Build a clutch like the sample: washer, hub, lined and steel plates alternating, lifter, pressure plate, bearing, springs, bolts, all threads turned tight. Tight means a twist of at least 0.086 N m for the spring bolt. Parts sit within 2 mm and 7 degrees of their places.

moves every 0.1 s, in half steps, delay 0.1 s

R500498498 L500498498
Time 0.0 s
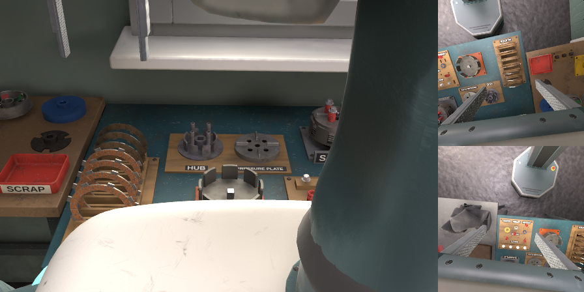C535 R577571381500600500400500506128e651519342 L452580436500600500400500506128e399525370

B500495505
B500483519
B500467536
B501454549
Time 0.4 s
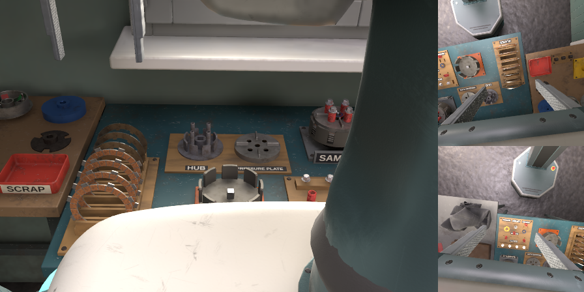C535 R576570383500600500400500502128e652519345 L449581434500600500400500502128e400525367

B501447555
B501449554
B501457546
B501471532
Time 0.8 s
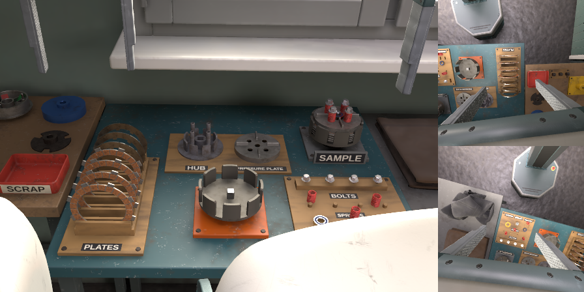C535 R581571391499600500401499487128e659519365 L447580421500600500401500487128e407525348

B501488515
hold
hold
hold
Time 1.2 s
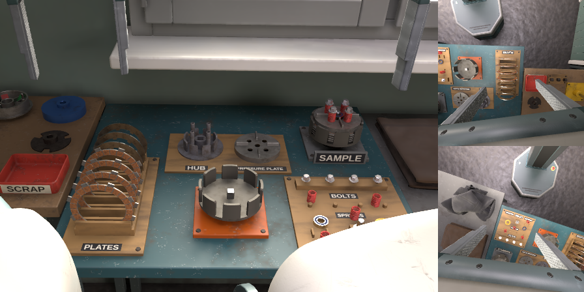C535 R580570394500600500402500482128e660519373 L445581418500600500402500482128e409525341

hold
hold
hold
hold
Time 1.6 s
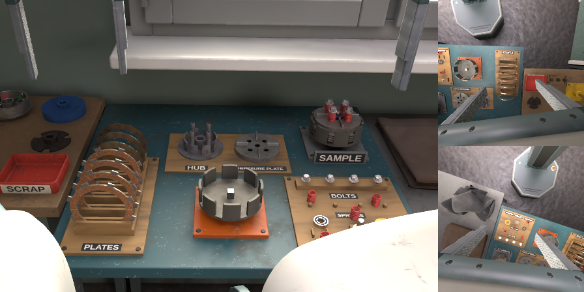C535 R580570394500600500402500483128e661519373 L445580418500600500402500482128e409525342

hold
hold
hold
hold
R502520502500502500460 L508514497506504501467
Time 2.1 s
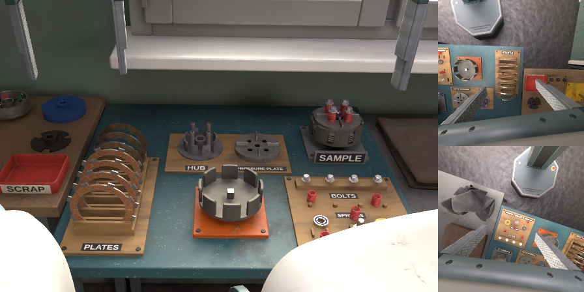C535 R580570394500600500402500483128e661519373 L445580418500600500402500482128e409525342

R501546508500504500460 L517534496510506501500
R502584516500508500460 L529562495518512502500
R504612524500510500462e508554523 L539582496526516503500
R505632527500512500500e510562523 L545594494530520501500
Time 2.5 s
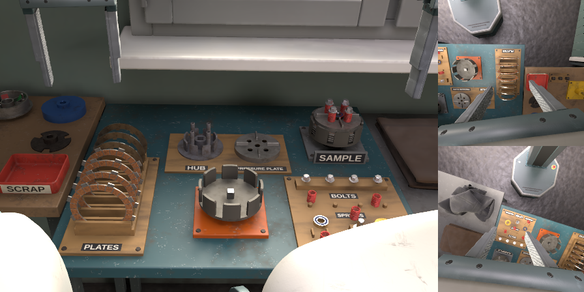C535 R580576395500600500401500484071e661522374 L447585418499600504401500485095e407527340

R505640529500512500500e506566525 L549594493530520501500
R505640527502512500500e504568524 L543582490526518501500
R503640528502512500500e501572526 L537564492522514500500
R505640529502512500500e497572526 L523540494514510499500
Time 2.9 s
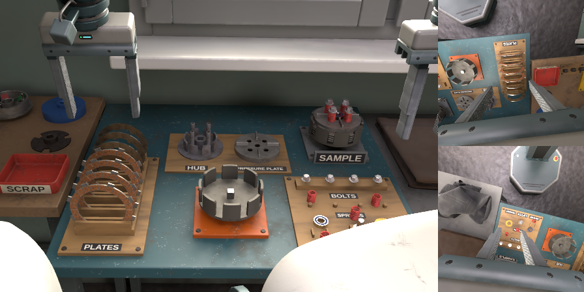C535 R581598400500600499400500491050e662532378 L454600417499598520400500496095e402534337

R503640526502510500500e498570524
R504636524502508500500
R502630520502506500500
R502618516502506500500 L500500498
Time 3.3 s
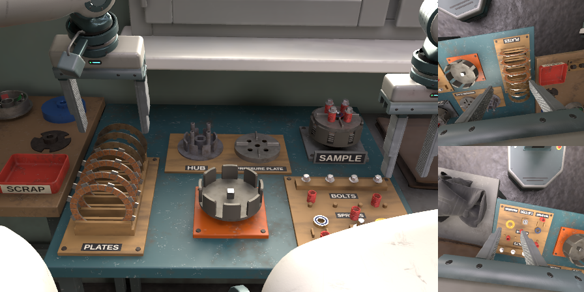C535 R581621405500600500400500497050e662543382 L457605417500597526400500500095e400537336

R503602510
R503574506
R502544502
R500520500
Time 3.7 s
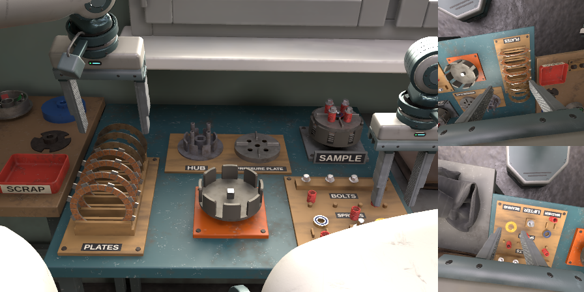C535 R581638407501600500400501499050e661553384 L457606417500597526400500500095e400537336

hold
hold
hold
hold
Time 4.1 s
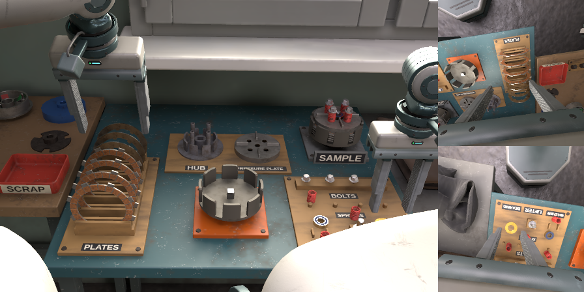C535 R581641408500600500400500500050e661554384 L457605417500597526400500500095e400537336

hold
hold
L500496496
R500496496
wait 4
R500506498e498496502
R500514498e496502504
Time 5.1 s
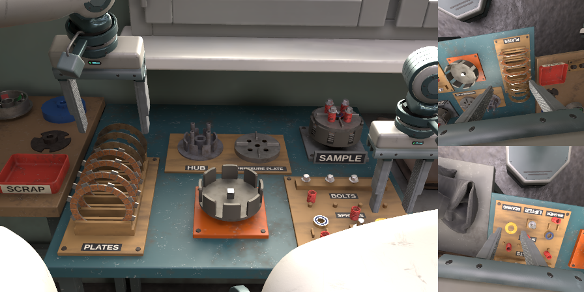C535 R581641407500600500400500500050e661554384 L457605417500597526400500500095e400537336

R500526498
R500536498
R500544498
R500544498
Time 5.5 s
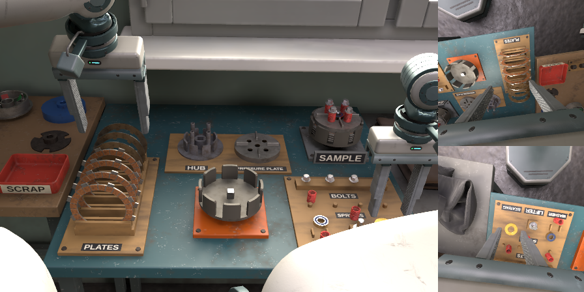C535 R581644407500600500400500500050e660555385 L457605417500597526400500500095e400537336

R500534498
R500524498
hold
hold
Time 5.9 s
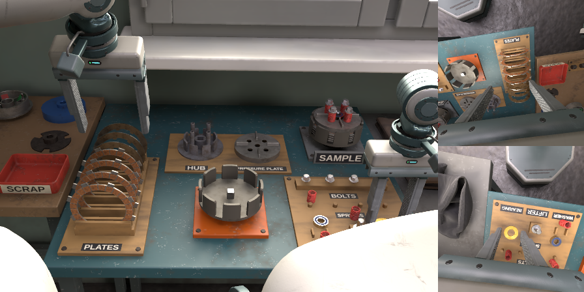C535 R581651407500600500400500500050e660559386 L457605417500597526400500500095e400537336

hold
hold
R500498498500500500474
hold
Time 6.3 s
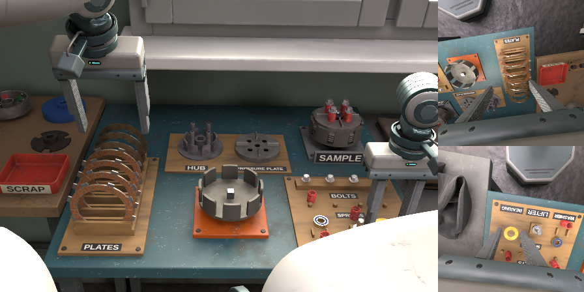C535 R581651407500600500400500500050e660559386 L457605417500597526400500500095e400537336

hold
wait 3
R500488498
R498474498
R490452501
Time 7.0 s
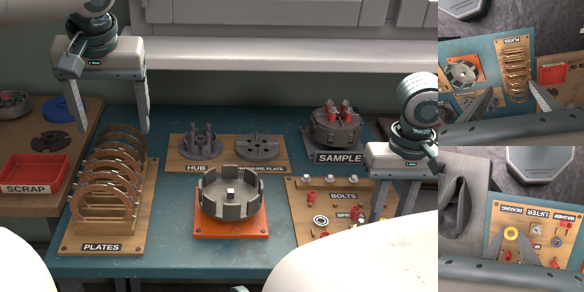C535 R581651407500600500400500500036e660559386 L457605417500597526400500500095e400537336

R476436502
R443434506e451462527
R410442511498500500500e423462543
R386452517
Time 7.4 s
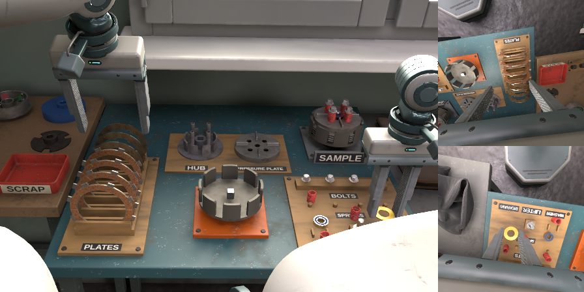C535 R578643408500600500400500500036e658555387 L457605417500597526400500500095e400537336

R373460520
R369462519
R367464519502500502500
R367464519
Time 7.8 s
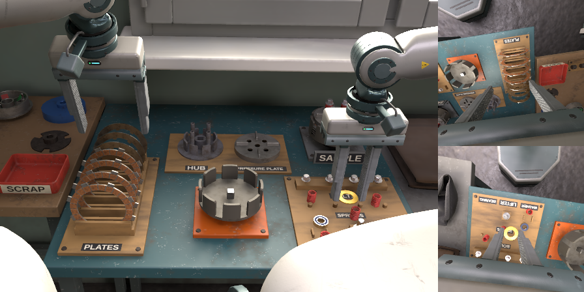C535 R559636411501600499400501500036e640550395 L457605417500597526400500500095e400537336

R367464519e374484532
R367470519e373484526
R365474519
R365484519
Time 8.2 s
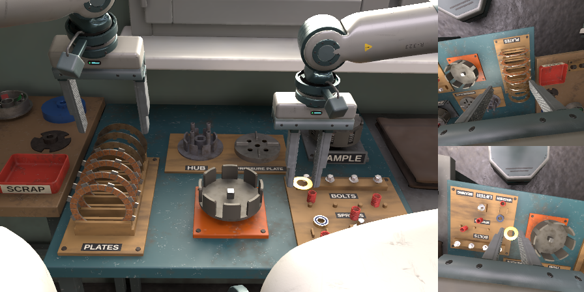C535 R538631414500600500400500500036e620548400 L457605417500597526400500500095e400537336

R370494517
R386508515
R408522513
R439536508
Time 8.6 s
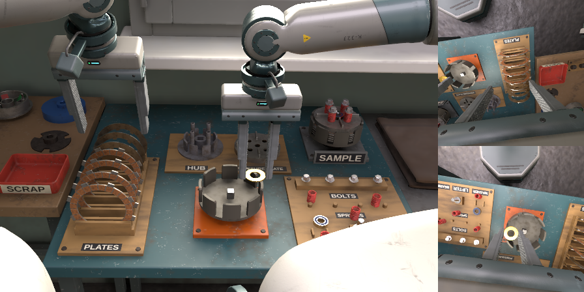C535 R517629416501600499400501500036e599548402 L457605417500597526400500500095e400537336

R465544505
R484538500
R494526499
hold
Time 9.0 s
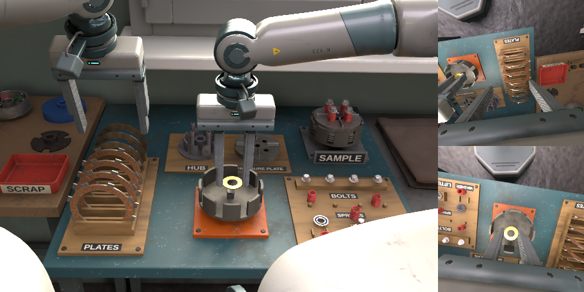C535 R508636418500600500400500500036e591553402 L457605417500597526400500500095e400537336

R502506498
hold
hold
hold
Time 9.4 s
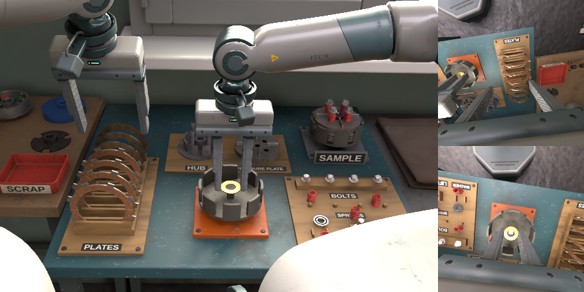C535 R508638418500600500400500500036e590554402 L457605417500597526400500500095e400537336

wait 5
R502500498
R502502498
R502508498
R502510498
R502512496
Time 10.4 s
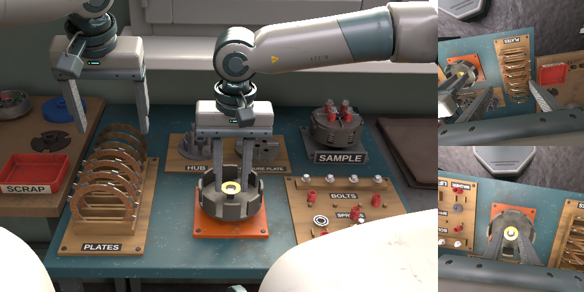C535 R508638418500600500400500500036e591554402 L457605417500597526400500500095e400537336

R502508498
hold
R502502498
hold
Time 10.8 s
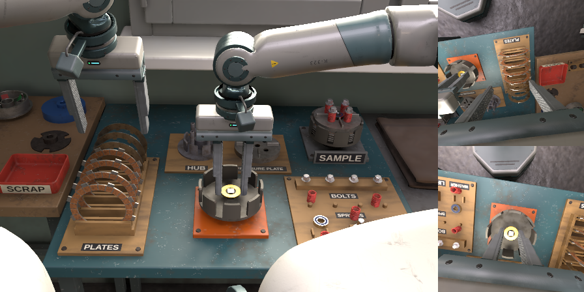C535 R508640417500600500400500500036e590555402 L457605417500597526400500500095e400537336

hold
hold
R502504498
R502508498
R502514498
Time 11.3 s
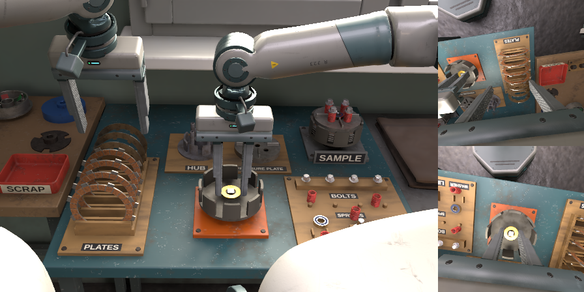C535 R508640417500600500400500500036e590556402 L457605417500597526400500500095e400537336

R502514498
hold
R502504498500500500510
hold
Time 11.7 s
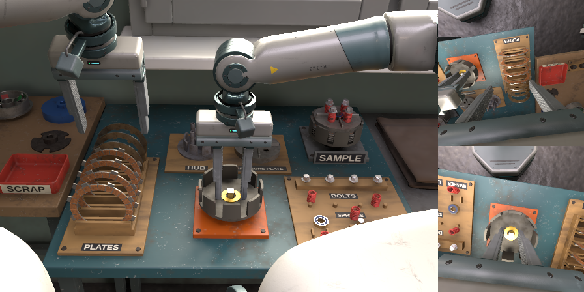C535 R508643417500600500400500500036e590557402 L457605417500597526400500500095e400537336

hold
hold
R502496498
R502484498
R502470498
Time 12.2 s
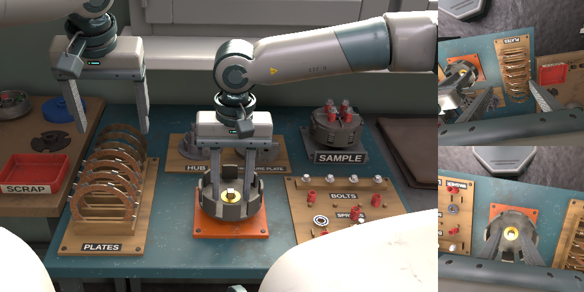C535 R508643417500600500400500500046e590557402 L457605417500597526400500500095e400537336

R502450500
R502436498e500460496 L504498500
R502436498 L515504512
R504444496500500500478 L529514529502500500500
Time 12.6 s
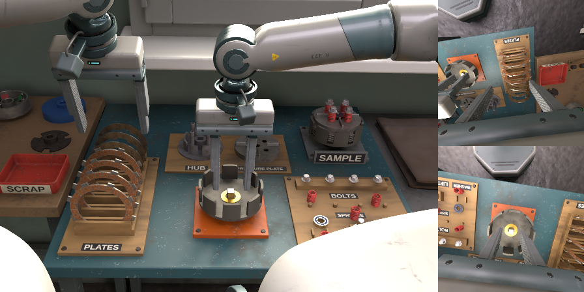C535 R508636417500600500400500500046e591554402 L457605417500597526400500500095e400537336

R521464492 L549526553504500500500
R543476488 L565536575506500501500e563512575
R574484479 L578544588506500501500e576514584
R601486470 L581546592506500501500
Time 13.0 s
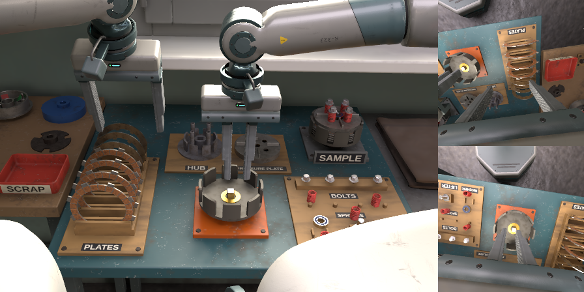C535 R512630416500600500400500500024e594549402 L464610426500596527400500500095e405538343

R618486465 L583544593508500501500
R624484462 L581546592508500499500
R626484462 L581546592508500499500
R627486460 L579548592508500499500
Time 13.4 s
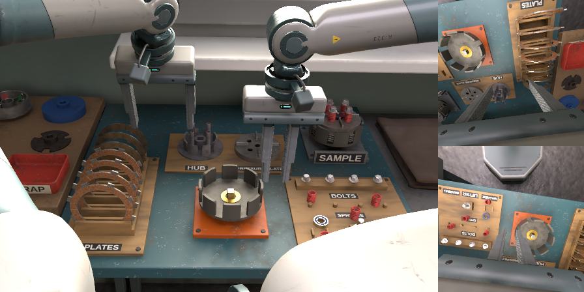C535 R530628412499600500400499500024e611546401 L476618441500595530400500500095e418541357

R624492462e617492471 L572552589
R620502462 L560558586506500501500
R612526465 L546564581e587550553
R602550466 L535568576
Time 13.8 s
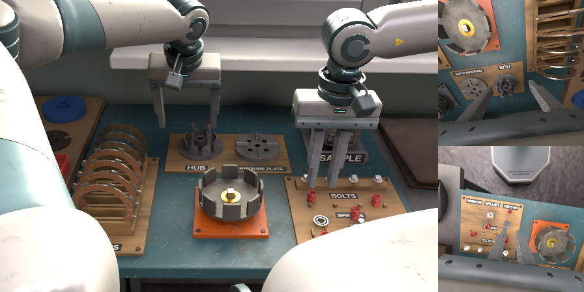C535 R550627406499600501400499500024e631545397 L487626456500595532400500500095e432548367

R591568469 L527568571504500500500
R579572474 L522564564
R556556479 L515550548
R533536487 L507530529
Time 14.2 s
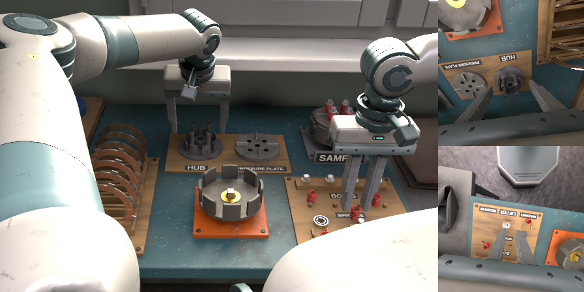C535 R564637402499600500400499500024e645550393 L492637468500594533400500500095e444556374

R515518493 L501514512
R505506494
hold
hold
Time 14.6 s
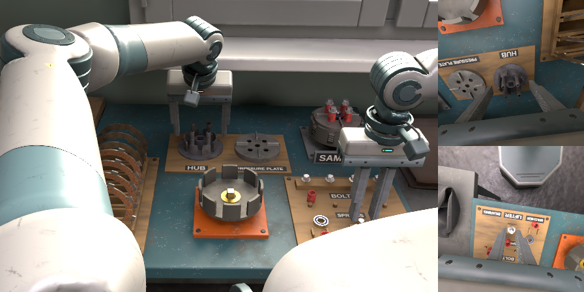C535 R567641401500600500400500500024e649553391 L492640470500594534400500500095e448560376

R500498498
hold
hold
hold
R496498498 L498496498
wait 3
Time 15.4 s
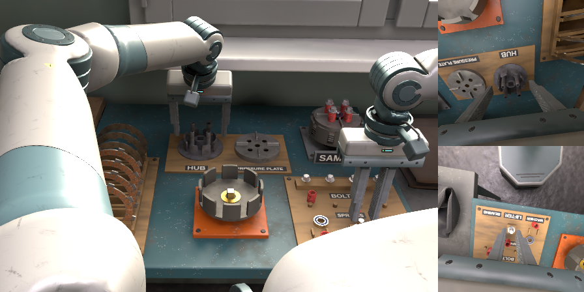C535 R567641401500600500400500500024e649553391 L492640470500594534400500500095e448560376

hold
L498506498
L500516502
L499532506
L499540510
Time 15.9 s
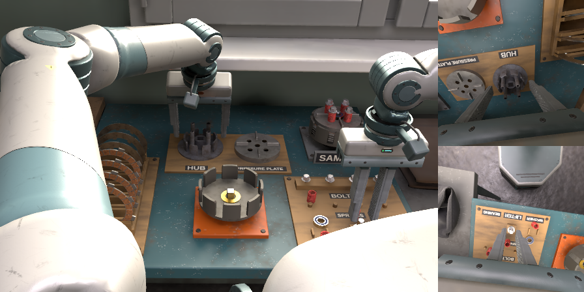C535 R567641401500600500400500500024e649553391 L492642471500594534400500500095e448561376

L499538508
L502528504
L500514502
hold
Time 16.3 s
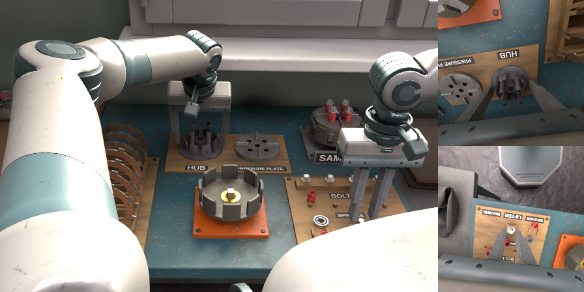C535 R567641401500600500400500500024e649553391 L492648472500594534400500500095e450565377

hold
hold
L500498498502500500472
hold
hold
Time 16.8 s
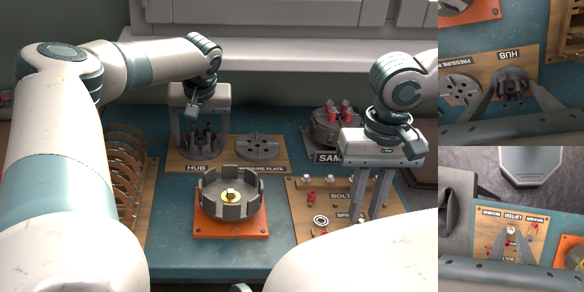C535 R567641401500600500400500500024e649553391 L492648472500594534400500500090e450566377

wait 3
L499486494
L499470490
L502450480e486466495
R498498498 L505434466e479452492
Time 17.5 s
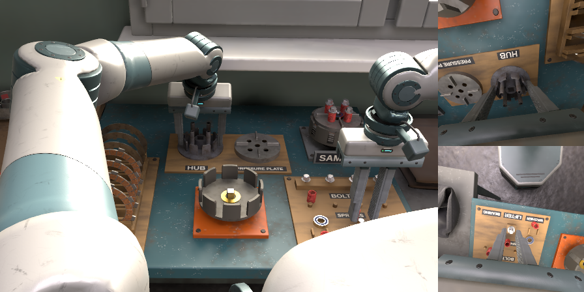C535 R567641401500600500400500500024e649553391 L492647472499594535400499500079e450565377

Re496494502 L516428441
L524430416
L532434399
L535438391498500498500
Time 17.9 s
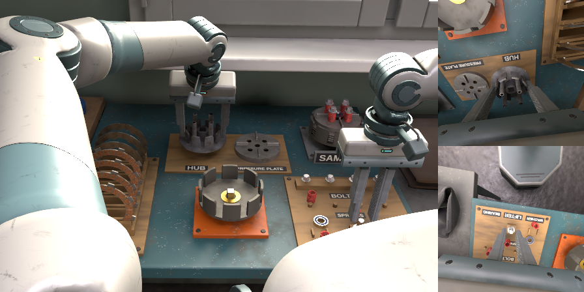C535 R567641401500600500400500500024e649553391 L494637465499594535400499500079e444556374

L537446385
L536456381e468456479
L534470377e472458479
L533482373
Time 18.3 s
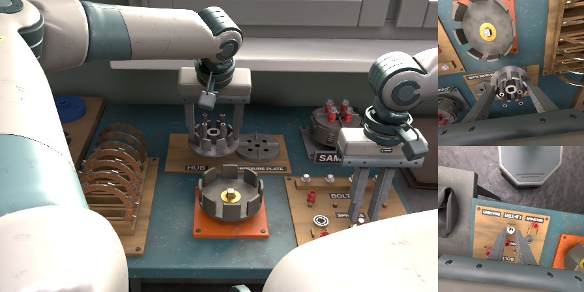C535 R567641401500600500400500500024e649552391 L500629448500594535400500500079e437548370

L531494370
L528500374
L522510396
L516516423
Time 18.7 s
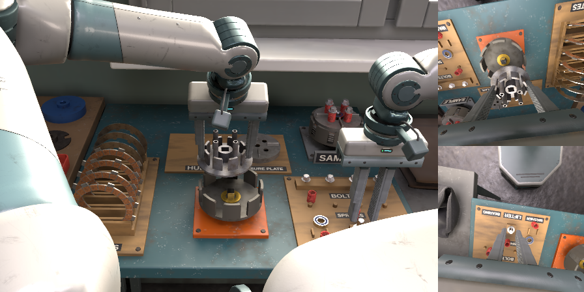C535 R567641401500600500400500500024e649552391 L506627428500594535400500500079e432543367

L509518453
L503516474
hold
hold
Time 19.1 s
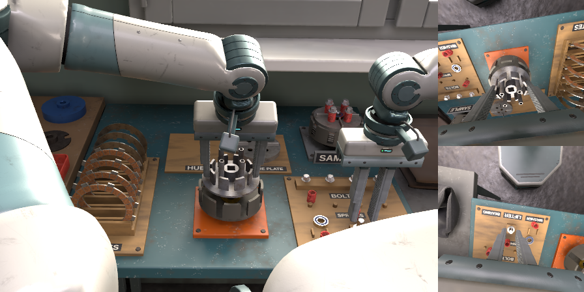C535 R567641401500600500400500500024e648552391 L508630418500594535400500500079e431544366

hold
L500498498
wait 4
L502498498
hold
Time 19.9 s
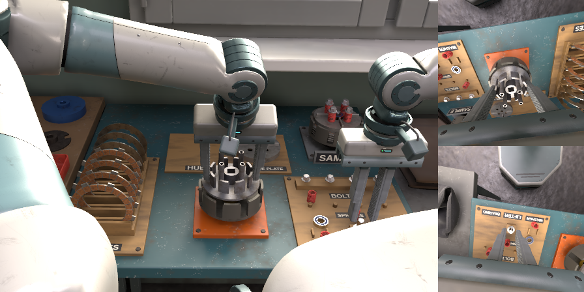C535 R567641401500600500400500500024e648552391 L508631418500594534400500500079e431544366

hold
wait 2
L498500496e502496500
L498504496
L498514496
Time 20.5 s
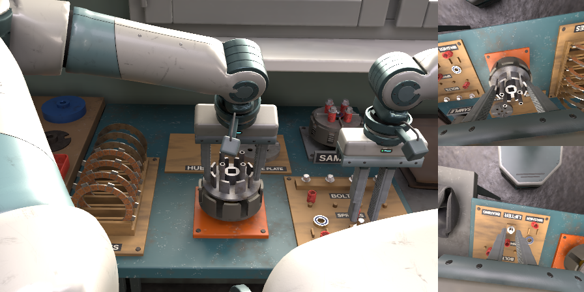C535 R567641401500600500400500500024e648552391 L508631418500594534400500500079e431544366

L498522498
L498526498
L498522498
L500516498
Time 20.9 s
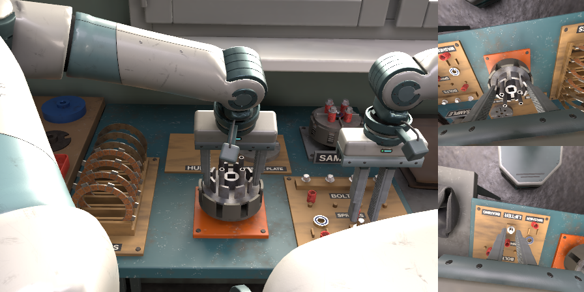C535 R567641401500600500400500500024e649552391 L508634418500594534400500500079e432545367

L500510498
hold
hold
hold
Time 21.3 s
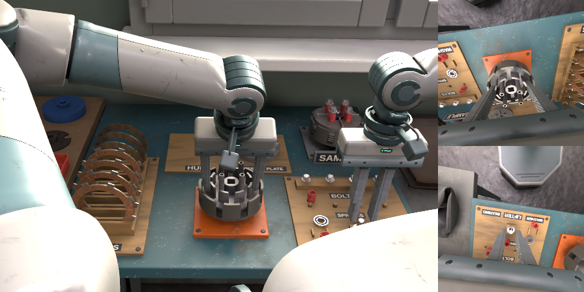C535 R567641401500600500400500500024e649552391 L508637418500594534400500500079e432547367

hold
L498502498
L498506498
L498510498
L500510496
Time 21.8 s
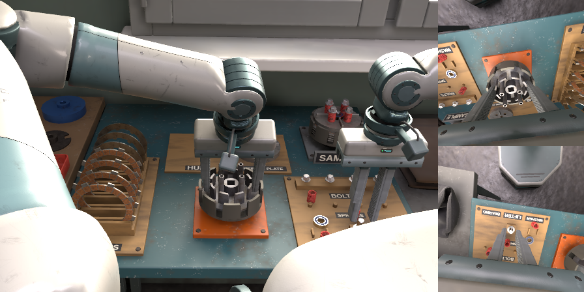C535 R567641401500600500400500500024e649552391 L508638418500594534400500500079e432548367

hold
L500504498500500500510
L500500498500500500505
L500496498
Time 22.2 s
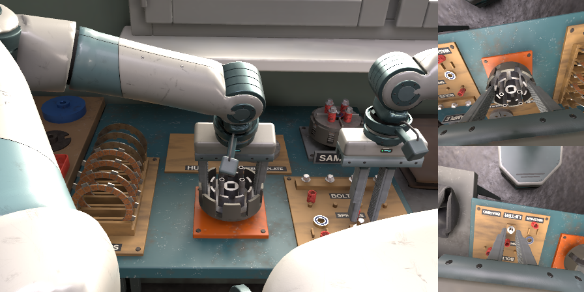C535 R567641401500600500400500500024e649552391 L508639418500594534400500500084e432549368

L500488498
L498476498
L498458498
L498444498
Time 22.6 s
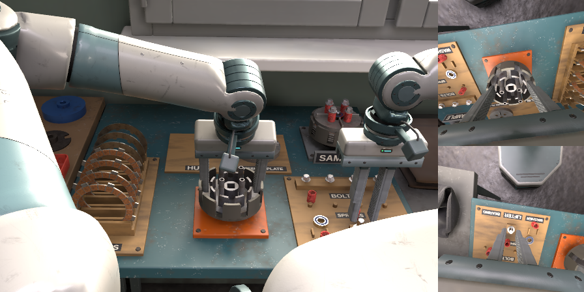C535 R567641401500600500400500500024e648552391 L508637418500594534400500500084e432548367

L500444498e499462492
L498450498e499466492
L486450497502500498500
L470446495505500494500
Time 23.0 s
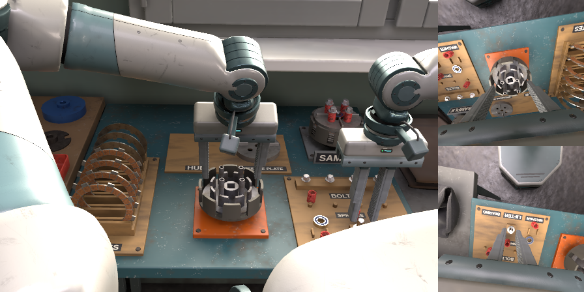C535 R567641401500600500400500500024e648552391 L508629418500594534400500500084e431543366

L442434492509498489500
L417428490512498483540
L393434489514498477540
L376446490514498475536e359516380
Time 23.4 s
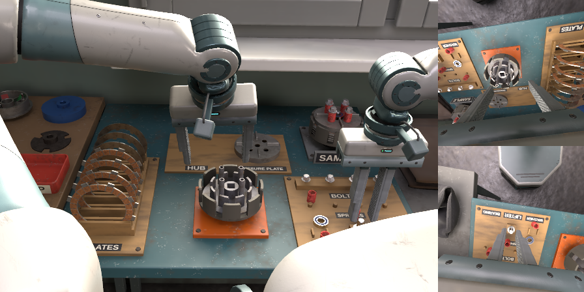C535 R567641401500600500400500500024e649552391 L499619417506592539400507499107e422539359

L366458491515496473500e360528366
L362462490517496474500e371534357
L362464488516496475500
L362468488516496475500
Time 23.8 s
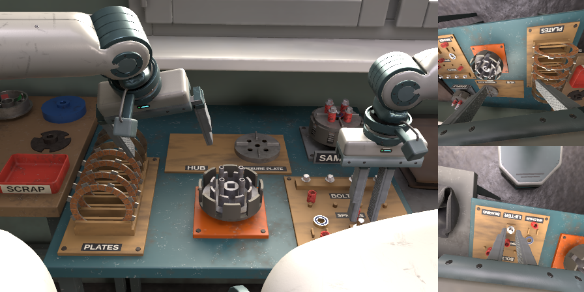C535 R567641401500600500400500500024e649552391 L478612415518586547402521499128e399542338

L368490489516496477500
L374516490514496479500
L386550493512498483500
L402570498509498487500e466552420
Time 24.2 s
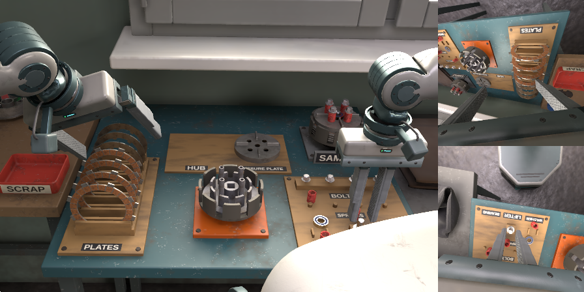C535 R567641401500600500400500500024e649552391 L457611413528579554406533500128e385551314

L432584513
L467586527505498494500
L500582540
L518574546
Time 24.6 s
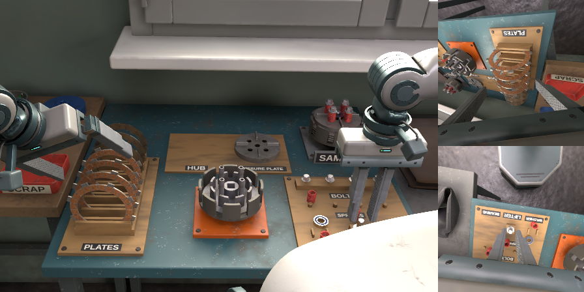C535 R566641401500600500400500500024e648552391 L446624416532576557408538500128e381559305

L522556538
R502498498 L518536526
L511518513
R502498498500502500500 L506506505
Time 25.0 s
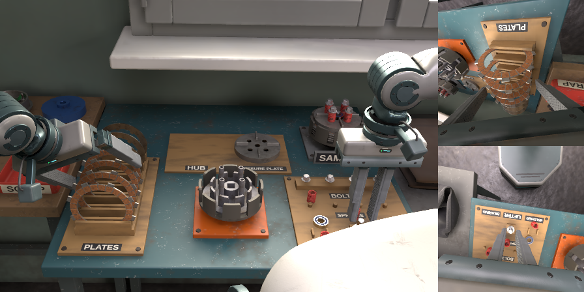C535 R567641401500600500400500500024e648552391 L449633422532575558408539500128e383563312

hold
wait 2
R500498498
hold
hold
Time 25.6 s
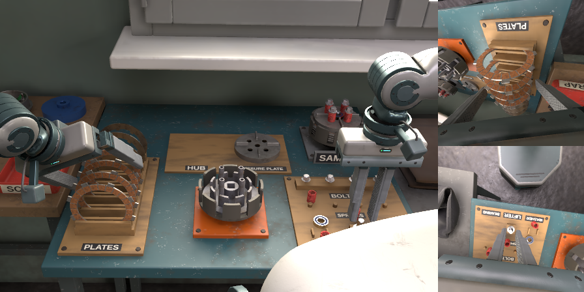C535 R567641401500600500400500501024e648552391 L449634422532575558408539500128e383563314

L502496498
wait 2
L506502503
L507508507498500500500
L511516511
L513520515
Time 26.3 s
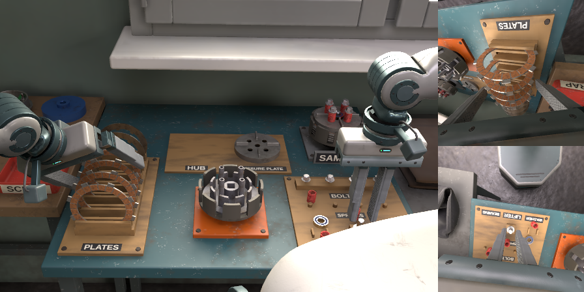C535 R567641401500600500400500500024e648552391 L450635423532575557408539500128e384563314

L513520515e513502531
L511514513
L507508507
hold
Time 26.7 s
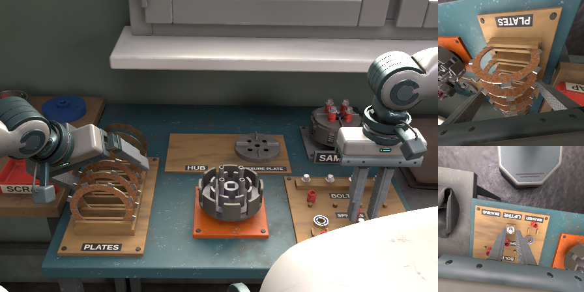C535 R567641401500600500400500500024e648552392 L452638426532576557408539500128e385564318

hold
hold
L502498498498500502481
hold
hold
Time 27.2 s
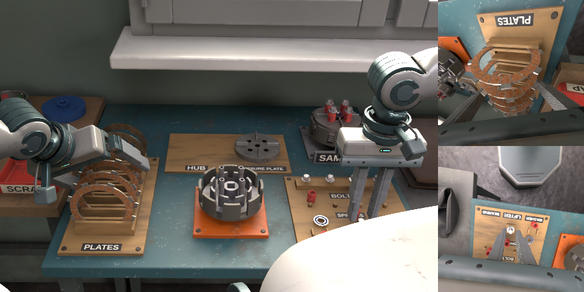C535 R567641401500600500400500500024e648552392 L452639426532576557408539500121e386564319

L502498498500500500500
hold
hold
L496480498
L492460497
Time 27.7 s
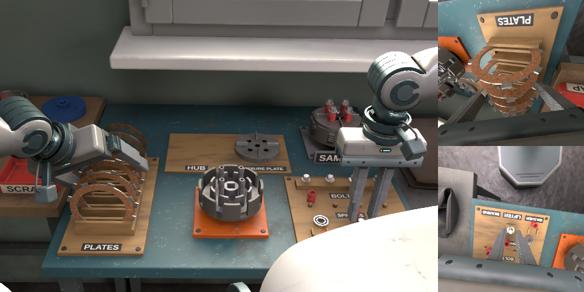C535 R567641401500600500400500500024e648552392 L452639426531576556408538499121e386564319

L488430499
L488404499
L496386498498498500500
L513382495492496497500e507448507
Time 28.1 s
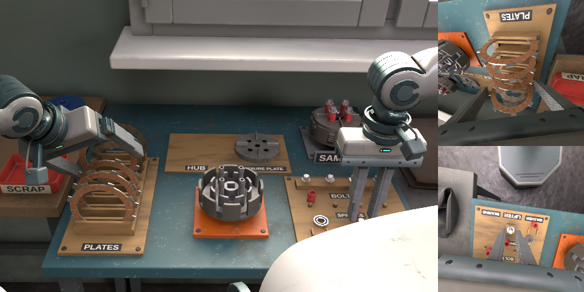C535 R567641401500600500400500500024e648552392 L450628426531576557408538499121e385561317

L549398491479492492500e523444536
L586424486463486484500e540442566
L612450483452482479500e555448590
L621470480444478478500
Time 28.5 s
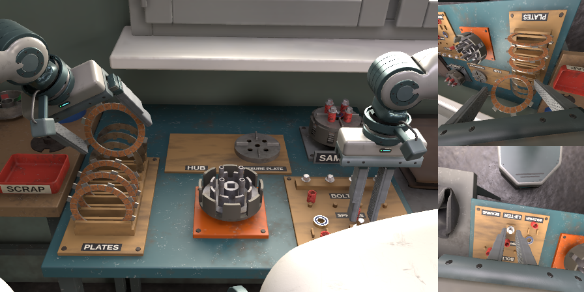C535 R567641401500600500400500501024e648552391 L457613425533581549410543489121e387552320

L611488479440476476500
L595502477440476476500
L582510480440476476500
L576514479440476476500
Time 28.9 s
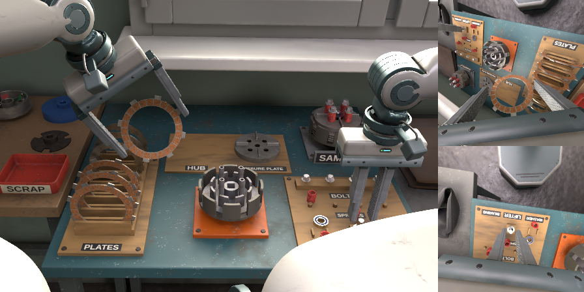C535 R567641401500600500400500500024e648552392 L474611422539588526420547463121e396546335

L574516481438474476500
L574514481438474476500e558524568
L574514483438474476500e558528564
L574510483440476476500e556534560
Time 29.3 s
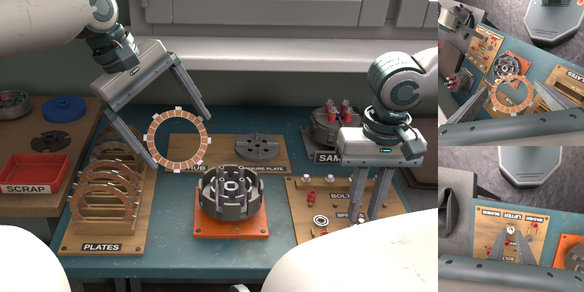C535 R567641401500600500400500500024e648552391 L486614420550587502433540437121e405549346

L574510483440476474500e555540556
L574510485440476474500e553548551
L574514487440474476500e552556547
L571518489442476476500e548574543
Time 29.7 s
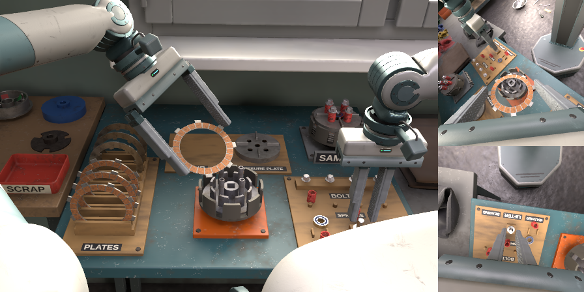C535 R567641401500600500400500500024e648552391 L498616418563576482447524418121e413554355

L565534490448478479500e543592534
L555552491456482482500e539606528
L539568492469486487500e529604515
L523570494483492492500e525586513
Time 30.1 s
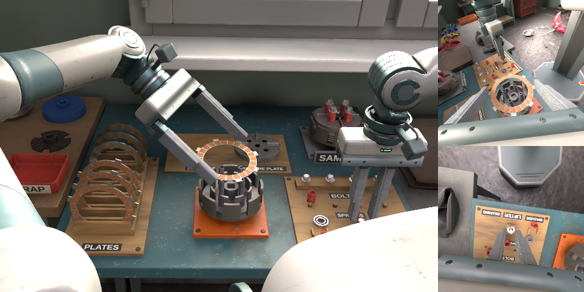C535 R567641401500600500400500500024e648552391 L508622417574561470459504409121e420566361

L510556497
L504538498
hold
hold
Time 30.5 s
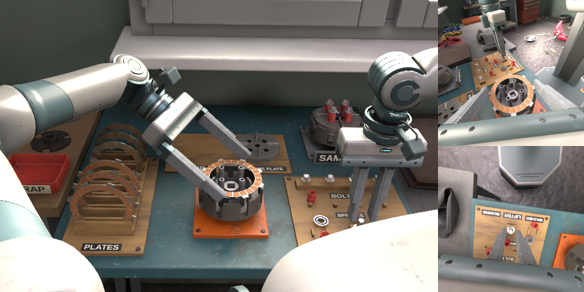C535 R567641401500600500400500500024e648552391 L510631417576557469462501408121e422577362

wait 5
L498498496
hold
hold
hold
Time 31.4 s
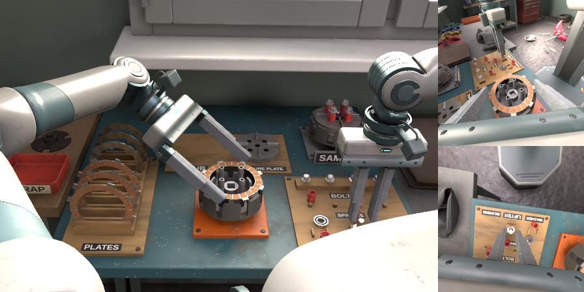C535 R567641401500600500400500500024e648552391 L510632417576558469462501408121e422578362

L498502498
L498506498
L498510498
L498512498
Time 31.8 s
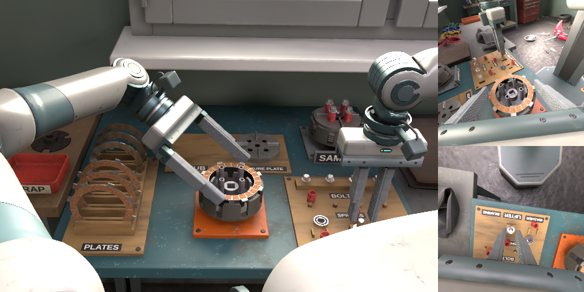C535 R567641401500600500400500500024e648552391 L510632417576557469462501408121e422578362

L498512498
L498512498
hold
hold
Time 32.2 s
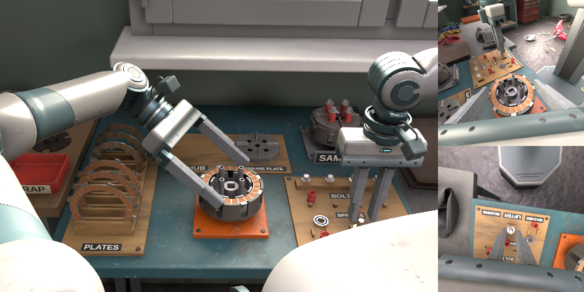C535 R567641401500600500400500500024e648552391 L510634417576557469462501408121e422580362

hold
L500502498500500502510
hold
hold
L500498498500500500500
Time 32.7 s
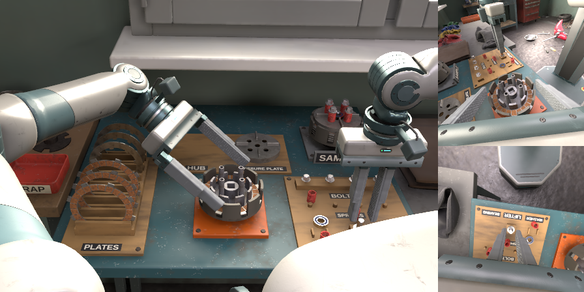C535 R567641401500600500400500500024e648552391 L510635417576558469462500408128e422580362

L498488498
L496472498
L492456499
L492448499
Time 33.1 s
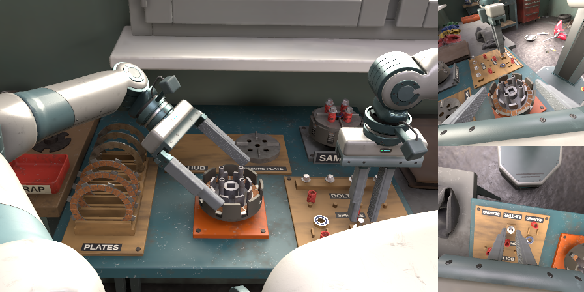C535 R567641401500600500400500500024e648552391 L509634417576558469462500408128e422579362

L488446501504502502500
L484450500509508509500
L476448500519518516500
Re498502502 L466440501530526525500e509418511
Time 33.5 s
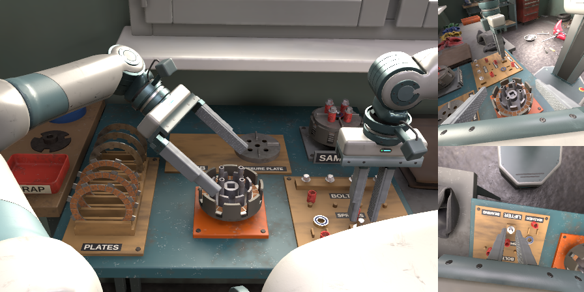C535 R567641401500600500400500500024e648552391 L508626417574559469461501408128e421575361

L456440502539534532494
L443450502543536536500
L436466502544538539500
L427478503542538538500
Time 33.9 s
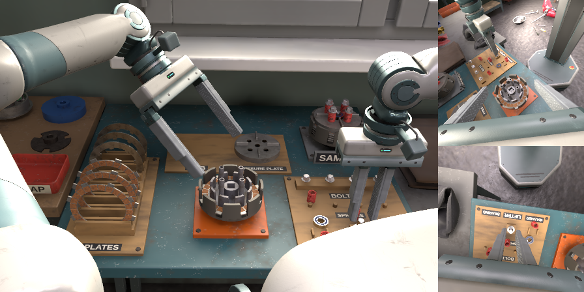C535 R567641401500600500400500500024e648552391 L501617417559575470446510417122e421561362

L425486505542538538500
L423488504542538538500
L425488507545538537500
L423488506545538537500e477446472
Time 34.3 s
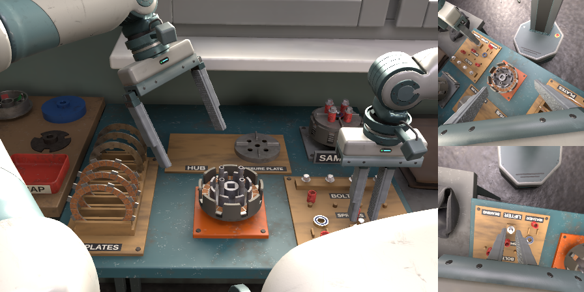C535 R567641401500600500400500500024e648552391 L490615418536591480427514433122e419551360

L423488508544538539500e475452469
L425486509544538539500e473456467
L425484509544538539500e471462465
L427484511544538539500
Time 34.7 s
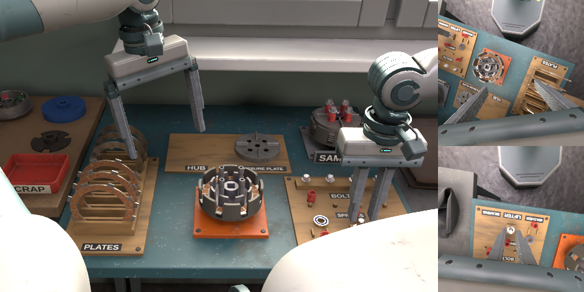C535 R567641401500600500400500500024e648552391 L477613419513599499412511453122e414543354

L427482511542538538500
L429482511543538536500
L431490507543536536500
L439510504545536537500
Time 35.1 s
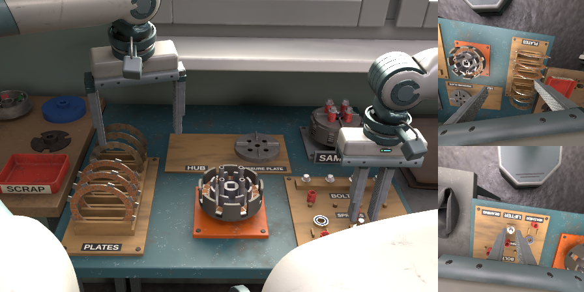C535 R567641401500600500400500500024e648552391 L466611421494597522403500475122e409538347

L452534501543536536500
L464558500541536536500
L475576508535530530500e477550490
L480584520524522520500
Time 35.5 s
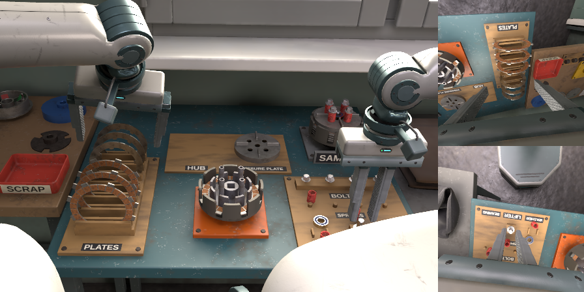C535 R567641401500600500400500500024e648552391 L457615422482587546402483493122e402541341

L482582536515512512500
L481578546
L484566543504502502500
L487546531
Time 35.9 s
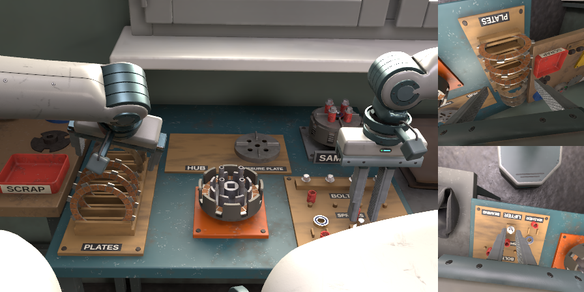C535 R567641401500600500400500501024e648552391 L453628427479580557403474500122e401550342

L492526517
hold
hold
hold
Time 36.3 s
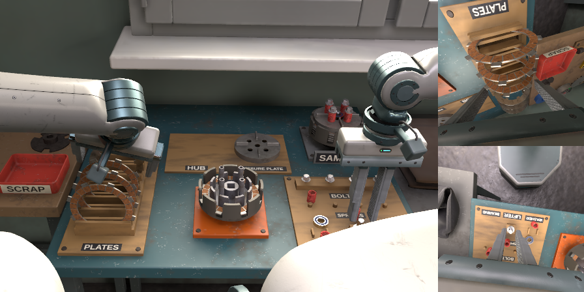C535 R567641401500600500400500500024e648552391 L451635431479579557403474500122e402554343

hold
L500502502
L497508506
L497516510
L495522514e505512509
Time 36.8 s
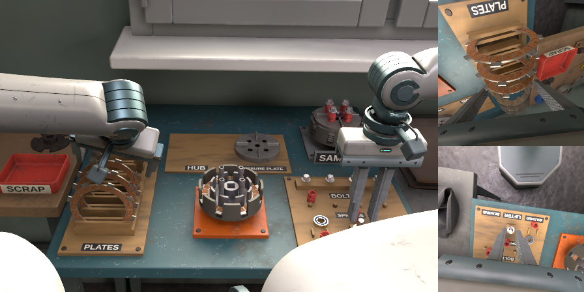C535 R567641401500600500400500500024e648552391 L451635431479579557403474500122e402554344

L497522514e505512509
L497516512502500500500e507506509
L499510508e502508504
Le504504504
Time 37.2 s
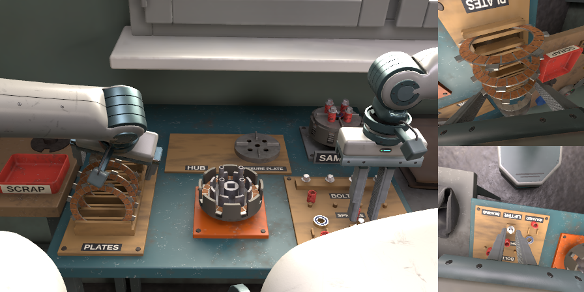C535 R567641401500600500400500500024e648552391 L450639434479579557403474500122e403556345

L500500500
hold
hold
L500498498500500500472
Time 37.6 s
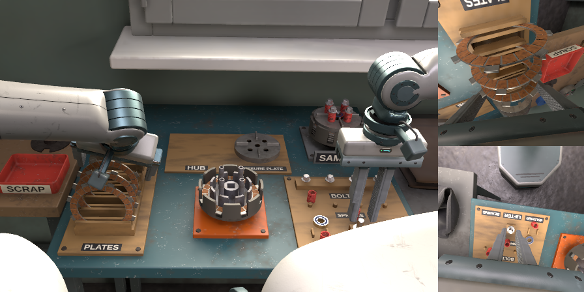C535 R567641401500600500400500500024e648553391 L450640434479579558403474500122e403556345

hold
hold
hold
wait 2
L500480498
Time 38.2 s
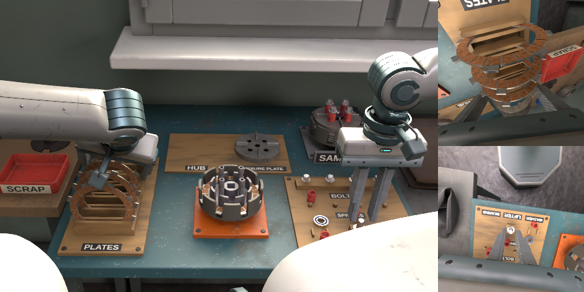C535 R567641401500600500400500500024e648553391 L450640434479579558403474500106e403556345

L500460498
L506432497498498498500
L517412496495496493500e506450499
L541400490485488486500e525436514
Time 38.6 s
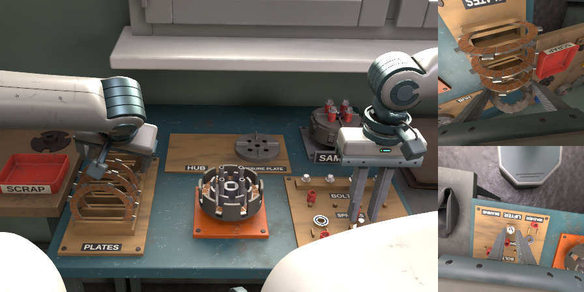C535 R567641401500600500400500500024e648553391 L451634434479579557403475499106e402554344

L564398486476480480500e543430530
L580408482467472473500e556436542
L585424476461466468500
L581452474459464466500
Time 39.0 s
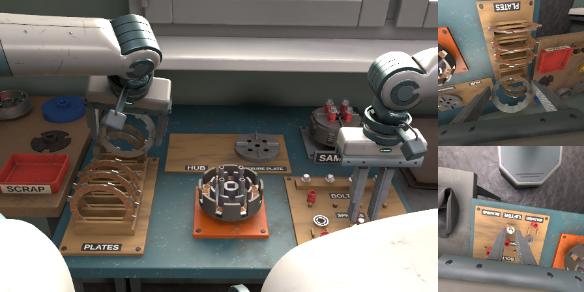C535 R567641401500600500400500500024e648552391 L460619433483588544402485491106e407543347

L573478471457464464500
L567498470456464461500
L563506470456462461500
L563506470456462461500
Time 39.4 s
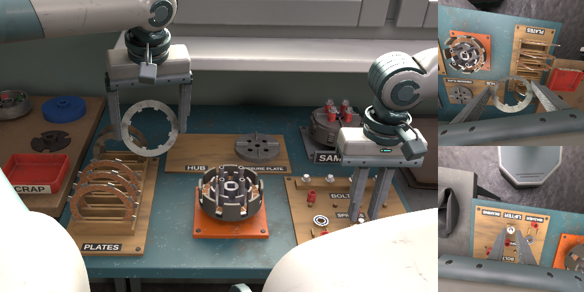C535 R567641401500600500400500500024e648552392 L471615429495598520404501472106e415541354

L563506470458462462500
L563504470458462462500
L565504472456462461500e528536527
L565502472456462461500e524542524
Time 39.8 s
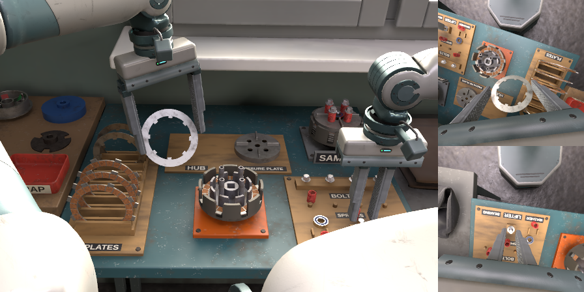C535 R567641401500600500400500500024e648552391 L482616424515599497414512451106e419546358

L565502474456462461500e520548522
L565500474456462461500e516552520
L563498476456462461500e512560517
L562498478456462461500e509564513
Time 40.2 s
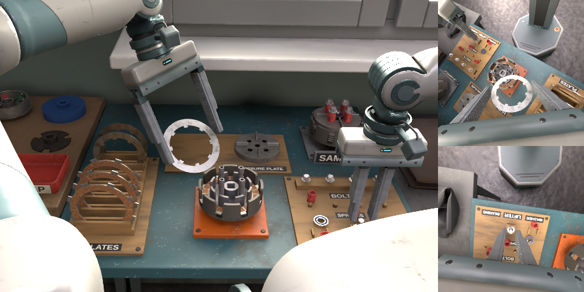C535 R567641401500600500400500500024e648552391 L492617421538590479429514431106e421552362

L564498478457462464500e503566506
L562504480457464464500e502566504
L560512484459466464500
L552530487465470468500
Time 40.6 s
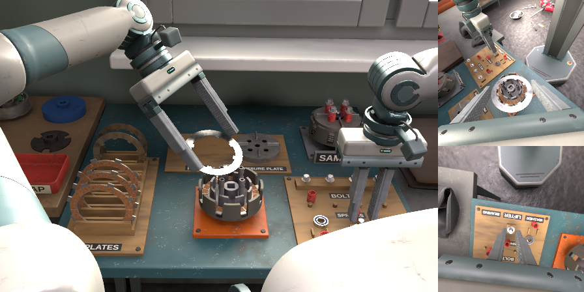C535 R567641401500600500400500500024e648552391 L502617418561574470448508415106e422562363

L543548492471474473500
R500498498 L531562495480482482500
L519566496487488489500
L510552497
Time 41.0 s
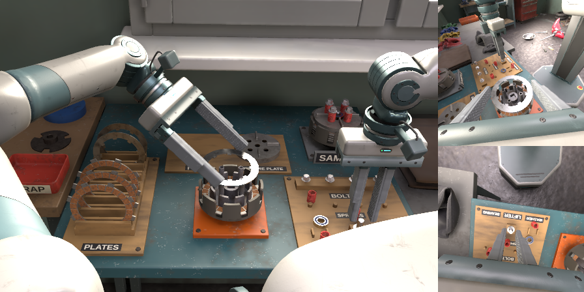C535 R567641401500600500400500500024e649553391 L509625417574559468460501408106e421573362

L504536496
L500518498
hold
L500502498
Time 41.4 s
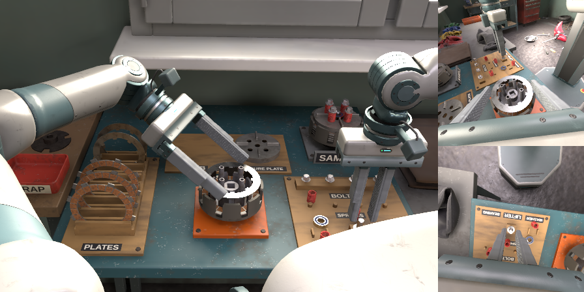C535 R567641401500600500400500500024e649553391 L510631417576557469462500407106e422579362

hold
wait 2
L498500496
L498504496
L498508496
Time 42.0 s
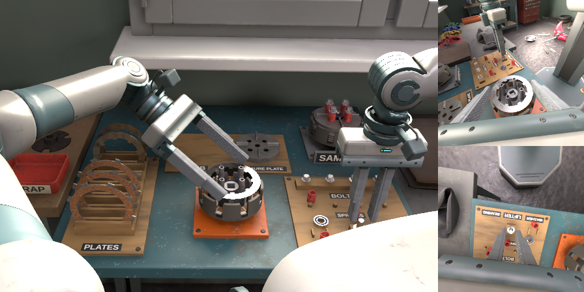C535 R567641401500600500400500500024e649553391 L510632417576557469462500407106e422579362

L498510498
L498510498
L500508498
L500506498
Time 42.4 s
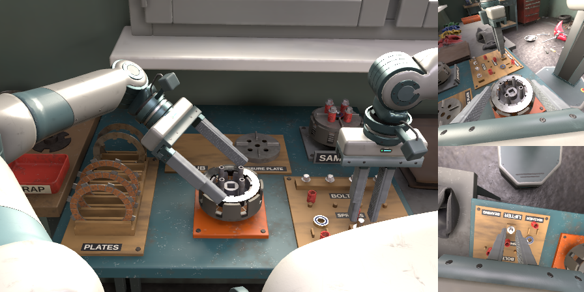C535 R567641401500600500400500500024e649553391 L509633417576557469462500408106e422580361

L500502498
hold
hold
L498500498500500500510
hold
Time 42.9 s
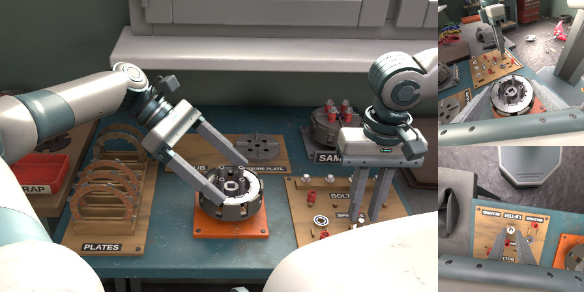C535 R567641401500600500400500500024e649553391 L510634417576557469462500408106e422581361

hold
hold
L498490498
L496474500e503480506
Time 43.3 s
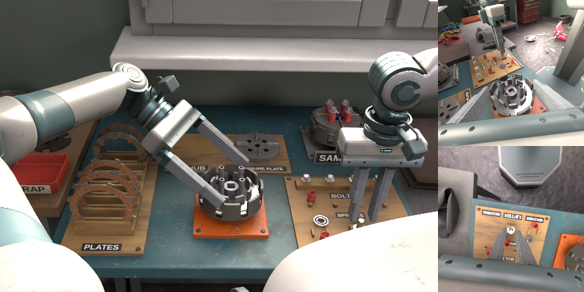C535 R567641401500600500400500500024e649553391 L510634417576557469462500408116e422581361

L492456501
L492446501
L488446499506502503500
L484448500514506505500
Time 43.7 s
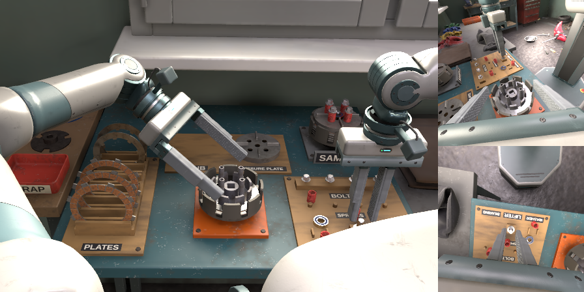C535 R567641401500600500400500500024e648552391 L509629417576557469462500407116e421577361

L472446497527512511500
L460438494541516516500
L445438483552522521512
L431450467556524524500e435430447
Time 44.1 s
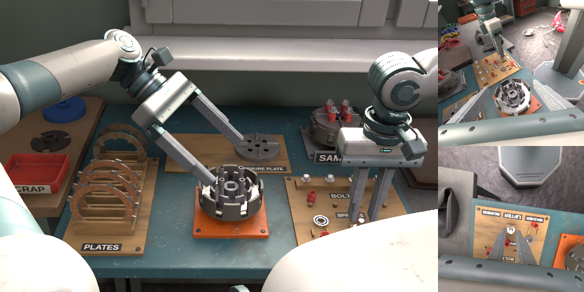C535 R567641401500600500400500500024e649552391 L505621417571564472457509410116e418570360

L422466454558524524500e422440430
L417476446558524524500e416448415
L413482441560524522500
L413482441560526524500
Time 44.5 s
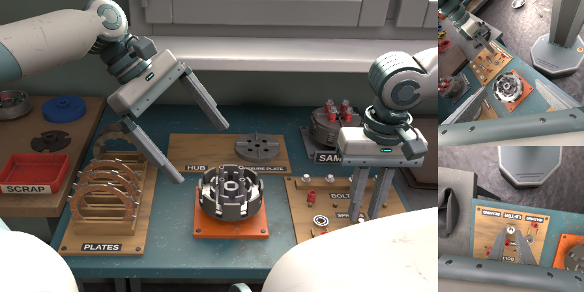C535 R567641401500600500400500500024e649552391 L493614411559580487444529422128e406560349

L414482439558526524500
L416480439558526524500
L415480441558524524500
L415480441558524524500
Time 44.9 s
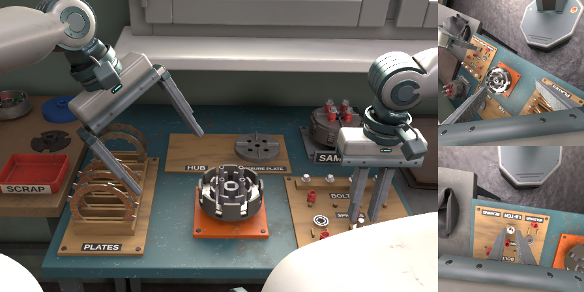C535 R567641401500600500400500500024e649553391 L479612401547588508430543443128e393555331

L415480441558524524500e437500365
L415480441558524524500
L413496449556524524500
L409520461552522521500
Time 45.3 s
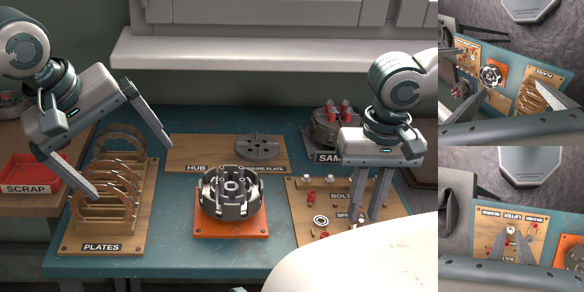C535 R567641401500600500400500500024e649552391 L466609392538587531417547468128e382555309

L410548475546520521500
L411570487542518518500
L431580503535514515500
L462584520525510511500
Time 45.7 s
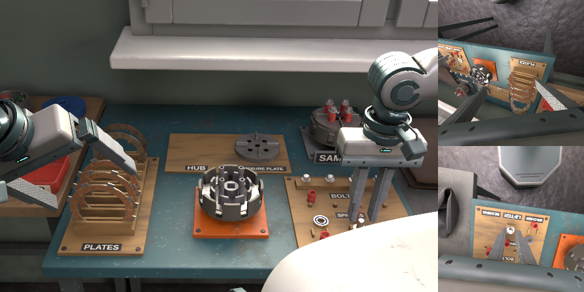C535 R567641401500600500400500500024e648553391 L451615387533580550410542491128e377562287

L494580536
L516576546
L522562542
L519544532
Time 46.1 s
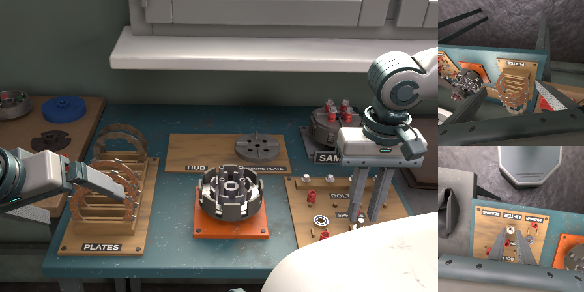C535 R567641401500600500400500501024e648553391 L447628392531576557408539500128e377566285

L512524517
hold
hold
hold
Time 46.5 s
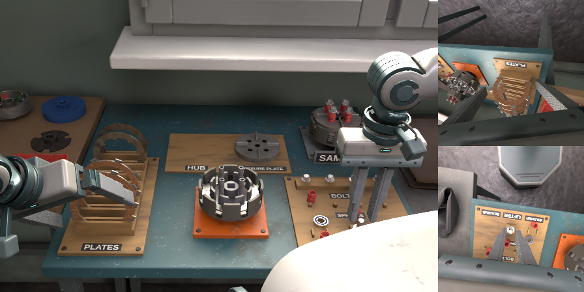C535 R567641401500600500400500500024e648552391 L449634396531576557408538500128e377568291

hold
hold
L502498498
L504498498
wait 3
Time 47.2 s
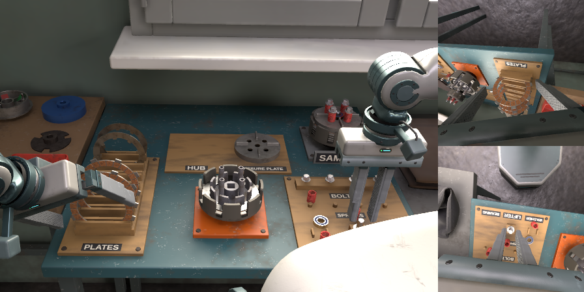C535 R567641401500600500400500500024e648552391 L450634396531576557408538500128e377569291

L504502502
L505508507e502496516
L509516511
L511520515
L511518515
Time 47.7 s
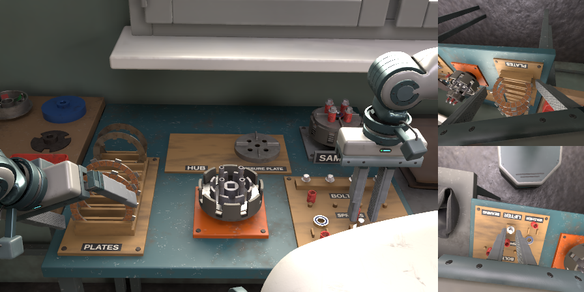C535 R567641401500600500400500500024e648552391 L450635397531576557408538500128e378568293

L511516513
hold
hold
hold
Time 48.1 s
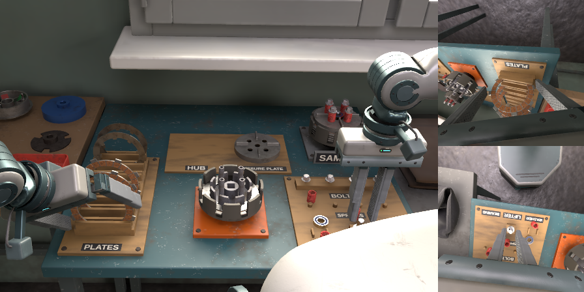C535 R567641401500600500400500500024e648552391 L451638400531576557408538500128e378569296

hold
L502498498500500500481
hold
hold
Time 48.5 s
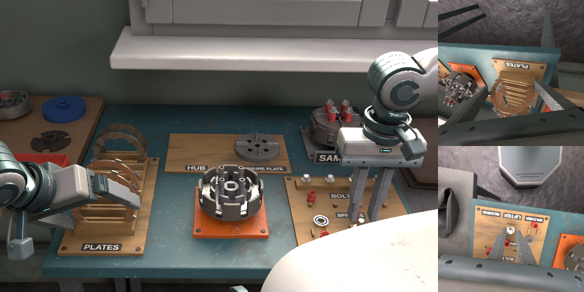C535 R567641401500600500400500500024e648552391 L452639400531576557408538499121e378569296

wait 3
L502482498
L502462498
L506434497496500500500
L515414495492498499500
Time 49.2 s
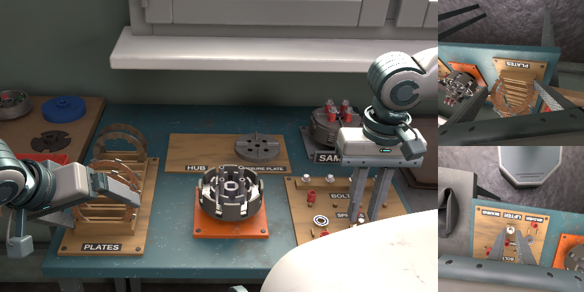C535 R567641401500600500400500500024e648552391 L452637400531576557408539499121e378569296

L537402492482494494500
L559400488473490489500
L578410488463486484500e526448583
L585424490457484484500
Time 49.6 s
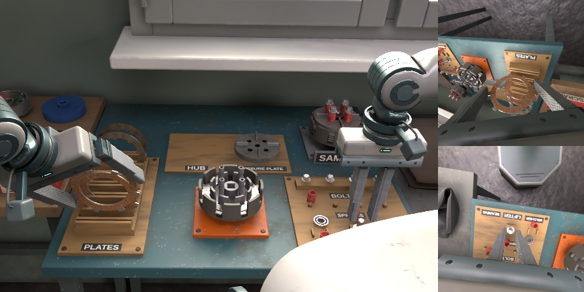C535 R567641401500600500400500500024e648552391 L456623399532579552409541494121e379564300

L584450502452480481500
L581476514446478479500
L576496524444476478500
L574506527442476476500
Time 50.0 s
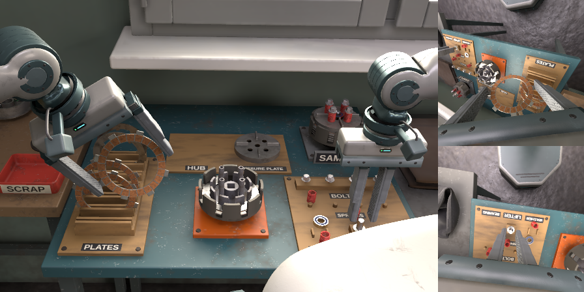C535 R567641401500600500400500500024e648553391 L469614399536587535415546473121e385556316

L573508529444476476500
L573508529444476476500
L575506530444476476500
L575506530444476476500
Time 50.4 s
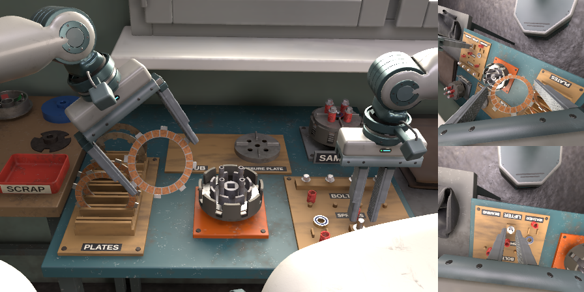C535 R567641401500600500400500500024e648553391 L480615404545589512427544448121e394556333

L575506532444476476500e572520587
L573504531444476476500e572528583
L573502533444476476500e577532580
L573502531442476476500
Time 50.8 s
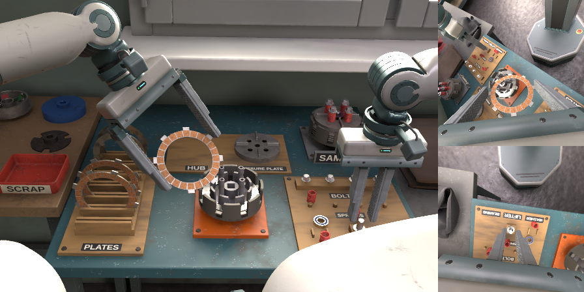C535 R567641401500600500400500500024e648553391 L492616410556582491440533427121e404559347

L573510529444476478500
L570516527446478479500
L563534518454480481500
L551552509461484484500
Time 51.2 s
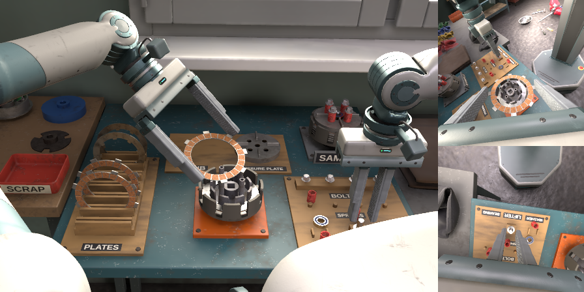C535 R567641401500600500400500500024e648553391 L503618415568569475454514412121e415566358

L534566501475488489500
L518566498
L508552497494496497500
L502536498e513518507
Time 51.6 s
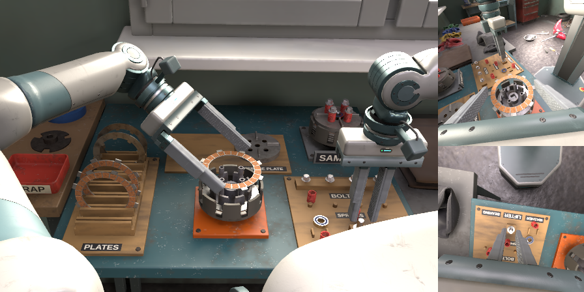C535 R567641401500600500400500500024e649553391 L510627417575558469461501408121e422576362

Le511506507
hold
hold
hold
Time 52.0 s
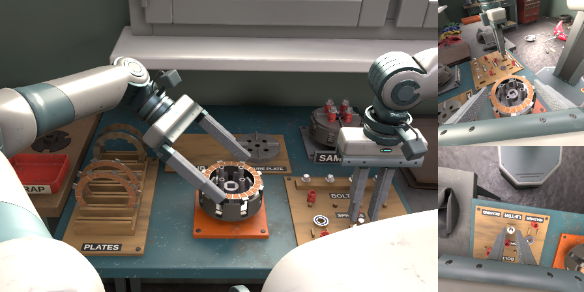C535 R567641401500600500400500500024e649552391 L510632417576557469462500408121e422578362

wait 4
L498498496
hold
hold
hold
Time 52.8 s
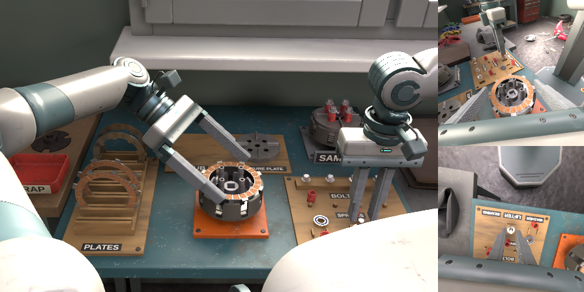C535 R567641401500600500400500500024e648552391 L510632417576558469462500408121e422578362

hold
L500500498498500498500
L500504498498500496500
L500508498
L498512498498500496500
L498512498
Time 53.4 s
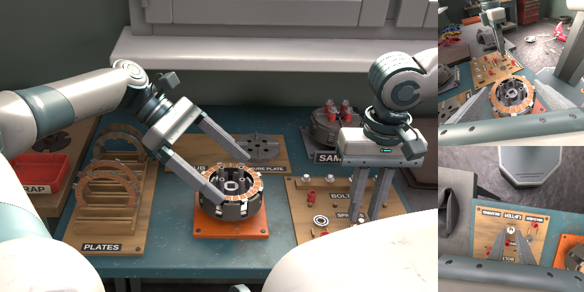C535 R567641401500600500400500500024e648552391 L510633417576556468462500408121e422579362

L500510498
L500506498
hold
hold
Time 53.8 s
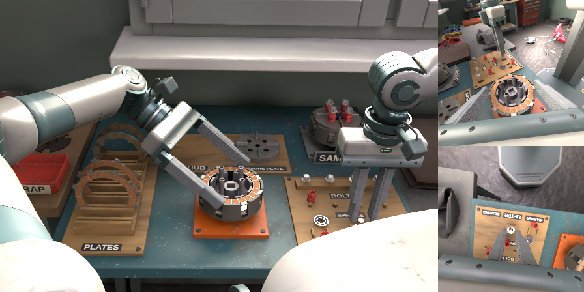C535 R567641401500600500400500500024e648552391 L510634417577555468462500408121e423581362

L500502498500500500510
hold
hold
hold
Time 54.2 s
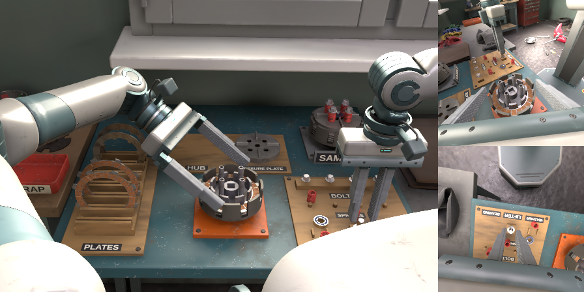C535 R567641401500600500400500500024e648552391 L510635417577555468462500408128e423582362

L498488498
L496472500
L494456499
L492446499
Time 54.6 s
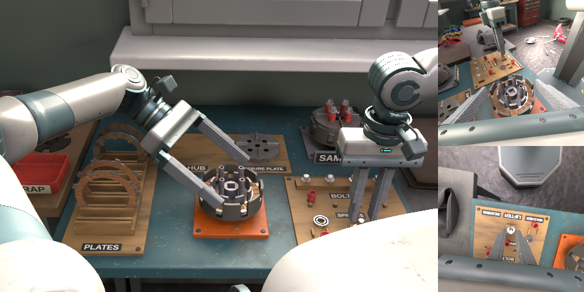C535 R567641401500600500400500500024e648552391 L509633417577555468462500408128e423581362

L488446499504504502500
L484450500511510509500
L476448502521518516500
L466438501532526525500
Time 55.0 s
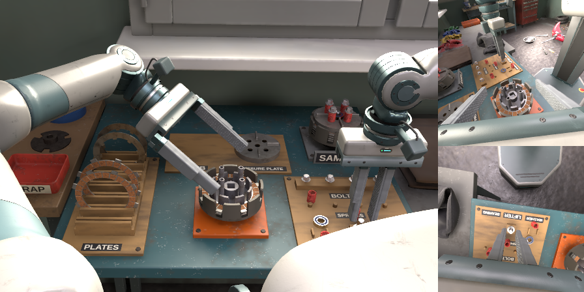C535 R567641401500600500400500500024e649552391 L507625417575558468459502409128e421576362

L453440503539532532494e507408509
L441450506543536536500
L433468511544536539500
L428480515544538539500
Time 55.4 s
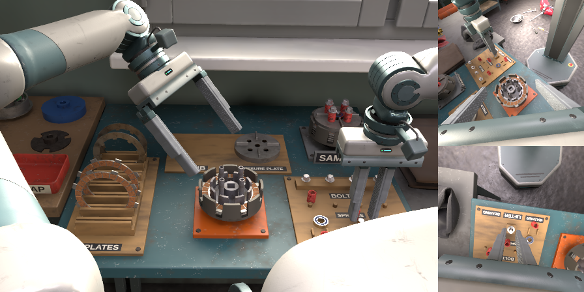C535 R567641401500600500400500500024e648552391 L500616418558576470443511419128e421563362

L426488519544536539500
L424488521544538539500
L424488521546536539500e489444485
L423488523546538539500e486448481
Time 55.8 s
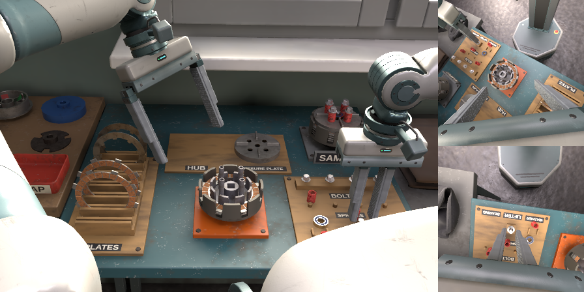C535 R567641401500600500400500500024e648552391 L488615421535592481425515436122e420553361

L425488523544538539500e484452478
L425486523544538539500e480458476
L425486525544536539500e475464471
L425484525544536539500e471468467
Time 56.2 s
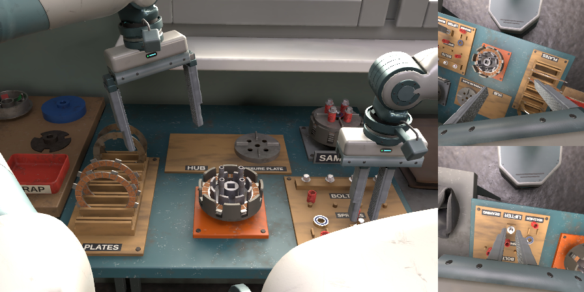C535 R567641401500600500400500500024e648552391 L476613425512599500411511456122e417545357

L427482525544536539500
L427480525544538539500
L433490524544538539500
L440508516544538539500
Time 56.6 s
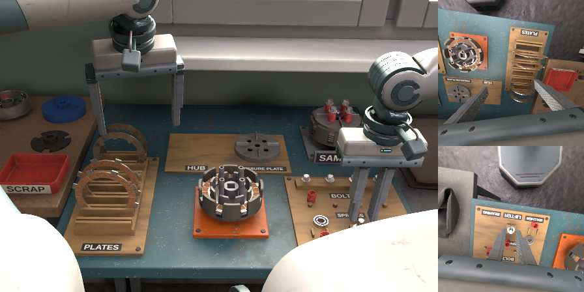C535 R567641401500600500400500500024e648552391 L464611429493597524403498477122e412540351

L451532509545536537500
L463558504543536536500
L473576507535530530500e475548487
L480582522526522521500
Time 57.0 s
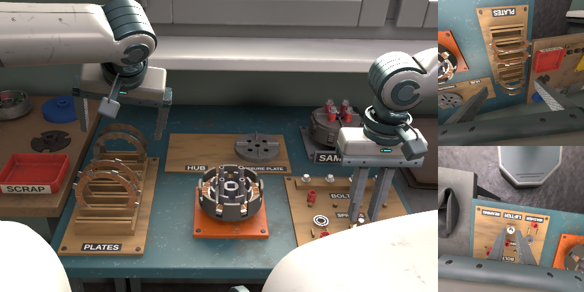C535 R567641401500600500400500500024e649552391 L456616431481585548402481494122e405542345

L482582536515512512500
L481580546508506505500
L484566543
L489546531
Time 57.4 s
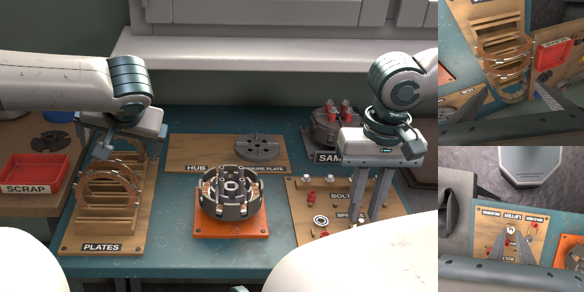C535 R567641401500600500400500501024e648552391 L453630436479580557403474500122e404550346

L494526518
hold
hold
hold
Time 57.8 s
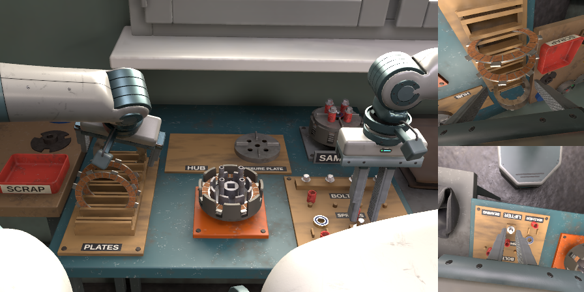C535 R567641401500600500400500500024e648552391 L452635440479579557403474500122e405554347

hold
L500502502
L497508506502500500500
L495516510e505506507
L495522514
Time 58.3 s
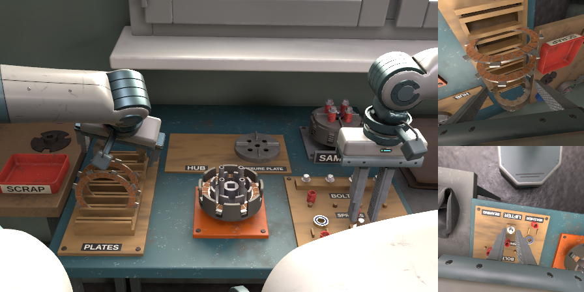C535 R567641401500600500400500500024e648552391 L451636440479579558403474500122e405555348

L495520514502500498500
L495518510
L497510506
L498504502502500500500
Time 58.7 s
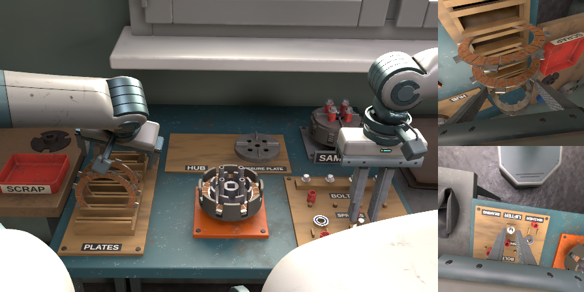C535 R567641401500600500400500500024e648552391 L450639443480579558403475500122e406557348

hold
hold
hold
L500498498500500500472
hold
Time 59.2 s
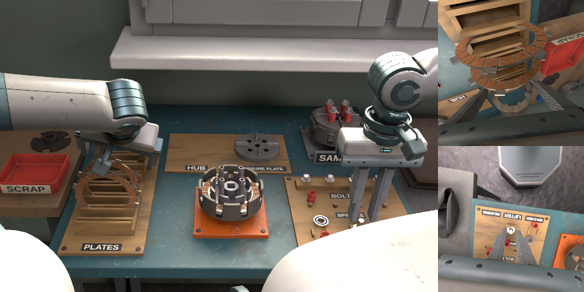C535 R567641401500600500400500500024e648552391 L450640443479578559403475500122e406557348

hold
hold
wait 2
L500480498
L502462498
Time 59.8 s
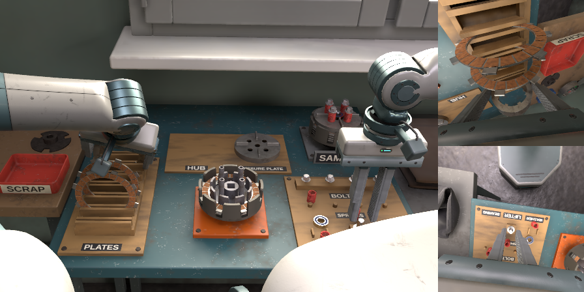C535 R567641401500600500400500500024e648552391 L450640443479578559403475500106e406557348

L508432497498498498500
L519412494494494495500
L541398490485486486500e528436517
L562398484474478479500e543432528
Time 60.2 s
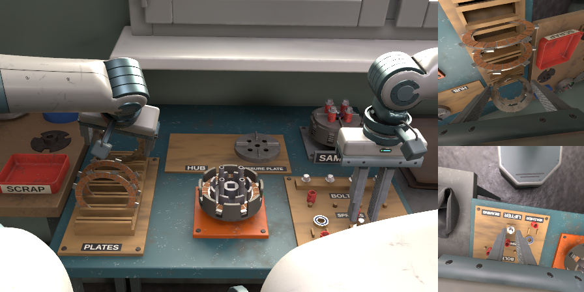C535 R567641401500600500400500500024e648552391 L452630443480580557403477498106e406553348

L578408480467472473500e558436540
L585426474461468468500e560452542
L582452468459466464500
L574478461457464464500
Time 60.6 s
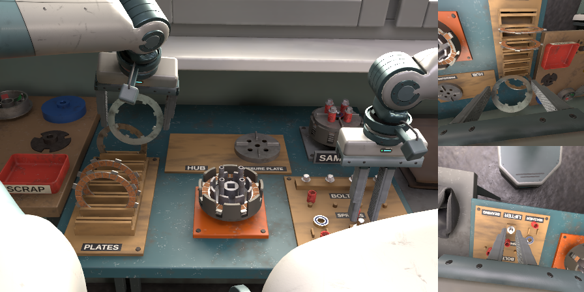C535 R567641401500600500400500500024e648552391 L463616440485591539402490486106e413543353

L567496456456464461500
L563506456456464461500
L562508458456464461500
L562508458456462461500
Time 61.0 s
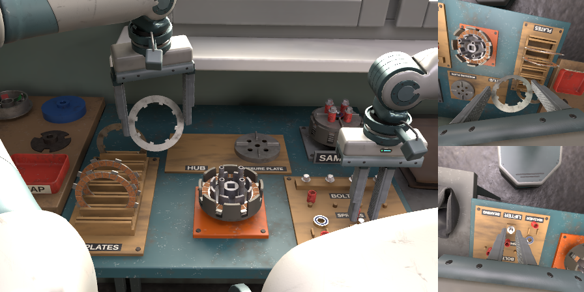C535 R567641401500600500400500500024e648552391 L474615434500599515406505467106e419543358

L564506458456462461500
L564504458456462461500e522538522
L564502458456462461500
L564500460456462461500
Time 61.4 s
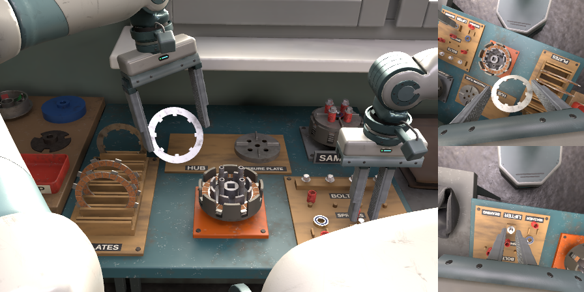C535 R567641401500600500400500500024e648552391 L484617428521597493417514445106e422548361

L564500462456462461500
L564500464456464461500
L564498464456464461500
L564498464456464461500
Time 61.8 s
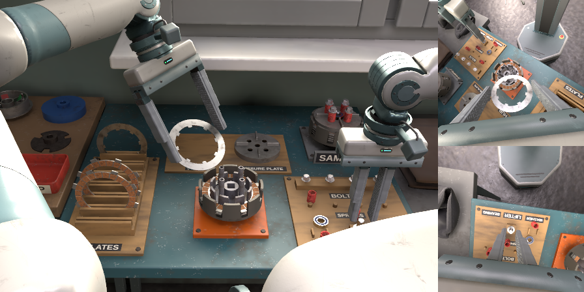C535 R567641401500600500400500500024e649552391 L495617422544587477434514426106e423556363

L561502468457464464500
L559512474459464464500e491566493
L552530481463468468500
L544548486469474473500
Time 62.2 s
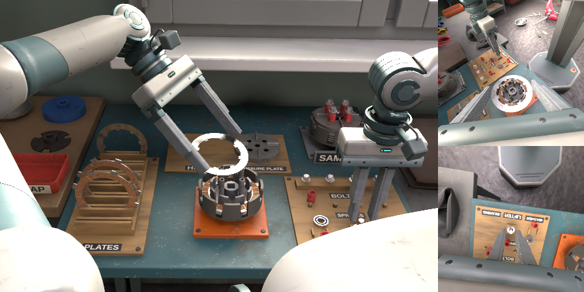C535 R567641401500600500400500500024e649552391 L505618418566569469452507412106e422566362

L531562493478482482500
L519566496
L508552497494494495500
L502536496
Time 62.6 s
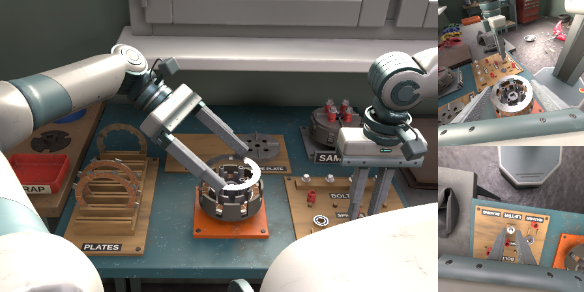C535 R567641401500600500400500501024e648552392 L510628417575558469462500408106e422577362

L500518496
L500508498
hold
hold
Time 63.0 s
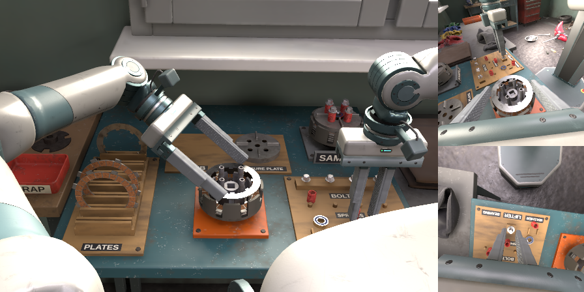C535 R567641401500600500400500500024e648552392 L510631417576557469463500407106e422580361

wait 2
L498500498
L498502498
L496506498
L498510496
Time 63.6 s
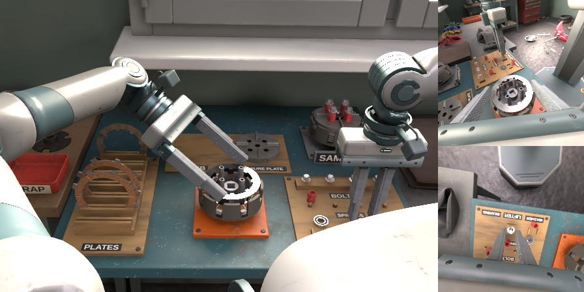C535 R567641401500600500400500500024e648552392 L510632417576557469462500407106e422580361

L498510496
L498510498
hold
L500502498
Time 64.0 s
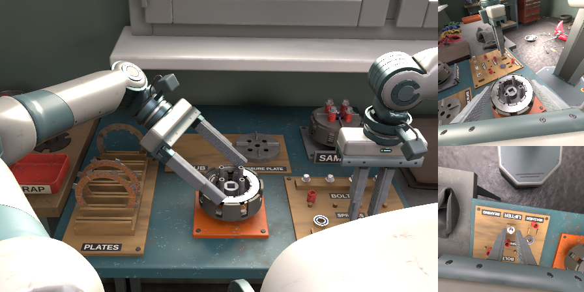C535 R567641401500600500400500500024e648552392 L509634417576557469462500407106e422581361

hold
hold
L500500498500500500510
hold
hold
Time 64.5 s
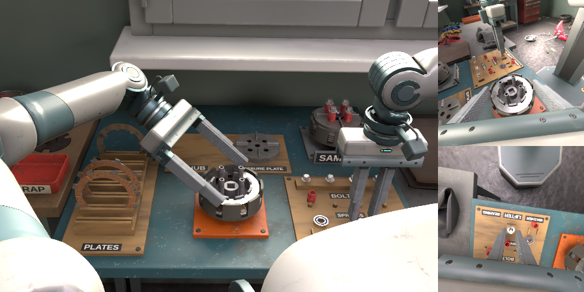C535 R567641401500600500400500500024e648552392 L509634417576557469462500407116e422581361

hold
L498490498
L494474499
L492456501
L492446501
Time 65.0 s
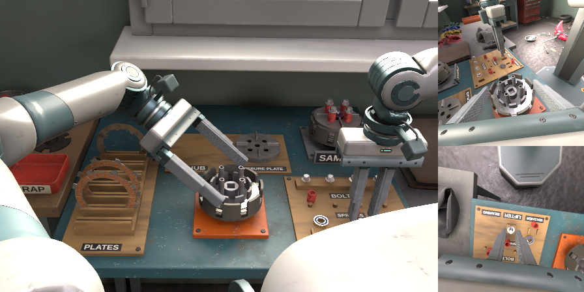C535 R567641401500600500400500500024e648552392 L509633417576557469462500407116e422581361

L488444499506502503500
L484446500514506505500
L474444497527512511500
L462440496541518516500e470434483
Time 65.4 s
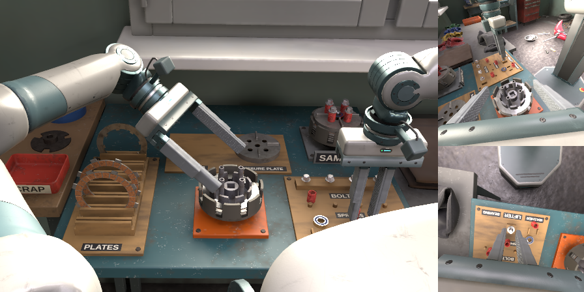C535 R567641401500600500400500500024e648552392 L507625417575559470462502408116e420576360

L447440487552520521512e453422471
L432452477556522524500
L421466466558524524500
L416476460558524524500
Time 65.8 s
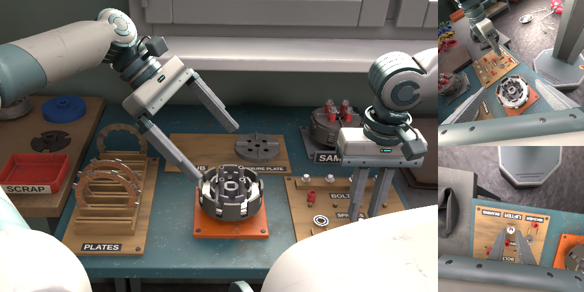C535 R567641401500600500400500500024e648552391 L500616416565573479451520415128e413565356

L414482457560526524500
L414484457558526524500
L416482458558526524500e427476408
L416482458558524524500e429480403
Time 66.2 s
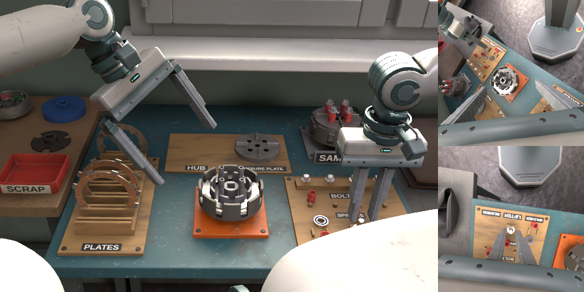C535 R567641401500600500400500500024e649552391 L486613409553585497437537432128e400559342

L416480458558524524500e432482395
L416480458558524524500
L416480460558526524500
L416480460558526524500
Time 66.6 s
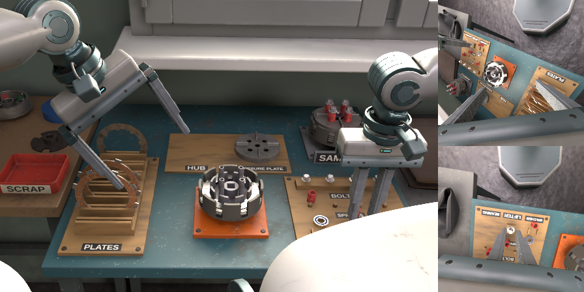C535 R567641401500600500400500500024e648552392 L473610403542589520423546455128e389556325

L413496463556524524500
L408520471552522521500
L407548481548520521500
L410570491544518518500
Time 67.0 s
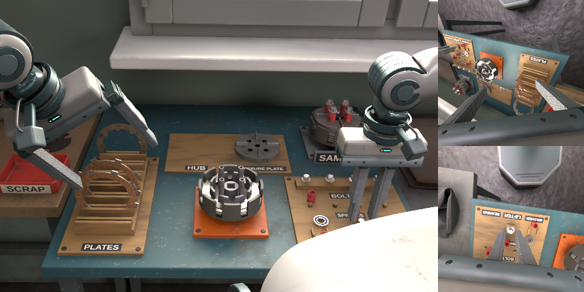C535 R567641401500600500400500500024e648552391 L459610397535584542413545481128e380559304

L431580505535514515500
L462582520523510510500e495524473
L492580535514506505500
L516576546
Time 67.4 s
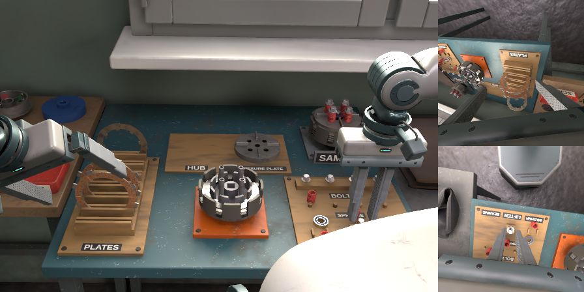C535 R566641401500600500400500500024e648552392 L447622397532577556408539498128e377565290

L524564543
L519544532
L512524517
hold
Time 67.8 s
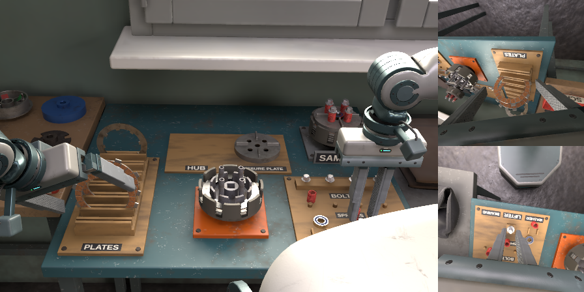C535 R567641401500600500400500500024e648552392 L449633404532576557408539500128e378568297

hold
hold
L502498500
hold
hold
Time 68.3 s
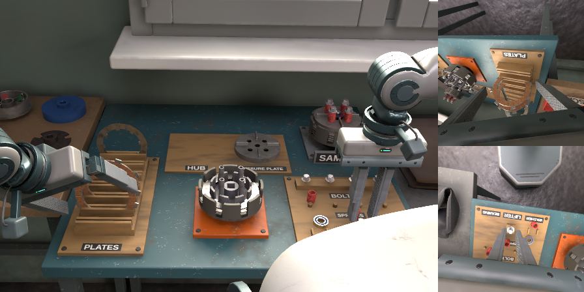C535 R567641401500600500400500500024e648552392 L449634405532576557408539500128e379569298

hold
hold
L504498498
hold
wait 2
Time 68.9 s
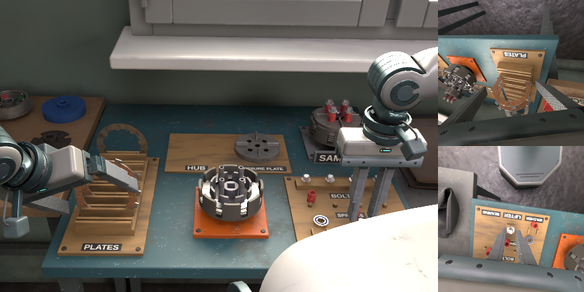C535 R567641401500600500400500500024e648552392 L450634405532576557408539500128e379569299

L504502502
L506506505
L509514511
L511518513
L511520513500498502500
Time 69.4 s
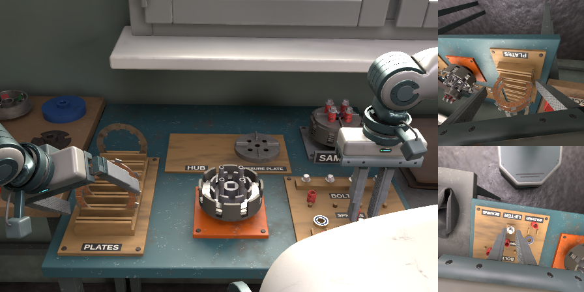C535 R567641401500600500400500500024e648552392 L450635406532576557408539500128e379569300

L509516511
L507508507
L504502502500500500500
hold
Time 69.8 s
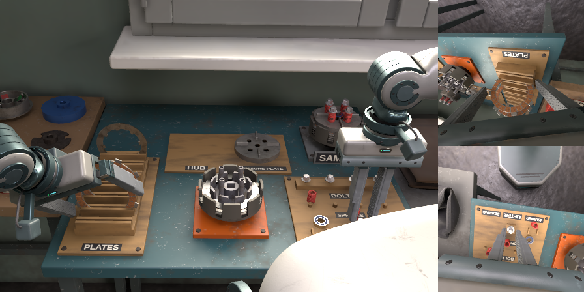C535 R567641401500600500400500500024e648552392 L451638408531576557407538499128e380571303

hold
hold
L502498500500500500481
hold
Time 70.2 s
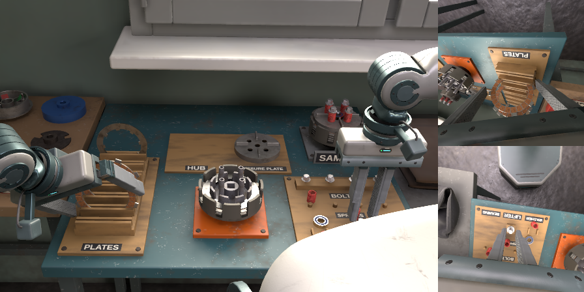C535 R567641401500600500400500500024e648552392 L451638408531576557408538499128e380571303

hold
L502498498
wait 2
L502482498
L502462498
L506434497498498500500
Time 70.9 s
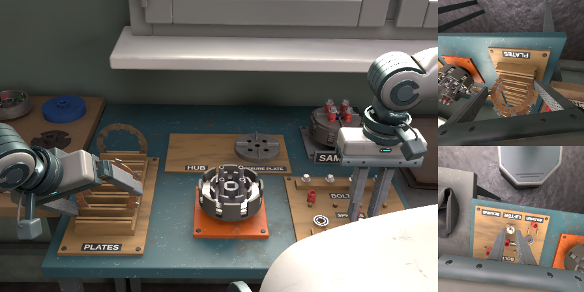C535 R567641401500600500400500500024e648552392 L451638408531576557408538499121e380571303

L517414496494498497500
L537402492484494494500e509456535
L559402488473490489500
L578410488463486484500
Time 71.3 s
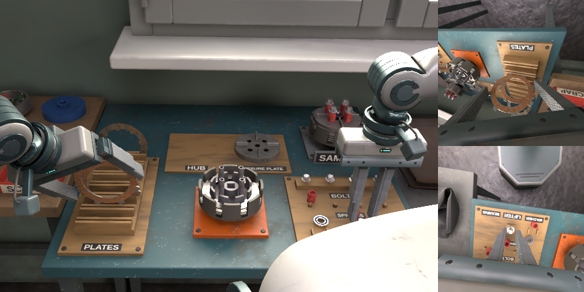C535 R567641401500600500400500500024e648552392 L453627408531577555408539497121e380567304

L586424488456482482500
L585450494450480481500
L580476502446480479500
L575496509444478478500
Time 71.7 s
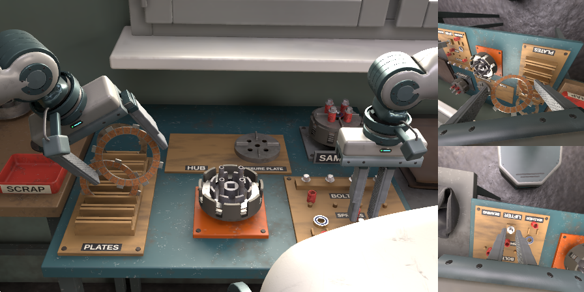C535 R567641401500600500400500500024e648552392 L466614407535585540413545479121e385559317

L573506513444478476500
L573508513442476476500e561500594
L575508513444476476500
L575506515444476476500
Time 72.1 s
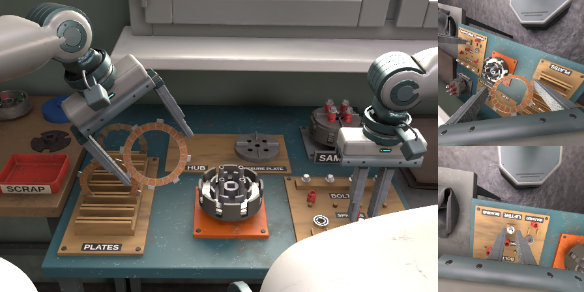C535 R567641401500600500400500500024e648552392 L477615409543589517424545454121e393558333

L573506515444476478500
L573506515442476478500
L573504517442476476500
L575504517442476476500
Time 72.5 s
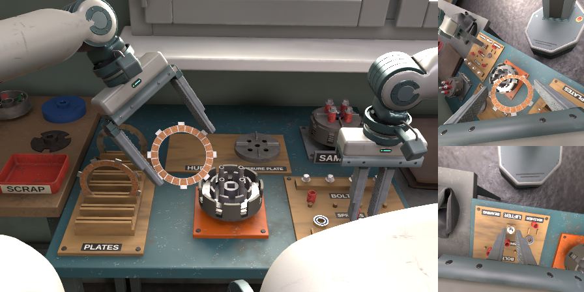C535 R567641401500600500400500500024e648552392 L489616412553585496437536432121e403560346

L575502517444476476500
L573508515444476476500e567542555
L569516513448478479500
L562534508454480481500
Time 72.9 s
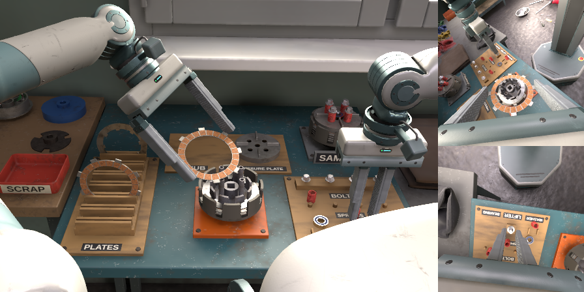C535 R567641401500600500400500500024e648552392 L501617415565572478451519415121e413566356

L552552503461484484500
L536564500473488489500
L520566498
L508552499494496497500
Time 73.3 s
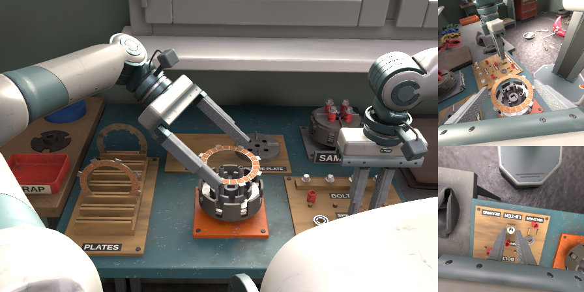C535 R567641401500600500400500501024e648551392 L509624417574559469460502408121e421575361

L502536498
hold
hold
hold
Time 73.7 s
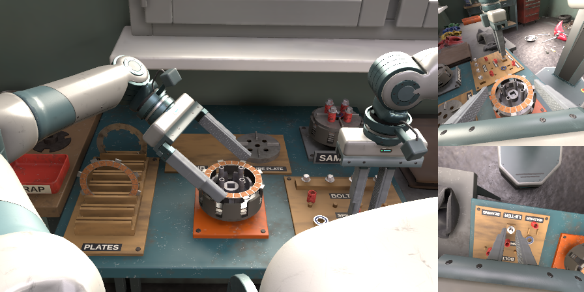C535 R567641401500600500400500500024e648551392 L510631417576557469462500408121e423580361

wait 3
L498498498
hold
hold
L498502496498500498500
L496504496
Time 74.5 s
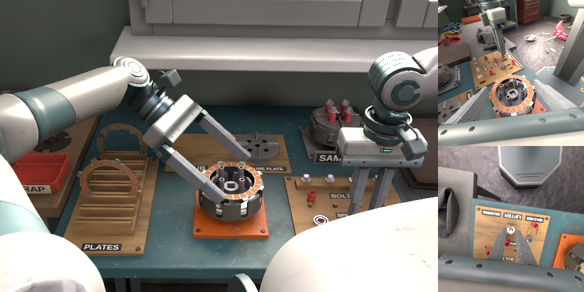C535 R567641401500600500400500500024e648551392 L510632417576557469462500408121e423581361

L496510496498500496500
L496512496
L496512496
L498510498
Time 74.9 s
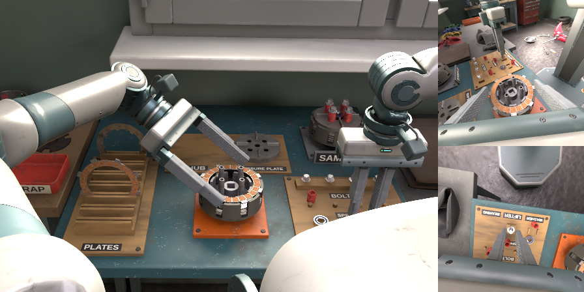C535 R567641401500600500400500500024e648551392 L510634417577556468462500408121e423582361

hold
L500504498
hold
hold
L498502498498500500510
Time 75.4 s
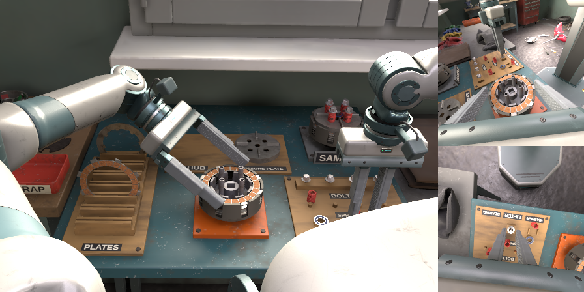C535 R567641401500600500400500500024e648551392 L510634417577555469462501408121e423583361

hold
hold
hold
L500488498
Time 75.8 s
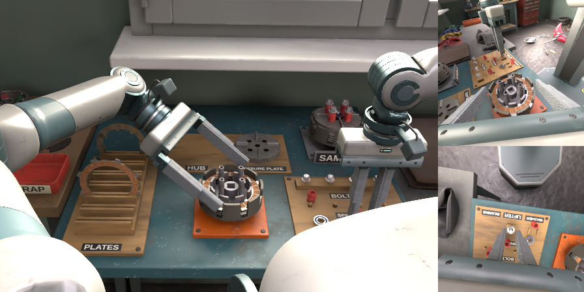C535 R567641401500600500400500500024e648551392 L509635417577555468462500408128e423584361

L496472500
L494458499
L492448501
L488446499504504504500
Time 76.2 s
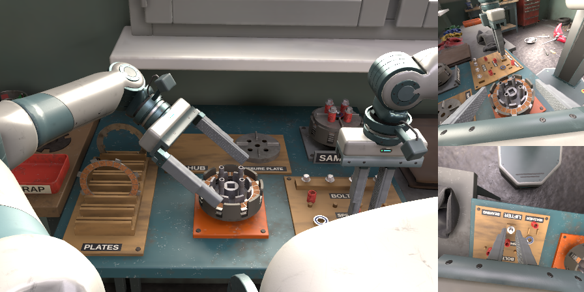C535 R567641401500600500400500500024e648551392 L509632417577555468462500408128e422582361

L484448498511508509500
L476446500520516518500
L466440503531526527500e505418513
L455440508539532532494e509408515
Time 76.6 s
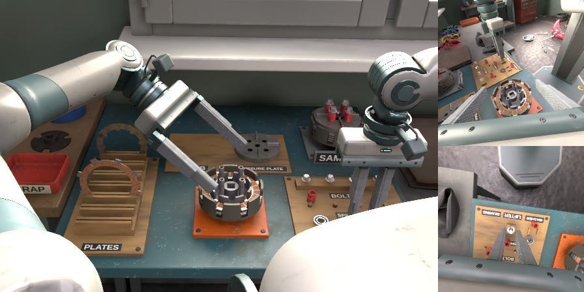C535 R567641401500600500400500500024e648551392 L507624417574560468458503409128e421576361

L444450515543536536500e513412515
L436468522542538538500e515422510
L429480529544538539500e511432507
L426488533544538539500e510436503
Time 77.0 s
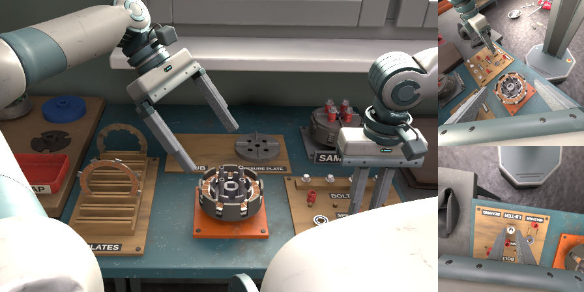C535 R567641401500600500400500500024e648551392 L499616419555579471441512420122e422562363

L426488535544538539500e504444498
L424490535544538539500e499450494
L424488537544538539500
L424486539544538539500
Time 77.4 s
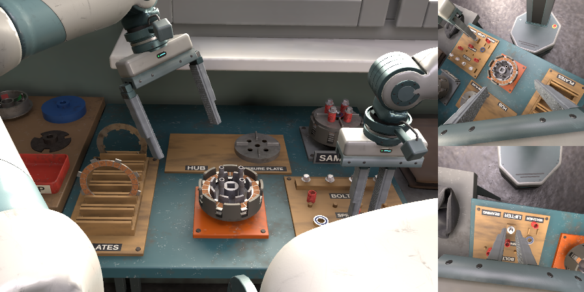C535 R567641401500600500400500500024e648552392 L487615424531594483423515438122e422552362

L424486539544538539500
L426484539546536539500
L426484539546536539500
L428482539544538539500
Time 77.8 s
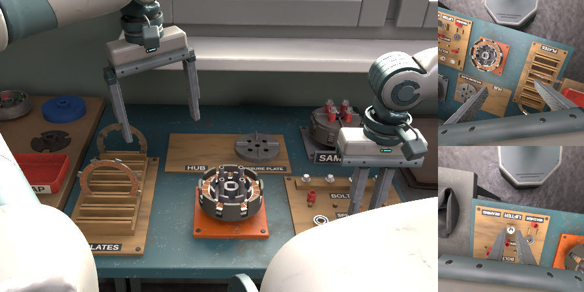C535 R567641401500600500400500500024e648551392 L474613431509600503409509459122e419546359

L428482539545538537500
L432492536545538537500e465488468
L439508528545536537500
L452532517544536539500
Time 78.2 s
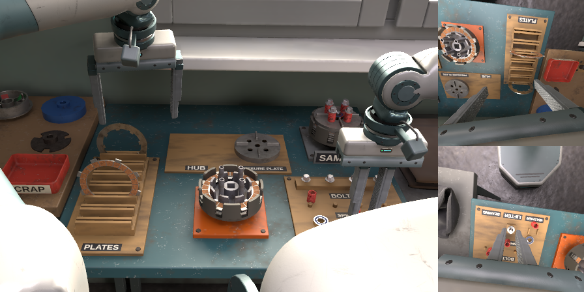C535 R567641401500600500400500500024e648551392 L463611437491596527402497480122e413543354

L465558509543534536500
L473576509535530530500
L480584522526522521500
L480582536515514512500e499554508
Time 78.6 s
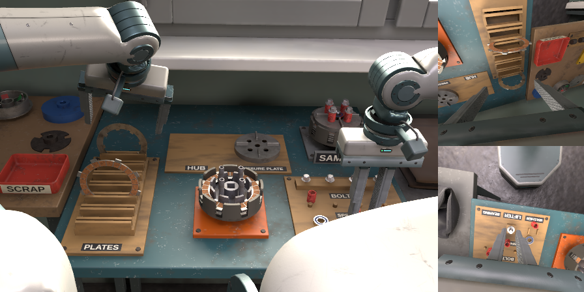C535 R567641401500600500400500500024e648551392 L456618440480584551402479496122e407547349

L481578546e514546519
L484564545
L489546531
L494526518
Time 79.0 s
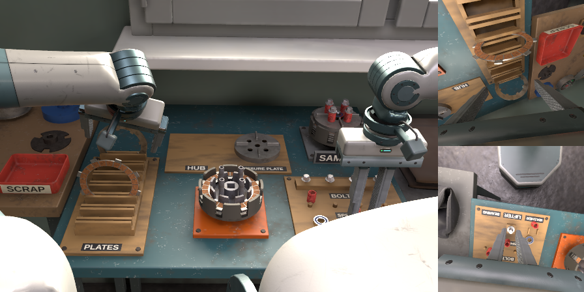C535 R567641401500600500400500500024e648552392 L452631446479580557403474500122e408554350

hold
L498504502
hold
hold
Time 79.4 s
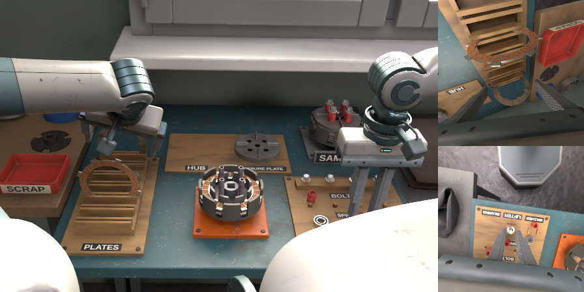C535 R567641401500600500400500500024e648551392 L451635448479579557403474500122e409557351

hold
L500502500502500500500
L500506504
L497516510
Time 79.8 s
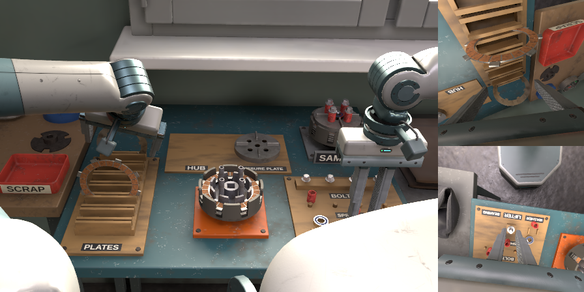C535 R567641401500600500400500500024e648552392 L451635449479579557403474500122e409557351

L497520514502500500500
L497520514
L497516510502500500500
L497510506
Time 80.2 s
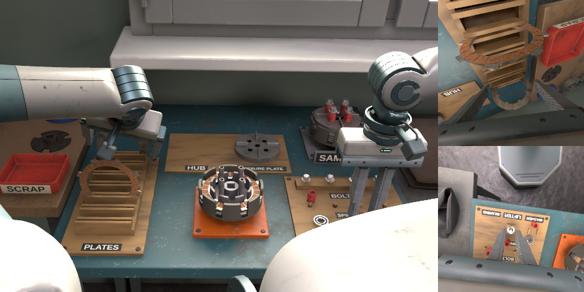C535 R567641401500600500400500500024e648552392 L451639451479579558403474500122e409559352

hold
hold
hold
L500498498502500500472
hold
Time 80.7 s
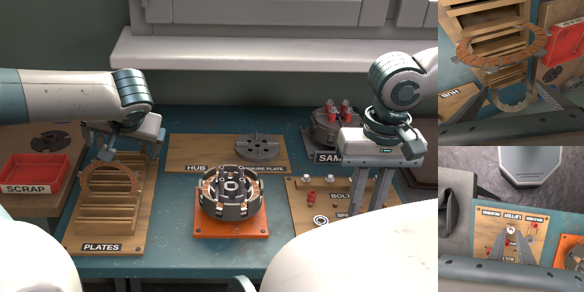C535 R567641401500600500400500500024e648552392 L450640452479578558403474500122e410560353

hold
hold
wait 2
L500482498
L502462498498500500500
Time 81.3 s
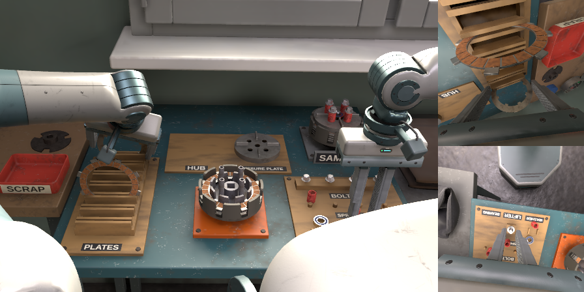C535 R567641401500600500400500500024e648552392 L450640452479578559403474500106e409561352

L506432497496498498500
L517410494492494495500
L539398488485486486500e528436519
L564396484476478480500e545434531
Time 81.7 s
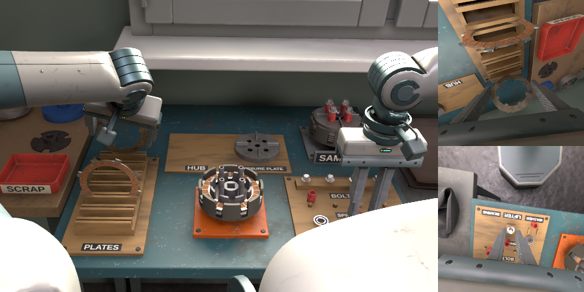C535 R567641401500600500400500500024e648552392 L451630451479580557403476499106e409556352

L579408478467472473500e562438542
L585426472461468468500
L580454462459466466500
L573478453457464464500
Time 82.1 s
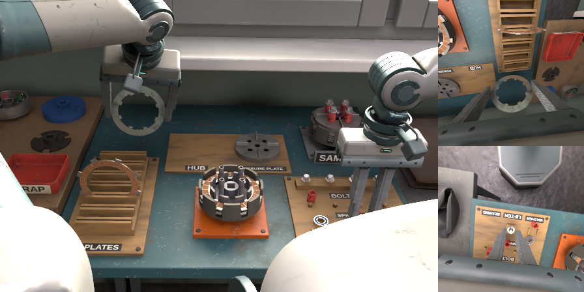C535 R567641401500600500400500500024e648552392 L463616449485591539402489486106e417546357

L566498446456462461500
L562506444456462461500
L560508444456462461500
L562506444456462461500
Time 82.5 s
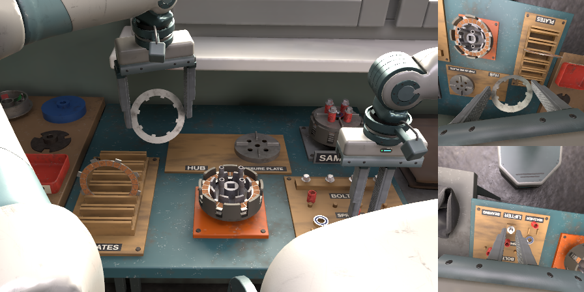C535 R567641401500600500400500500024e648552392 L474615441500599514406504467106e423546362

L562506444456462461500
L564504444456462461500
L564502444456462461500e511538511
L564502446456462461500
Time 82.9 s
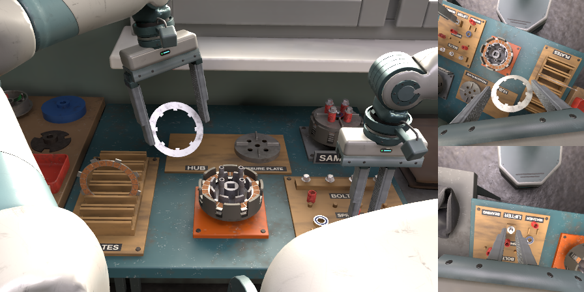C535 R567641401500600500400500500024e648552392 L484617432520598492417513445106e425552364

L563500448456462461500
L563498450456462461500
L565498450456462461500
L565498452456462461500
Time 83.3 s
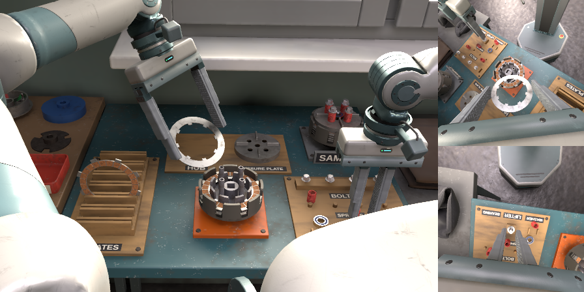C535 R567641401500600500400500500024e648552392 L495617424544587477434513426106e425558365

L563504456458464462500
L558512462459466464500
L551530473463470466500
L544546482469474473500e499572490
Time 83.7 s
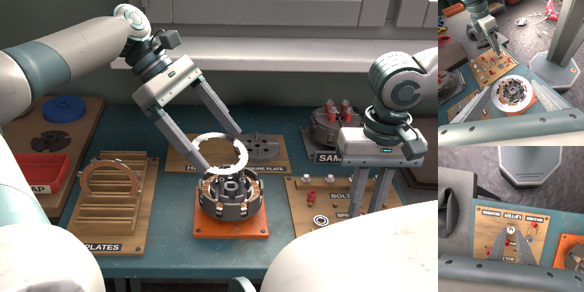C535 R567641401500600500400500500024e648552392 L505618418566569469453506412106e422569363

L531562491478482482500e507564493
L519564496489488489500e510552499
L508554497
L502536496
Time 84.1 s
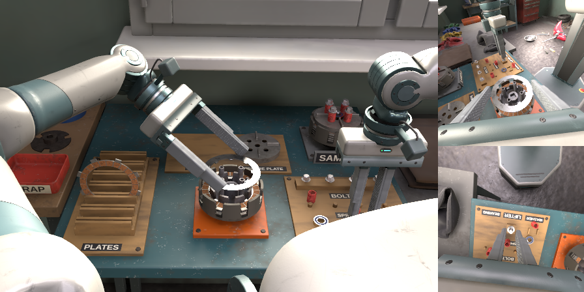C535 R567641401500600500400500501024e648551392 L510628417576558469462500408106e422579361

L500520498
hold
L500502498
hold
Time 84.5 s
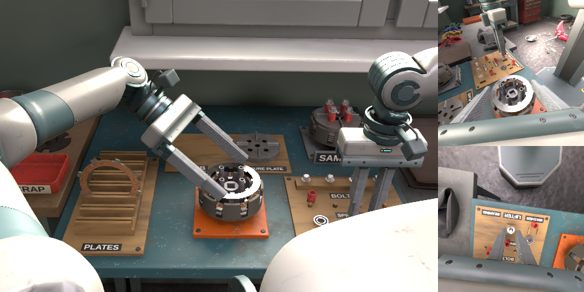C535 R567641401500600500400500500024e648552392 L510632417576557470463500407106e422582361

hold
L500500498
L498502498
L498508496
L498510496
L498510496
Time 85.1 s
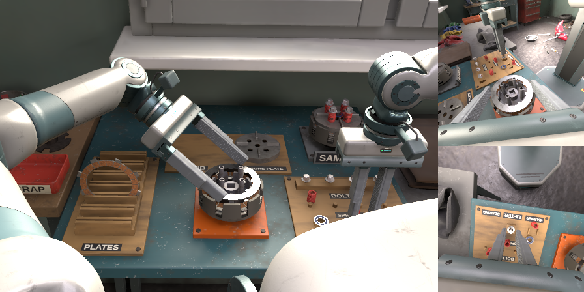C535 R567641401500600500400500500024e648552392 L510632417576557470462500407106e422583361

L498508498
hold
L500502498
hold
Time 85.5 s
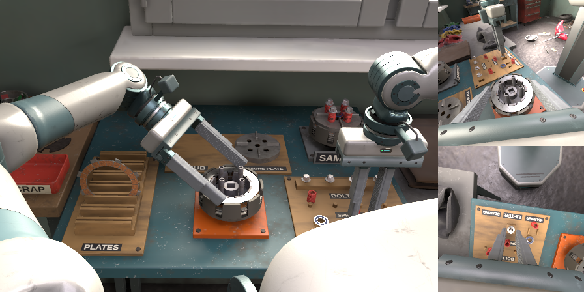C535 R567641401500600500400500500024e648551392 L509634417576557469463500407106e422584360

hold
L498500498500500500510
hold
hold
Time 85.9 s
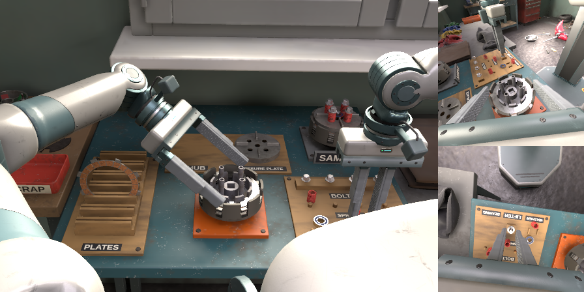C535 R567641401500600500400500500024e648552392 L509634417576557469462500407116e422584360

hold
L498490500
L494474499
L492458501
L492446501
L490446499504502502500
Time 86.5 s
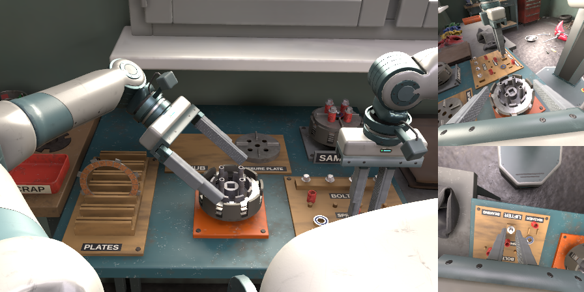C535 R567641401500600500400500500024e648552392 L509631417576557469463500407116e422583360

L484446498514506505500
L474444497527512511500e480444496
L460438498541518516500
L446440493550522521512
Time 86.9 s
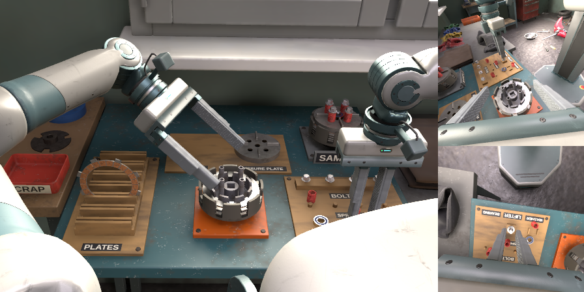C535 R567641401500600500400500500024e648552392 L506623417574561471460505408116e419577360

L431452485556524524500
L424466480558524524500
L418476478560524524500
L414480475560524524500
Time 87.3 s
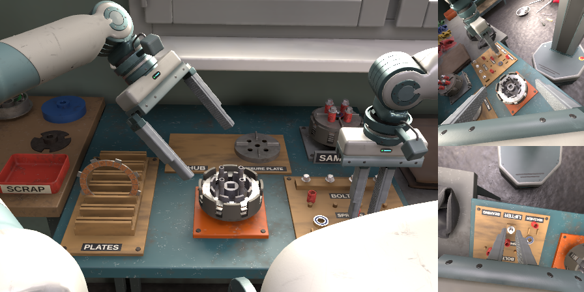C535 R567641401500600500400500500024e648552392 L497615416562576483448524418128e411566354

L414482475560526524500
L414482473558526524500e432472419
L414482473558526524500
L416482474558524524500
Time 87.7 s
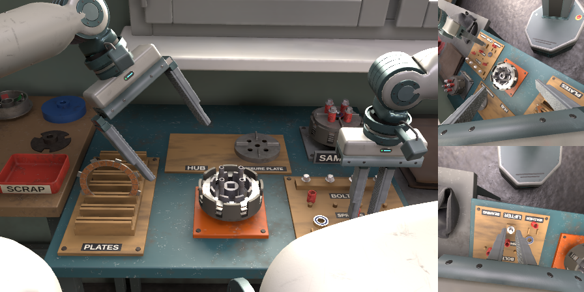C535 R567641401500600500400500500024e648552392 L483613412550587502433540438128e399561341

L416480476558524524500
L416478476558524524500
L416480476558524524500
L414496477556524524500
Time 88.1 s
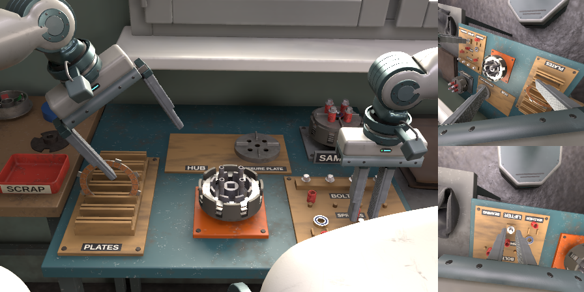C535 R567641401500600500400500500024e648552391 L469610408540588525420547462128e389559325

L409520483552522521500e449522382
L409548489548520519500
L410570493544518518500
L429582505535514515500
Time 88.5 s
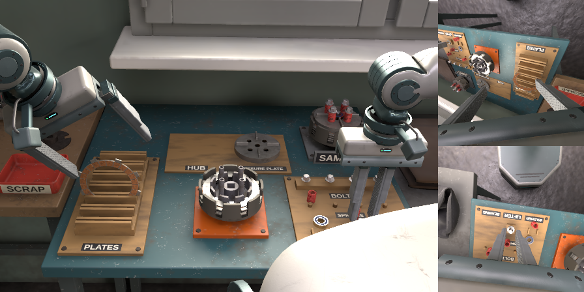C535 R567641401500600500400500500024e648552392 L455612405534582546411544486128e381562306

L462584520523510510500
L492580537514506505500
L516576546
L522562542
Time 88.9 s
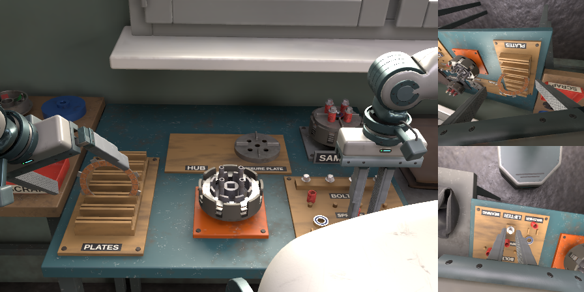C535 R567641401500600500400500501024e648552392 L446625407532576556408539499128e379568298

L519544530
L512524517
hold
L504502502
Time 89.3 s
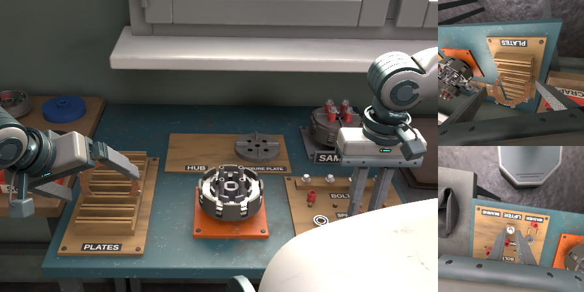C535 R567641401500600500400500500024e648552392 L449634413532576557408539500128e381572304

hold
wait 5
L504498498
hold
hold
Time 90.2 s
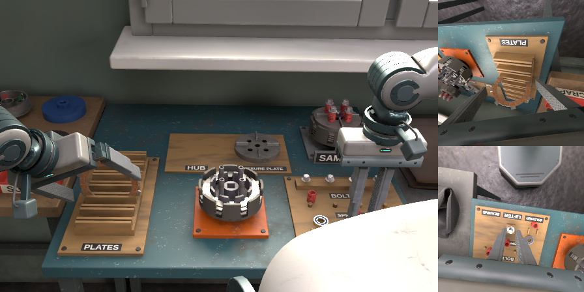C535 R567641401500600500400500500024e648552392 L449634414532576557408539500128e381572305

hold
L504502500e501512506
L506506505
L509514509
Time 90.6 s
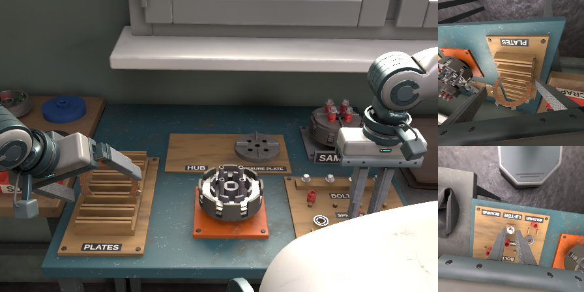C535 R567641401500600500400500500024e648552392 L450635414532576557408539500128e381573305

L511516515
L511518513
L509516511502498500500
hold
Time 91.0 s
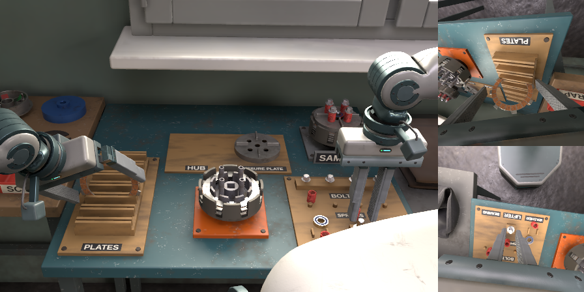C535 R567641401500600500400500500024e648552391 L451638416532576557408539500128e382575308

hold
L504498500
hold
hold
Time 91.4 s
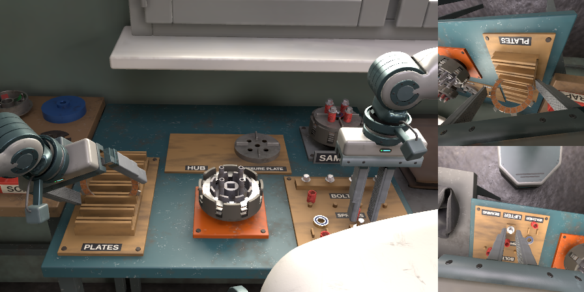C535 R567641401500600500400500500024e648552391 L451639417531575558408539500128e382576309

L502498498500500500481
hold
hold
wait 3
L500482498
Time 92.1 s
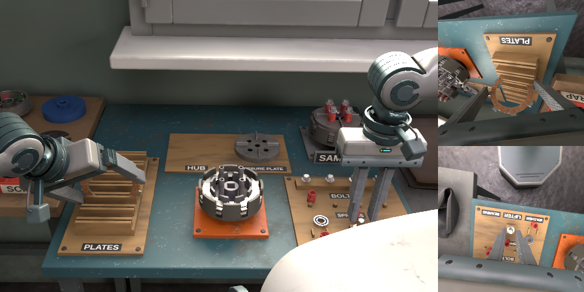C535 R567641401500600500400500500024e648552391 L452639417531575558408539500121e382576309

L502462498
L506434499498500500500
L517414496492498497500
L537402492482494494500
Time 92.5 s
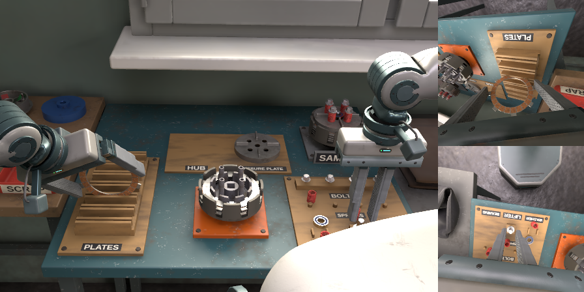C535 R567641401500600500400500500024e648552391 L452633417531575558408539499121e382574309

L560400486473490489500
L578410486463486486500e530450579
L586424486457482484500
L583452490450480481500
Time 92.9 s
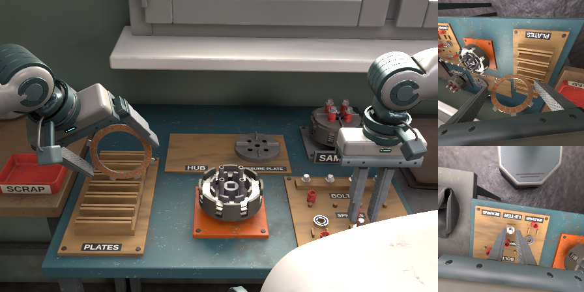C535 R567641401500600500400500500024e648552391 L461618416533581548411544488121e384568316

L579476492446480479500
L575496495444478476500
L575506497442478476500
L572508499442476476500
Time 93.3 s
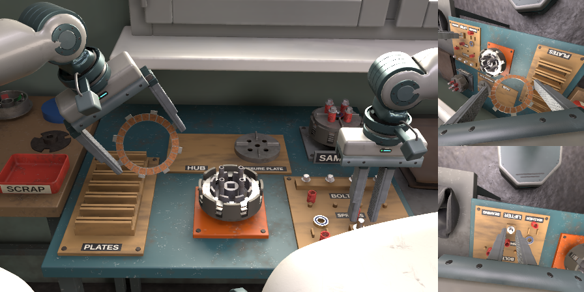C535 R567641401500600500400500500024e648553391 L473614415539588527419547464121e392563330

L572508499442476476500
L572506499442476478500
L574506499444476478500
L574504501444476476500e564518569
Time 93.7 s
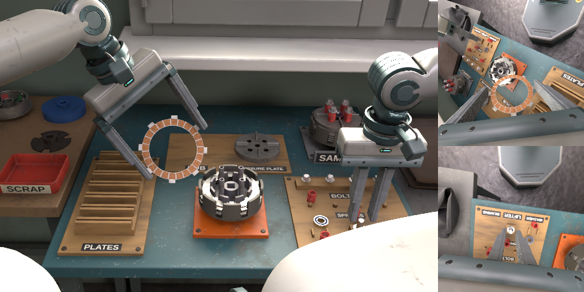C535 R567641401500600500400500500024e648553391 L485616415549587504432541439121e400564343

L574504501442476476500
L572504501442476476500
L572504501442476476500
L572508503444478476500
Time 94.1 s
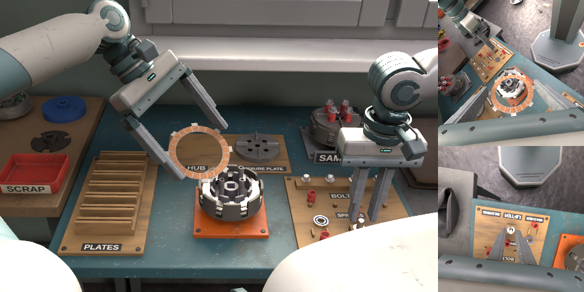C535 R567641401500600500400500500024e649553391 L496617416561578484446526420121e410568353

L570516503446478479500
L562534500454480481500
L551552497461484484500
L535564495475488489500
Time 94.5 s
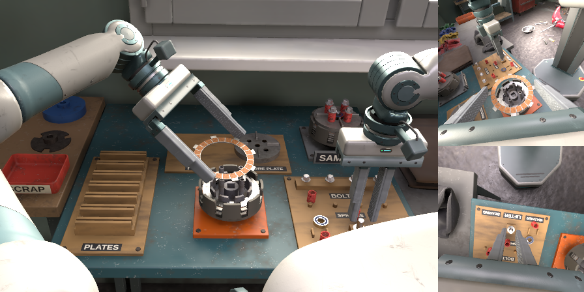C535 R567641401500600500400500500024e649553391 L507620417572563471458507410121e419575360

L520566496485494492500e527548509
L508552499
L502536498498498500500
hold
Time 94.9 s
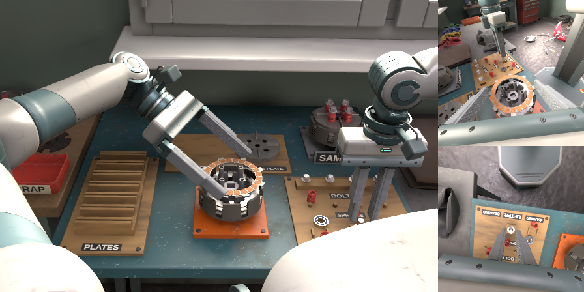C535 R567641401500600500400500500024e649552391 L510630417576557469462500408121e422584361

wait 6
L498498498
hold
hold
L498502496
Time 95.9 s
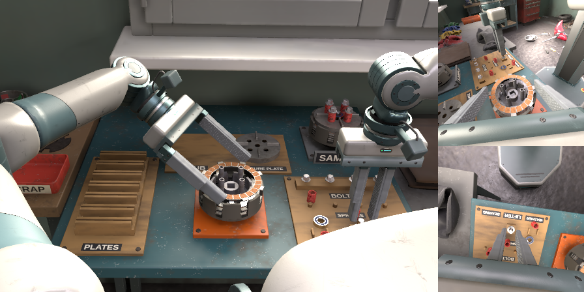C535 R567641401500600500400500500024e648552391 L510632417576558469462500407121e423584361

L498504496
L496510496
L496512498
L498512498
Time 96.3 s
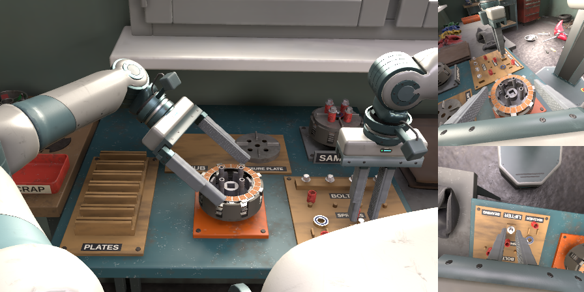C535 R567641401500600500400500500024e648552391 L510633417576558469462500408121e422585361

L500510498
L500506498
hold
hold
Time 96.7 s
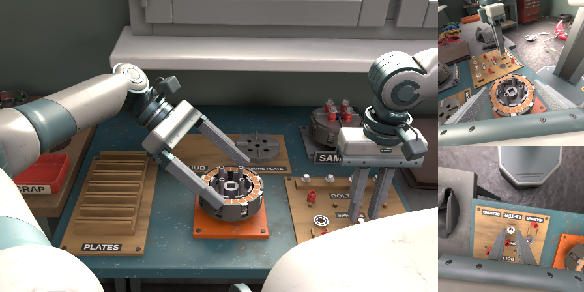C535 R567641401500600500400500500024e648552391 L510635417576557469462501408121e423586360

hold
L498502498498500500510
hold
hold
hold
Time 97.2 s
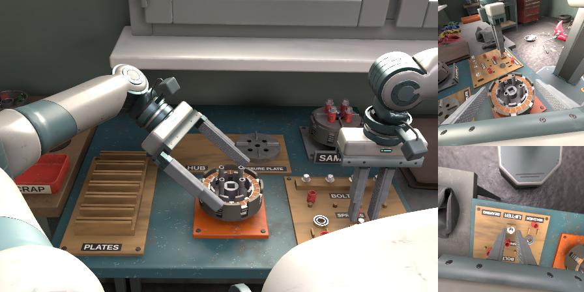C535 R567641401500600500400500500024e648552391 L510635417576557469462500408128e423587360

L500488498
L496472498
L494456499
L492446501
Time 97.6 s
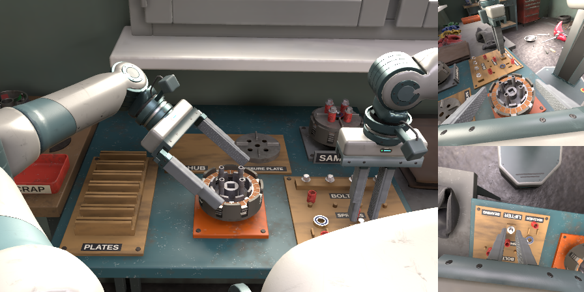C535 R567641401500600500400500500024e648552391 L509633417576557468462500408128e423586361

L484444500
L472446495
L451446491e475466489
L425440489
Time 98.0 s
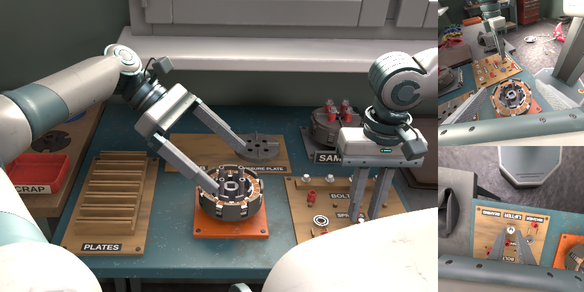C535 R567641401500600500400500500024e648552391 L506625417576557469462500408128e421582360

L402440492
L384450497
L373462502
L367472503
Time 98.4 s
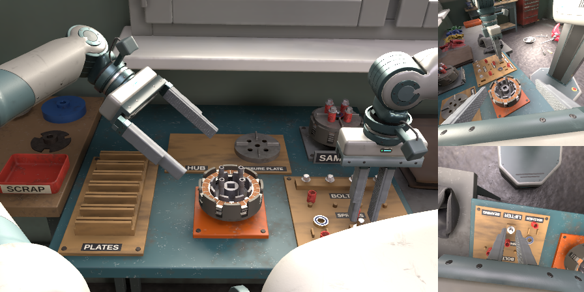C535 R567641401500600500400500500024e649552391 L491616416576557469462500407128e414576356

L377476502
L398480500e489480491
L428486499e496482498
L458492498e502490502
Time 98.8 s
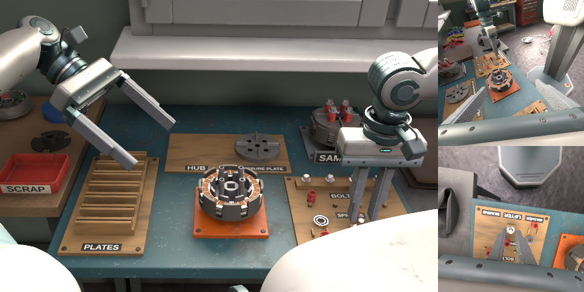C535 R567641401500600500400500500024e649552391 L472613416576557469462500407128e410574352

hold
hold
hold
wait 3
L502498498
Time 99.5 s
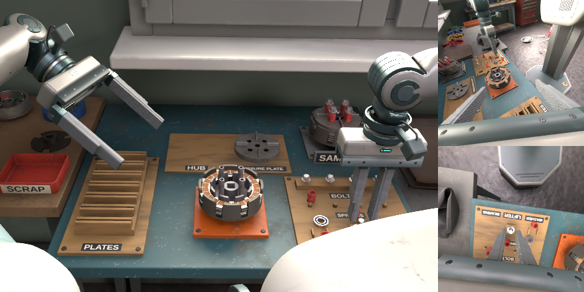C535 R567641401500600500400500500024e648552391 L468612416576557469462500408128e409573352

L504498498
hold
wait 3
R500508498
R500516498
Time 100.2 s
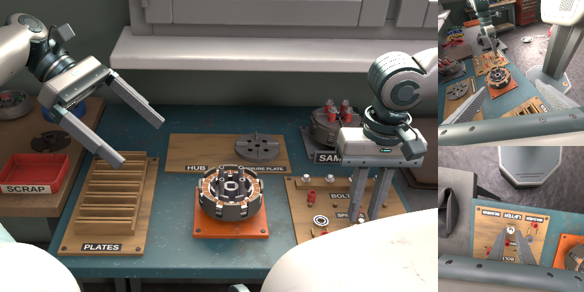C535 R567641401500600500400500500024e648552391 L469612416576557469462500408128e409573352

R500522496
R502520498
R502512498
hold
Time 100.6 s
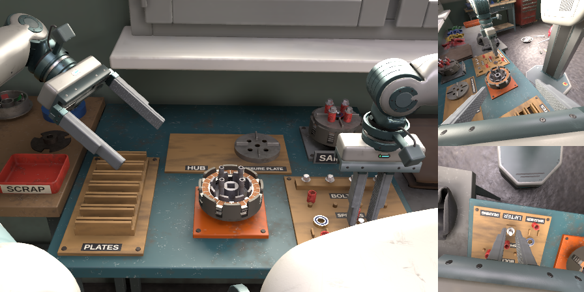C535 R567644401500600499400500501024e648554392 L469612416576557469462500408128e409573352

hold
R500500498500500500476
hold
hold
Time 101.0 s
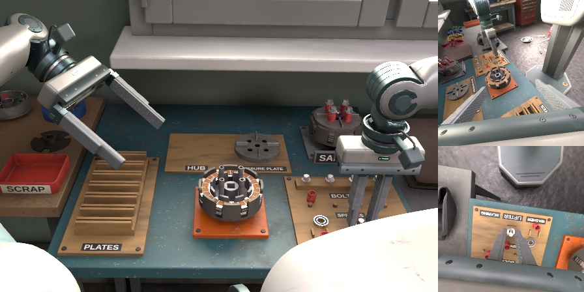C535 R567645401500600500400500500011e648555392 L469612416576557469462500408128e409573352

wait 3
R500488498
R498472498
R488448501500502500500
R473430507500508500500
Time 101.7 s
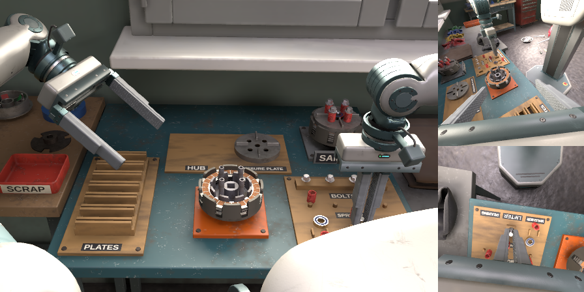C535 R567643401500600499400500501010e648554392 L469612416576557469462500408128e410573352

R440424516500516500500 L500498496502500500500
R413426526500524500500e415456530
R388432531500532500500e390456535 L500498498
R378436536502536500500e378460534
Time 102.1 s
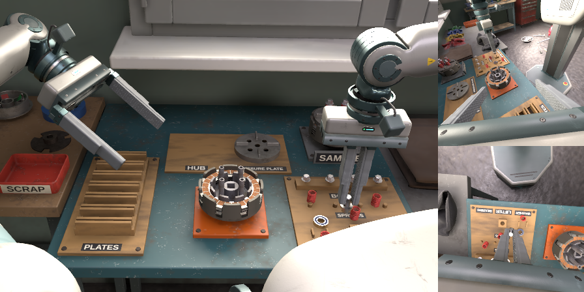C535 R557631404500600499400500510010e642548394 L469612416576557469462500408128e409573352

R374440536502536500500e374466530
R374444536502538502500e375472524
R374454534502544502500e378476518
R378468532502552502500
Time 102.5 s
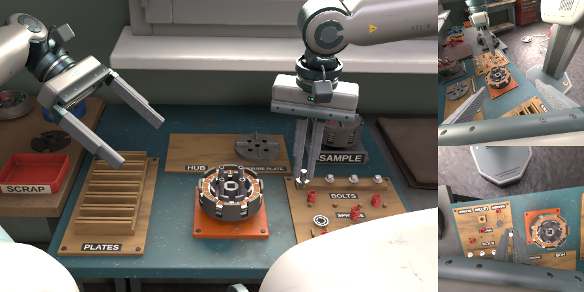C535 R537622410501600499405501530010e622541398 L468612416576557469462500408128e409573352

R380482532502560500500
R386494531502562500500
R401508526502556500500
R422524520502544502500
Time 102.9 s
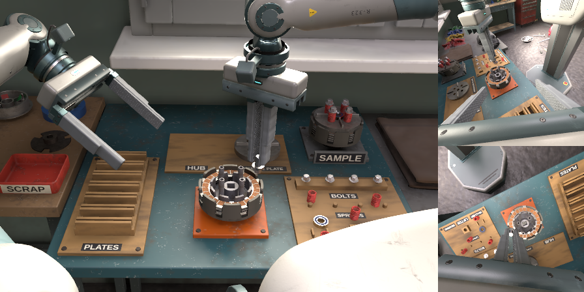C535 R517619415501600499419501559010e602539400 L468612416576557469462500408128e409573352

R448538515502528502500
R469548509
R485540505
R494530501
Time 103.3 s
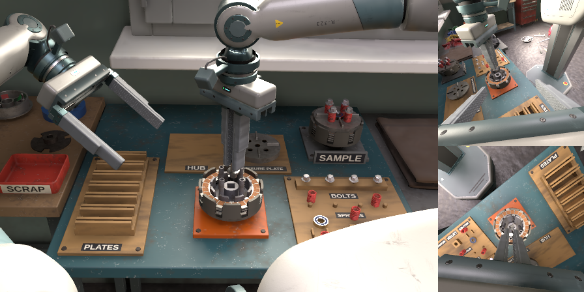C535 R509625417500600500429501571010e591543400 L468612416576557469462500408128e409573352

R498514500
hold
hold
hold
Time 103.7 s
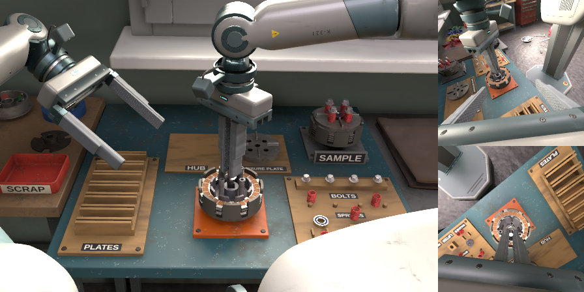C535 R508628418500600500429500571010e590545401 L468612416576557469462500408128e409573352

hold
hold
R504498498
R506498497
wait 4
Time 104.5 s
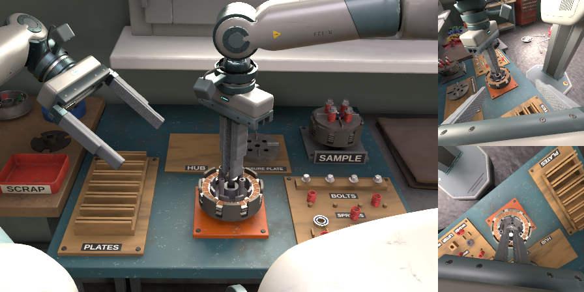C535 R508628417500600500429500571010e590545401 L468612416576557469462500408128e409573352

R502500498
R502502498
R502508498
R502510498
R502510498
R502508498
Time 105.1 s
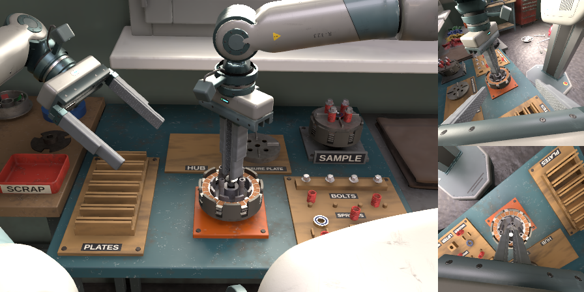C535 R508630417500600500429500571010e590546401 L468612416576557469462500408128e409573352

hold
hold
hold
hold
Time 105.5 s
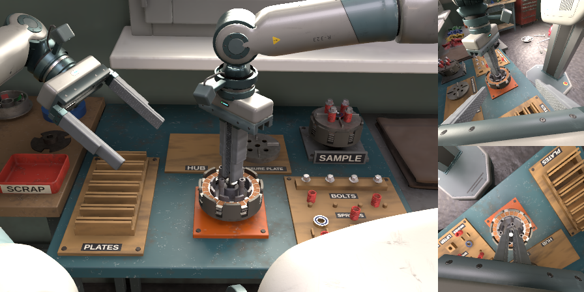C535 R508631417500600500429500571010e590547401 L468612416576557469462500408128e409573352

R502502498
R502506498
R502508498
R502508498
hold
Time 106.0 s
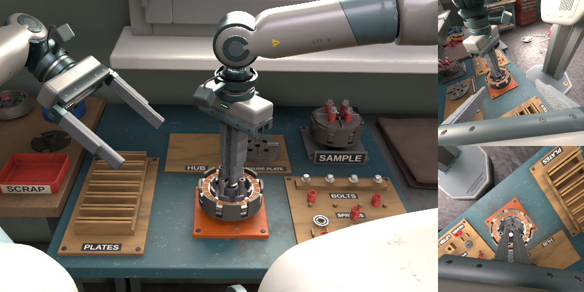C535 R508632417500600500429500571010e590547401 L468612416576557469462500408128e409573352

R502502498500500500510
R502500498500500500506
hold
hold
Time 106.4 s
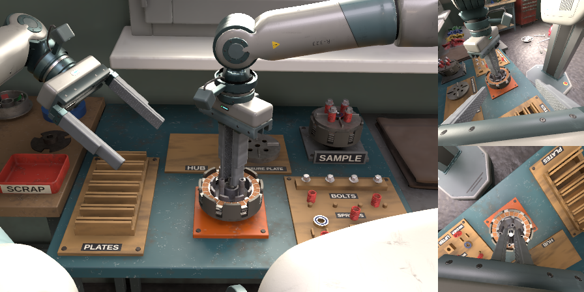C535 R508633417500600500429500571016e590548401 L468612416576557469462500408128e409573352

R502496498
R502482498
R502466498
R502454498e496474496
R502452500502498500540
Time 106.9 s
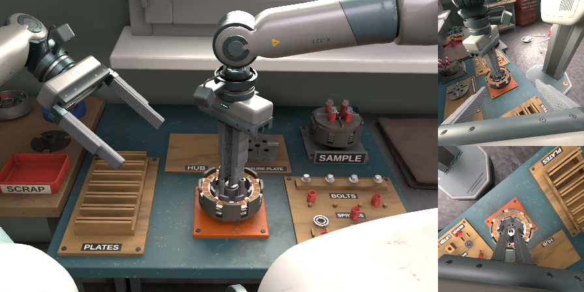C535 R508631417500600500429500571016e590547401 L468612416576557469462500408128e409573352

R509464513504490498540
R517478530508478497540
R529490557515462493540
R537494576521450490540 L502498498
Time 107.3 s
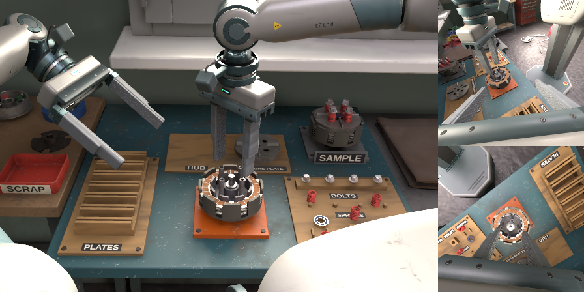C535 R509625419501600502426499567058e591543400 L468612416576557469462500408128e409573352

R543496591525440488525
R545494597527436489500
R545494599529436489500
R545496599529438489500
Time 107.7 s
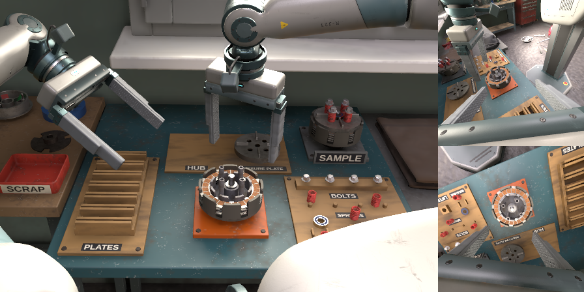C535 R515625433503599515409497542113e593542400 L468612416576557469462500408128e409573352

R541510598525446490500
R537524598519458492500
R532544600513470495500
R528556599508480497500
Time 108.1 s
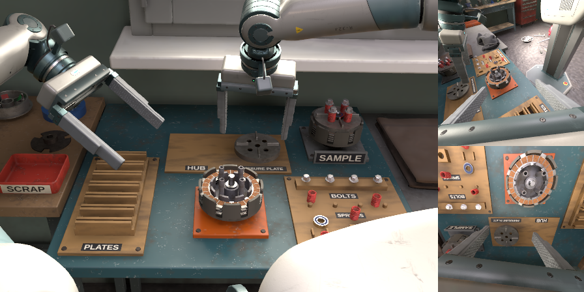C535 R521626449502596529401498512113e598543401 L468612416576557469462500408128e409573352

R527562595508486497500
R524560587506490499500
R518546564
R512532539504496500500
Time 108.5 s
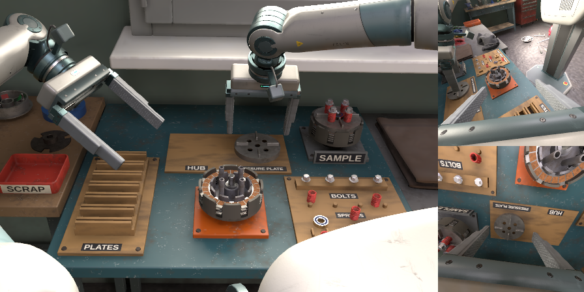C535 R524635465500595533400500502113e597552402 L468612416576557469462500408128e409573352

R508516519
hold
hold
hold
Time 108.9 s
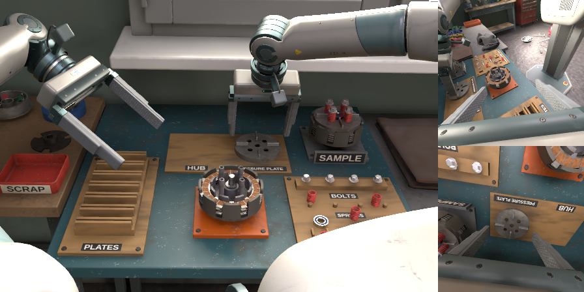C535 R526639470500594534400500500113e596556403 L468612416576557469462500408128e409573352

hold
R500506500
R500516502
R501532506e480524502
R501542510e480528500
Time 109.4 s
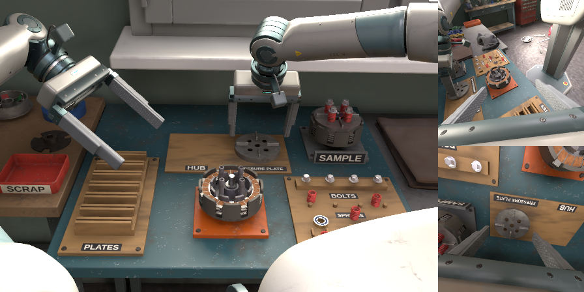C535 R526640470500594534400500500113e596556403 L468612416576557469462500408128e409573352

R501538508
R501528506
hold
hold
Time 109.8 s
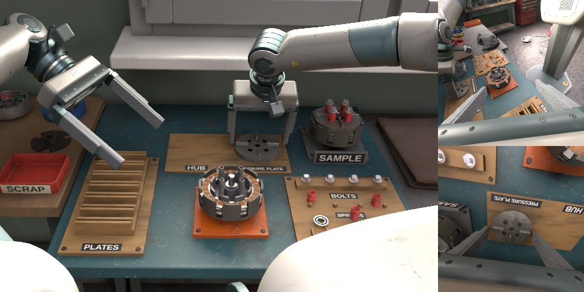C535 R526647472500594534400500500113e594560403 L468612416576557469462500408128e409572352

hold
R502498498500500500475
hold
hold
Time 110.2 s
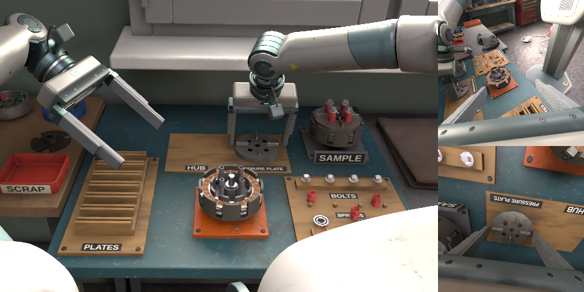C535 R526648472500594534400500500104e594560403 L468612416576557469462500408128e409572352

hold
R502498498
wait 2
R503484494
R501468490
R496444478
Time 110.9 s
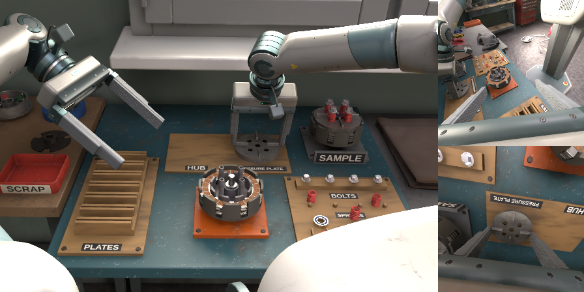C535 R526647472500594534400500500100e594560403 L468612416576557469462500408128e409572352

R490426461
R476414435
R466412414
R458412399
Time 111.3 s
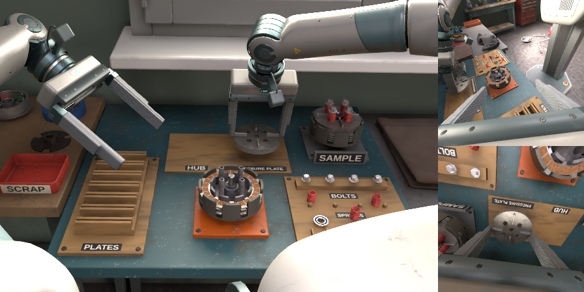C535 R523636465500594534400500500100e596553402 L468612416576557469462500408128e409572352

R456416391
R455432381
R456450373
R457470365
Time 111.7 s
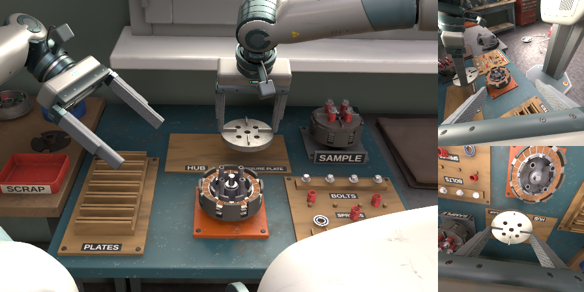C535 R516624448500594535400500500100e596542401 L468612416576557469462500408128e409572352

R461486362e471466489
R465498370
R473504387
R482506420
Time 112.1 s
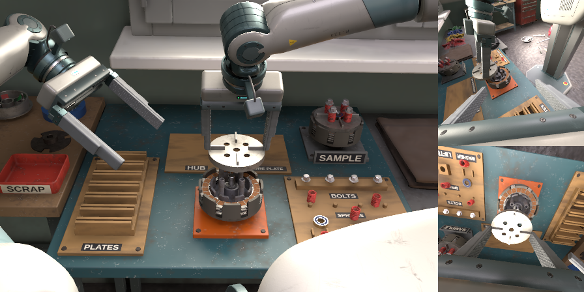C535 R510622427500594535400500500100e593536399 L468612416576557469462500408128e409573352

R491506451
R498504478
hold
hold
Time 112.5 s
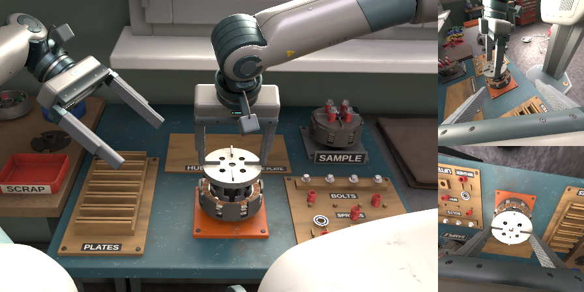C535 R508623419500594534400500500100e590535398 L468612416576557469462500408128e409573352

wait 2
R502500498
R500504496
R500508496
R500512496
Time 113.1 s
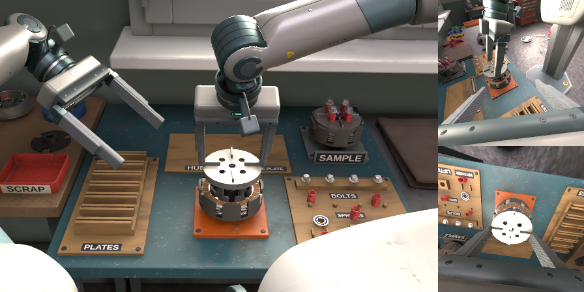C535 R508623419500594534400500500100e590535398 L468612416576557469462500408128e409573352

R502514498
R502514498
R502512498
R502510498
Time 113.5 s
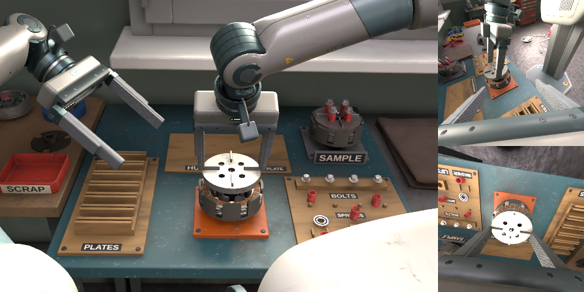C535 R508626419500594534400500500100e589537399 L468612416576557469462500408128e409573352

hold
hold
hold
hold
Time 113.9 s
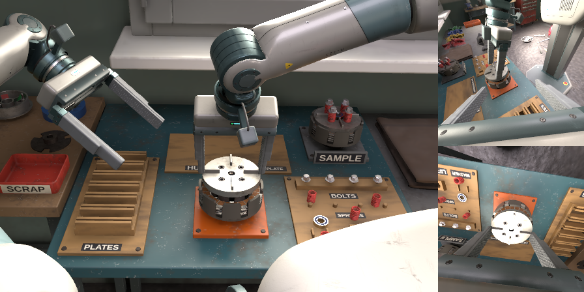C535 R508628419500594534400500500100e589538399 L468612416576557469462500408128e409573352

R502502498
R502510498
R502520498
R502524498
R502522498
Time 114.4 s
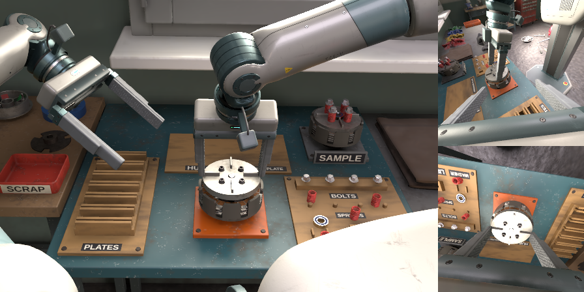C535 R508630419500594534400500500100e589539399 L468612416576557469462500408128e409573352

R502516496
R502510496
R502504498500500500510
R502500498500500500509
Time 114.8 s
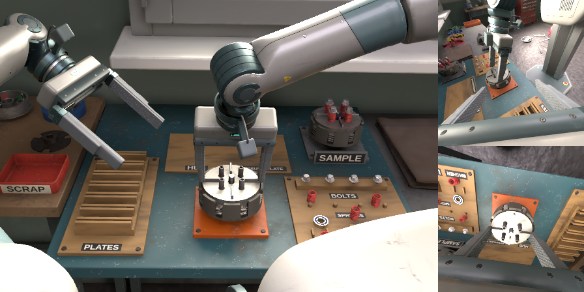C535 R508633419500594534400500500100e589541400 L468612416576557469462500408128e409573352

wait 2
R502496498
R502488496
R505478494
R507462493
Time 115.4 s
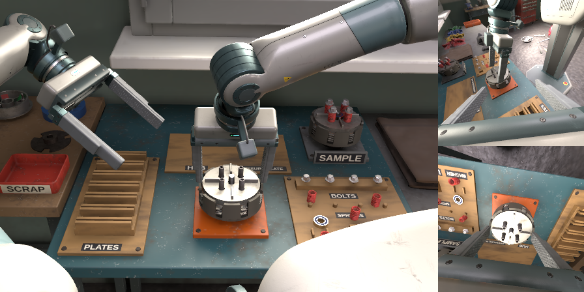C535 R508633419500594534400500500109e589541400 L468612416576557469462500408128e409573352

R507450491
R507450491
R509458493500500500460
R527474491496500500460
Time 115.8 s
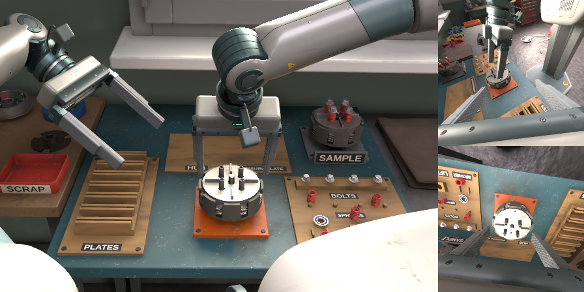C535 R509626418500594534400500500109e590537399 L468612416576557469462500408128e409573352

R550488487490500499460
R582500480482500500465
R611506473476500502500e610506501
R630510469472500501500e631512497
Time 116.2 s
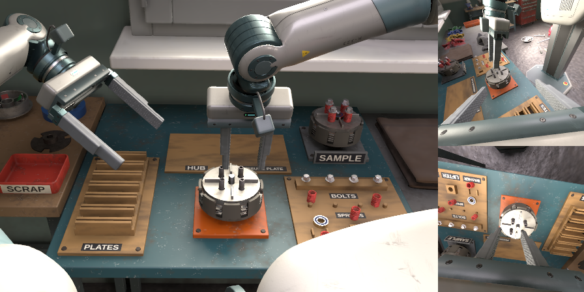C535 R515623416500595530400500500041e597535399 L468612416576557469462500408128e409573352

R636514467470502501500
R628530468470502499500
R614552469470500499500
R597572473474500499500
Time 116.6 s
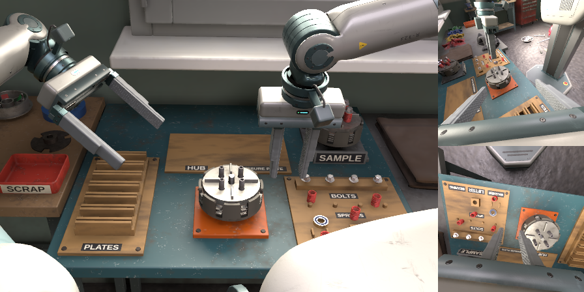C535 R535626412500599515400500500041e618538398 L468612416576557469462500408128e409573352

R581582478478500500500
R558570484484500500500
R535548487
R517524494496500500500
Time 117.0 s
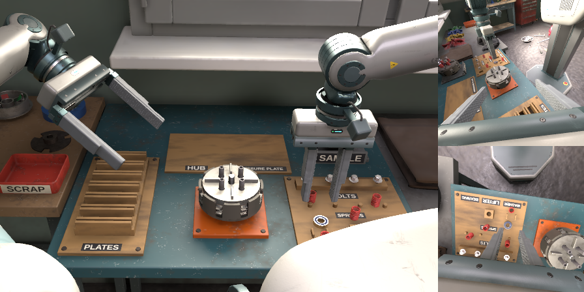C535 R549638409500600502400500500041e631547398 L468612416576557469462500408128e409573352

hold
hold
hold
R502498498
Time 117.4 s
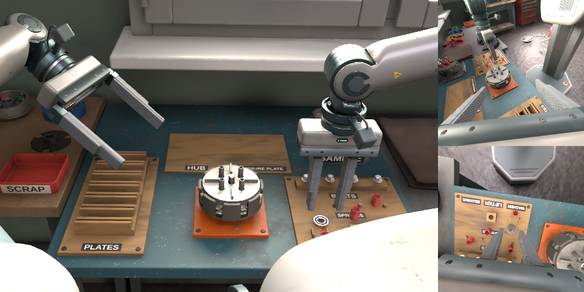C535 R551641408500600500400500500041e632550397 L468612416576557469462500408128e409573352

hold
R500502498
R500512498
R500528498
R500544498e487524507
R500548498
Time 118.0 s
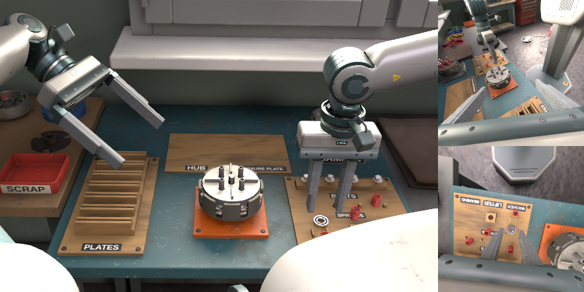C535 R551643408500600500400500500041e632551398 L468612416576557469462500408128e409573352

R500542498
R500526498
R502512500
hold
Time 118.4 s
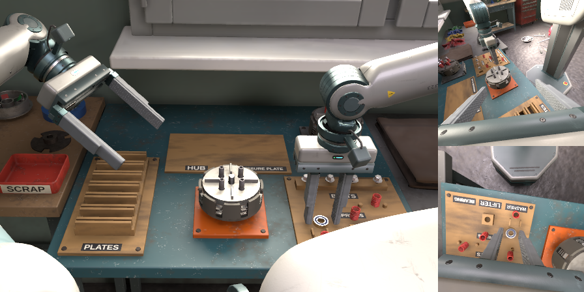C535 R551650408500600500400500500041e631554398 L468612416576557469462500408128e409573352

hold
R502500498500500500474
hold
hold
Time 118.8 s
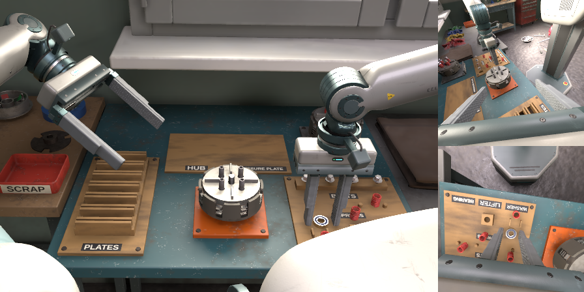C535 R551650408500600500400500500036e631554398 L468612416576557469462500408128e409573352

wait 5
R500500498
hold
hold
R500490498
R498476498
R494450499
R484430502
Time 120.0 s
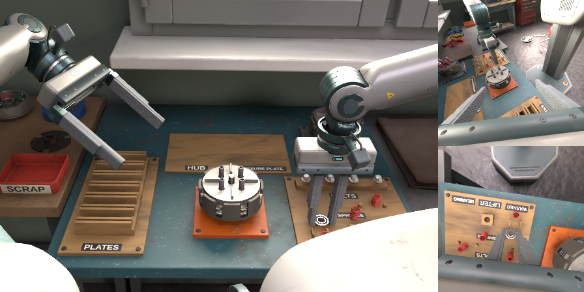C535 R551649408500600500400500500027e631554398 L468612416576557469462500408128e409573352

R461416508
R436414514
R416414518e423452510
R404420521
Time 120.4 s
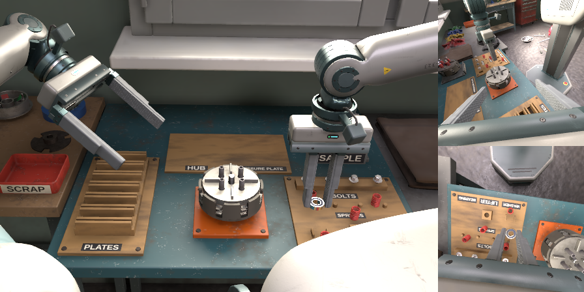C535 R546638409500600500400500500027e627548399 L469612416576557469462500408128e409573352

R395434522
R389452523
R383472525
R381488526
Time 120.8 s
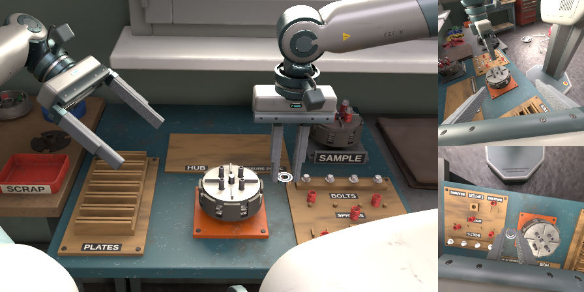C535 R530627413501600499400501500027e612542400 L468612416576557469462500408128e409573352

R393502522
R414512518
R445514511
R471512505
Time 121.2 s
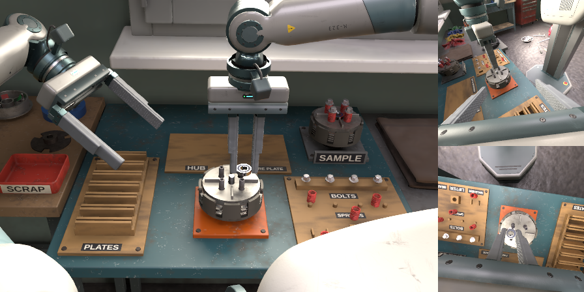C535 R512626417501600499400501500027e594544401 L468612416576557469462500408128e409573352

hold
hold
hold
hold
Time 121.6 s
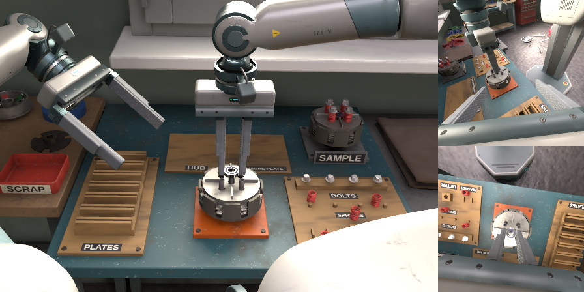C535 R508628417500600500400500500027e590545401 L468612416576557469462500408128e409573352

R502500498
R502502496
R502506496
R502510496
R502510498
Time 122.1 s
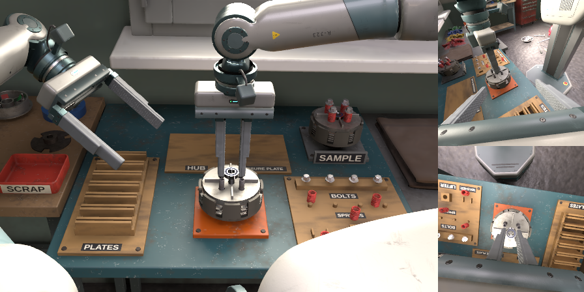C535 R508629417500600500400500500027e590546401 L468612416576557469462500408128e409573352

R502508498e496502500
hold
hold
hold
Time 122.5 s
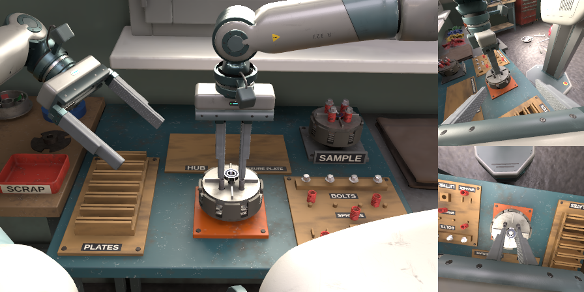C535 R508630417500600500400500500027e590546401 L468612416576557469462500408128e409573352

hold
R502504498500500500510
R502504498500500500506
hold
hold
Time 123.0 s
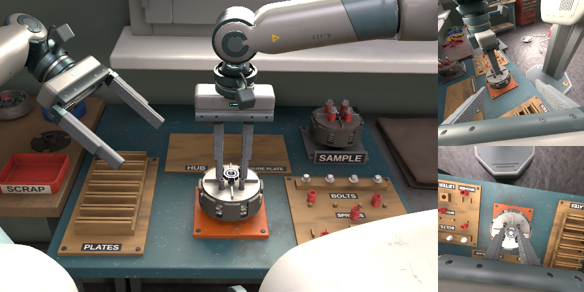C535 R508630417500600500400500500033e590546401 L468612416576557469462500408128e409573352

R502494498
R502490498
R502484498
R502482498
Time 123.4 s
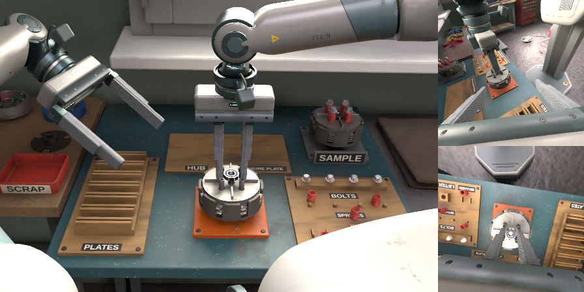C535 R508630417500600500400500500033e590546401 L468612416576557469462500408128e409573352

R502484498
hold
hold
hold
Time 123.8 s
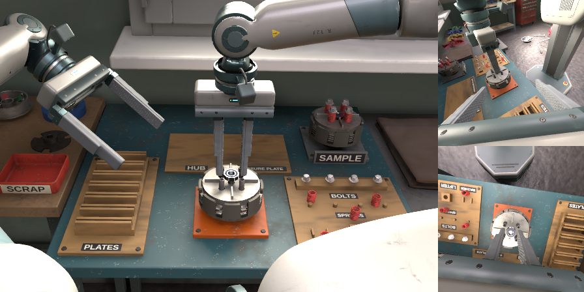C535 R508628417500600500400500500033e590544401 L468612416576557469462500408128e409573352

R502496498500500500482
hold
R502498498
hold
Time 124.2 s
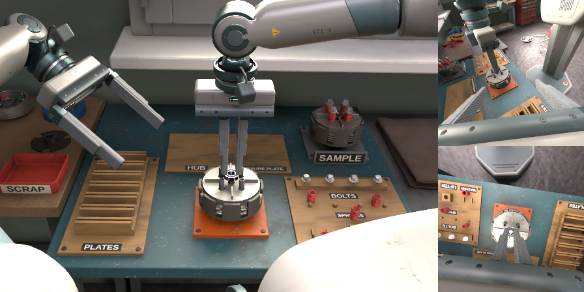C535 R508628417500600500400500500015e590544400 L468612416576557469462500408128e409573352

hold
R502504498
R502508498
R502514498
R502518498
R502522498
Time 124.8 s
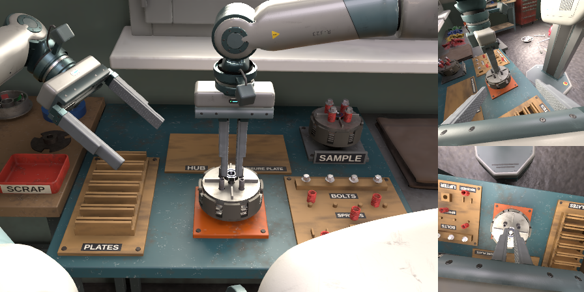C535 R508629417500600500400500500015e590545401 L468612416576557469462500408128e409573352

R502528498
R502532498
R502534498
R502534498
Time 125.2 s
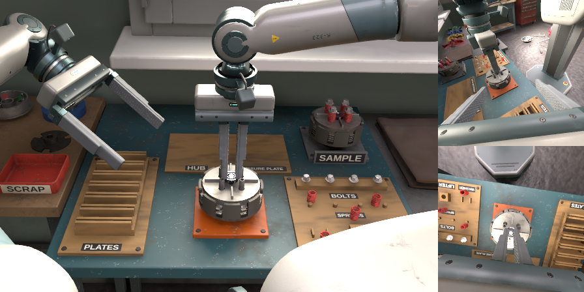C535 R508630417500600500400500500015e590546401 L468612416576557469462500408128e409573352

R502532498
R502530498
R502532498
hold
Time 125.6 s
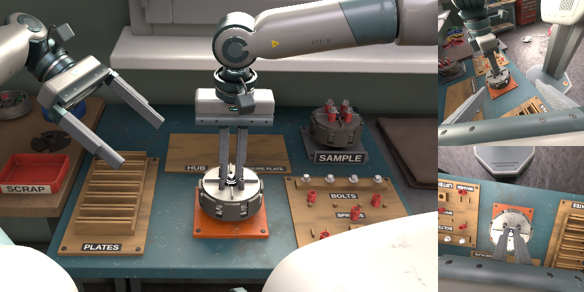C535 R508632417500600500400500500015e590547401 L468612416576557469462500408128e409573352

hold
R502522498
R502508496
R502488496
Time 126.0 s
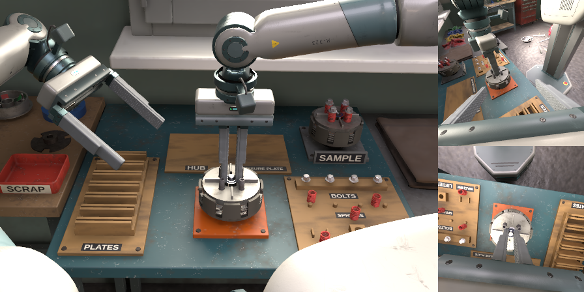C535 R508632417500600500400500500015e590548401 L468612416576557469462500408128e410573352

R502466496
R502454496
R506448497500500500515
R524466500500500500500
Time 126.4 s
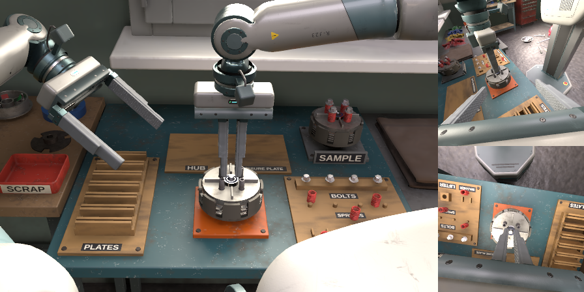C535 R508628417500600500400500500015e590546401 L468612416576557469462500408128e409573352

R548482507
R581494512
R609500515e599496500
R629502519e615496495
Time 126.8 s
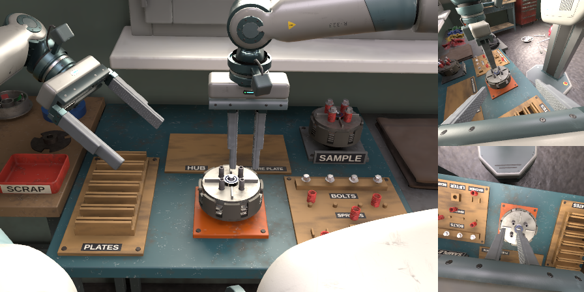C535 R516625419500600500400500500030e596543401 L468612416576557469462500408128e409573352

R633506519
R627526517
R613548515
R595570513
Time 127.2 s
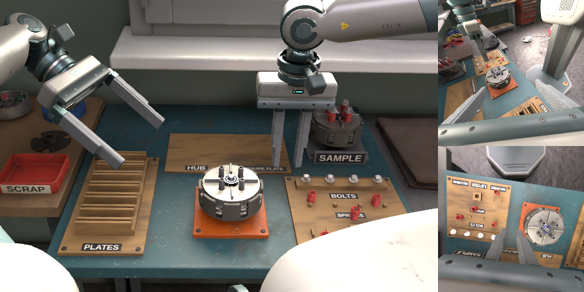C535 R536627422500600500400500500030e615543400 L468612416576557469462500408128e409573352

R579580510
R556568505
R534548501
R516524500
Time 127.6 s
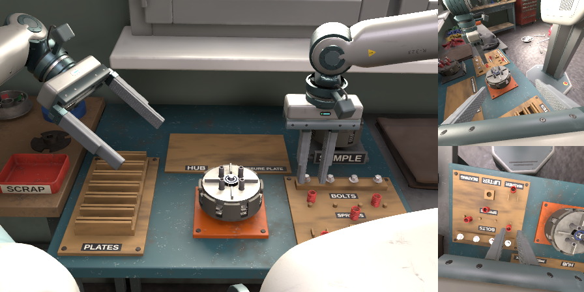C535 R548639424500600499400500500030e626550399 L468612416576557469462500408128e409573352

hold
hold
hold
hold
R500504498
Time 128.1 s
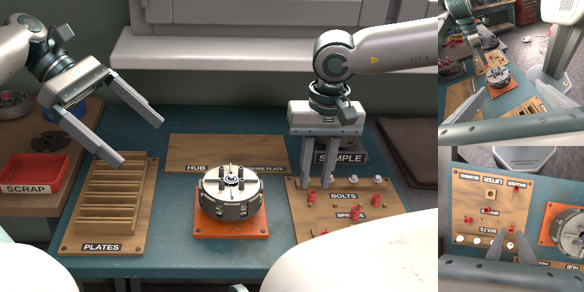C535 R549641424500600500400500500030e627552399 L468612416576557469462500408128e409573352

R500512496
R500524496e494514503
R502532496e494516503
R502530498
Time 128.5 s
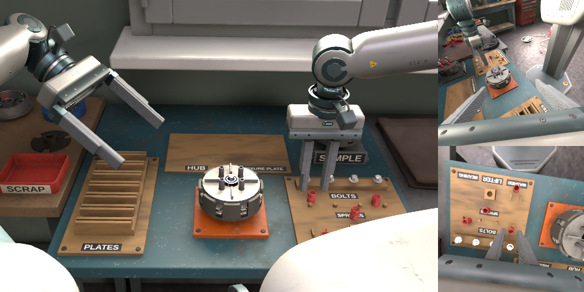C535 R549644424501600500400501500030e627553399 L468612416576557469462500408128e409573352

R500520498
R500510498
hold
hold
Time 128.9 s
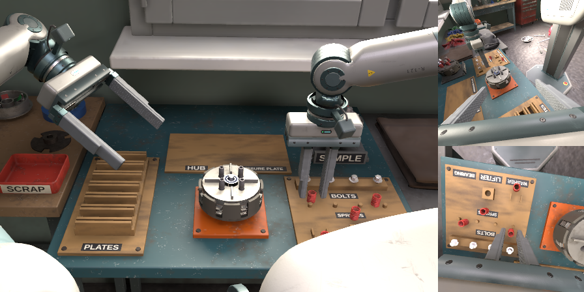C535 R549647424500600500400500500030e627554400 L468612416576557469462500408128e409573352

R502500498500500500477
hold
hold
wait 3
R502488498
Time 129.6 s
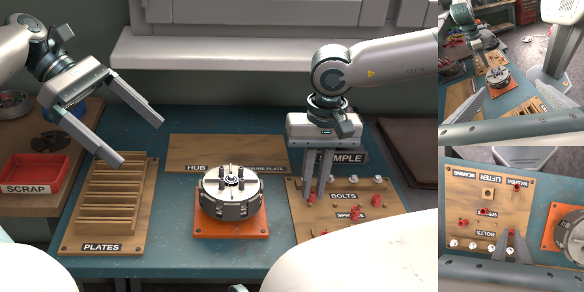C535 R549647424500600500400500500016e627554400 L468612416576557469462500408128e409573352

R500474498
R494450499
R482428498
R456414498
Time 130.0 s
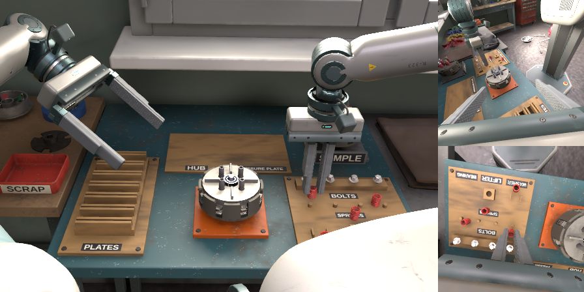C535 R549643424501600500400501500016e627553399 L468612416576557469462500408128e409573352

R430410495
R410414495e419454508
R398418494
R390432495
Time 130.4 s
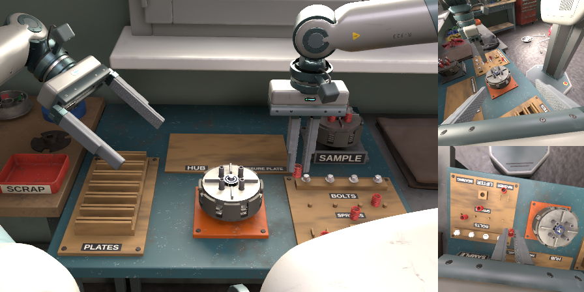C535 R538629424501600499400501500016e619546400 L468612416576557469462500408128e409573352

R384446495
R378468494502500502500
R376484494
R386500493
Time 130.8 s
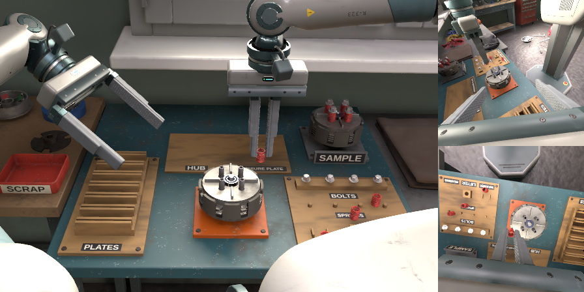C535 R519621423501600499400501500016e602541401 L468612416576557469462500408128e409573352

R406510495
R438514496
R468512497
hold
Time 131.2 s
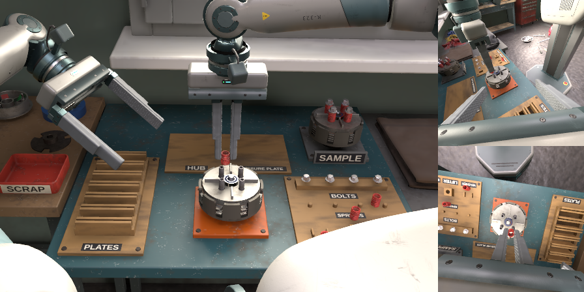C535 R504623422501600500400501500016e587543400 L468612416576557469462500408128e409573352

hold
hold
R500498498
hold
hold
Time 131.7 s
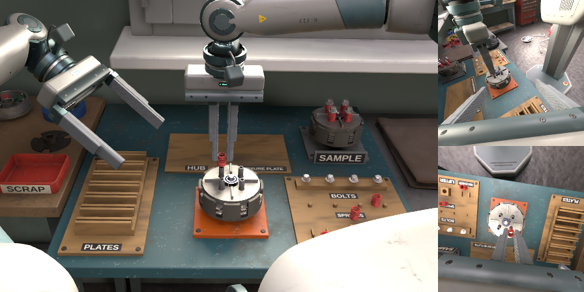C535 R503623422500600500400500500016e585544400 L468612416576557469462500408128e409573352

R502500498
R502502496
R502506496e494502499
R502508496
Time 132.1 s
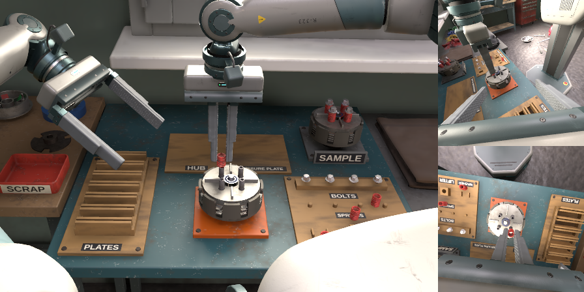C535 R503624422500600500400500500016e585544400 L468612416576557469462500408128e409573352

R502506498
R502504498
R502502498
hold
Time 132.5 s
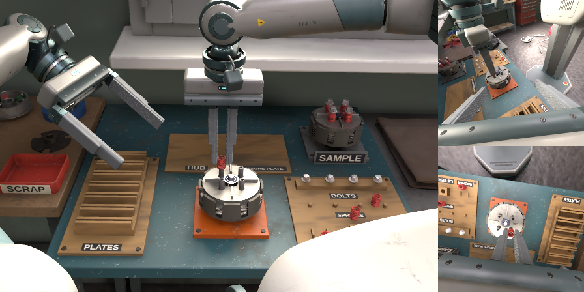C535 R503625422500600500400500500016e585544400 L468612416576557469462500408128e409573352

hold
hold
R502504498
R502508498
R502516498
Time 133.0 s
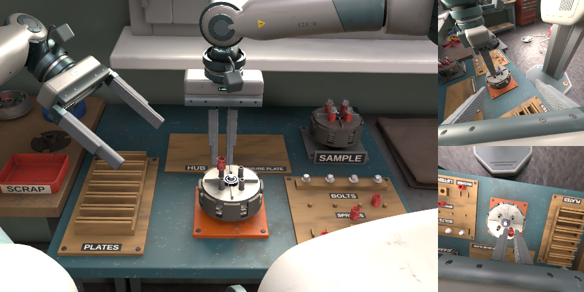C535 R503626422500600500400500500016e585544400 L468612416576557469462500408128e409573352

R502520498
R502520498
R502514498
R502508498
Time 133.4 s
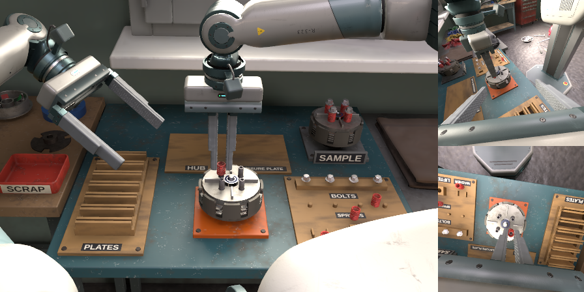C535 R503629422500600500400500500016e585546400 L468612416576557469462500408128e409573352

R502502496500500500510
R502500496500500500508
hold
R502498498
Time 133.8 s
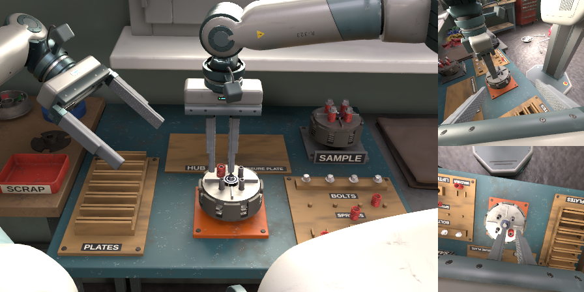C535 R503630422500600500400500500024e585547400 L468612416576557469462500408128e409573352

R502496498
R502486498
R502474498
R502466498
R506464497500500500506
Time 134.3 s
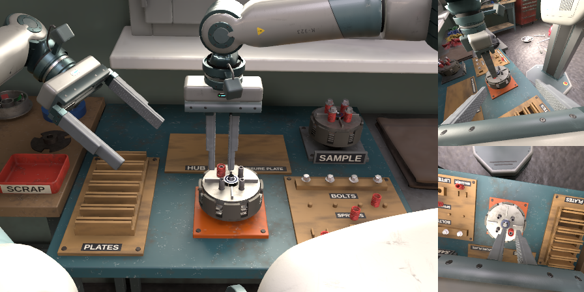C535 R503628422500600500400500500024e585546400 L468612416576557469462500408128e409573352

R519474488
R541484476
R570496459
R596500445
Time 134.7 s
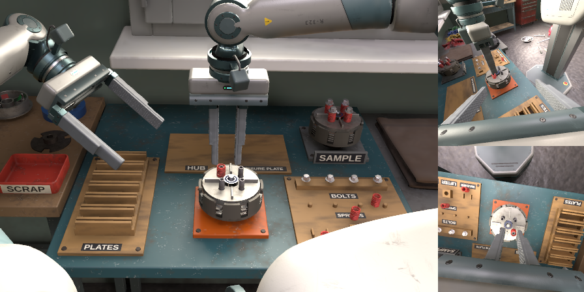C535 R507624420500600500400500500030e588543400 L468612416576557469462500408128e409573352

R613504435e613484499
R619504431
R620506429
R617512431
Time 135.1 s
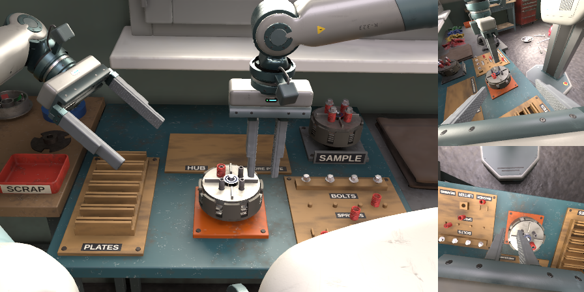C535 R524625410500600501400500500030e605540400 L468612416576557469462500408128e409573352

R609532434
R600554440
R588572446e573538491
R575578455e557544494
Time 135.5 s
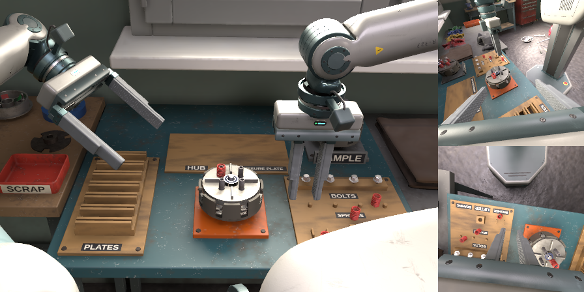C535 R541630401500600501400500500030e622541399 L468612416576557469462500408128e409573352

R553562467e539536496
R534542479e522526498
R517522488
hold
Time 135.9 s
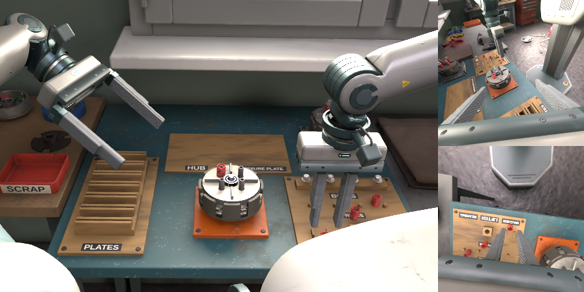C535 R549640396500600500400500500030e630547398 L468612416576557469462500408128e409573352

R502502496
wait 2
R500504498
R500512498
R500524496
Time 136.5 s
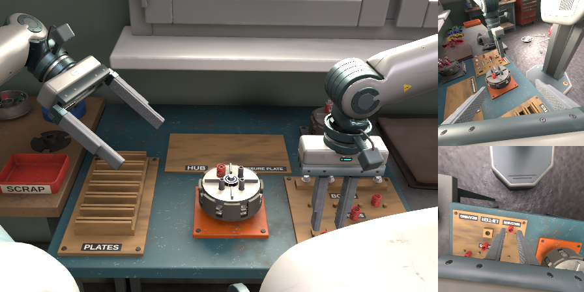C535 R550641396500600500400500500030e631547398 L468612416576557469462500408128e409573352

R502532496
R502530496
R502520498
R502510498
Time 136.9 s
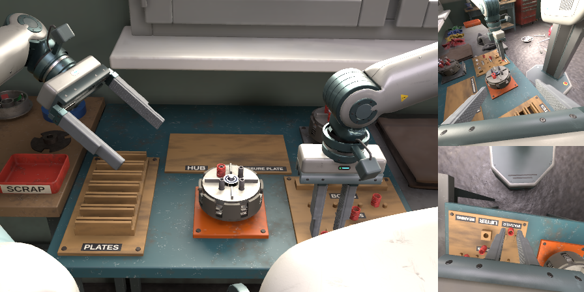C535 R550646395500600500400500500030e630551398 L468612416576557469462500408128e409573352

hold
hold
R500500498
R500500498500500500477
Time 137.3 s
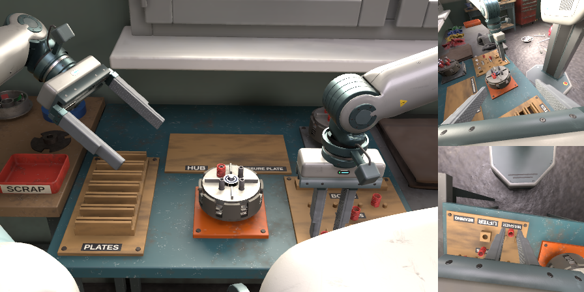C535 R550647395500600500400500500030e630551398 L468612416576557469462500408128e409573352

hold
hold
R502498498
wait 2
R500486498
R500472500
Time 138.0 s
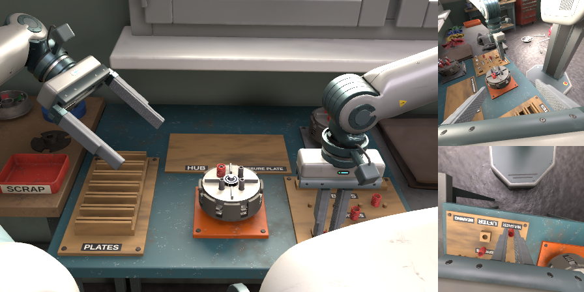C535 R550647395500600500400500500016e630552398 L468612416576557469462500408128e409573352

R492448503
R479428508
R452416517e460450502
R427416527e433450507
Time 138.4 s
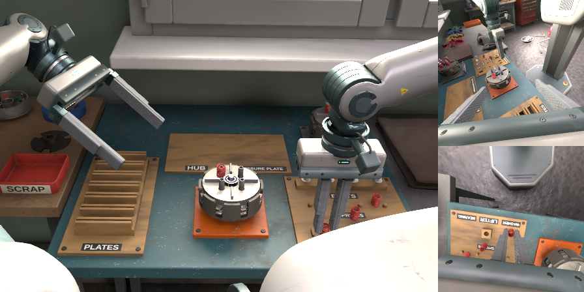C535 R549641396500600500400500500016e630548398 L468612416576557469462500408128e409573352

R406418535
R396422540
R389432541
R385446543
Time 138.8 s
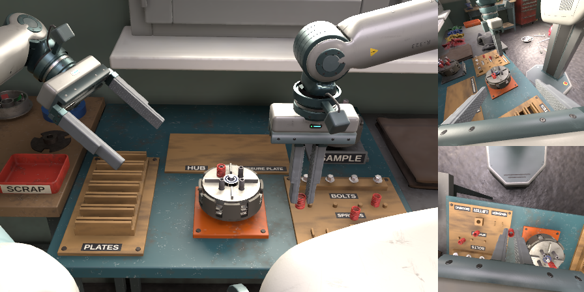C535 R535628401501600500400501500016e618540399 L468612416576557469462500408128e409573352

R381466545
R379482546e377508504
R389500541e385516501
R408510535
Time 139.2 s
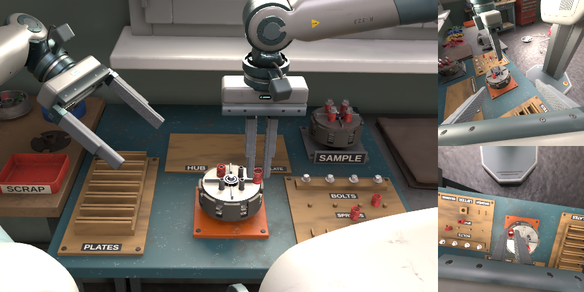C535 R516621408501600499400501500016e599539400 L468612416576557469462500408128e409573352

R440514522
R467512513
hold
hold
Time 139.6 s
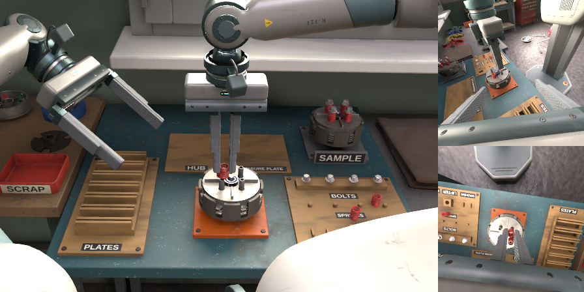C535 R504623413501600499400501500016e587541399 L468612416576557469462500408128e409573352

hold
hold
R502500498
R502502498
R502506496
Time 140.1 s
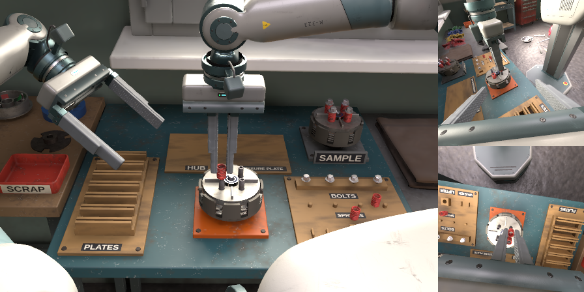C535 R503624413500600500400500500016e586542399 L468612416576557469462500408128e409573352

R502508496
R502508496
R502508498
hold
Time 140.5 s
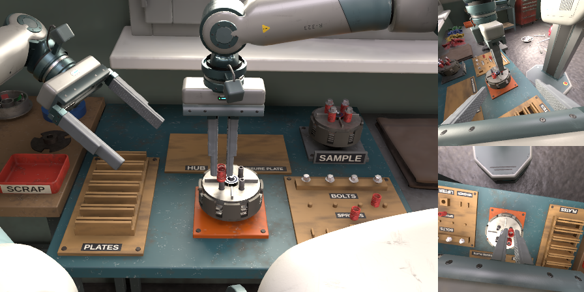C535 R503625413500600500400500500016e586542400 L468612416576557469462500408128e409573352

hold
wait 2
R502502498
R502508498
R502516498
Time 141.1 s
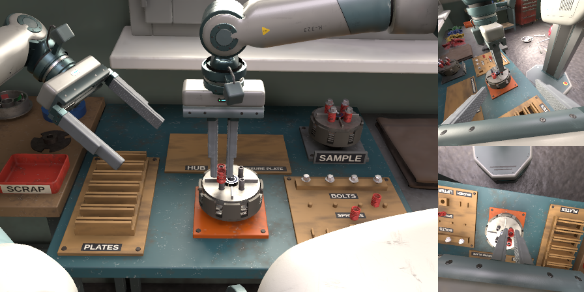C535 R503626413500600500400500500016e586543400 L468612416576557469462500408128e409573352

R502520498
R502518498
R502514498
hold
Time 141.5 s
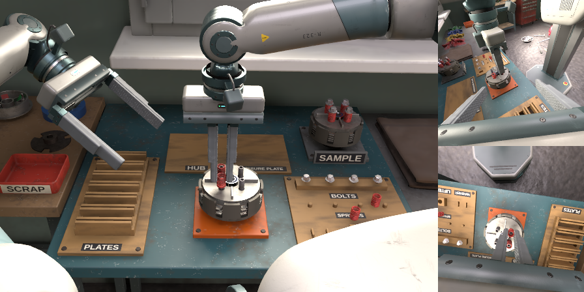C535 R503629413500600500400500500016e586545400 L468612416576557469462500408128e409573352

R502504498500500500510
R502500498500500500508
hold
hold
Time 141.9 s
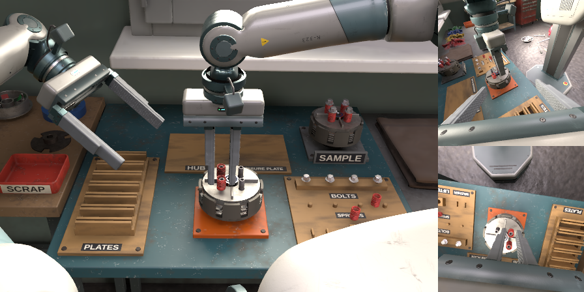C535 R503630413500600500400500500024e586545400 L468612416576557469462500408128e409573352

R502496498
R502486498
R502474498
R502466498
R506464497500500500506
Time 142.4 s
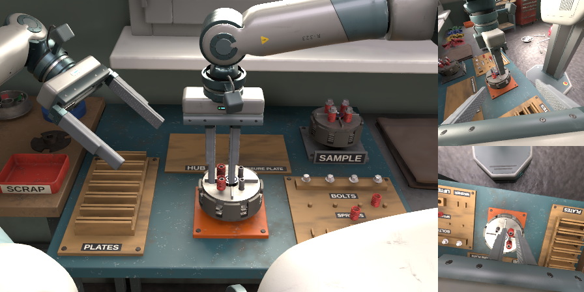C535 R503629413500600500400500500024e586545400 L468612416576557469462500408128e409573352

R522472498
R547484497
R583496498
R611500497e604492502
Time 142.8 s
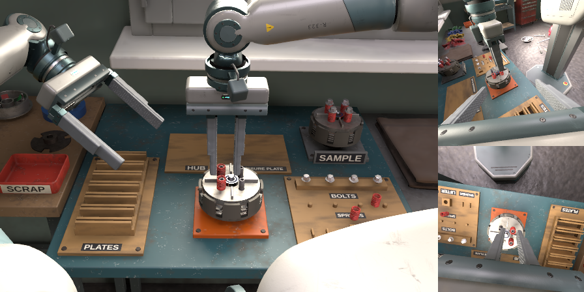C535 R506624413501600500400501500030e589542400 L468612416576557469462500408128e409573352

R629502497e621490498
R635502495
R637502495
R637504495
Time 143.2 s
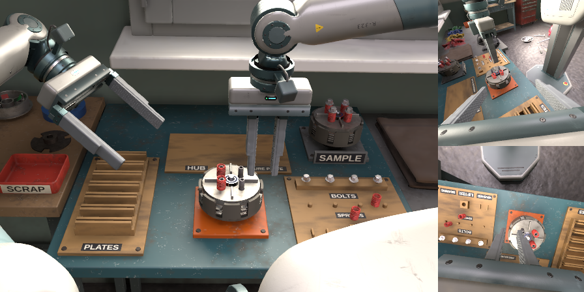C535 R524625413500600500400500500030e607540400 L468612416576557469462500408128e409573352

R637508495
R633516495e623512472
R625536494e609522473
R615556495500500500500e597532473
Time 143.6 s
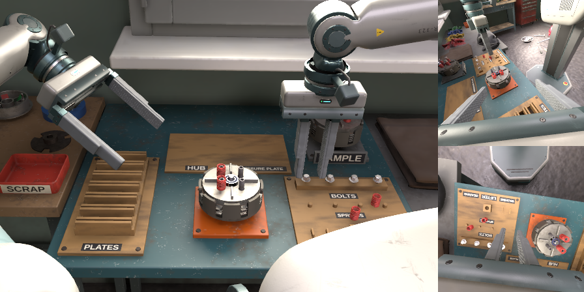C535 R546626413500600500400500500030e628541397 L468612416576557469462500408128e409573352

R603570494
R591572495
R565558496
R541538496
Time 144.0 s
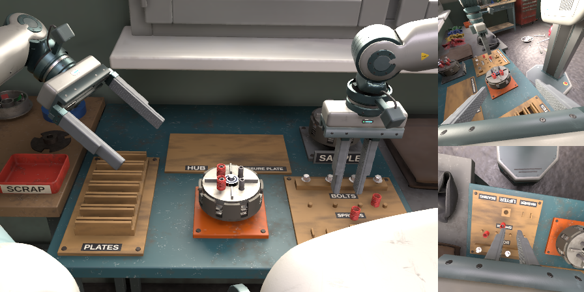C535 R563636413500600500400500500030e643547393 L468612416576557469462500408128e409573352

R518520498
hold
hold
hold
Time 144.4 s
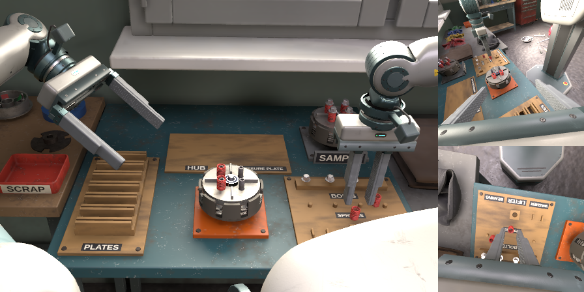C535 R568641413500600500400500500030e647550392 L468612416576557469462500408128e409573352

R502498498
hold
R500502498
R500508498
R500518496
R500528496
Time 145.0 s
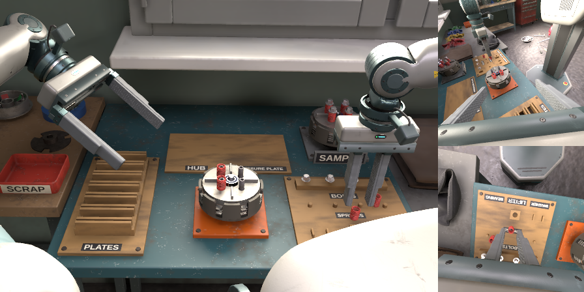C535 R568642413500600500400500500030e647550392 L468612416576557469462500408128e409573352

R500530496
R500524498
R500514500
R500508498
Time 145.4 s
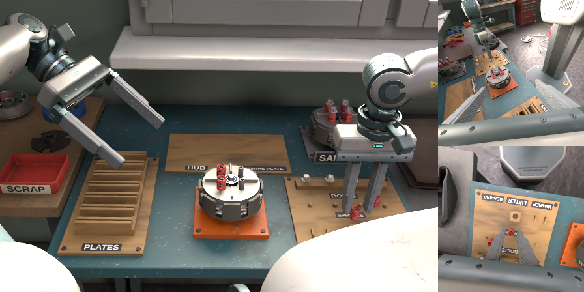C535 R568646412500600500400500500030e647553392 L468612416576557469462500408128e409573352

hold
hold
hold
R500498498500500500477
hold
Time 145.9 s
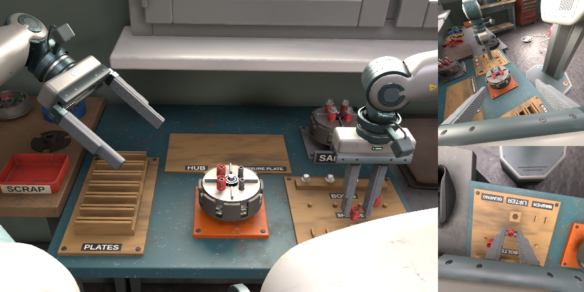C535 R568647412500600500400500500030e647554392 L468612416576557469462500408128e409573352

hold
hold
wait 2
R502488498
R500474498
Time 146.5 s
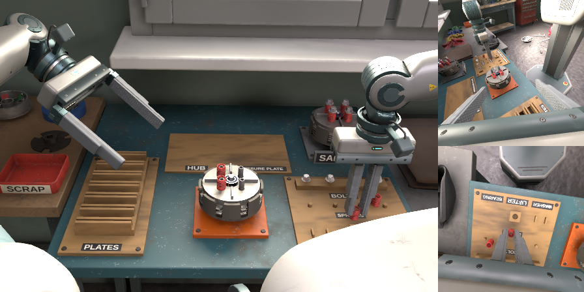C535 R568647412500600500400500500016e646554393 L468612416576557469462500408128e409573352

R494452499
R482434502e484462502
R455426508
R426426513
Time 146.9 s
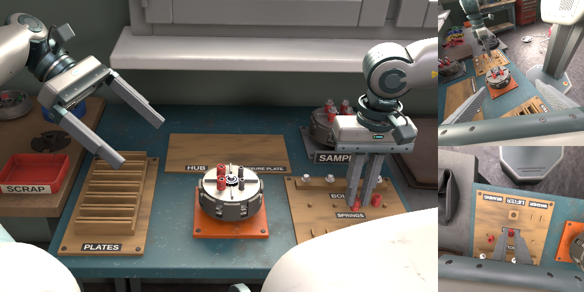C535 R566640413500600500400500500016e646550392 L469612416576557469462500408128e409573352

R404432517
R392436519
R387438521
R385440521e391470523
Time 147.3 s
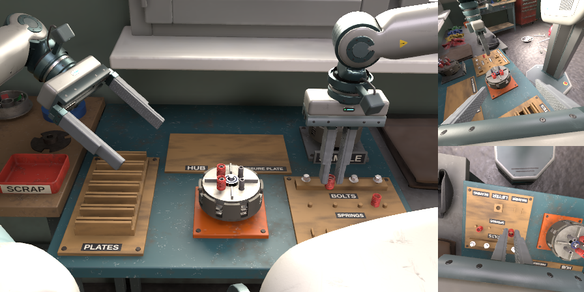C535 R552629415500600500400500500016e634544396 L468612416576557469462500408128e409573352

R383450521e383476521
R379464520e380484518
R377478520
R377490520
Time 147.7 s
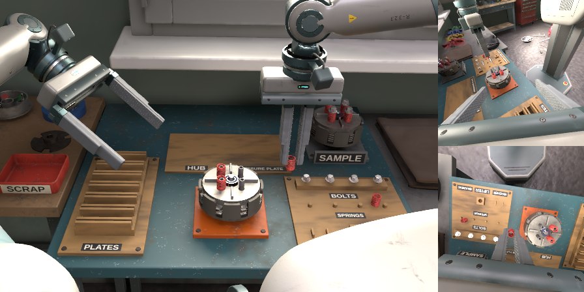C535 R533622419501600499400501500016e616540399 L468612416576557469462500408128e409573352

R392502517
R410510513
R443512508
R469510505
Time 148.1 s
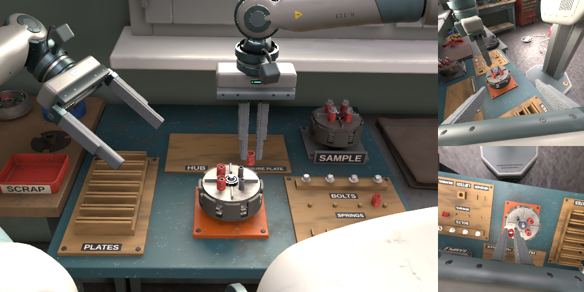C535 R515622421501600499400501500016e598541400 L468612416576557469462500408128e409573352

hold
hold
hold
hold
R500500498
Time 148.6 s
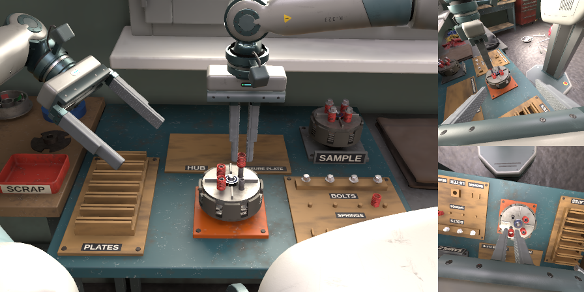C535 R513624422500600500400500500016e594543401 L468612416576557469462500408128e409573352

R502502496
R502506496
R502508496
R502508498
R502506498
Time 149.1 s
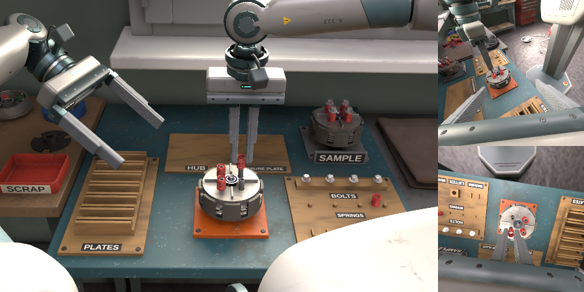C535 R513625422500600500400500500016e594543401 L468612416576557469462500408128e409573352

hold
hold
hold
hold
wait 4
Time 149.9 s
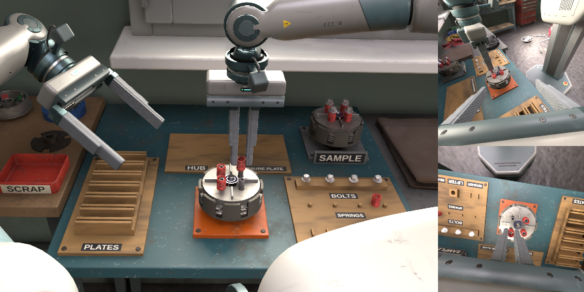C535 R513626422500600500400500500016e594544401 L468612416576557469462500408128e409573352

R502502498
R502508498
R504516498
R502520498
R502520498
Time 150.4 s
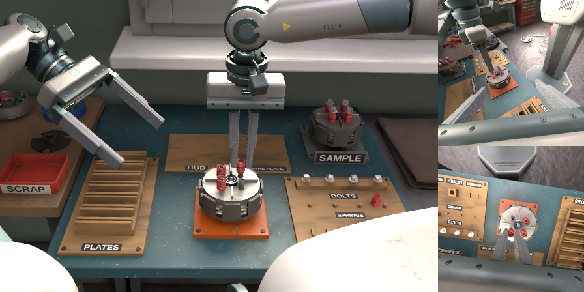C535 R513627422500600500400500500016e594544401 L468612416576557469462500408128e409573352

R502514498
R502508498
R502502498500500500510
R502500498500500500508
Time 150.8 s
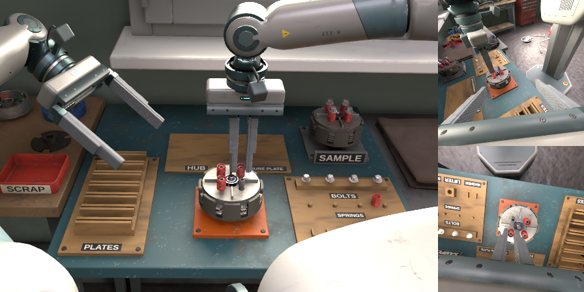C535 R513630422500600500400500500019e594546401 L468612416576557469462500408128e409573352

R502496498
R502488498
R502476498
R502466498
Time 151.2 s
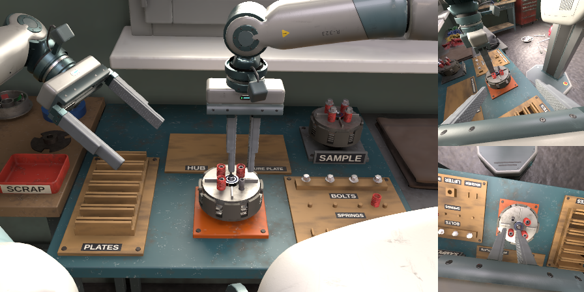C535 R513629422500600500400500500024e594546401 L468612416576557469462500408128e409573352

R506464497500500500506
R524472498
R549484497e542486498
R585494498
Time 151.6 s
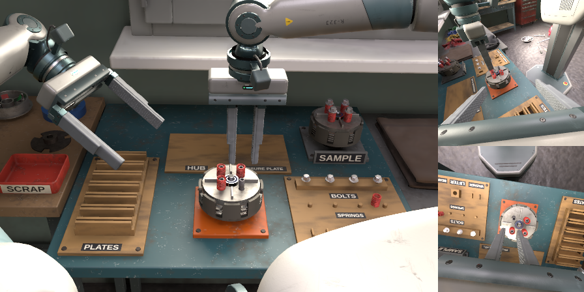C535 R514624422500600500400500500030e595543401 L468612416576557469462500408128e409573352

R615500497
R635502497
R643502498
R645502498e625502478
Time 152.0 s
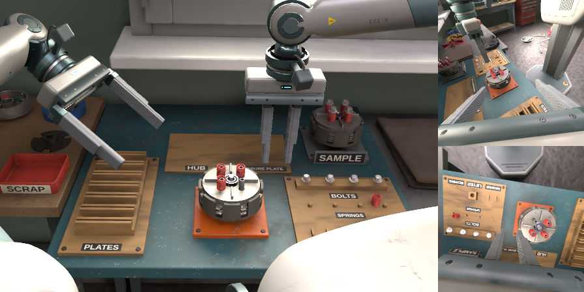C535 R532625422500600500400500500030e610542400 L468612416576557469462500408128e409573352

R645504498e626500470
R643506496
R639514494
R631534495
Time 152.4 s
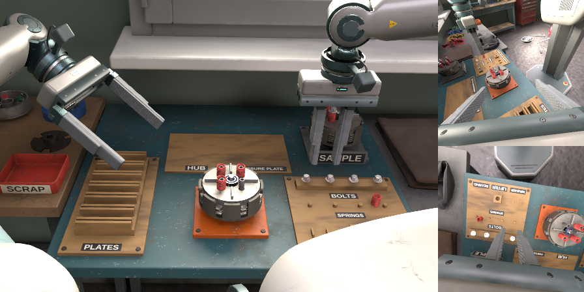C535 R554625422500600500400500500030e631542396 L468612416576557469462500408128e409573352

R623554496
R611570497
R599574496
R571560497e548532479
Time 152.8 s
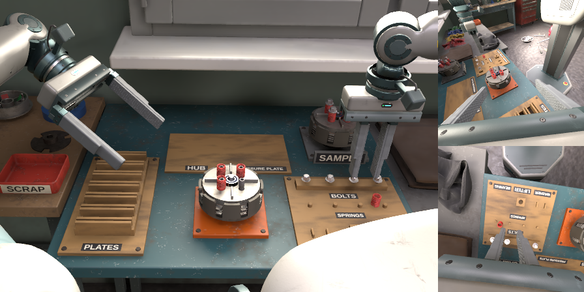C535 R574634422500600500400500500030e649547390 L468612416576557469462500408128e409573352

R545542496
R520520498
hold
hold
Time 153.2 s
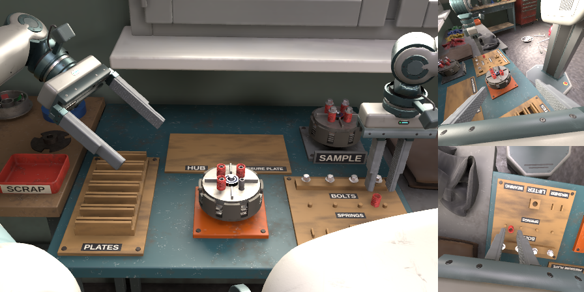C535 R581641422500600500400500500030e655551387 L469612416576557469462500408128e409573352

hold
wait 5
R498506498
R498514496
R498524496
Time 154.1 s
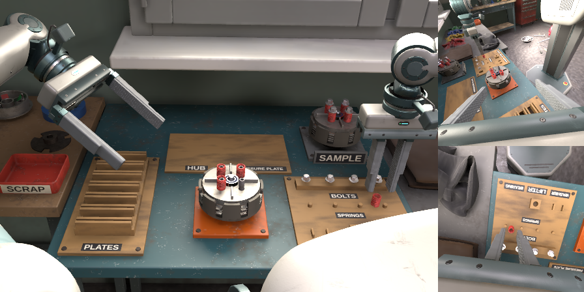C535 R581641422500600500400500500030e655551387 L469612416576557469462500408128e409573352

R500532496
R500528498
R500520498
R500510498
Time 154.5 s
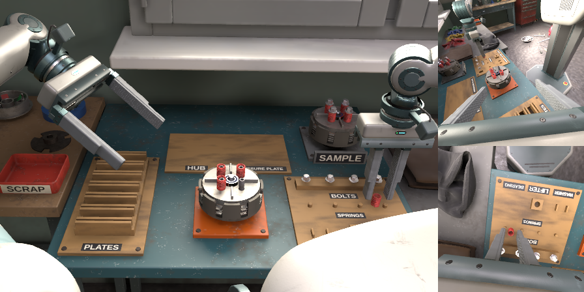C535 R581646422500600500400500500030e655554388 L469612416576557469462500408128e409573352

hold
hold
hold
R500498498500500500477
hold
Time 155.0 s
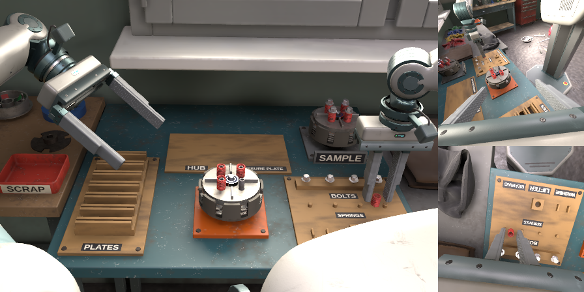C535 R581647422500600500400500500030e655554388 L468612416576557469462500408128e409573352

hold
hold
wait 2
R500486498
R498472498
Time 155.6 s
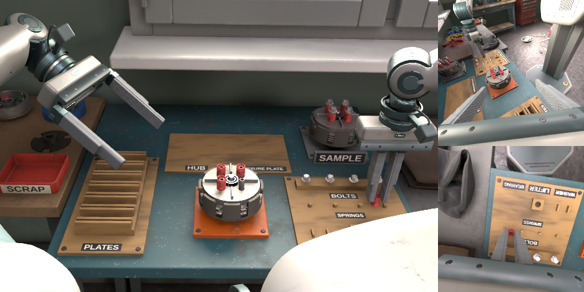C535 R581647422500600500400500500016e655554388 L468612416576557469462500408128e409573352

R486448497
R468430495
R435424492e452460521
R401430486e422458535
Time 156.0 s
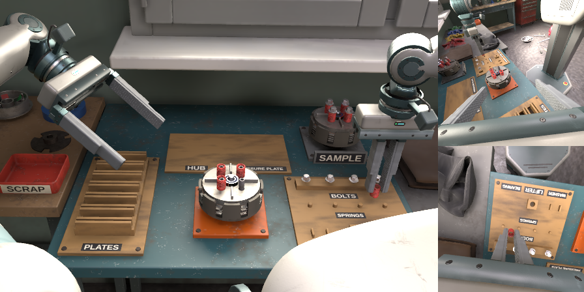C535 R578639422500600500400500500016e654551388 L469612416576557469462500408128e409573352

R377438484e399460542
R365444483e387464543
R361446482e382466539
R361446482
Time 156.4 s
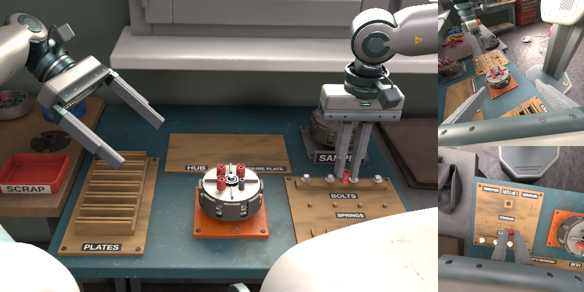C535 R559630419501600500400501500016e641545394 L468612416576557469462500408128e409573352

R359452480
R359458480
R357472480
R357484480e366494515
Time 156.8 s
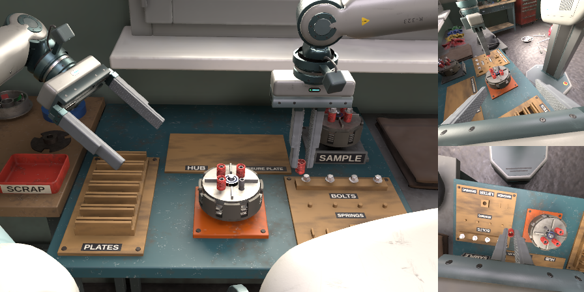C535 R537622416501600499400501500016e621540398 L468612416576557469462500408128e409573352

R369498481
R389508485502500502500
R425512489
R459512492
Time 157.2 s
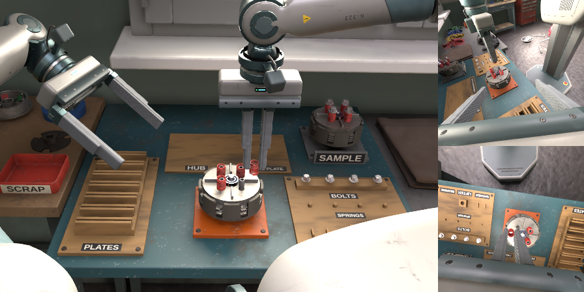C535 R516622413501600499400501500016e600539400 L468612416576557469462500408128e409573352

hold
hold
hold
hold
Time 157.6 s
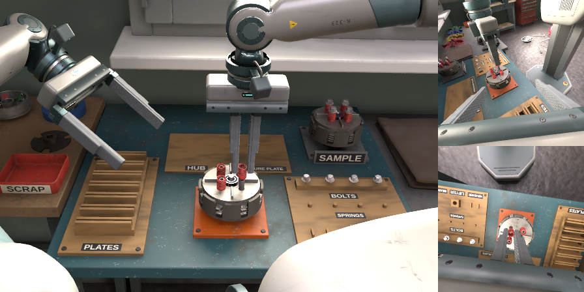C535 R512623413500600500400500500016e595540400 L468612416576557469462500408128e409573352

R502500498
R502502498
R502506498
R502508496
R502508496
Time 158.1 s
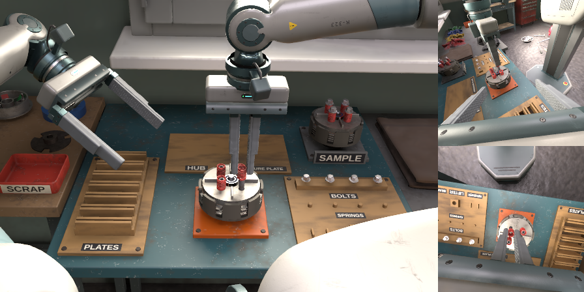C535 R512624413500600500400500500016e595541400 L468612416576557469462500408128e409573352

R502506498
R502504498
hold
hold
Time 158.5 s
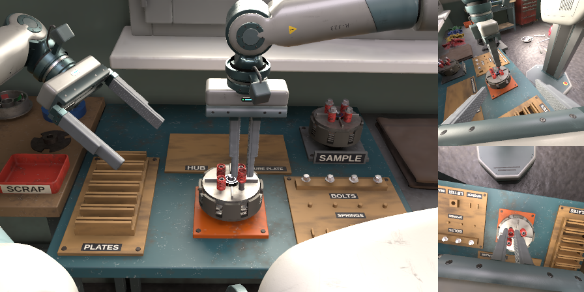C535 R512625413500600500400500500016e595542400 L468612416576557469462500408128e409573352

hold
hold
hold
hold
R504498498
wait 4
R502502498
R502508498
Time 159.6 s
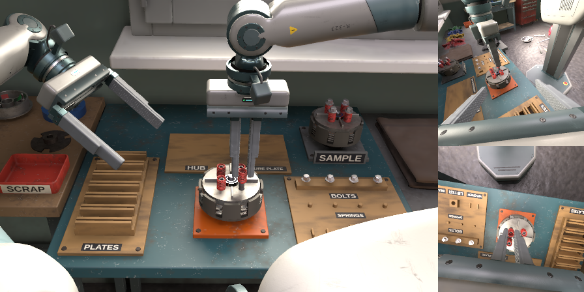C535 R513626413500600500400500500016e596542400 L468612416576557469462500408128e409573352

R502516498
R502522498
R502520498
R502516498
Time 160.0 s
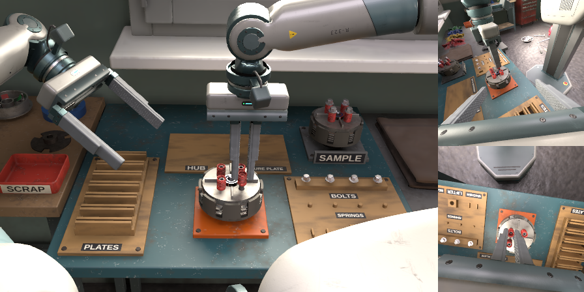C535 R513628413500600500400500500016e595543401 L468612416576557469462500408128e409573352

hold
R502502498500500500510
R502498498500500500508
hold
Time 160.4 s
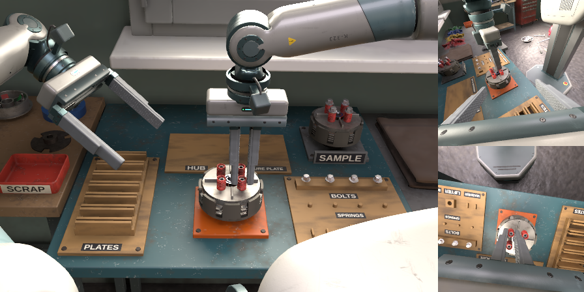C535 R513630413500600500400500500026e595544401 L468612416576557469462500408128e409573352

R502498498
R502496498
R502486498
R502476498
R502466498
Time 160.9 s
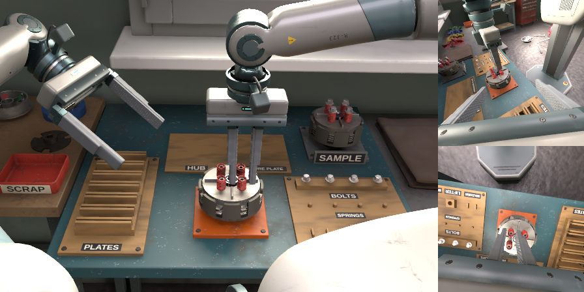C535 R513629413500600500400500500024e595544401 L468612416576557469462500408128e409573352

R504464500
R519474510
R540486522
R572496541
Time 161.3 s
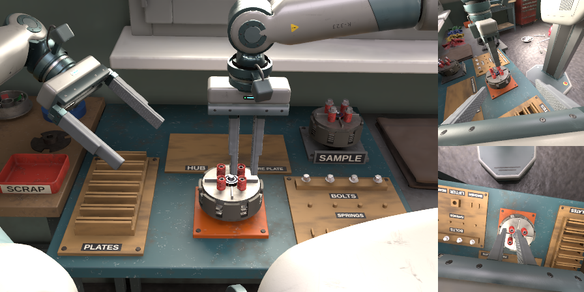C535 R514624414500600500400500500024e596542400 L468612416576557469462500408128e409573352

R597502558e576508499
R612506567e587508496
R616510572
R610528567
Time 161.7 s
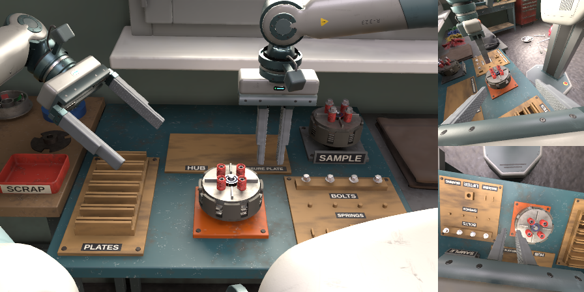C535 R528625423500600500400500500024e607542401 L468612416576557469462500408128e409573352

R598548562
R583572552
R570582543
R550568527
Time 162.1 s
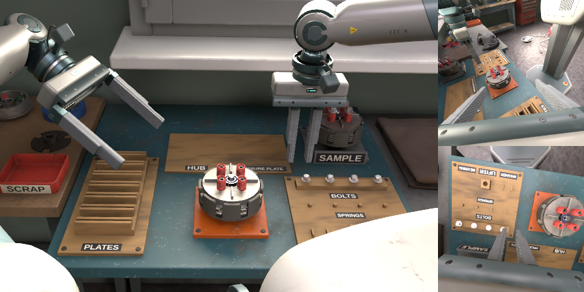C535 R543633433500600499400500500024e619547400 L468612416576557469462500408128e409573352

R531546515
R514522505
hold
hold
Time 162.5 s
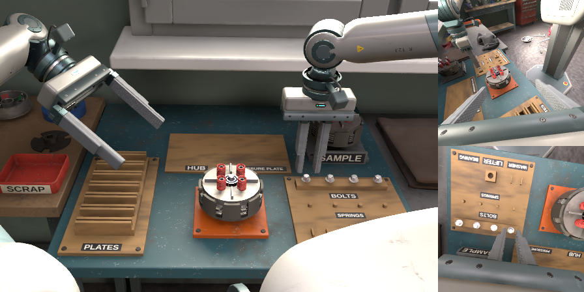C535 R548641436500600500400500500024e623553400 L468612416576557469462500408128e409573352

R502500498
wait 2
R502504498
R502510498
R502520496
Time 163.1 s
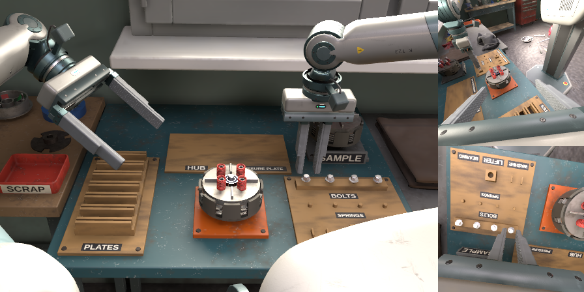C535 R548641436500600500400500500024e623553400 L468612416576557469462500408128e409573352

R500526496
R500524496
R500516498
hold
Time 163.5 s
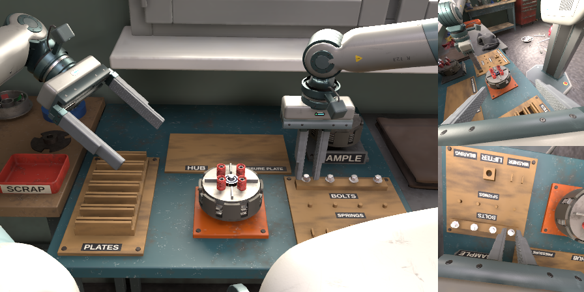C535 R548645436500600500400500500024e622555401 L468612416576557469462500408128e409573352

hold
hold
R502498498500500500476
hold
hold
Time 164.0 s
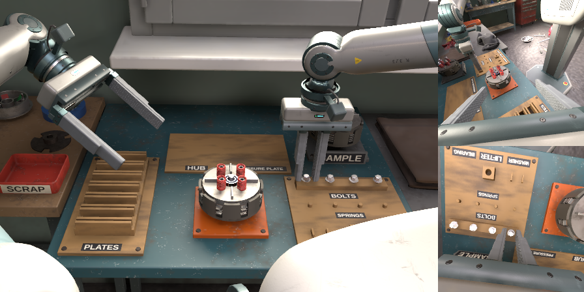C535 R548646436500600500400500500019e622556401 L468612416576557469462500408128e409573352

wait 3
R500488498
R500474498
R492448495502494500500e492472499
R481426492500488500500e484458498
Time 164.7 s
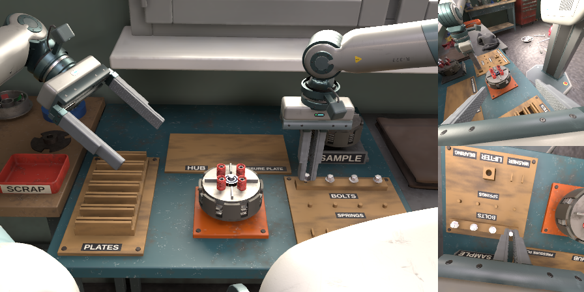C535 R548645436500600500400500500011e622555401 L468612416576557469462500408128e409573352

R455410484500472502500
R430406477500456500500
R410408471500444500500
R398414470500436500500
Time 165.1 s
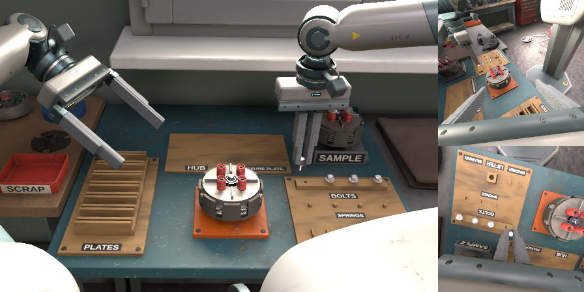C535 R542632434500600500401500488011e619548400 L468612416576557469462500408128e409573352

R391428465500428500500
R385444465500420500500
R379466462500410500500e391496501
R377486460500406500500e388506499
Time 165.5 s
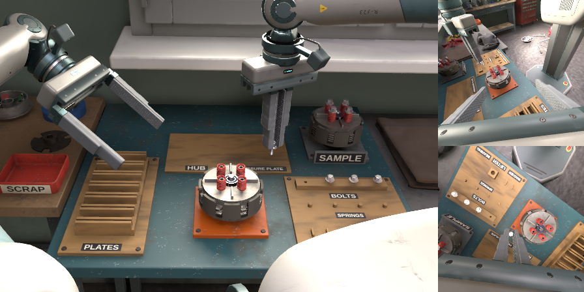C535 R525620429500600500413500451011e605543401 L468612416576557469462500408128e409573352

R391504465500418502500
R414514471500438502500
R446516481500464502500
R473514489
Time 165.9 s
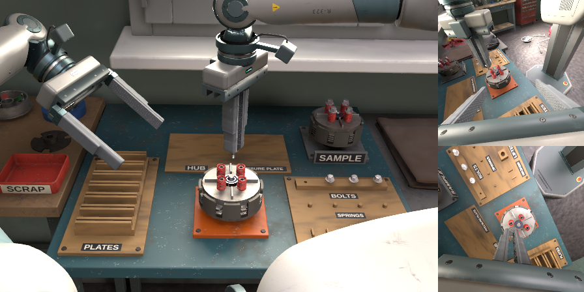C535 R507620424501600500444500417011e589544400 L468612416576557469462500408128e409573352

hold
R498504498
hold
hold
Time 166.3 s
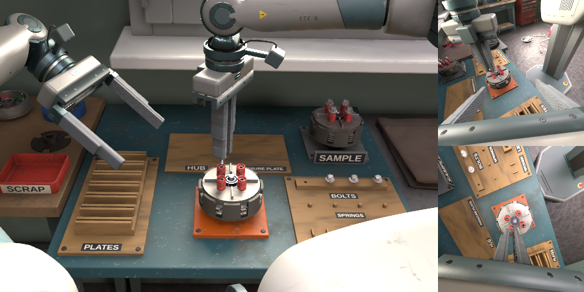C535 R504622422500600500450500413011e586546400 L468612416576557469462500408128e409573352

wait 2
R502500496
R502502496
R502506496
R502510498
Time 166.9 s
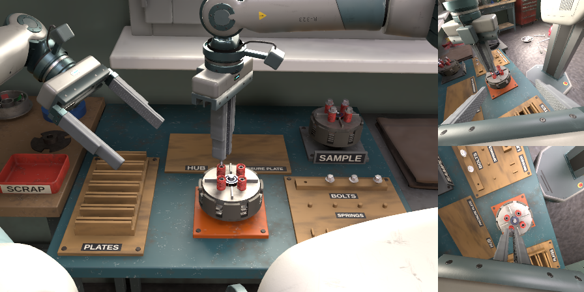C535 R503622422500600500450500413011e586546400 L468612416576557469462500408128e409573352

R502510498
R502508498
hold
hold
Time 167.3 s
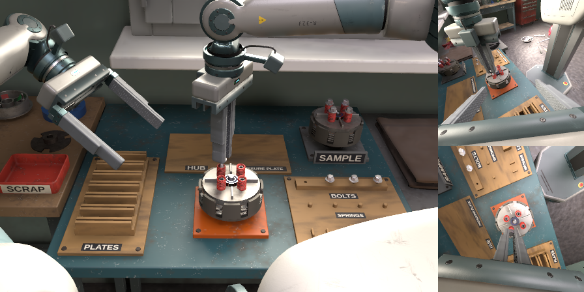C535 R503624422500600499450500414011e586547400 L468612416576557469462500408128e409573352

hold
hold
R502502498
R502506498
R502510498
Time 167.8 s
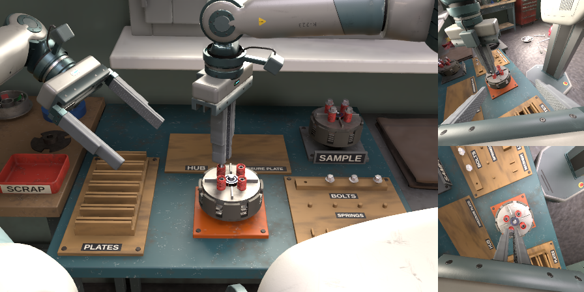C535 R503624422500600500450500414011e586547401 L468612416576557469462500408128e409573352

R502510498502506500500
R502508498502546500500
R502504498500590500500
R502500496500626500500e492488497
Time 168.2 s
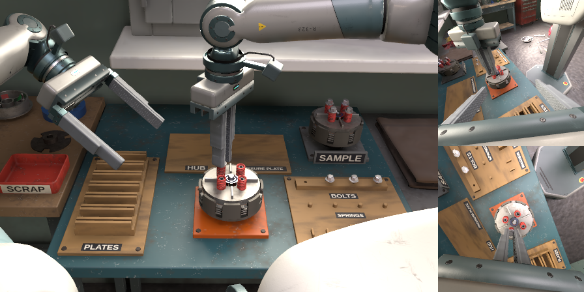C535 R503626422500600500440500420011e586548401 L468612416576557469462500408128e409573352

R502500498500644500500
R502500498500650500500
R502500498500652500500
R502500498500652500500e490484495
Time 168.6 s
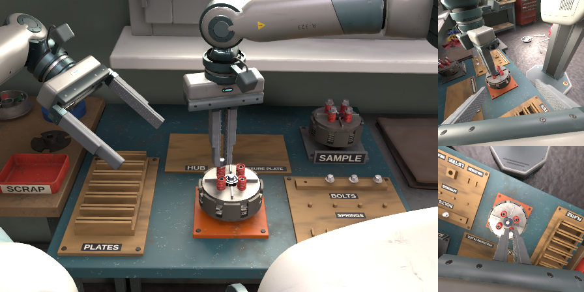C535 R503626422500600500401500485011e585546400 L468612416576557469462500408128e409573352

R502500498500652500500
R502500498500652500500
R502500498500652500500e489478493
R502498498500652500500
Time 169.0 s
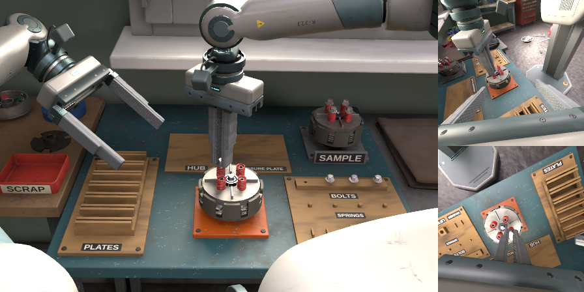C535 R503626422500600500423500563011e584542399 L468612416576557469462500408128e409573352

R502498498500652500500
R502498498500652500500
R502498498500652500500
R502498498502652500500e483472490
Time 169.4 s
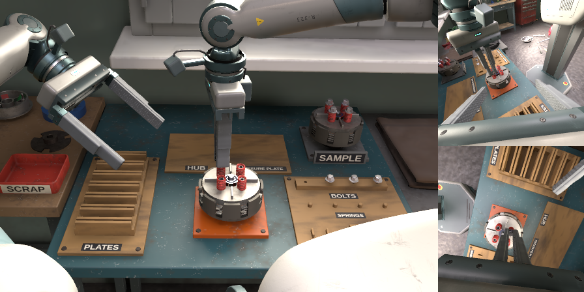C535 R503626422500600500495500600011e583538398 L468612416576557469462500408128e409573352

R502498498500652500500
R502498498500652498500
R502498498500652498500e475470486
R502498498500652498500
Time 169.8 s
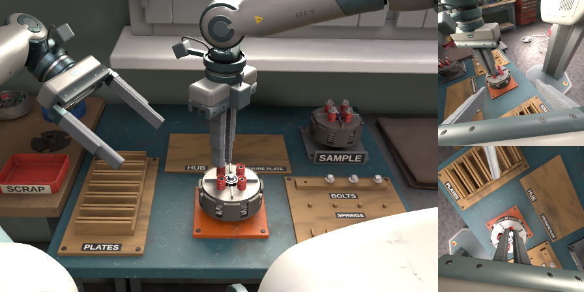C535 R503626422500600500571500570011e581533396 L468612416576557469462500408128e409573352

R502498498502652498500
R502498498502652498500
R502498498502652500500e470466479
R502498498502652500500
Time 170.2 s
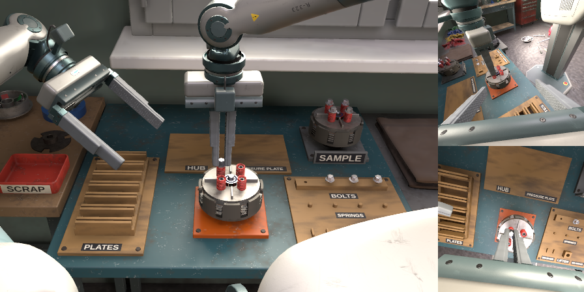C535 R503626422500600500600500494011e578527394 L468612416576557469462500408128e409573352

R502498498502650500500
R502498498502650498500
R504498498500644498500
R504498498500606500500
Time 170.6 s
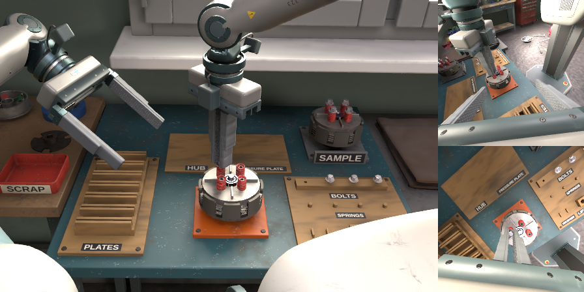C535 R503626422500600500563500423011e573521390 L468612416576557469462500408128e409573352

R504498498500562500500
hold
hold
hold
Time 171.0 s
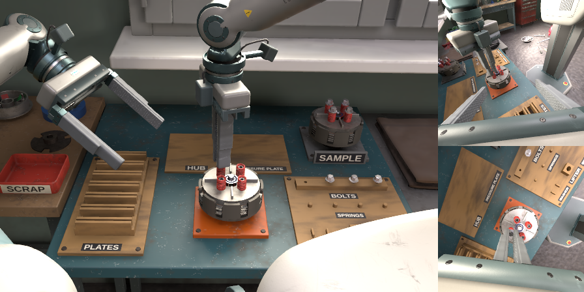C535 R503626422500600500531500405011e570518387 L468612416576557469462500408128e409573352

hold
R502498498500454500510e527542529
R502498498500406500508e544562541
R502498500500370500500
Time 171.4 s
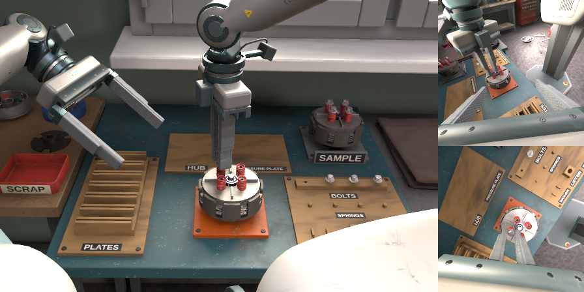C535 R503626422500600500541500409021e571518388 L468612416576557469462500408128e409573352

R504498502500356502500
R502498500500352500500
R502498498500348500500
R502498498500348500500
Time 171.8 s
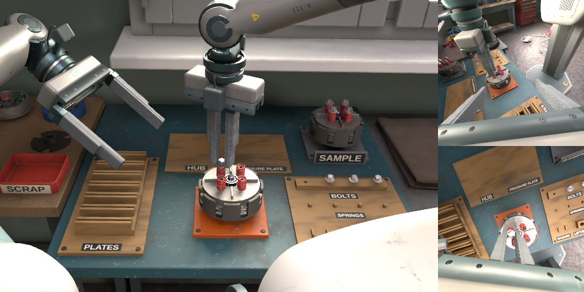C535 R504626422500600500593500465019e578528394 L468612416576557469462500408128e409573352

R502498498500348502500
R502498498500348502500
R502498498500348500500
R502498498500348500500e507534511
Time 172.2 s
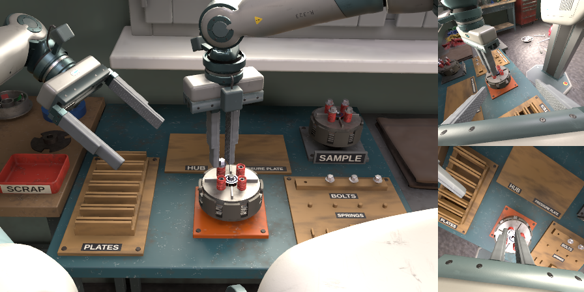C535 R504626422500600500589500546019e581534397 L468612416576557469462500408128e409573352

R502498498500348500500
R502498498500348500500
R502500498500348500500
R502498498500348500500
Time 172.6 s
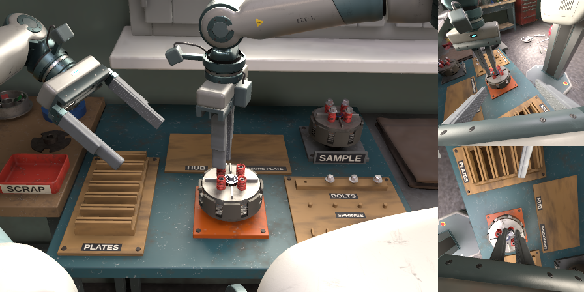C535 R503626422500600500525500597019e583539398 L468612416576557469462500408128e409573352

R502498498500348500500e503528506
R502498498500348500500
R502498498500348500500
R502498498498348500500
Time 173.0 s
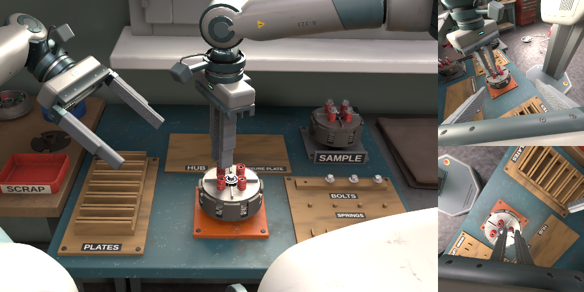C535 R504626422500600500445500583019e584543399 L468612416576557469462500408128e409573352

R502498498498350500500
R502498498500350500500e500522504
R502500498500348500500
R502498498500348500500
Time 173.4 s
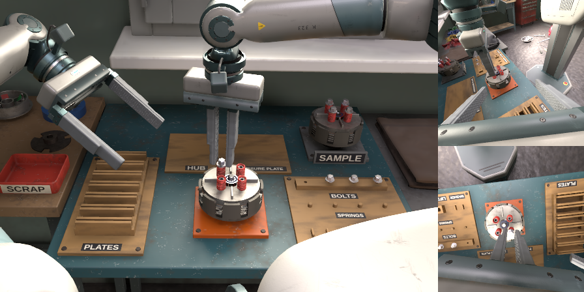C535 R504626422500600500401500516019e585547400 L468612416576557469462500408128e409573352

R502498498500352500500
R502498498500372500500
R502498498500398500500
R502498498500434500500
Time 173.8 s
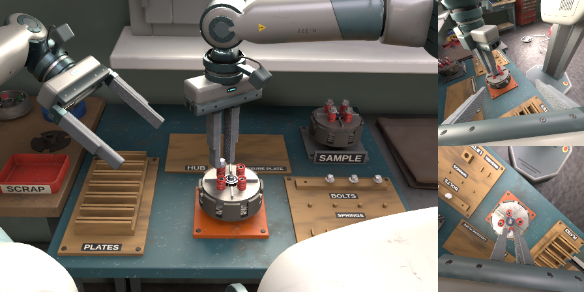C535 R504626422500600500419500442019e586549401 L468612416576557469462500408128e409573352

R502500498500472500481
R502500498500532500500
R502498498500588500500e494490497
R502498498500626500500
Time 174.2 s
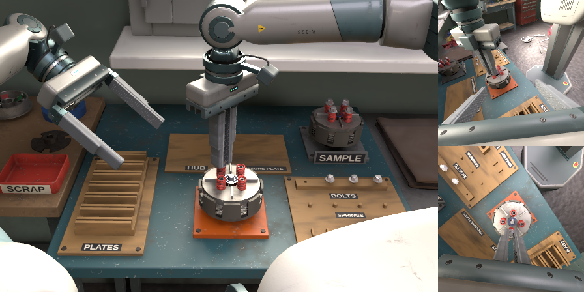C535 R503626422500600500425500434011e586550401 L468612416576557469462500408128e409573352

R502498498500644500500
R502498498500650500500
R502498498500652500500
R502498498500652500500e492480495
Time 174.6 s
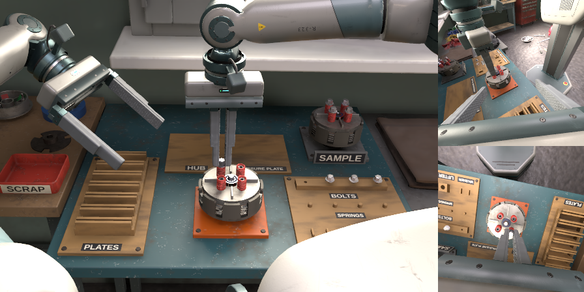C535 R503626422500600500400500506011e585548401 L468612416576557469462500408128e409573352

R502498498500652500500
R502498498500652500500
R502498498500652500500
R502498498500652500500
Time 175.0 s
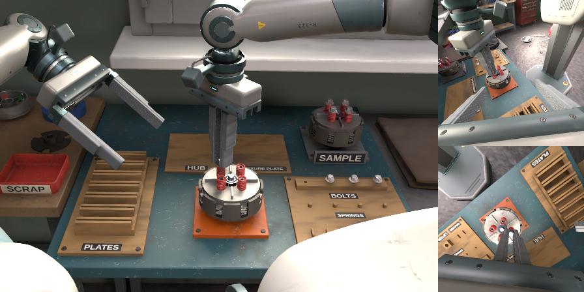C535 R503626422500600500437500578011e585544400 L468612416576557469462500408128e409573352

R502498498500652498500
R502498498500652498500e483478492
R502498498500652500500
R502498498502652500500
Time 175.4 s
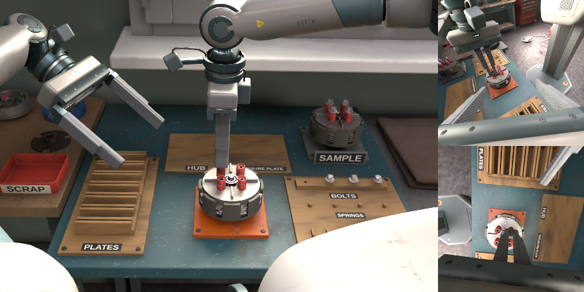C535 R503627422500600499516501599011e584541399 L468612416576557469462500408128e409573352

R502498498502652500500
R502498498502652500500e483472490
R502498498500652500500
R502498498500652500500
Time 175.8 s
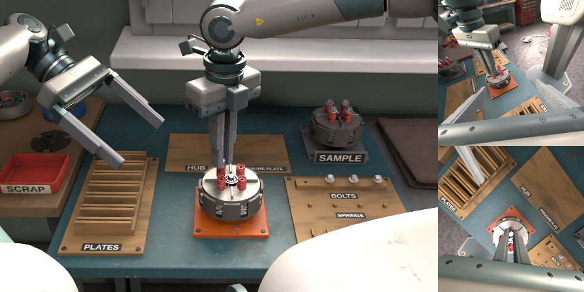C535 R503627422500600500584500554011e582536398 L468612416576557469462500408128e409573352

R502498498500652500500
R502498498500652500500
R502498498500652500500e472468483
R502498498500652498500
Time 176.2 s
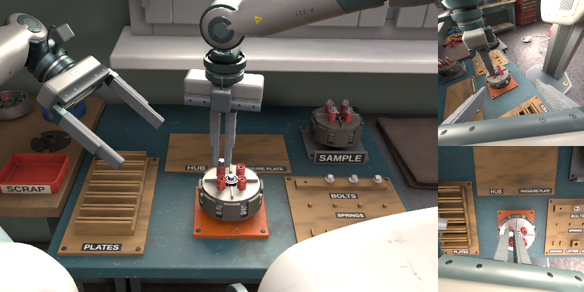C535 R503627422499600500597501474011e580531396 L468612416576557469462500408128e409573352

R502498498500648498500
R502498498500628498500
R502496498500602500500
R502496498500566500500
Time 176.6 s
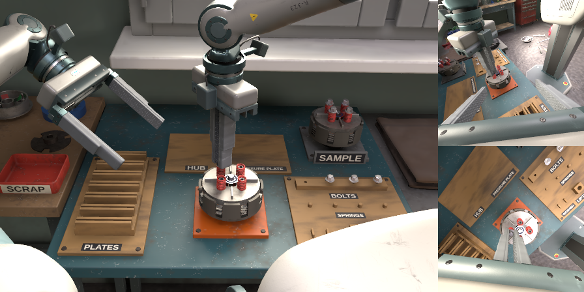C535 R503627422500600500551500414011e576525392 L468612416576557469462500408128e409573352

hold
hold
hold
hold
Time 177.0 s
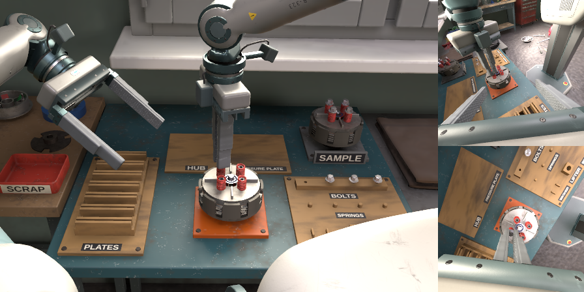C535 R503627422500600500531500405011e575523391 L468612416576557469462500408128e409573352

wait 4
R502494498
hold
hold
R502494498500454500510
R502494498500408500508
R502496498500370500500
R504500498500356500500
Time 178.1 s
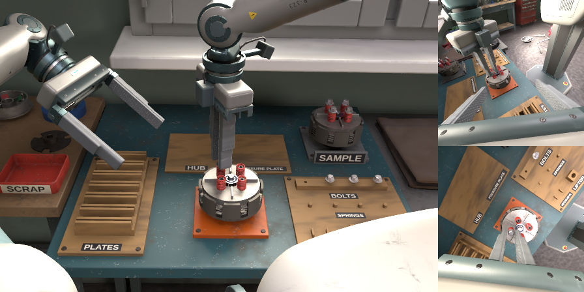C535 R503626422500600500549500413019e576524392 L468612416576557469462500408128e409573352

R504500498500350500500
R502500498500348500500
R502498498500348500500e515540516
R502498498500348500500
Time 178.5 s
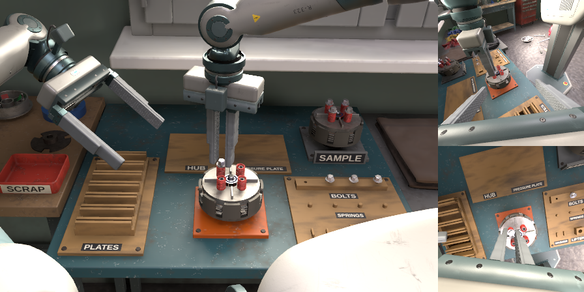C535 R503626422500600500597500475019e580530395 L468612416576557469462500408128e409573352

R502498498500348500500
R502498498500348500500
R502498498500348500500
R502498498500348502500e507532511
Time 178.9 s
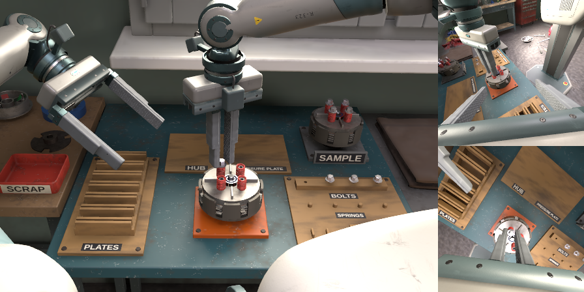C535 R503626422500600500584500555019e582536397 L468612416576557469462500408128e409573352

R502498498500348500500
R502498498500348500500
R502498498500348500500
R502498498498348500500
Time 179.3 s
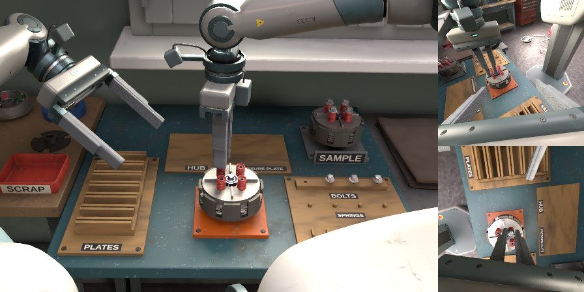C535 R503626422500600500515500599019e584540399 L468612416576557469462500408128e409573352

R502498498500348500500
R502498498500348500500
R502498498500348500500e500524504
R502498498500348500500
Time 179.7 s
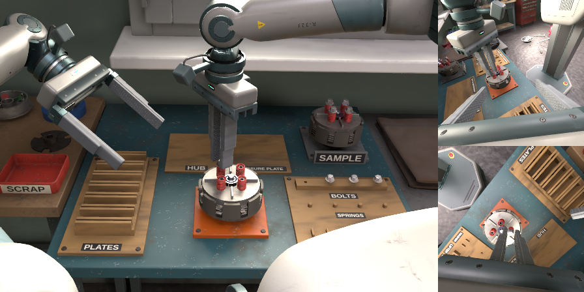C535 R503626422500600500436500577019e585545400 L468612416576557469462500408128e409573352

R502498498500348500500
R502500498500348500500
R502498498500348500500
R502498498500352500500e498516502
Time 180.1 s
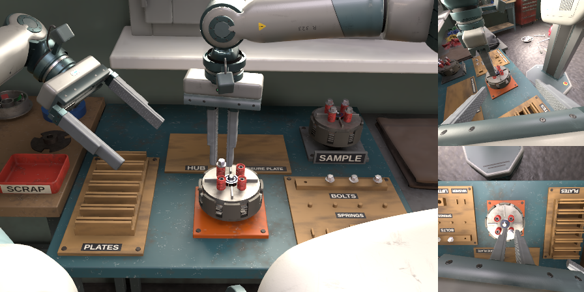C535 R503626422500600500400500504019e586548401 L468612416576557469462500408128e409573352

R502498498500372500500
R502498498500398500500
R502500498500436500500
R502500498500474500481
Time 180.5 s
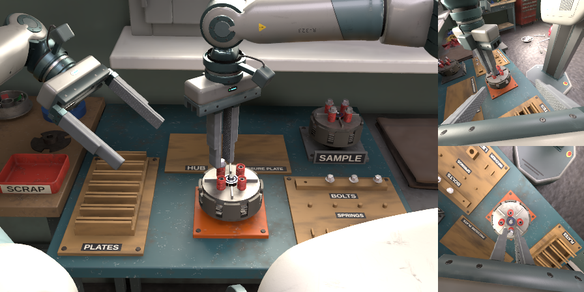C535 R503626422500600500423500436019e586550401 L468612416576557469462500408128e409573352

R502500498500534500500
R502498498500588500500
R502498498500626500500
R502498498500644500500
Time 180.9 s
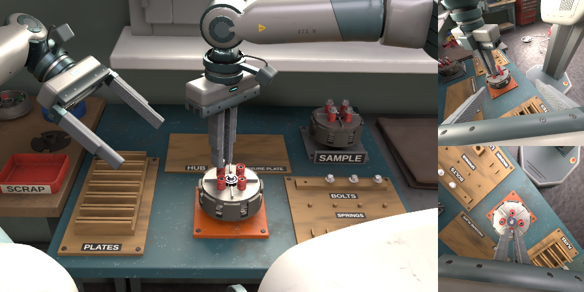C535 R503626422500600500420500440011e586550401 L468612416576557469462500408128e409573352

R502498498500648500500e492486497
R502498498500652500500
R502498498500652500500
R502498498500652500500
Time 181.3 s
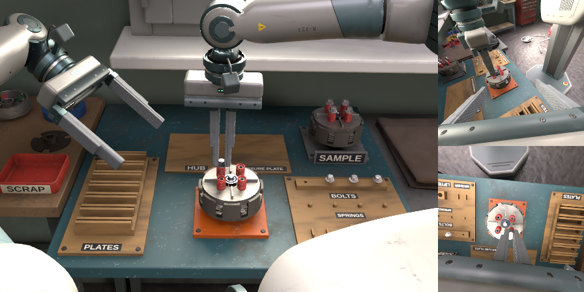C535 R503626422500600500401500516011e585547401 L468612416576557469462500408128e409573352

R502498498500652500500e488478495
R502498498500652500500
R502498498500652498500
R502498498500652498500
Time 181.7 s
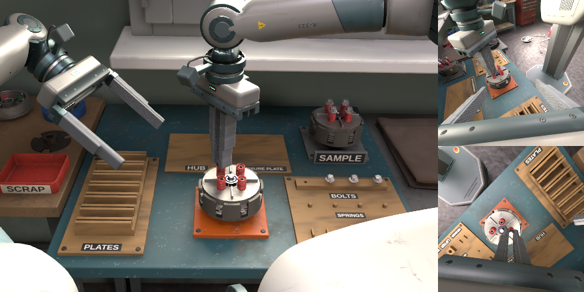C535 R503627422500600500446500584011e585544400 L468612416576557469462500408128e409573352

R502498498500652500500
R502498498502652500500
R502496498502652500500
R502496498500652500500e485472490
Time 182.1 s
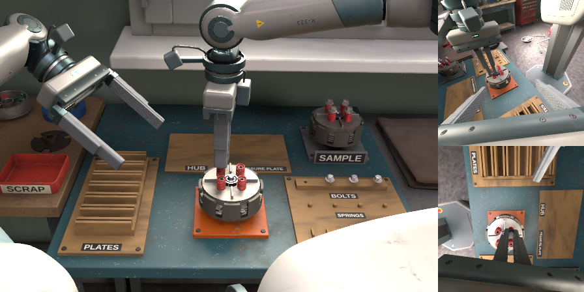C535 R503627422500600500526500597011e584540399 L468612416576557469462500408128e409573352

R502496498500652500500
R502496498500652500500
R502496498500652498500
R502496498500652498500
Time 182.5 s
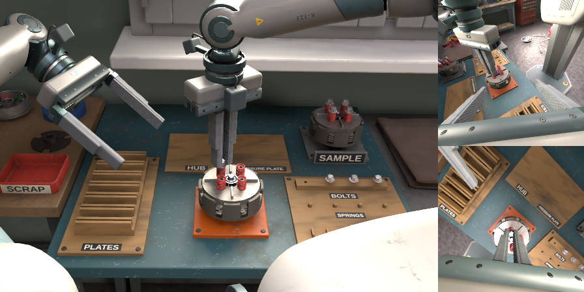C535 R503627422500600500589501545011e582535397 L468612416576557469462500408128e409573352

R502496498500652500500
R502496498500652500500
R502496498500652500500
R502496498500648498500e470466481
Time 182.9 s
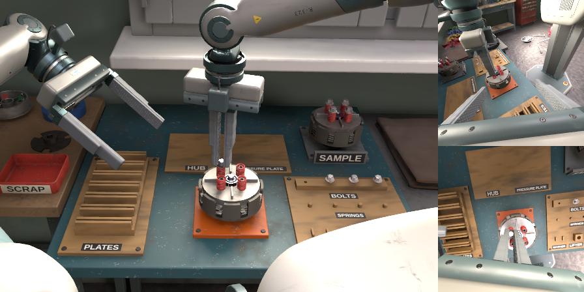C535 R503627422500600500593500464011e580530395 L468612416576557469462500408128e409573352

R502496498500628498500
R502496498500602498500
R502496498500566500500
hold
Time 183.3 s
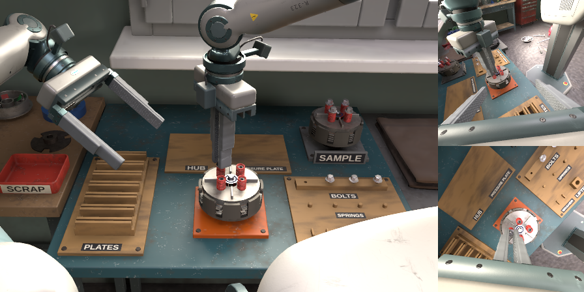C535 R503627422500600500545500411011e576525392 L468612416576557469462500408128e409573352

hold
hold
hold
hold
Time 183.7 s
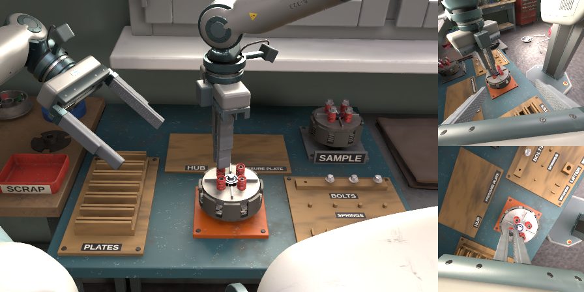C535 R503627422500600500531500405011e575523392 L468612416576557469462500408128e409573352

R502496498500454500510
R502496498500408500508
R504498498500370500500
R504500498500354500500
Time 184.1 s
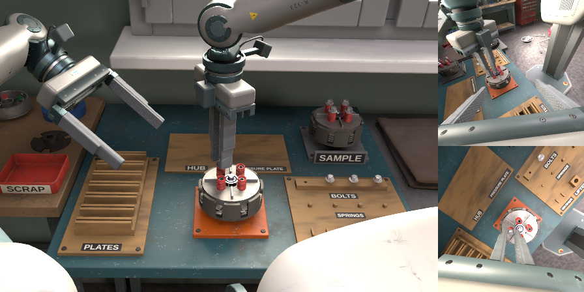C535 R503626422500600500556500417019e576525392 L468612416576557469462500408128e409572352

R502500498500350500500
R502498498500348500500
R502498498500348502500
R502498498500348502500
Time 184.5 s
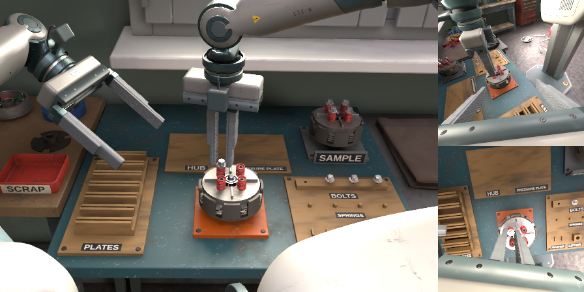C535 R503626422500600500599499485019e580531396 L468612416576557469462500408128e409573352

R502498498500348502500e511534511
R502498498500348500500
R502498498502348500500
R502498498500348500500
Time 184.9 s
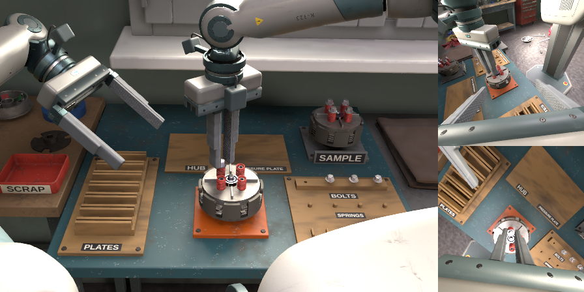C535 R503626422500600500577500564019e582536398 L468612416576557469462500408128e409573352

R502500498500348500500
R502498498500350500500
R502498498500350500500
R502498498500348500500e501528506
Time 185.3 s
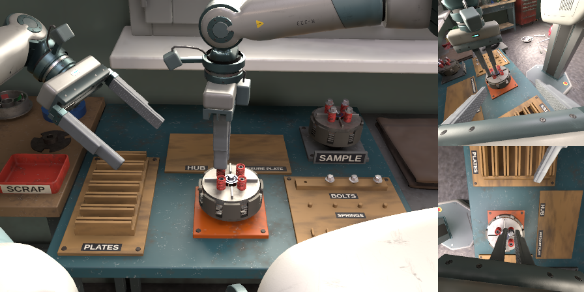C535 R503626422500600500505500600019e584541399 L468612416576557469462500408128e409573352

R502498498500348500500
R502498498500348500500
R502498498498348500500
R502498498500348500500e500522504
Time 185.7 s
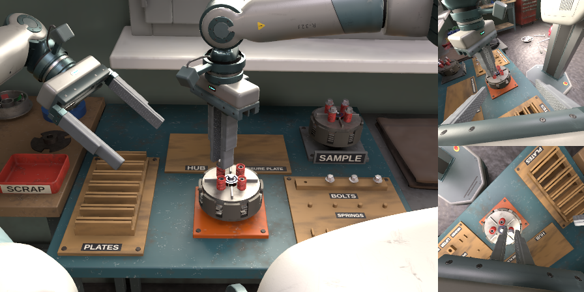C535 R504626422500600500429500570019e585545400 L468612416576557469462500408128e409573352

R502500498500348500500
R502498498500348500500
R502498498500348500500
R502498498500352500500
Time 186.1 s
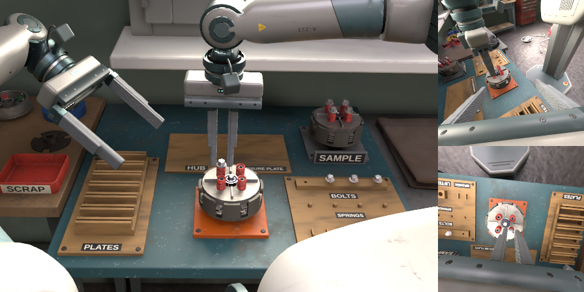C535 R503626422500600500400500494019e586548401 L468612416576557469462500408128e409573352

R502498498500372500500
R502498498500398500500
R502498498500434500500
R502500498500474500481
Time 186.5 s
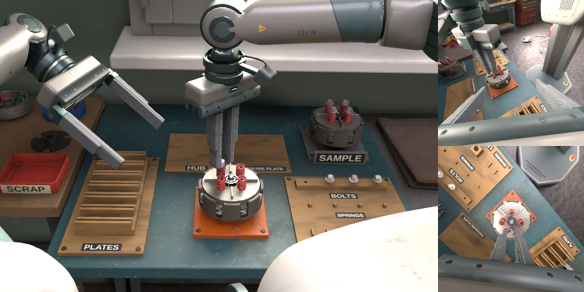C535 R503626422500600500426500433019e586551401 L468612416576557469462500408128e409573352

R502500498500534500500e492498499
R504500498500588500500
R502500498500626500500
R502500498500642500500
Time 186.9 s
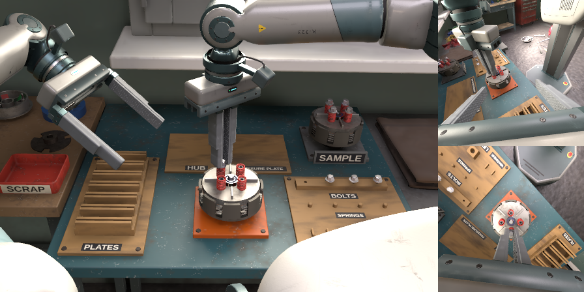C535 R503626422500600500415500448011e586550401 L468612416576557469462500408128e409572352

R502500498500648500500e490486497
R502498498500652500500
R502498498500652500500
R502498498500652500500
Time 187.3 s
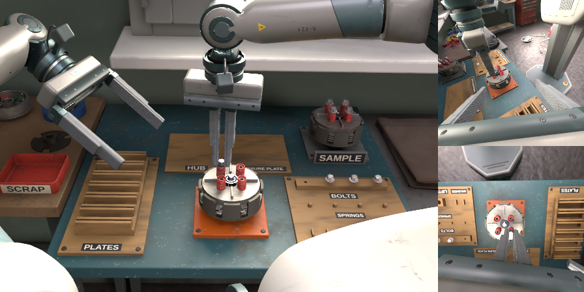C535 R503626422500600500403500526011e585548401 L468612416576557469462500408128e409573352

R502498498500652500500e490482495
R502498498500652500500
R502498498500652500500
R502498498500652500500
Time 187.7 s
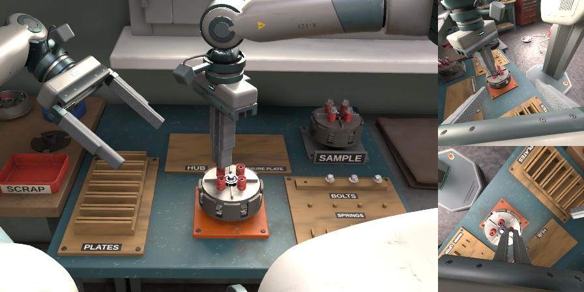C535 R503627422500600500455500589011e585544400 L468612416576557469462500408128e409573352

R502498498500652500500
R502498498500652500500e487476493
R502498498500652500500
R502498498500652500500
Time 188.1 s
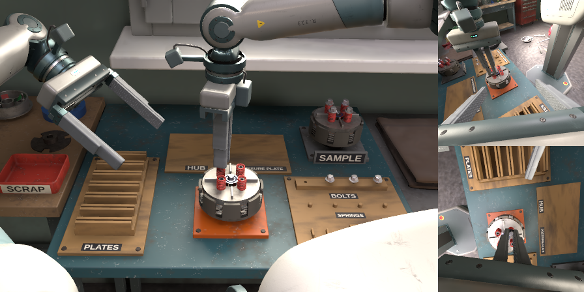C535 R503627422500600500536501593011e584541399 L468612416576557469462500408128e409573352

R502498498500652498500
R502498498500652498500
R502498498500652498500
R502498498502652498500
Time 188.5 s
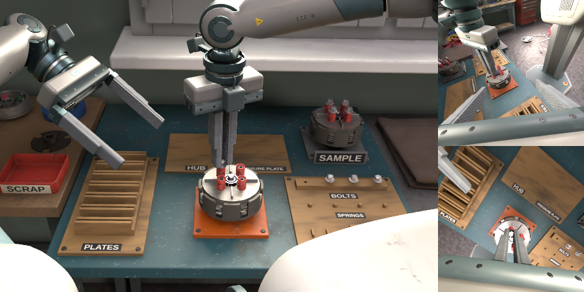C535 R503627422500600499593500536011e582536397 L468612416576557469462500408128e409573352

R502498498502652500500e479466486
R502498498502652500500
R502498498500652500500
R502498498500648500500
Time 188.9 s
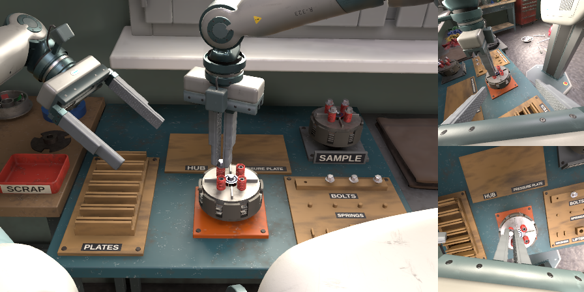C535 R503627422500600500589500455011e580531395 L468612416576557469462500408128e409573352

R502498498500630500500
R502498498500604500500
R504498498500566500500
hold
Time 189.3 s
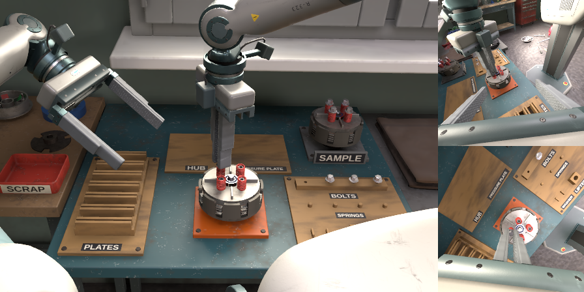C535 R503627422500600500540500408011e577526393 L468612416576557469462500408128e409573352

R502498498500514500500
hold
hold
hold
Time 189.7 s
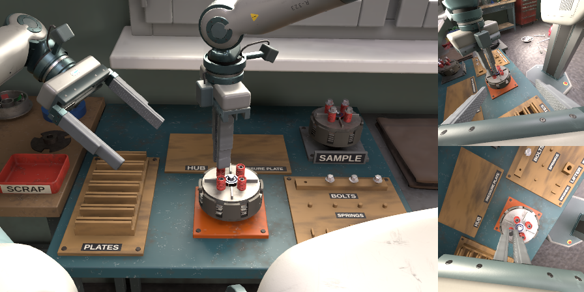C535 R503627422500600500531500405011e576524392 L468612416576557469462500408128e409573352

R502498498500454500510
R502498498500408500508
R504498498500370500500
R504498498500356500500
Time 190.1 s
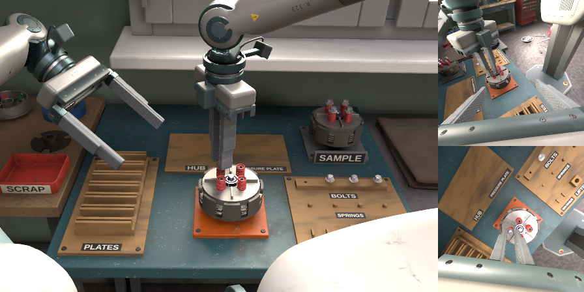C535 R503627422500600500556500417019e577526393 L468612416576557469462500408128e409573352

R502498500500350500500
R502498498500348500500e511538515
R502498498500348500500
R502498498502348500500
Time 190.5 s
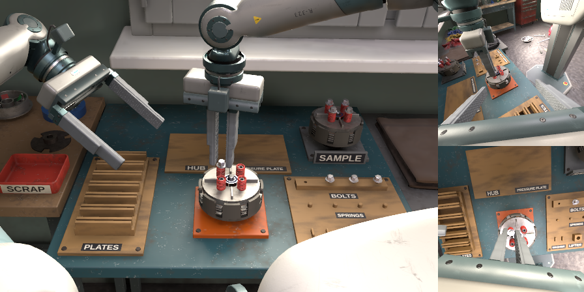C535 R503627422500600500599500485019e580532396 L468612416576557469462500408128e409573352

R502498498500348500500
R502498498500348500500
R502498498500348500500
R502498498500348502500
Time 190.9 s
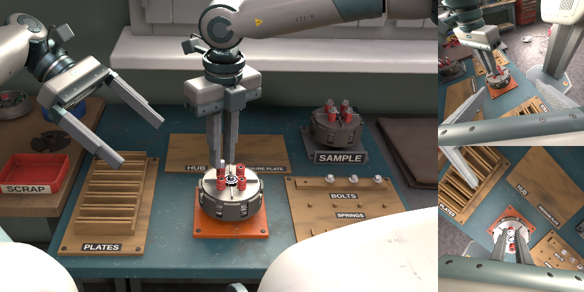C535 R503626422500600500577500564019e582537398 L468612416576557469462500408128e409573352

R502498498500348502500e503530508
R504498498500348500500
R502498498500348500500
R502498498500348500500
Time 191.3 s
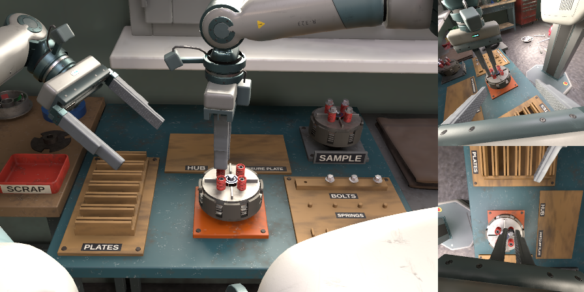C535 R504627422500600500504500600019e584541399 L468612416576557469462500408128e409573352

R502498498500350500500
R502500498500350500500
R502498498500348500500
R502498498500356500500e496520504
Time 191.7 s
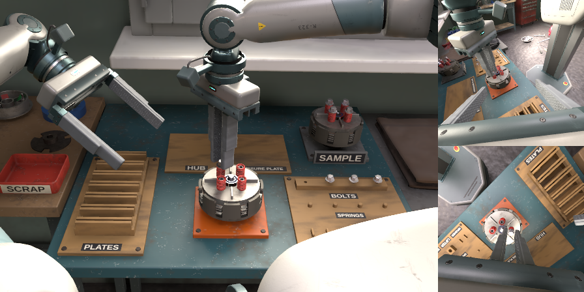C535 R504627422500600500429500571019e585545400 L468612416576557469462500408128e409573352

R502500498500394500500
R502498498500446500481
R502500498500522500500
R502498498500584500500
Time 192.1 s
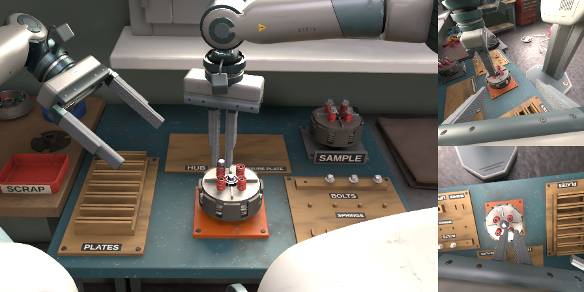C535 R504627422500600500403500525011e586547401 L468612416576557469462500408128e409573352

R502498498500626500500
R502498498500644500500
R502498498500650500500e490482495
R502498498500652500500
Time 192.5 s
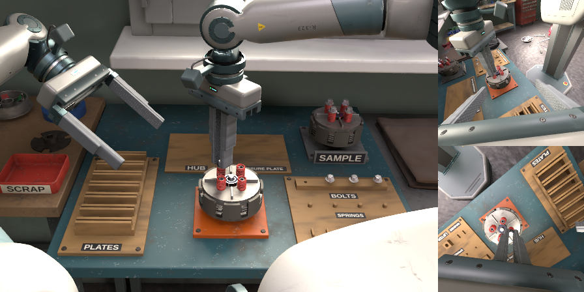C535 R504627422500600500437500578011e585546400 L468612416576557469462500408128e409573352

R502498498500652500500
R502498498500652500500
R502498498500652500500
R502498498500654500500e487476493
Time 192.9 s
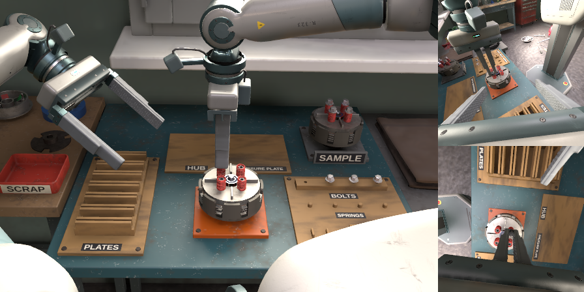C535 R504627422500600500515500599011e584542399 L468612416576557469462500408128e409573352

R502498498500654500500
R502498498500654500500
R502498498500654500500
R502498498500654500500
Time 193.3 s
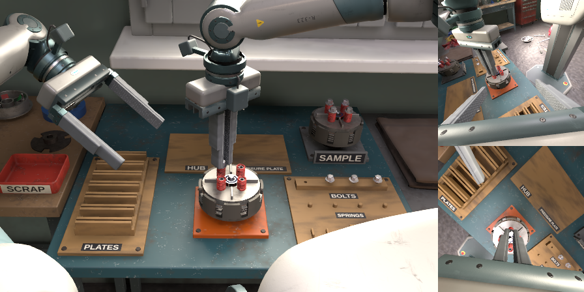C535 R504627422500600500584500555011e583538398 L468612416576557469462500408128e409573352

R502498498500654500500
R502498498500652498500e475468486
R502498498500642498500
R502498498500624498500
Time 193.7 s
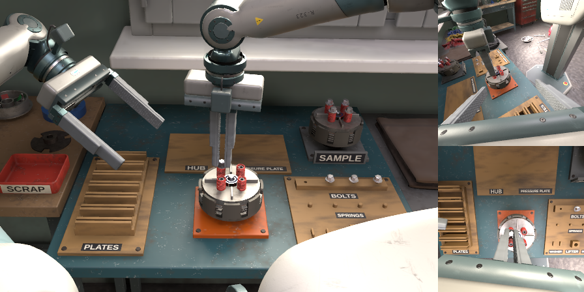C535 R504627422500600500597500475011e581533396 L468612416576557469462500408128e409573352

R502498498500586500500
R502498498500548500500
R502498498500522500500
hold
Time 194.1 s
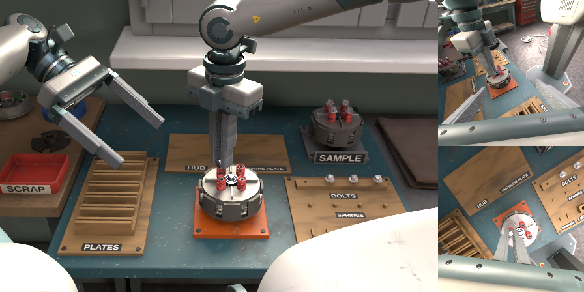C535 R504627422500600500576500435011e579529395 L468612416576557469462500408128e409573352

hold
hold
hold
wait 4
R502500498500500500510
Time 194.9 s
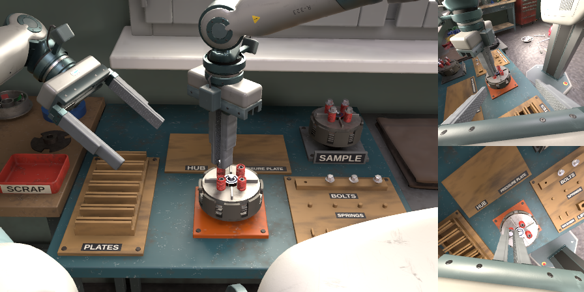C535 R504627422500600500574500433011e579529394 L468612416576557469462500408128e409573352

hold
hold
R502498498
R502494498
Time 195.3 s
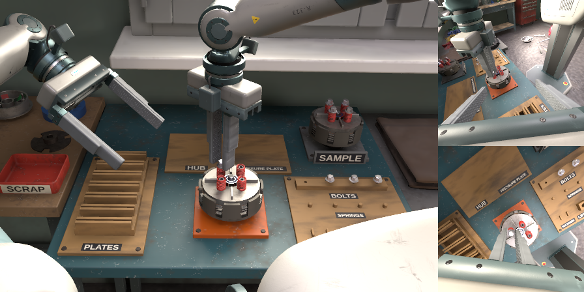C535 R503627422500600500574500433021e579529394 L468612416576557469462500408128e409573352

R502488498
R502480498
R502476498
R510480501500490500504
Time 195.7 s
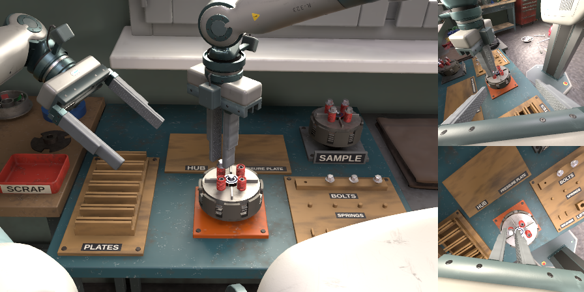C535 R503625422500600500574500433021e579528394 L468612416576557469462500408128e409573352

R526488505500470500500
R549496509500438500500
R573500513500406500500
R591502517500384500500
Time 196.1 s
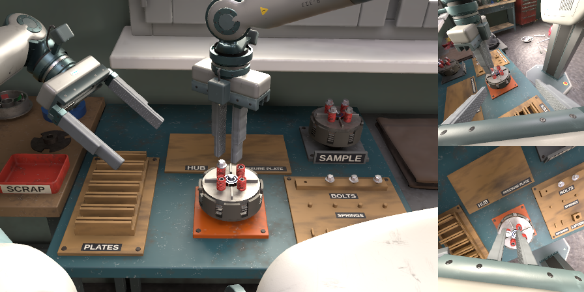C535 R508624423500600500586500449025e582528395 L468612416576557469462500408128e409573352

R600502522500372500500
R604502522500366500500
R604502522500364500500
R604504522500364500500e596532505
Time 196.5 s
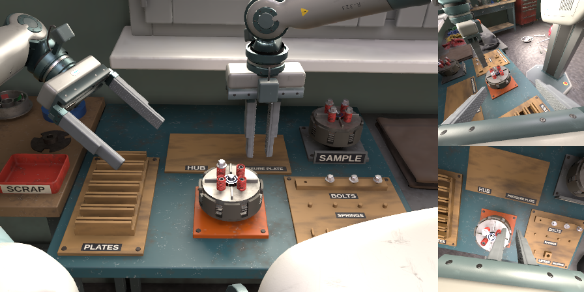C535 R523624427500600500599500517025e598531398 L468612416576557469462500408128e409573352

R604504522500364500500e592530501
R604506522500364500500e589532499
R603514520498362500500e587536496
R599530520500362498500
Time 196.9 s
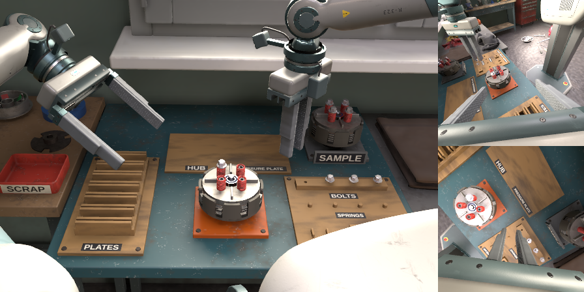C535 R539625431500600500561500579025e614536398 L468612416576557469462500408128e409573352

R591548519500362500500
R583562518500366500500
R577570516500372500500
R563562512500394500500
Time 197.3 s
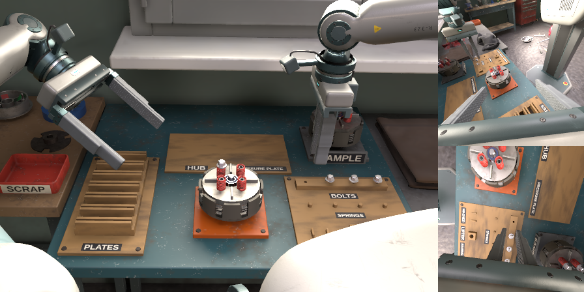C535 R553633435500600500490500600025e627543398 L468612416576557469462500408128e409573352

R544546506500426500500
R526526503500458500500
R510512499500480498500
hold
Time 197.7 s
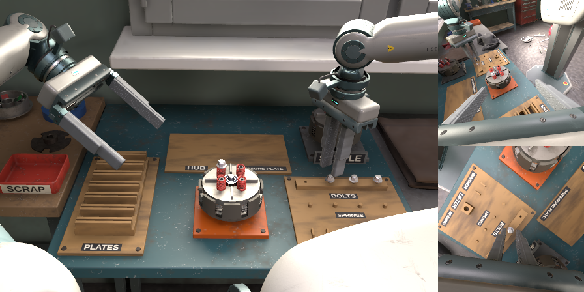C535 R560641436499600500452500587025e633550397 L468612416576557469462500408128e409573352

hold
hold
hold
R502504498
R502512498e492504503
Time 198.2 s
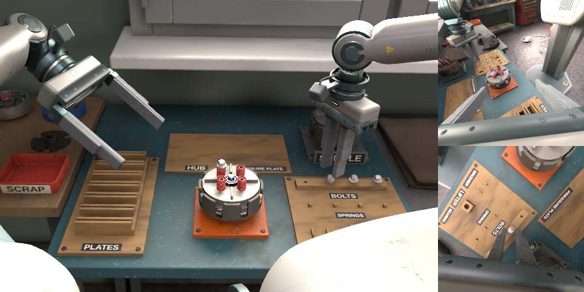C535 R561641436500600500450500587025e633551397 L468612416576557469462500408128e409573352

R500520496
R500524496
R500522496
R500516498
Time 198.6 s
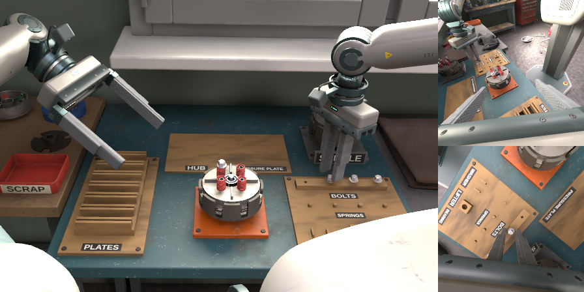C535 R561644436500600500450500587025e633551398 L468612416576557469462500408128e409573352

R500508498
hold
hold
R502500498500500502475
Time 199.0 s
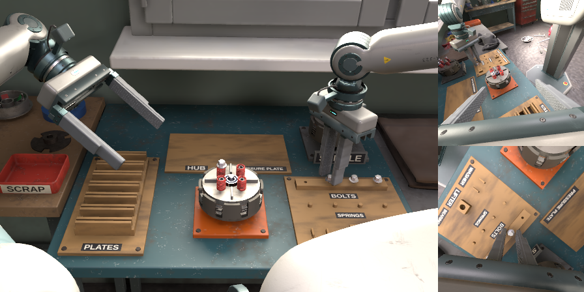C535 R560646436500600500450500587025e632552398 L468612416576557469462500408128e409573352

hold
hold
hold
hold
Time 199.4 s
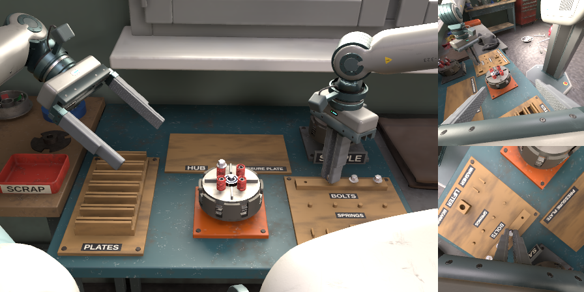C535 R560646436499600500450500587011e633553398 L468612416576557469462500408128e409573352

hold
R500488498
R500474496
R493448493500492500500
R481428488500480500500
R456418478500454500500
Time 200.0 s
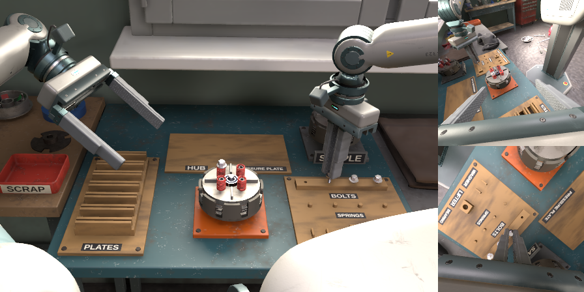C535 R560642436500600500448500586011e633551397 L468612416576557469462500408128e409573352

R431418467500430500500
R410422457500410498500e435464512
R400424454500400498500e424464513
R398428452500394500500e420468512
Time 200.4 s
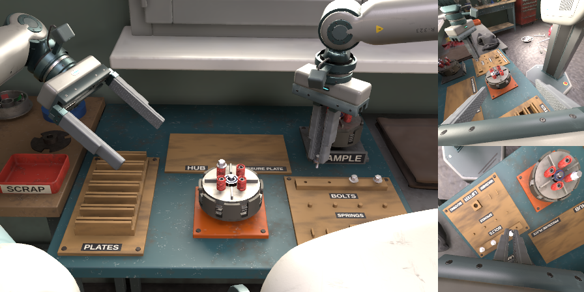C535 R549629431500600500420500560011e628545398 L468612416576557469462500408128e409573352

R398436452500392500500
R406452455500388500500
R414470455500382500500
R422484458498378500500
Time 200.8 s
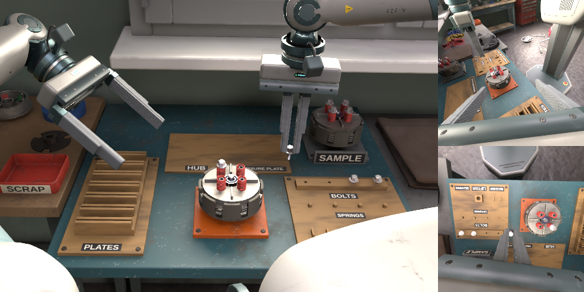C535 R533619423500600500400500504011e616540399 L468612416576557469462500408128e409573352

R426494461498376500500e433518509
R427496463500378502500e435516508
R429500465500382502500e437516506
R437508468500402502500
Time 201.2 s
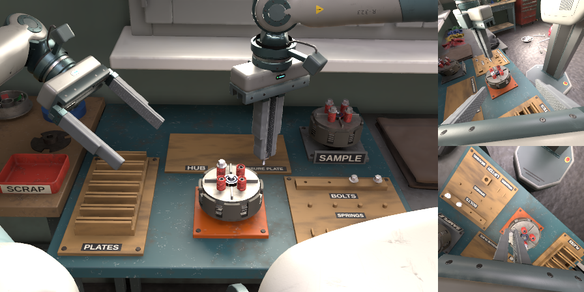C535 R521618417500600500420500441011e605542401 L468612416576557469462500408128e409573352

R450516473500428500500
R468518481502458500500
R483514490
R493508493500492502500
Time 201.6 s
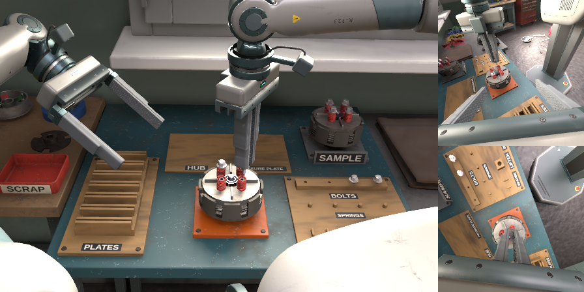C535 R513621413500600500448500414011e597544401 L468612416576557469462500408128e409573352

hold
hold
hold
R502500498
R502504498
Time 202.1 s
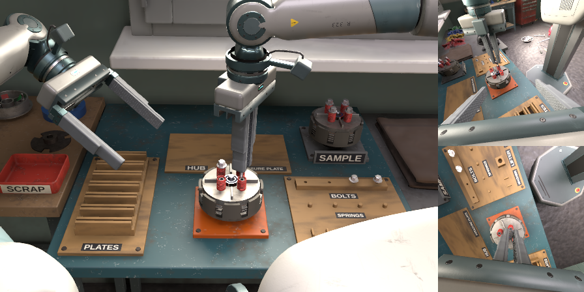C535 R512622413500600500450500413011e596545401 L468612416576557469462500408128e409573352

R502508498
R502510498
R502510498
R502508498
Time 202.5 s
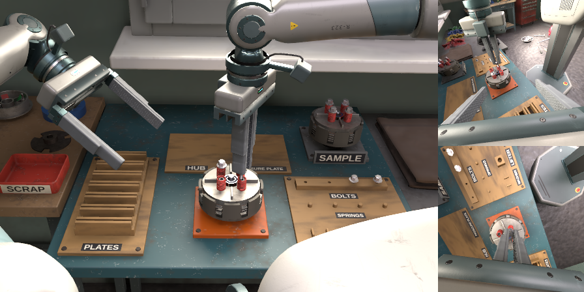C535 R512623413500600500450500413011e596546401 L468612416576557469462500408128e409573352

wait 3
R502504498
R502502498
R502498498
R502494498
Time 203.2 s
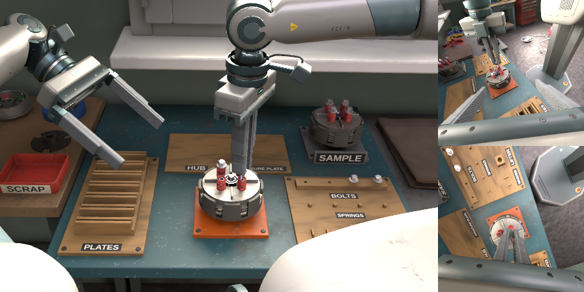C535 R512623413500600500450500413011e596547401 L468612416576557469462500408128e409573352

R502490498
hold
R502490496
hold
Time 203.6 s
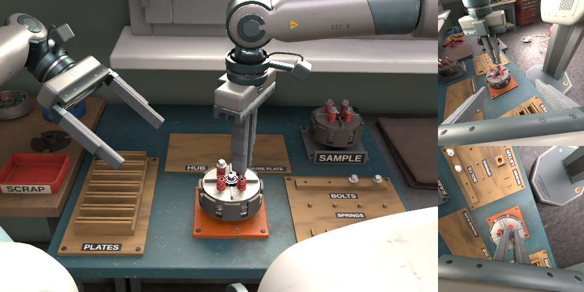C535 R512622413500600500450500413011e596546401 L468612416576557469462500408128e409573352

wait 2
R504500498
R504502498
R504506498
R502510498
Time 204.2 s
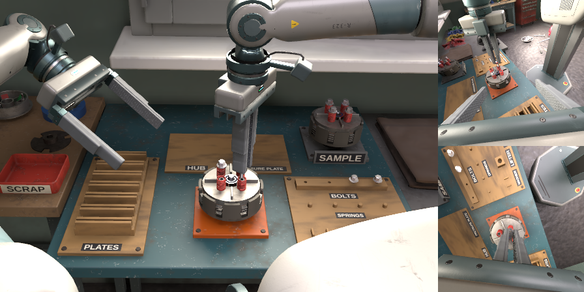C535 R512622413500600500450500413011e597546401 L468612416576557469462500408128e409573352

R502510498
hold
hold
hold
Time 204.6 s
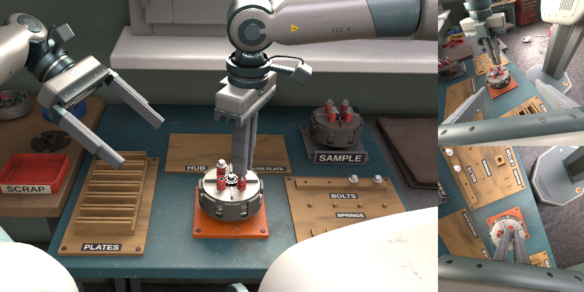C535 R513624413500600500450500413011e597547402 L468612416576557469462500408128e409573352

R502500498
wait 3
R502502498
R502506498
R502510498
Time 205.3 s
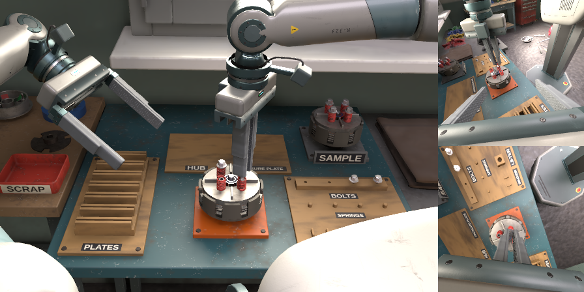C535 R513624413500600500450500413011e597547402 L468612416576557469462500408128e409573352

R502510498500508500500
R502508498500546500500
R502504498500592500500e492494499
R502500498500626500500
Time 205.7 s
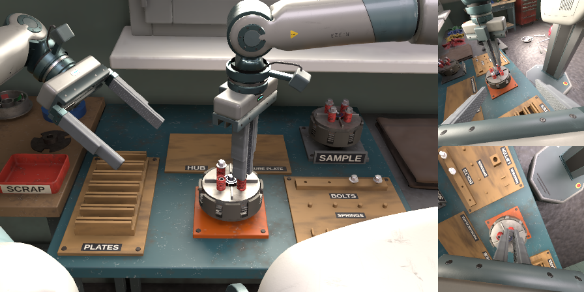C535 R513626413500600500440500420011e597548402 L468612416576557469462500408128e409573352

R502500498500644500500
R500500498500648500500e490484497
R502498498500650500500
R502498498500652500500
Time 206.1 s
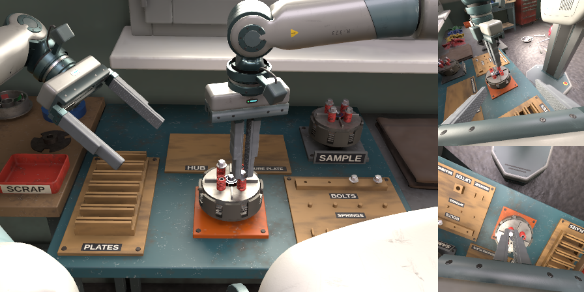C535 R513626413500600500401500485011e596545401 L468612416576557469462500408128e409573352

R502498498500652500500e490478495
R502498498500652500500
R502498498500652500500
R502498498500652500500
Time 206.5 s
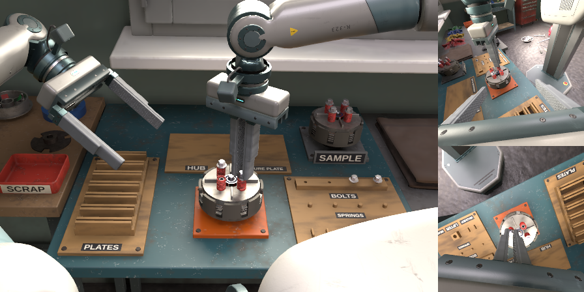C535 R513626413500600500422500563011e596541400 L468612416576557469462500408128e409573352

R502498498500652500500e489474493
R502498498500652500500
R502498498500652500500
R502498498500652500500
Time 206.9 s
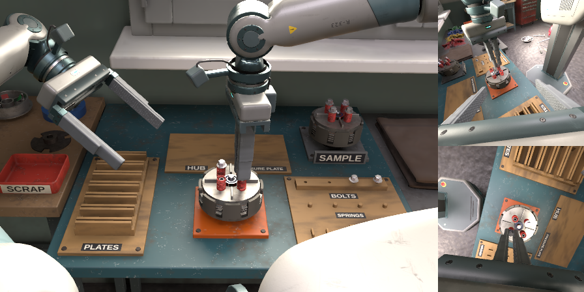C535 R513626413500600500495500600011e594537399 L468612416576557469462500408128e409573352

R502498498500652500500e483472490
R502498498500652500500
R502498498500652500500
R502498498500652500500
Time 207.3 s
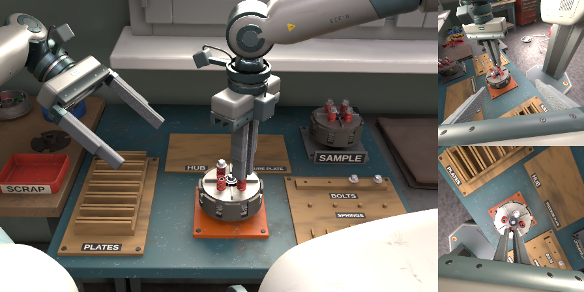C535 R513626413500600500571500571011e593532398 L468612416576557469462500408128e409573352

R502498498500652500500e477464486
R502498498500652500500
R502498498500652500500
R502498498500652500500
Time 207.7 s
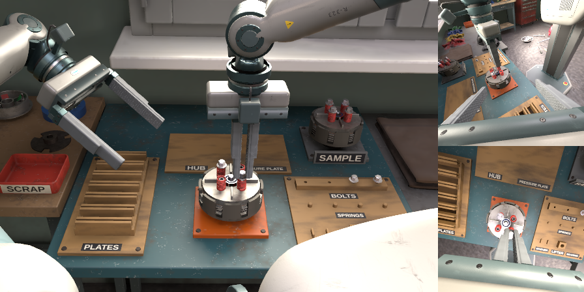C535 R513626413500600500600500495011e590526395 L468612416576557469462500408128e409573352

R502498498500652500500
R502498498500652498500
R500498498500644498500
R500498498500606498500
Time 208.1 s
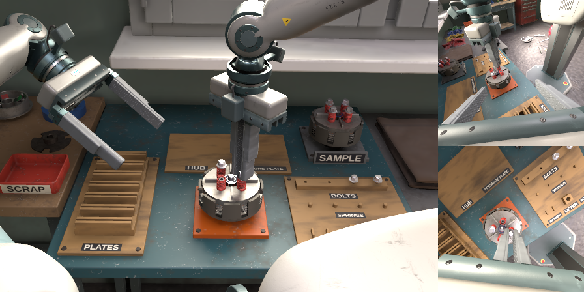C535 R513626413500600500563500422011e586519392 L468612416576557469462500408128e409573352

hold
R502498498
hold
R502498498
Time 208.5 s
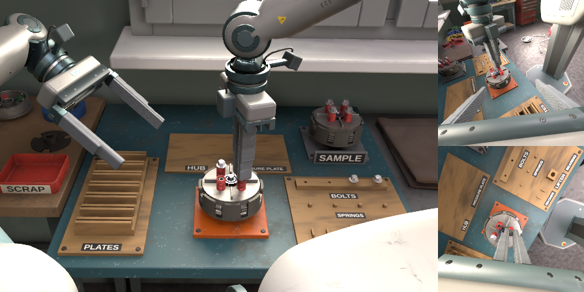C535 R513626413500600500532500405011e583516389 L468612416576557469462500408128e409573352

hold
R502498498500476500510
R502498498500432500508
R502498498500390500500
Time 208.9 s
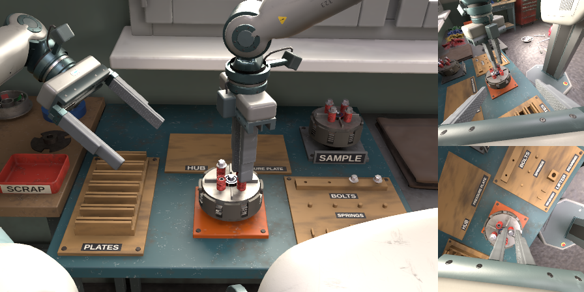C535 R512626413500600500537500407020e583516390 L468612416576557469462500408128e409573352

R502498498500364500500
R502498498500354502500e526546525
R502498498500350502500
R502498498500348502500
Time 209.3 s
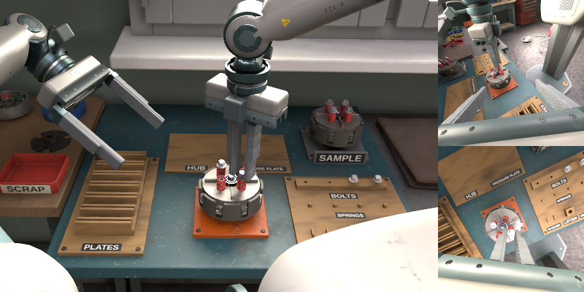C535 R512626413500600500589500455019e587522393 L468612416576557469462500408128e409573352

R502500498500348500500
R502498498500348500500
R502498498500348500500
R502498498500348500500e513538513
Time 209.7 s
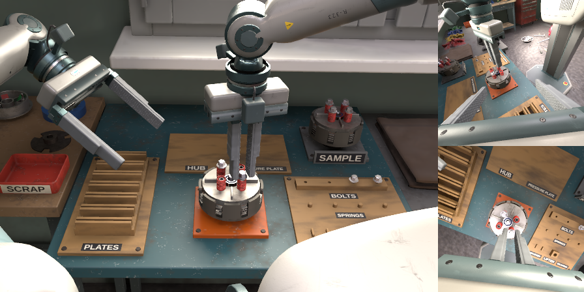C535 R512626413500600500593500536019e591528396 L468612416576557469462500408128e409573352

R504498498500348500500
R502500498500348500500
R502498498500348500500
R502500498500348500500e507538511
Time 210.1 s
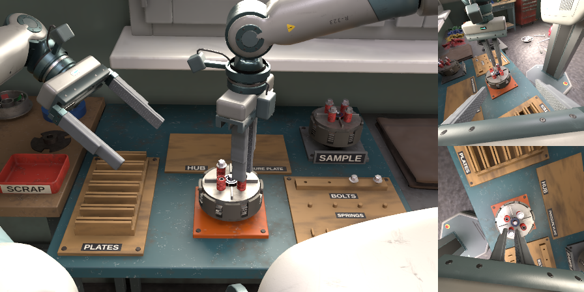C535 R513626413500600500535500594019e593534398 L468612416576557469462500408128e409573352

R502498498500348502500
R502498498500348500500
R502498498500348500500e505528507
R502498498500348500500
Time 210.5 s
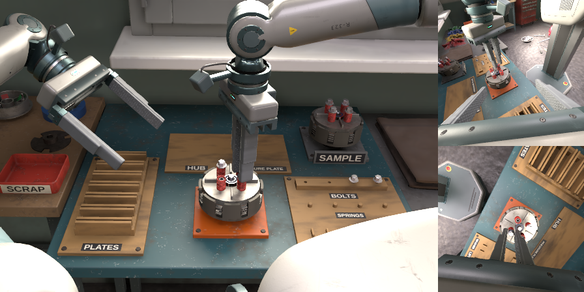C535 R513626413500600500454500589019e595539400 L468612416576557469462500408128e409573352

R502500498500348500500
R502498498500348500500
R502498498500348500500
R502498498500348500500e498520504
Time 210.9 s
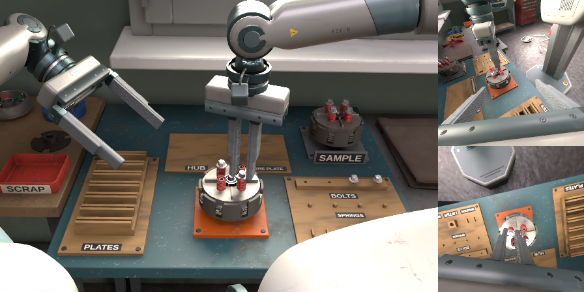C535 R513626413500600500403500525019e596543401 L468612416576557469462500408128e409573352

R502498498500348500500
R502498498500362500500
R502498498500384500500
R502500498500416500500
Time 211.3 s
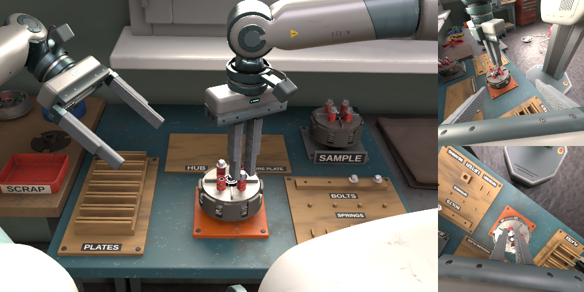C535 R513626413500600500415500448019e596546401 L468612416576557469462500408128e409573352

hold
R502500498500502500481
R502498498500562500500
R502498498500610500500
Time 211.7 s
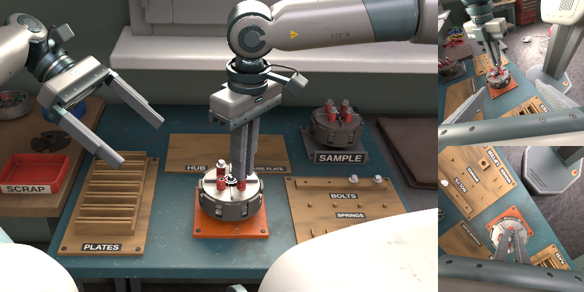C535 R513626413500600500429500430011e597548402 L468612416576557469462500408128e409573352

R502498498500638500500e490482497
R502498498500648500500
R502498498500650498500
R502498498500652500500
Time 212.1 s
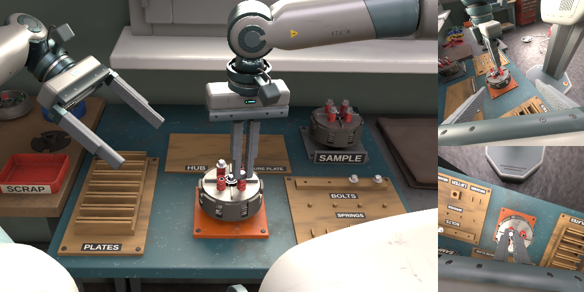C535 R513626413500600500400500495011e596545401 L468612416576557469462500408128e409573352

R502498498500652500500
R502498498500652500500e490478495
R502498498500652500500
R502498498500652500500
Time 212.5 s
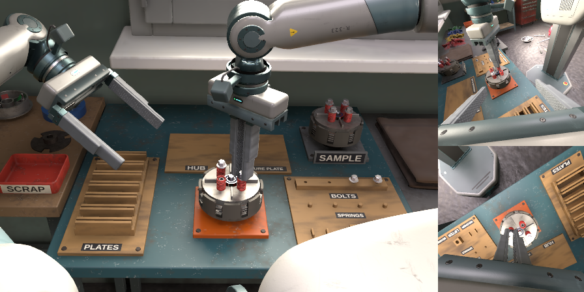C535 R513626413500600500430500571011e596542401 L468612416576557469462500408128e409573352

R502498498500652500500
R502498498500652500500e485472492
R502498498500652500500
R502498498500652500500
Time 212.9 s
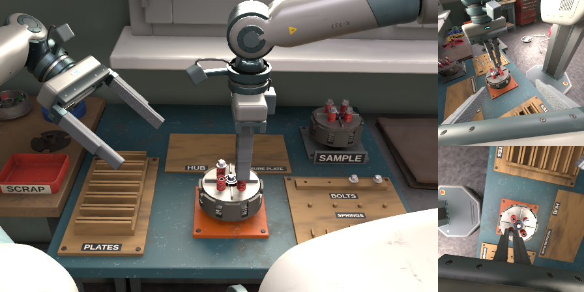C535 R513626413500600500506500600011e594538399 L468612416576557469462500408128e409573352

R502498498500652500500
R502498498500652500500
R502498498500652500500e479466488
R502498498500652500500
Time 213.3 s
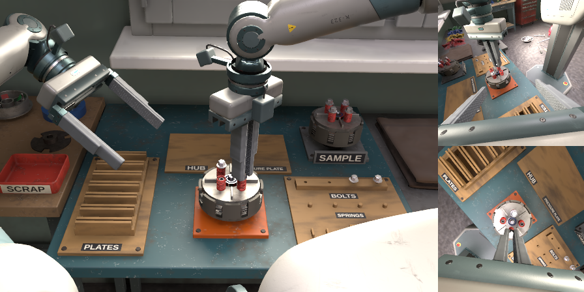C535 R513626413500600500578500563011e593532398 L468612416576557469462500408128e409573352

R502498498500652500500
R502498498500652498500
R502498498500652498500
R502498498500652498500
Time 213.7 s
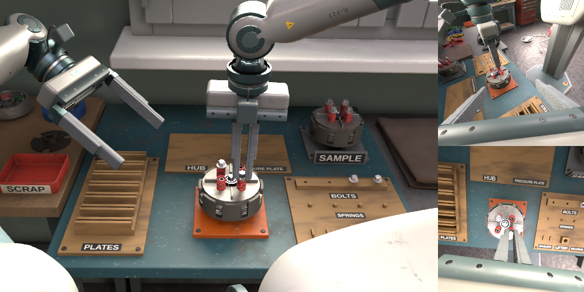C535 R513626413500600500599500484011e590526395 L468612416576557469462500408128e409573352

R502498498500652500500
R502498498500640500500
R502496498500616500500e468466479
R502496498500584500500
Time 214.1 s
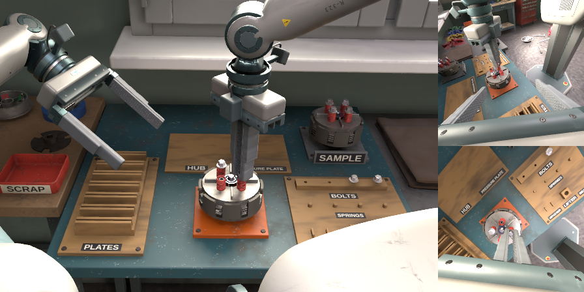C535 R513626413500600500557500418011e586520392 L468612416576557469462500408128e409573352

hold
hold
R502496498500508500500
hold
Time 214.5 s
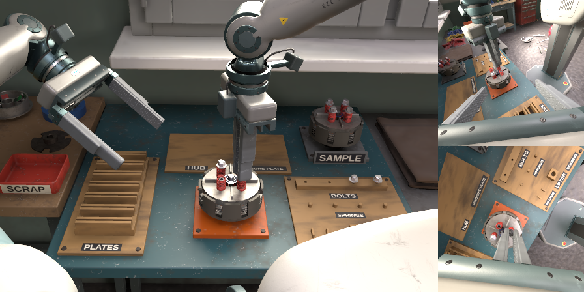C535 R513626413500600500532500405011e583516390 L468612416576557469462500408128e409573352

hold
hold
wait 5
R502496498502454500510
R502496498502406500508
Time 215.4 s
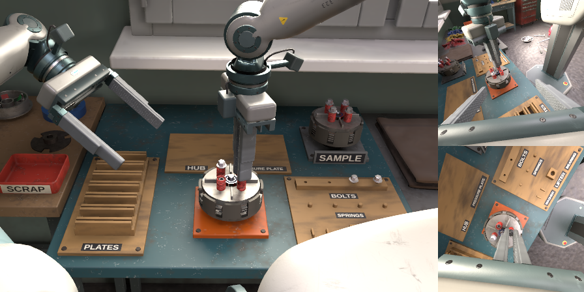C535 R513626413500600500531500405011e583516390 L468612416576557469462500408128e409573352

R502496496500368500500
R504500498500354500500
R502498498500350500500
R502498498500350500500
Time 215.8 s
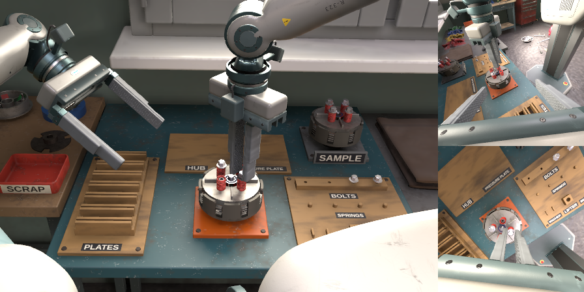C535 R512626412500600500578500438019e587521393 L468612416576557469462500408128e409573352

R502498498500350500500
R502498498500350500500
R502500498500348500500e513540515
R502500498500348500500
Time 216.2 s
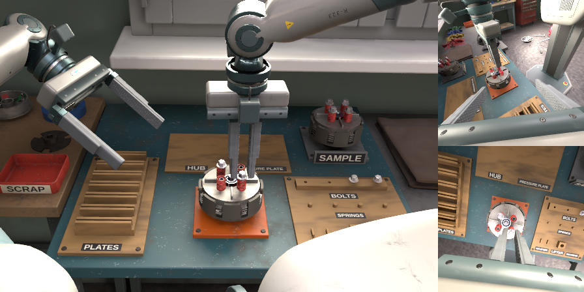C535 R513626413500600500599500516019e591528396 L468612416576557469462500408128e409573352

R502498498500348500500
R502498498500348500500
R502498498500348500500
R502498498500348500500
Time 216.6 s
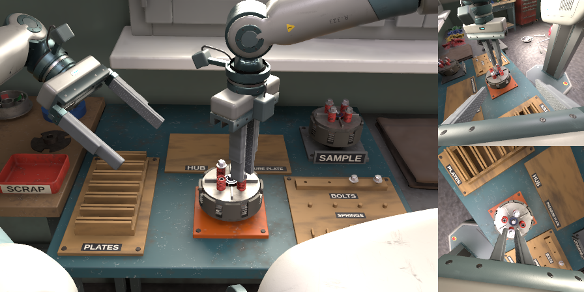C535 R512626413500600500554500584019e593534398 L468612416576557469462500408128e409573352

R502498498500348500500e507532509
R502498498500348500500
R502498498500348500500
R502498498500348500500
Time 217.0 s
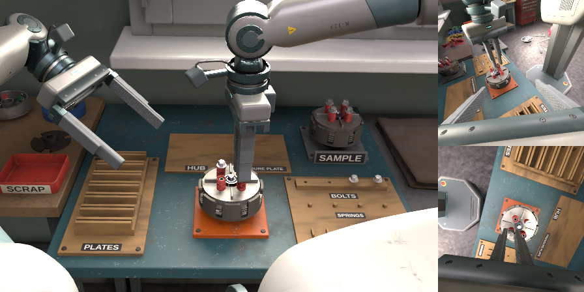C535 R513626413500600500474500596019e594539400 L468612416576557469462500408128e409573352

R502500498500348500500e503528506
R502498498500348500500
R502498498500348500500
R502498498500348500500
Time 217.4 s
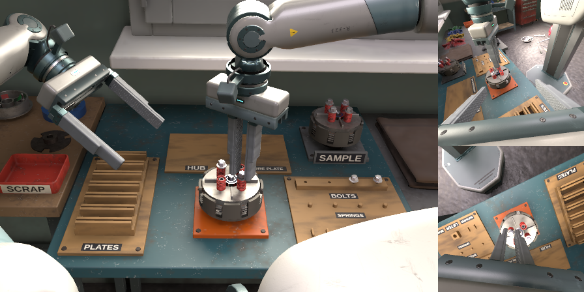C535 R513626413500600500411500545019e596543401 L468612416576557469462500408128e409573352

R502498498500348500500
R502498498500352500500e498520504
R502500498500372498500
R502498498500398500500
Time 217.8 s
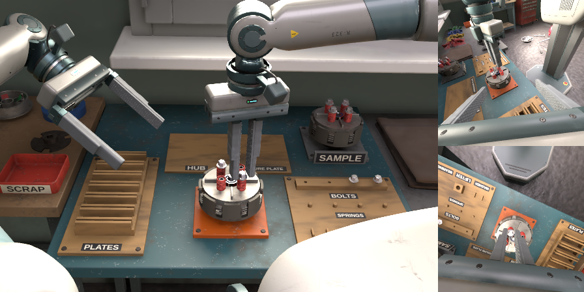C535 R513626412500600500407500464019e597547402 L468612416576557469462500408128e409573352

R502498498500434500500
R502500498500474500481
R502500498500534500500
R502500498500588500500
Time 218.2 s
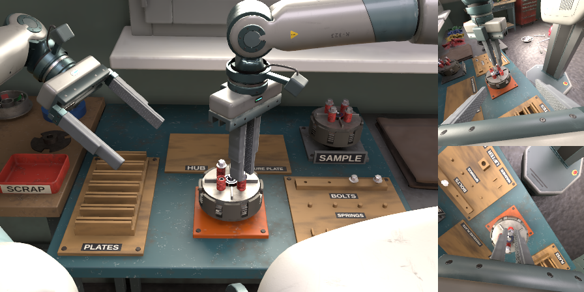C535 R513626413500600500431500427011e597548402 L468612416576557469462500408128e409573352

R502500498500626500500e492486497
R502500498500644500500
R502500498500650500500
R502500498500650500500
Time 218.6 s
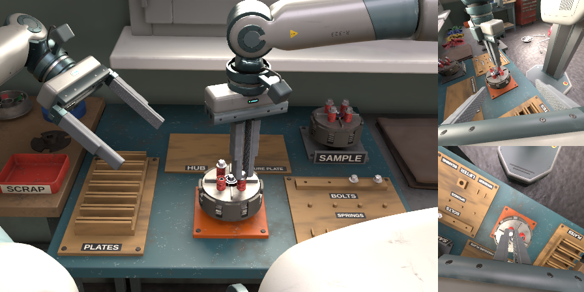C535 R513626413500600500403500475011e596546401 L468612416576557469462500408128e409573352

R502500498500652500500
R502500498500652500500e492478495
R502500498500652500500
R502500498500652500500
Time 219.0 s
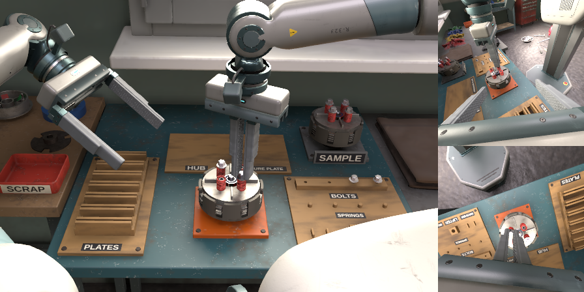C535 R513626413500600500416500555011e596543401 L468612416576557469462500408128e409573352

R502500498500652500500
R502500498500652500500
R502500498500652500500e487474493
R502500498500652500500
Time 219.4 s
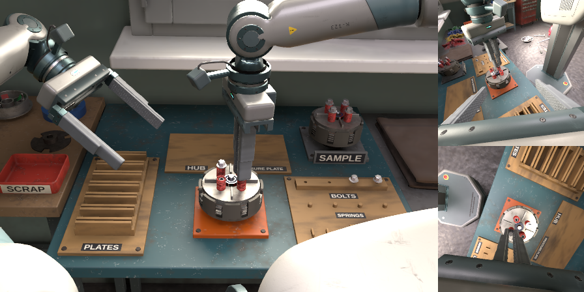C535 R513626413500600500485500599011e595539400 L468612416576557469462500408128e409573352

R502498498502652500500
R502498498502652500500
R502498498500652500500
R502498498500652500500e479468488
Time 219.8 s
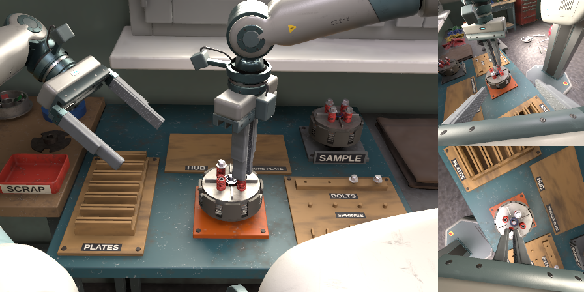C535 R513626413500600500563500577011e593534398 L468612416576557469462500408128e409573352

R502498498500652500500
R502498498500652500500
R502498498500652500500
R502498498500652500500
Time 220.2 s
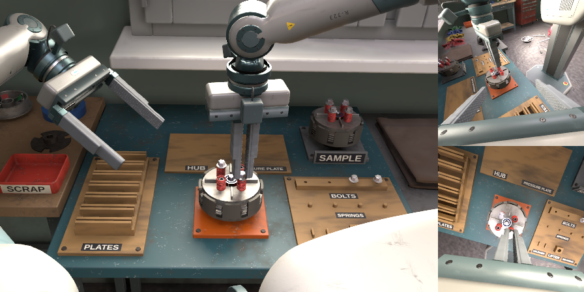C535 R513626413500600500600500505011e591528396 L468612416576557469462500408128e409573352

R502498498500652500500e468460481
R502498498500648500500
R502498498500628500500
R502498498500602498500
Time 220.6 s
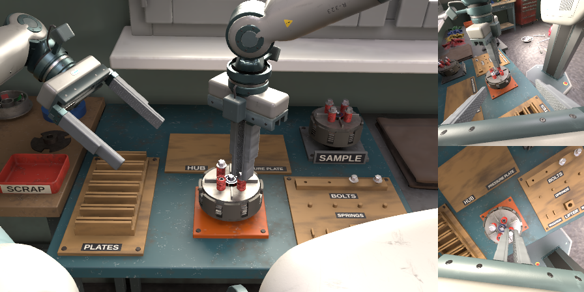C535 R513626413499600500571500429011e587521393 L468612416576557469462500408128e409573352

R502498498500566498500
hold
hold
hold
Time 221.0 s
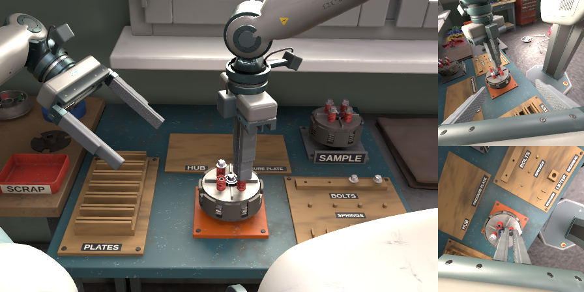C535 R513626413500600500532500405011e584517390 L468612416576557469462500408128e409573352

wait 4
R502500498
hold
hold
R502500498500454500510
R502500498500408500508
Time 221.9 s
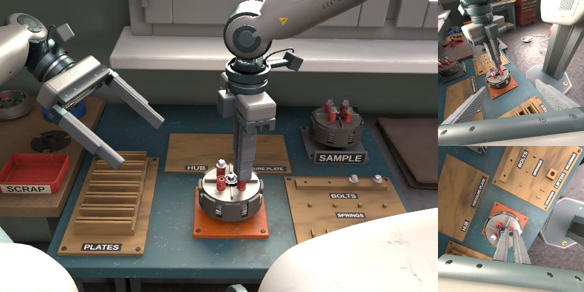C535 R513626413500600500531500405011e584517390 L468612416576557469462500408128e409573352

R502500498500370500500
R502498498500354500500
R502498498500350502500
R502498498500348502500
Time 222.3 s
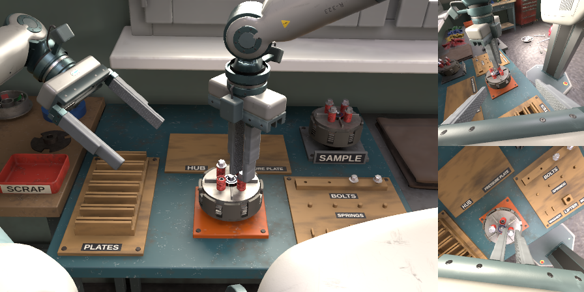C535 R513627413501600500578500438019e587522393 L468612416576557469462500408128e409573352

R502498498500348500500
R502498498500348500500e515542516
R502498498500348500500
R502498498500348500500
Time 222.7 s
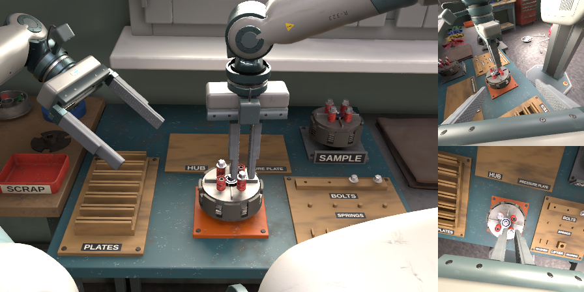C535 R513627413500600500599500516019e591529397 L468612416576557469462500408128e409573352

R502498500500348500500
R502498498500348500500e509534511
R500498498500348500500
R502498498500348500500
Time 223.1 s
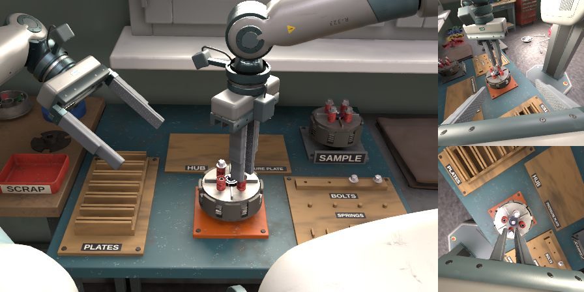C535 R513626413500600500554500584019e593535399 L468612416576557469462500408128e409573352

R502498498500348500500
R502500498500350500500
R502500498500350500500e505528507
R502498498500348500500
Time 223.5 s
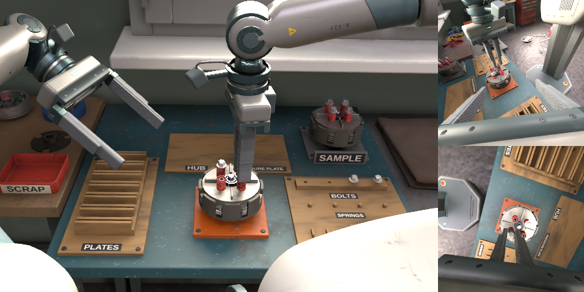C535 R513626413500600500473500596019e595540400 L468612416576557469462500408128e409573352

R502498498500348500500
R502498498500348500500
R502500498500348500500
R502498498500348500500
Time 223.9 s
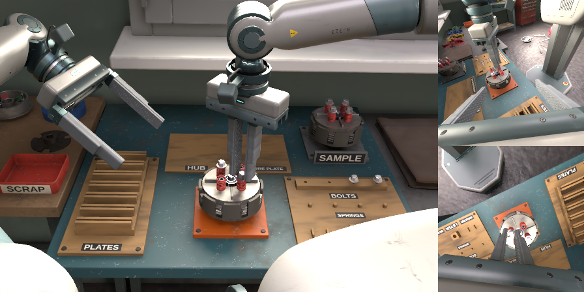C535 R513626413500600500411500545019e596543401 L468612416576557469462500408128e409573352

R502498498500348498500e498522504
R502498498500352498500
R502498498500372498500
R502498498500398500500
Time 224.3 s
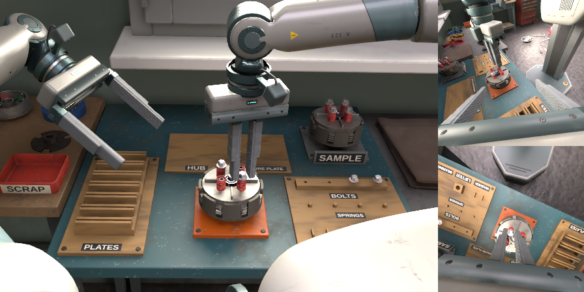C535 R513627413500600500407500464019e596547402 L468612416576557469462500408128e409573352

R502498498500434500500
R502500498500472500481
R502500498500532500500e494498499
R502500498500588500500
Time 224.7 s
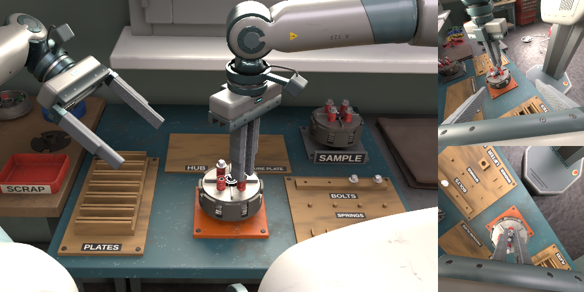C535 R513627413500600500432500427011e597549402 L468612416576557469462500408128e409573352

R502500498500626500500
R502500498500644500500e494484497
R502500498500650500500
R502500498500652500500
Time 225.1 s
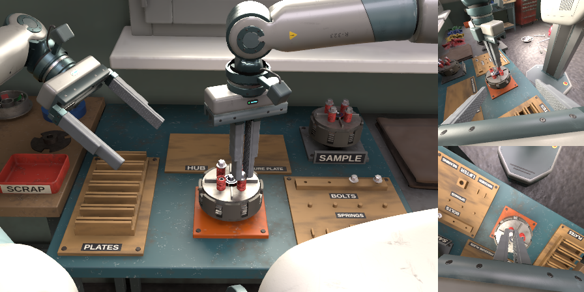C535 R513627413500600500403500474011e596547401 L468612416576557469462500408128e409573352

R502500498502652500500
R502500498502652500500e492480495
R502500498502652500500
R502498498500652500500
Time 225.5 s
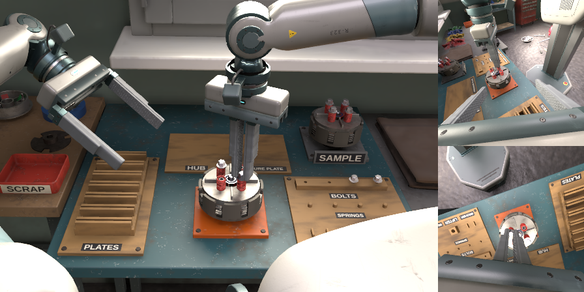C535 R513627413500600500416500555011e595543401 L468612416576557469462500408128e409573352

R502498498500652500500
R502498498500652500500e493474493
R502498498502652500500
R502498498502652500500
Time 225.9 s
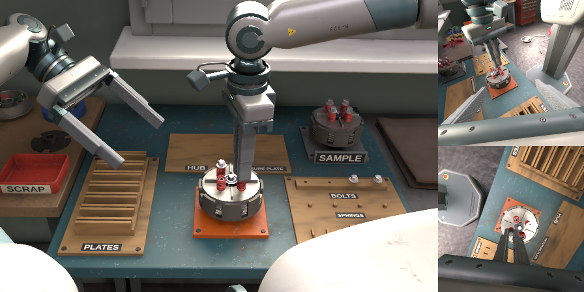C535 R513627413500600500485500599011e595540400 L468612416576557469462500408128e409573352

R502498498502652500500
R502498498500652500500
R502498498500652500500e485470490
R502498498500652500500
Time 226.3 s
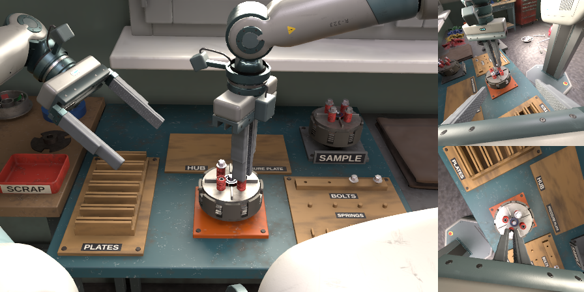C535 R513627413500600500563500578011e593535399 L468612416576557469462500408128e409573352

R502498498502652500500
R502498498502652500500
R502498498500652500500e475462484
R502498498500652500500
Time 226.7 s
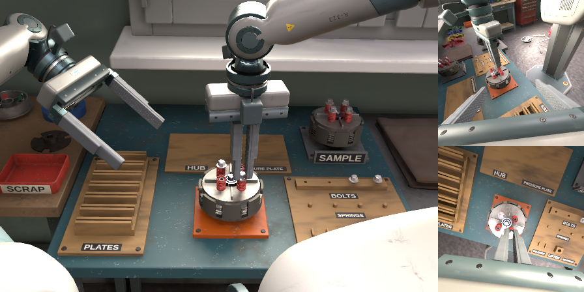C535 R513627413500600500600500505011e591529397 L468612416576557469462500408128e409573352

R502498498500652500500
R502498498500648500500
R502498498500628500500
R502498498500602500500
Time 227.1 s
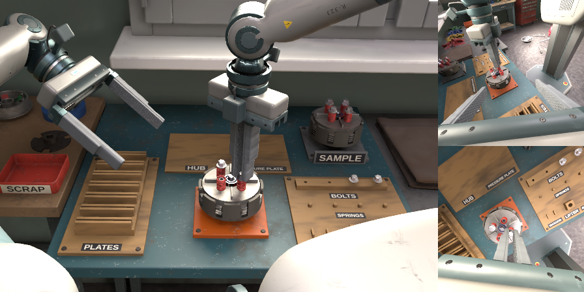C535 R513627413500600500571500429011e587522393 L468612416576557469462500408128e409573352

R502498498500566498500
hold
hold
hold
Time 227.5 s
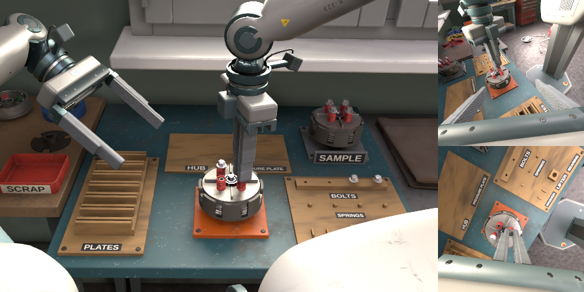C535 R513627413500600500533500405011e585518391 L468612416576557469462500408128e409573352

hold
hold
R502498498500454500510
R502498498500406500508
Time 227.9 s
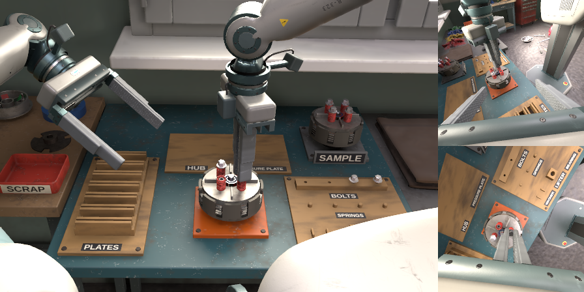C535 R513627413500600500532500405012e584518391 L468612416576557469462500408128e409573352

R502498498500370500500
R502498498500356502500
R502498498500350502500
R502498498500348500500
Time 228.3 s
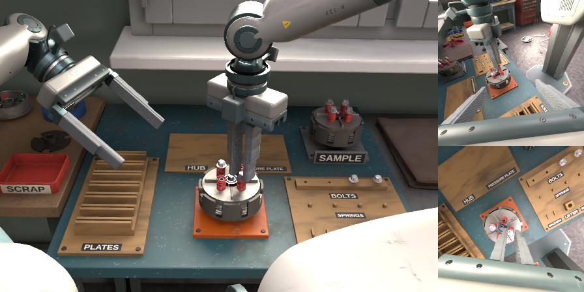C535 R513627413500600500584500446019e588523394 L468612416576557469462500408128e409573352

R502498498500348500500
R502498498500348500500e513540515
R502500498500348500500
R504498500500348500500
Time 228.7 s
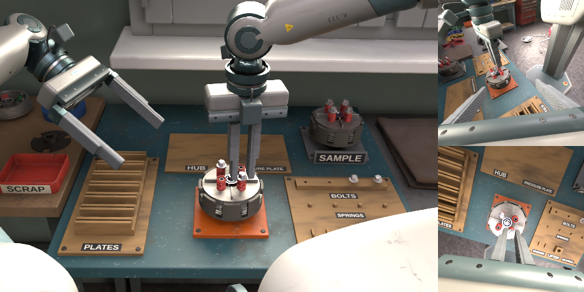C535 R513627413500600500596500527019e591530397 L468612416576557469462500408128e409573352

R502500498500348500500
R502498498500350502500
R502500498500350500500e509534509
R502498498500348500500
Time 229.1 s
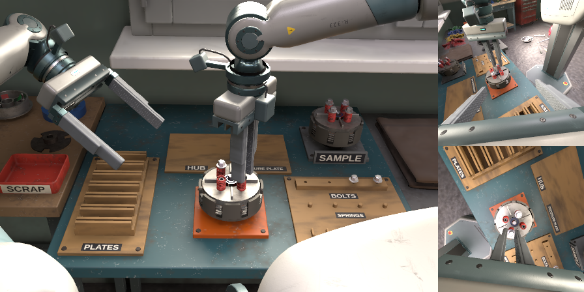C535 R513627413500600500545500589019e593536399 L468612416576557469462500408128e409573352

R502498498500348500500
R502498498500348500500
R502498498500348500500e503528506
R502500498500348500500
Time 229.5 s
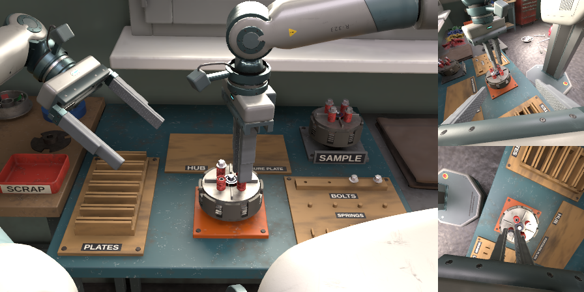C535 R513627413500600500464500593019e595540400 L468612416576557469462500408128e409573352

R502498498500348500500
R502498498500348500500
R502498498500348500500
R502498498500348500500e498520504
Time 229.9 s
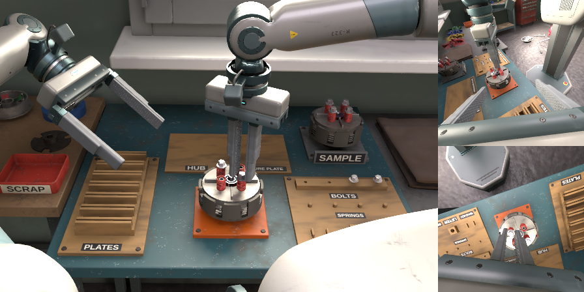C535 R513627413500600500406500535019e596544401 L468612416576557469462500408128e409573352

R502498498500348500500
R502498498500352498500
R502498498500372498500
R502498498500398500500
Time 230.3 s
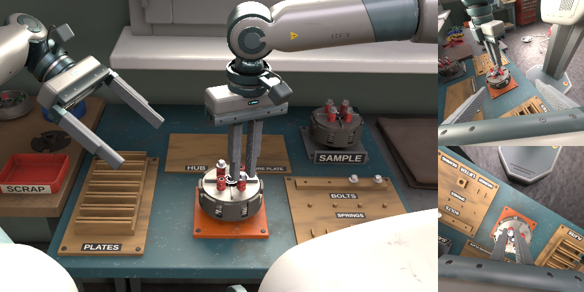C535 R513627413500600500411500455019e597547402 L468612416576557469462500408128e409573352

R502500498500434500500
R502500498500474500481
R502500498500534500500
R502498498500588500500e492492499
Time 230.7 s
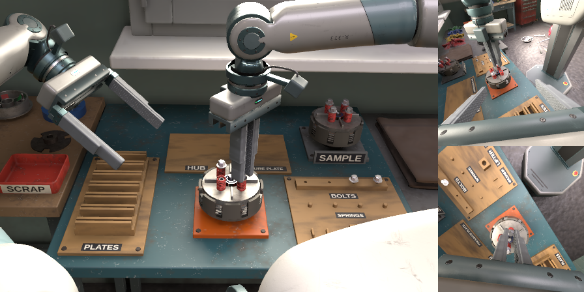C535 R513627413500600500431500428011e597549402 L468612416576557469462500408128e409573352

R502498498500626500500
R502498498500642500500
R502498498500650500500e492484497
R502498498502652500500
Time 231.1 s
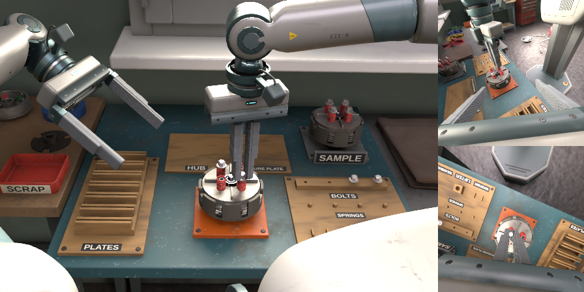C535 R513627413500600500401500485011e596547402 L468612416576557469462500408128e409573352

R502498498502652500500
R502498498502652500500e492478495
R502498498500652500500
R502498498500652500500
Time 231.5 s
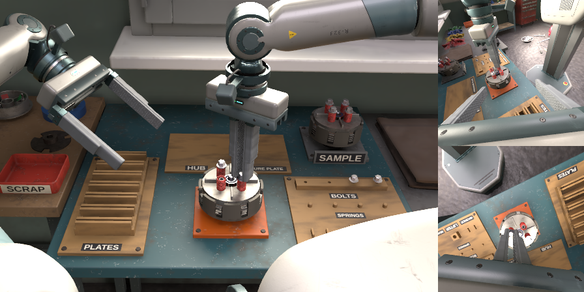C535 R513627413500600500422500563011e596544401 L468612416576557469462500408128e409573352

R502498498500652500500
R502498498502652500500
R502498498502652500500e491474493
R502498498502652500500
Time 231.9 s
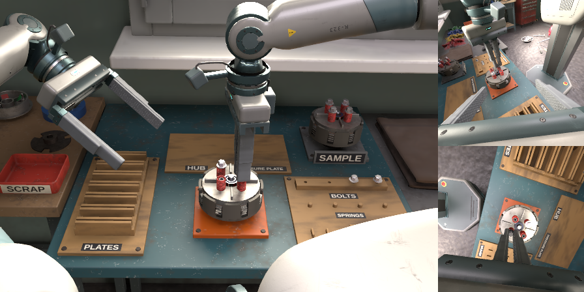C535 R513627413500600500495500600011e595540400 L468612416576557469462500408128e409573352

R502498498502654500500
R502498498500654500500
R502498498500654500500e485470490
R502498498500652500500
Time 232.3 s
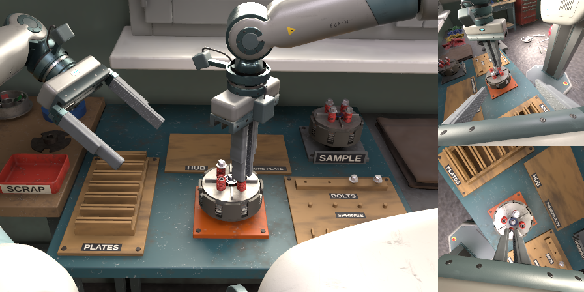C535 R513627413500600500571500571011e593536399 L468612416576557469462500408128e409573352

R502498498500652500500
R502498498502652500500
R502498498500654500500
R502498498500650500500e475466486
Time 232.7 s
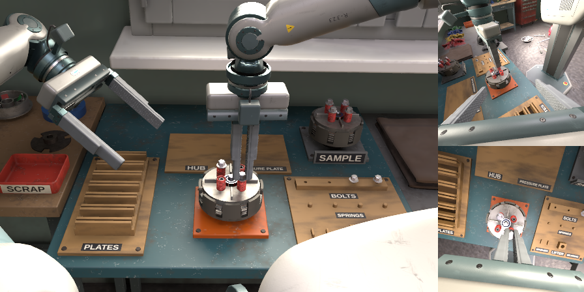C535 R513627413500600500600500495011e591530397 L468612416576557469462500408128e409573352

R502496498500626500500
R502496498500594500500
R502496498500556500500
R502496498500530500500
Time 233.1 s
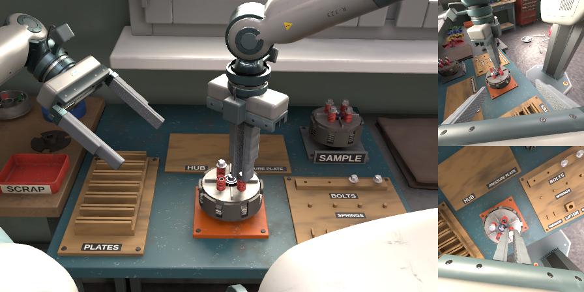C535 R513627413500600500576500436012e589524395 L468612416576557469462500408128e409573352

hold
hold
hold
hold
R502496498500502500510
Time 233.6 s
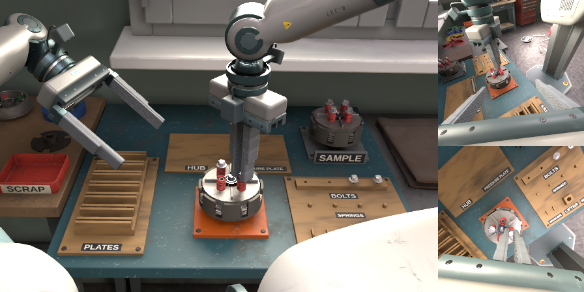C535 R513627413500600500571500430012e588523394 L468612416576557469462500408128e409573352

R502496498500500500509
hold
hold
R502496498
R502490498
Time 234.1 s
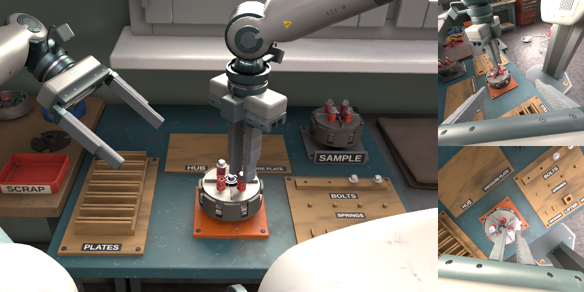C535 R513627413500600500571500430021e588523394 L468612416576557469462500408128e409573352

R502482498
R502478498
R510480501502490500504
R523488506500472500500
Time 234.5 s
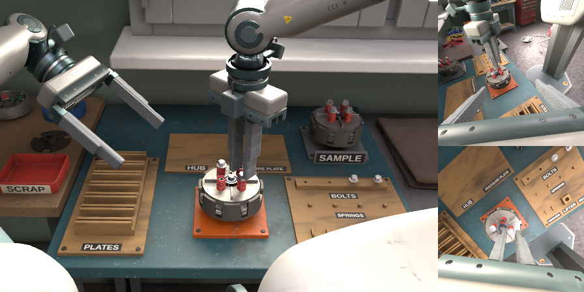C535 R513624413500600500571500430021e588522394 L468612416576557469462500408128e409573352

R547496515500446500500
R570500523500416500500
R587502531500396500500
R595502533500384500500
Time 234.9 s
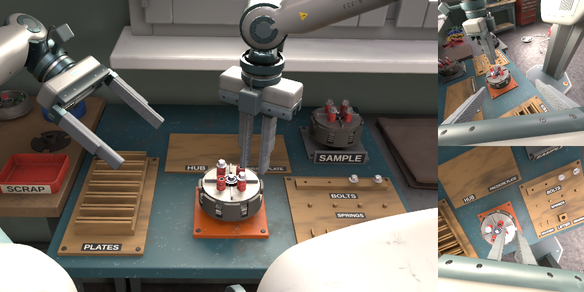C535 R520624415500600500589500455025e595524395 L468612416576557469462500408128e409573352

R599502534500378500500e592536509
R597504534500376500500
R597502534500376500500
R599504534500376500500
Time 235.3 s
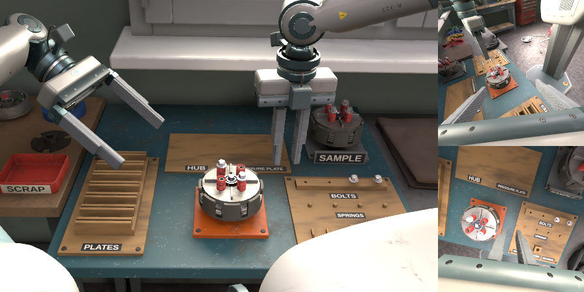C535 R535624422500600500598500520025e610529397 L468612416576557469462500408128e409573352

R599504534500376498500
R599502534500378500500
R597510534500378500500e575538491
R593520531500376500500e569540491
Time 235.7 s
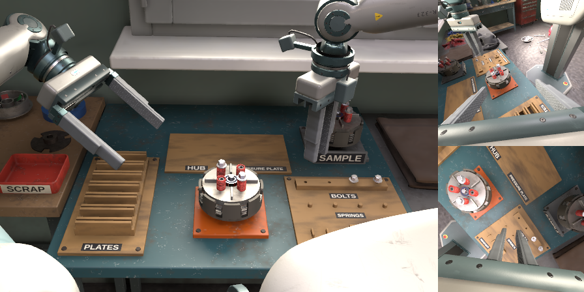C535 R550625427500600500564500577025e625535396 L468612416576557469462500408128e409573352

R587538531500376500500e561546492
R582554528500376500500e553550493
R576562528500380500500e547556495
R570564523500386500500e543558494
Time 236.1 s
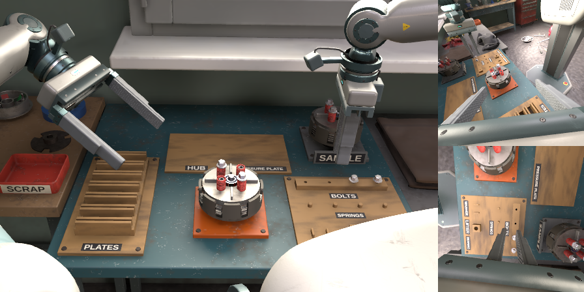C535 R564631433500600500501500600025e636541395 L468612416576557469462500408128e409573352

R559554518502406500500e533546495
R539540512502436500500e518532498
R522522506502464498500e506520501
R510510501500484498500e500514502
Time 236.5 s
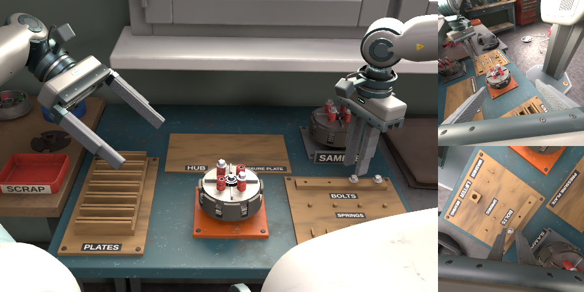C535 R572640436499600500454500589025e643548393 L469612416576557469462500408128e409573352

Re494504503
hold
hold
hold
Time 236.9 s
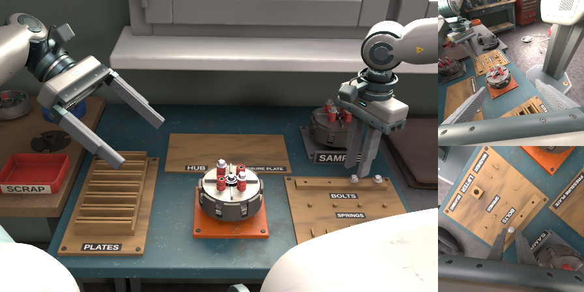C535 R573641436500600500450500587025e643549393 L468612416576557469462500408128e409573352

R500504498
R500510498
R500520496
R500526496
R500522496
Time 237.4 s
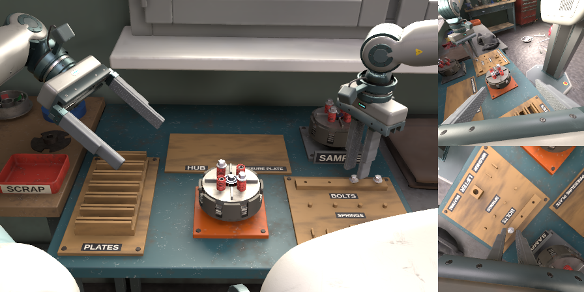C535 R573642436500600500450500587025e643550394 L468612416576557469462500408128e409573352

R500516498
hold
R500502498
hold
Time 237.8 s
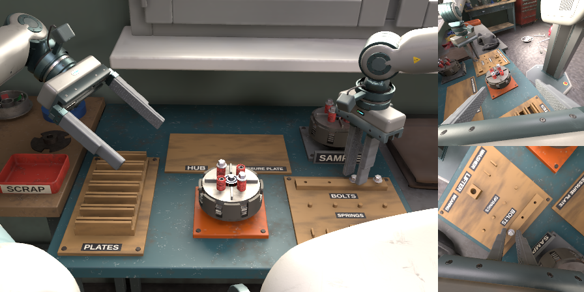C535 R573646436500600500450500587025e642552394 L468612416576557469462500408128e409573352

R500498498500500500475
R500498498
hold
hold
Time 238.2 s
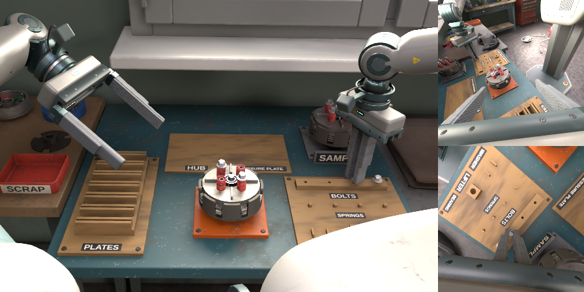C535 R573646436500600500450500587011e642552394 L468612416576557469462500408128e409573352

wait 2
R500486498
R498472498500498500500
R488448495500492500500
R473432489500484500500
R440428478500466502500
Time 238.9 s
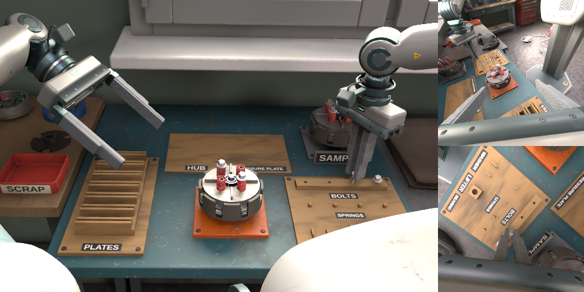C535 R573642436501600500449500586011e642550394 L468612416576557469462500408128e409573352

R411432469500448500500
R387440463500434500500
R375444460500428500500e403472527
R371446459500426500500
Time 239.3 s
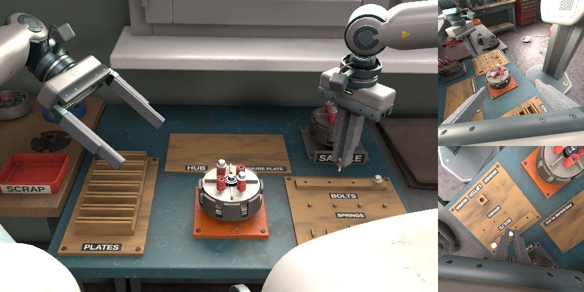C535 R561632432500600500430500572011e635545396 L468612416576557469462500408128e409573352

R369446459500426500500
R372448457500426500500
R374452457500422502500
R383462460500412502500
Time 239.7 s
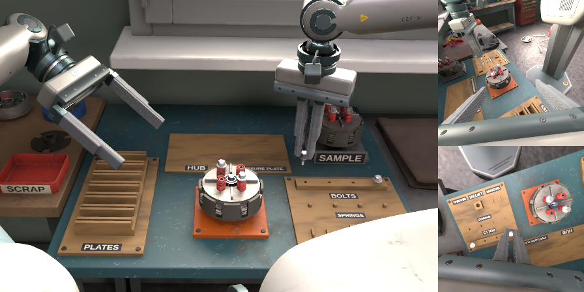C535 R540623426501600500407501538011e619541399 L468612416576557469462500408128e409573352

R391472463500400502500e407500509
R403484466500386500500
R411492469500376500500
R417496470500370500500
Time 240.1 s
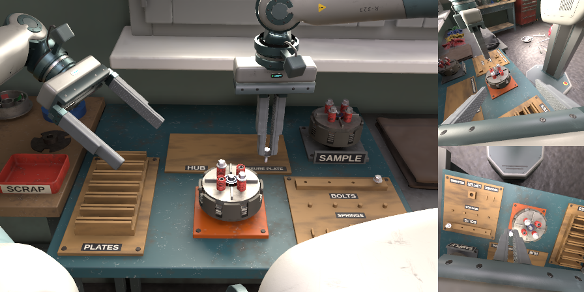C535 R522618420500600500401500486011e604540400 L468612416576557469462500408128e409573352

R420500472500372500500
R428506475500392502500
R440516478500418502500
R461516484500450502500
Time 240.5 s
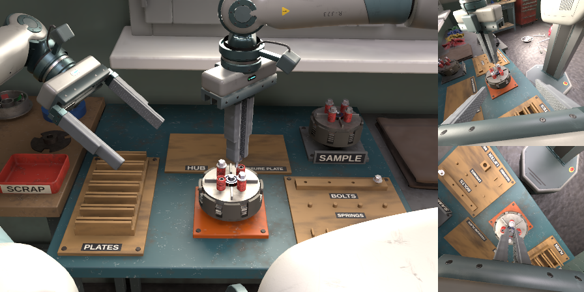C535 R509619415501600500433500426011e592544401 L468612416576557469462500408128e409573352

R479516490
hold
hold
hold
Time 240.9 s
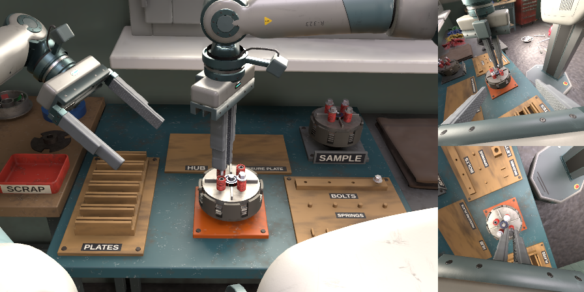C535 R503621413500600500450500413011e588546401 L468612416576557469462500408128e409573352

hold
R502500498
R502504496
R502508496e494500499
R502510496e494500499
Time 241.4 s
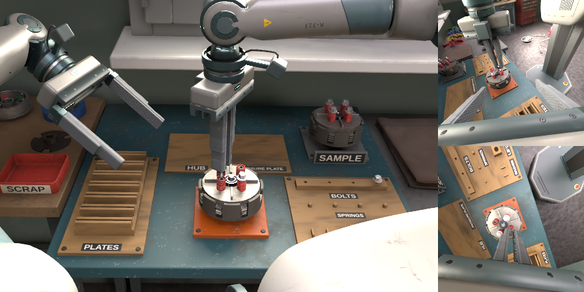C535 R503622413500600500450500413011e587547401 L468612416576557469462500408128e409573352

R500508498e494502499
R500506498e494510501
R502504498
hold
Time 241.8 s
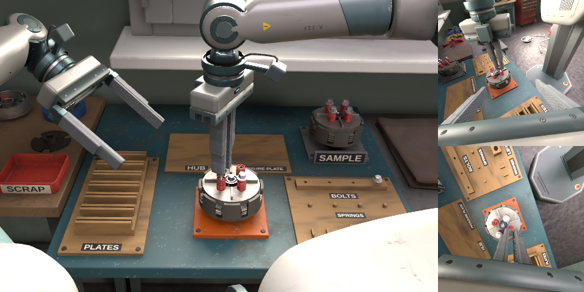C535 R503623413500600500450500413011e587546401 L468612416576557469462500408128e409573352

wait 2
R500498498
hold
R500500498
R500504498
R502508498
R502512498
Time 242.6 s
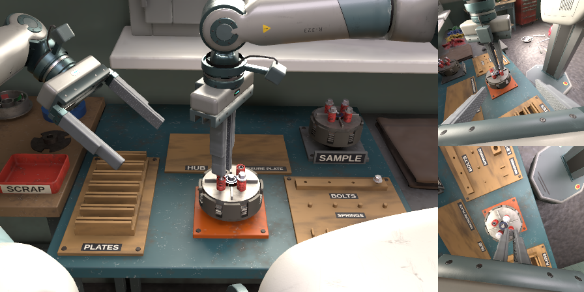C535 R503624413500600500450500413011e587547401 L468612416576557469462500408128e409573352

R502510498500526500500
R502506498500570500500
R502502498502612500500
R502500498502636500500e494488497
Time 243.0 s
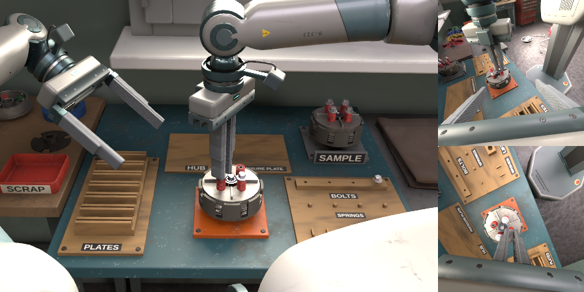C535 R503626413500600500440500420011e587548401 L468612416576557469462500408128e409573352

R502500498502646500500
R500498498500650502500
R500498498500652502500e492480495
R500498498500652502500
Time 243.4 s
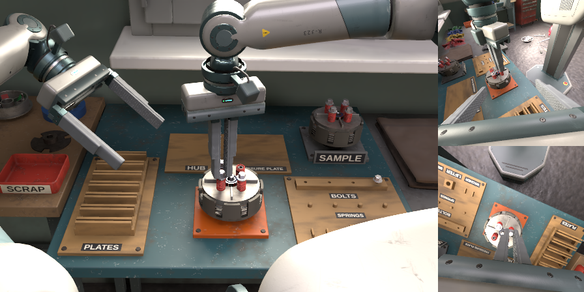C535 R503626413500600500401500485011e586545400 L468612416576557469462500408128e409573352

R500498498500652500500
R500498498500652500500
R500498498502652500500e489476493
R502498498502652500500
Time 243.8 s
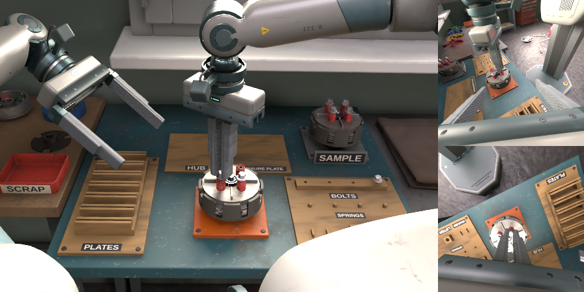C535 R503626413500600500422501563011e586541399 L468612416576557469462500408128e409573352

R502498498502652500500
R502498500502652502500e489476493
R502498500502652502500
R502498500500652502500e485472490
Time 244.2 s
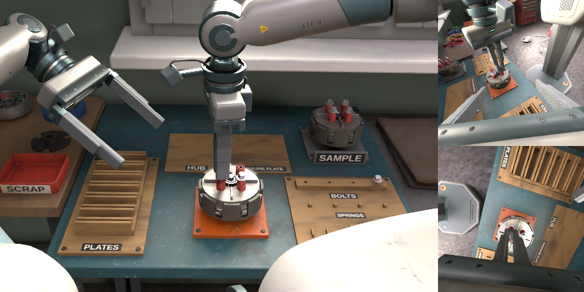C535 R503626413500600500495500600011e584537398 L468612416576557469462500408128e409573352

R502498500500652500500
R500498498500652500500
R500498498502652500500
R502498498502652500500e475464484
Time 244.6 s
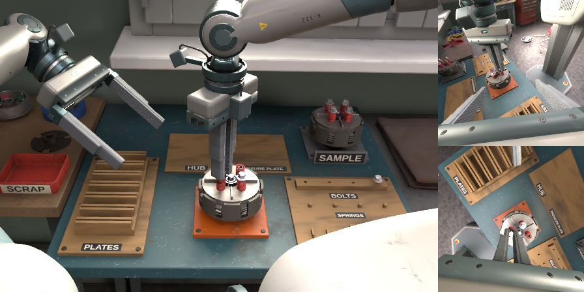C535 R503626413500600499571500571011e583531396 L468612416576557469462500408128e409573352

R502498498502652500500
R502498498500652500500
R502498498500652500500
R502498498500652500500
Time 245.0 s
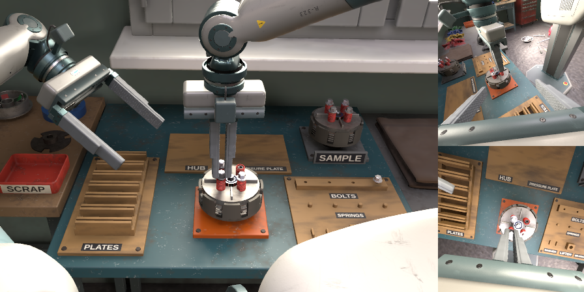C535 R503626413500600500600500495011e580525393 L468612416576557469462500408128e409573352

R502498498500652500500
R502498498500652500500e459460470
R500498500500626500500
R502498500500582500500
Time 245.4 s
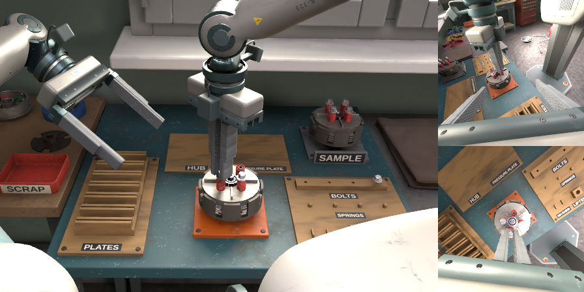C535 R503626413500600500563500422011e575518389 L468612416576557469462500408128e409573352

hold
hold
hold
R502498498502502500500
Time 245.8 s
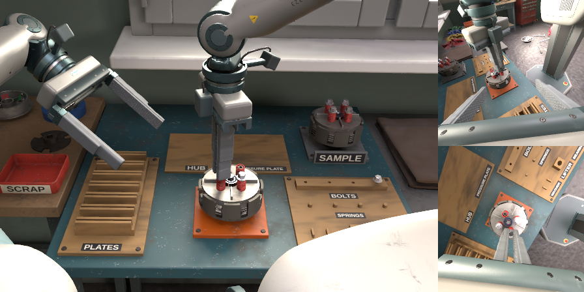C535 R503626413500600500532500405011e572515386 L468612416576557469462500408128e409573352

hold
hold
hold
R502498498500454500510
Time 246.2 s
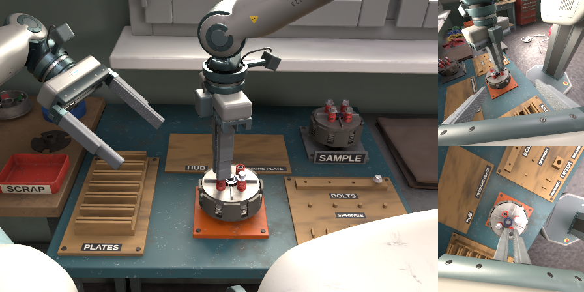C535 R503626413500600500531500405011e572515386 L468612416576557469462500408128e409573352

R502498498500406500508
R502498498500370500500
R502498500500356500500
R502498500500350500500
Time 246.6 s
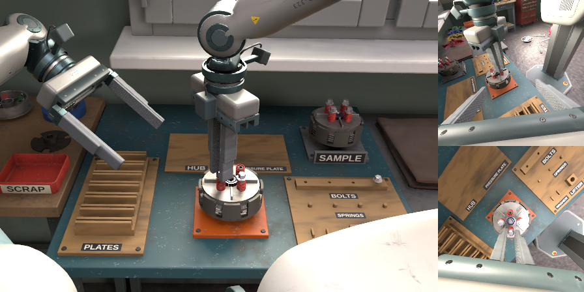C535 R503626413500600500564500423019e575518389 L468612416576557469462500408128e409573352

R502498500500348500500
R502498498500348500500
R502498498500348500500
R502498498500348500500
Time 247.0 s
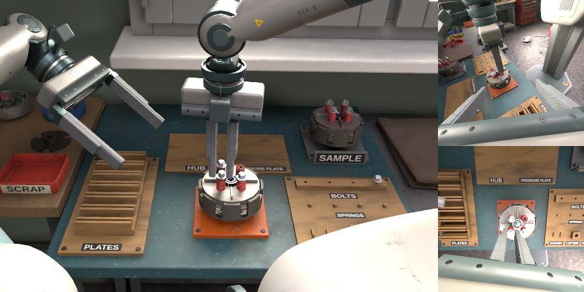C535 R503626413500600500600500496019e580526393 L468612416576557469462500408128e409573352

R502498498500348500500e512542517
R502498498500350502500
R502498498500350502500
R502498498500348500500
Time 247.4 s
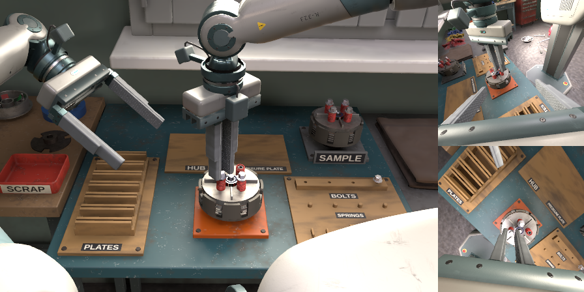C535 R503626413500600500570500571019e582532396 L468612416576557469462500408128e409573352

R502498498500348500500e507536511
R502498498500348500500
R502498498500348500500
R502500498500348500500
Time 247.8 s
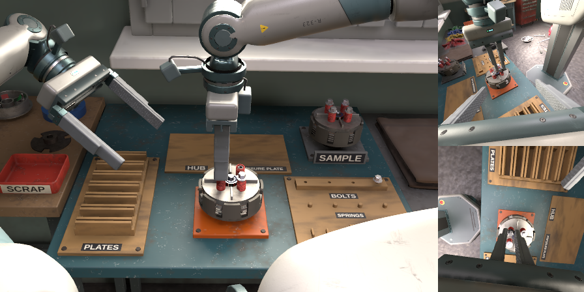C535 R503626413500600500494500600019e585537398 L468612416576557469462500408128e409573352

R502500498500348500500e501532508
R502498498500348500500
R502498498500348500500
R502498498500348500500
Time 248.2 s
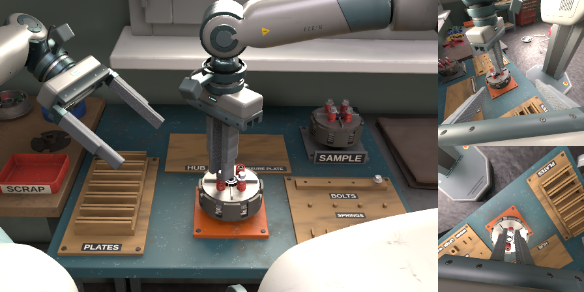C535 R503626413500600500422500562019e586542399 L468612416576557469462500408128e409573352

R502500498500348500500e499528506
R502498498500348500500
R502498498500352500500
R502498498500372500500
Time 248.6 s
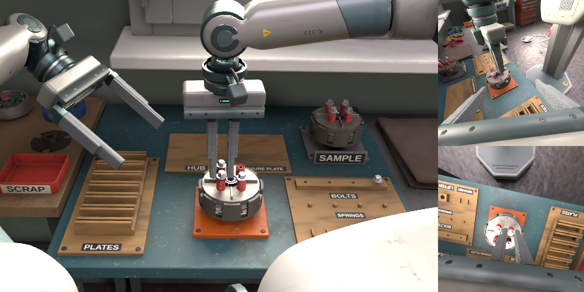C535 R503626413500600500401500484019e587546400 L468612416576557469462500408128e409573352

R502498498500398498500
R502498498500436500500
R502500498500474500481
R502500498500534500500e496492498
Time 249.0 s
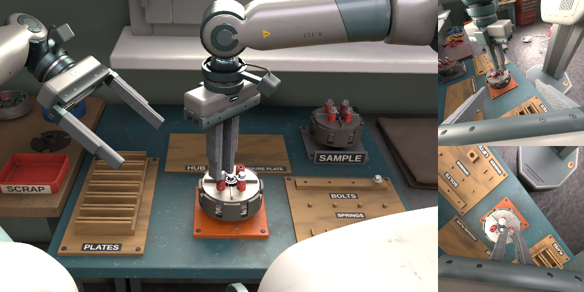C535 R503626413500600500429500430019e587548401 L468612416576557469462500408128e409573352

R502500498500586500500
R502500498500626500500
R502500498500644500500
R502500498500650500500
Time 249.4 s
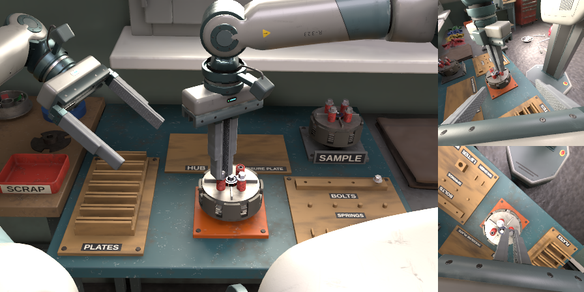C535 R503626413500600500410500456011e587546401 L468612416576557469462500408128e409573352

R502498498500650500500
R502498498500652500500e490480495
R500498498500652500500
R500498498502652500500
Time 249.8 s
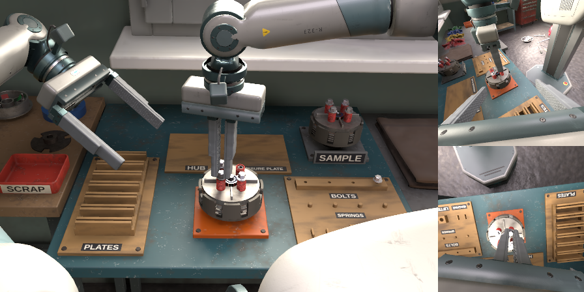C535 R503626413500600500407500536011e586544400 L468612416576557469462500408128e409573352

R500498498502652500500
R500498498502652500500e489476493
R500498498502652500500
R500498498502652502500
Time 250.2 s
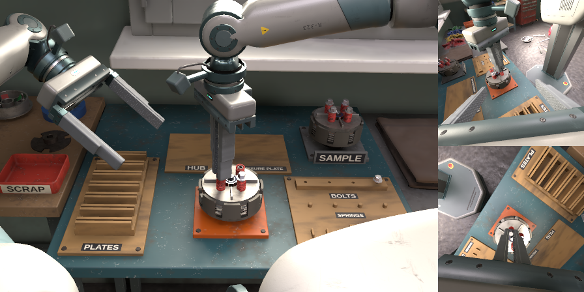C535 R503626413501600500464500593011e585539399 L468612416576557469462500408128e409573352

R500498498502652502500e487472491
R500498500502652502500
R500498500500652500500
R500498500500652500500
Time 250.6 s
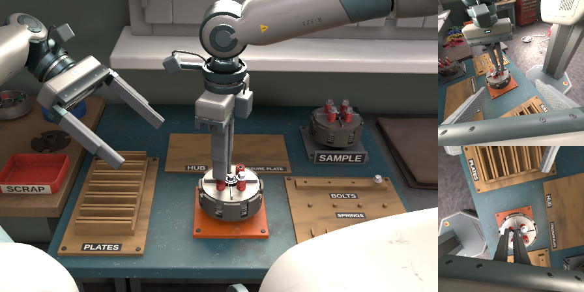C535 R503626413500600500546500589011e584534397 L468612416576557469462500408128e409573352

R500498500502652500500e479466484
R502498500502652500500
R502498500502652500500
R502498500502652500500
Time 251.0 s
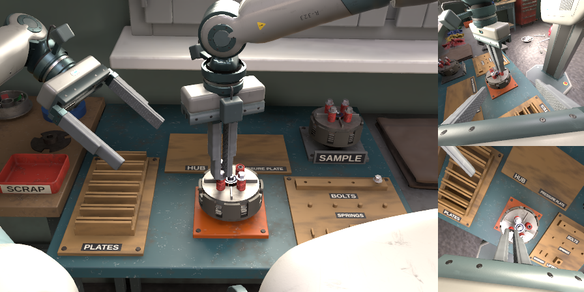C535 R503626413500600500597500526011e581529395 L468612416576557469462500408128e409573352

R502498500502652500500e470462479
R502498500502652500500
R502498500502648500500
R502498500500628500500
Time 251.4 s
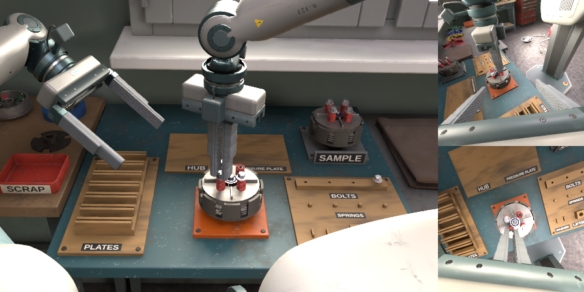C535 R503626413500600500584500445011e578522391 L468612416576557469462500408128e409573352

R502498498500602500500
R502498498500566500500
hold
hold
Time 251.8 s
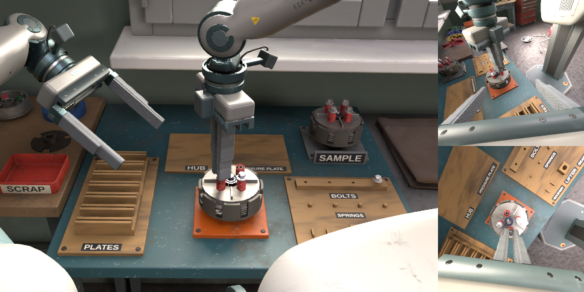C535 R503626413500600500537500407011e574517388 L468612416576557469462500408128e409573352

hold
hold
hold
R502498498500454500510
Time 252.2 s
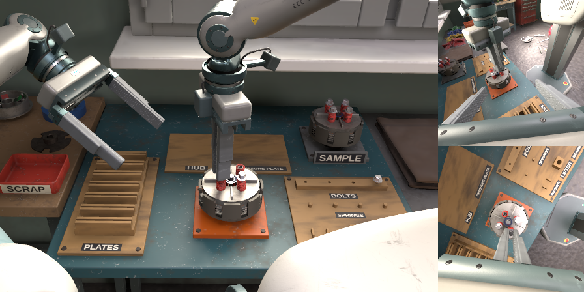C535 R503626413500600500531500405011e574516388 L468612416576557469462500408128e409573352

R502498498500408500508
R502498498500370500500
R502498498500356500500
R502498500500350500500e522546524
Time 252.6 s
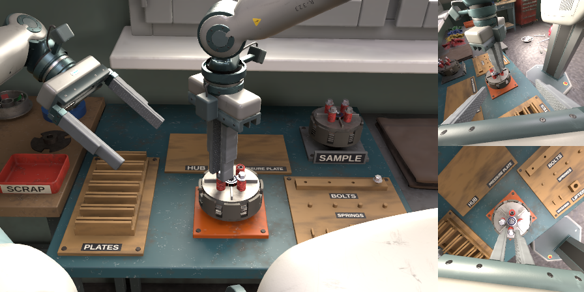C535 R503626413500600500571500430019e576520390 L468612416576557469462500408128e409573352

R502498498500348500500
R502498498500348500500
R502498498500348500500
R502498498500348500500
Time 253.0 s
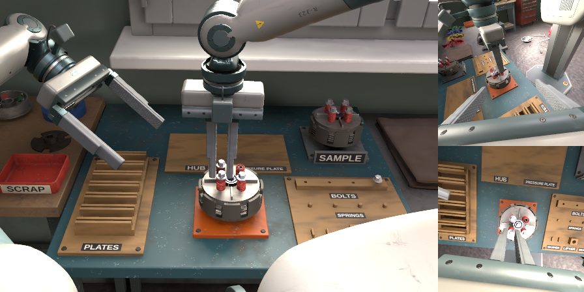C535 R503626413500600500600500506019e580526394 L468612416576557469462500408128e409573352

R502498498500348500500
R502498500500348500500e513540515
R502498498500348500500
R502498498500348500500
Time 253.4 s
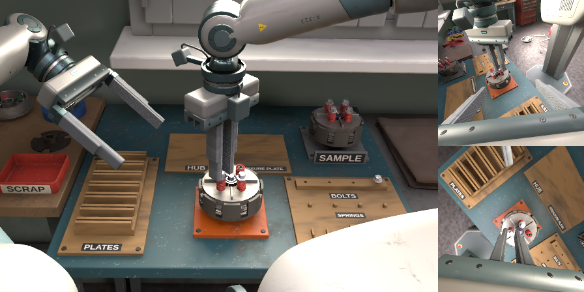C535 R503626413500600500562500578019e583533397 L468612416576557469462500408128e409573352

R502498498500348500500
R502498498500348500500
R504500498498350500500e505532509
R502500498498348500500
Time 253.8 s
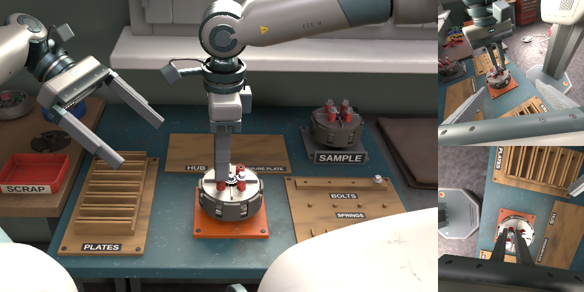C535 R503626413500600500483500599019e585538398 L468612416576557469462500408128e409573352

R502498498500348500500
R502498498500348500500
R502498498500348500500
R502498498500348500500
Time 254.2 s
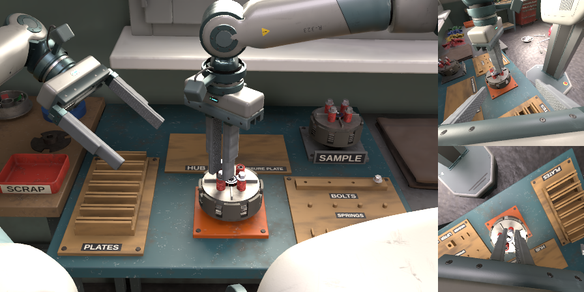C535 R503626413500600500416500554019e586542400 L468612416576557469462500408128e409573352

R502498498500348500500e502522504
R502498498500348500500
R502498498500352500500
R502498498500372500500
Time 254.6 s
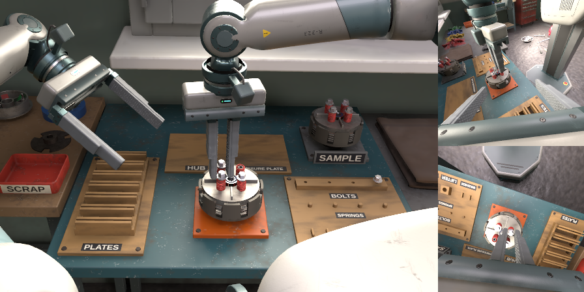C535 R503626413500600500404500473019e587546400 L468612416576557469462500408128e409573352

R502498498500398500500
R502498498500436500500
R502500498500474500481
R502500498500534500500
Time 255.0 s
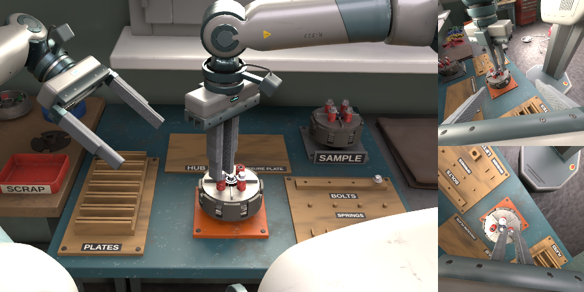C535 R503626413500600500431500428017e587548401 L468612416576557469462500408128e409573352

R502500498500586500500e492488497
R502500498500626500500
R502500498500644500500
R502500498500650500500
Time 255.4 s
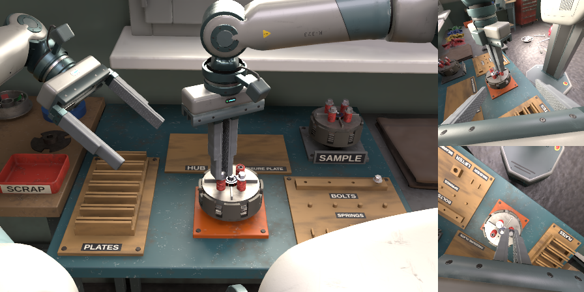C535 R503626413500600500406500465011e587547401 L468612416576557469462500408128e409573352

R502500498500650500500
R500500498500652500500
R500500498500652500500e490482495
R500500498500652500500
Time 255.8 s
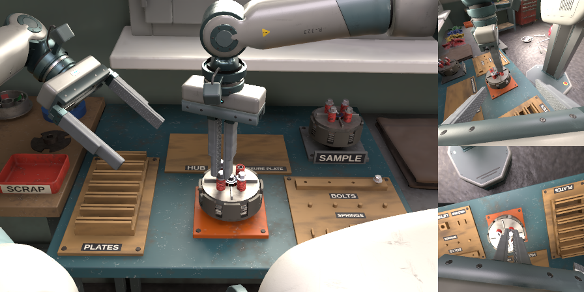C535 R503626413500600500411500546011e586544400 L468612416576557469462500408128e409573352

R500500498502652500500
R500500498502652500500
R502500498502652500500e489476493
R502498498502652502500
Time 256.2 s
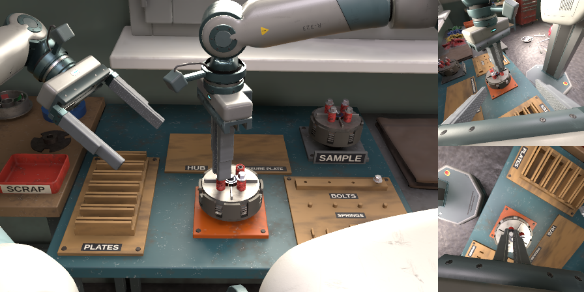C535 R503626413501600500474500597011e585540399 L468612416576557469462500408128e409573352

R502498498502652502500
R502498500500652500500e485470488
R500498500500652500500
R500498500500652500500
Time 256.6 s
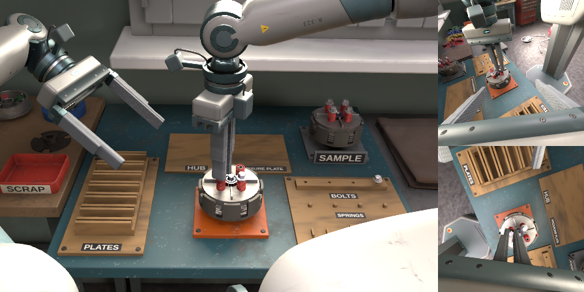C535 R503626413500600500555500584011e584535398 L468612416576557469462500408128e409573352

R500498498502652500500
R502498498502652500500
R502498498502652500500
R502498500500652500500e474462481
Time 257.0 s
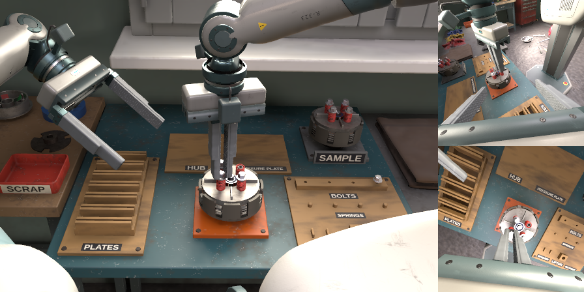C535 R503626413500600500599500515011e582529395 L468612416576557469462500408128e409573352

R502498500500652500500
R502498500500652500500
R502498498500648498500
R502498500500628498500
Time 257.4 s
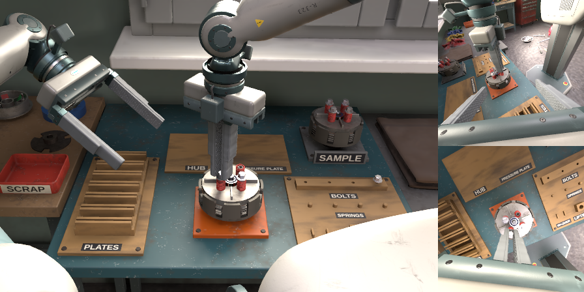C535 R503626413500600500578500437011e578523392 L468612416576557469462500408128e409573352

R502498498500602498500
R502498498502566500500
hold
hold
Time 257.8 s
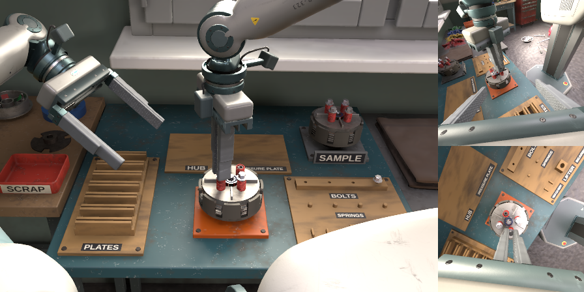C535 R503626413500600500534500406011e574518388 L468612416576557469462500408128e409573352

R502498498500504500500
hold
hold
R502498498500454500510
R502498498500406500508
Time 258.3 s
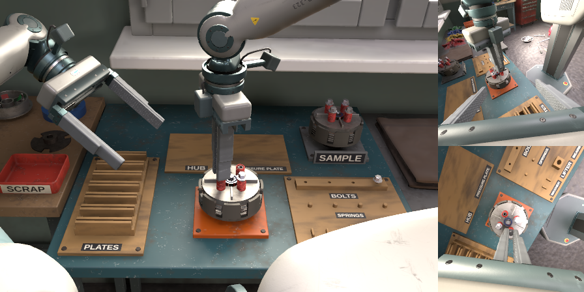C535 R503626413500600500531500405011e574517388 L468612416576557469462500408128e409573352

R502498498500370500500
R502498500500356500500
R502498500500352500500
R502498498500348500500
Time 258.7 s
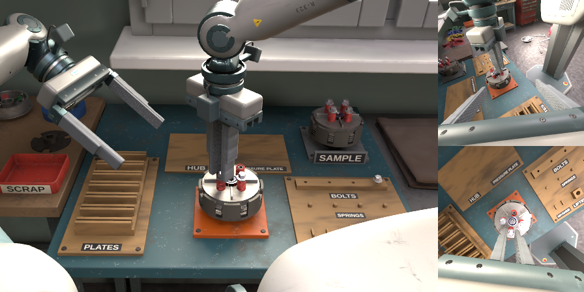C535 R503626413500600500578500438019e578522391 L468612416576557469462500408128e409573352

R502498498500348500500
R502498498500348500500e518542518
R502498498500348500500
R502498498500348500500
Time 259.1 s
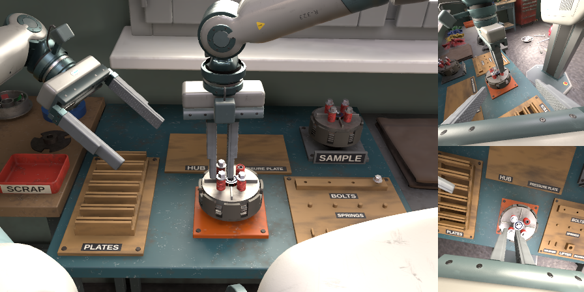C535 R503626413500600500599500516019e581529395 L468612416576557469462500408128e409573352

R502498498500348500500
R502500498500348500500
R502500498500348502500e511534511
R502500498498348500500
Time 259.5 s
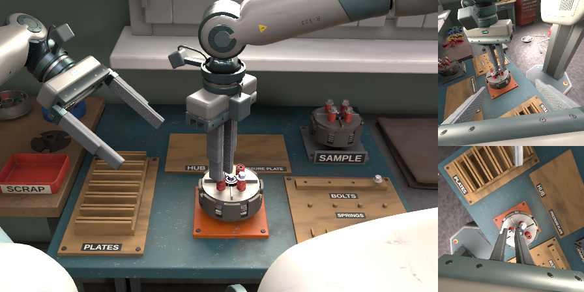C535 R503626413500600500554499584019e584535397 L468612416576557469462500408128e409573352

R502498498500348500500
R502498498500348500500
R502498500500348500500
R502498498500348500500
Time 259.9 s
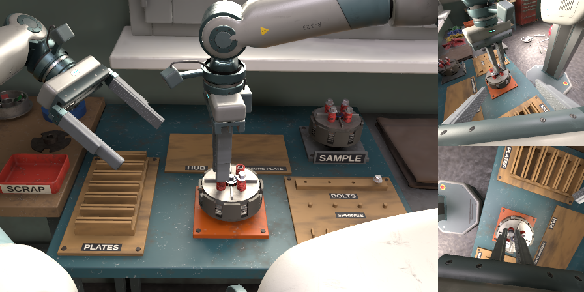C535 R503626413500600500473500596019e585539399 L468612416576557469462500408128e409573352

R502498498500348500500
R502498498500348500500e499526506
R502498498500348500500
R502498498500350500500
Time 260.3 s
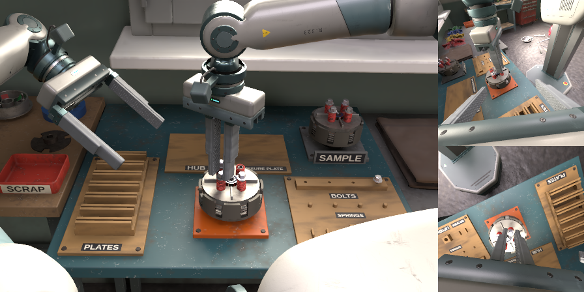C535 R503626413500600500410500545019e586544400 L468612416576557469462500408128e409573352

R502498498500350500500
R502498498500352500500
R504498498500370498500
R502498498500398500500e496514502
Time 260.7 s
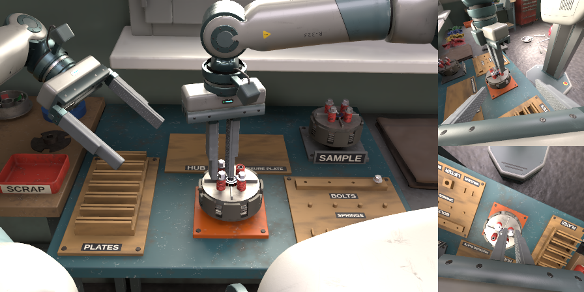C535 R503626413500600500407500464019e587548401 L468612416576557469462500408128e409573352

R502500498500434500500
R502500498500474500481
R502498498500534500500
R502498498500588500500
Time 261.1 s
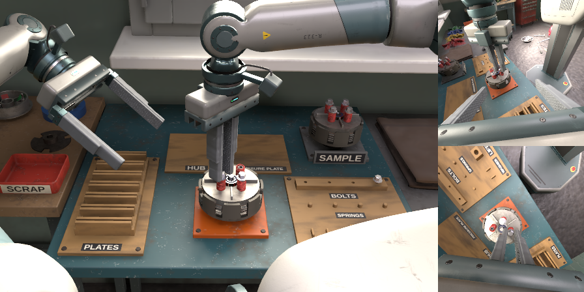C535 R503626413500600500431500427011e587549401 L468612416576557469462500408128e409573352

R502498498500626500500e492486497
R502498498500644500500
R502498498500650500500
R502498498500650500500
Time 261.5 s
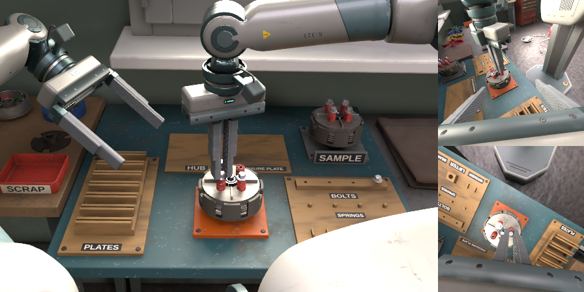C535 R503627413500600500403500475011e587547401 L468612416576557469462500408128e409573352

R502498498500652500500
R500498498500652500500e488480495
R500498498500652500500
R500498498502652500500
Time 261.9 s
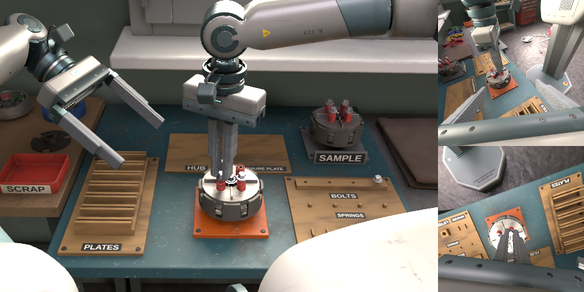C535 R503627413500600500416500555011e586544400 L468612416576557469462500408128e409573352

R500498498502652500500
R500498498502652500500e487476493
R500498498502652500500
R500498498502652500500
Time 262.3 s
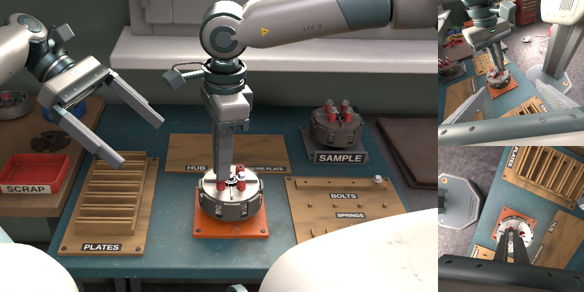C535 R503627413500600500485500599011e585540399 L468612416576557469462500408128e409573352

R502498498502652500500e485472490
R502498498500652502500
R502498500500652502500
R502498500500652500500e481468486
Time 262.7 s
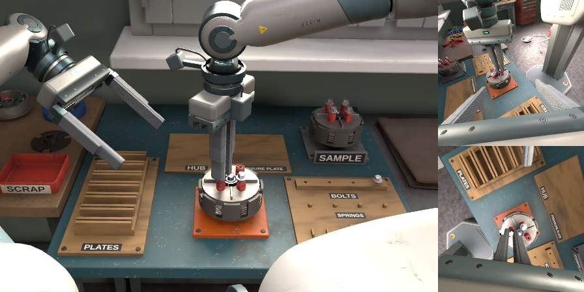C535 R503627413500600500563500578011e583535397 L468612416576557469462500408128e409573352

R500498500502652500500
R500498500502652498500
R502498500502652500500
R502498500502652500500
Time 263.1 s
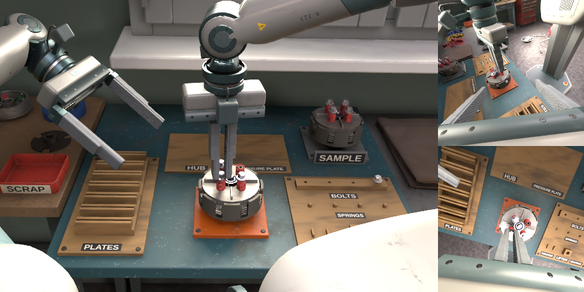C535 R503627413500600500600500505011e581529395 L468612416576557469462500408128e409573352

R502498500502652500500
R502498500500648500500
R502498500500628500500
R502498498500602500500
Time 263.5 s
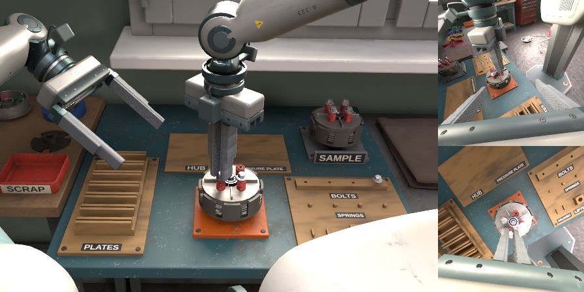C535 R503627413500600500571500429011e578523392 L468612416576557469462500408128e409573352

R502496498502566500500
hold
hold
hold
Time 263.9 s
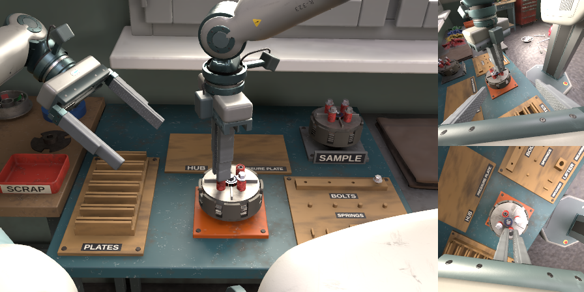C535 R503627413500600500533500406011e575519389 L468612416576557469462500408128e409573352

hold
hold
R502496498500454500510e501516508
R502496498500406500508
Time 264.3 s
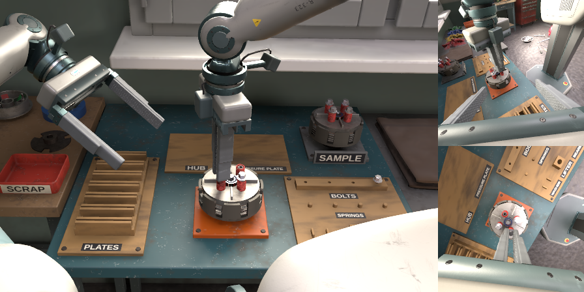C535 R503627413500600500532500405011e575519389 L468612416576557469462500408128e409573352

R502498498500370500500
R504500498500356500500
R502500500500350500500
R502498500500348500500
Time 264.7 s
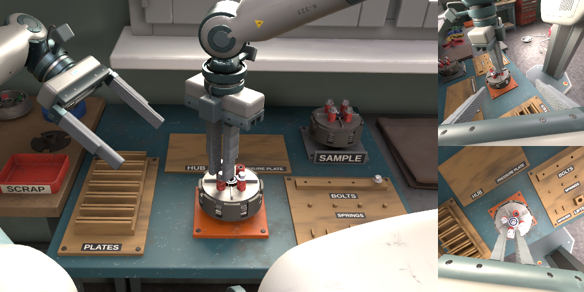C535 R503627413500600500584500446019e578523392 L468612416576557469462500408128e409573352

R502498500500348500500
R502498498500348500500
R502498498500348500500e513538515
R502498498500348500500
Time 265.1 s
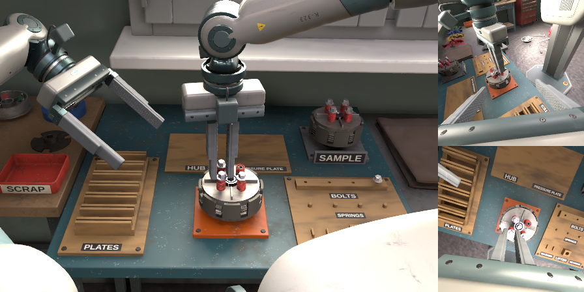C535 R503626413500600500596500527019e582530395 L468612416576557469462500408128e409573352

R502500498500348500500
R502500498500350500500
R502498498500350502500
R502498498500348502500
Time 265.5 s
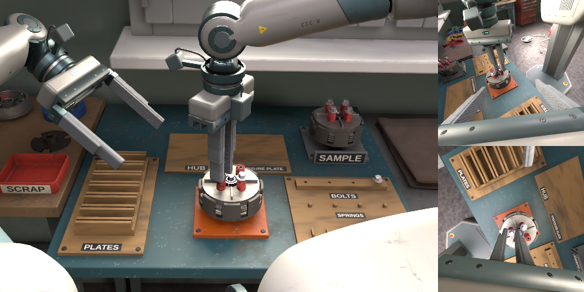C535 R503627413501600500545500589019e584536398 L468612416576557469462500408128e409573352

R502498498500348500500e505532509
R502498498500348500500
R502498498500348500500
R502498498500348500500
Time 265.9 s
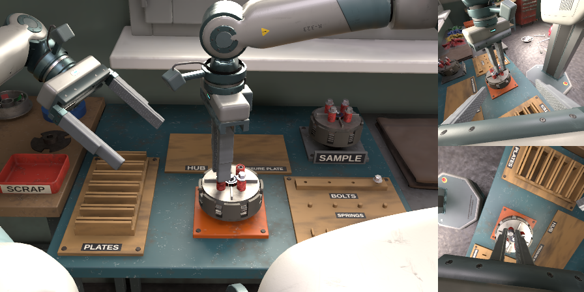C535 R503627413500600500464500593019e585540399 L468612416576557469462500408128e409573352

R502498498500348500500e499528506
R502498498500348500500
R502498498500348500500
R502498498500348500500
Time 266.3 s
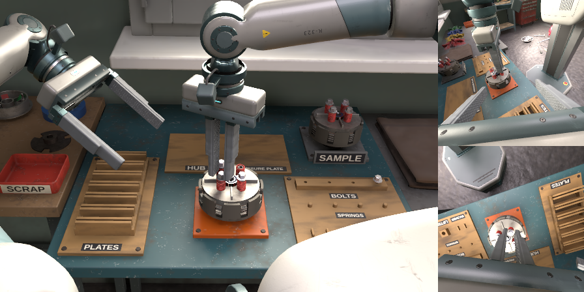C535 R503626413500600500406500535019e586544400 L468612416576557469462500408128e409573352

R502500498500348500500e498522504
R502498498500352500500
R502498498500372500500
R502498498500398500500
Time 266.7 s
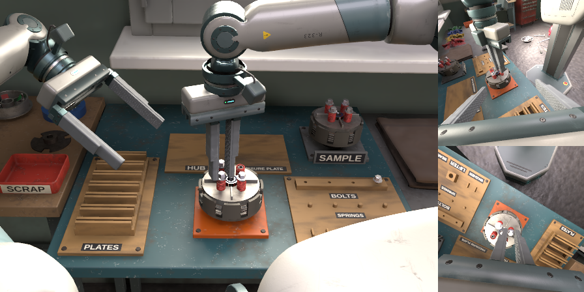C535 R503627413500600500411500455019e587548401 L468612416576557469462500408128e409573352

R502500498500434500500
R502500498500474500481
R502498498500534500500
R502498498500588500500
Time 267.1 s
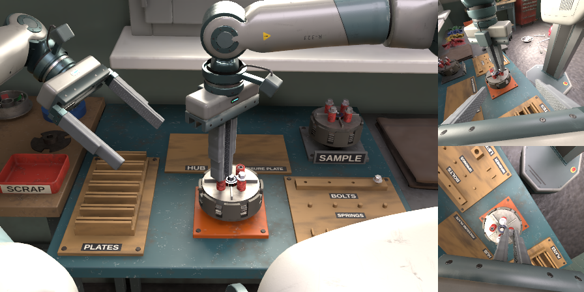C535 R503627413500600500431500428011e587549401 L468612416576557469462500408128e409573352

R502498498500626500500e492486497
R502498498500642500500
R502498498500648500500
R502498498500652500500
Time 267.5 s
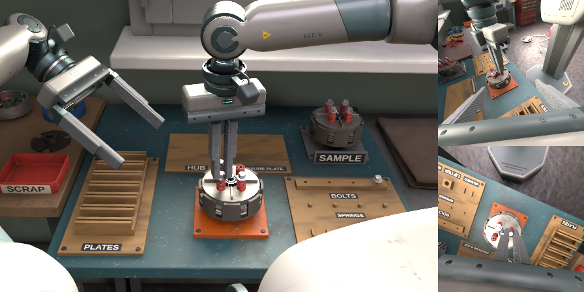C535 R503627413500600500401500485011e587547401 L468612416576557469462500408128e409573352

R500498498500652500500
R500498498500652500500e490480495
R500498498502652500500
R500498498502652500500
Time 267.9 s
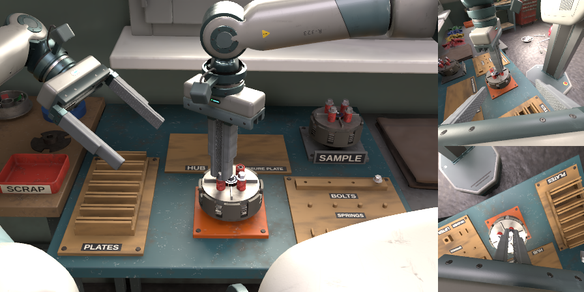C535 R503627413500600500422500563011e586545400 L468612416576557469462500408128e409573352

R500498498502652500500
R500498498500652500500e491478493
R500498498500652500500
R500498498502652500500
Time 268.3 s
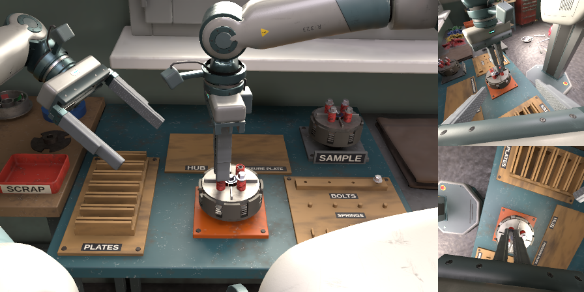C535 R503627413500600500495500600011e585540399 L468612416576557469462500408128e409573352

R500498498502652500500
R502496498502652500500e487468489
R502496500502652502500
R502496500502652502500
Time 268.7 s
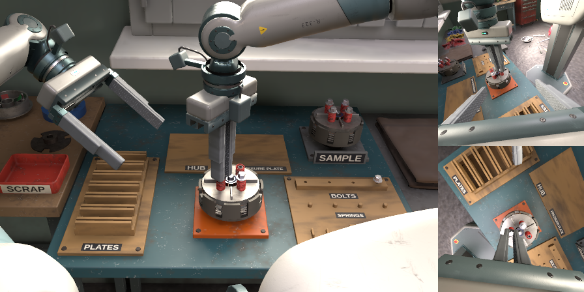C535 R503627413500600500571500571011e584536398 L468612416576557469462500408128e409573352

R502496500502652500500
R500496500500652500500
R500496498500652500500e474464483
R502496498502648500500
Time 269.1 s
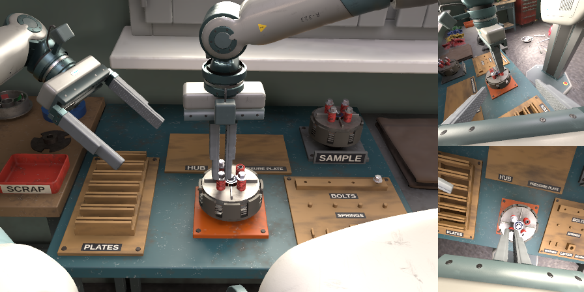C535 R503627413500600500600500495011e582530395 L468612416576557469462500408128e409573352

R502496498502624500500
R502496498502594500500
R502496500500558500500
R502496500
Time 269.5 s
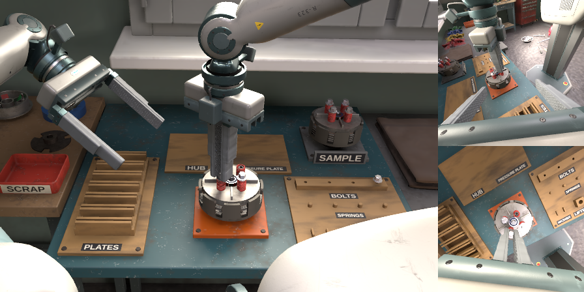C535 R503627413500600500577500436012e578524392 L468612416576557469462500408128e409573352

hold
hold
hold
hold
R502496500500502500510
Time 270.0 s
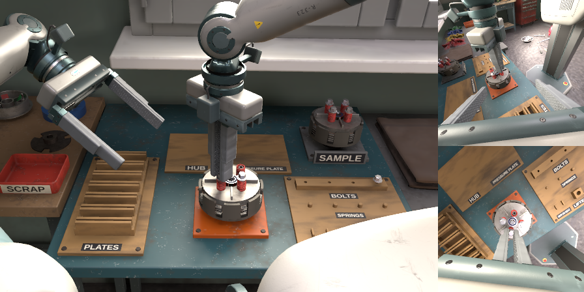C535 R503627413500600500571500430012e578523392 L468612416576557469462500408128e409573352

R502496500500502500509
R502498498
hold
R502496496
R502488496
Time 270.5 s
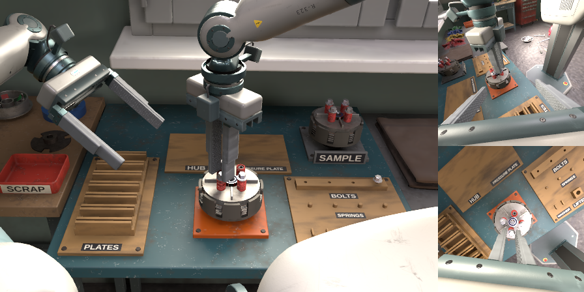C535 R503627413500600500571500429021e578523392 L468612416576557469462500408128e409573352

R502482496
R502478498
R514482501500490500504
R533488507500472500500
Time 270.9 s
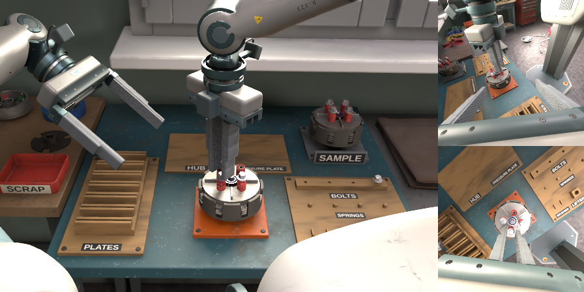C535 R503625413500600500571500429021e578522392 L468612416576557469462500408128e409573352

R563494514500444500500
R592498523500416500500
R616502529500394500500
R627502533500384500500
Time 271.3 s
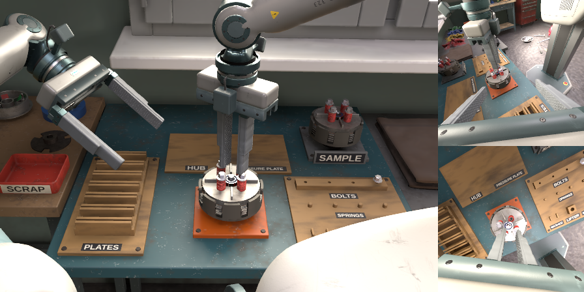C535 R511623415500600500586500449025e586522393 L468612416576557469462500408128e409573352

R633504533500380500500
R633502533500378500500e624534506
R633504533498376500500e621534500
R633502533500376498500
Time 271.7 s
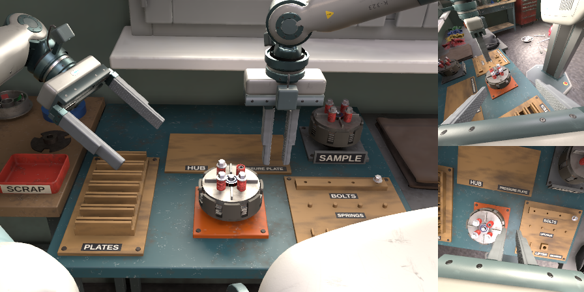C535 R531624421500600500599500511025e607527396 L468612416576557469462500408128e409573352

R634502531500376498500
R632502531500376500500
R630510531498376500500
R626522530500376500500
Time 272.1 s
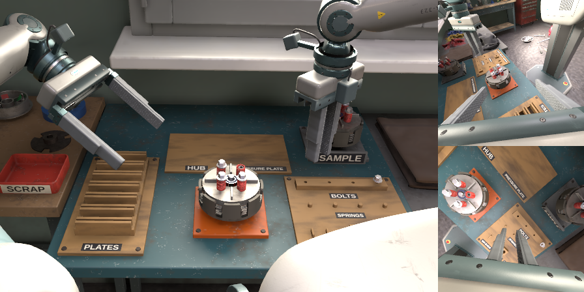C535 R552625427500600501570500571025e627532395 L468612416576557469462500408128e409573352

R618538530500376500500e584552482
R612554527500376498500e572552483
R604562526500380498500e562552484
R596564522500386498500
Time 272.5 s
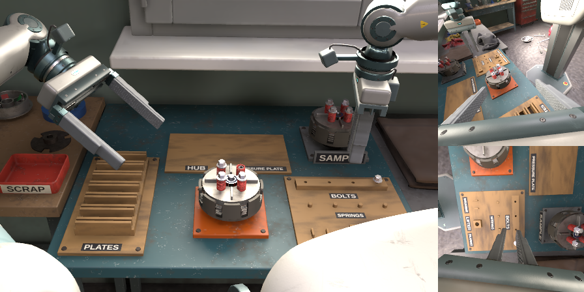C535 R571630432500600500509500600025e643540392 L468612416576557469462500408128e409573352

R579556518500406500500
R555540511500436500500
R529522507500464500500
R512510501
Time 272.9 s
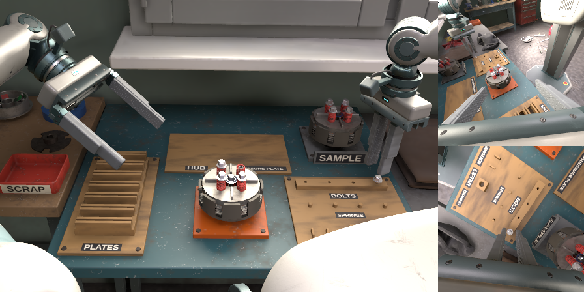C535 R584639436500600500456500590025e652547389 L469612416576557469462500408128e409573352

R504502500
hold
hold
hold
hold
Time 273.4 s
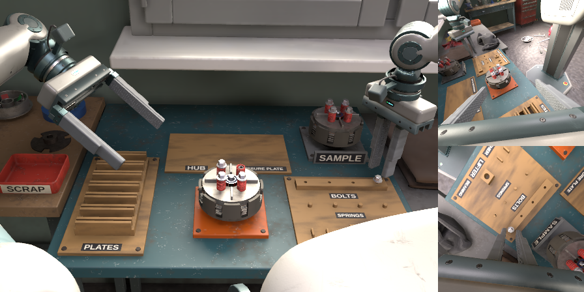C535 R586641437500600500450500587025e652548389 L469612416576557469462500408128e409573352

hold
R498498498
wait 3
R498504496
R498510496
R498520496
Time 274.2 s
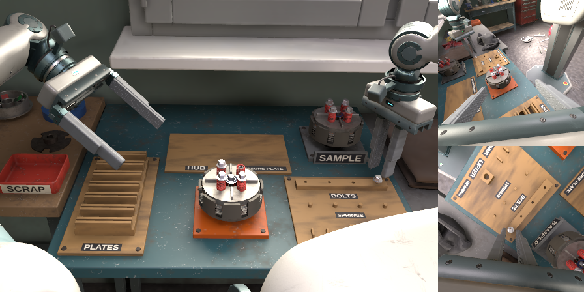C535 R585641436500600500450500587025e652548389 L469612416576557469462500408128e409573352

R500526496
R500524496
hold
R500506498
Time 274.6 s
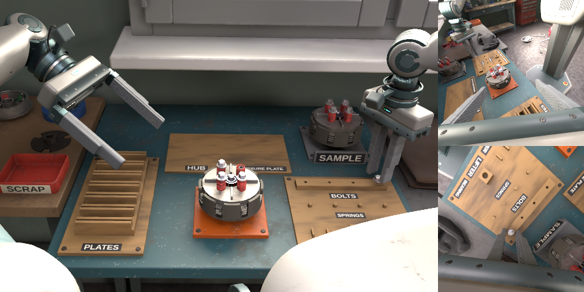C535 R585645436500600500450500587025e652550389 L468612416576557469462500408128e409573352

hold
R500500498500500500475
hold
hold
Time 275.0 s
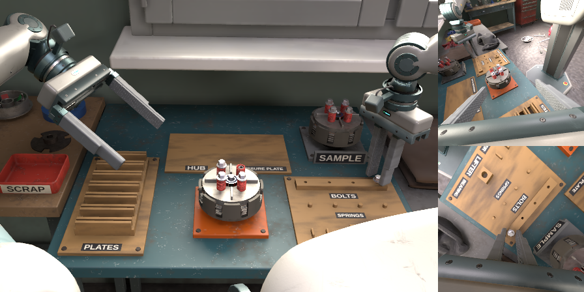C535 R585646436500600500450500587024e652551390 L469612416576557469462500408128e409573352

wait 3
R500486498
R498472498500498500500
R488448497500492500500
R471430493500484500500e481466504
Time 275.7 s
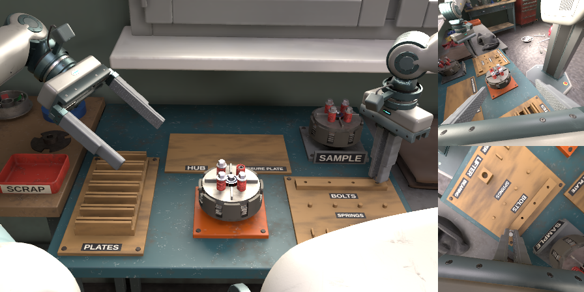C535 R585644436500600500450500587011e652550389 L468612416576557469462500408128e409573352

R437426486500466500500e458458514
R405432481500448500500
R382440478500436500500
R370446477500430500500
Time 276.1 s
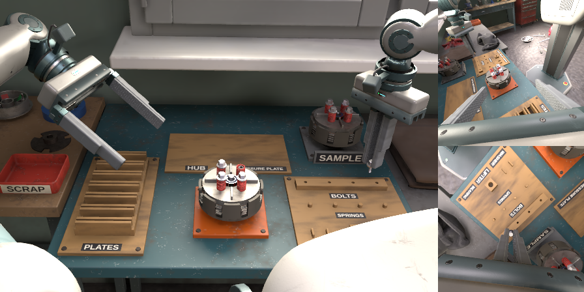C535 R577634434500600500437500578011e647544391 L469612416576557469462500408128e409573352

R366448475500428500500
R364448475500426500500
R364448473500424500500e391480527
R368450473500422500500e389482523
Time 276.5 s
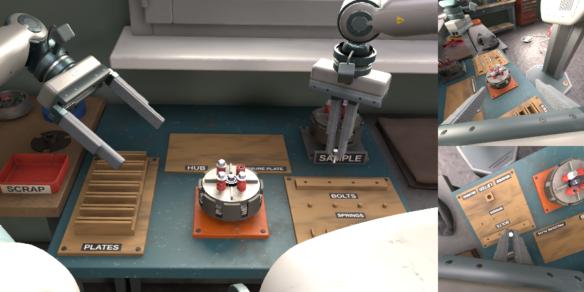C535 R556626431500600500412500548011e632541396 L468612416576557469462500408128e409573352

R376460476500412502500e394490520
R388472477500400502500
R399484480500386502500
R407492481500376500500
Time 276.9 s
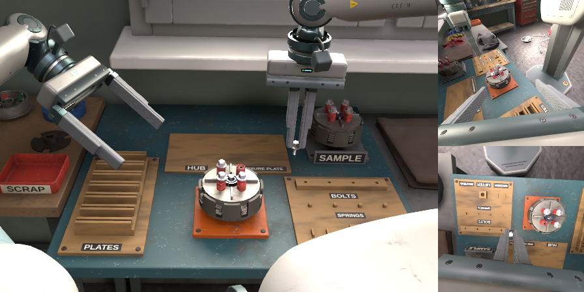C535 R536619427500600500400500502011e615538399 L468612416576557469462500408128e409573352

R413496481500370500500
R415500482500372500500e421522508
R427508483500392500500
R439514486500418502500
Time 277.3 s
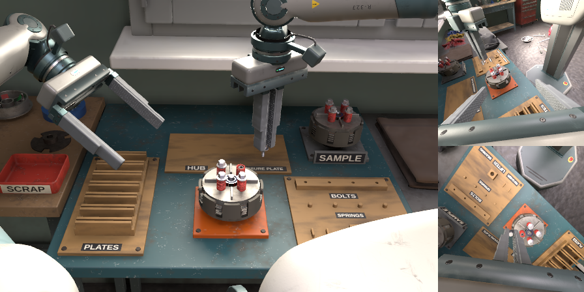C535 R521618424501600500422500438011e602542401 L468612416576557469462500408128e409573352

R459518490500450502500
R477516494
R490508497502490502500
hold
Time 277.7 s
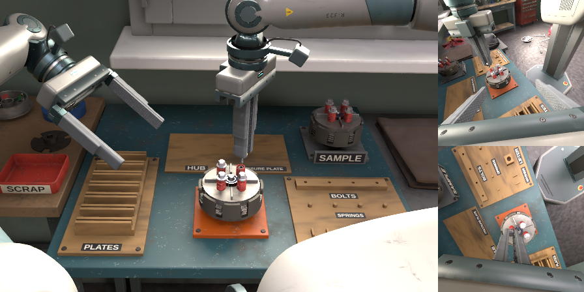C535 R513621422500600500449500414011e595544401 L468612416576557469462500408128e409573352

hold
hold
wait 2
R504498498
R506498499
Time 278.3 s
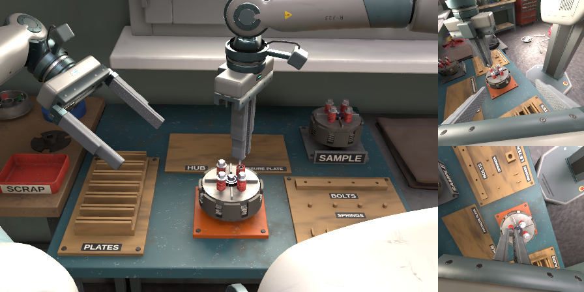C535 R512621422500600500450500413011e595545401 L468612416576557469462500408128e409573352

hold
hold
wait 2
R502500498
R502504496
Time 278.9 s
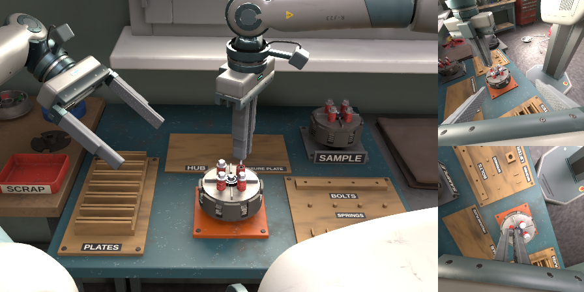C535 R513621422500600500450500413011e595545401 L468612416576557469462500408128e409573352

R502508496
R502510496
R502510498
R502508498
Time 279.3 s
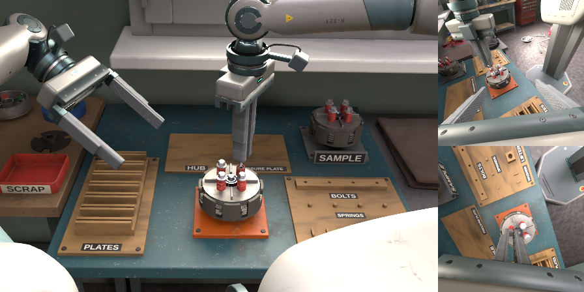C535 R513623422500600500450500413011e595545401 L468612416576557469462500408128e409573352

hold
R500502498500500500500
hold
hold
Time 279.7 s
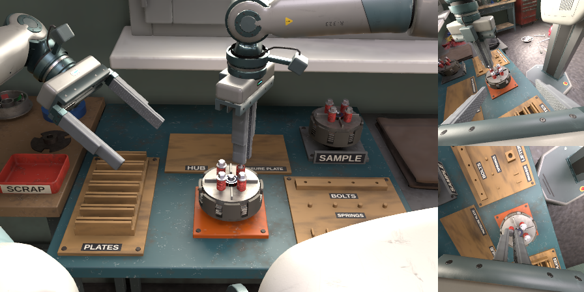C535 R513624422500600500450500413011e595546401 L468612416576557469462500408128e409573352

R502502498
R502506498
R502510498
R502512498500508500500
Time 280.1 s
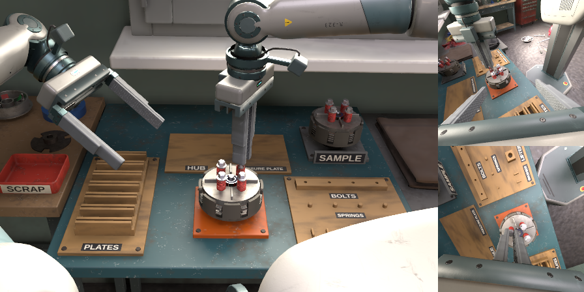C535 R513625422500600500450500413011e595546401 L468612416576557469462500408128e409573352

R502508498500546500500
R502504498500592500500
R500500498500626500500e490486497
R502500498500644500500
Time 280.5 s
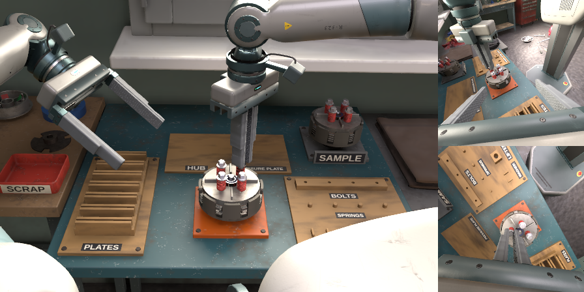C535 R513626422500600500428500431011e595547401 L468612416576557469462500408128e409573352

R502500498502648500500
R502500498502652500500
R502500498500652500500e490480495
R502500498500652500500
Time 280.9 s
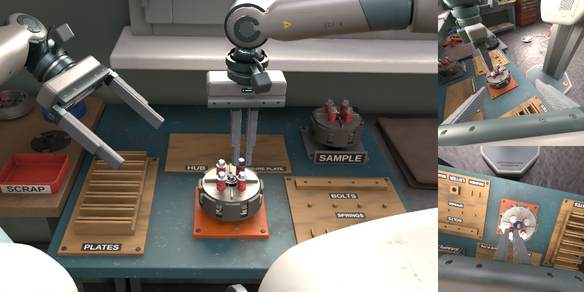C535 R513626422500600500400500505011e594544401 L468612416576557469462500408128e409573352

R502500498500652500500
R504500498500652500500
R504500498500652500500
R504500498500652500500e487474493
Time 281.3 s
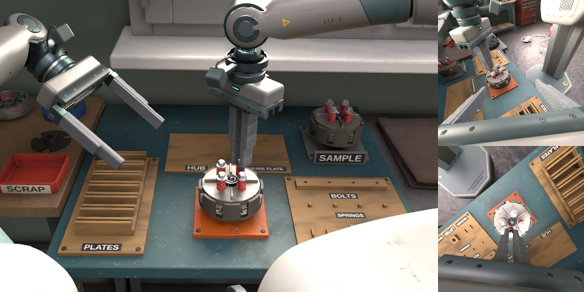C535 R512626422500600500437500578011e593540400 L468612416576557469462500408128e409573352

R504500498500652500500
R504500498500652500500
R504500496500652498500
R504498496500652498500
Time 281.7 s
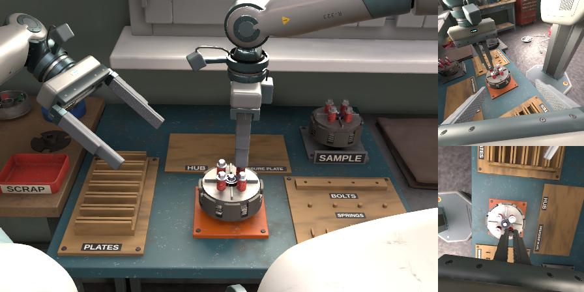C535 R513626422499600500516500599011e592535398 L468612416576557469462500408128e409573352

R504498496500652500500e477468488
R504498496500652500500
R504498496500652500500
R502498496500652498500
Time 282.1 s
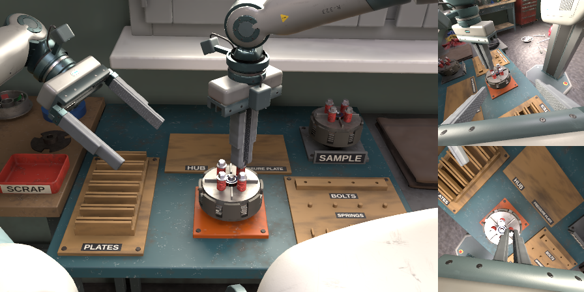C535 R513626422499600500584500554011e590529396 L468612416576557469462500408128e409573352

R502498496500652498500
R502498496500652500500
R502498496500652500500e464464480
R502498496500652500500
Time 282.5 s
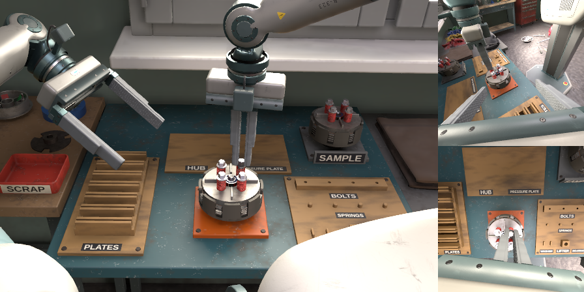C535 R513626422500600500596500474011e586524394 L468612416576557469462500408128e409573352

R502498496500652500500
R502498496500644500500
R500498496500606500500
hold
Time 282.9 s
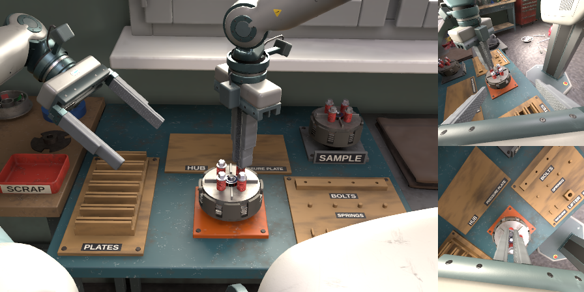C535 R513626422500600500547500412011e581517390 L468612416576557469462500408128e409573352

hold
hold
hold
hold
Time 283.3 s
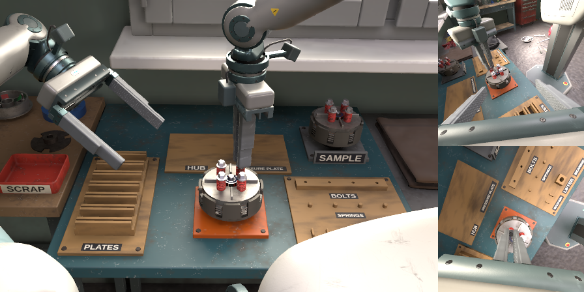C535 R513626422500600500531500405011e578515388 L468612416576557469462500408128e409573352

R500498496500452500510e531546529
R500498496500406500508e550568541
R504500498500368500500
R506498503500356500500
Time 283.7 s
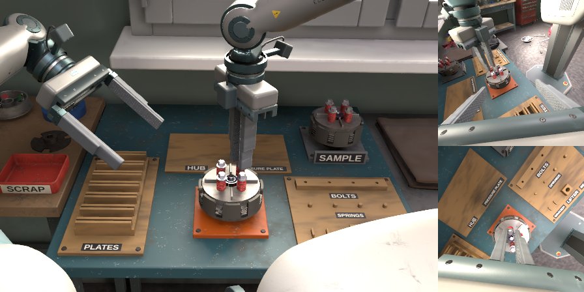C535 R512626421500600500556500417019e582519391 L468612416576557469462500408128e409573352

R504498500500350500500
R502498498500350500500
R500498498500348500500
R502498498500348500500
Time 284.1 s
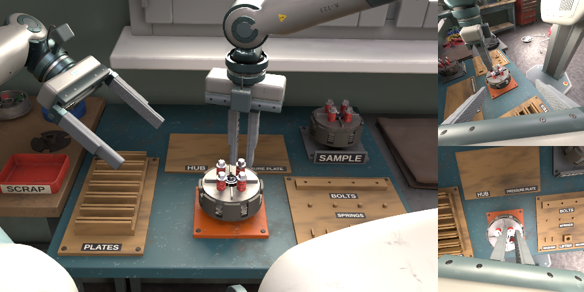C535 R513626422500600500599500485019e588527395 L468612416576557469462500408128e409573352

R502498500500348500500e513540515
R502498500500348500500
R502498498500348500500
R502498498498348500500
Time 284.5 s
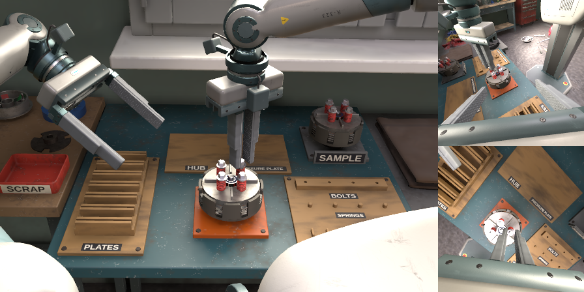C535 R513626422500600500577499564019e591533398 L468612416576557469462500408128e409573352

R502498498498350500500
R502498498500348500500e505532509
R502498498500348500500
R502498498500348500500
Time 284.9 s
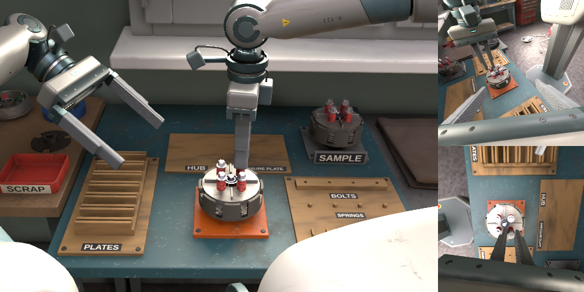C535 R513626422500600500505500600019e593539400 L468612416576557469462500408128e409573352

R502498498500348500500
R502500498500348500500
R502498498500348500500e502522504
R502498498500348500500
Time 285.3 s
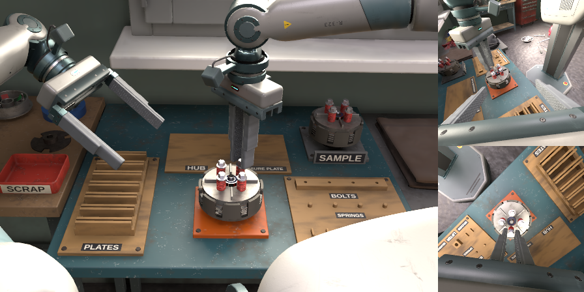C535 R513626422500600500429500570019e594543401 L468612416576557469462500408128e409573352

R502498498500348500500
R502498498500348500500
R502498498500348500500
R502500498500352498500
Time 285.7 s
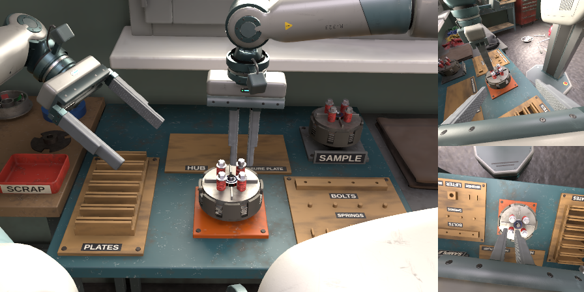C535 R513626422500600500400500494019e595546401 L468612416576557469462500408128e409573352

R502498498500372498500
R502498498500398500500e494508501
R502498498500436500500
R502500498500474500481
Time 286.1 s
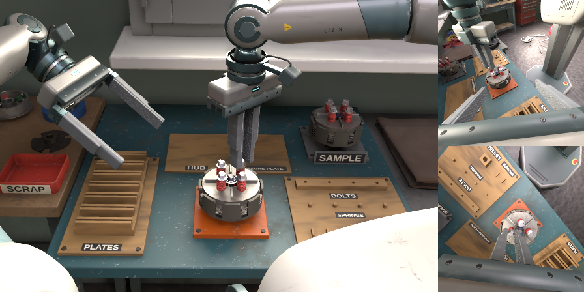C535 R513626422500600500426500432019e595549402 L468612416576557469462500408128e409573352

R502500498500534500500
R502500498500586500500
R502500498500626500500
R502500498500644500500
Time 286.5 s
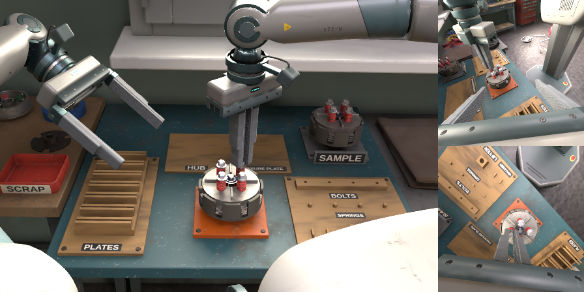C535 R513626422500600500415500447011e595548402 L468612416576557469462500408128e409573352

R502500498500650500500
R502500498500652500500e490484497
R502500498502652500500
R502500498502652500500
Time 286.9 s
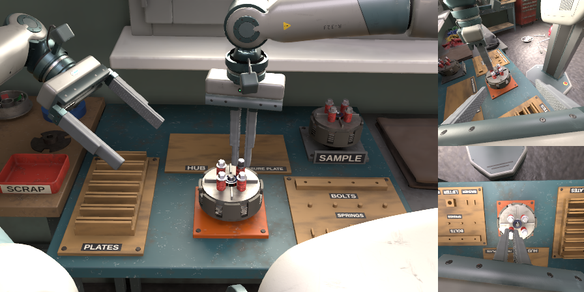C535 R513626422500600500404500526011e594546401 L468612416576557469462500408128e409573352

R504500498502652500500
R504500498500652500500
R504498498500652500500e490480495
R504498498500652500500
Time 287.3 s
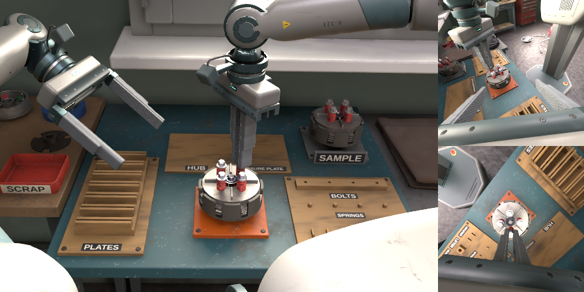C535 R513626422500600500455500589011e594542400 L468612416576557469462500408128e409573352

R502498498502652500500
R502498498502652500500
R502498498502652500500e485474492
R502498498500652500500
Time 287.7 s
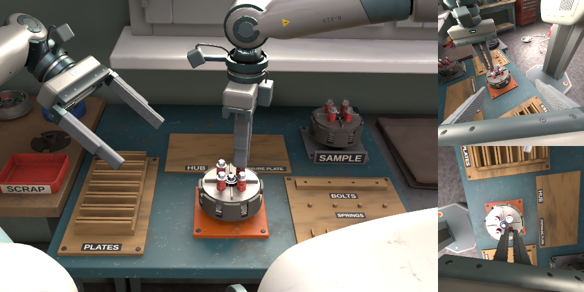C535 R513626422500600500536500593011e593538399 L468612416576557469462500408128e409573352

R502498496500652500500
R502498496500652500500e483468488
R502498496500652500500
R502498496500652500500
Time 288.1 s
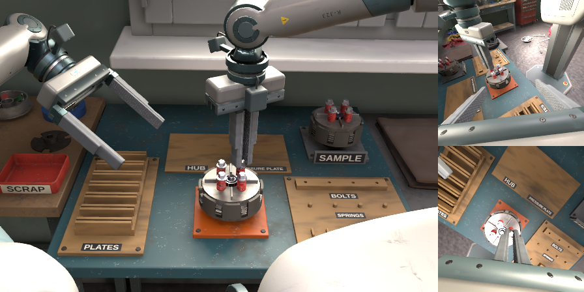C535 R513626422500600500594500535011e591533398 L468612416576557469462500408128e409573352

R502498496500652500500
R502498496500652500500
R502498496500652500500
R502498496500648500500e468466483
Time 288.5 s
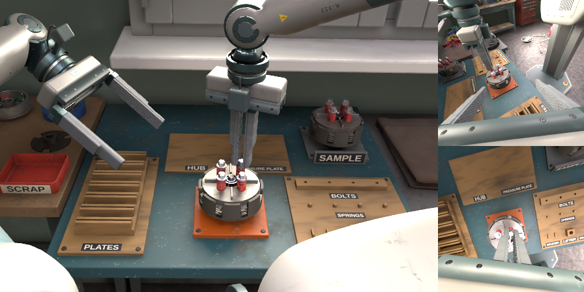C535 R513626422500600500589500454011e588527396 L468612416576557469462500408128e409573352

R502498498500628500500
R502498498500602500500
R502498498500564500500
R502498498500534500500
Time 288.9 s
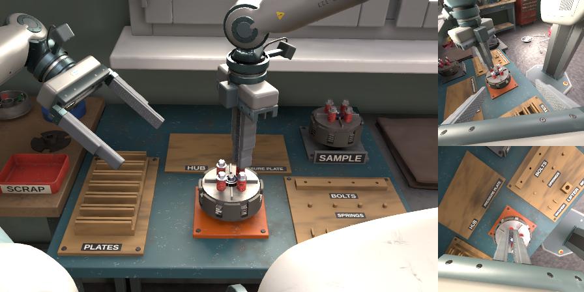C535 R513626422500600500540500408011e585521393 L468612416576557469462500408128e409573352

hold
hold
hold
hold
R502498498500454500510
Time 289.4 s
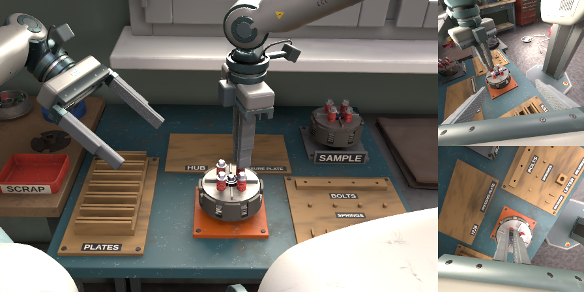C535 R513626422500600500531500405011e584520392 L468612416576557469462500408128e409573352

R502498498500406498508
R502498498500370500500
R502498498500356500500
R502498498500350500500
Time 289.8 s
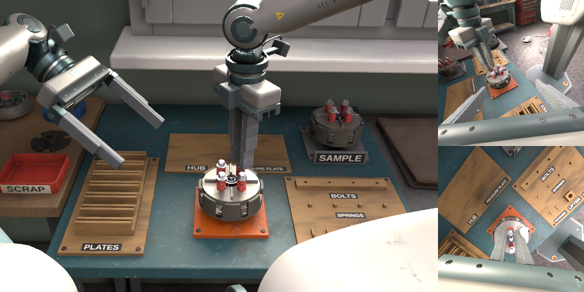C535 R513626422500600500564500423019e585523394 L468612416576557469462500408128e409573352

R502498498500348500500
R502498498500348500500e515540516
R502498498500348500500
R502498498500348500500
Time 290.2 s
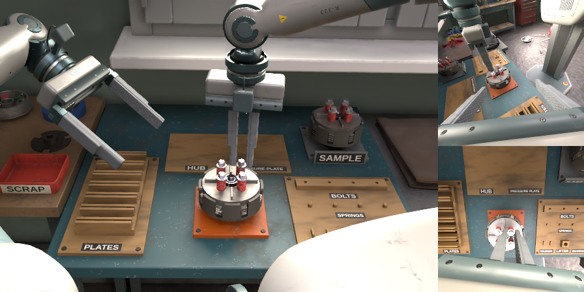C535 R513626422500600500600500495019e589530397 L468612416576557469462500408128e409573352

R502500498500348500500
R502498498500348500500
R502498498500348500500
R502498498500348500500e507532509
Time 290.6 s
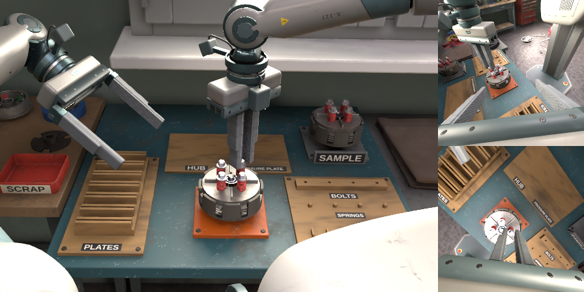C535 R513626422501600500570500571019e592535399 L468612416576557469462500408128e409573352

R502498498500348500500
R502498498500348500500
R502498498498348500500
R502500498498350500500e501530506
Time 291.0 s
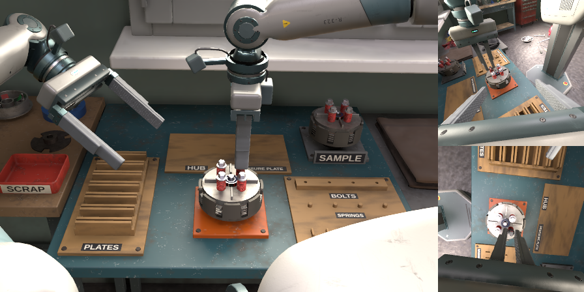C535 R513626422500600501494499600019e593540400 L468612416576557469462500408128e409573352

R502498498500350500500
R502498498500348500500
R502498498500348500500
R502498498500348500500
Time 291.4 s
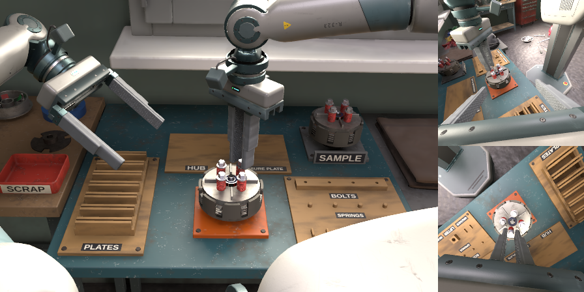C535 R513626422500600500422500563019e594544401 L468612416576557469462500408128e409573352

R502498498500348500500e498520504
R502500498500348500500
R502498498500352500500
R502498498500372500500
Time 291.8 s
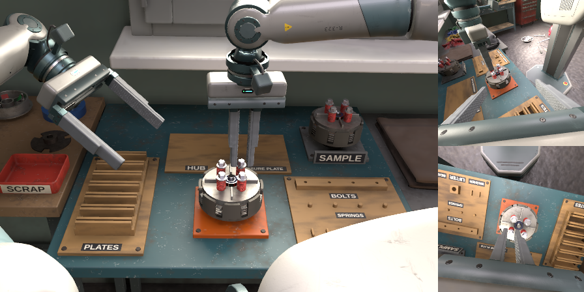C535 R513626422500600500401500484019e595547401 L468612416576557469462500408128e409573352

R502498498500398500500
R502498498500434500500
R502500498500472500481
R502500498500532500500
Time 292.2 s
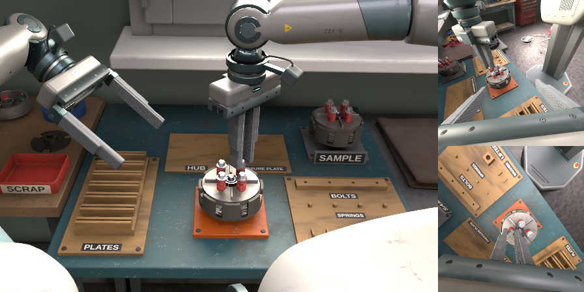C535 R513626422500600500429500430019e595550402 L468612416576557469462500408128e409573352

R502498498500588500500e490490499
R502498498500628500500
R502498498500644500500
R502498498500650500500
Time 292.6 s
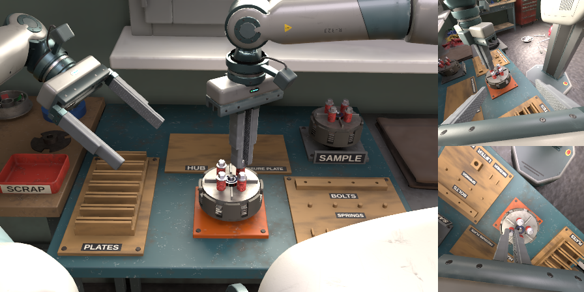C535 R513626422500600500410500456011e595548402 L468612416576557469462500408128e409573352

R502498498500650500500
R502498498500652500500e492478495
R502498498500652500500
R502498498500652500500
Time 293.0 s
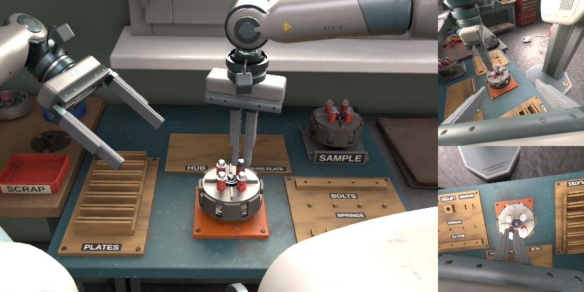C535 R513626422500600500407500536011e595546401 L468612416576557469462500408128e409573352

R502498498500652500500
R502498498500652500500
R504498498500652500500
R504498498500652500500e486478495
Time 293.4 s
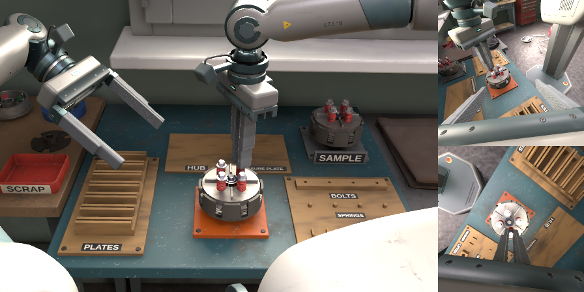C535 R513626422500600500464500593011e594542400 L468612416576557469462500408128e409573352

R504498498500652500500
R502498498500652498500
R502498498500652498500
R502498498500652498500e481472490
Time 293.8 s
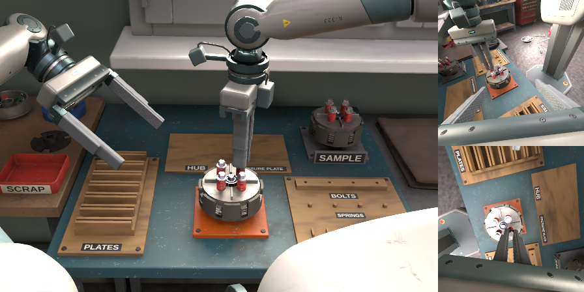C535 R513626422500600500546500589011e593538399 L468612416576557469462500408128e409573352

R502498498502652500500
R502498496502652500500
R502498496502652500500
R502498496500652500500
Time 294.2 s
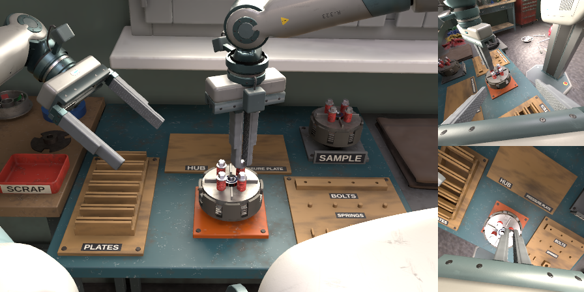C535 R513627422500600500597500526011e591532398 L468612416576557469462500408128e409573352

R502498498500652500500e473466485
R502498498500652500500
R502498498500648500500
R502498498500628500500
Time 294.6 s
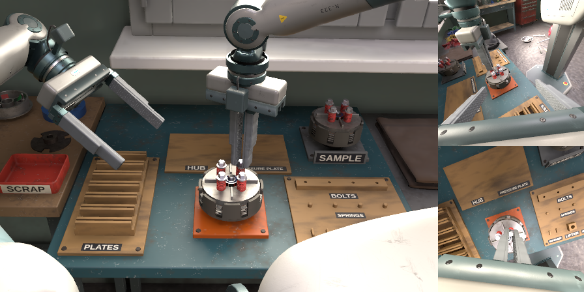C535 R513627422500600500584500445011e588526395 L468612416576557469462500408128e409573352

R502498498500602500500
R502498498500566500500
hold
hold
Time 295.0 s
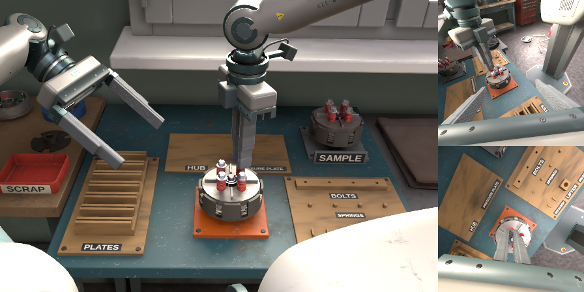C535 R513627422500600500537500407011e584522393 L468612416576557469462500408128e409573352

hold
hold
hold
R502498498500454500510
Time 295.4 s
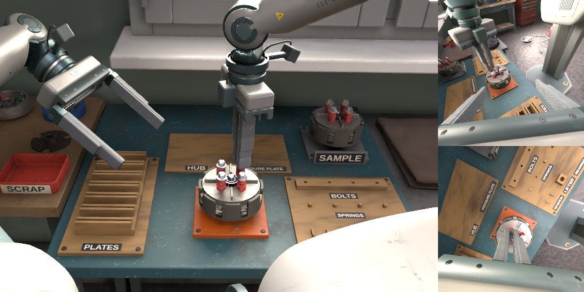C535 R513627422500600500531500405011e584521393 L468612416576557469462500408128e409573352

R502498498500408500508
R502498498500370500500
R502498498500356500500
R502498498500350500500
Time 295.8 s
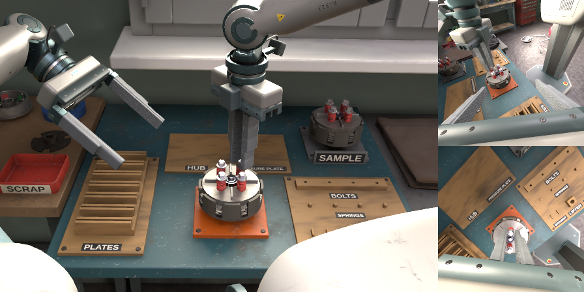C535 R513627422500600500571500430019e586525394 L468612416576557469462500408128e409573352

R502498498500348500500
R504498498500348500500e515538514
R504498498500348500500
R502498498500348500500
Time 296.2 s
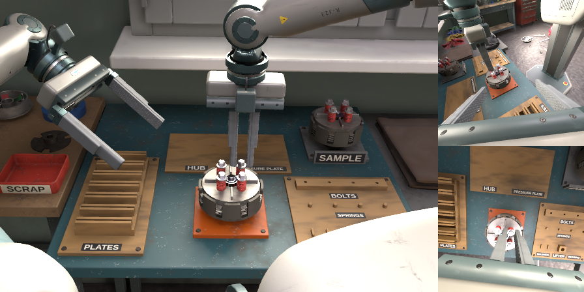C535 R513626422500600500600500506019e590531397 L468612416576557469462500408128e409573352

R502498498500348500500
R502498498500348500500
R502500498500348500500
R502498498500348500500e505532509
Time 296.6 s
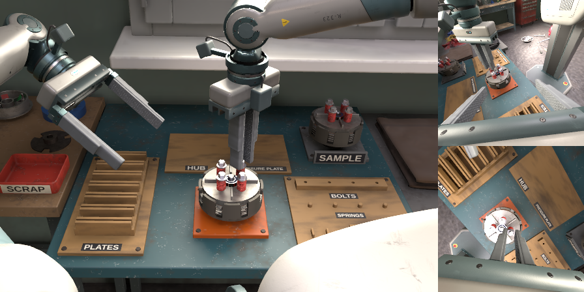C535 R513626422500600500562500578019e592536399 L468612416576557469462500408128e409573352

R502498498500348500500
R502498498500348500500
R502498498498348500500
R502500498498348500500e501528506
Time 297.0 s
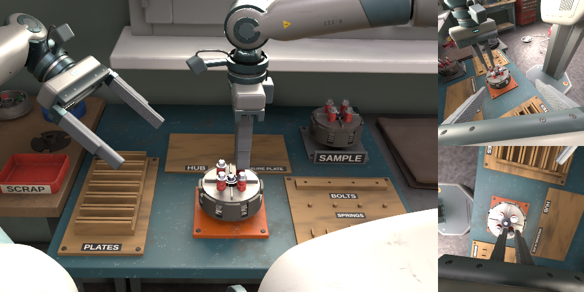C535 R513626422500600500484500599019e593541400 L468612416576557469462500408128e409573352

R502498498500348500500
R502498498500348500500
R502498498500348500500
R502498498500348500500
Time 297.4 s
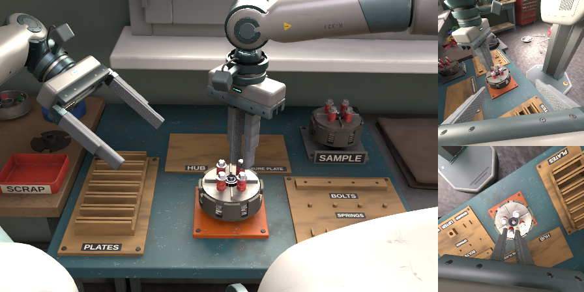C535 R513626422500600500416500554019e594544401 L468612416576557469462500408128e409573352

R502498498500348500500
R502498498500348500500e500516502
R502498498500352500500
R502498498500372500500
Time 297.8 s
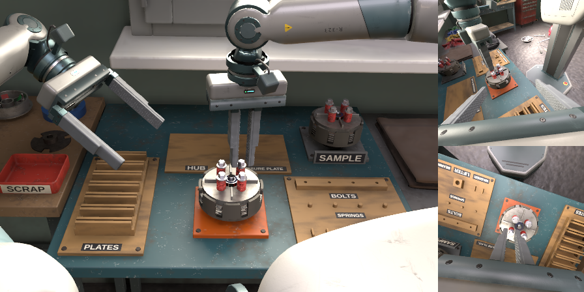C535 R513626422500600500404500473019e595548402 L468612416576557469462500408128e409573352

R502498498500398500500
R502500498500436500500
R502500498500474500481
R502500498500534500500
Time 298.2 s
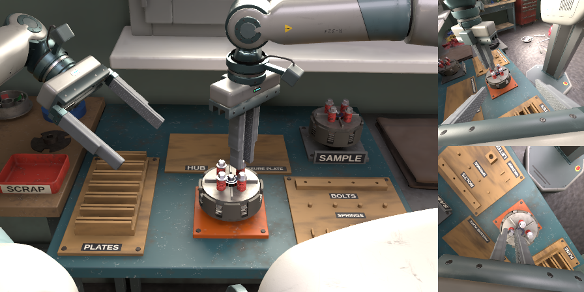C535 R513627422500600500431500428019e595549402 L468612416576557469462500408128e409573352

R502498498500588500500
R502498498500626500500
R502498498500644500500e492484497
R502498498500648500500
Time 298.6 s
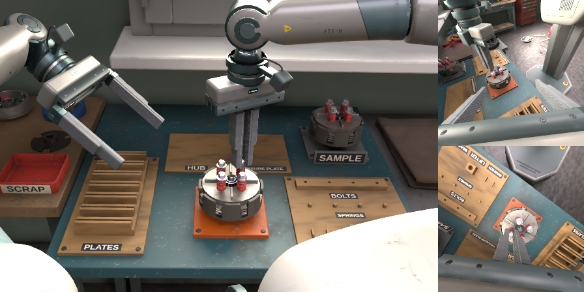C535 R513627422500600500406500465011e595549402 L468612416576557469462500408128e409573352

R502498498502650500500
R502498498500652500500
R502498498500652500500
R502498498500652500500e488484497
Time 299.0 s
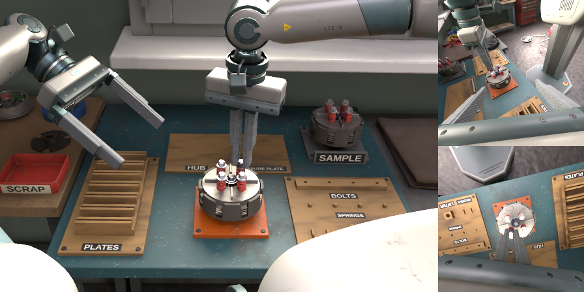C535 R513627422500600500411500545011e595546401 L468612416576557469462500408128e409573352

R502498498500652500500
R502498498500652500500
R502498498500652500500e488478495
R502498498500652500500
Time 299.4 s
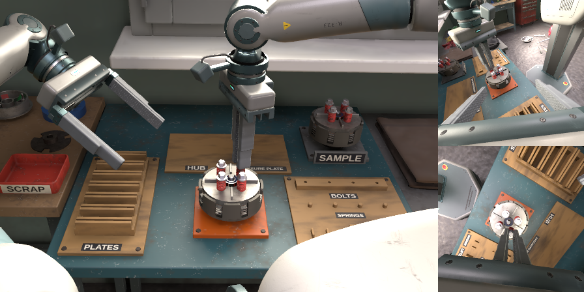C535 R513627422500600500474500597011e594543401 L468612416576557469462500408128e409573352

R504498498500652500500
R504498498500652500500
R502498498500652500500
R502498498500652500500e483470490
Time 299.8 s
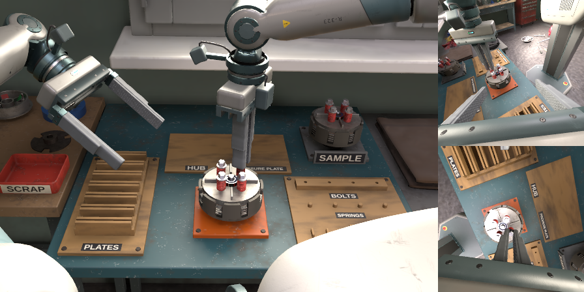C535 R513627422500600500554500584011e593538400 L468612416576557469462500408128e409573352

R502498498500652498500
R502498498500652498500
R502498498500652498500
R502496498502652500500
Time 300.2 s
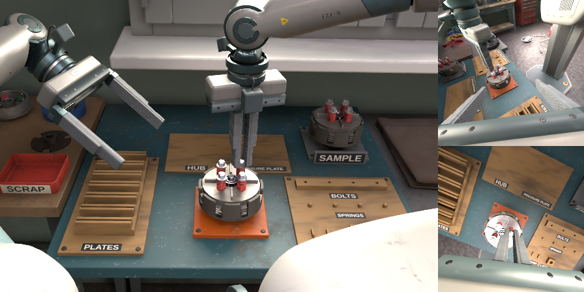C535 R513627422500600500599500516011e591533398 L468612416576557469462500408128e409573352

R502496498502652500500
R502496498502652500500
R502496498500648500500
R502496498500630500500e473470485
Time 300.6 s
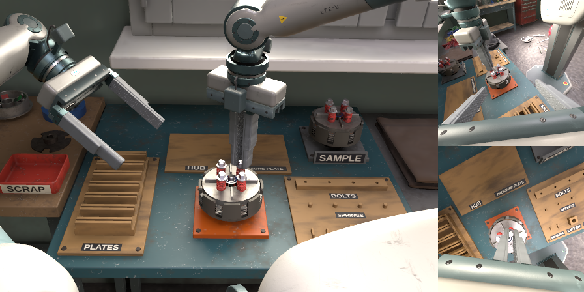C535 R513627422500600500578500437011e588528396 L468612416576557469462500408128e409573352

R502496498500602500500
R502496498500566500500
hold
hold
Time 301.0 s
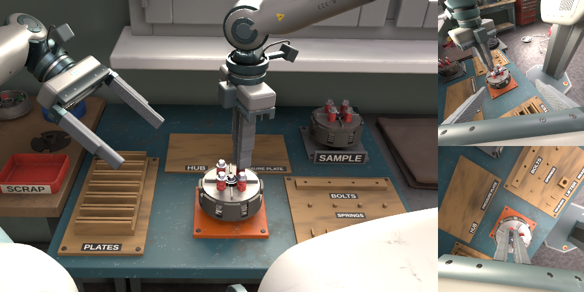C535 R513627422500600500534500406011e585523393 L468612416576557469462500408128e409573352

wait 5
R502494496
hold
hold
R502494498500454500510
R502494498500408500508
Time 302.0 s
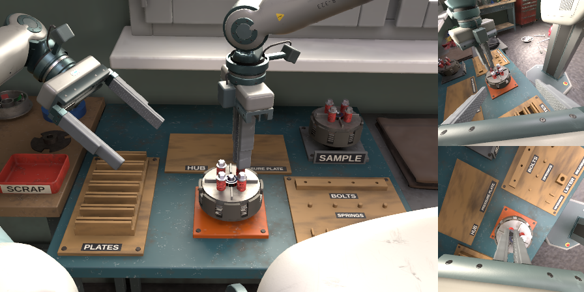C535 R513627422500600500531500405011e585522393 L468612416576557469462500408128e409573352

R502494498500370500500
R504500498500356500500
R502500498500350500500
R502500498500348500500
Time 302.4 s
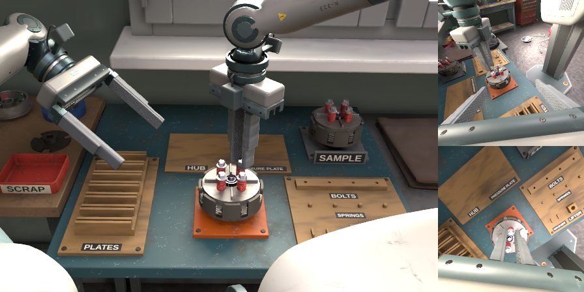C535 R513626422500600500578500438019e588527395 L468612416576557469462500408128e409573352

R502498498500348500500e513542515
R502498498500348500500
R502498498500348500500
R502498498500348500500
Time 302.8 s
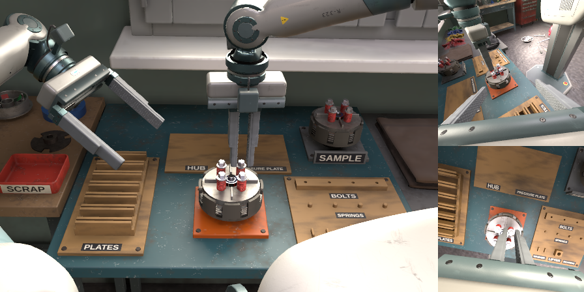C535 R513626422500600500599500516019e591533398 L468612416576557469462500408128e409573352

R502498498500348500500e509532509
R502498498500348500500
R502498498500348500500
R502500498500348500500
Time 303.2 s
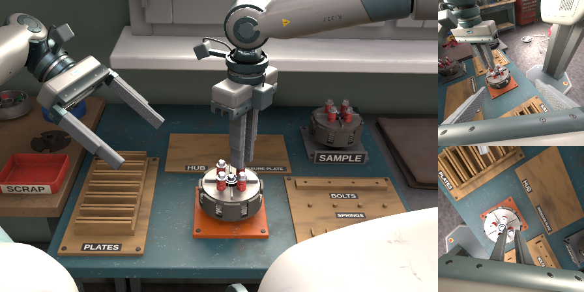C535 R513626422500600500554500584019e593538399 L468612416576557469462500408128e409573352

R502498498500348500500
R502500498500348500500
R502498498500348500500e499526506
R502498498500348500500
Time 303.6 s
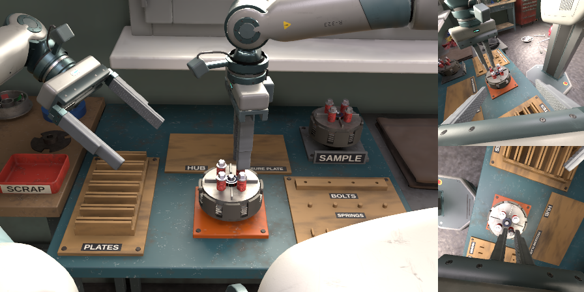C535 R513626422500600500473500596019e594542401 L468612416576557469462500408128e409573352

R502498498500348500500
R502498498500348500500
R502498498500348500500
R502500498500348498500e494522503
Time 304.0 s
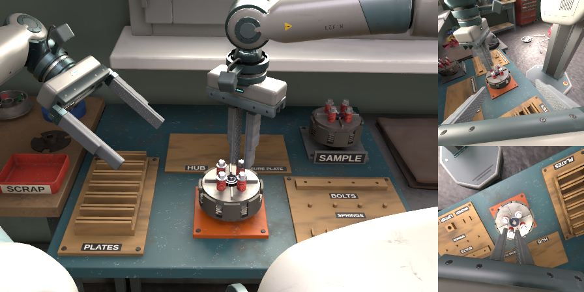C535 R513626422500600500411500545019e595546401 L468612416576557469462500408128e409573352

R502498498500348498500
R502498498500352500500
R502498498500372500500
R502498498500398500500
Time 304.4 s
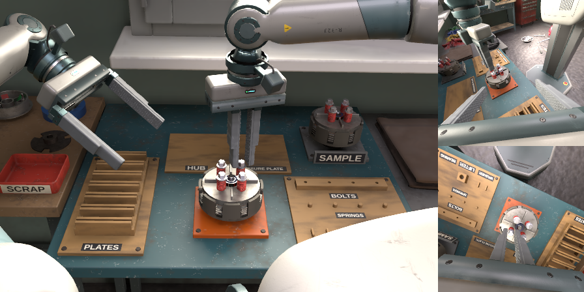C535 R513626422500600500407500464019e595549402 L468612416576557469462500408128e409573352

R502498498500436500500
R502498498500474500481
R502498498500534500500e492494499
R502500498500588500500
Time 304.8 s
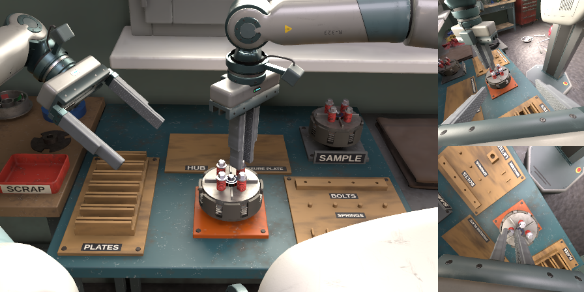C535 R513626422500600500431500427019e595551402 L468612416576557469462500408128e409573352

R502498498500626500500
R502498498500642500500
R502498498500648500500
R502498498500650500500e492484497
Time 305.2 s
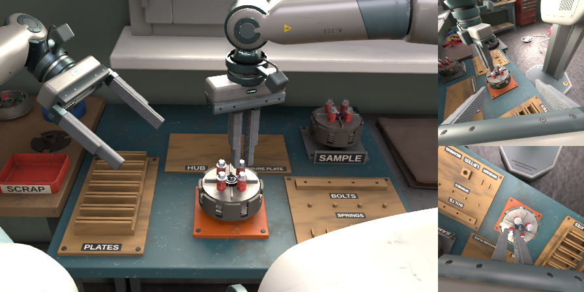C535 R513627422500600500403500475013e595548402 L468612416576557469462500408128e409573352

R502498498502652500500
R502498498502652500500
R502498498502652500500
R502498498500652500500
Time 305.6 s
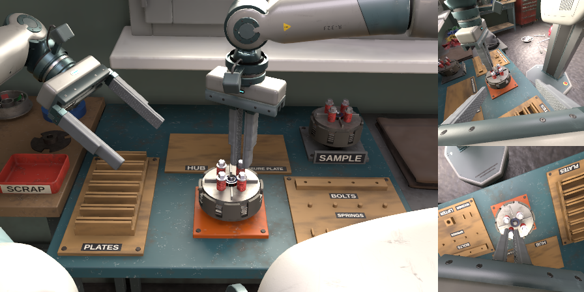C535 R513627422500600500416500555013e594545401 L468612416576557469462500408128e409573352

R502498498500652500500e490480495
R502498498500652500500
R502498498502652500500
R504498498502652500500
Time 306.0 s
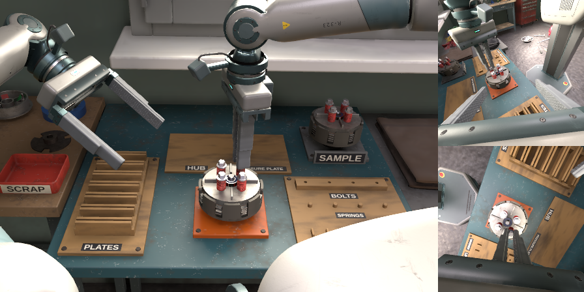C535 R513627422500600500484500599013e593542400 L468612416576557469462500408128e409573352

R504498496502652500500e489474493
R504498496500652500500
R502498496500652500500
R502498496500652500500
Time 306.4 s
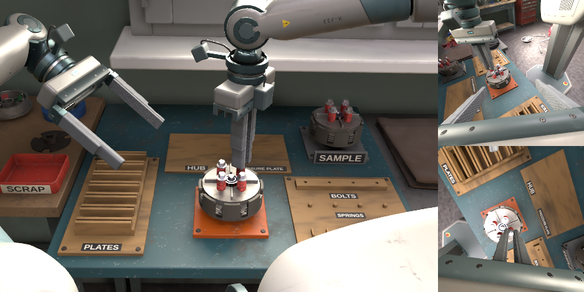C535 R513627422500600500563500578013e593537399 L468612416576557469462500408128e409573352

R502498496500652500500
R502498496500652500500e479468488
R502498496500652500500
R502498496500648500500
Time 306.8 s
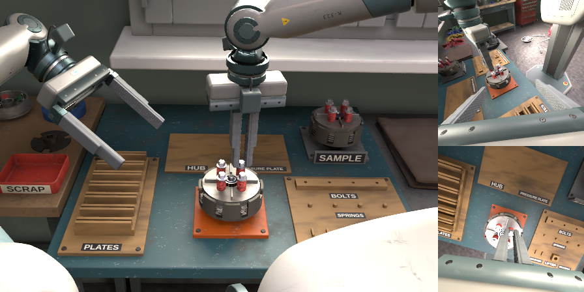C535 R513627422500600500600500505013e591533398 L468612416576557469462500408128e409573352

R502496496500624498500
R502496496500592498500
R502496496500556500500
R502496498500528500500
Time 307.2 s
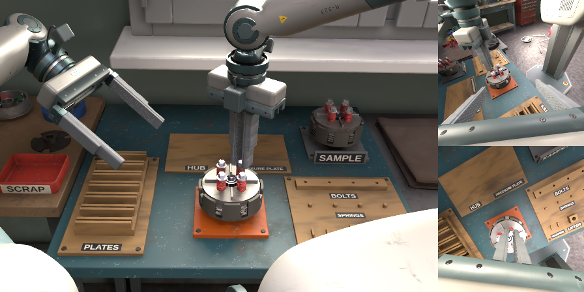C535 R513627422500600500579500438013e588527395 L468612416576557469462500408128e409573352

hold
hold
hold
hold
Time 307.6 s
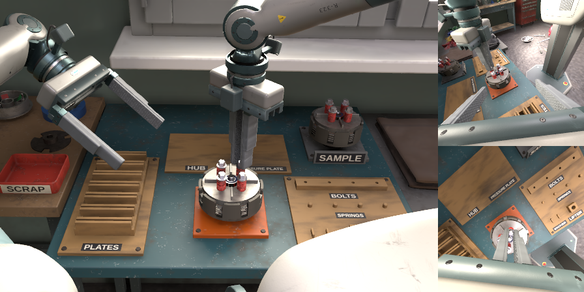C535 R513627422500600500571500429012e587527395 L468612416576557469462500408128e409573352

R502496498500500500510
R502496498500500500509
hold
hold
R502496498
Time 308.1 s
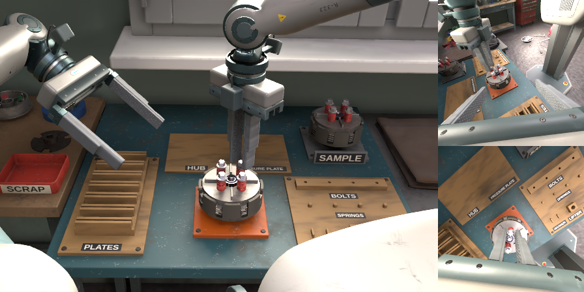C535 R513626422500600500571500429021e587527395 L468612416576557469462500408128e409573352

R502490498
R502482498
R502478498
R500480498500508500500
R494486497500524500500
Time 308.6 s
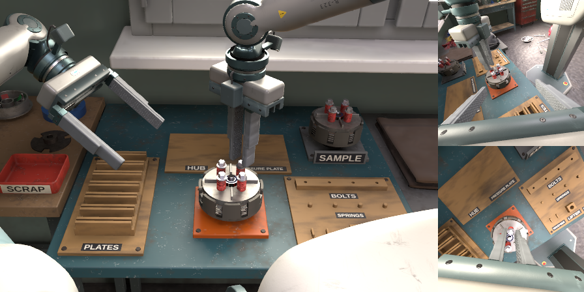C535 R513624422500600500571500429021e588526395 L468612416576557469462500408128e409573352

R484492498500548500500
R474496499500572500500
R468498501502590500500
R464498500502600500500
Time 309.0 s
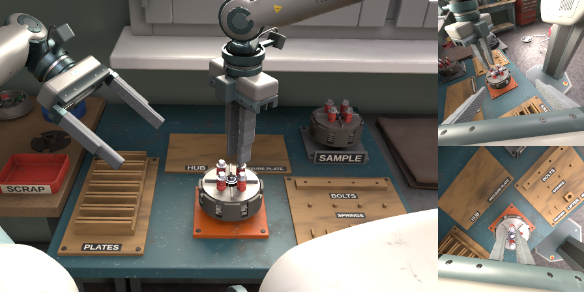C535 R510623422500600500554500416021e585524394 L468612416576557469462500408128e409573352

R468502499502594500500
R474508499500578502500
R484514498500554502500
R492518499
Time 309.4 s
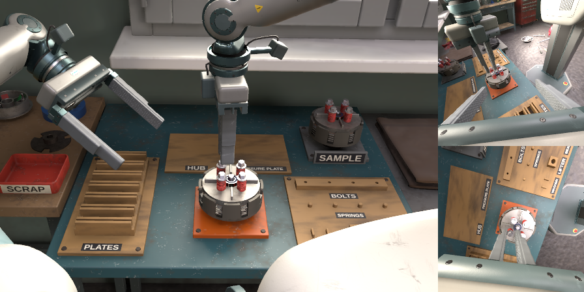C535 R505624422500600500506500400021e577522391 L468612416576557469462500408128e409573352

R498516498
hold
R502502498500500500479
hold
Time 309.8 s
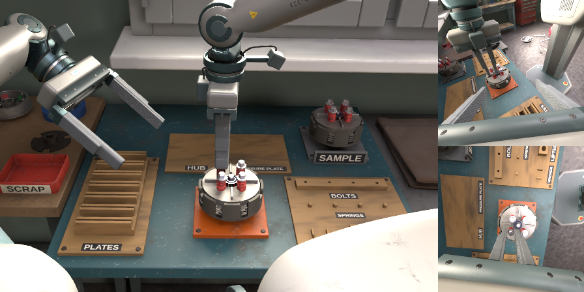C535 R504626422500600500493500400021e575523391 L468612416576557469462500408128e409573352

R502498498
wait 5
R502500500
hold
hold
R502500498502454500500
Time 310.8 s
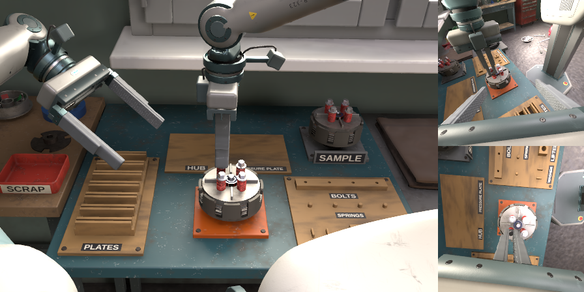C535 R504626422500600500493500400011e575523391 L468612416576557469462500408128e409573352

R502500498502408500500
R502500498500370500500
R502500498500354500500
R502500498500350500500
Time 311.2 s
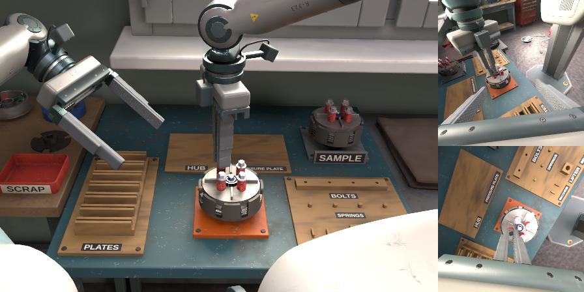C535 R504626422500600500540500408011e577525393 L468612416576557469462500408128e409573352

R502500498500348500500
R502500498498348500500e514542517
R502500498498346500500
R502500498498346500500
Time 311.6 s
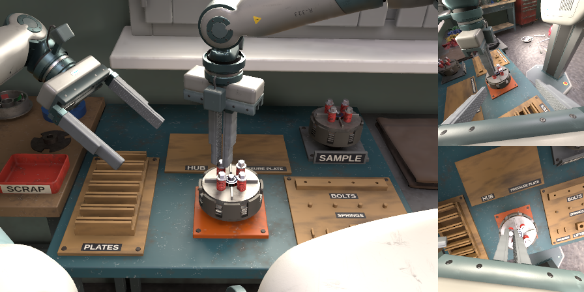C535 R504626422500600500594500467011e580531396 L468612416576557469462500408128e409573352

R502502498500346502500
R502502498500348502500
R502502498500348502500
R502502498500346500500e505534509
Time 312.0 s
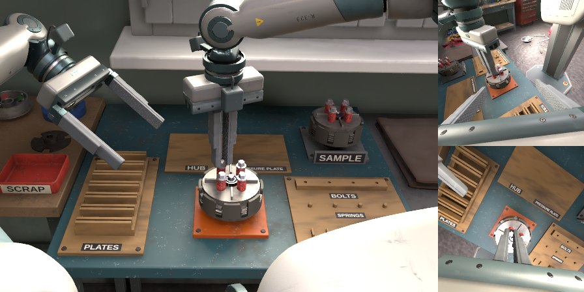C535 R503626422500600501588500548011e583537398 L468612416576557469462500408128e409573352

R502502498500346500500
R502502498500346500500
R502502498500348500500
R504502498500346500500
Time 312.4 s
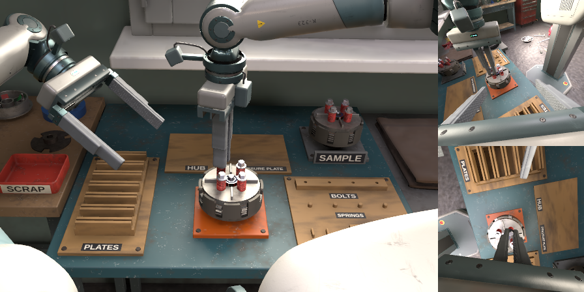C535 R503626422500600501522500597011e584541399 L468612416576557469462500408128e409573352

R504502498500346500500
R504502498500346500500e499526506
R502502498500348498500
R502502498500348498500
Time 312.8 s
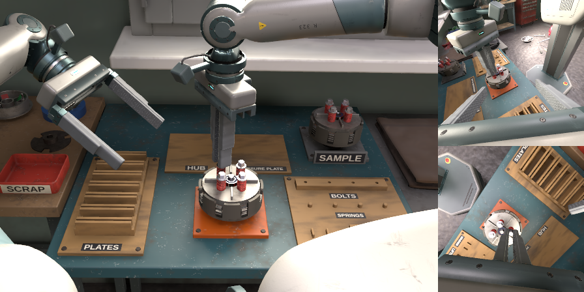C535 R503626422499600500442499582011e585545400 L468612416576557469462500408128e409573352

R502502498500348498500
R502502498500346500500
R504502498500346500500
R504502498500346500500
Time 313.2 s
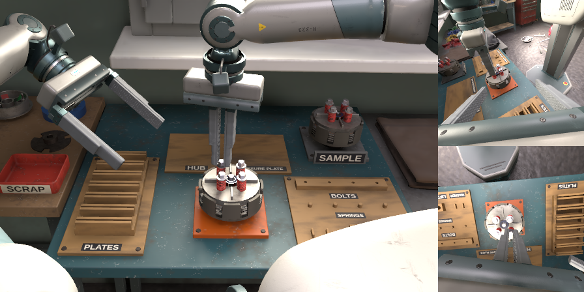C535 R503626422500600500401500512011e586548401 L468612416576557469462500408128e409573352

R502502498500348500500e498516502
R502502500500350498500
R502502500500362498500
R502502498500400500500
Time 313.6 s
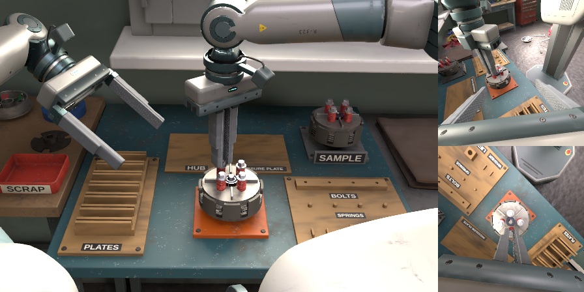C535 R503626422500600500424500435011e586550401 L468612416576557469462500408128e409573352

R502502498500442500500
hold
R502502498500498500510
R502502498500544500508
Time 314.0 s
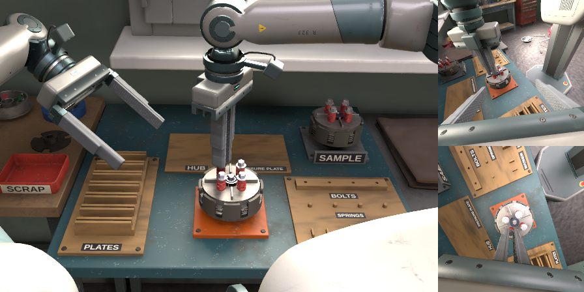C535 R503626422500600500449500414011e586552401 L468612416576557469462500408128e409573352

R502502498500590500500
R504498498500628500500
R504496498502640500500
R502498498500626500500
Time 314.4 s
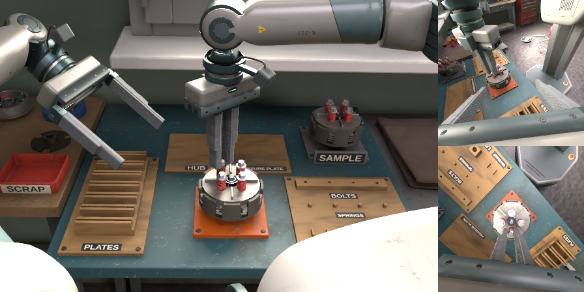C535 R503627422500600500416500446019e586551401 L468612416576557469462500408128e409573352

R502498498500602500500e494490497
R502498498500566500500
R502498498500526500481
R502498498500466500500
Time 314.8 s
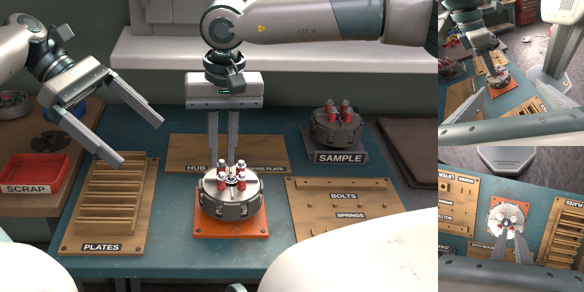C535 R504627422500600500400500497018e586549401 L468612416576557469462500408128e409573352

R502498498500412500500
R502498498500374500500
R502498498500360500500
R502498498500366500500
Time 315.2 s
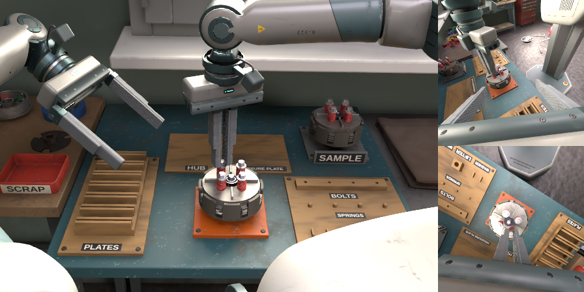C535 R503627422500600500411500454011e586550401 L468612416576557469462500408128e409573352

R502498498500384500500
R502498498500422500500
R504498498500464500500
R504498498500530500500e494498499
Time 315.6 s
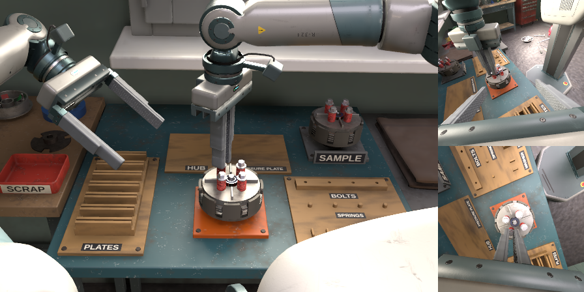C535 R503627422500600500452500412011e586552401 L468612416576557469462500408128e409573352

R504498498500586500500
R502498498500626500500
R502498498500644500500
R502498498500650500500e492488497
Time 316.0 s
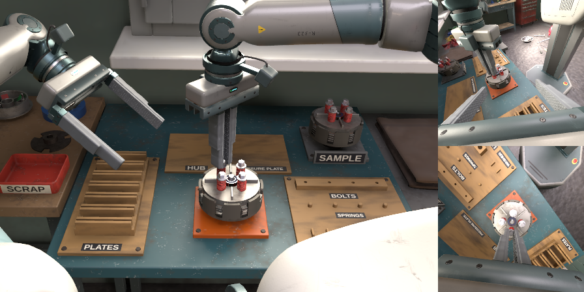C535 R503627422500600500419500441011e586551401 L468612416576557469462500408128e409573352

R502498498500650500500
R502498498500652500500
R502498498500652500500
R502498498502652500500e494482495
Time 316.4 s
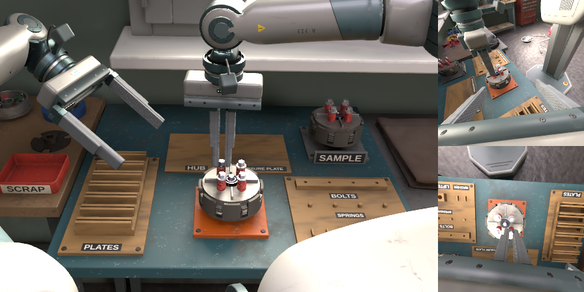C535 R504627422500600500402500519011e585549401 L468612416576557469462500408128e409573352

R502498498502652500500
R502498498502652500500
R502498498502652500500
R502498498500652500500
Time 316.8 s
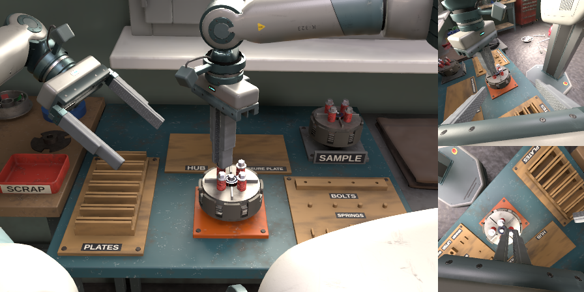C535 R504627422500600500449500586011e585546400 L468612416576557469462500408128e409573352

R502498498500652502500e490478495
R502498498502652502500
R502498498502652500500
R502498498502652500500
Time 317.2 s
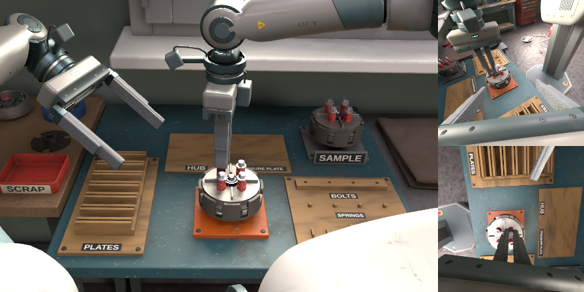C535 R504627422500600500530500596011e584542399 L468612416576557469462500408128e409573352

R502498498500652500500
R502496500500652500500
R502496500500652500500
R502496500500652500500e481474490
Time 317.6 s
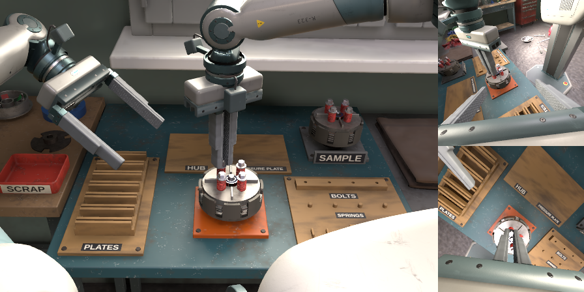C535 R504627422500600500591500542011e583538398 L468612416576557469462500408128e409573352

R502496500502652500500
R502496500502652500500
R502496500502652500500
R502496500500652500500
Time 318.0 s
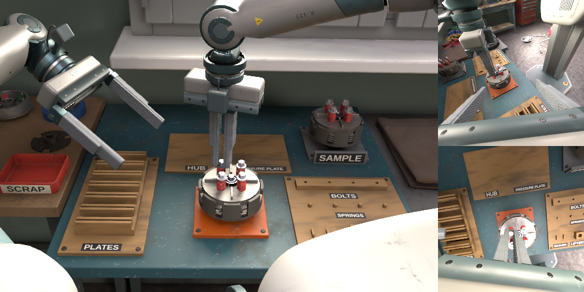C535 R503627422500600500592500461011e581533396 L468612416576557469462500408128e409573352

R502496500500652500500
R502496498500652500500e470464481
R502496498500644498500
R504496498500606498500
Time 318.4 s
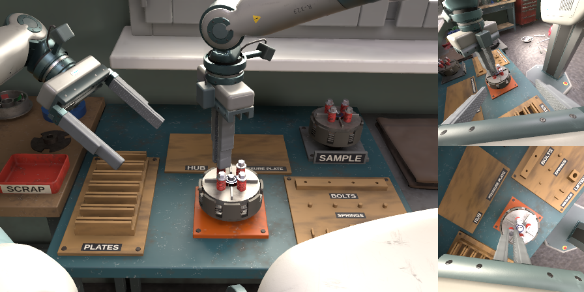C535 R503627422499600500532500405011e578528394 L468612416576557469462500408128e409573352

hold
hold
R504496498500508500500
hold
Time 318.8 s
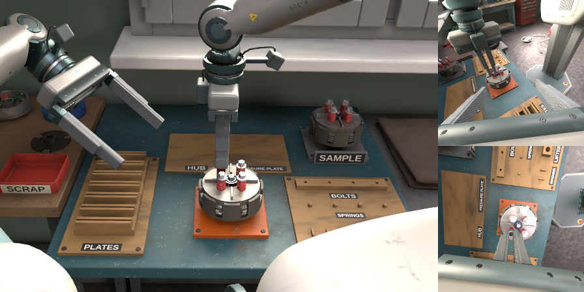C535 R503627422500600500497500400011e576524392 L468612416576557469462500408128e409573352

hold
hold
R502496498500454500510
R502496498500408500508
R502498498500370500500
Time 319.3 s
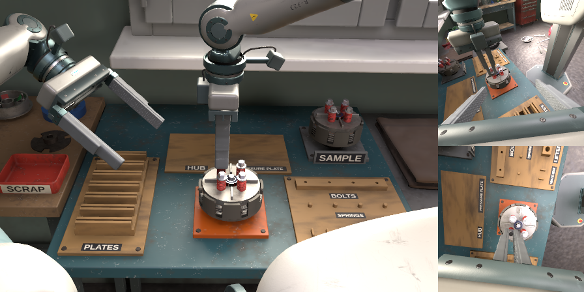C535 R503627422500600500501500400021e576524392 L468612416576557469462500408128e409573352

R502500498500354500500
R502500498500350500500
R502498498502348500500
R502498498502348500500
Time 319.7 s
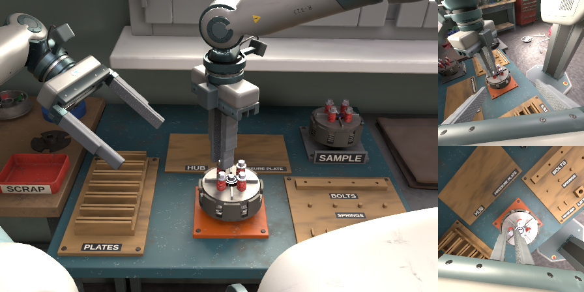C535 R504627422500600500569500427019e579530395 L468612416576557469462500408128e409573352

R502498498500348500500
R502498498500348500500
R502498498500348500500
R502498498500348500500e505530509
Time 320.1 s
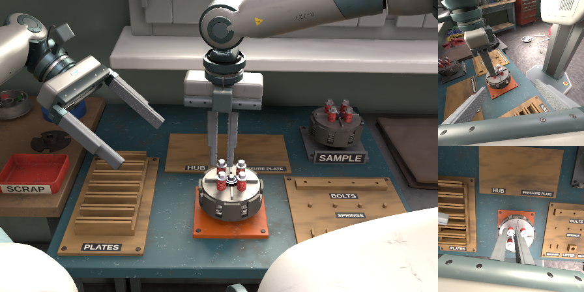C535 R504627422500600500600500503019e582536397 L468612416576557469462500408128e409573352

R502498498500348500500
R502498498500348500500
R502498498500348500500
R502500498500350500500
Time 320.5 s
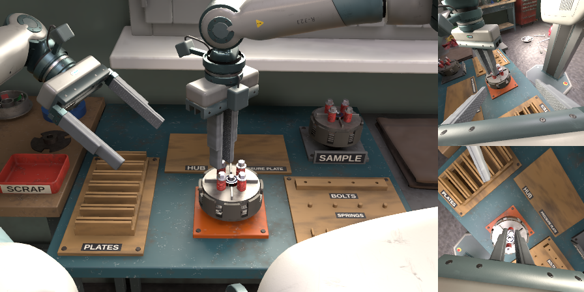C535 R503627422500600500565500576019e583540399 L468612416576557469462500408128e409573352

R502498498500350500500
R502498498500348500500
R502498498500348500500e502524504
R502498498500348500500
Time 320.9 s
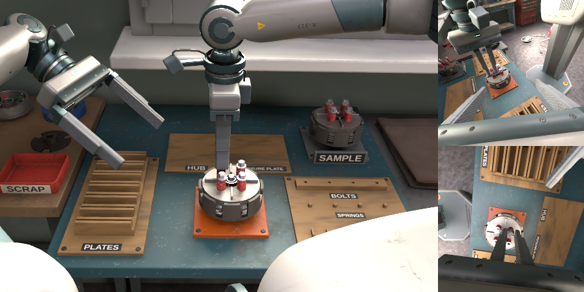C535 R504627422500600500487500599019e585544400 L468612416576557469462500408128e409573352

R502498498500348500500
R502498496500348500500
R502498498500348500500
R502498498500348500500
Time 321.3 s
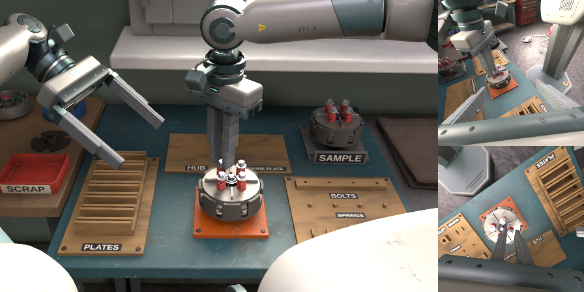C535 R504627422500600500418500557019e586547401 L468612416576557469462500408128e409573352

R502498498500352500500e498516502
R502498498500372500500
R502498498500398500500
R502498498500434498500
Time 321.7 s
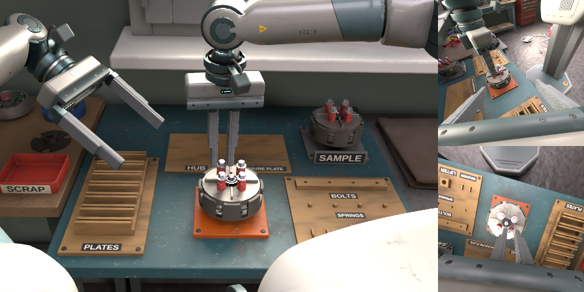C535 R504627422499600500402500480019e586550401 L468612416576557469462500408128e409573352

R502498498500472500481
R502498498500532500500
R502498498500588500500
R502498498500626500500
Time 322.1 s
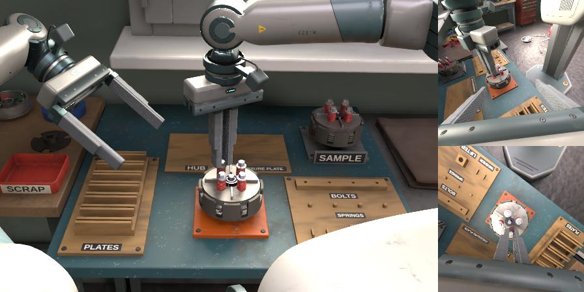C535 R504627422500600500409500458011e586551401 L468612416576557469462500408128e409573352

R502498498500644500500
R502498498500650500500e490484497
R502498498500652500500
R502498498500652500500
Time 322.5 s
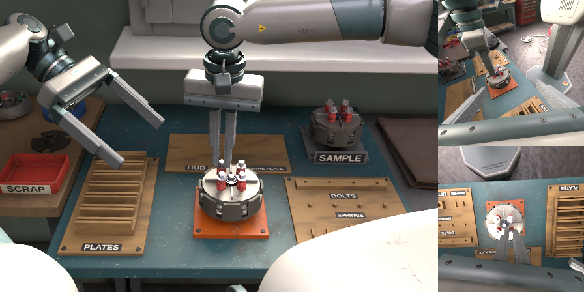C535 R504627422500600500404500529011e586549401 L468612416576557469462500408128e409573352

R502498498500652500500
R502498498500652500500
R502498498500652500500
R502498498500652500500e488480495
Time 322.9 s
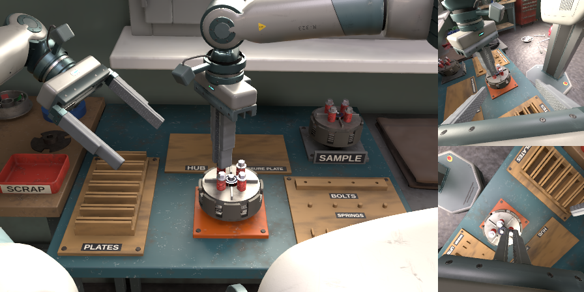C535 R504627422500600500458500591011e585546400 L468612416576557469462500408128e409573352

R502498498502646500500
R502496498502610500500
R502496498502566500500
R502496498500530500500
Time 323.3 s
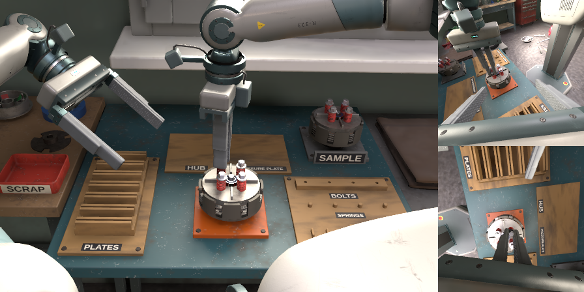C535 R503627422500600500533500594012e584542399 L468612416576557469462500408128e409573352

hold
hold
hold
hold
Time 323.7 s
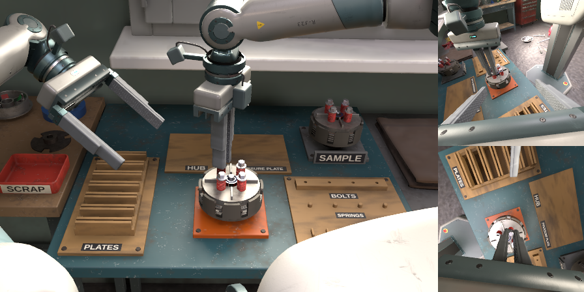C535 R504627422500600500545500589012e584541399 L468612416576557469462500408128e409573352

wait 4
R502494498500530500500
R502494498500560500500
R502494498500584500500
R502496498500592500500
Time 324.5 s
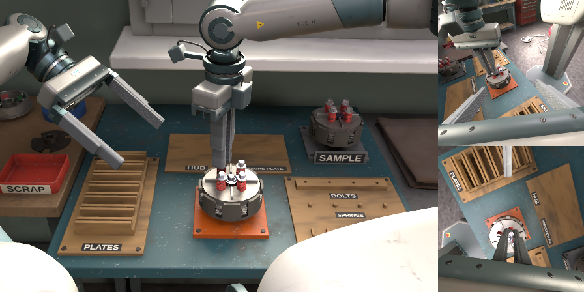C535 R504627422500600500555500583013e584541399 L468612416576557469462500408128e409573352

R502496498502594500500
R502496498502594500500
R504496498502594500500
R502496498500590500500e489482493
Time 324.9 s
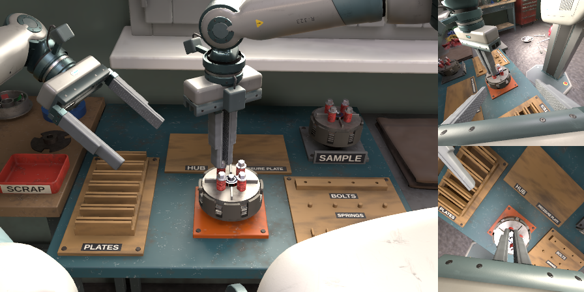C535 R503627422500600500589500546011e583538398 L468612416576557469462500408128e409573352

R502496498500568500500
hold
hold
hold
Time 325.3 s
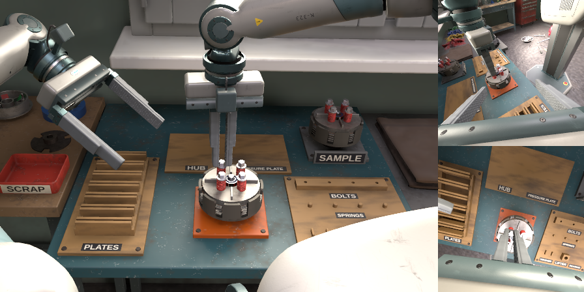C535 R504627422500600500600500508013e582536397 L468612416576557469462500408128e409573352

hold
hold
R502496498500502502510
R502496498500502502509
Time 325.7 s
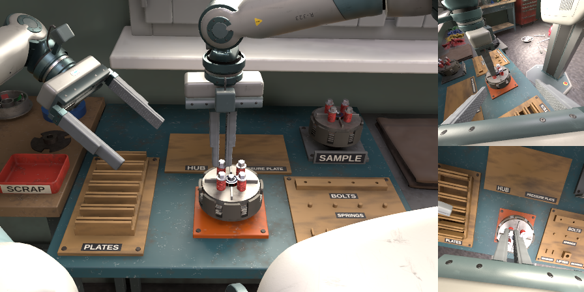C535 R504627422500600500600500506012e582535397 L468612416576557469462500408128e409573352

hold
hold
R502496498
R502488498
R502482498
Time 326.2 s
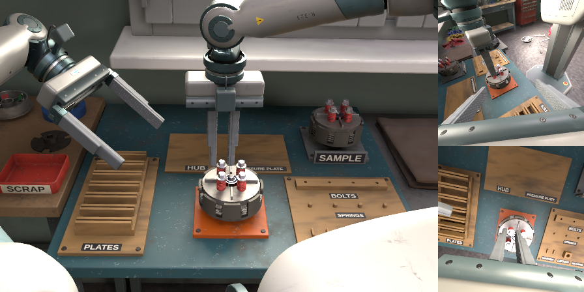C535 R504626422500600500600500505021e582535397 L468612416576557469462500408128e409573352

R502478498
R511480489500508500500
R525486472500524500500
R543496456500538500500
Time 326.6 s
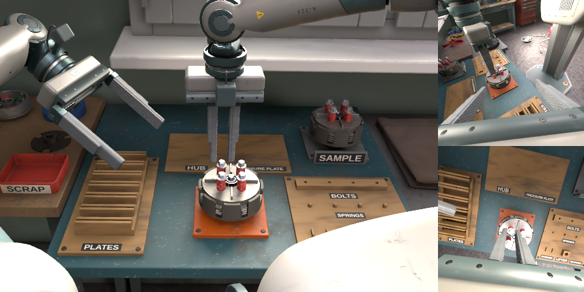C535 R504624422500600500600500504021e583534397 L468612416576557469462500408128e409573352

R554506443500550500500
R551512449500546500500
R534518463500532500500
R518516482
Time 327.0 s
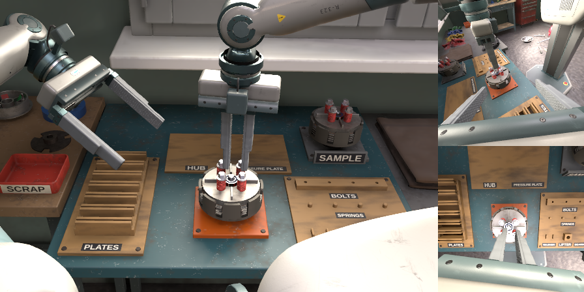C535 R511624415500600500598500481021e590529396 L468612416576557469462500408128e409573352

R507512493
R502506496500502500479
hold
R502498496500500500500
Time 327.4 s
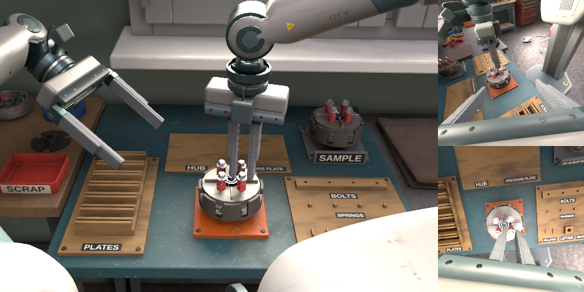C535 R513626413500600500597500474012e591528396 L468612416576557469462500408128e409573352

hold
hold
hold
R502498498500546500500
R502498498500592500500
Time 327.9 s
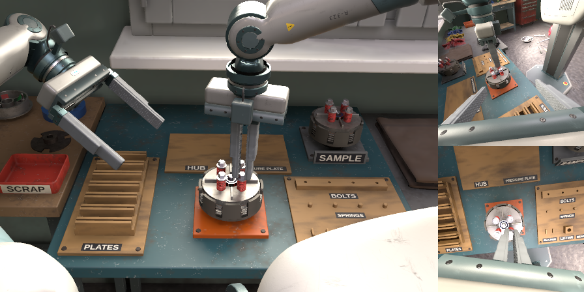C535 R513626413500600501596500474012e591528396 L468612416576557469462500408128e409573352

R502498498500622500500
R502498498500624500500
R502498498500592500500
R504498498500554500500
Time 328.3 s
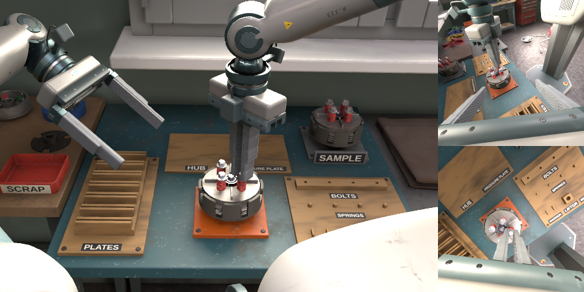C535 R512626413500600500564500424012e589525395 L468612416576557469462500408128e409573352

hold
hold
hold
hold
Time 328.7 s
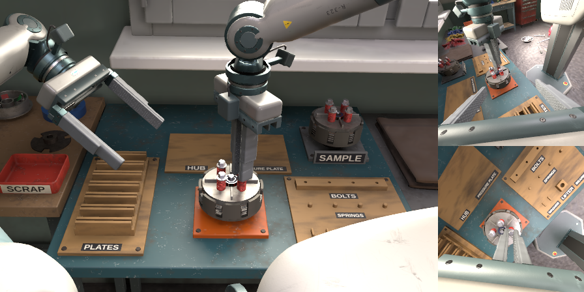C535 R513626413500600500552500415012e588523394 L468612416576557469462500408128e409573352

R502498498500500500510
R502498498500500500509
hold
hold
R502494498
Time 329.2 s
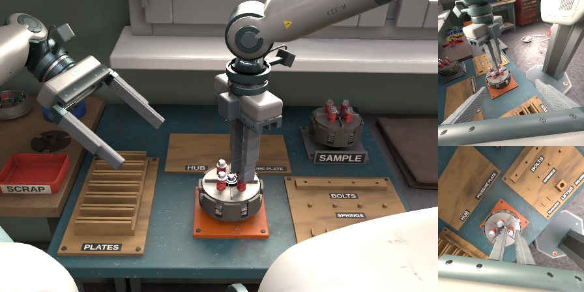C535 R513626413500600500552500414021e588523394 L468612416576557469462500408128e409573352

R502488498
R502482498
R502478498
R498480498500490500500
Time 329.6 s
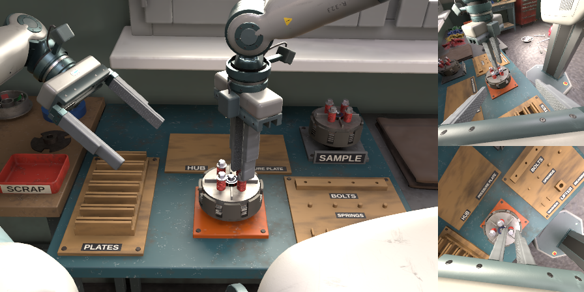C535 R513625413500600500552500414021e588523394 L468612416576557469462500408128e409573352

R490486499500470500500
R478492500500440500500e481520506
R464498500500410500500
R458502500500396500500
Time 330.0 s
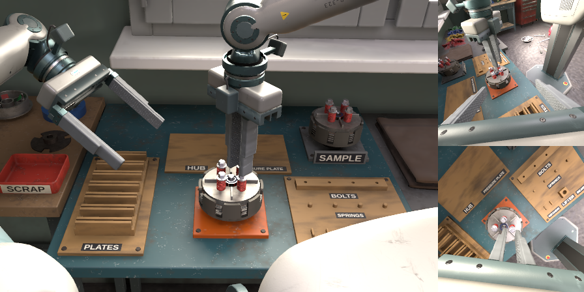C535 R510623413500600500567500426021e588523394 L468612416576557469462500408128e409573352

R460508500500400500500
R470514499500422500500
R484518498
R494516497502478502500
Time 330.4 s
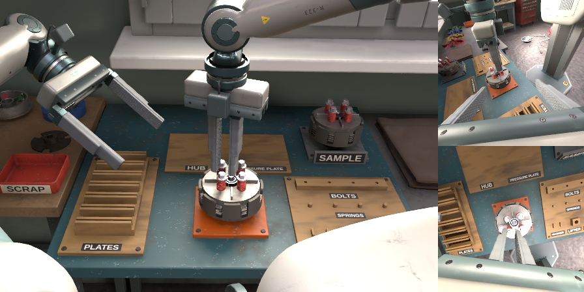C535 R504624413501600500595499469021e583529395 L468612416576557469462500408128e409573352

R498510498
R500504498500498502479
hold
R502500498500500500500
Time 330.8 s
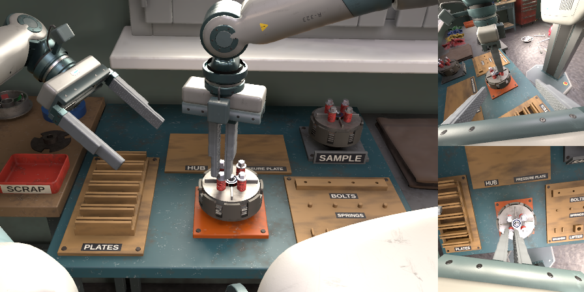C535 R503626413500600500597500474012e583531396 L468612416576557469462500408128e409573352

hold
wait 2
R502500498500546500500
R502500498500592500500
R502500498500622500500
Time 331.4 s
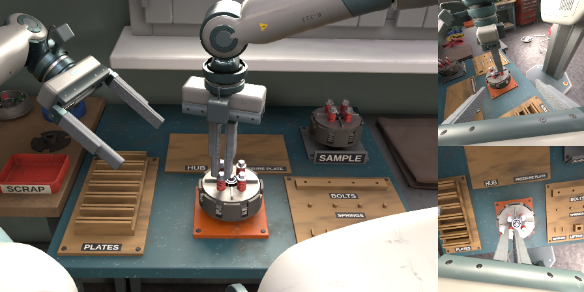C535 R503626413500600500595500470011e582530396 L468612416576557469462500408128e409573352

R502498498500624500500
R502498498500592500500
R502498498500554500500
hold
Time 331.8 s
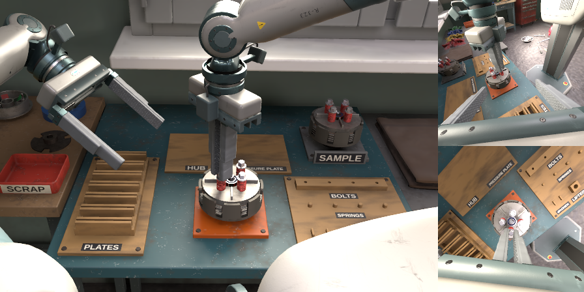C535 R503626413500600500560500420012e580526394 L468612416576557469462500408128e409573352

hold
hold
hold
R502498498500500500510
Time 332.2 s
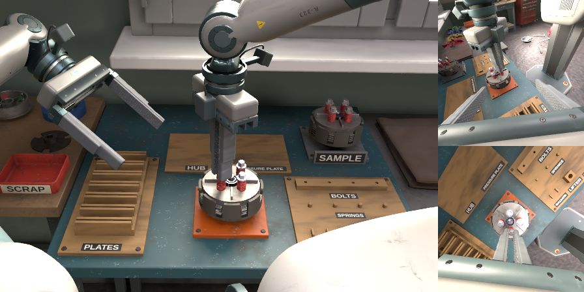C535 R503626413500600500552500414012e580526394 L468612416576557469462500408128e409573352

R502498498500500500509
hold
hold
R502494498
R502488498
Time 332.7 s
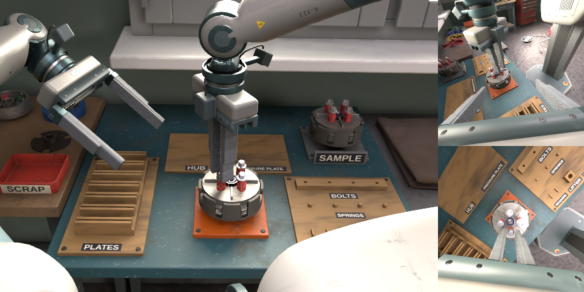C535 R503626413500600500552500414021e580526394 L468612416576557469462500408128e409573352

R502482498
R502478498
R508480503500490500500
R515486512500470500500
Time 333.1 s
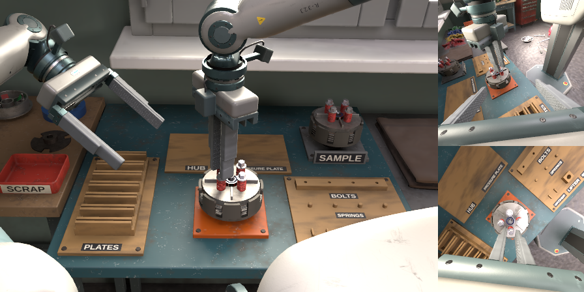C535 R503624413500600500552500414021e580525393 L468612416576557469462500408128e409573352

R528492523500440500500e525518511
R543498536500410500500
R548502541500396500500
R546508539500400500500
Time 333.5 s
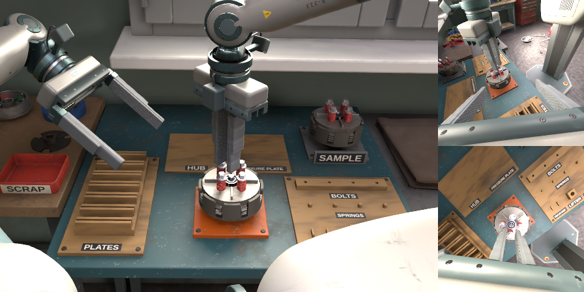C535 R507623416500600500572500431021e584526394 L468612416576557469462500408128e409573352

R537514530500424500500
R523518516500454500500
R511516507
hold
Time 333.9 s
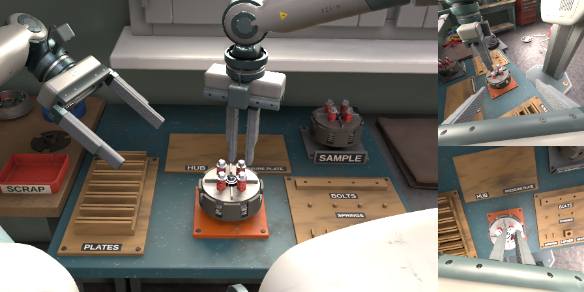C535 R513625422500600500596500471021e590531397 L468612416576557469462500408128e409573352

R502504498502496500479
R502500498
hold
hold
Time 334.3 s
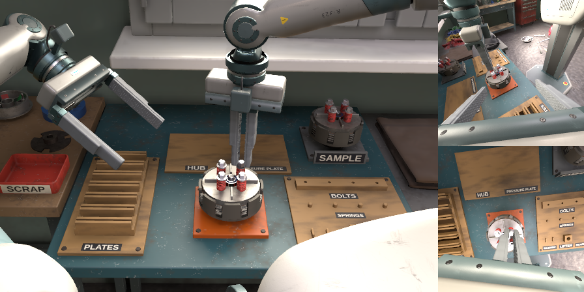C535 R513626422500600500597500474012e590532398 L468612416576557469462500408128e409573352

hold
hold
R502498498500548500500
R502498498500592502500
R502498498500624502500
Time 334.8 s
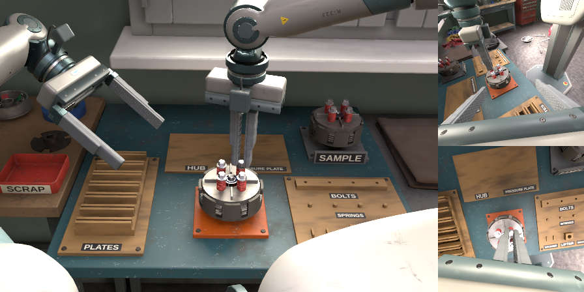C535 R513626422500600500593500464012e590532397 L468612416576557469462500408128e409573352

R502498498500624500500e479472488
R502498498500592500500
hold
hold
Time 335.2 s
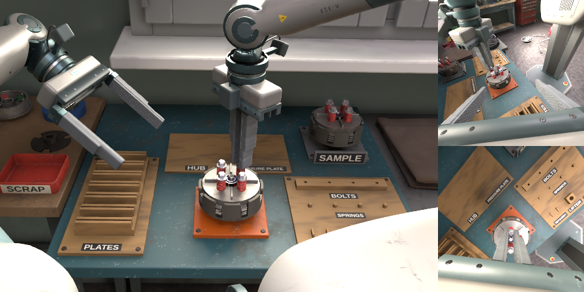C535 R513626422500600500556500417013e588527396 L468612416576557469462500408128e409573352

hold
hold
hold
R502498498500500500510
R502498498500500500509
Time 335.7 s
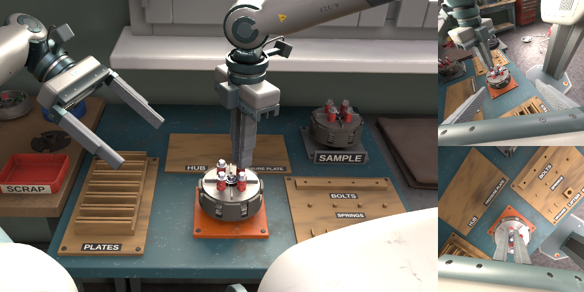C535 R513626422500600500552500415012e588527395 L468612416576557469462500408128e409573352

hold
R502498498
R502494498
R502488498
R502482498
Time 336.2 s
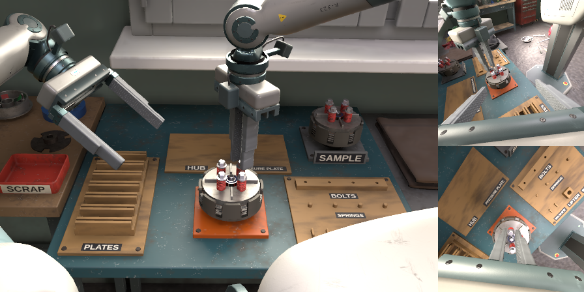C535 R513626422500600500552500414021e588527395 L468612416576557469462500408128e409573352

R502478498
R504470496
R509458491
R522440478500500500539
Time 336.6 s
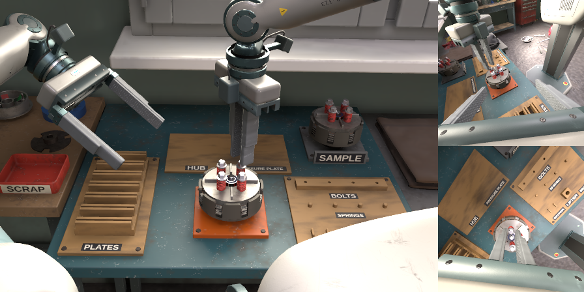C535 R513623422500600500552500415021e588525395 L468612416576557469462500408128e409573352

R540422460
R566416446
R590424443
R612440447
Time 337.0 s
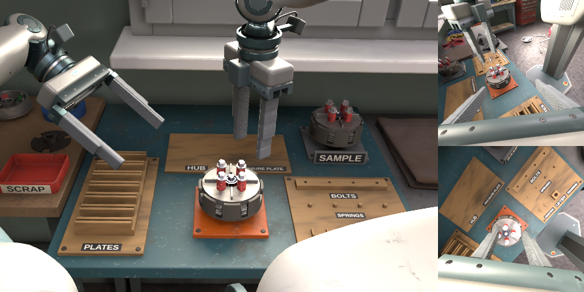C535 R518613417500600500552500415060e595517392 L468612416576557469462500408128e409573352

R625456454
R622468462
R608478468
R577484477
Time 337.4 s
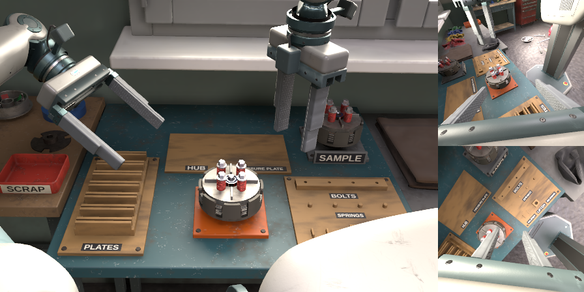C535 R536605410499600501552501415060e614509387 L468612416576557469462500408128e409573352

R546492486
hold
hold
hold
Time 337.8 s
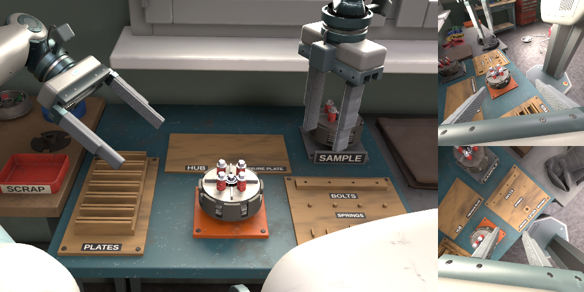C535 R545603408500600500552500415060e623508385 L468612416576557469462500408128e409573352

hold
hold
hold
hold
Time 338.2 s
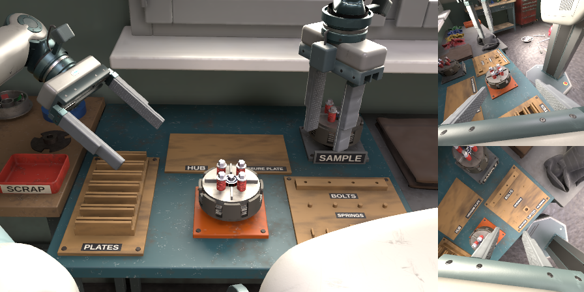C535 R546603408500600500552500415060e623508385 L468612416576557469462500408128e409573352

hold
hold
hold
hold
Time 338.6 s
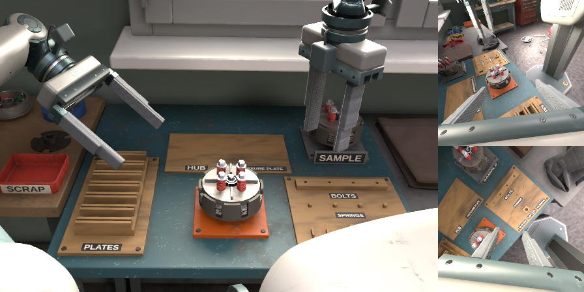C535 R546603408500600500552500415060e623508385 L468612416576557469462500408128e409573352

done
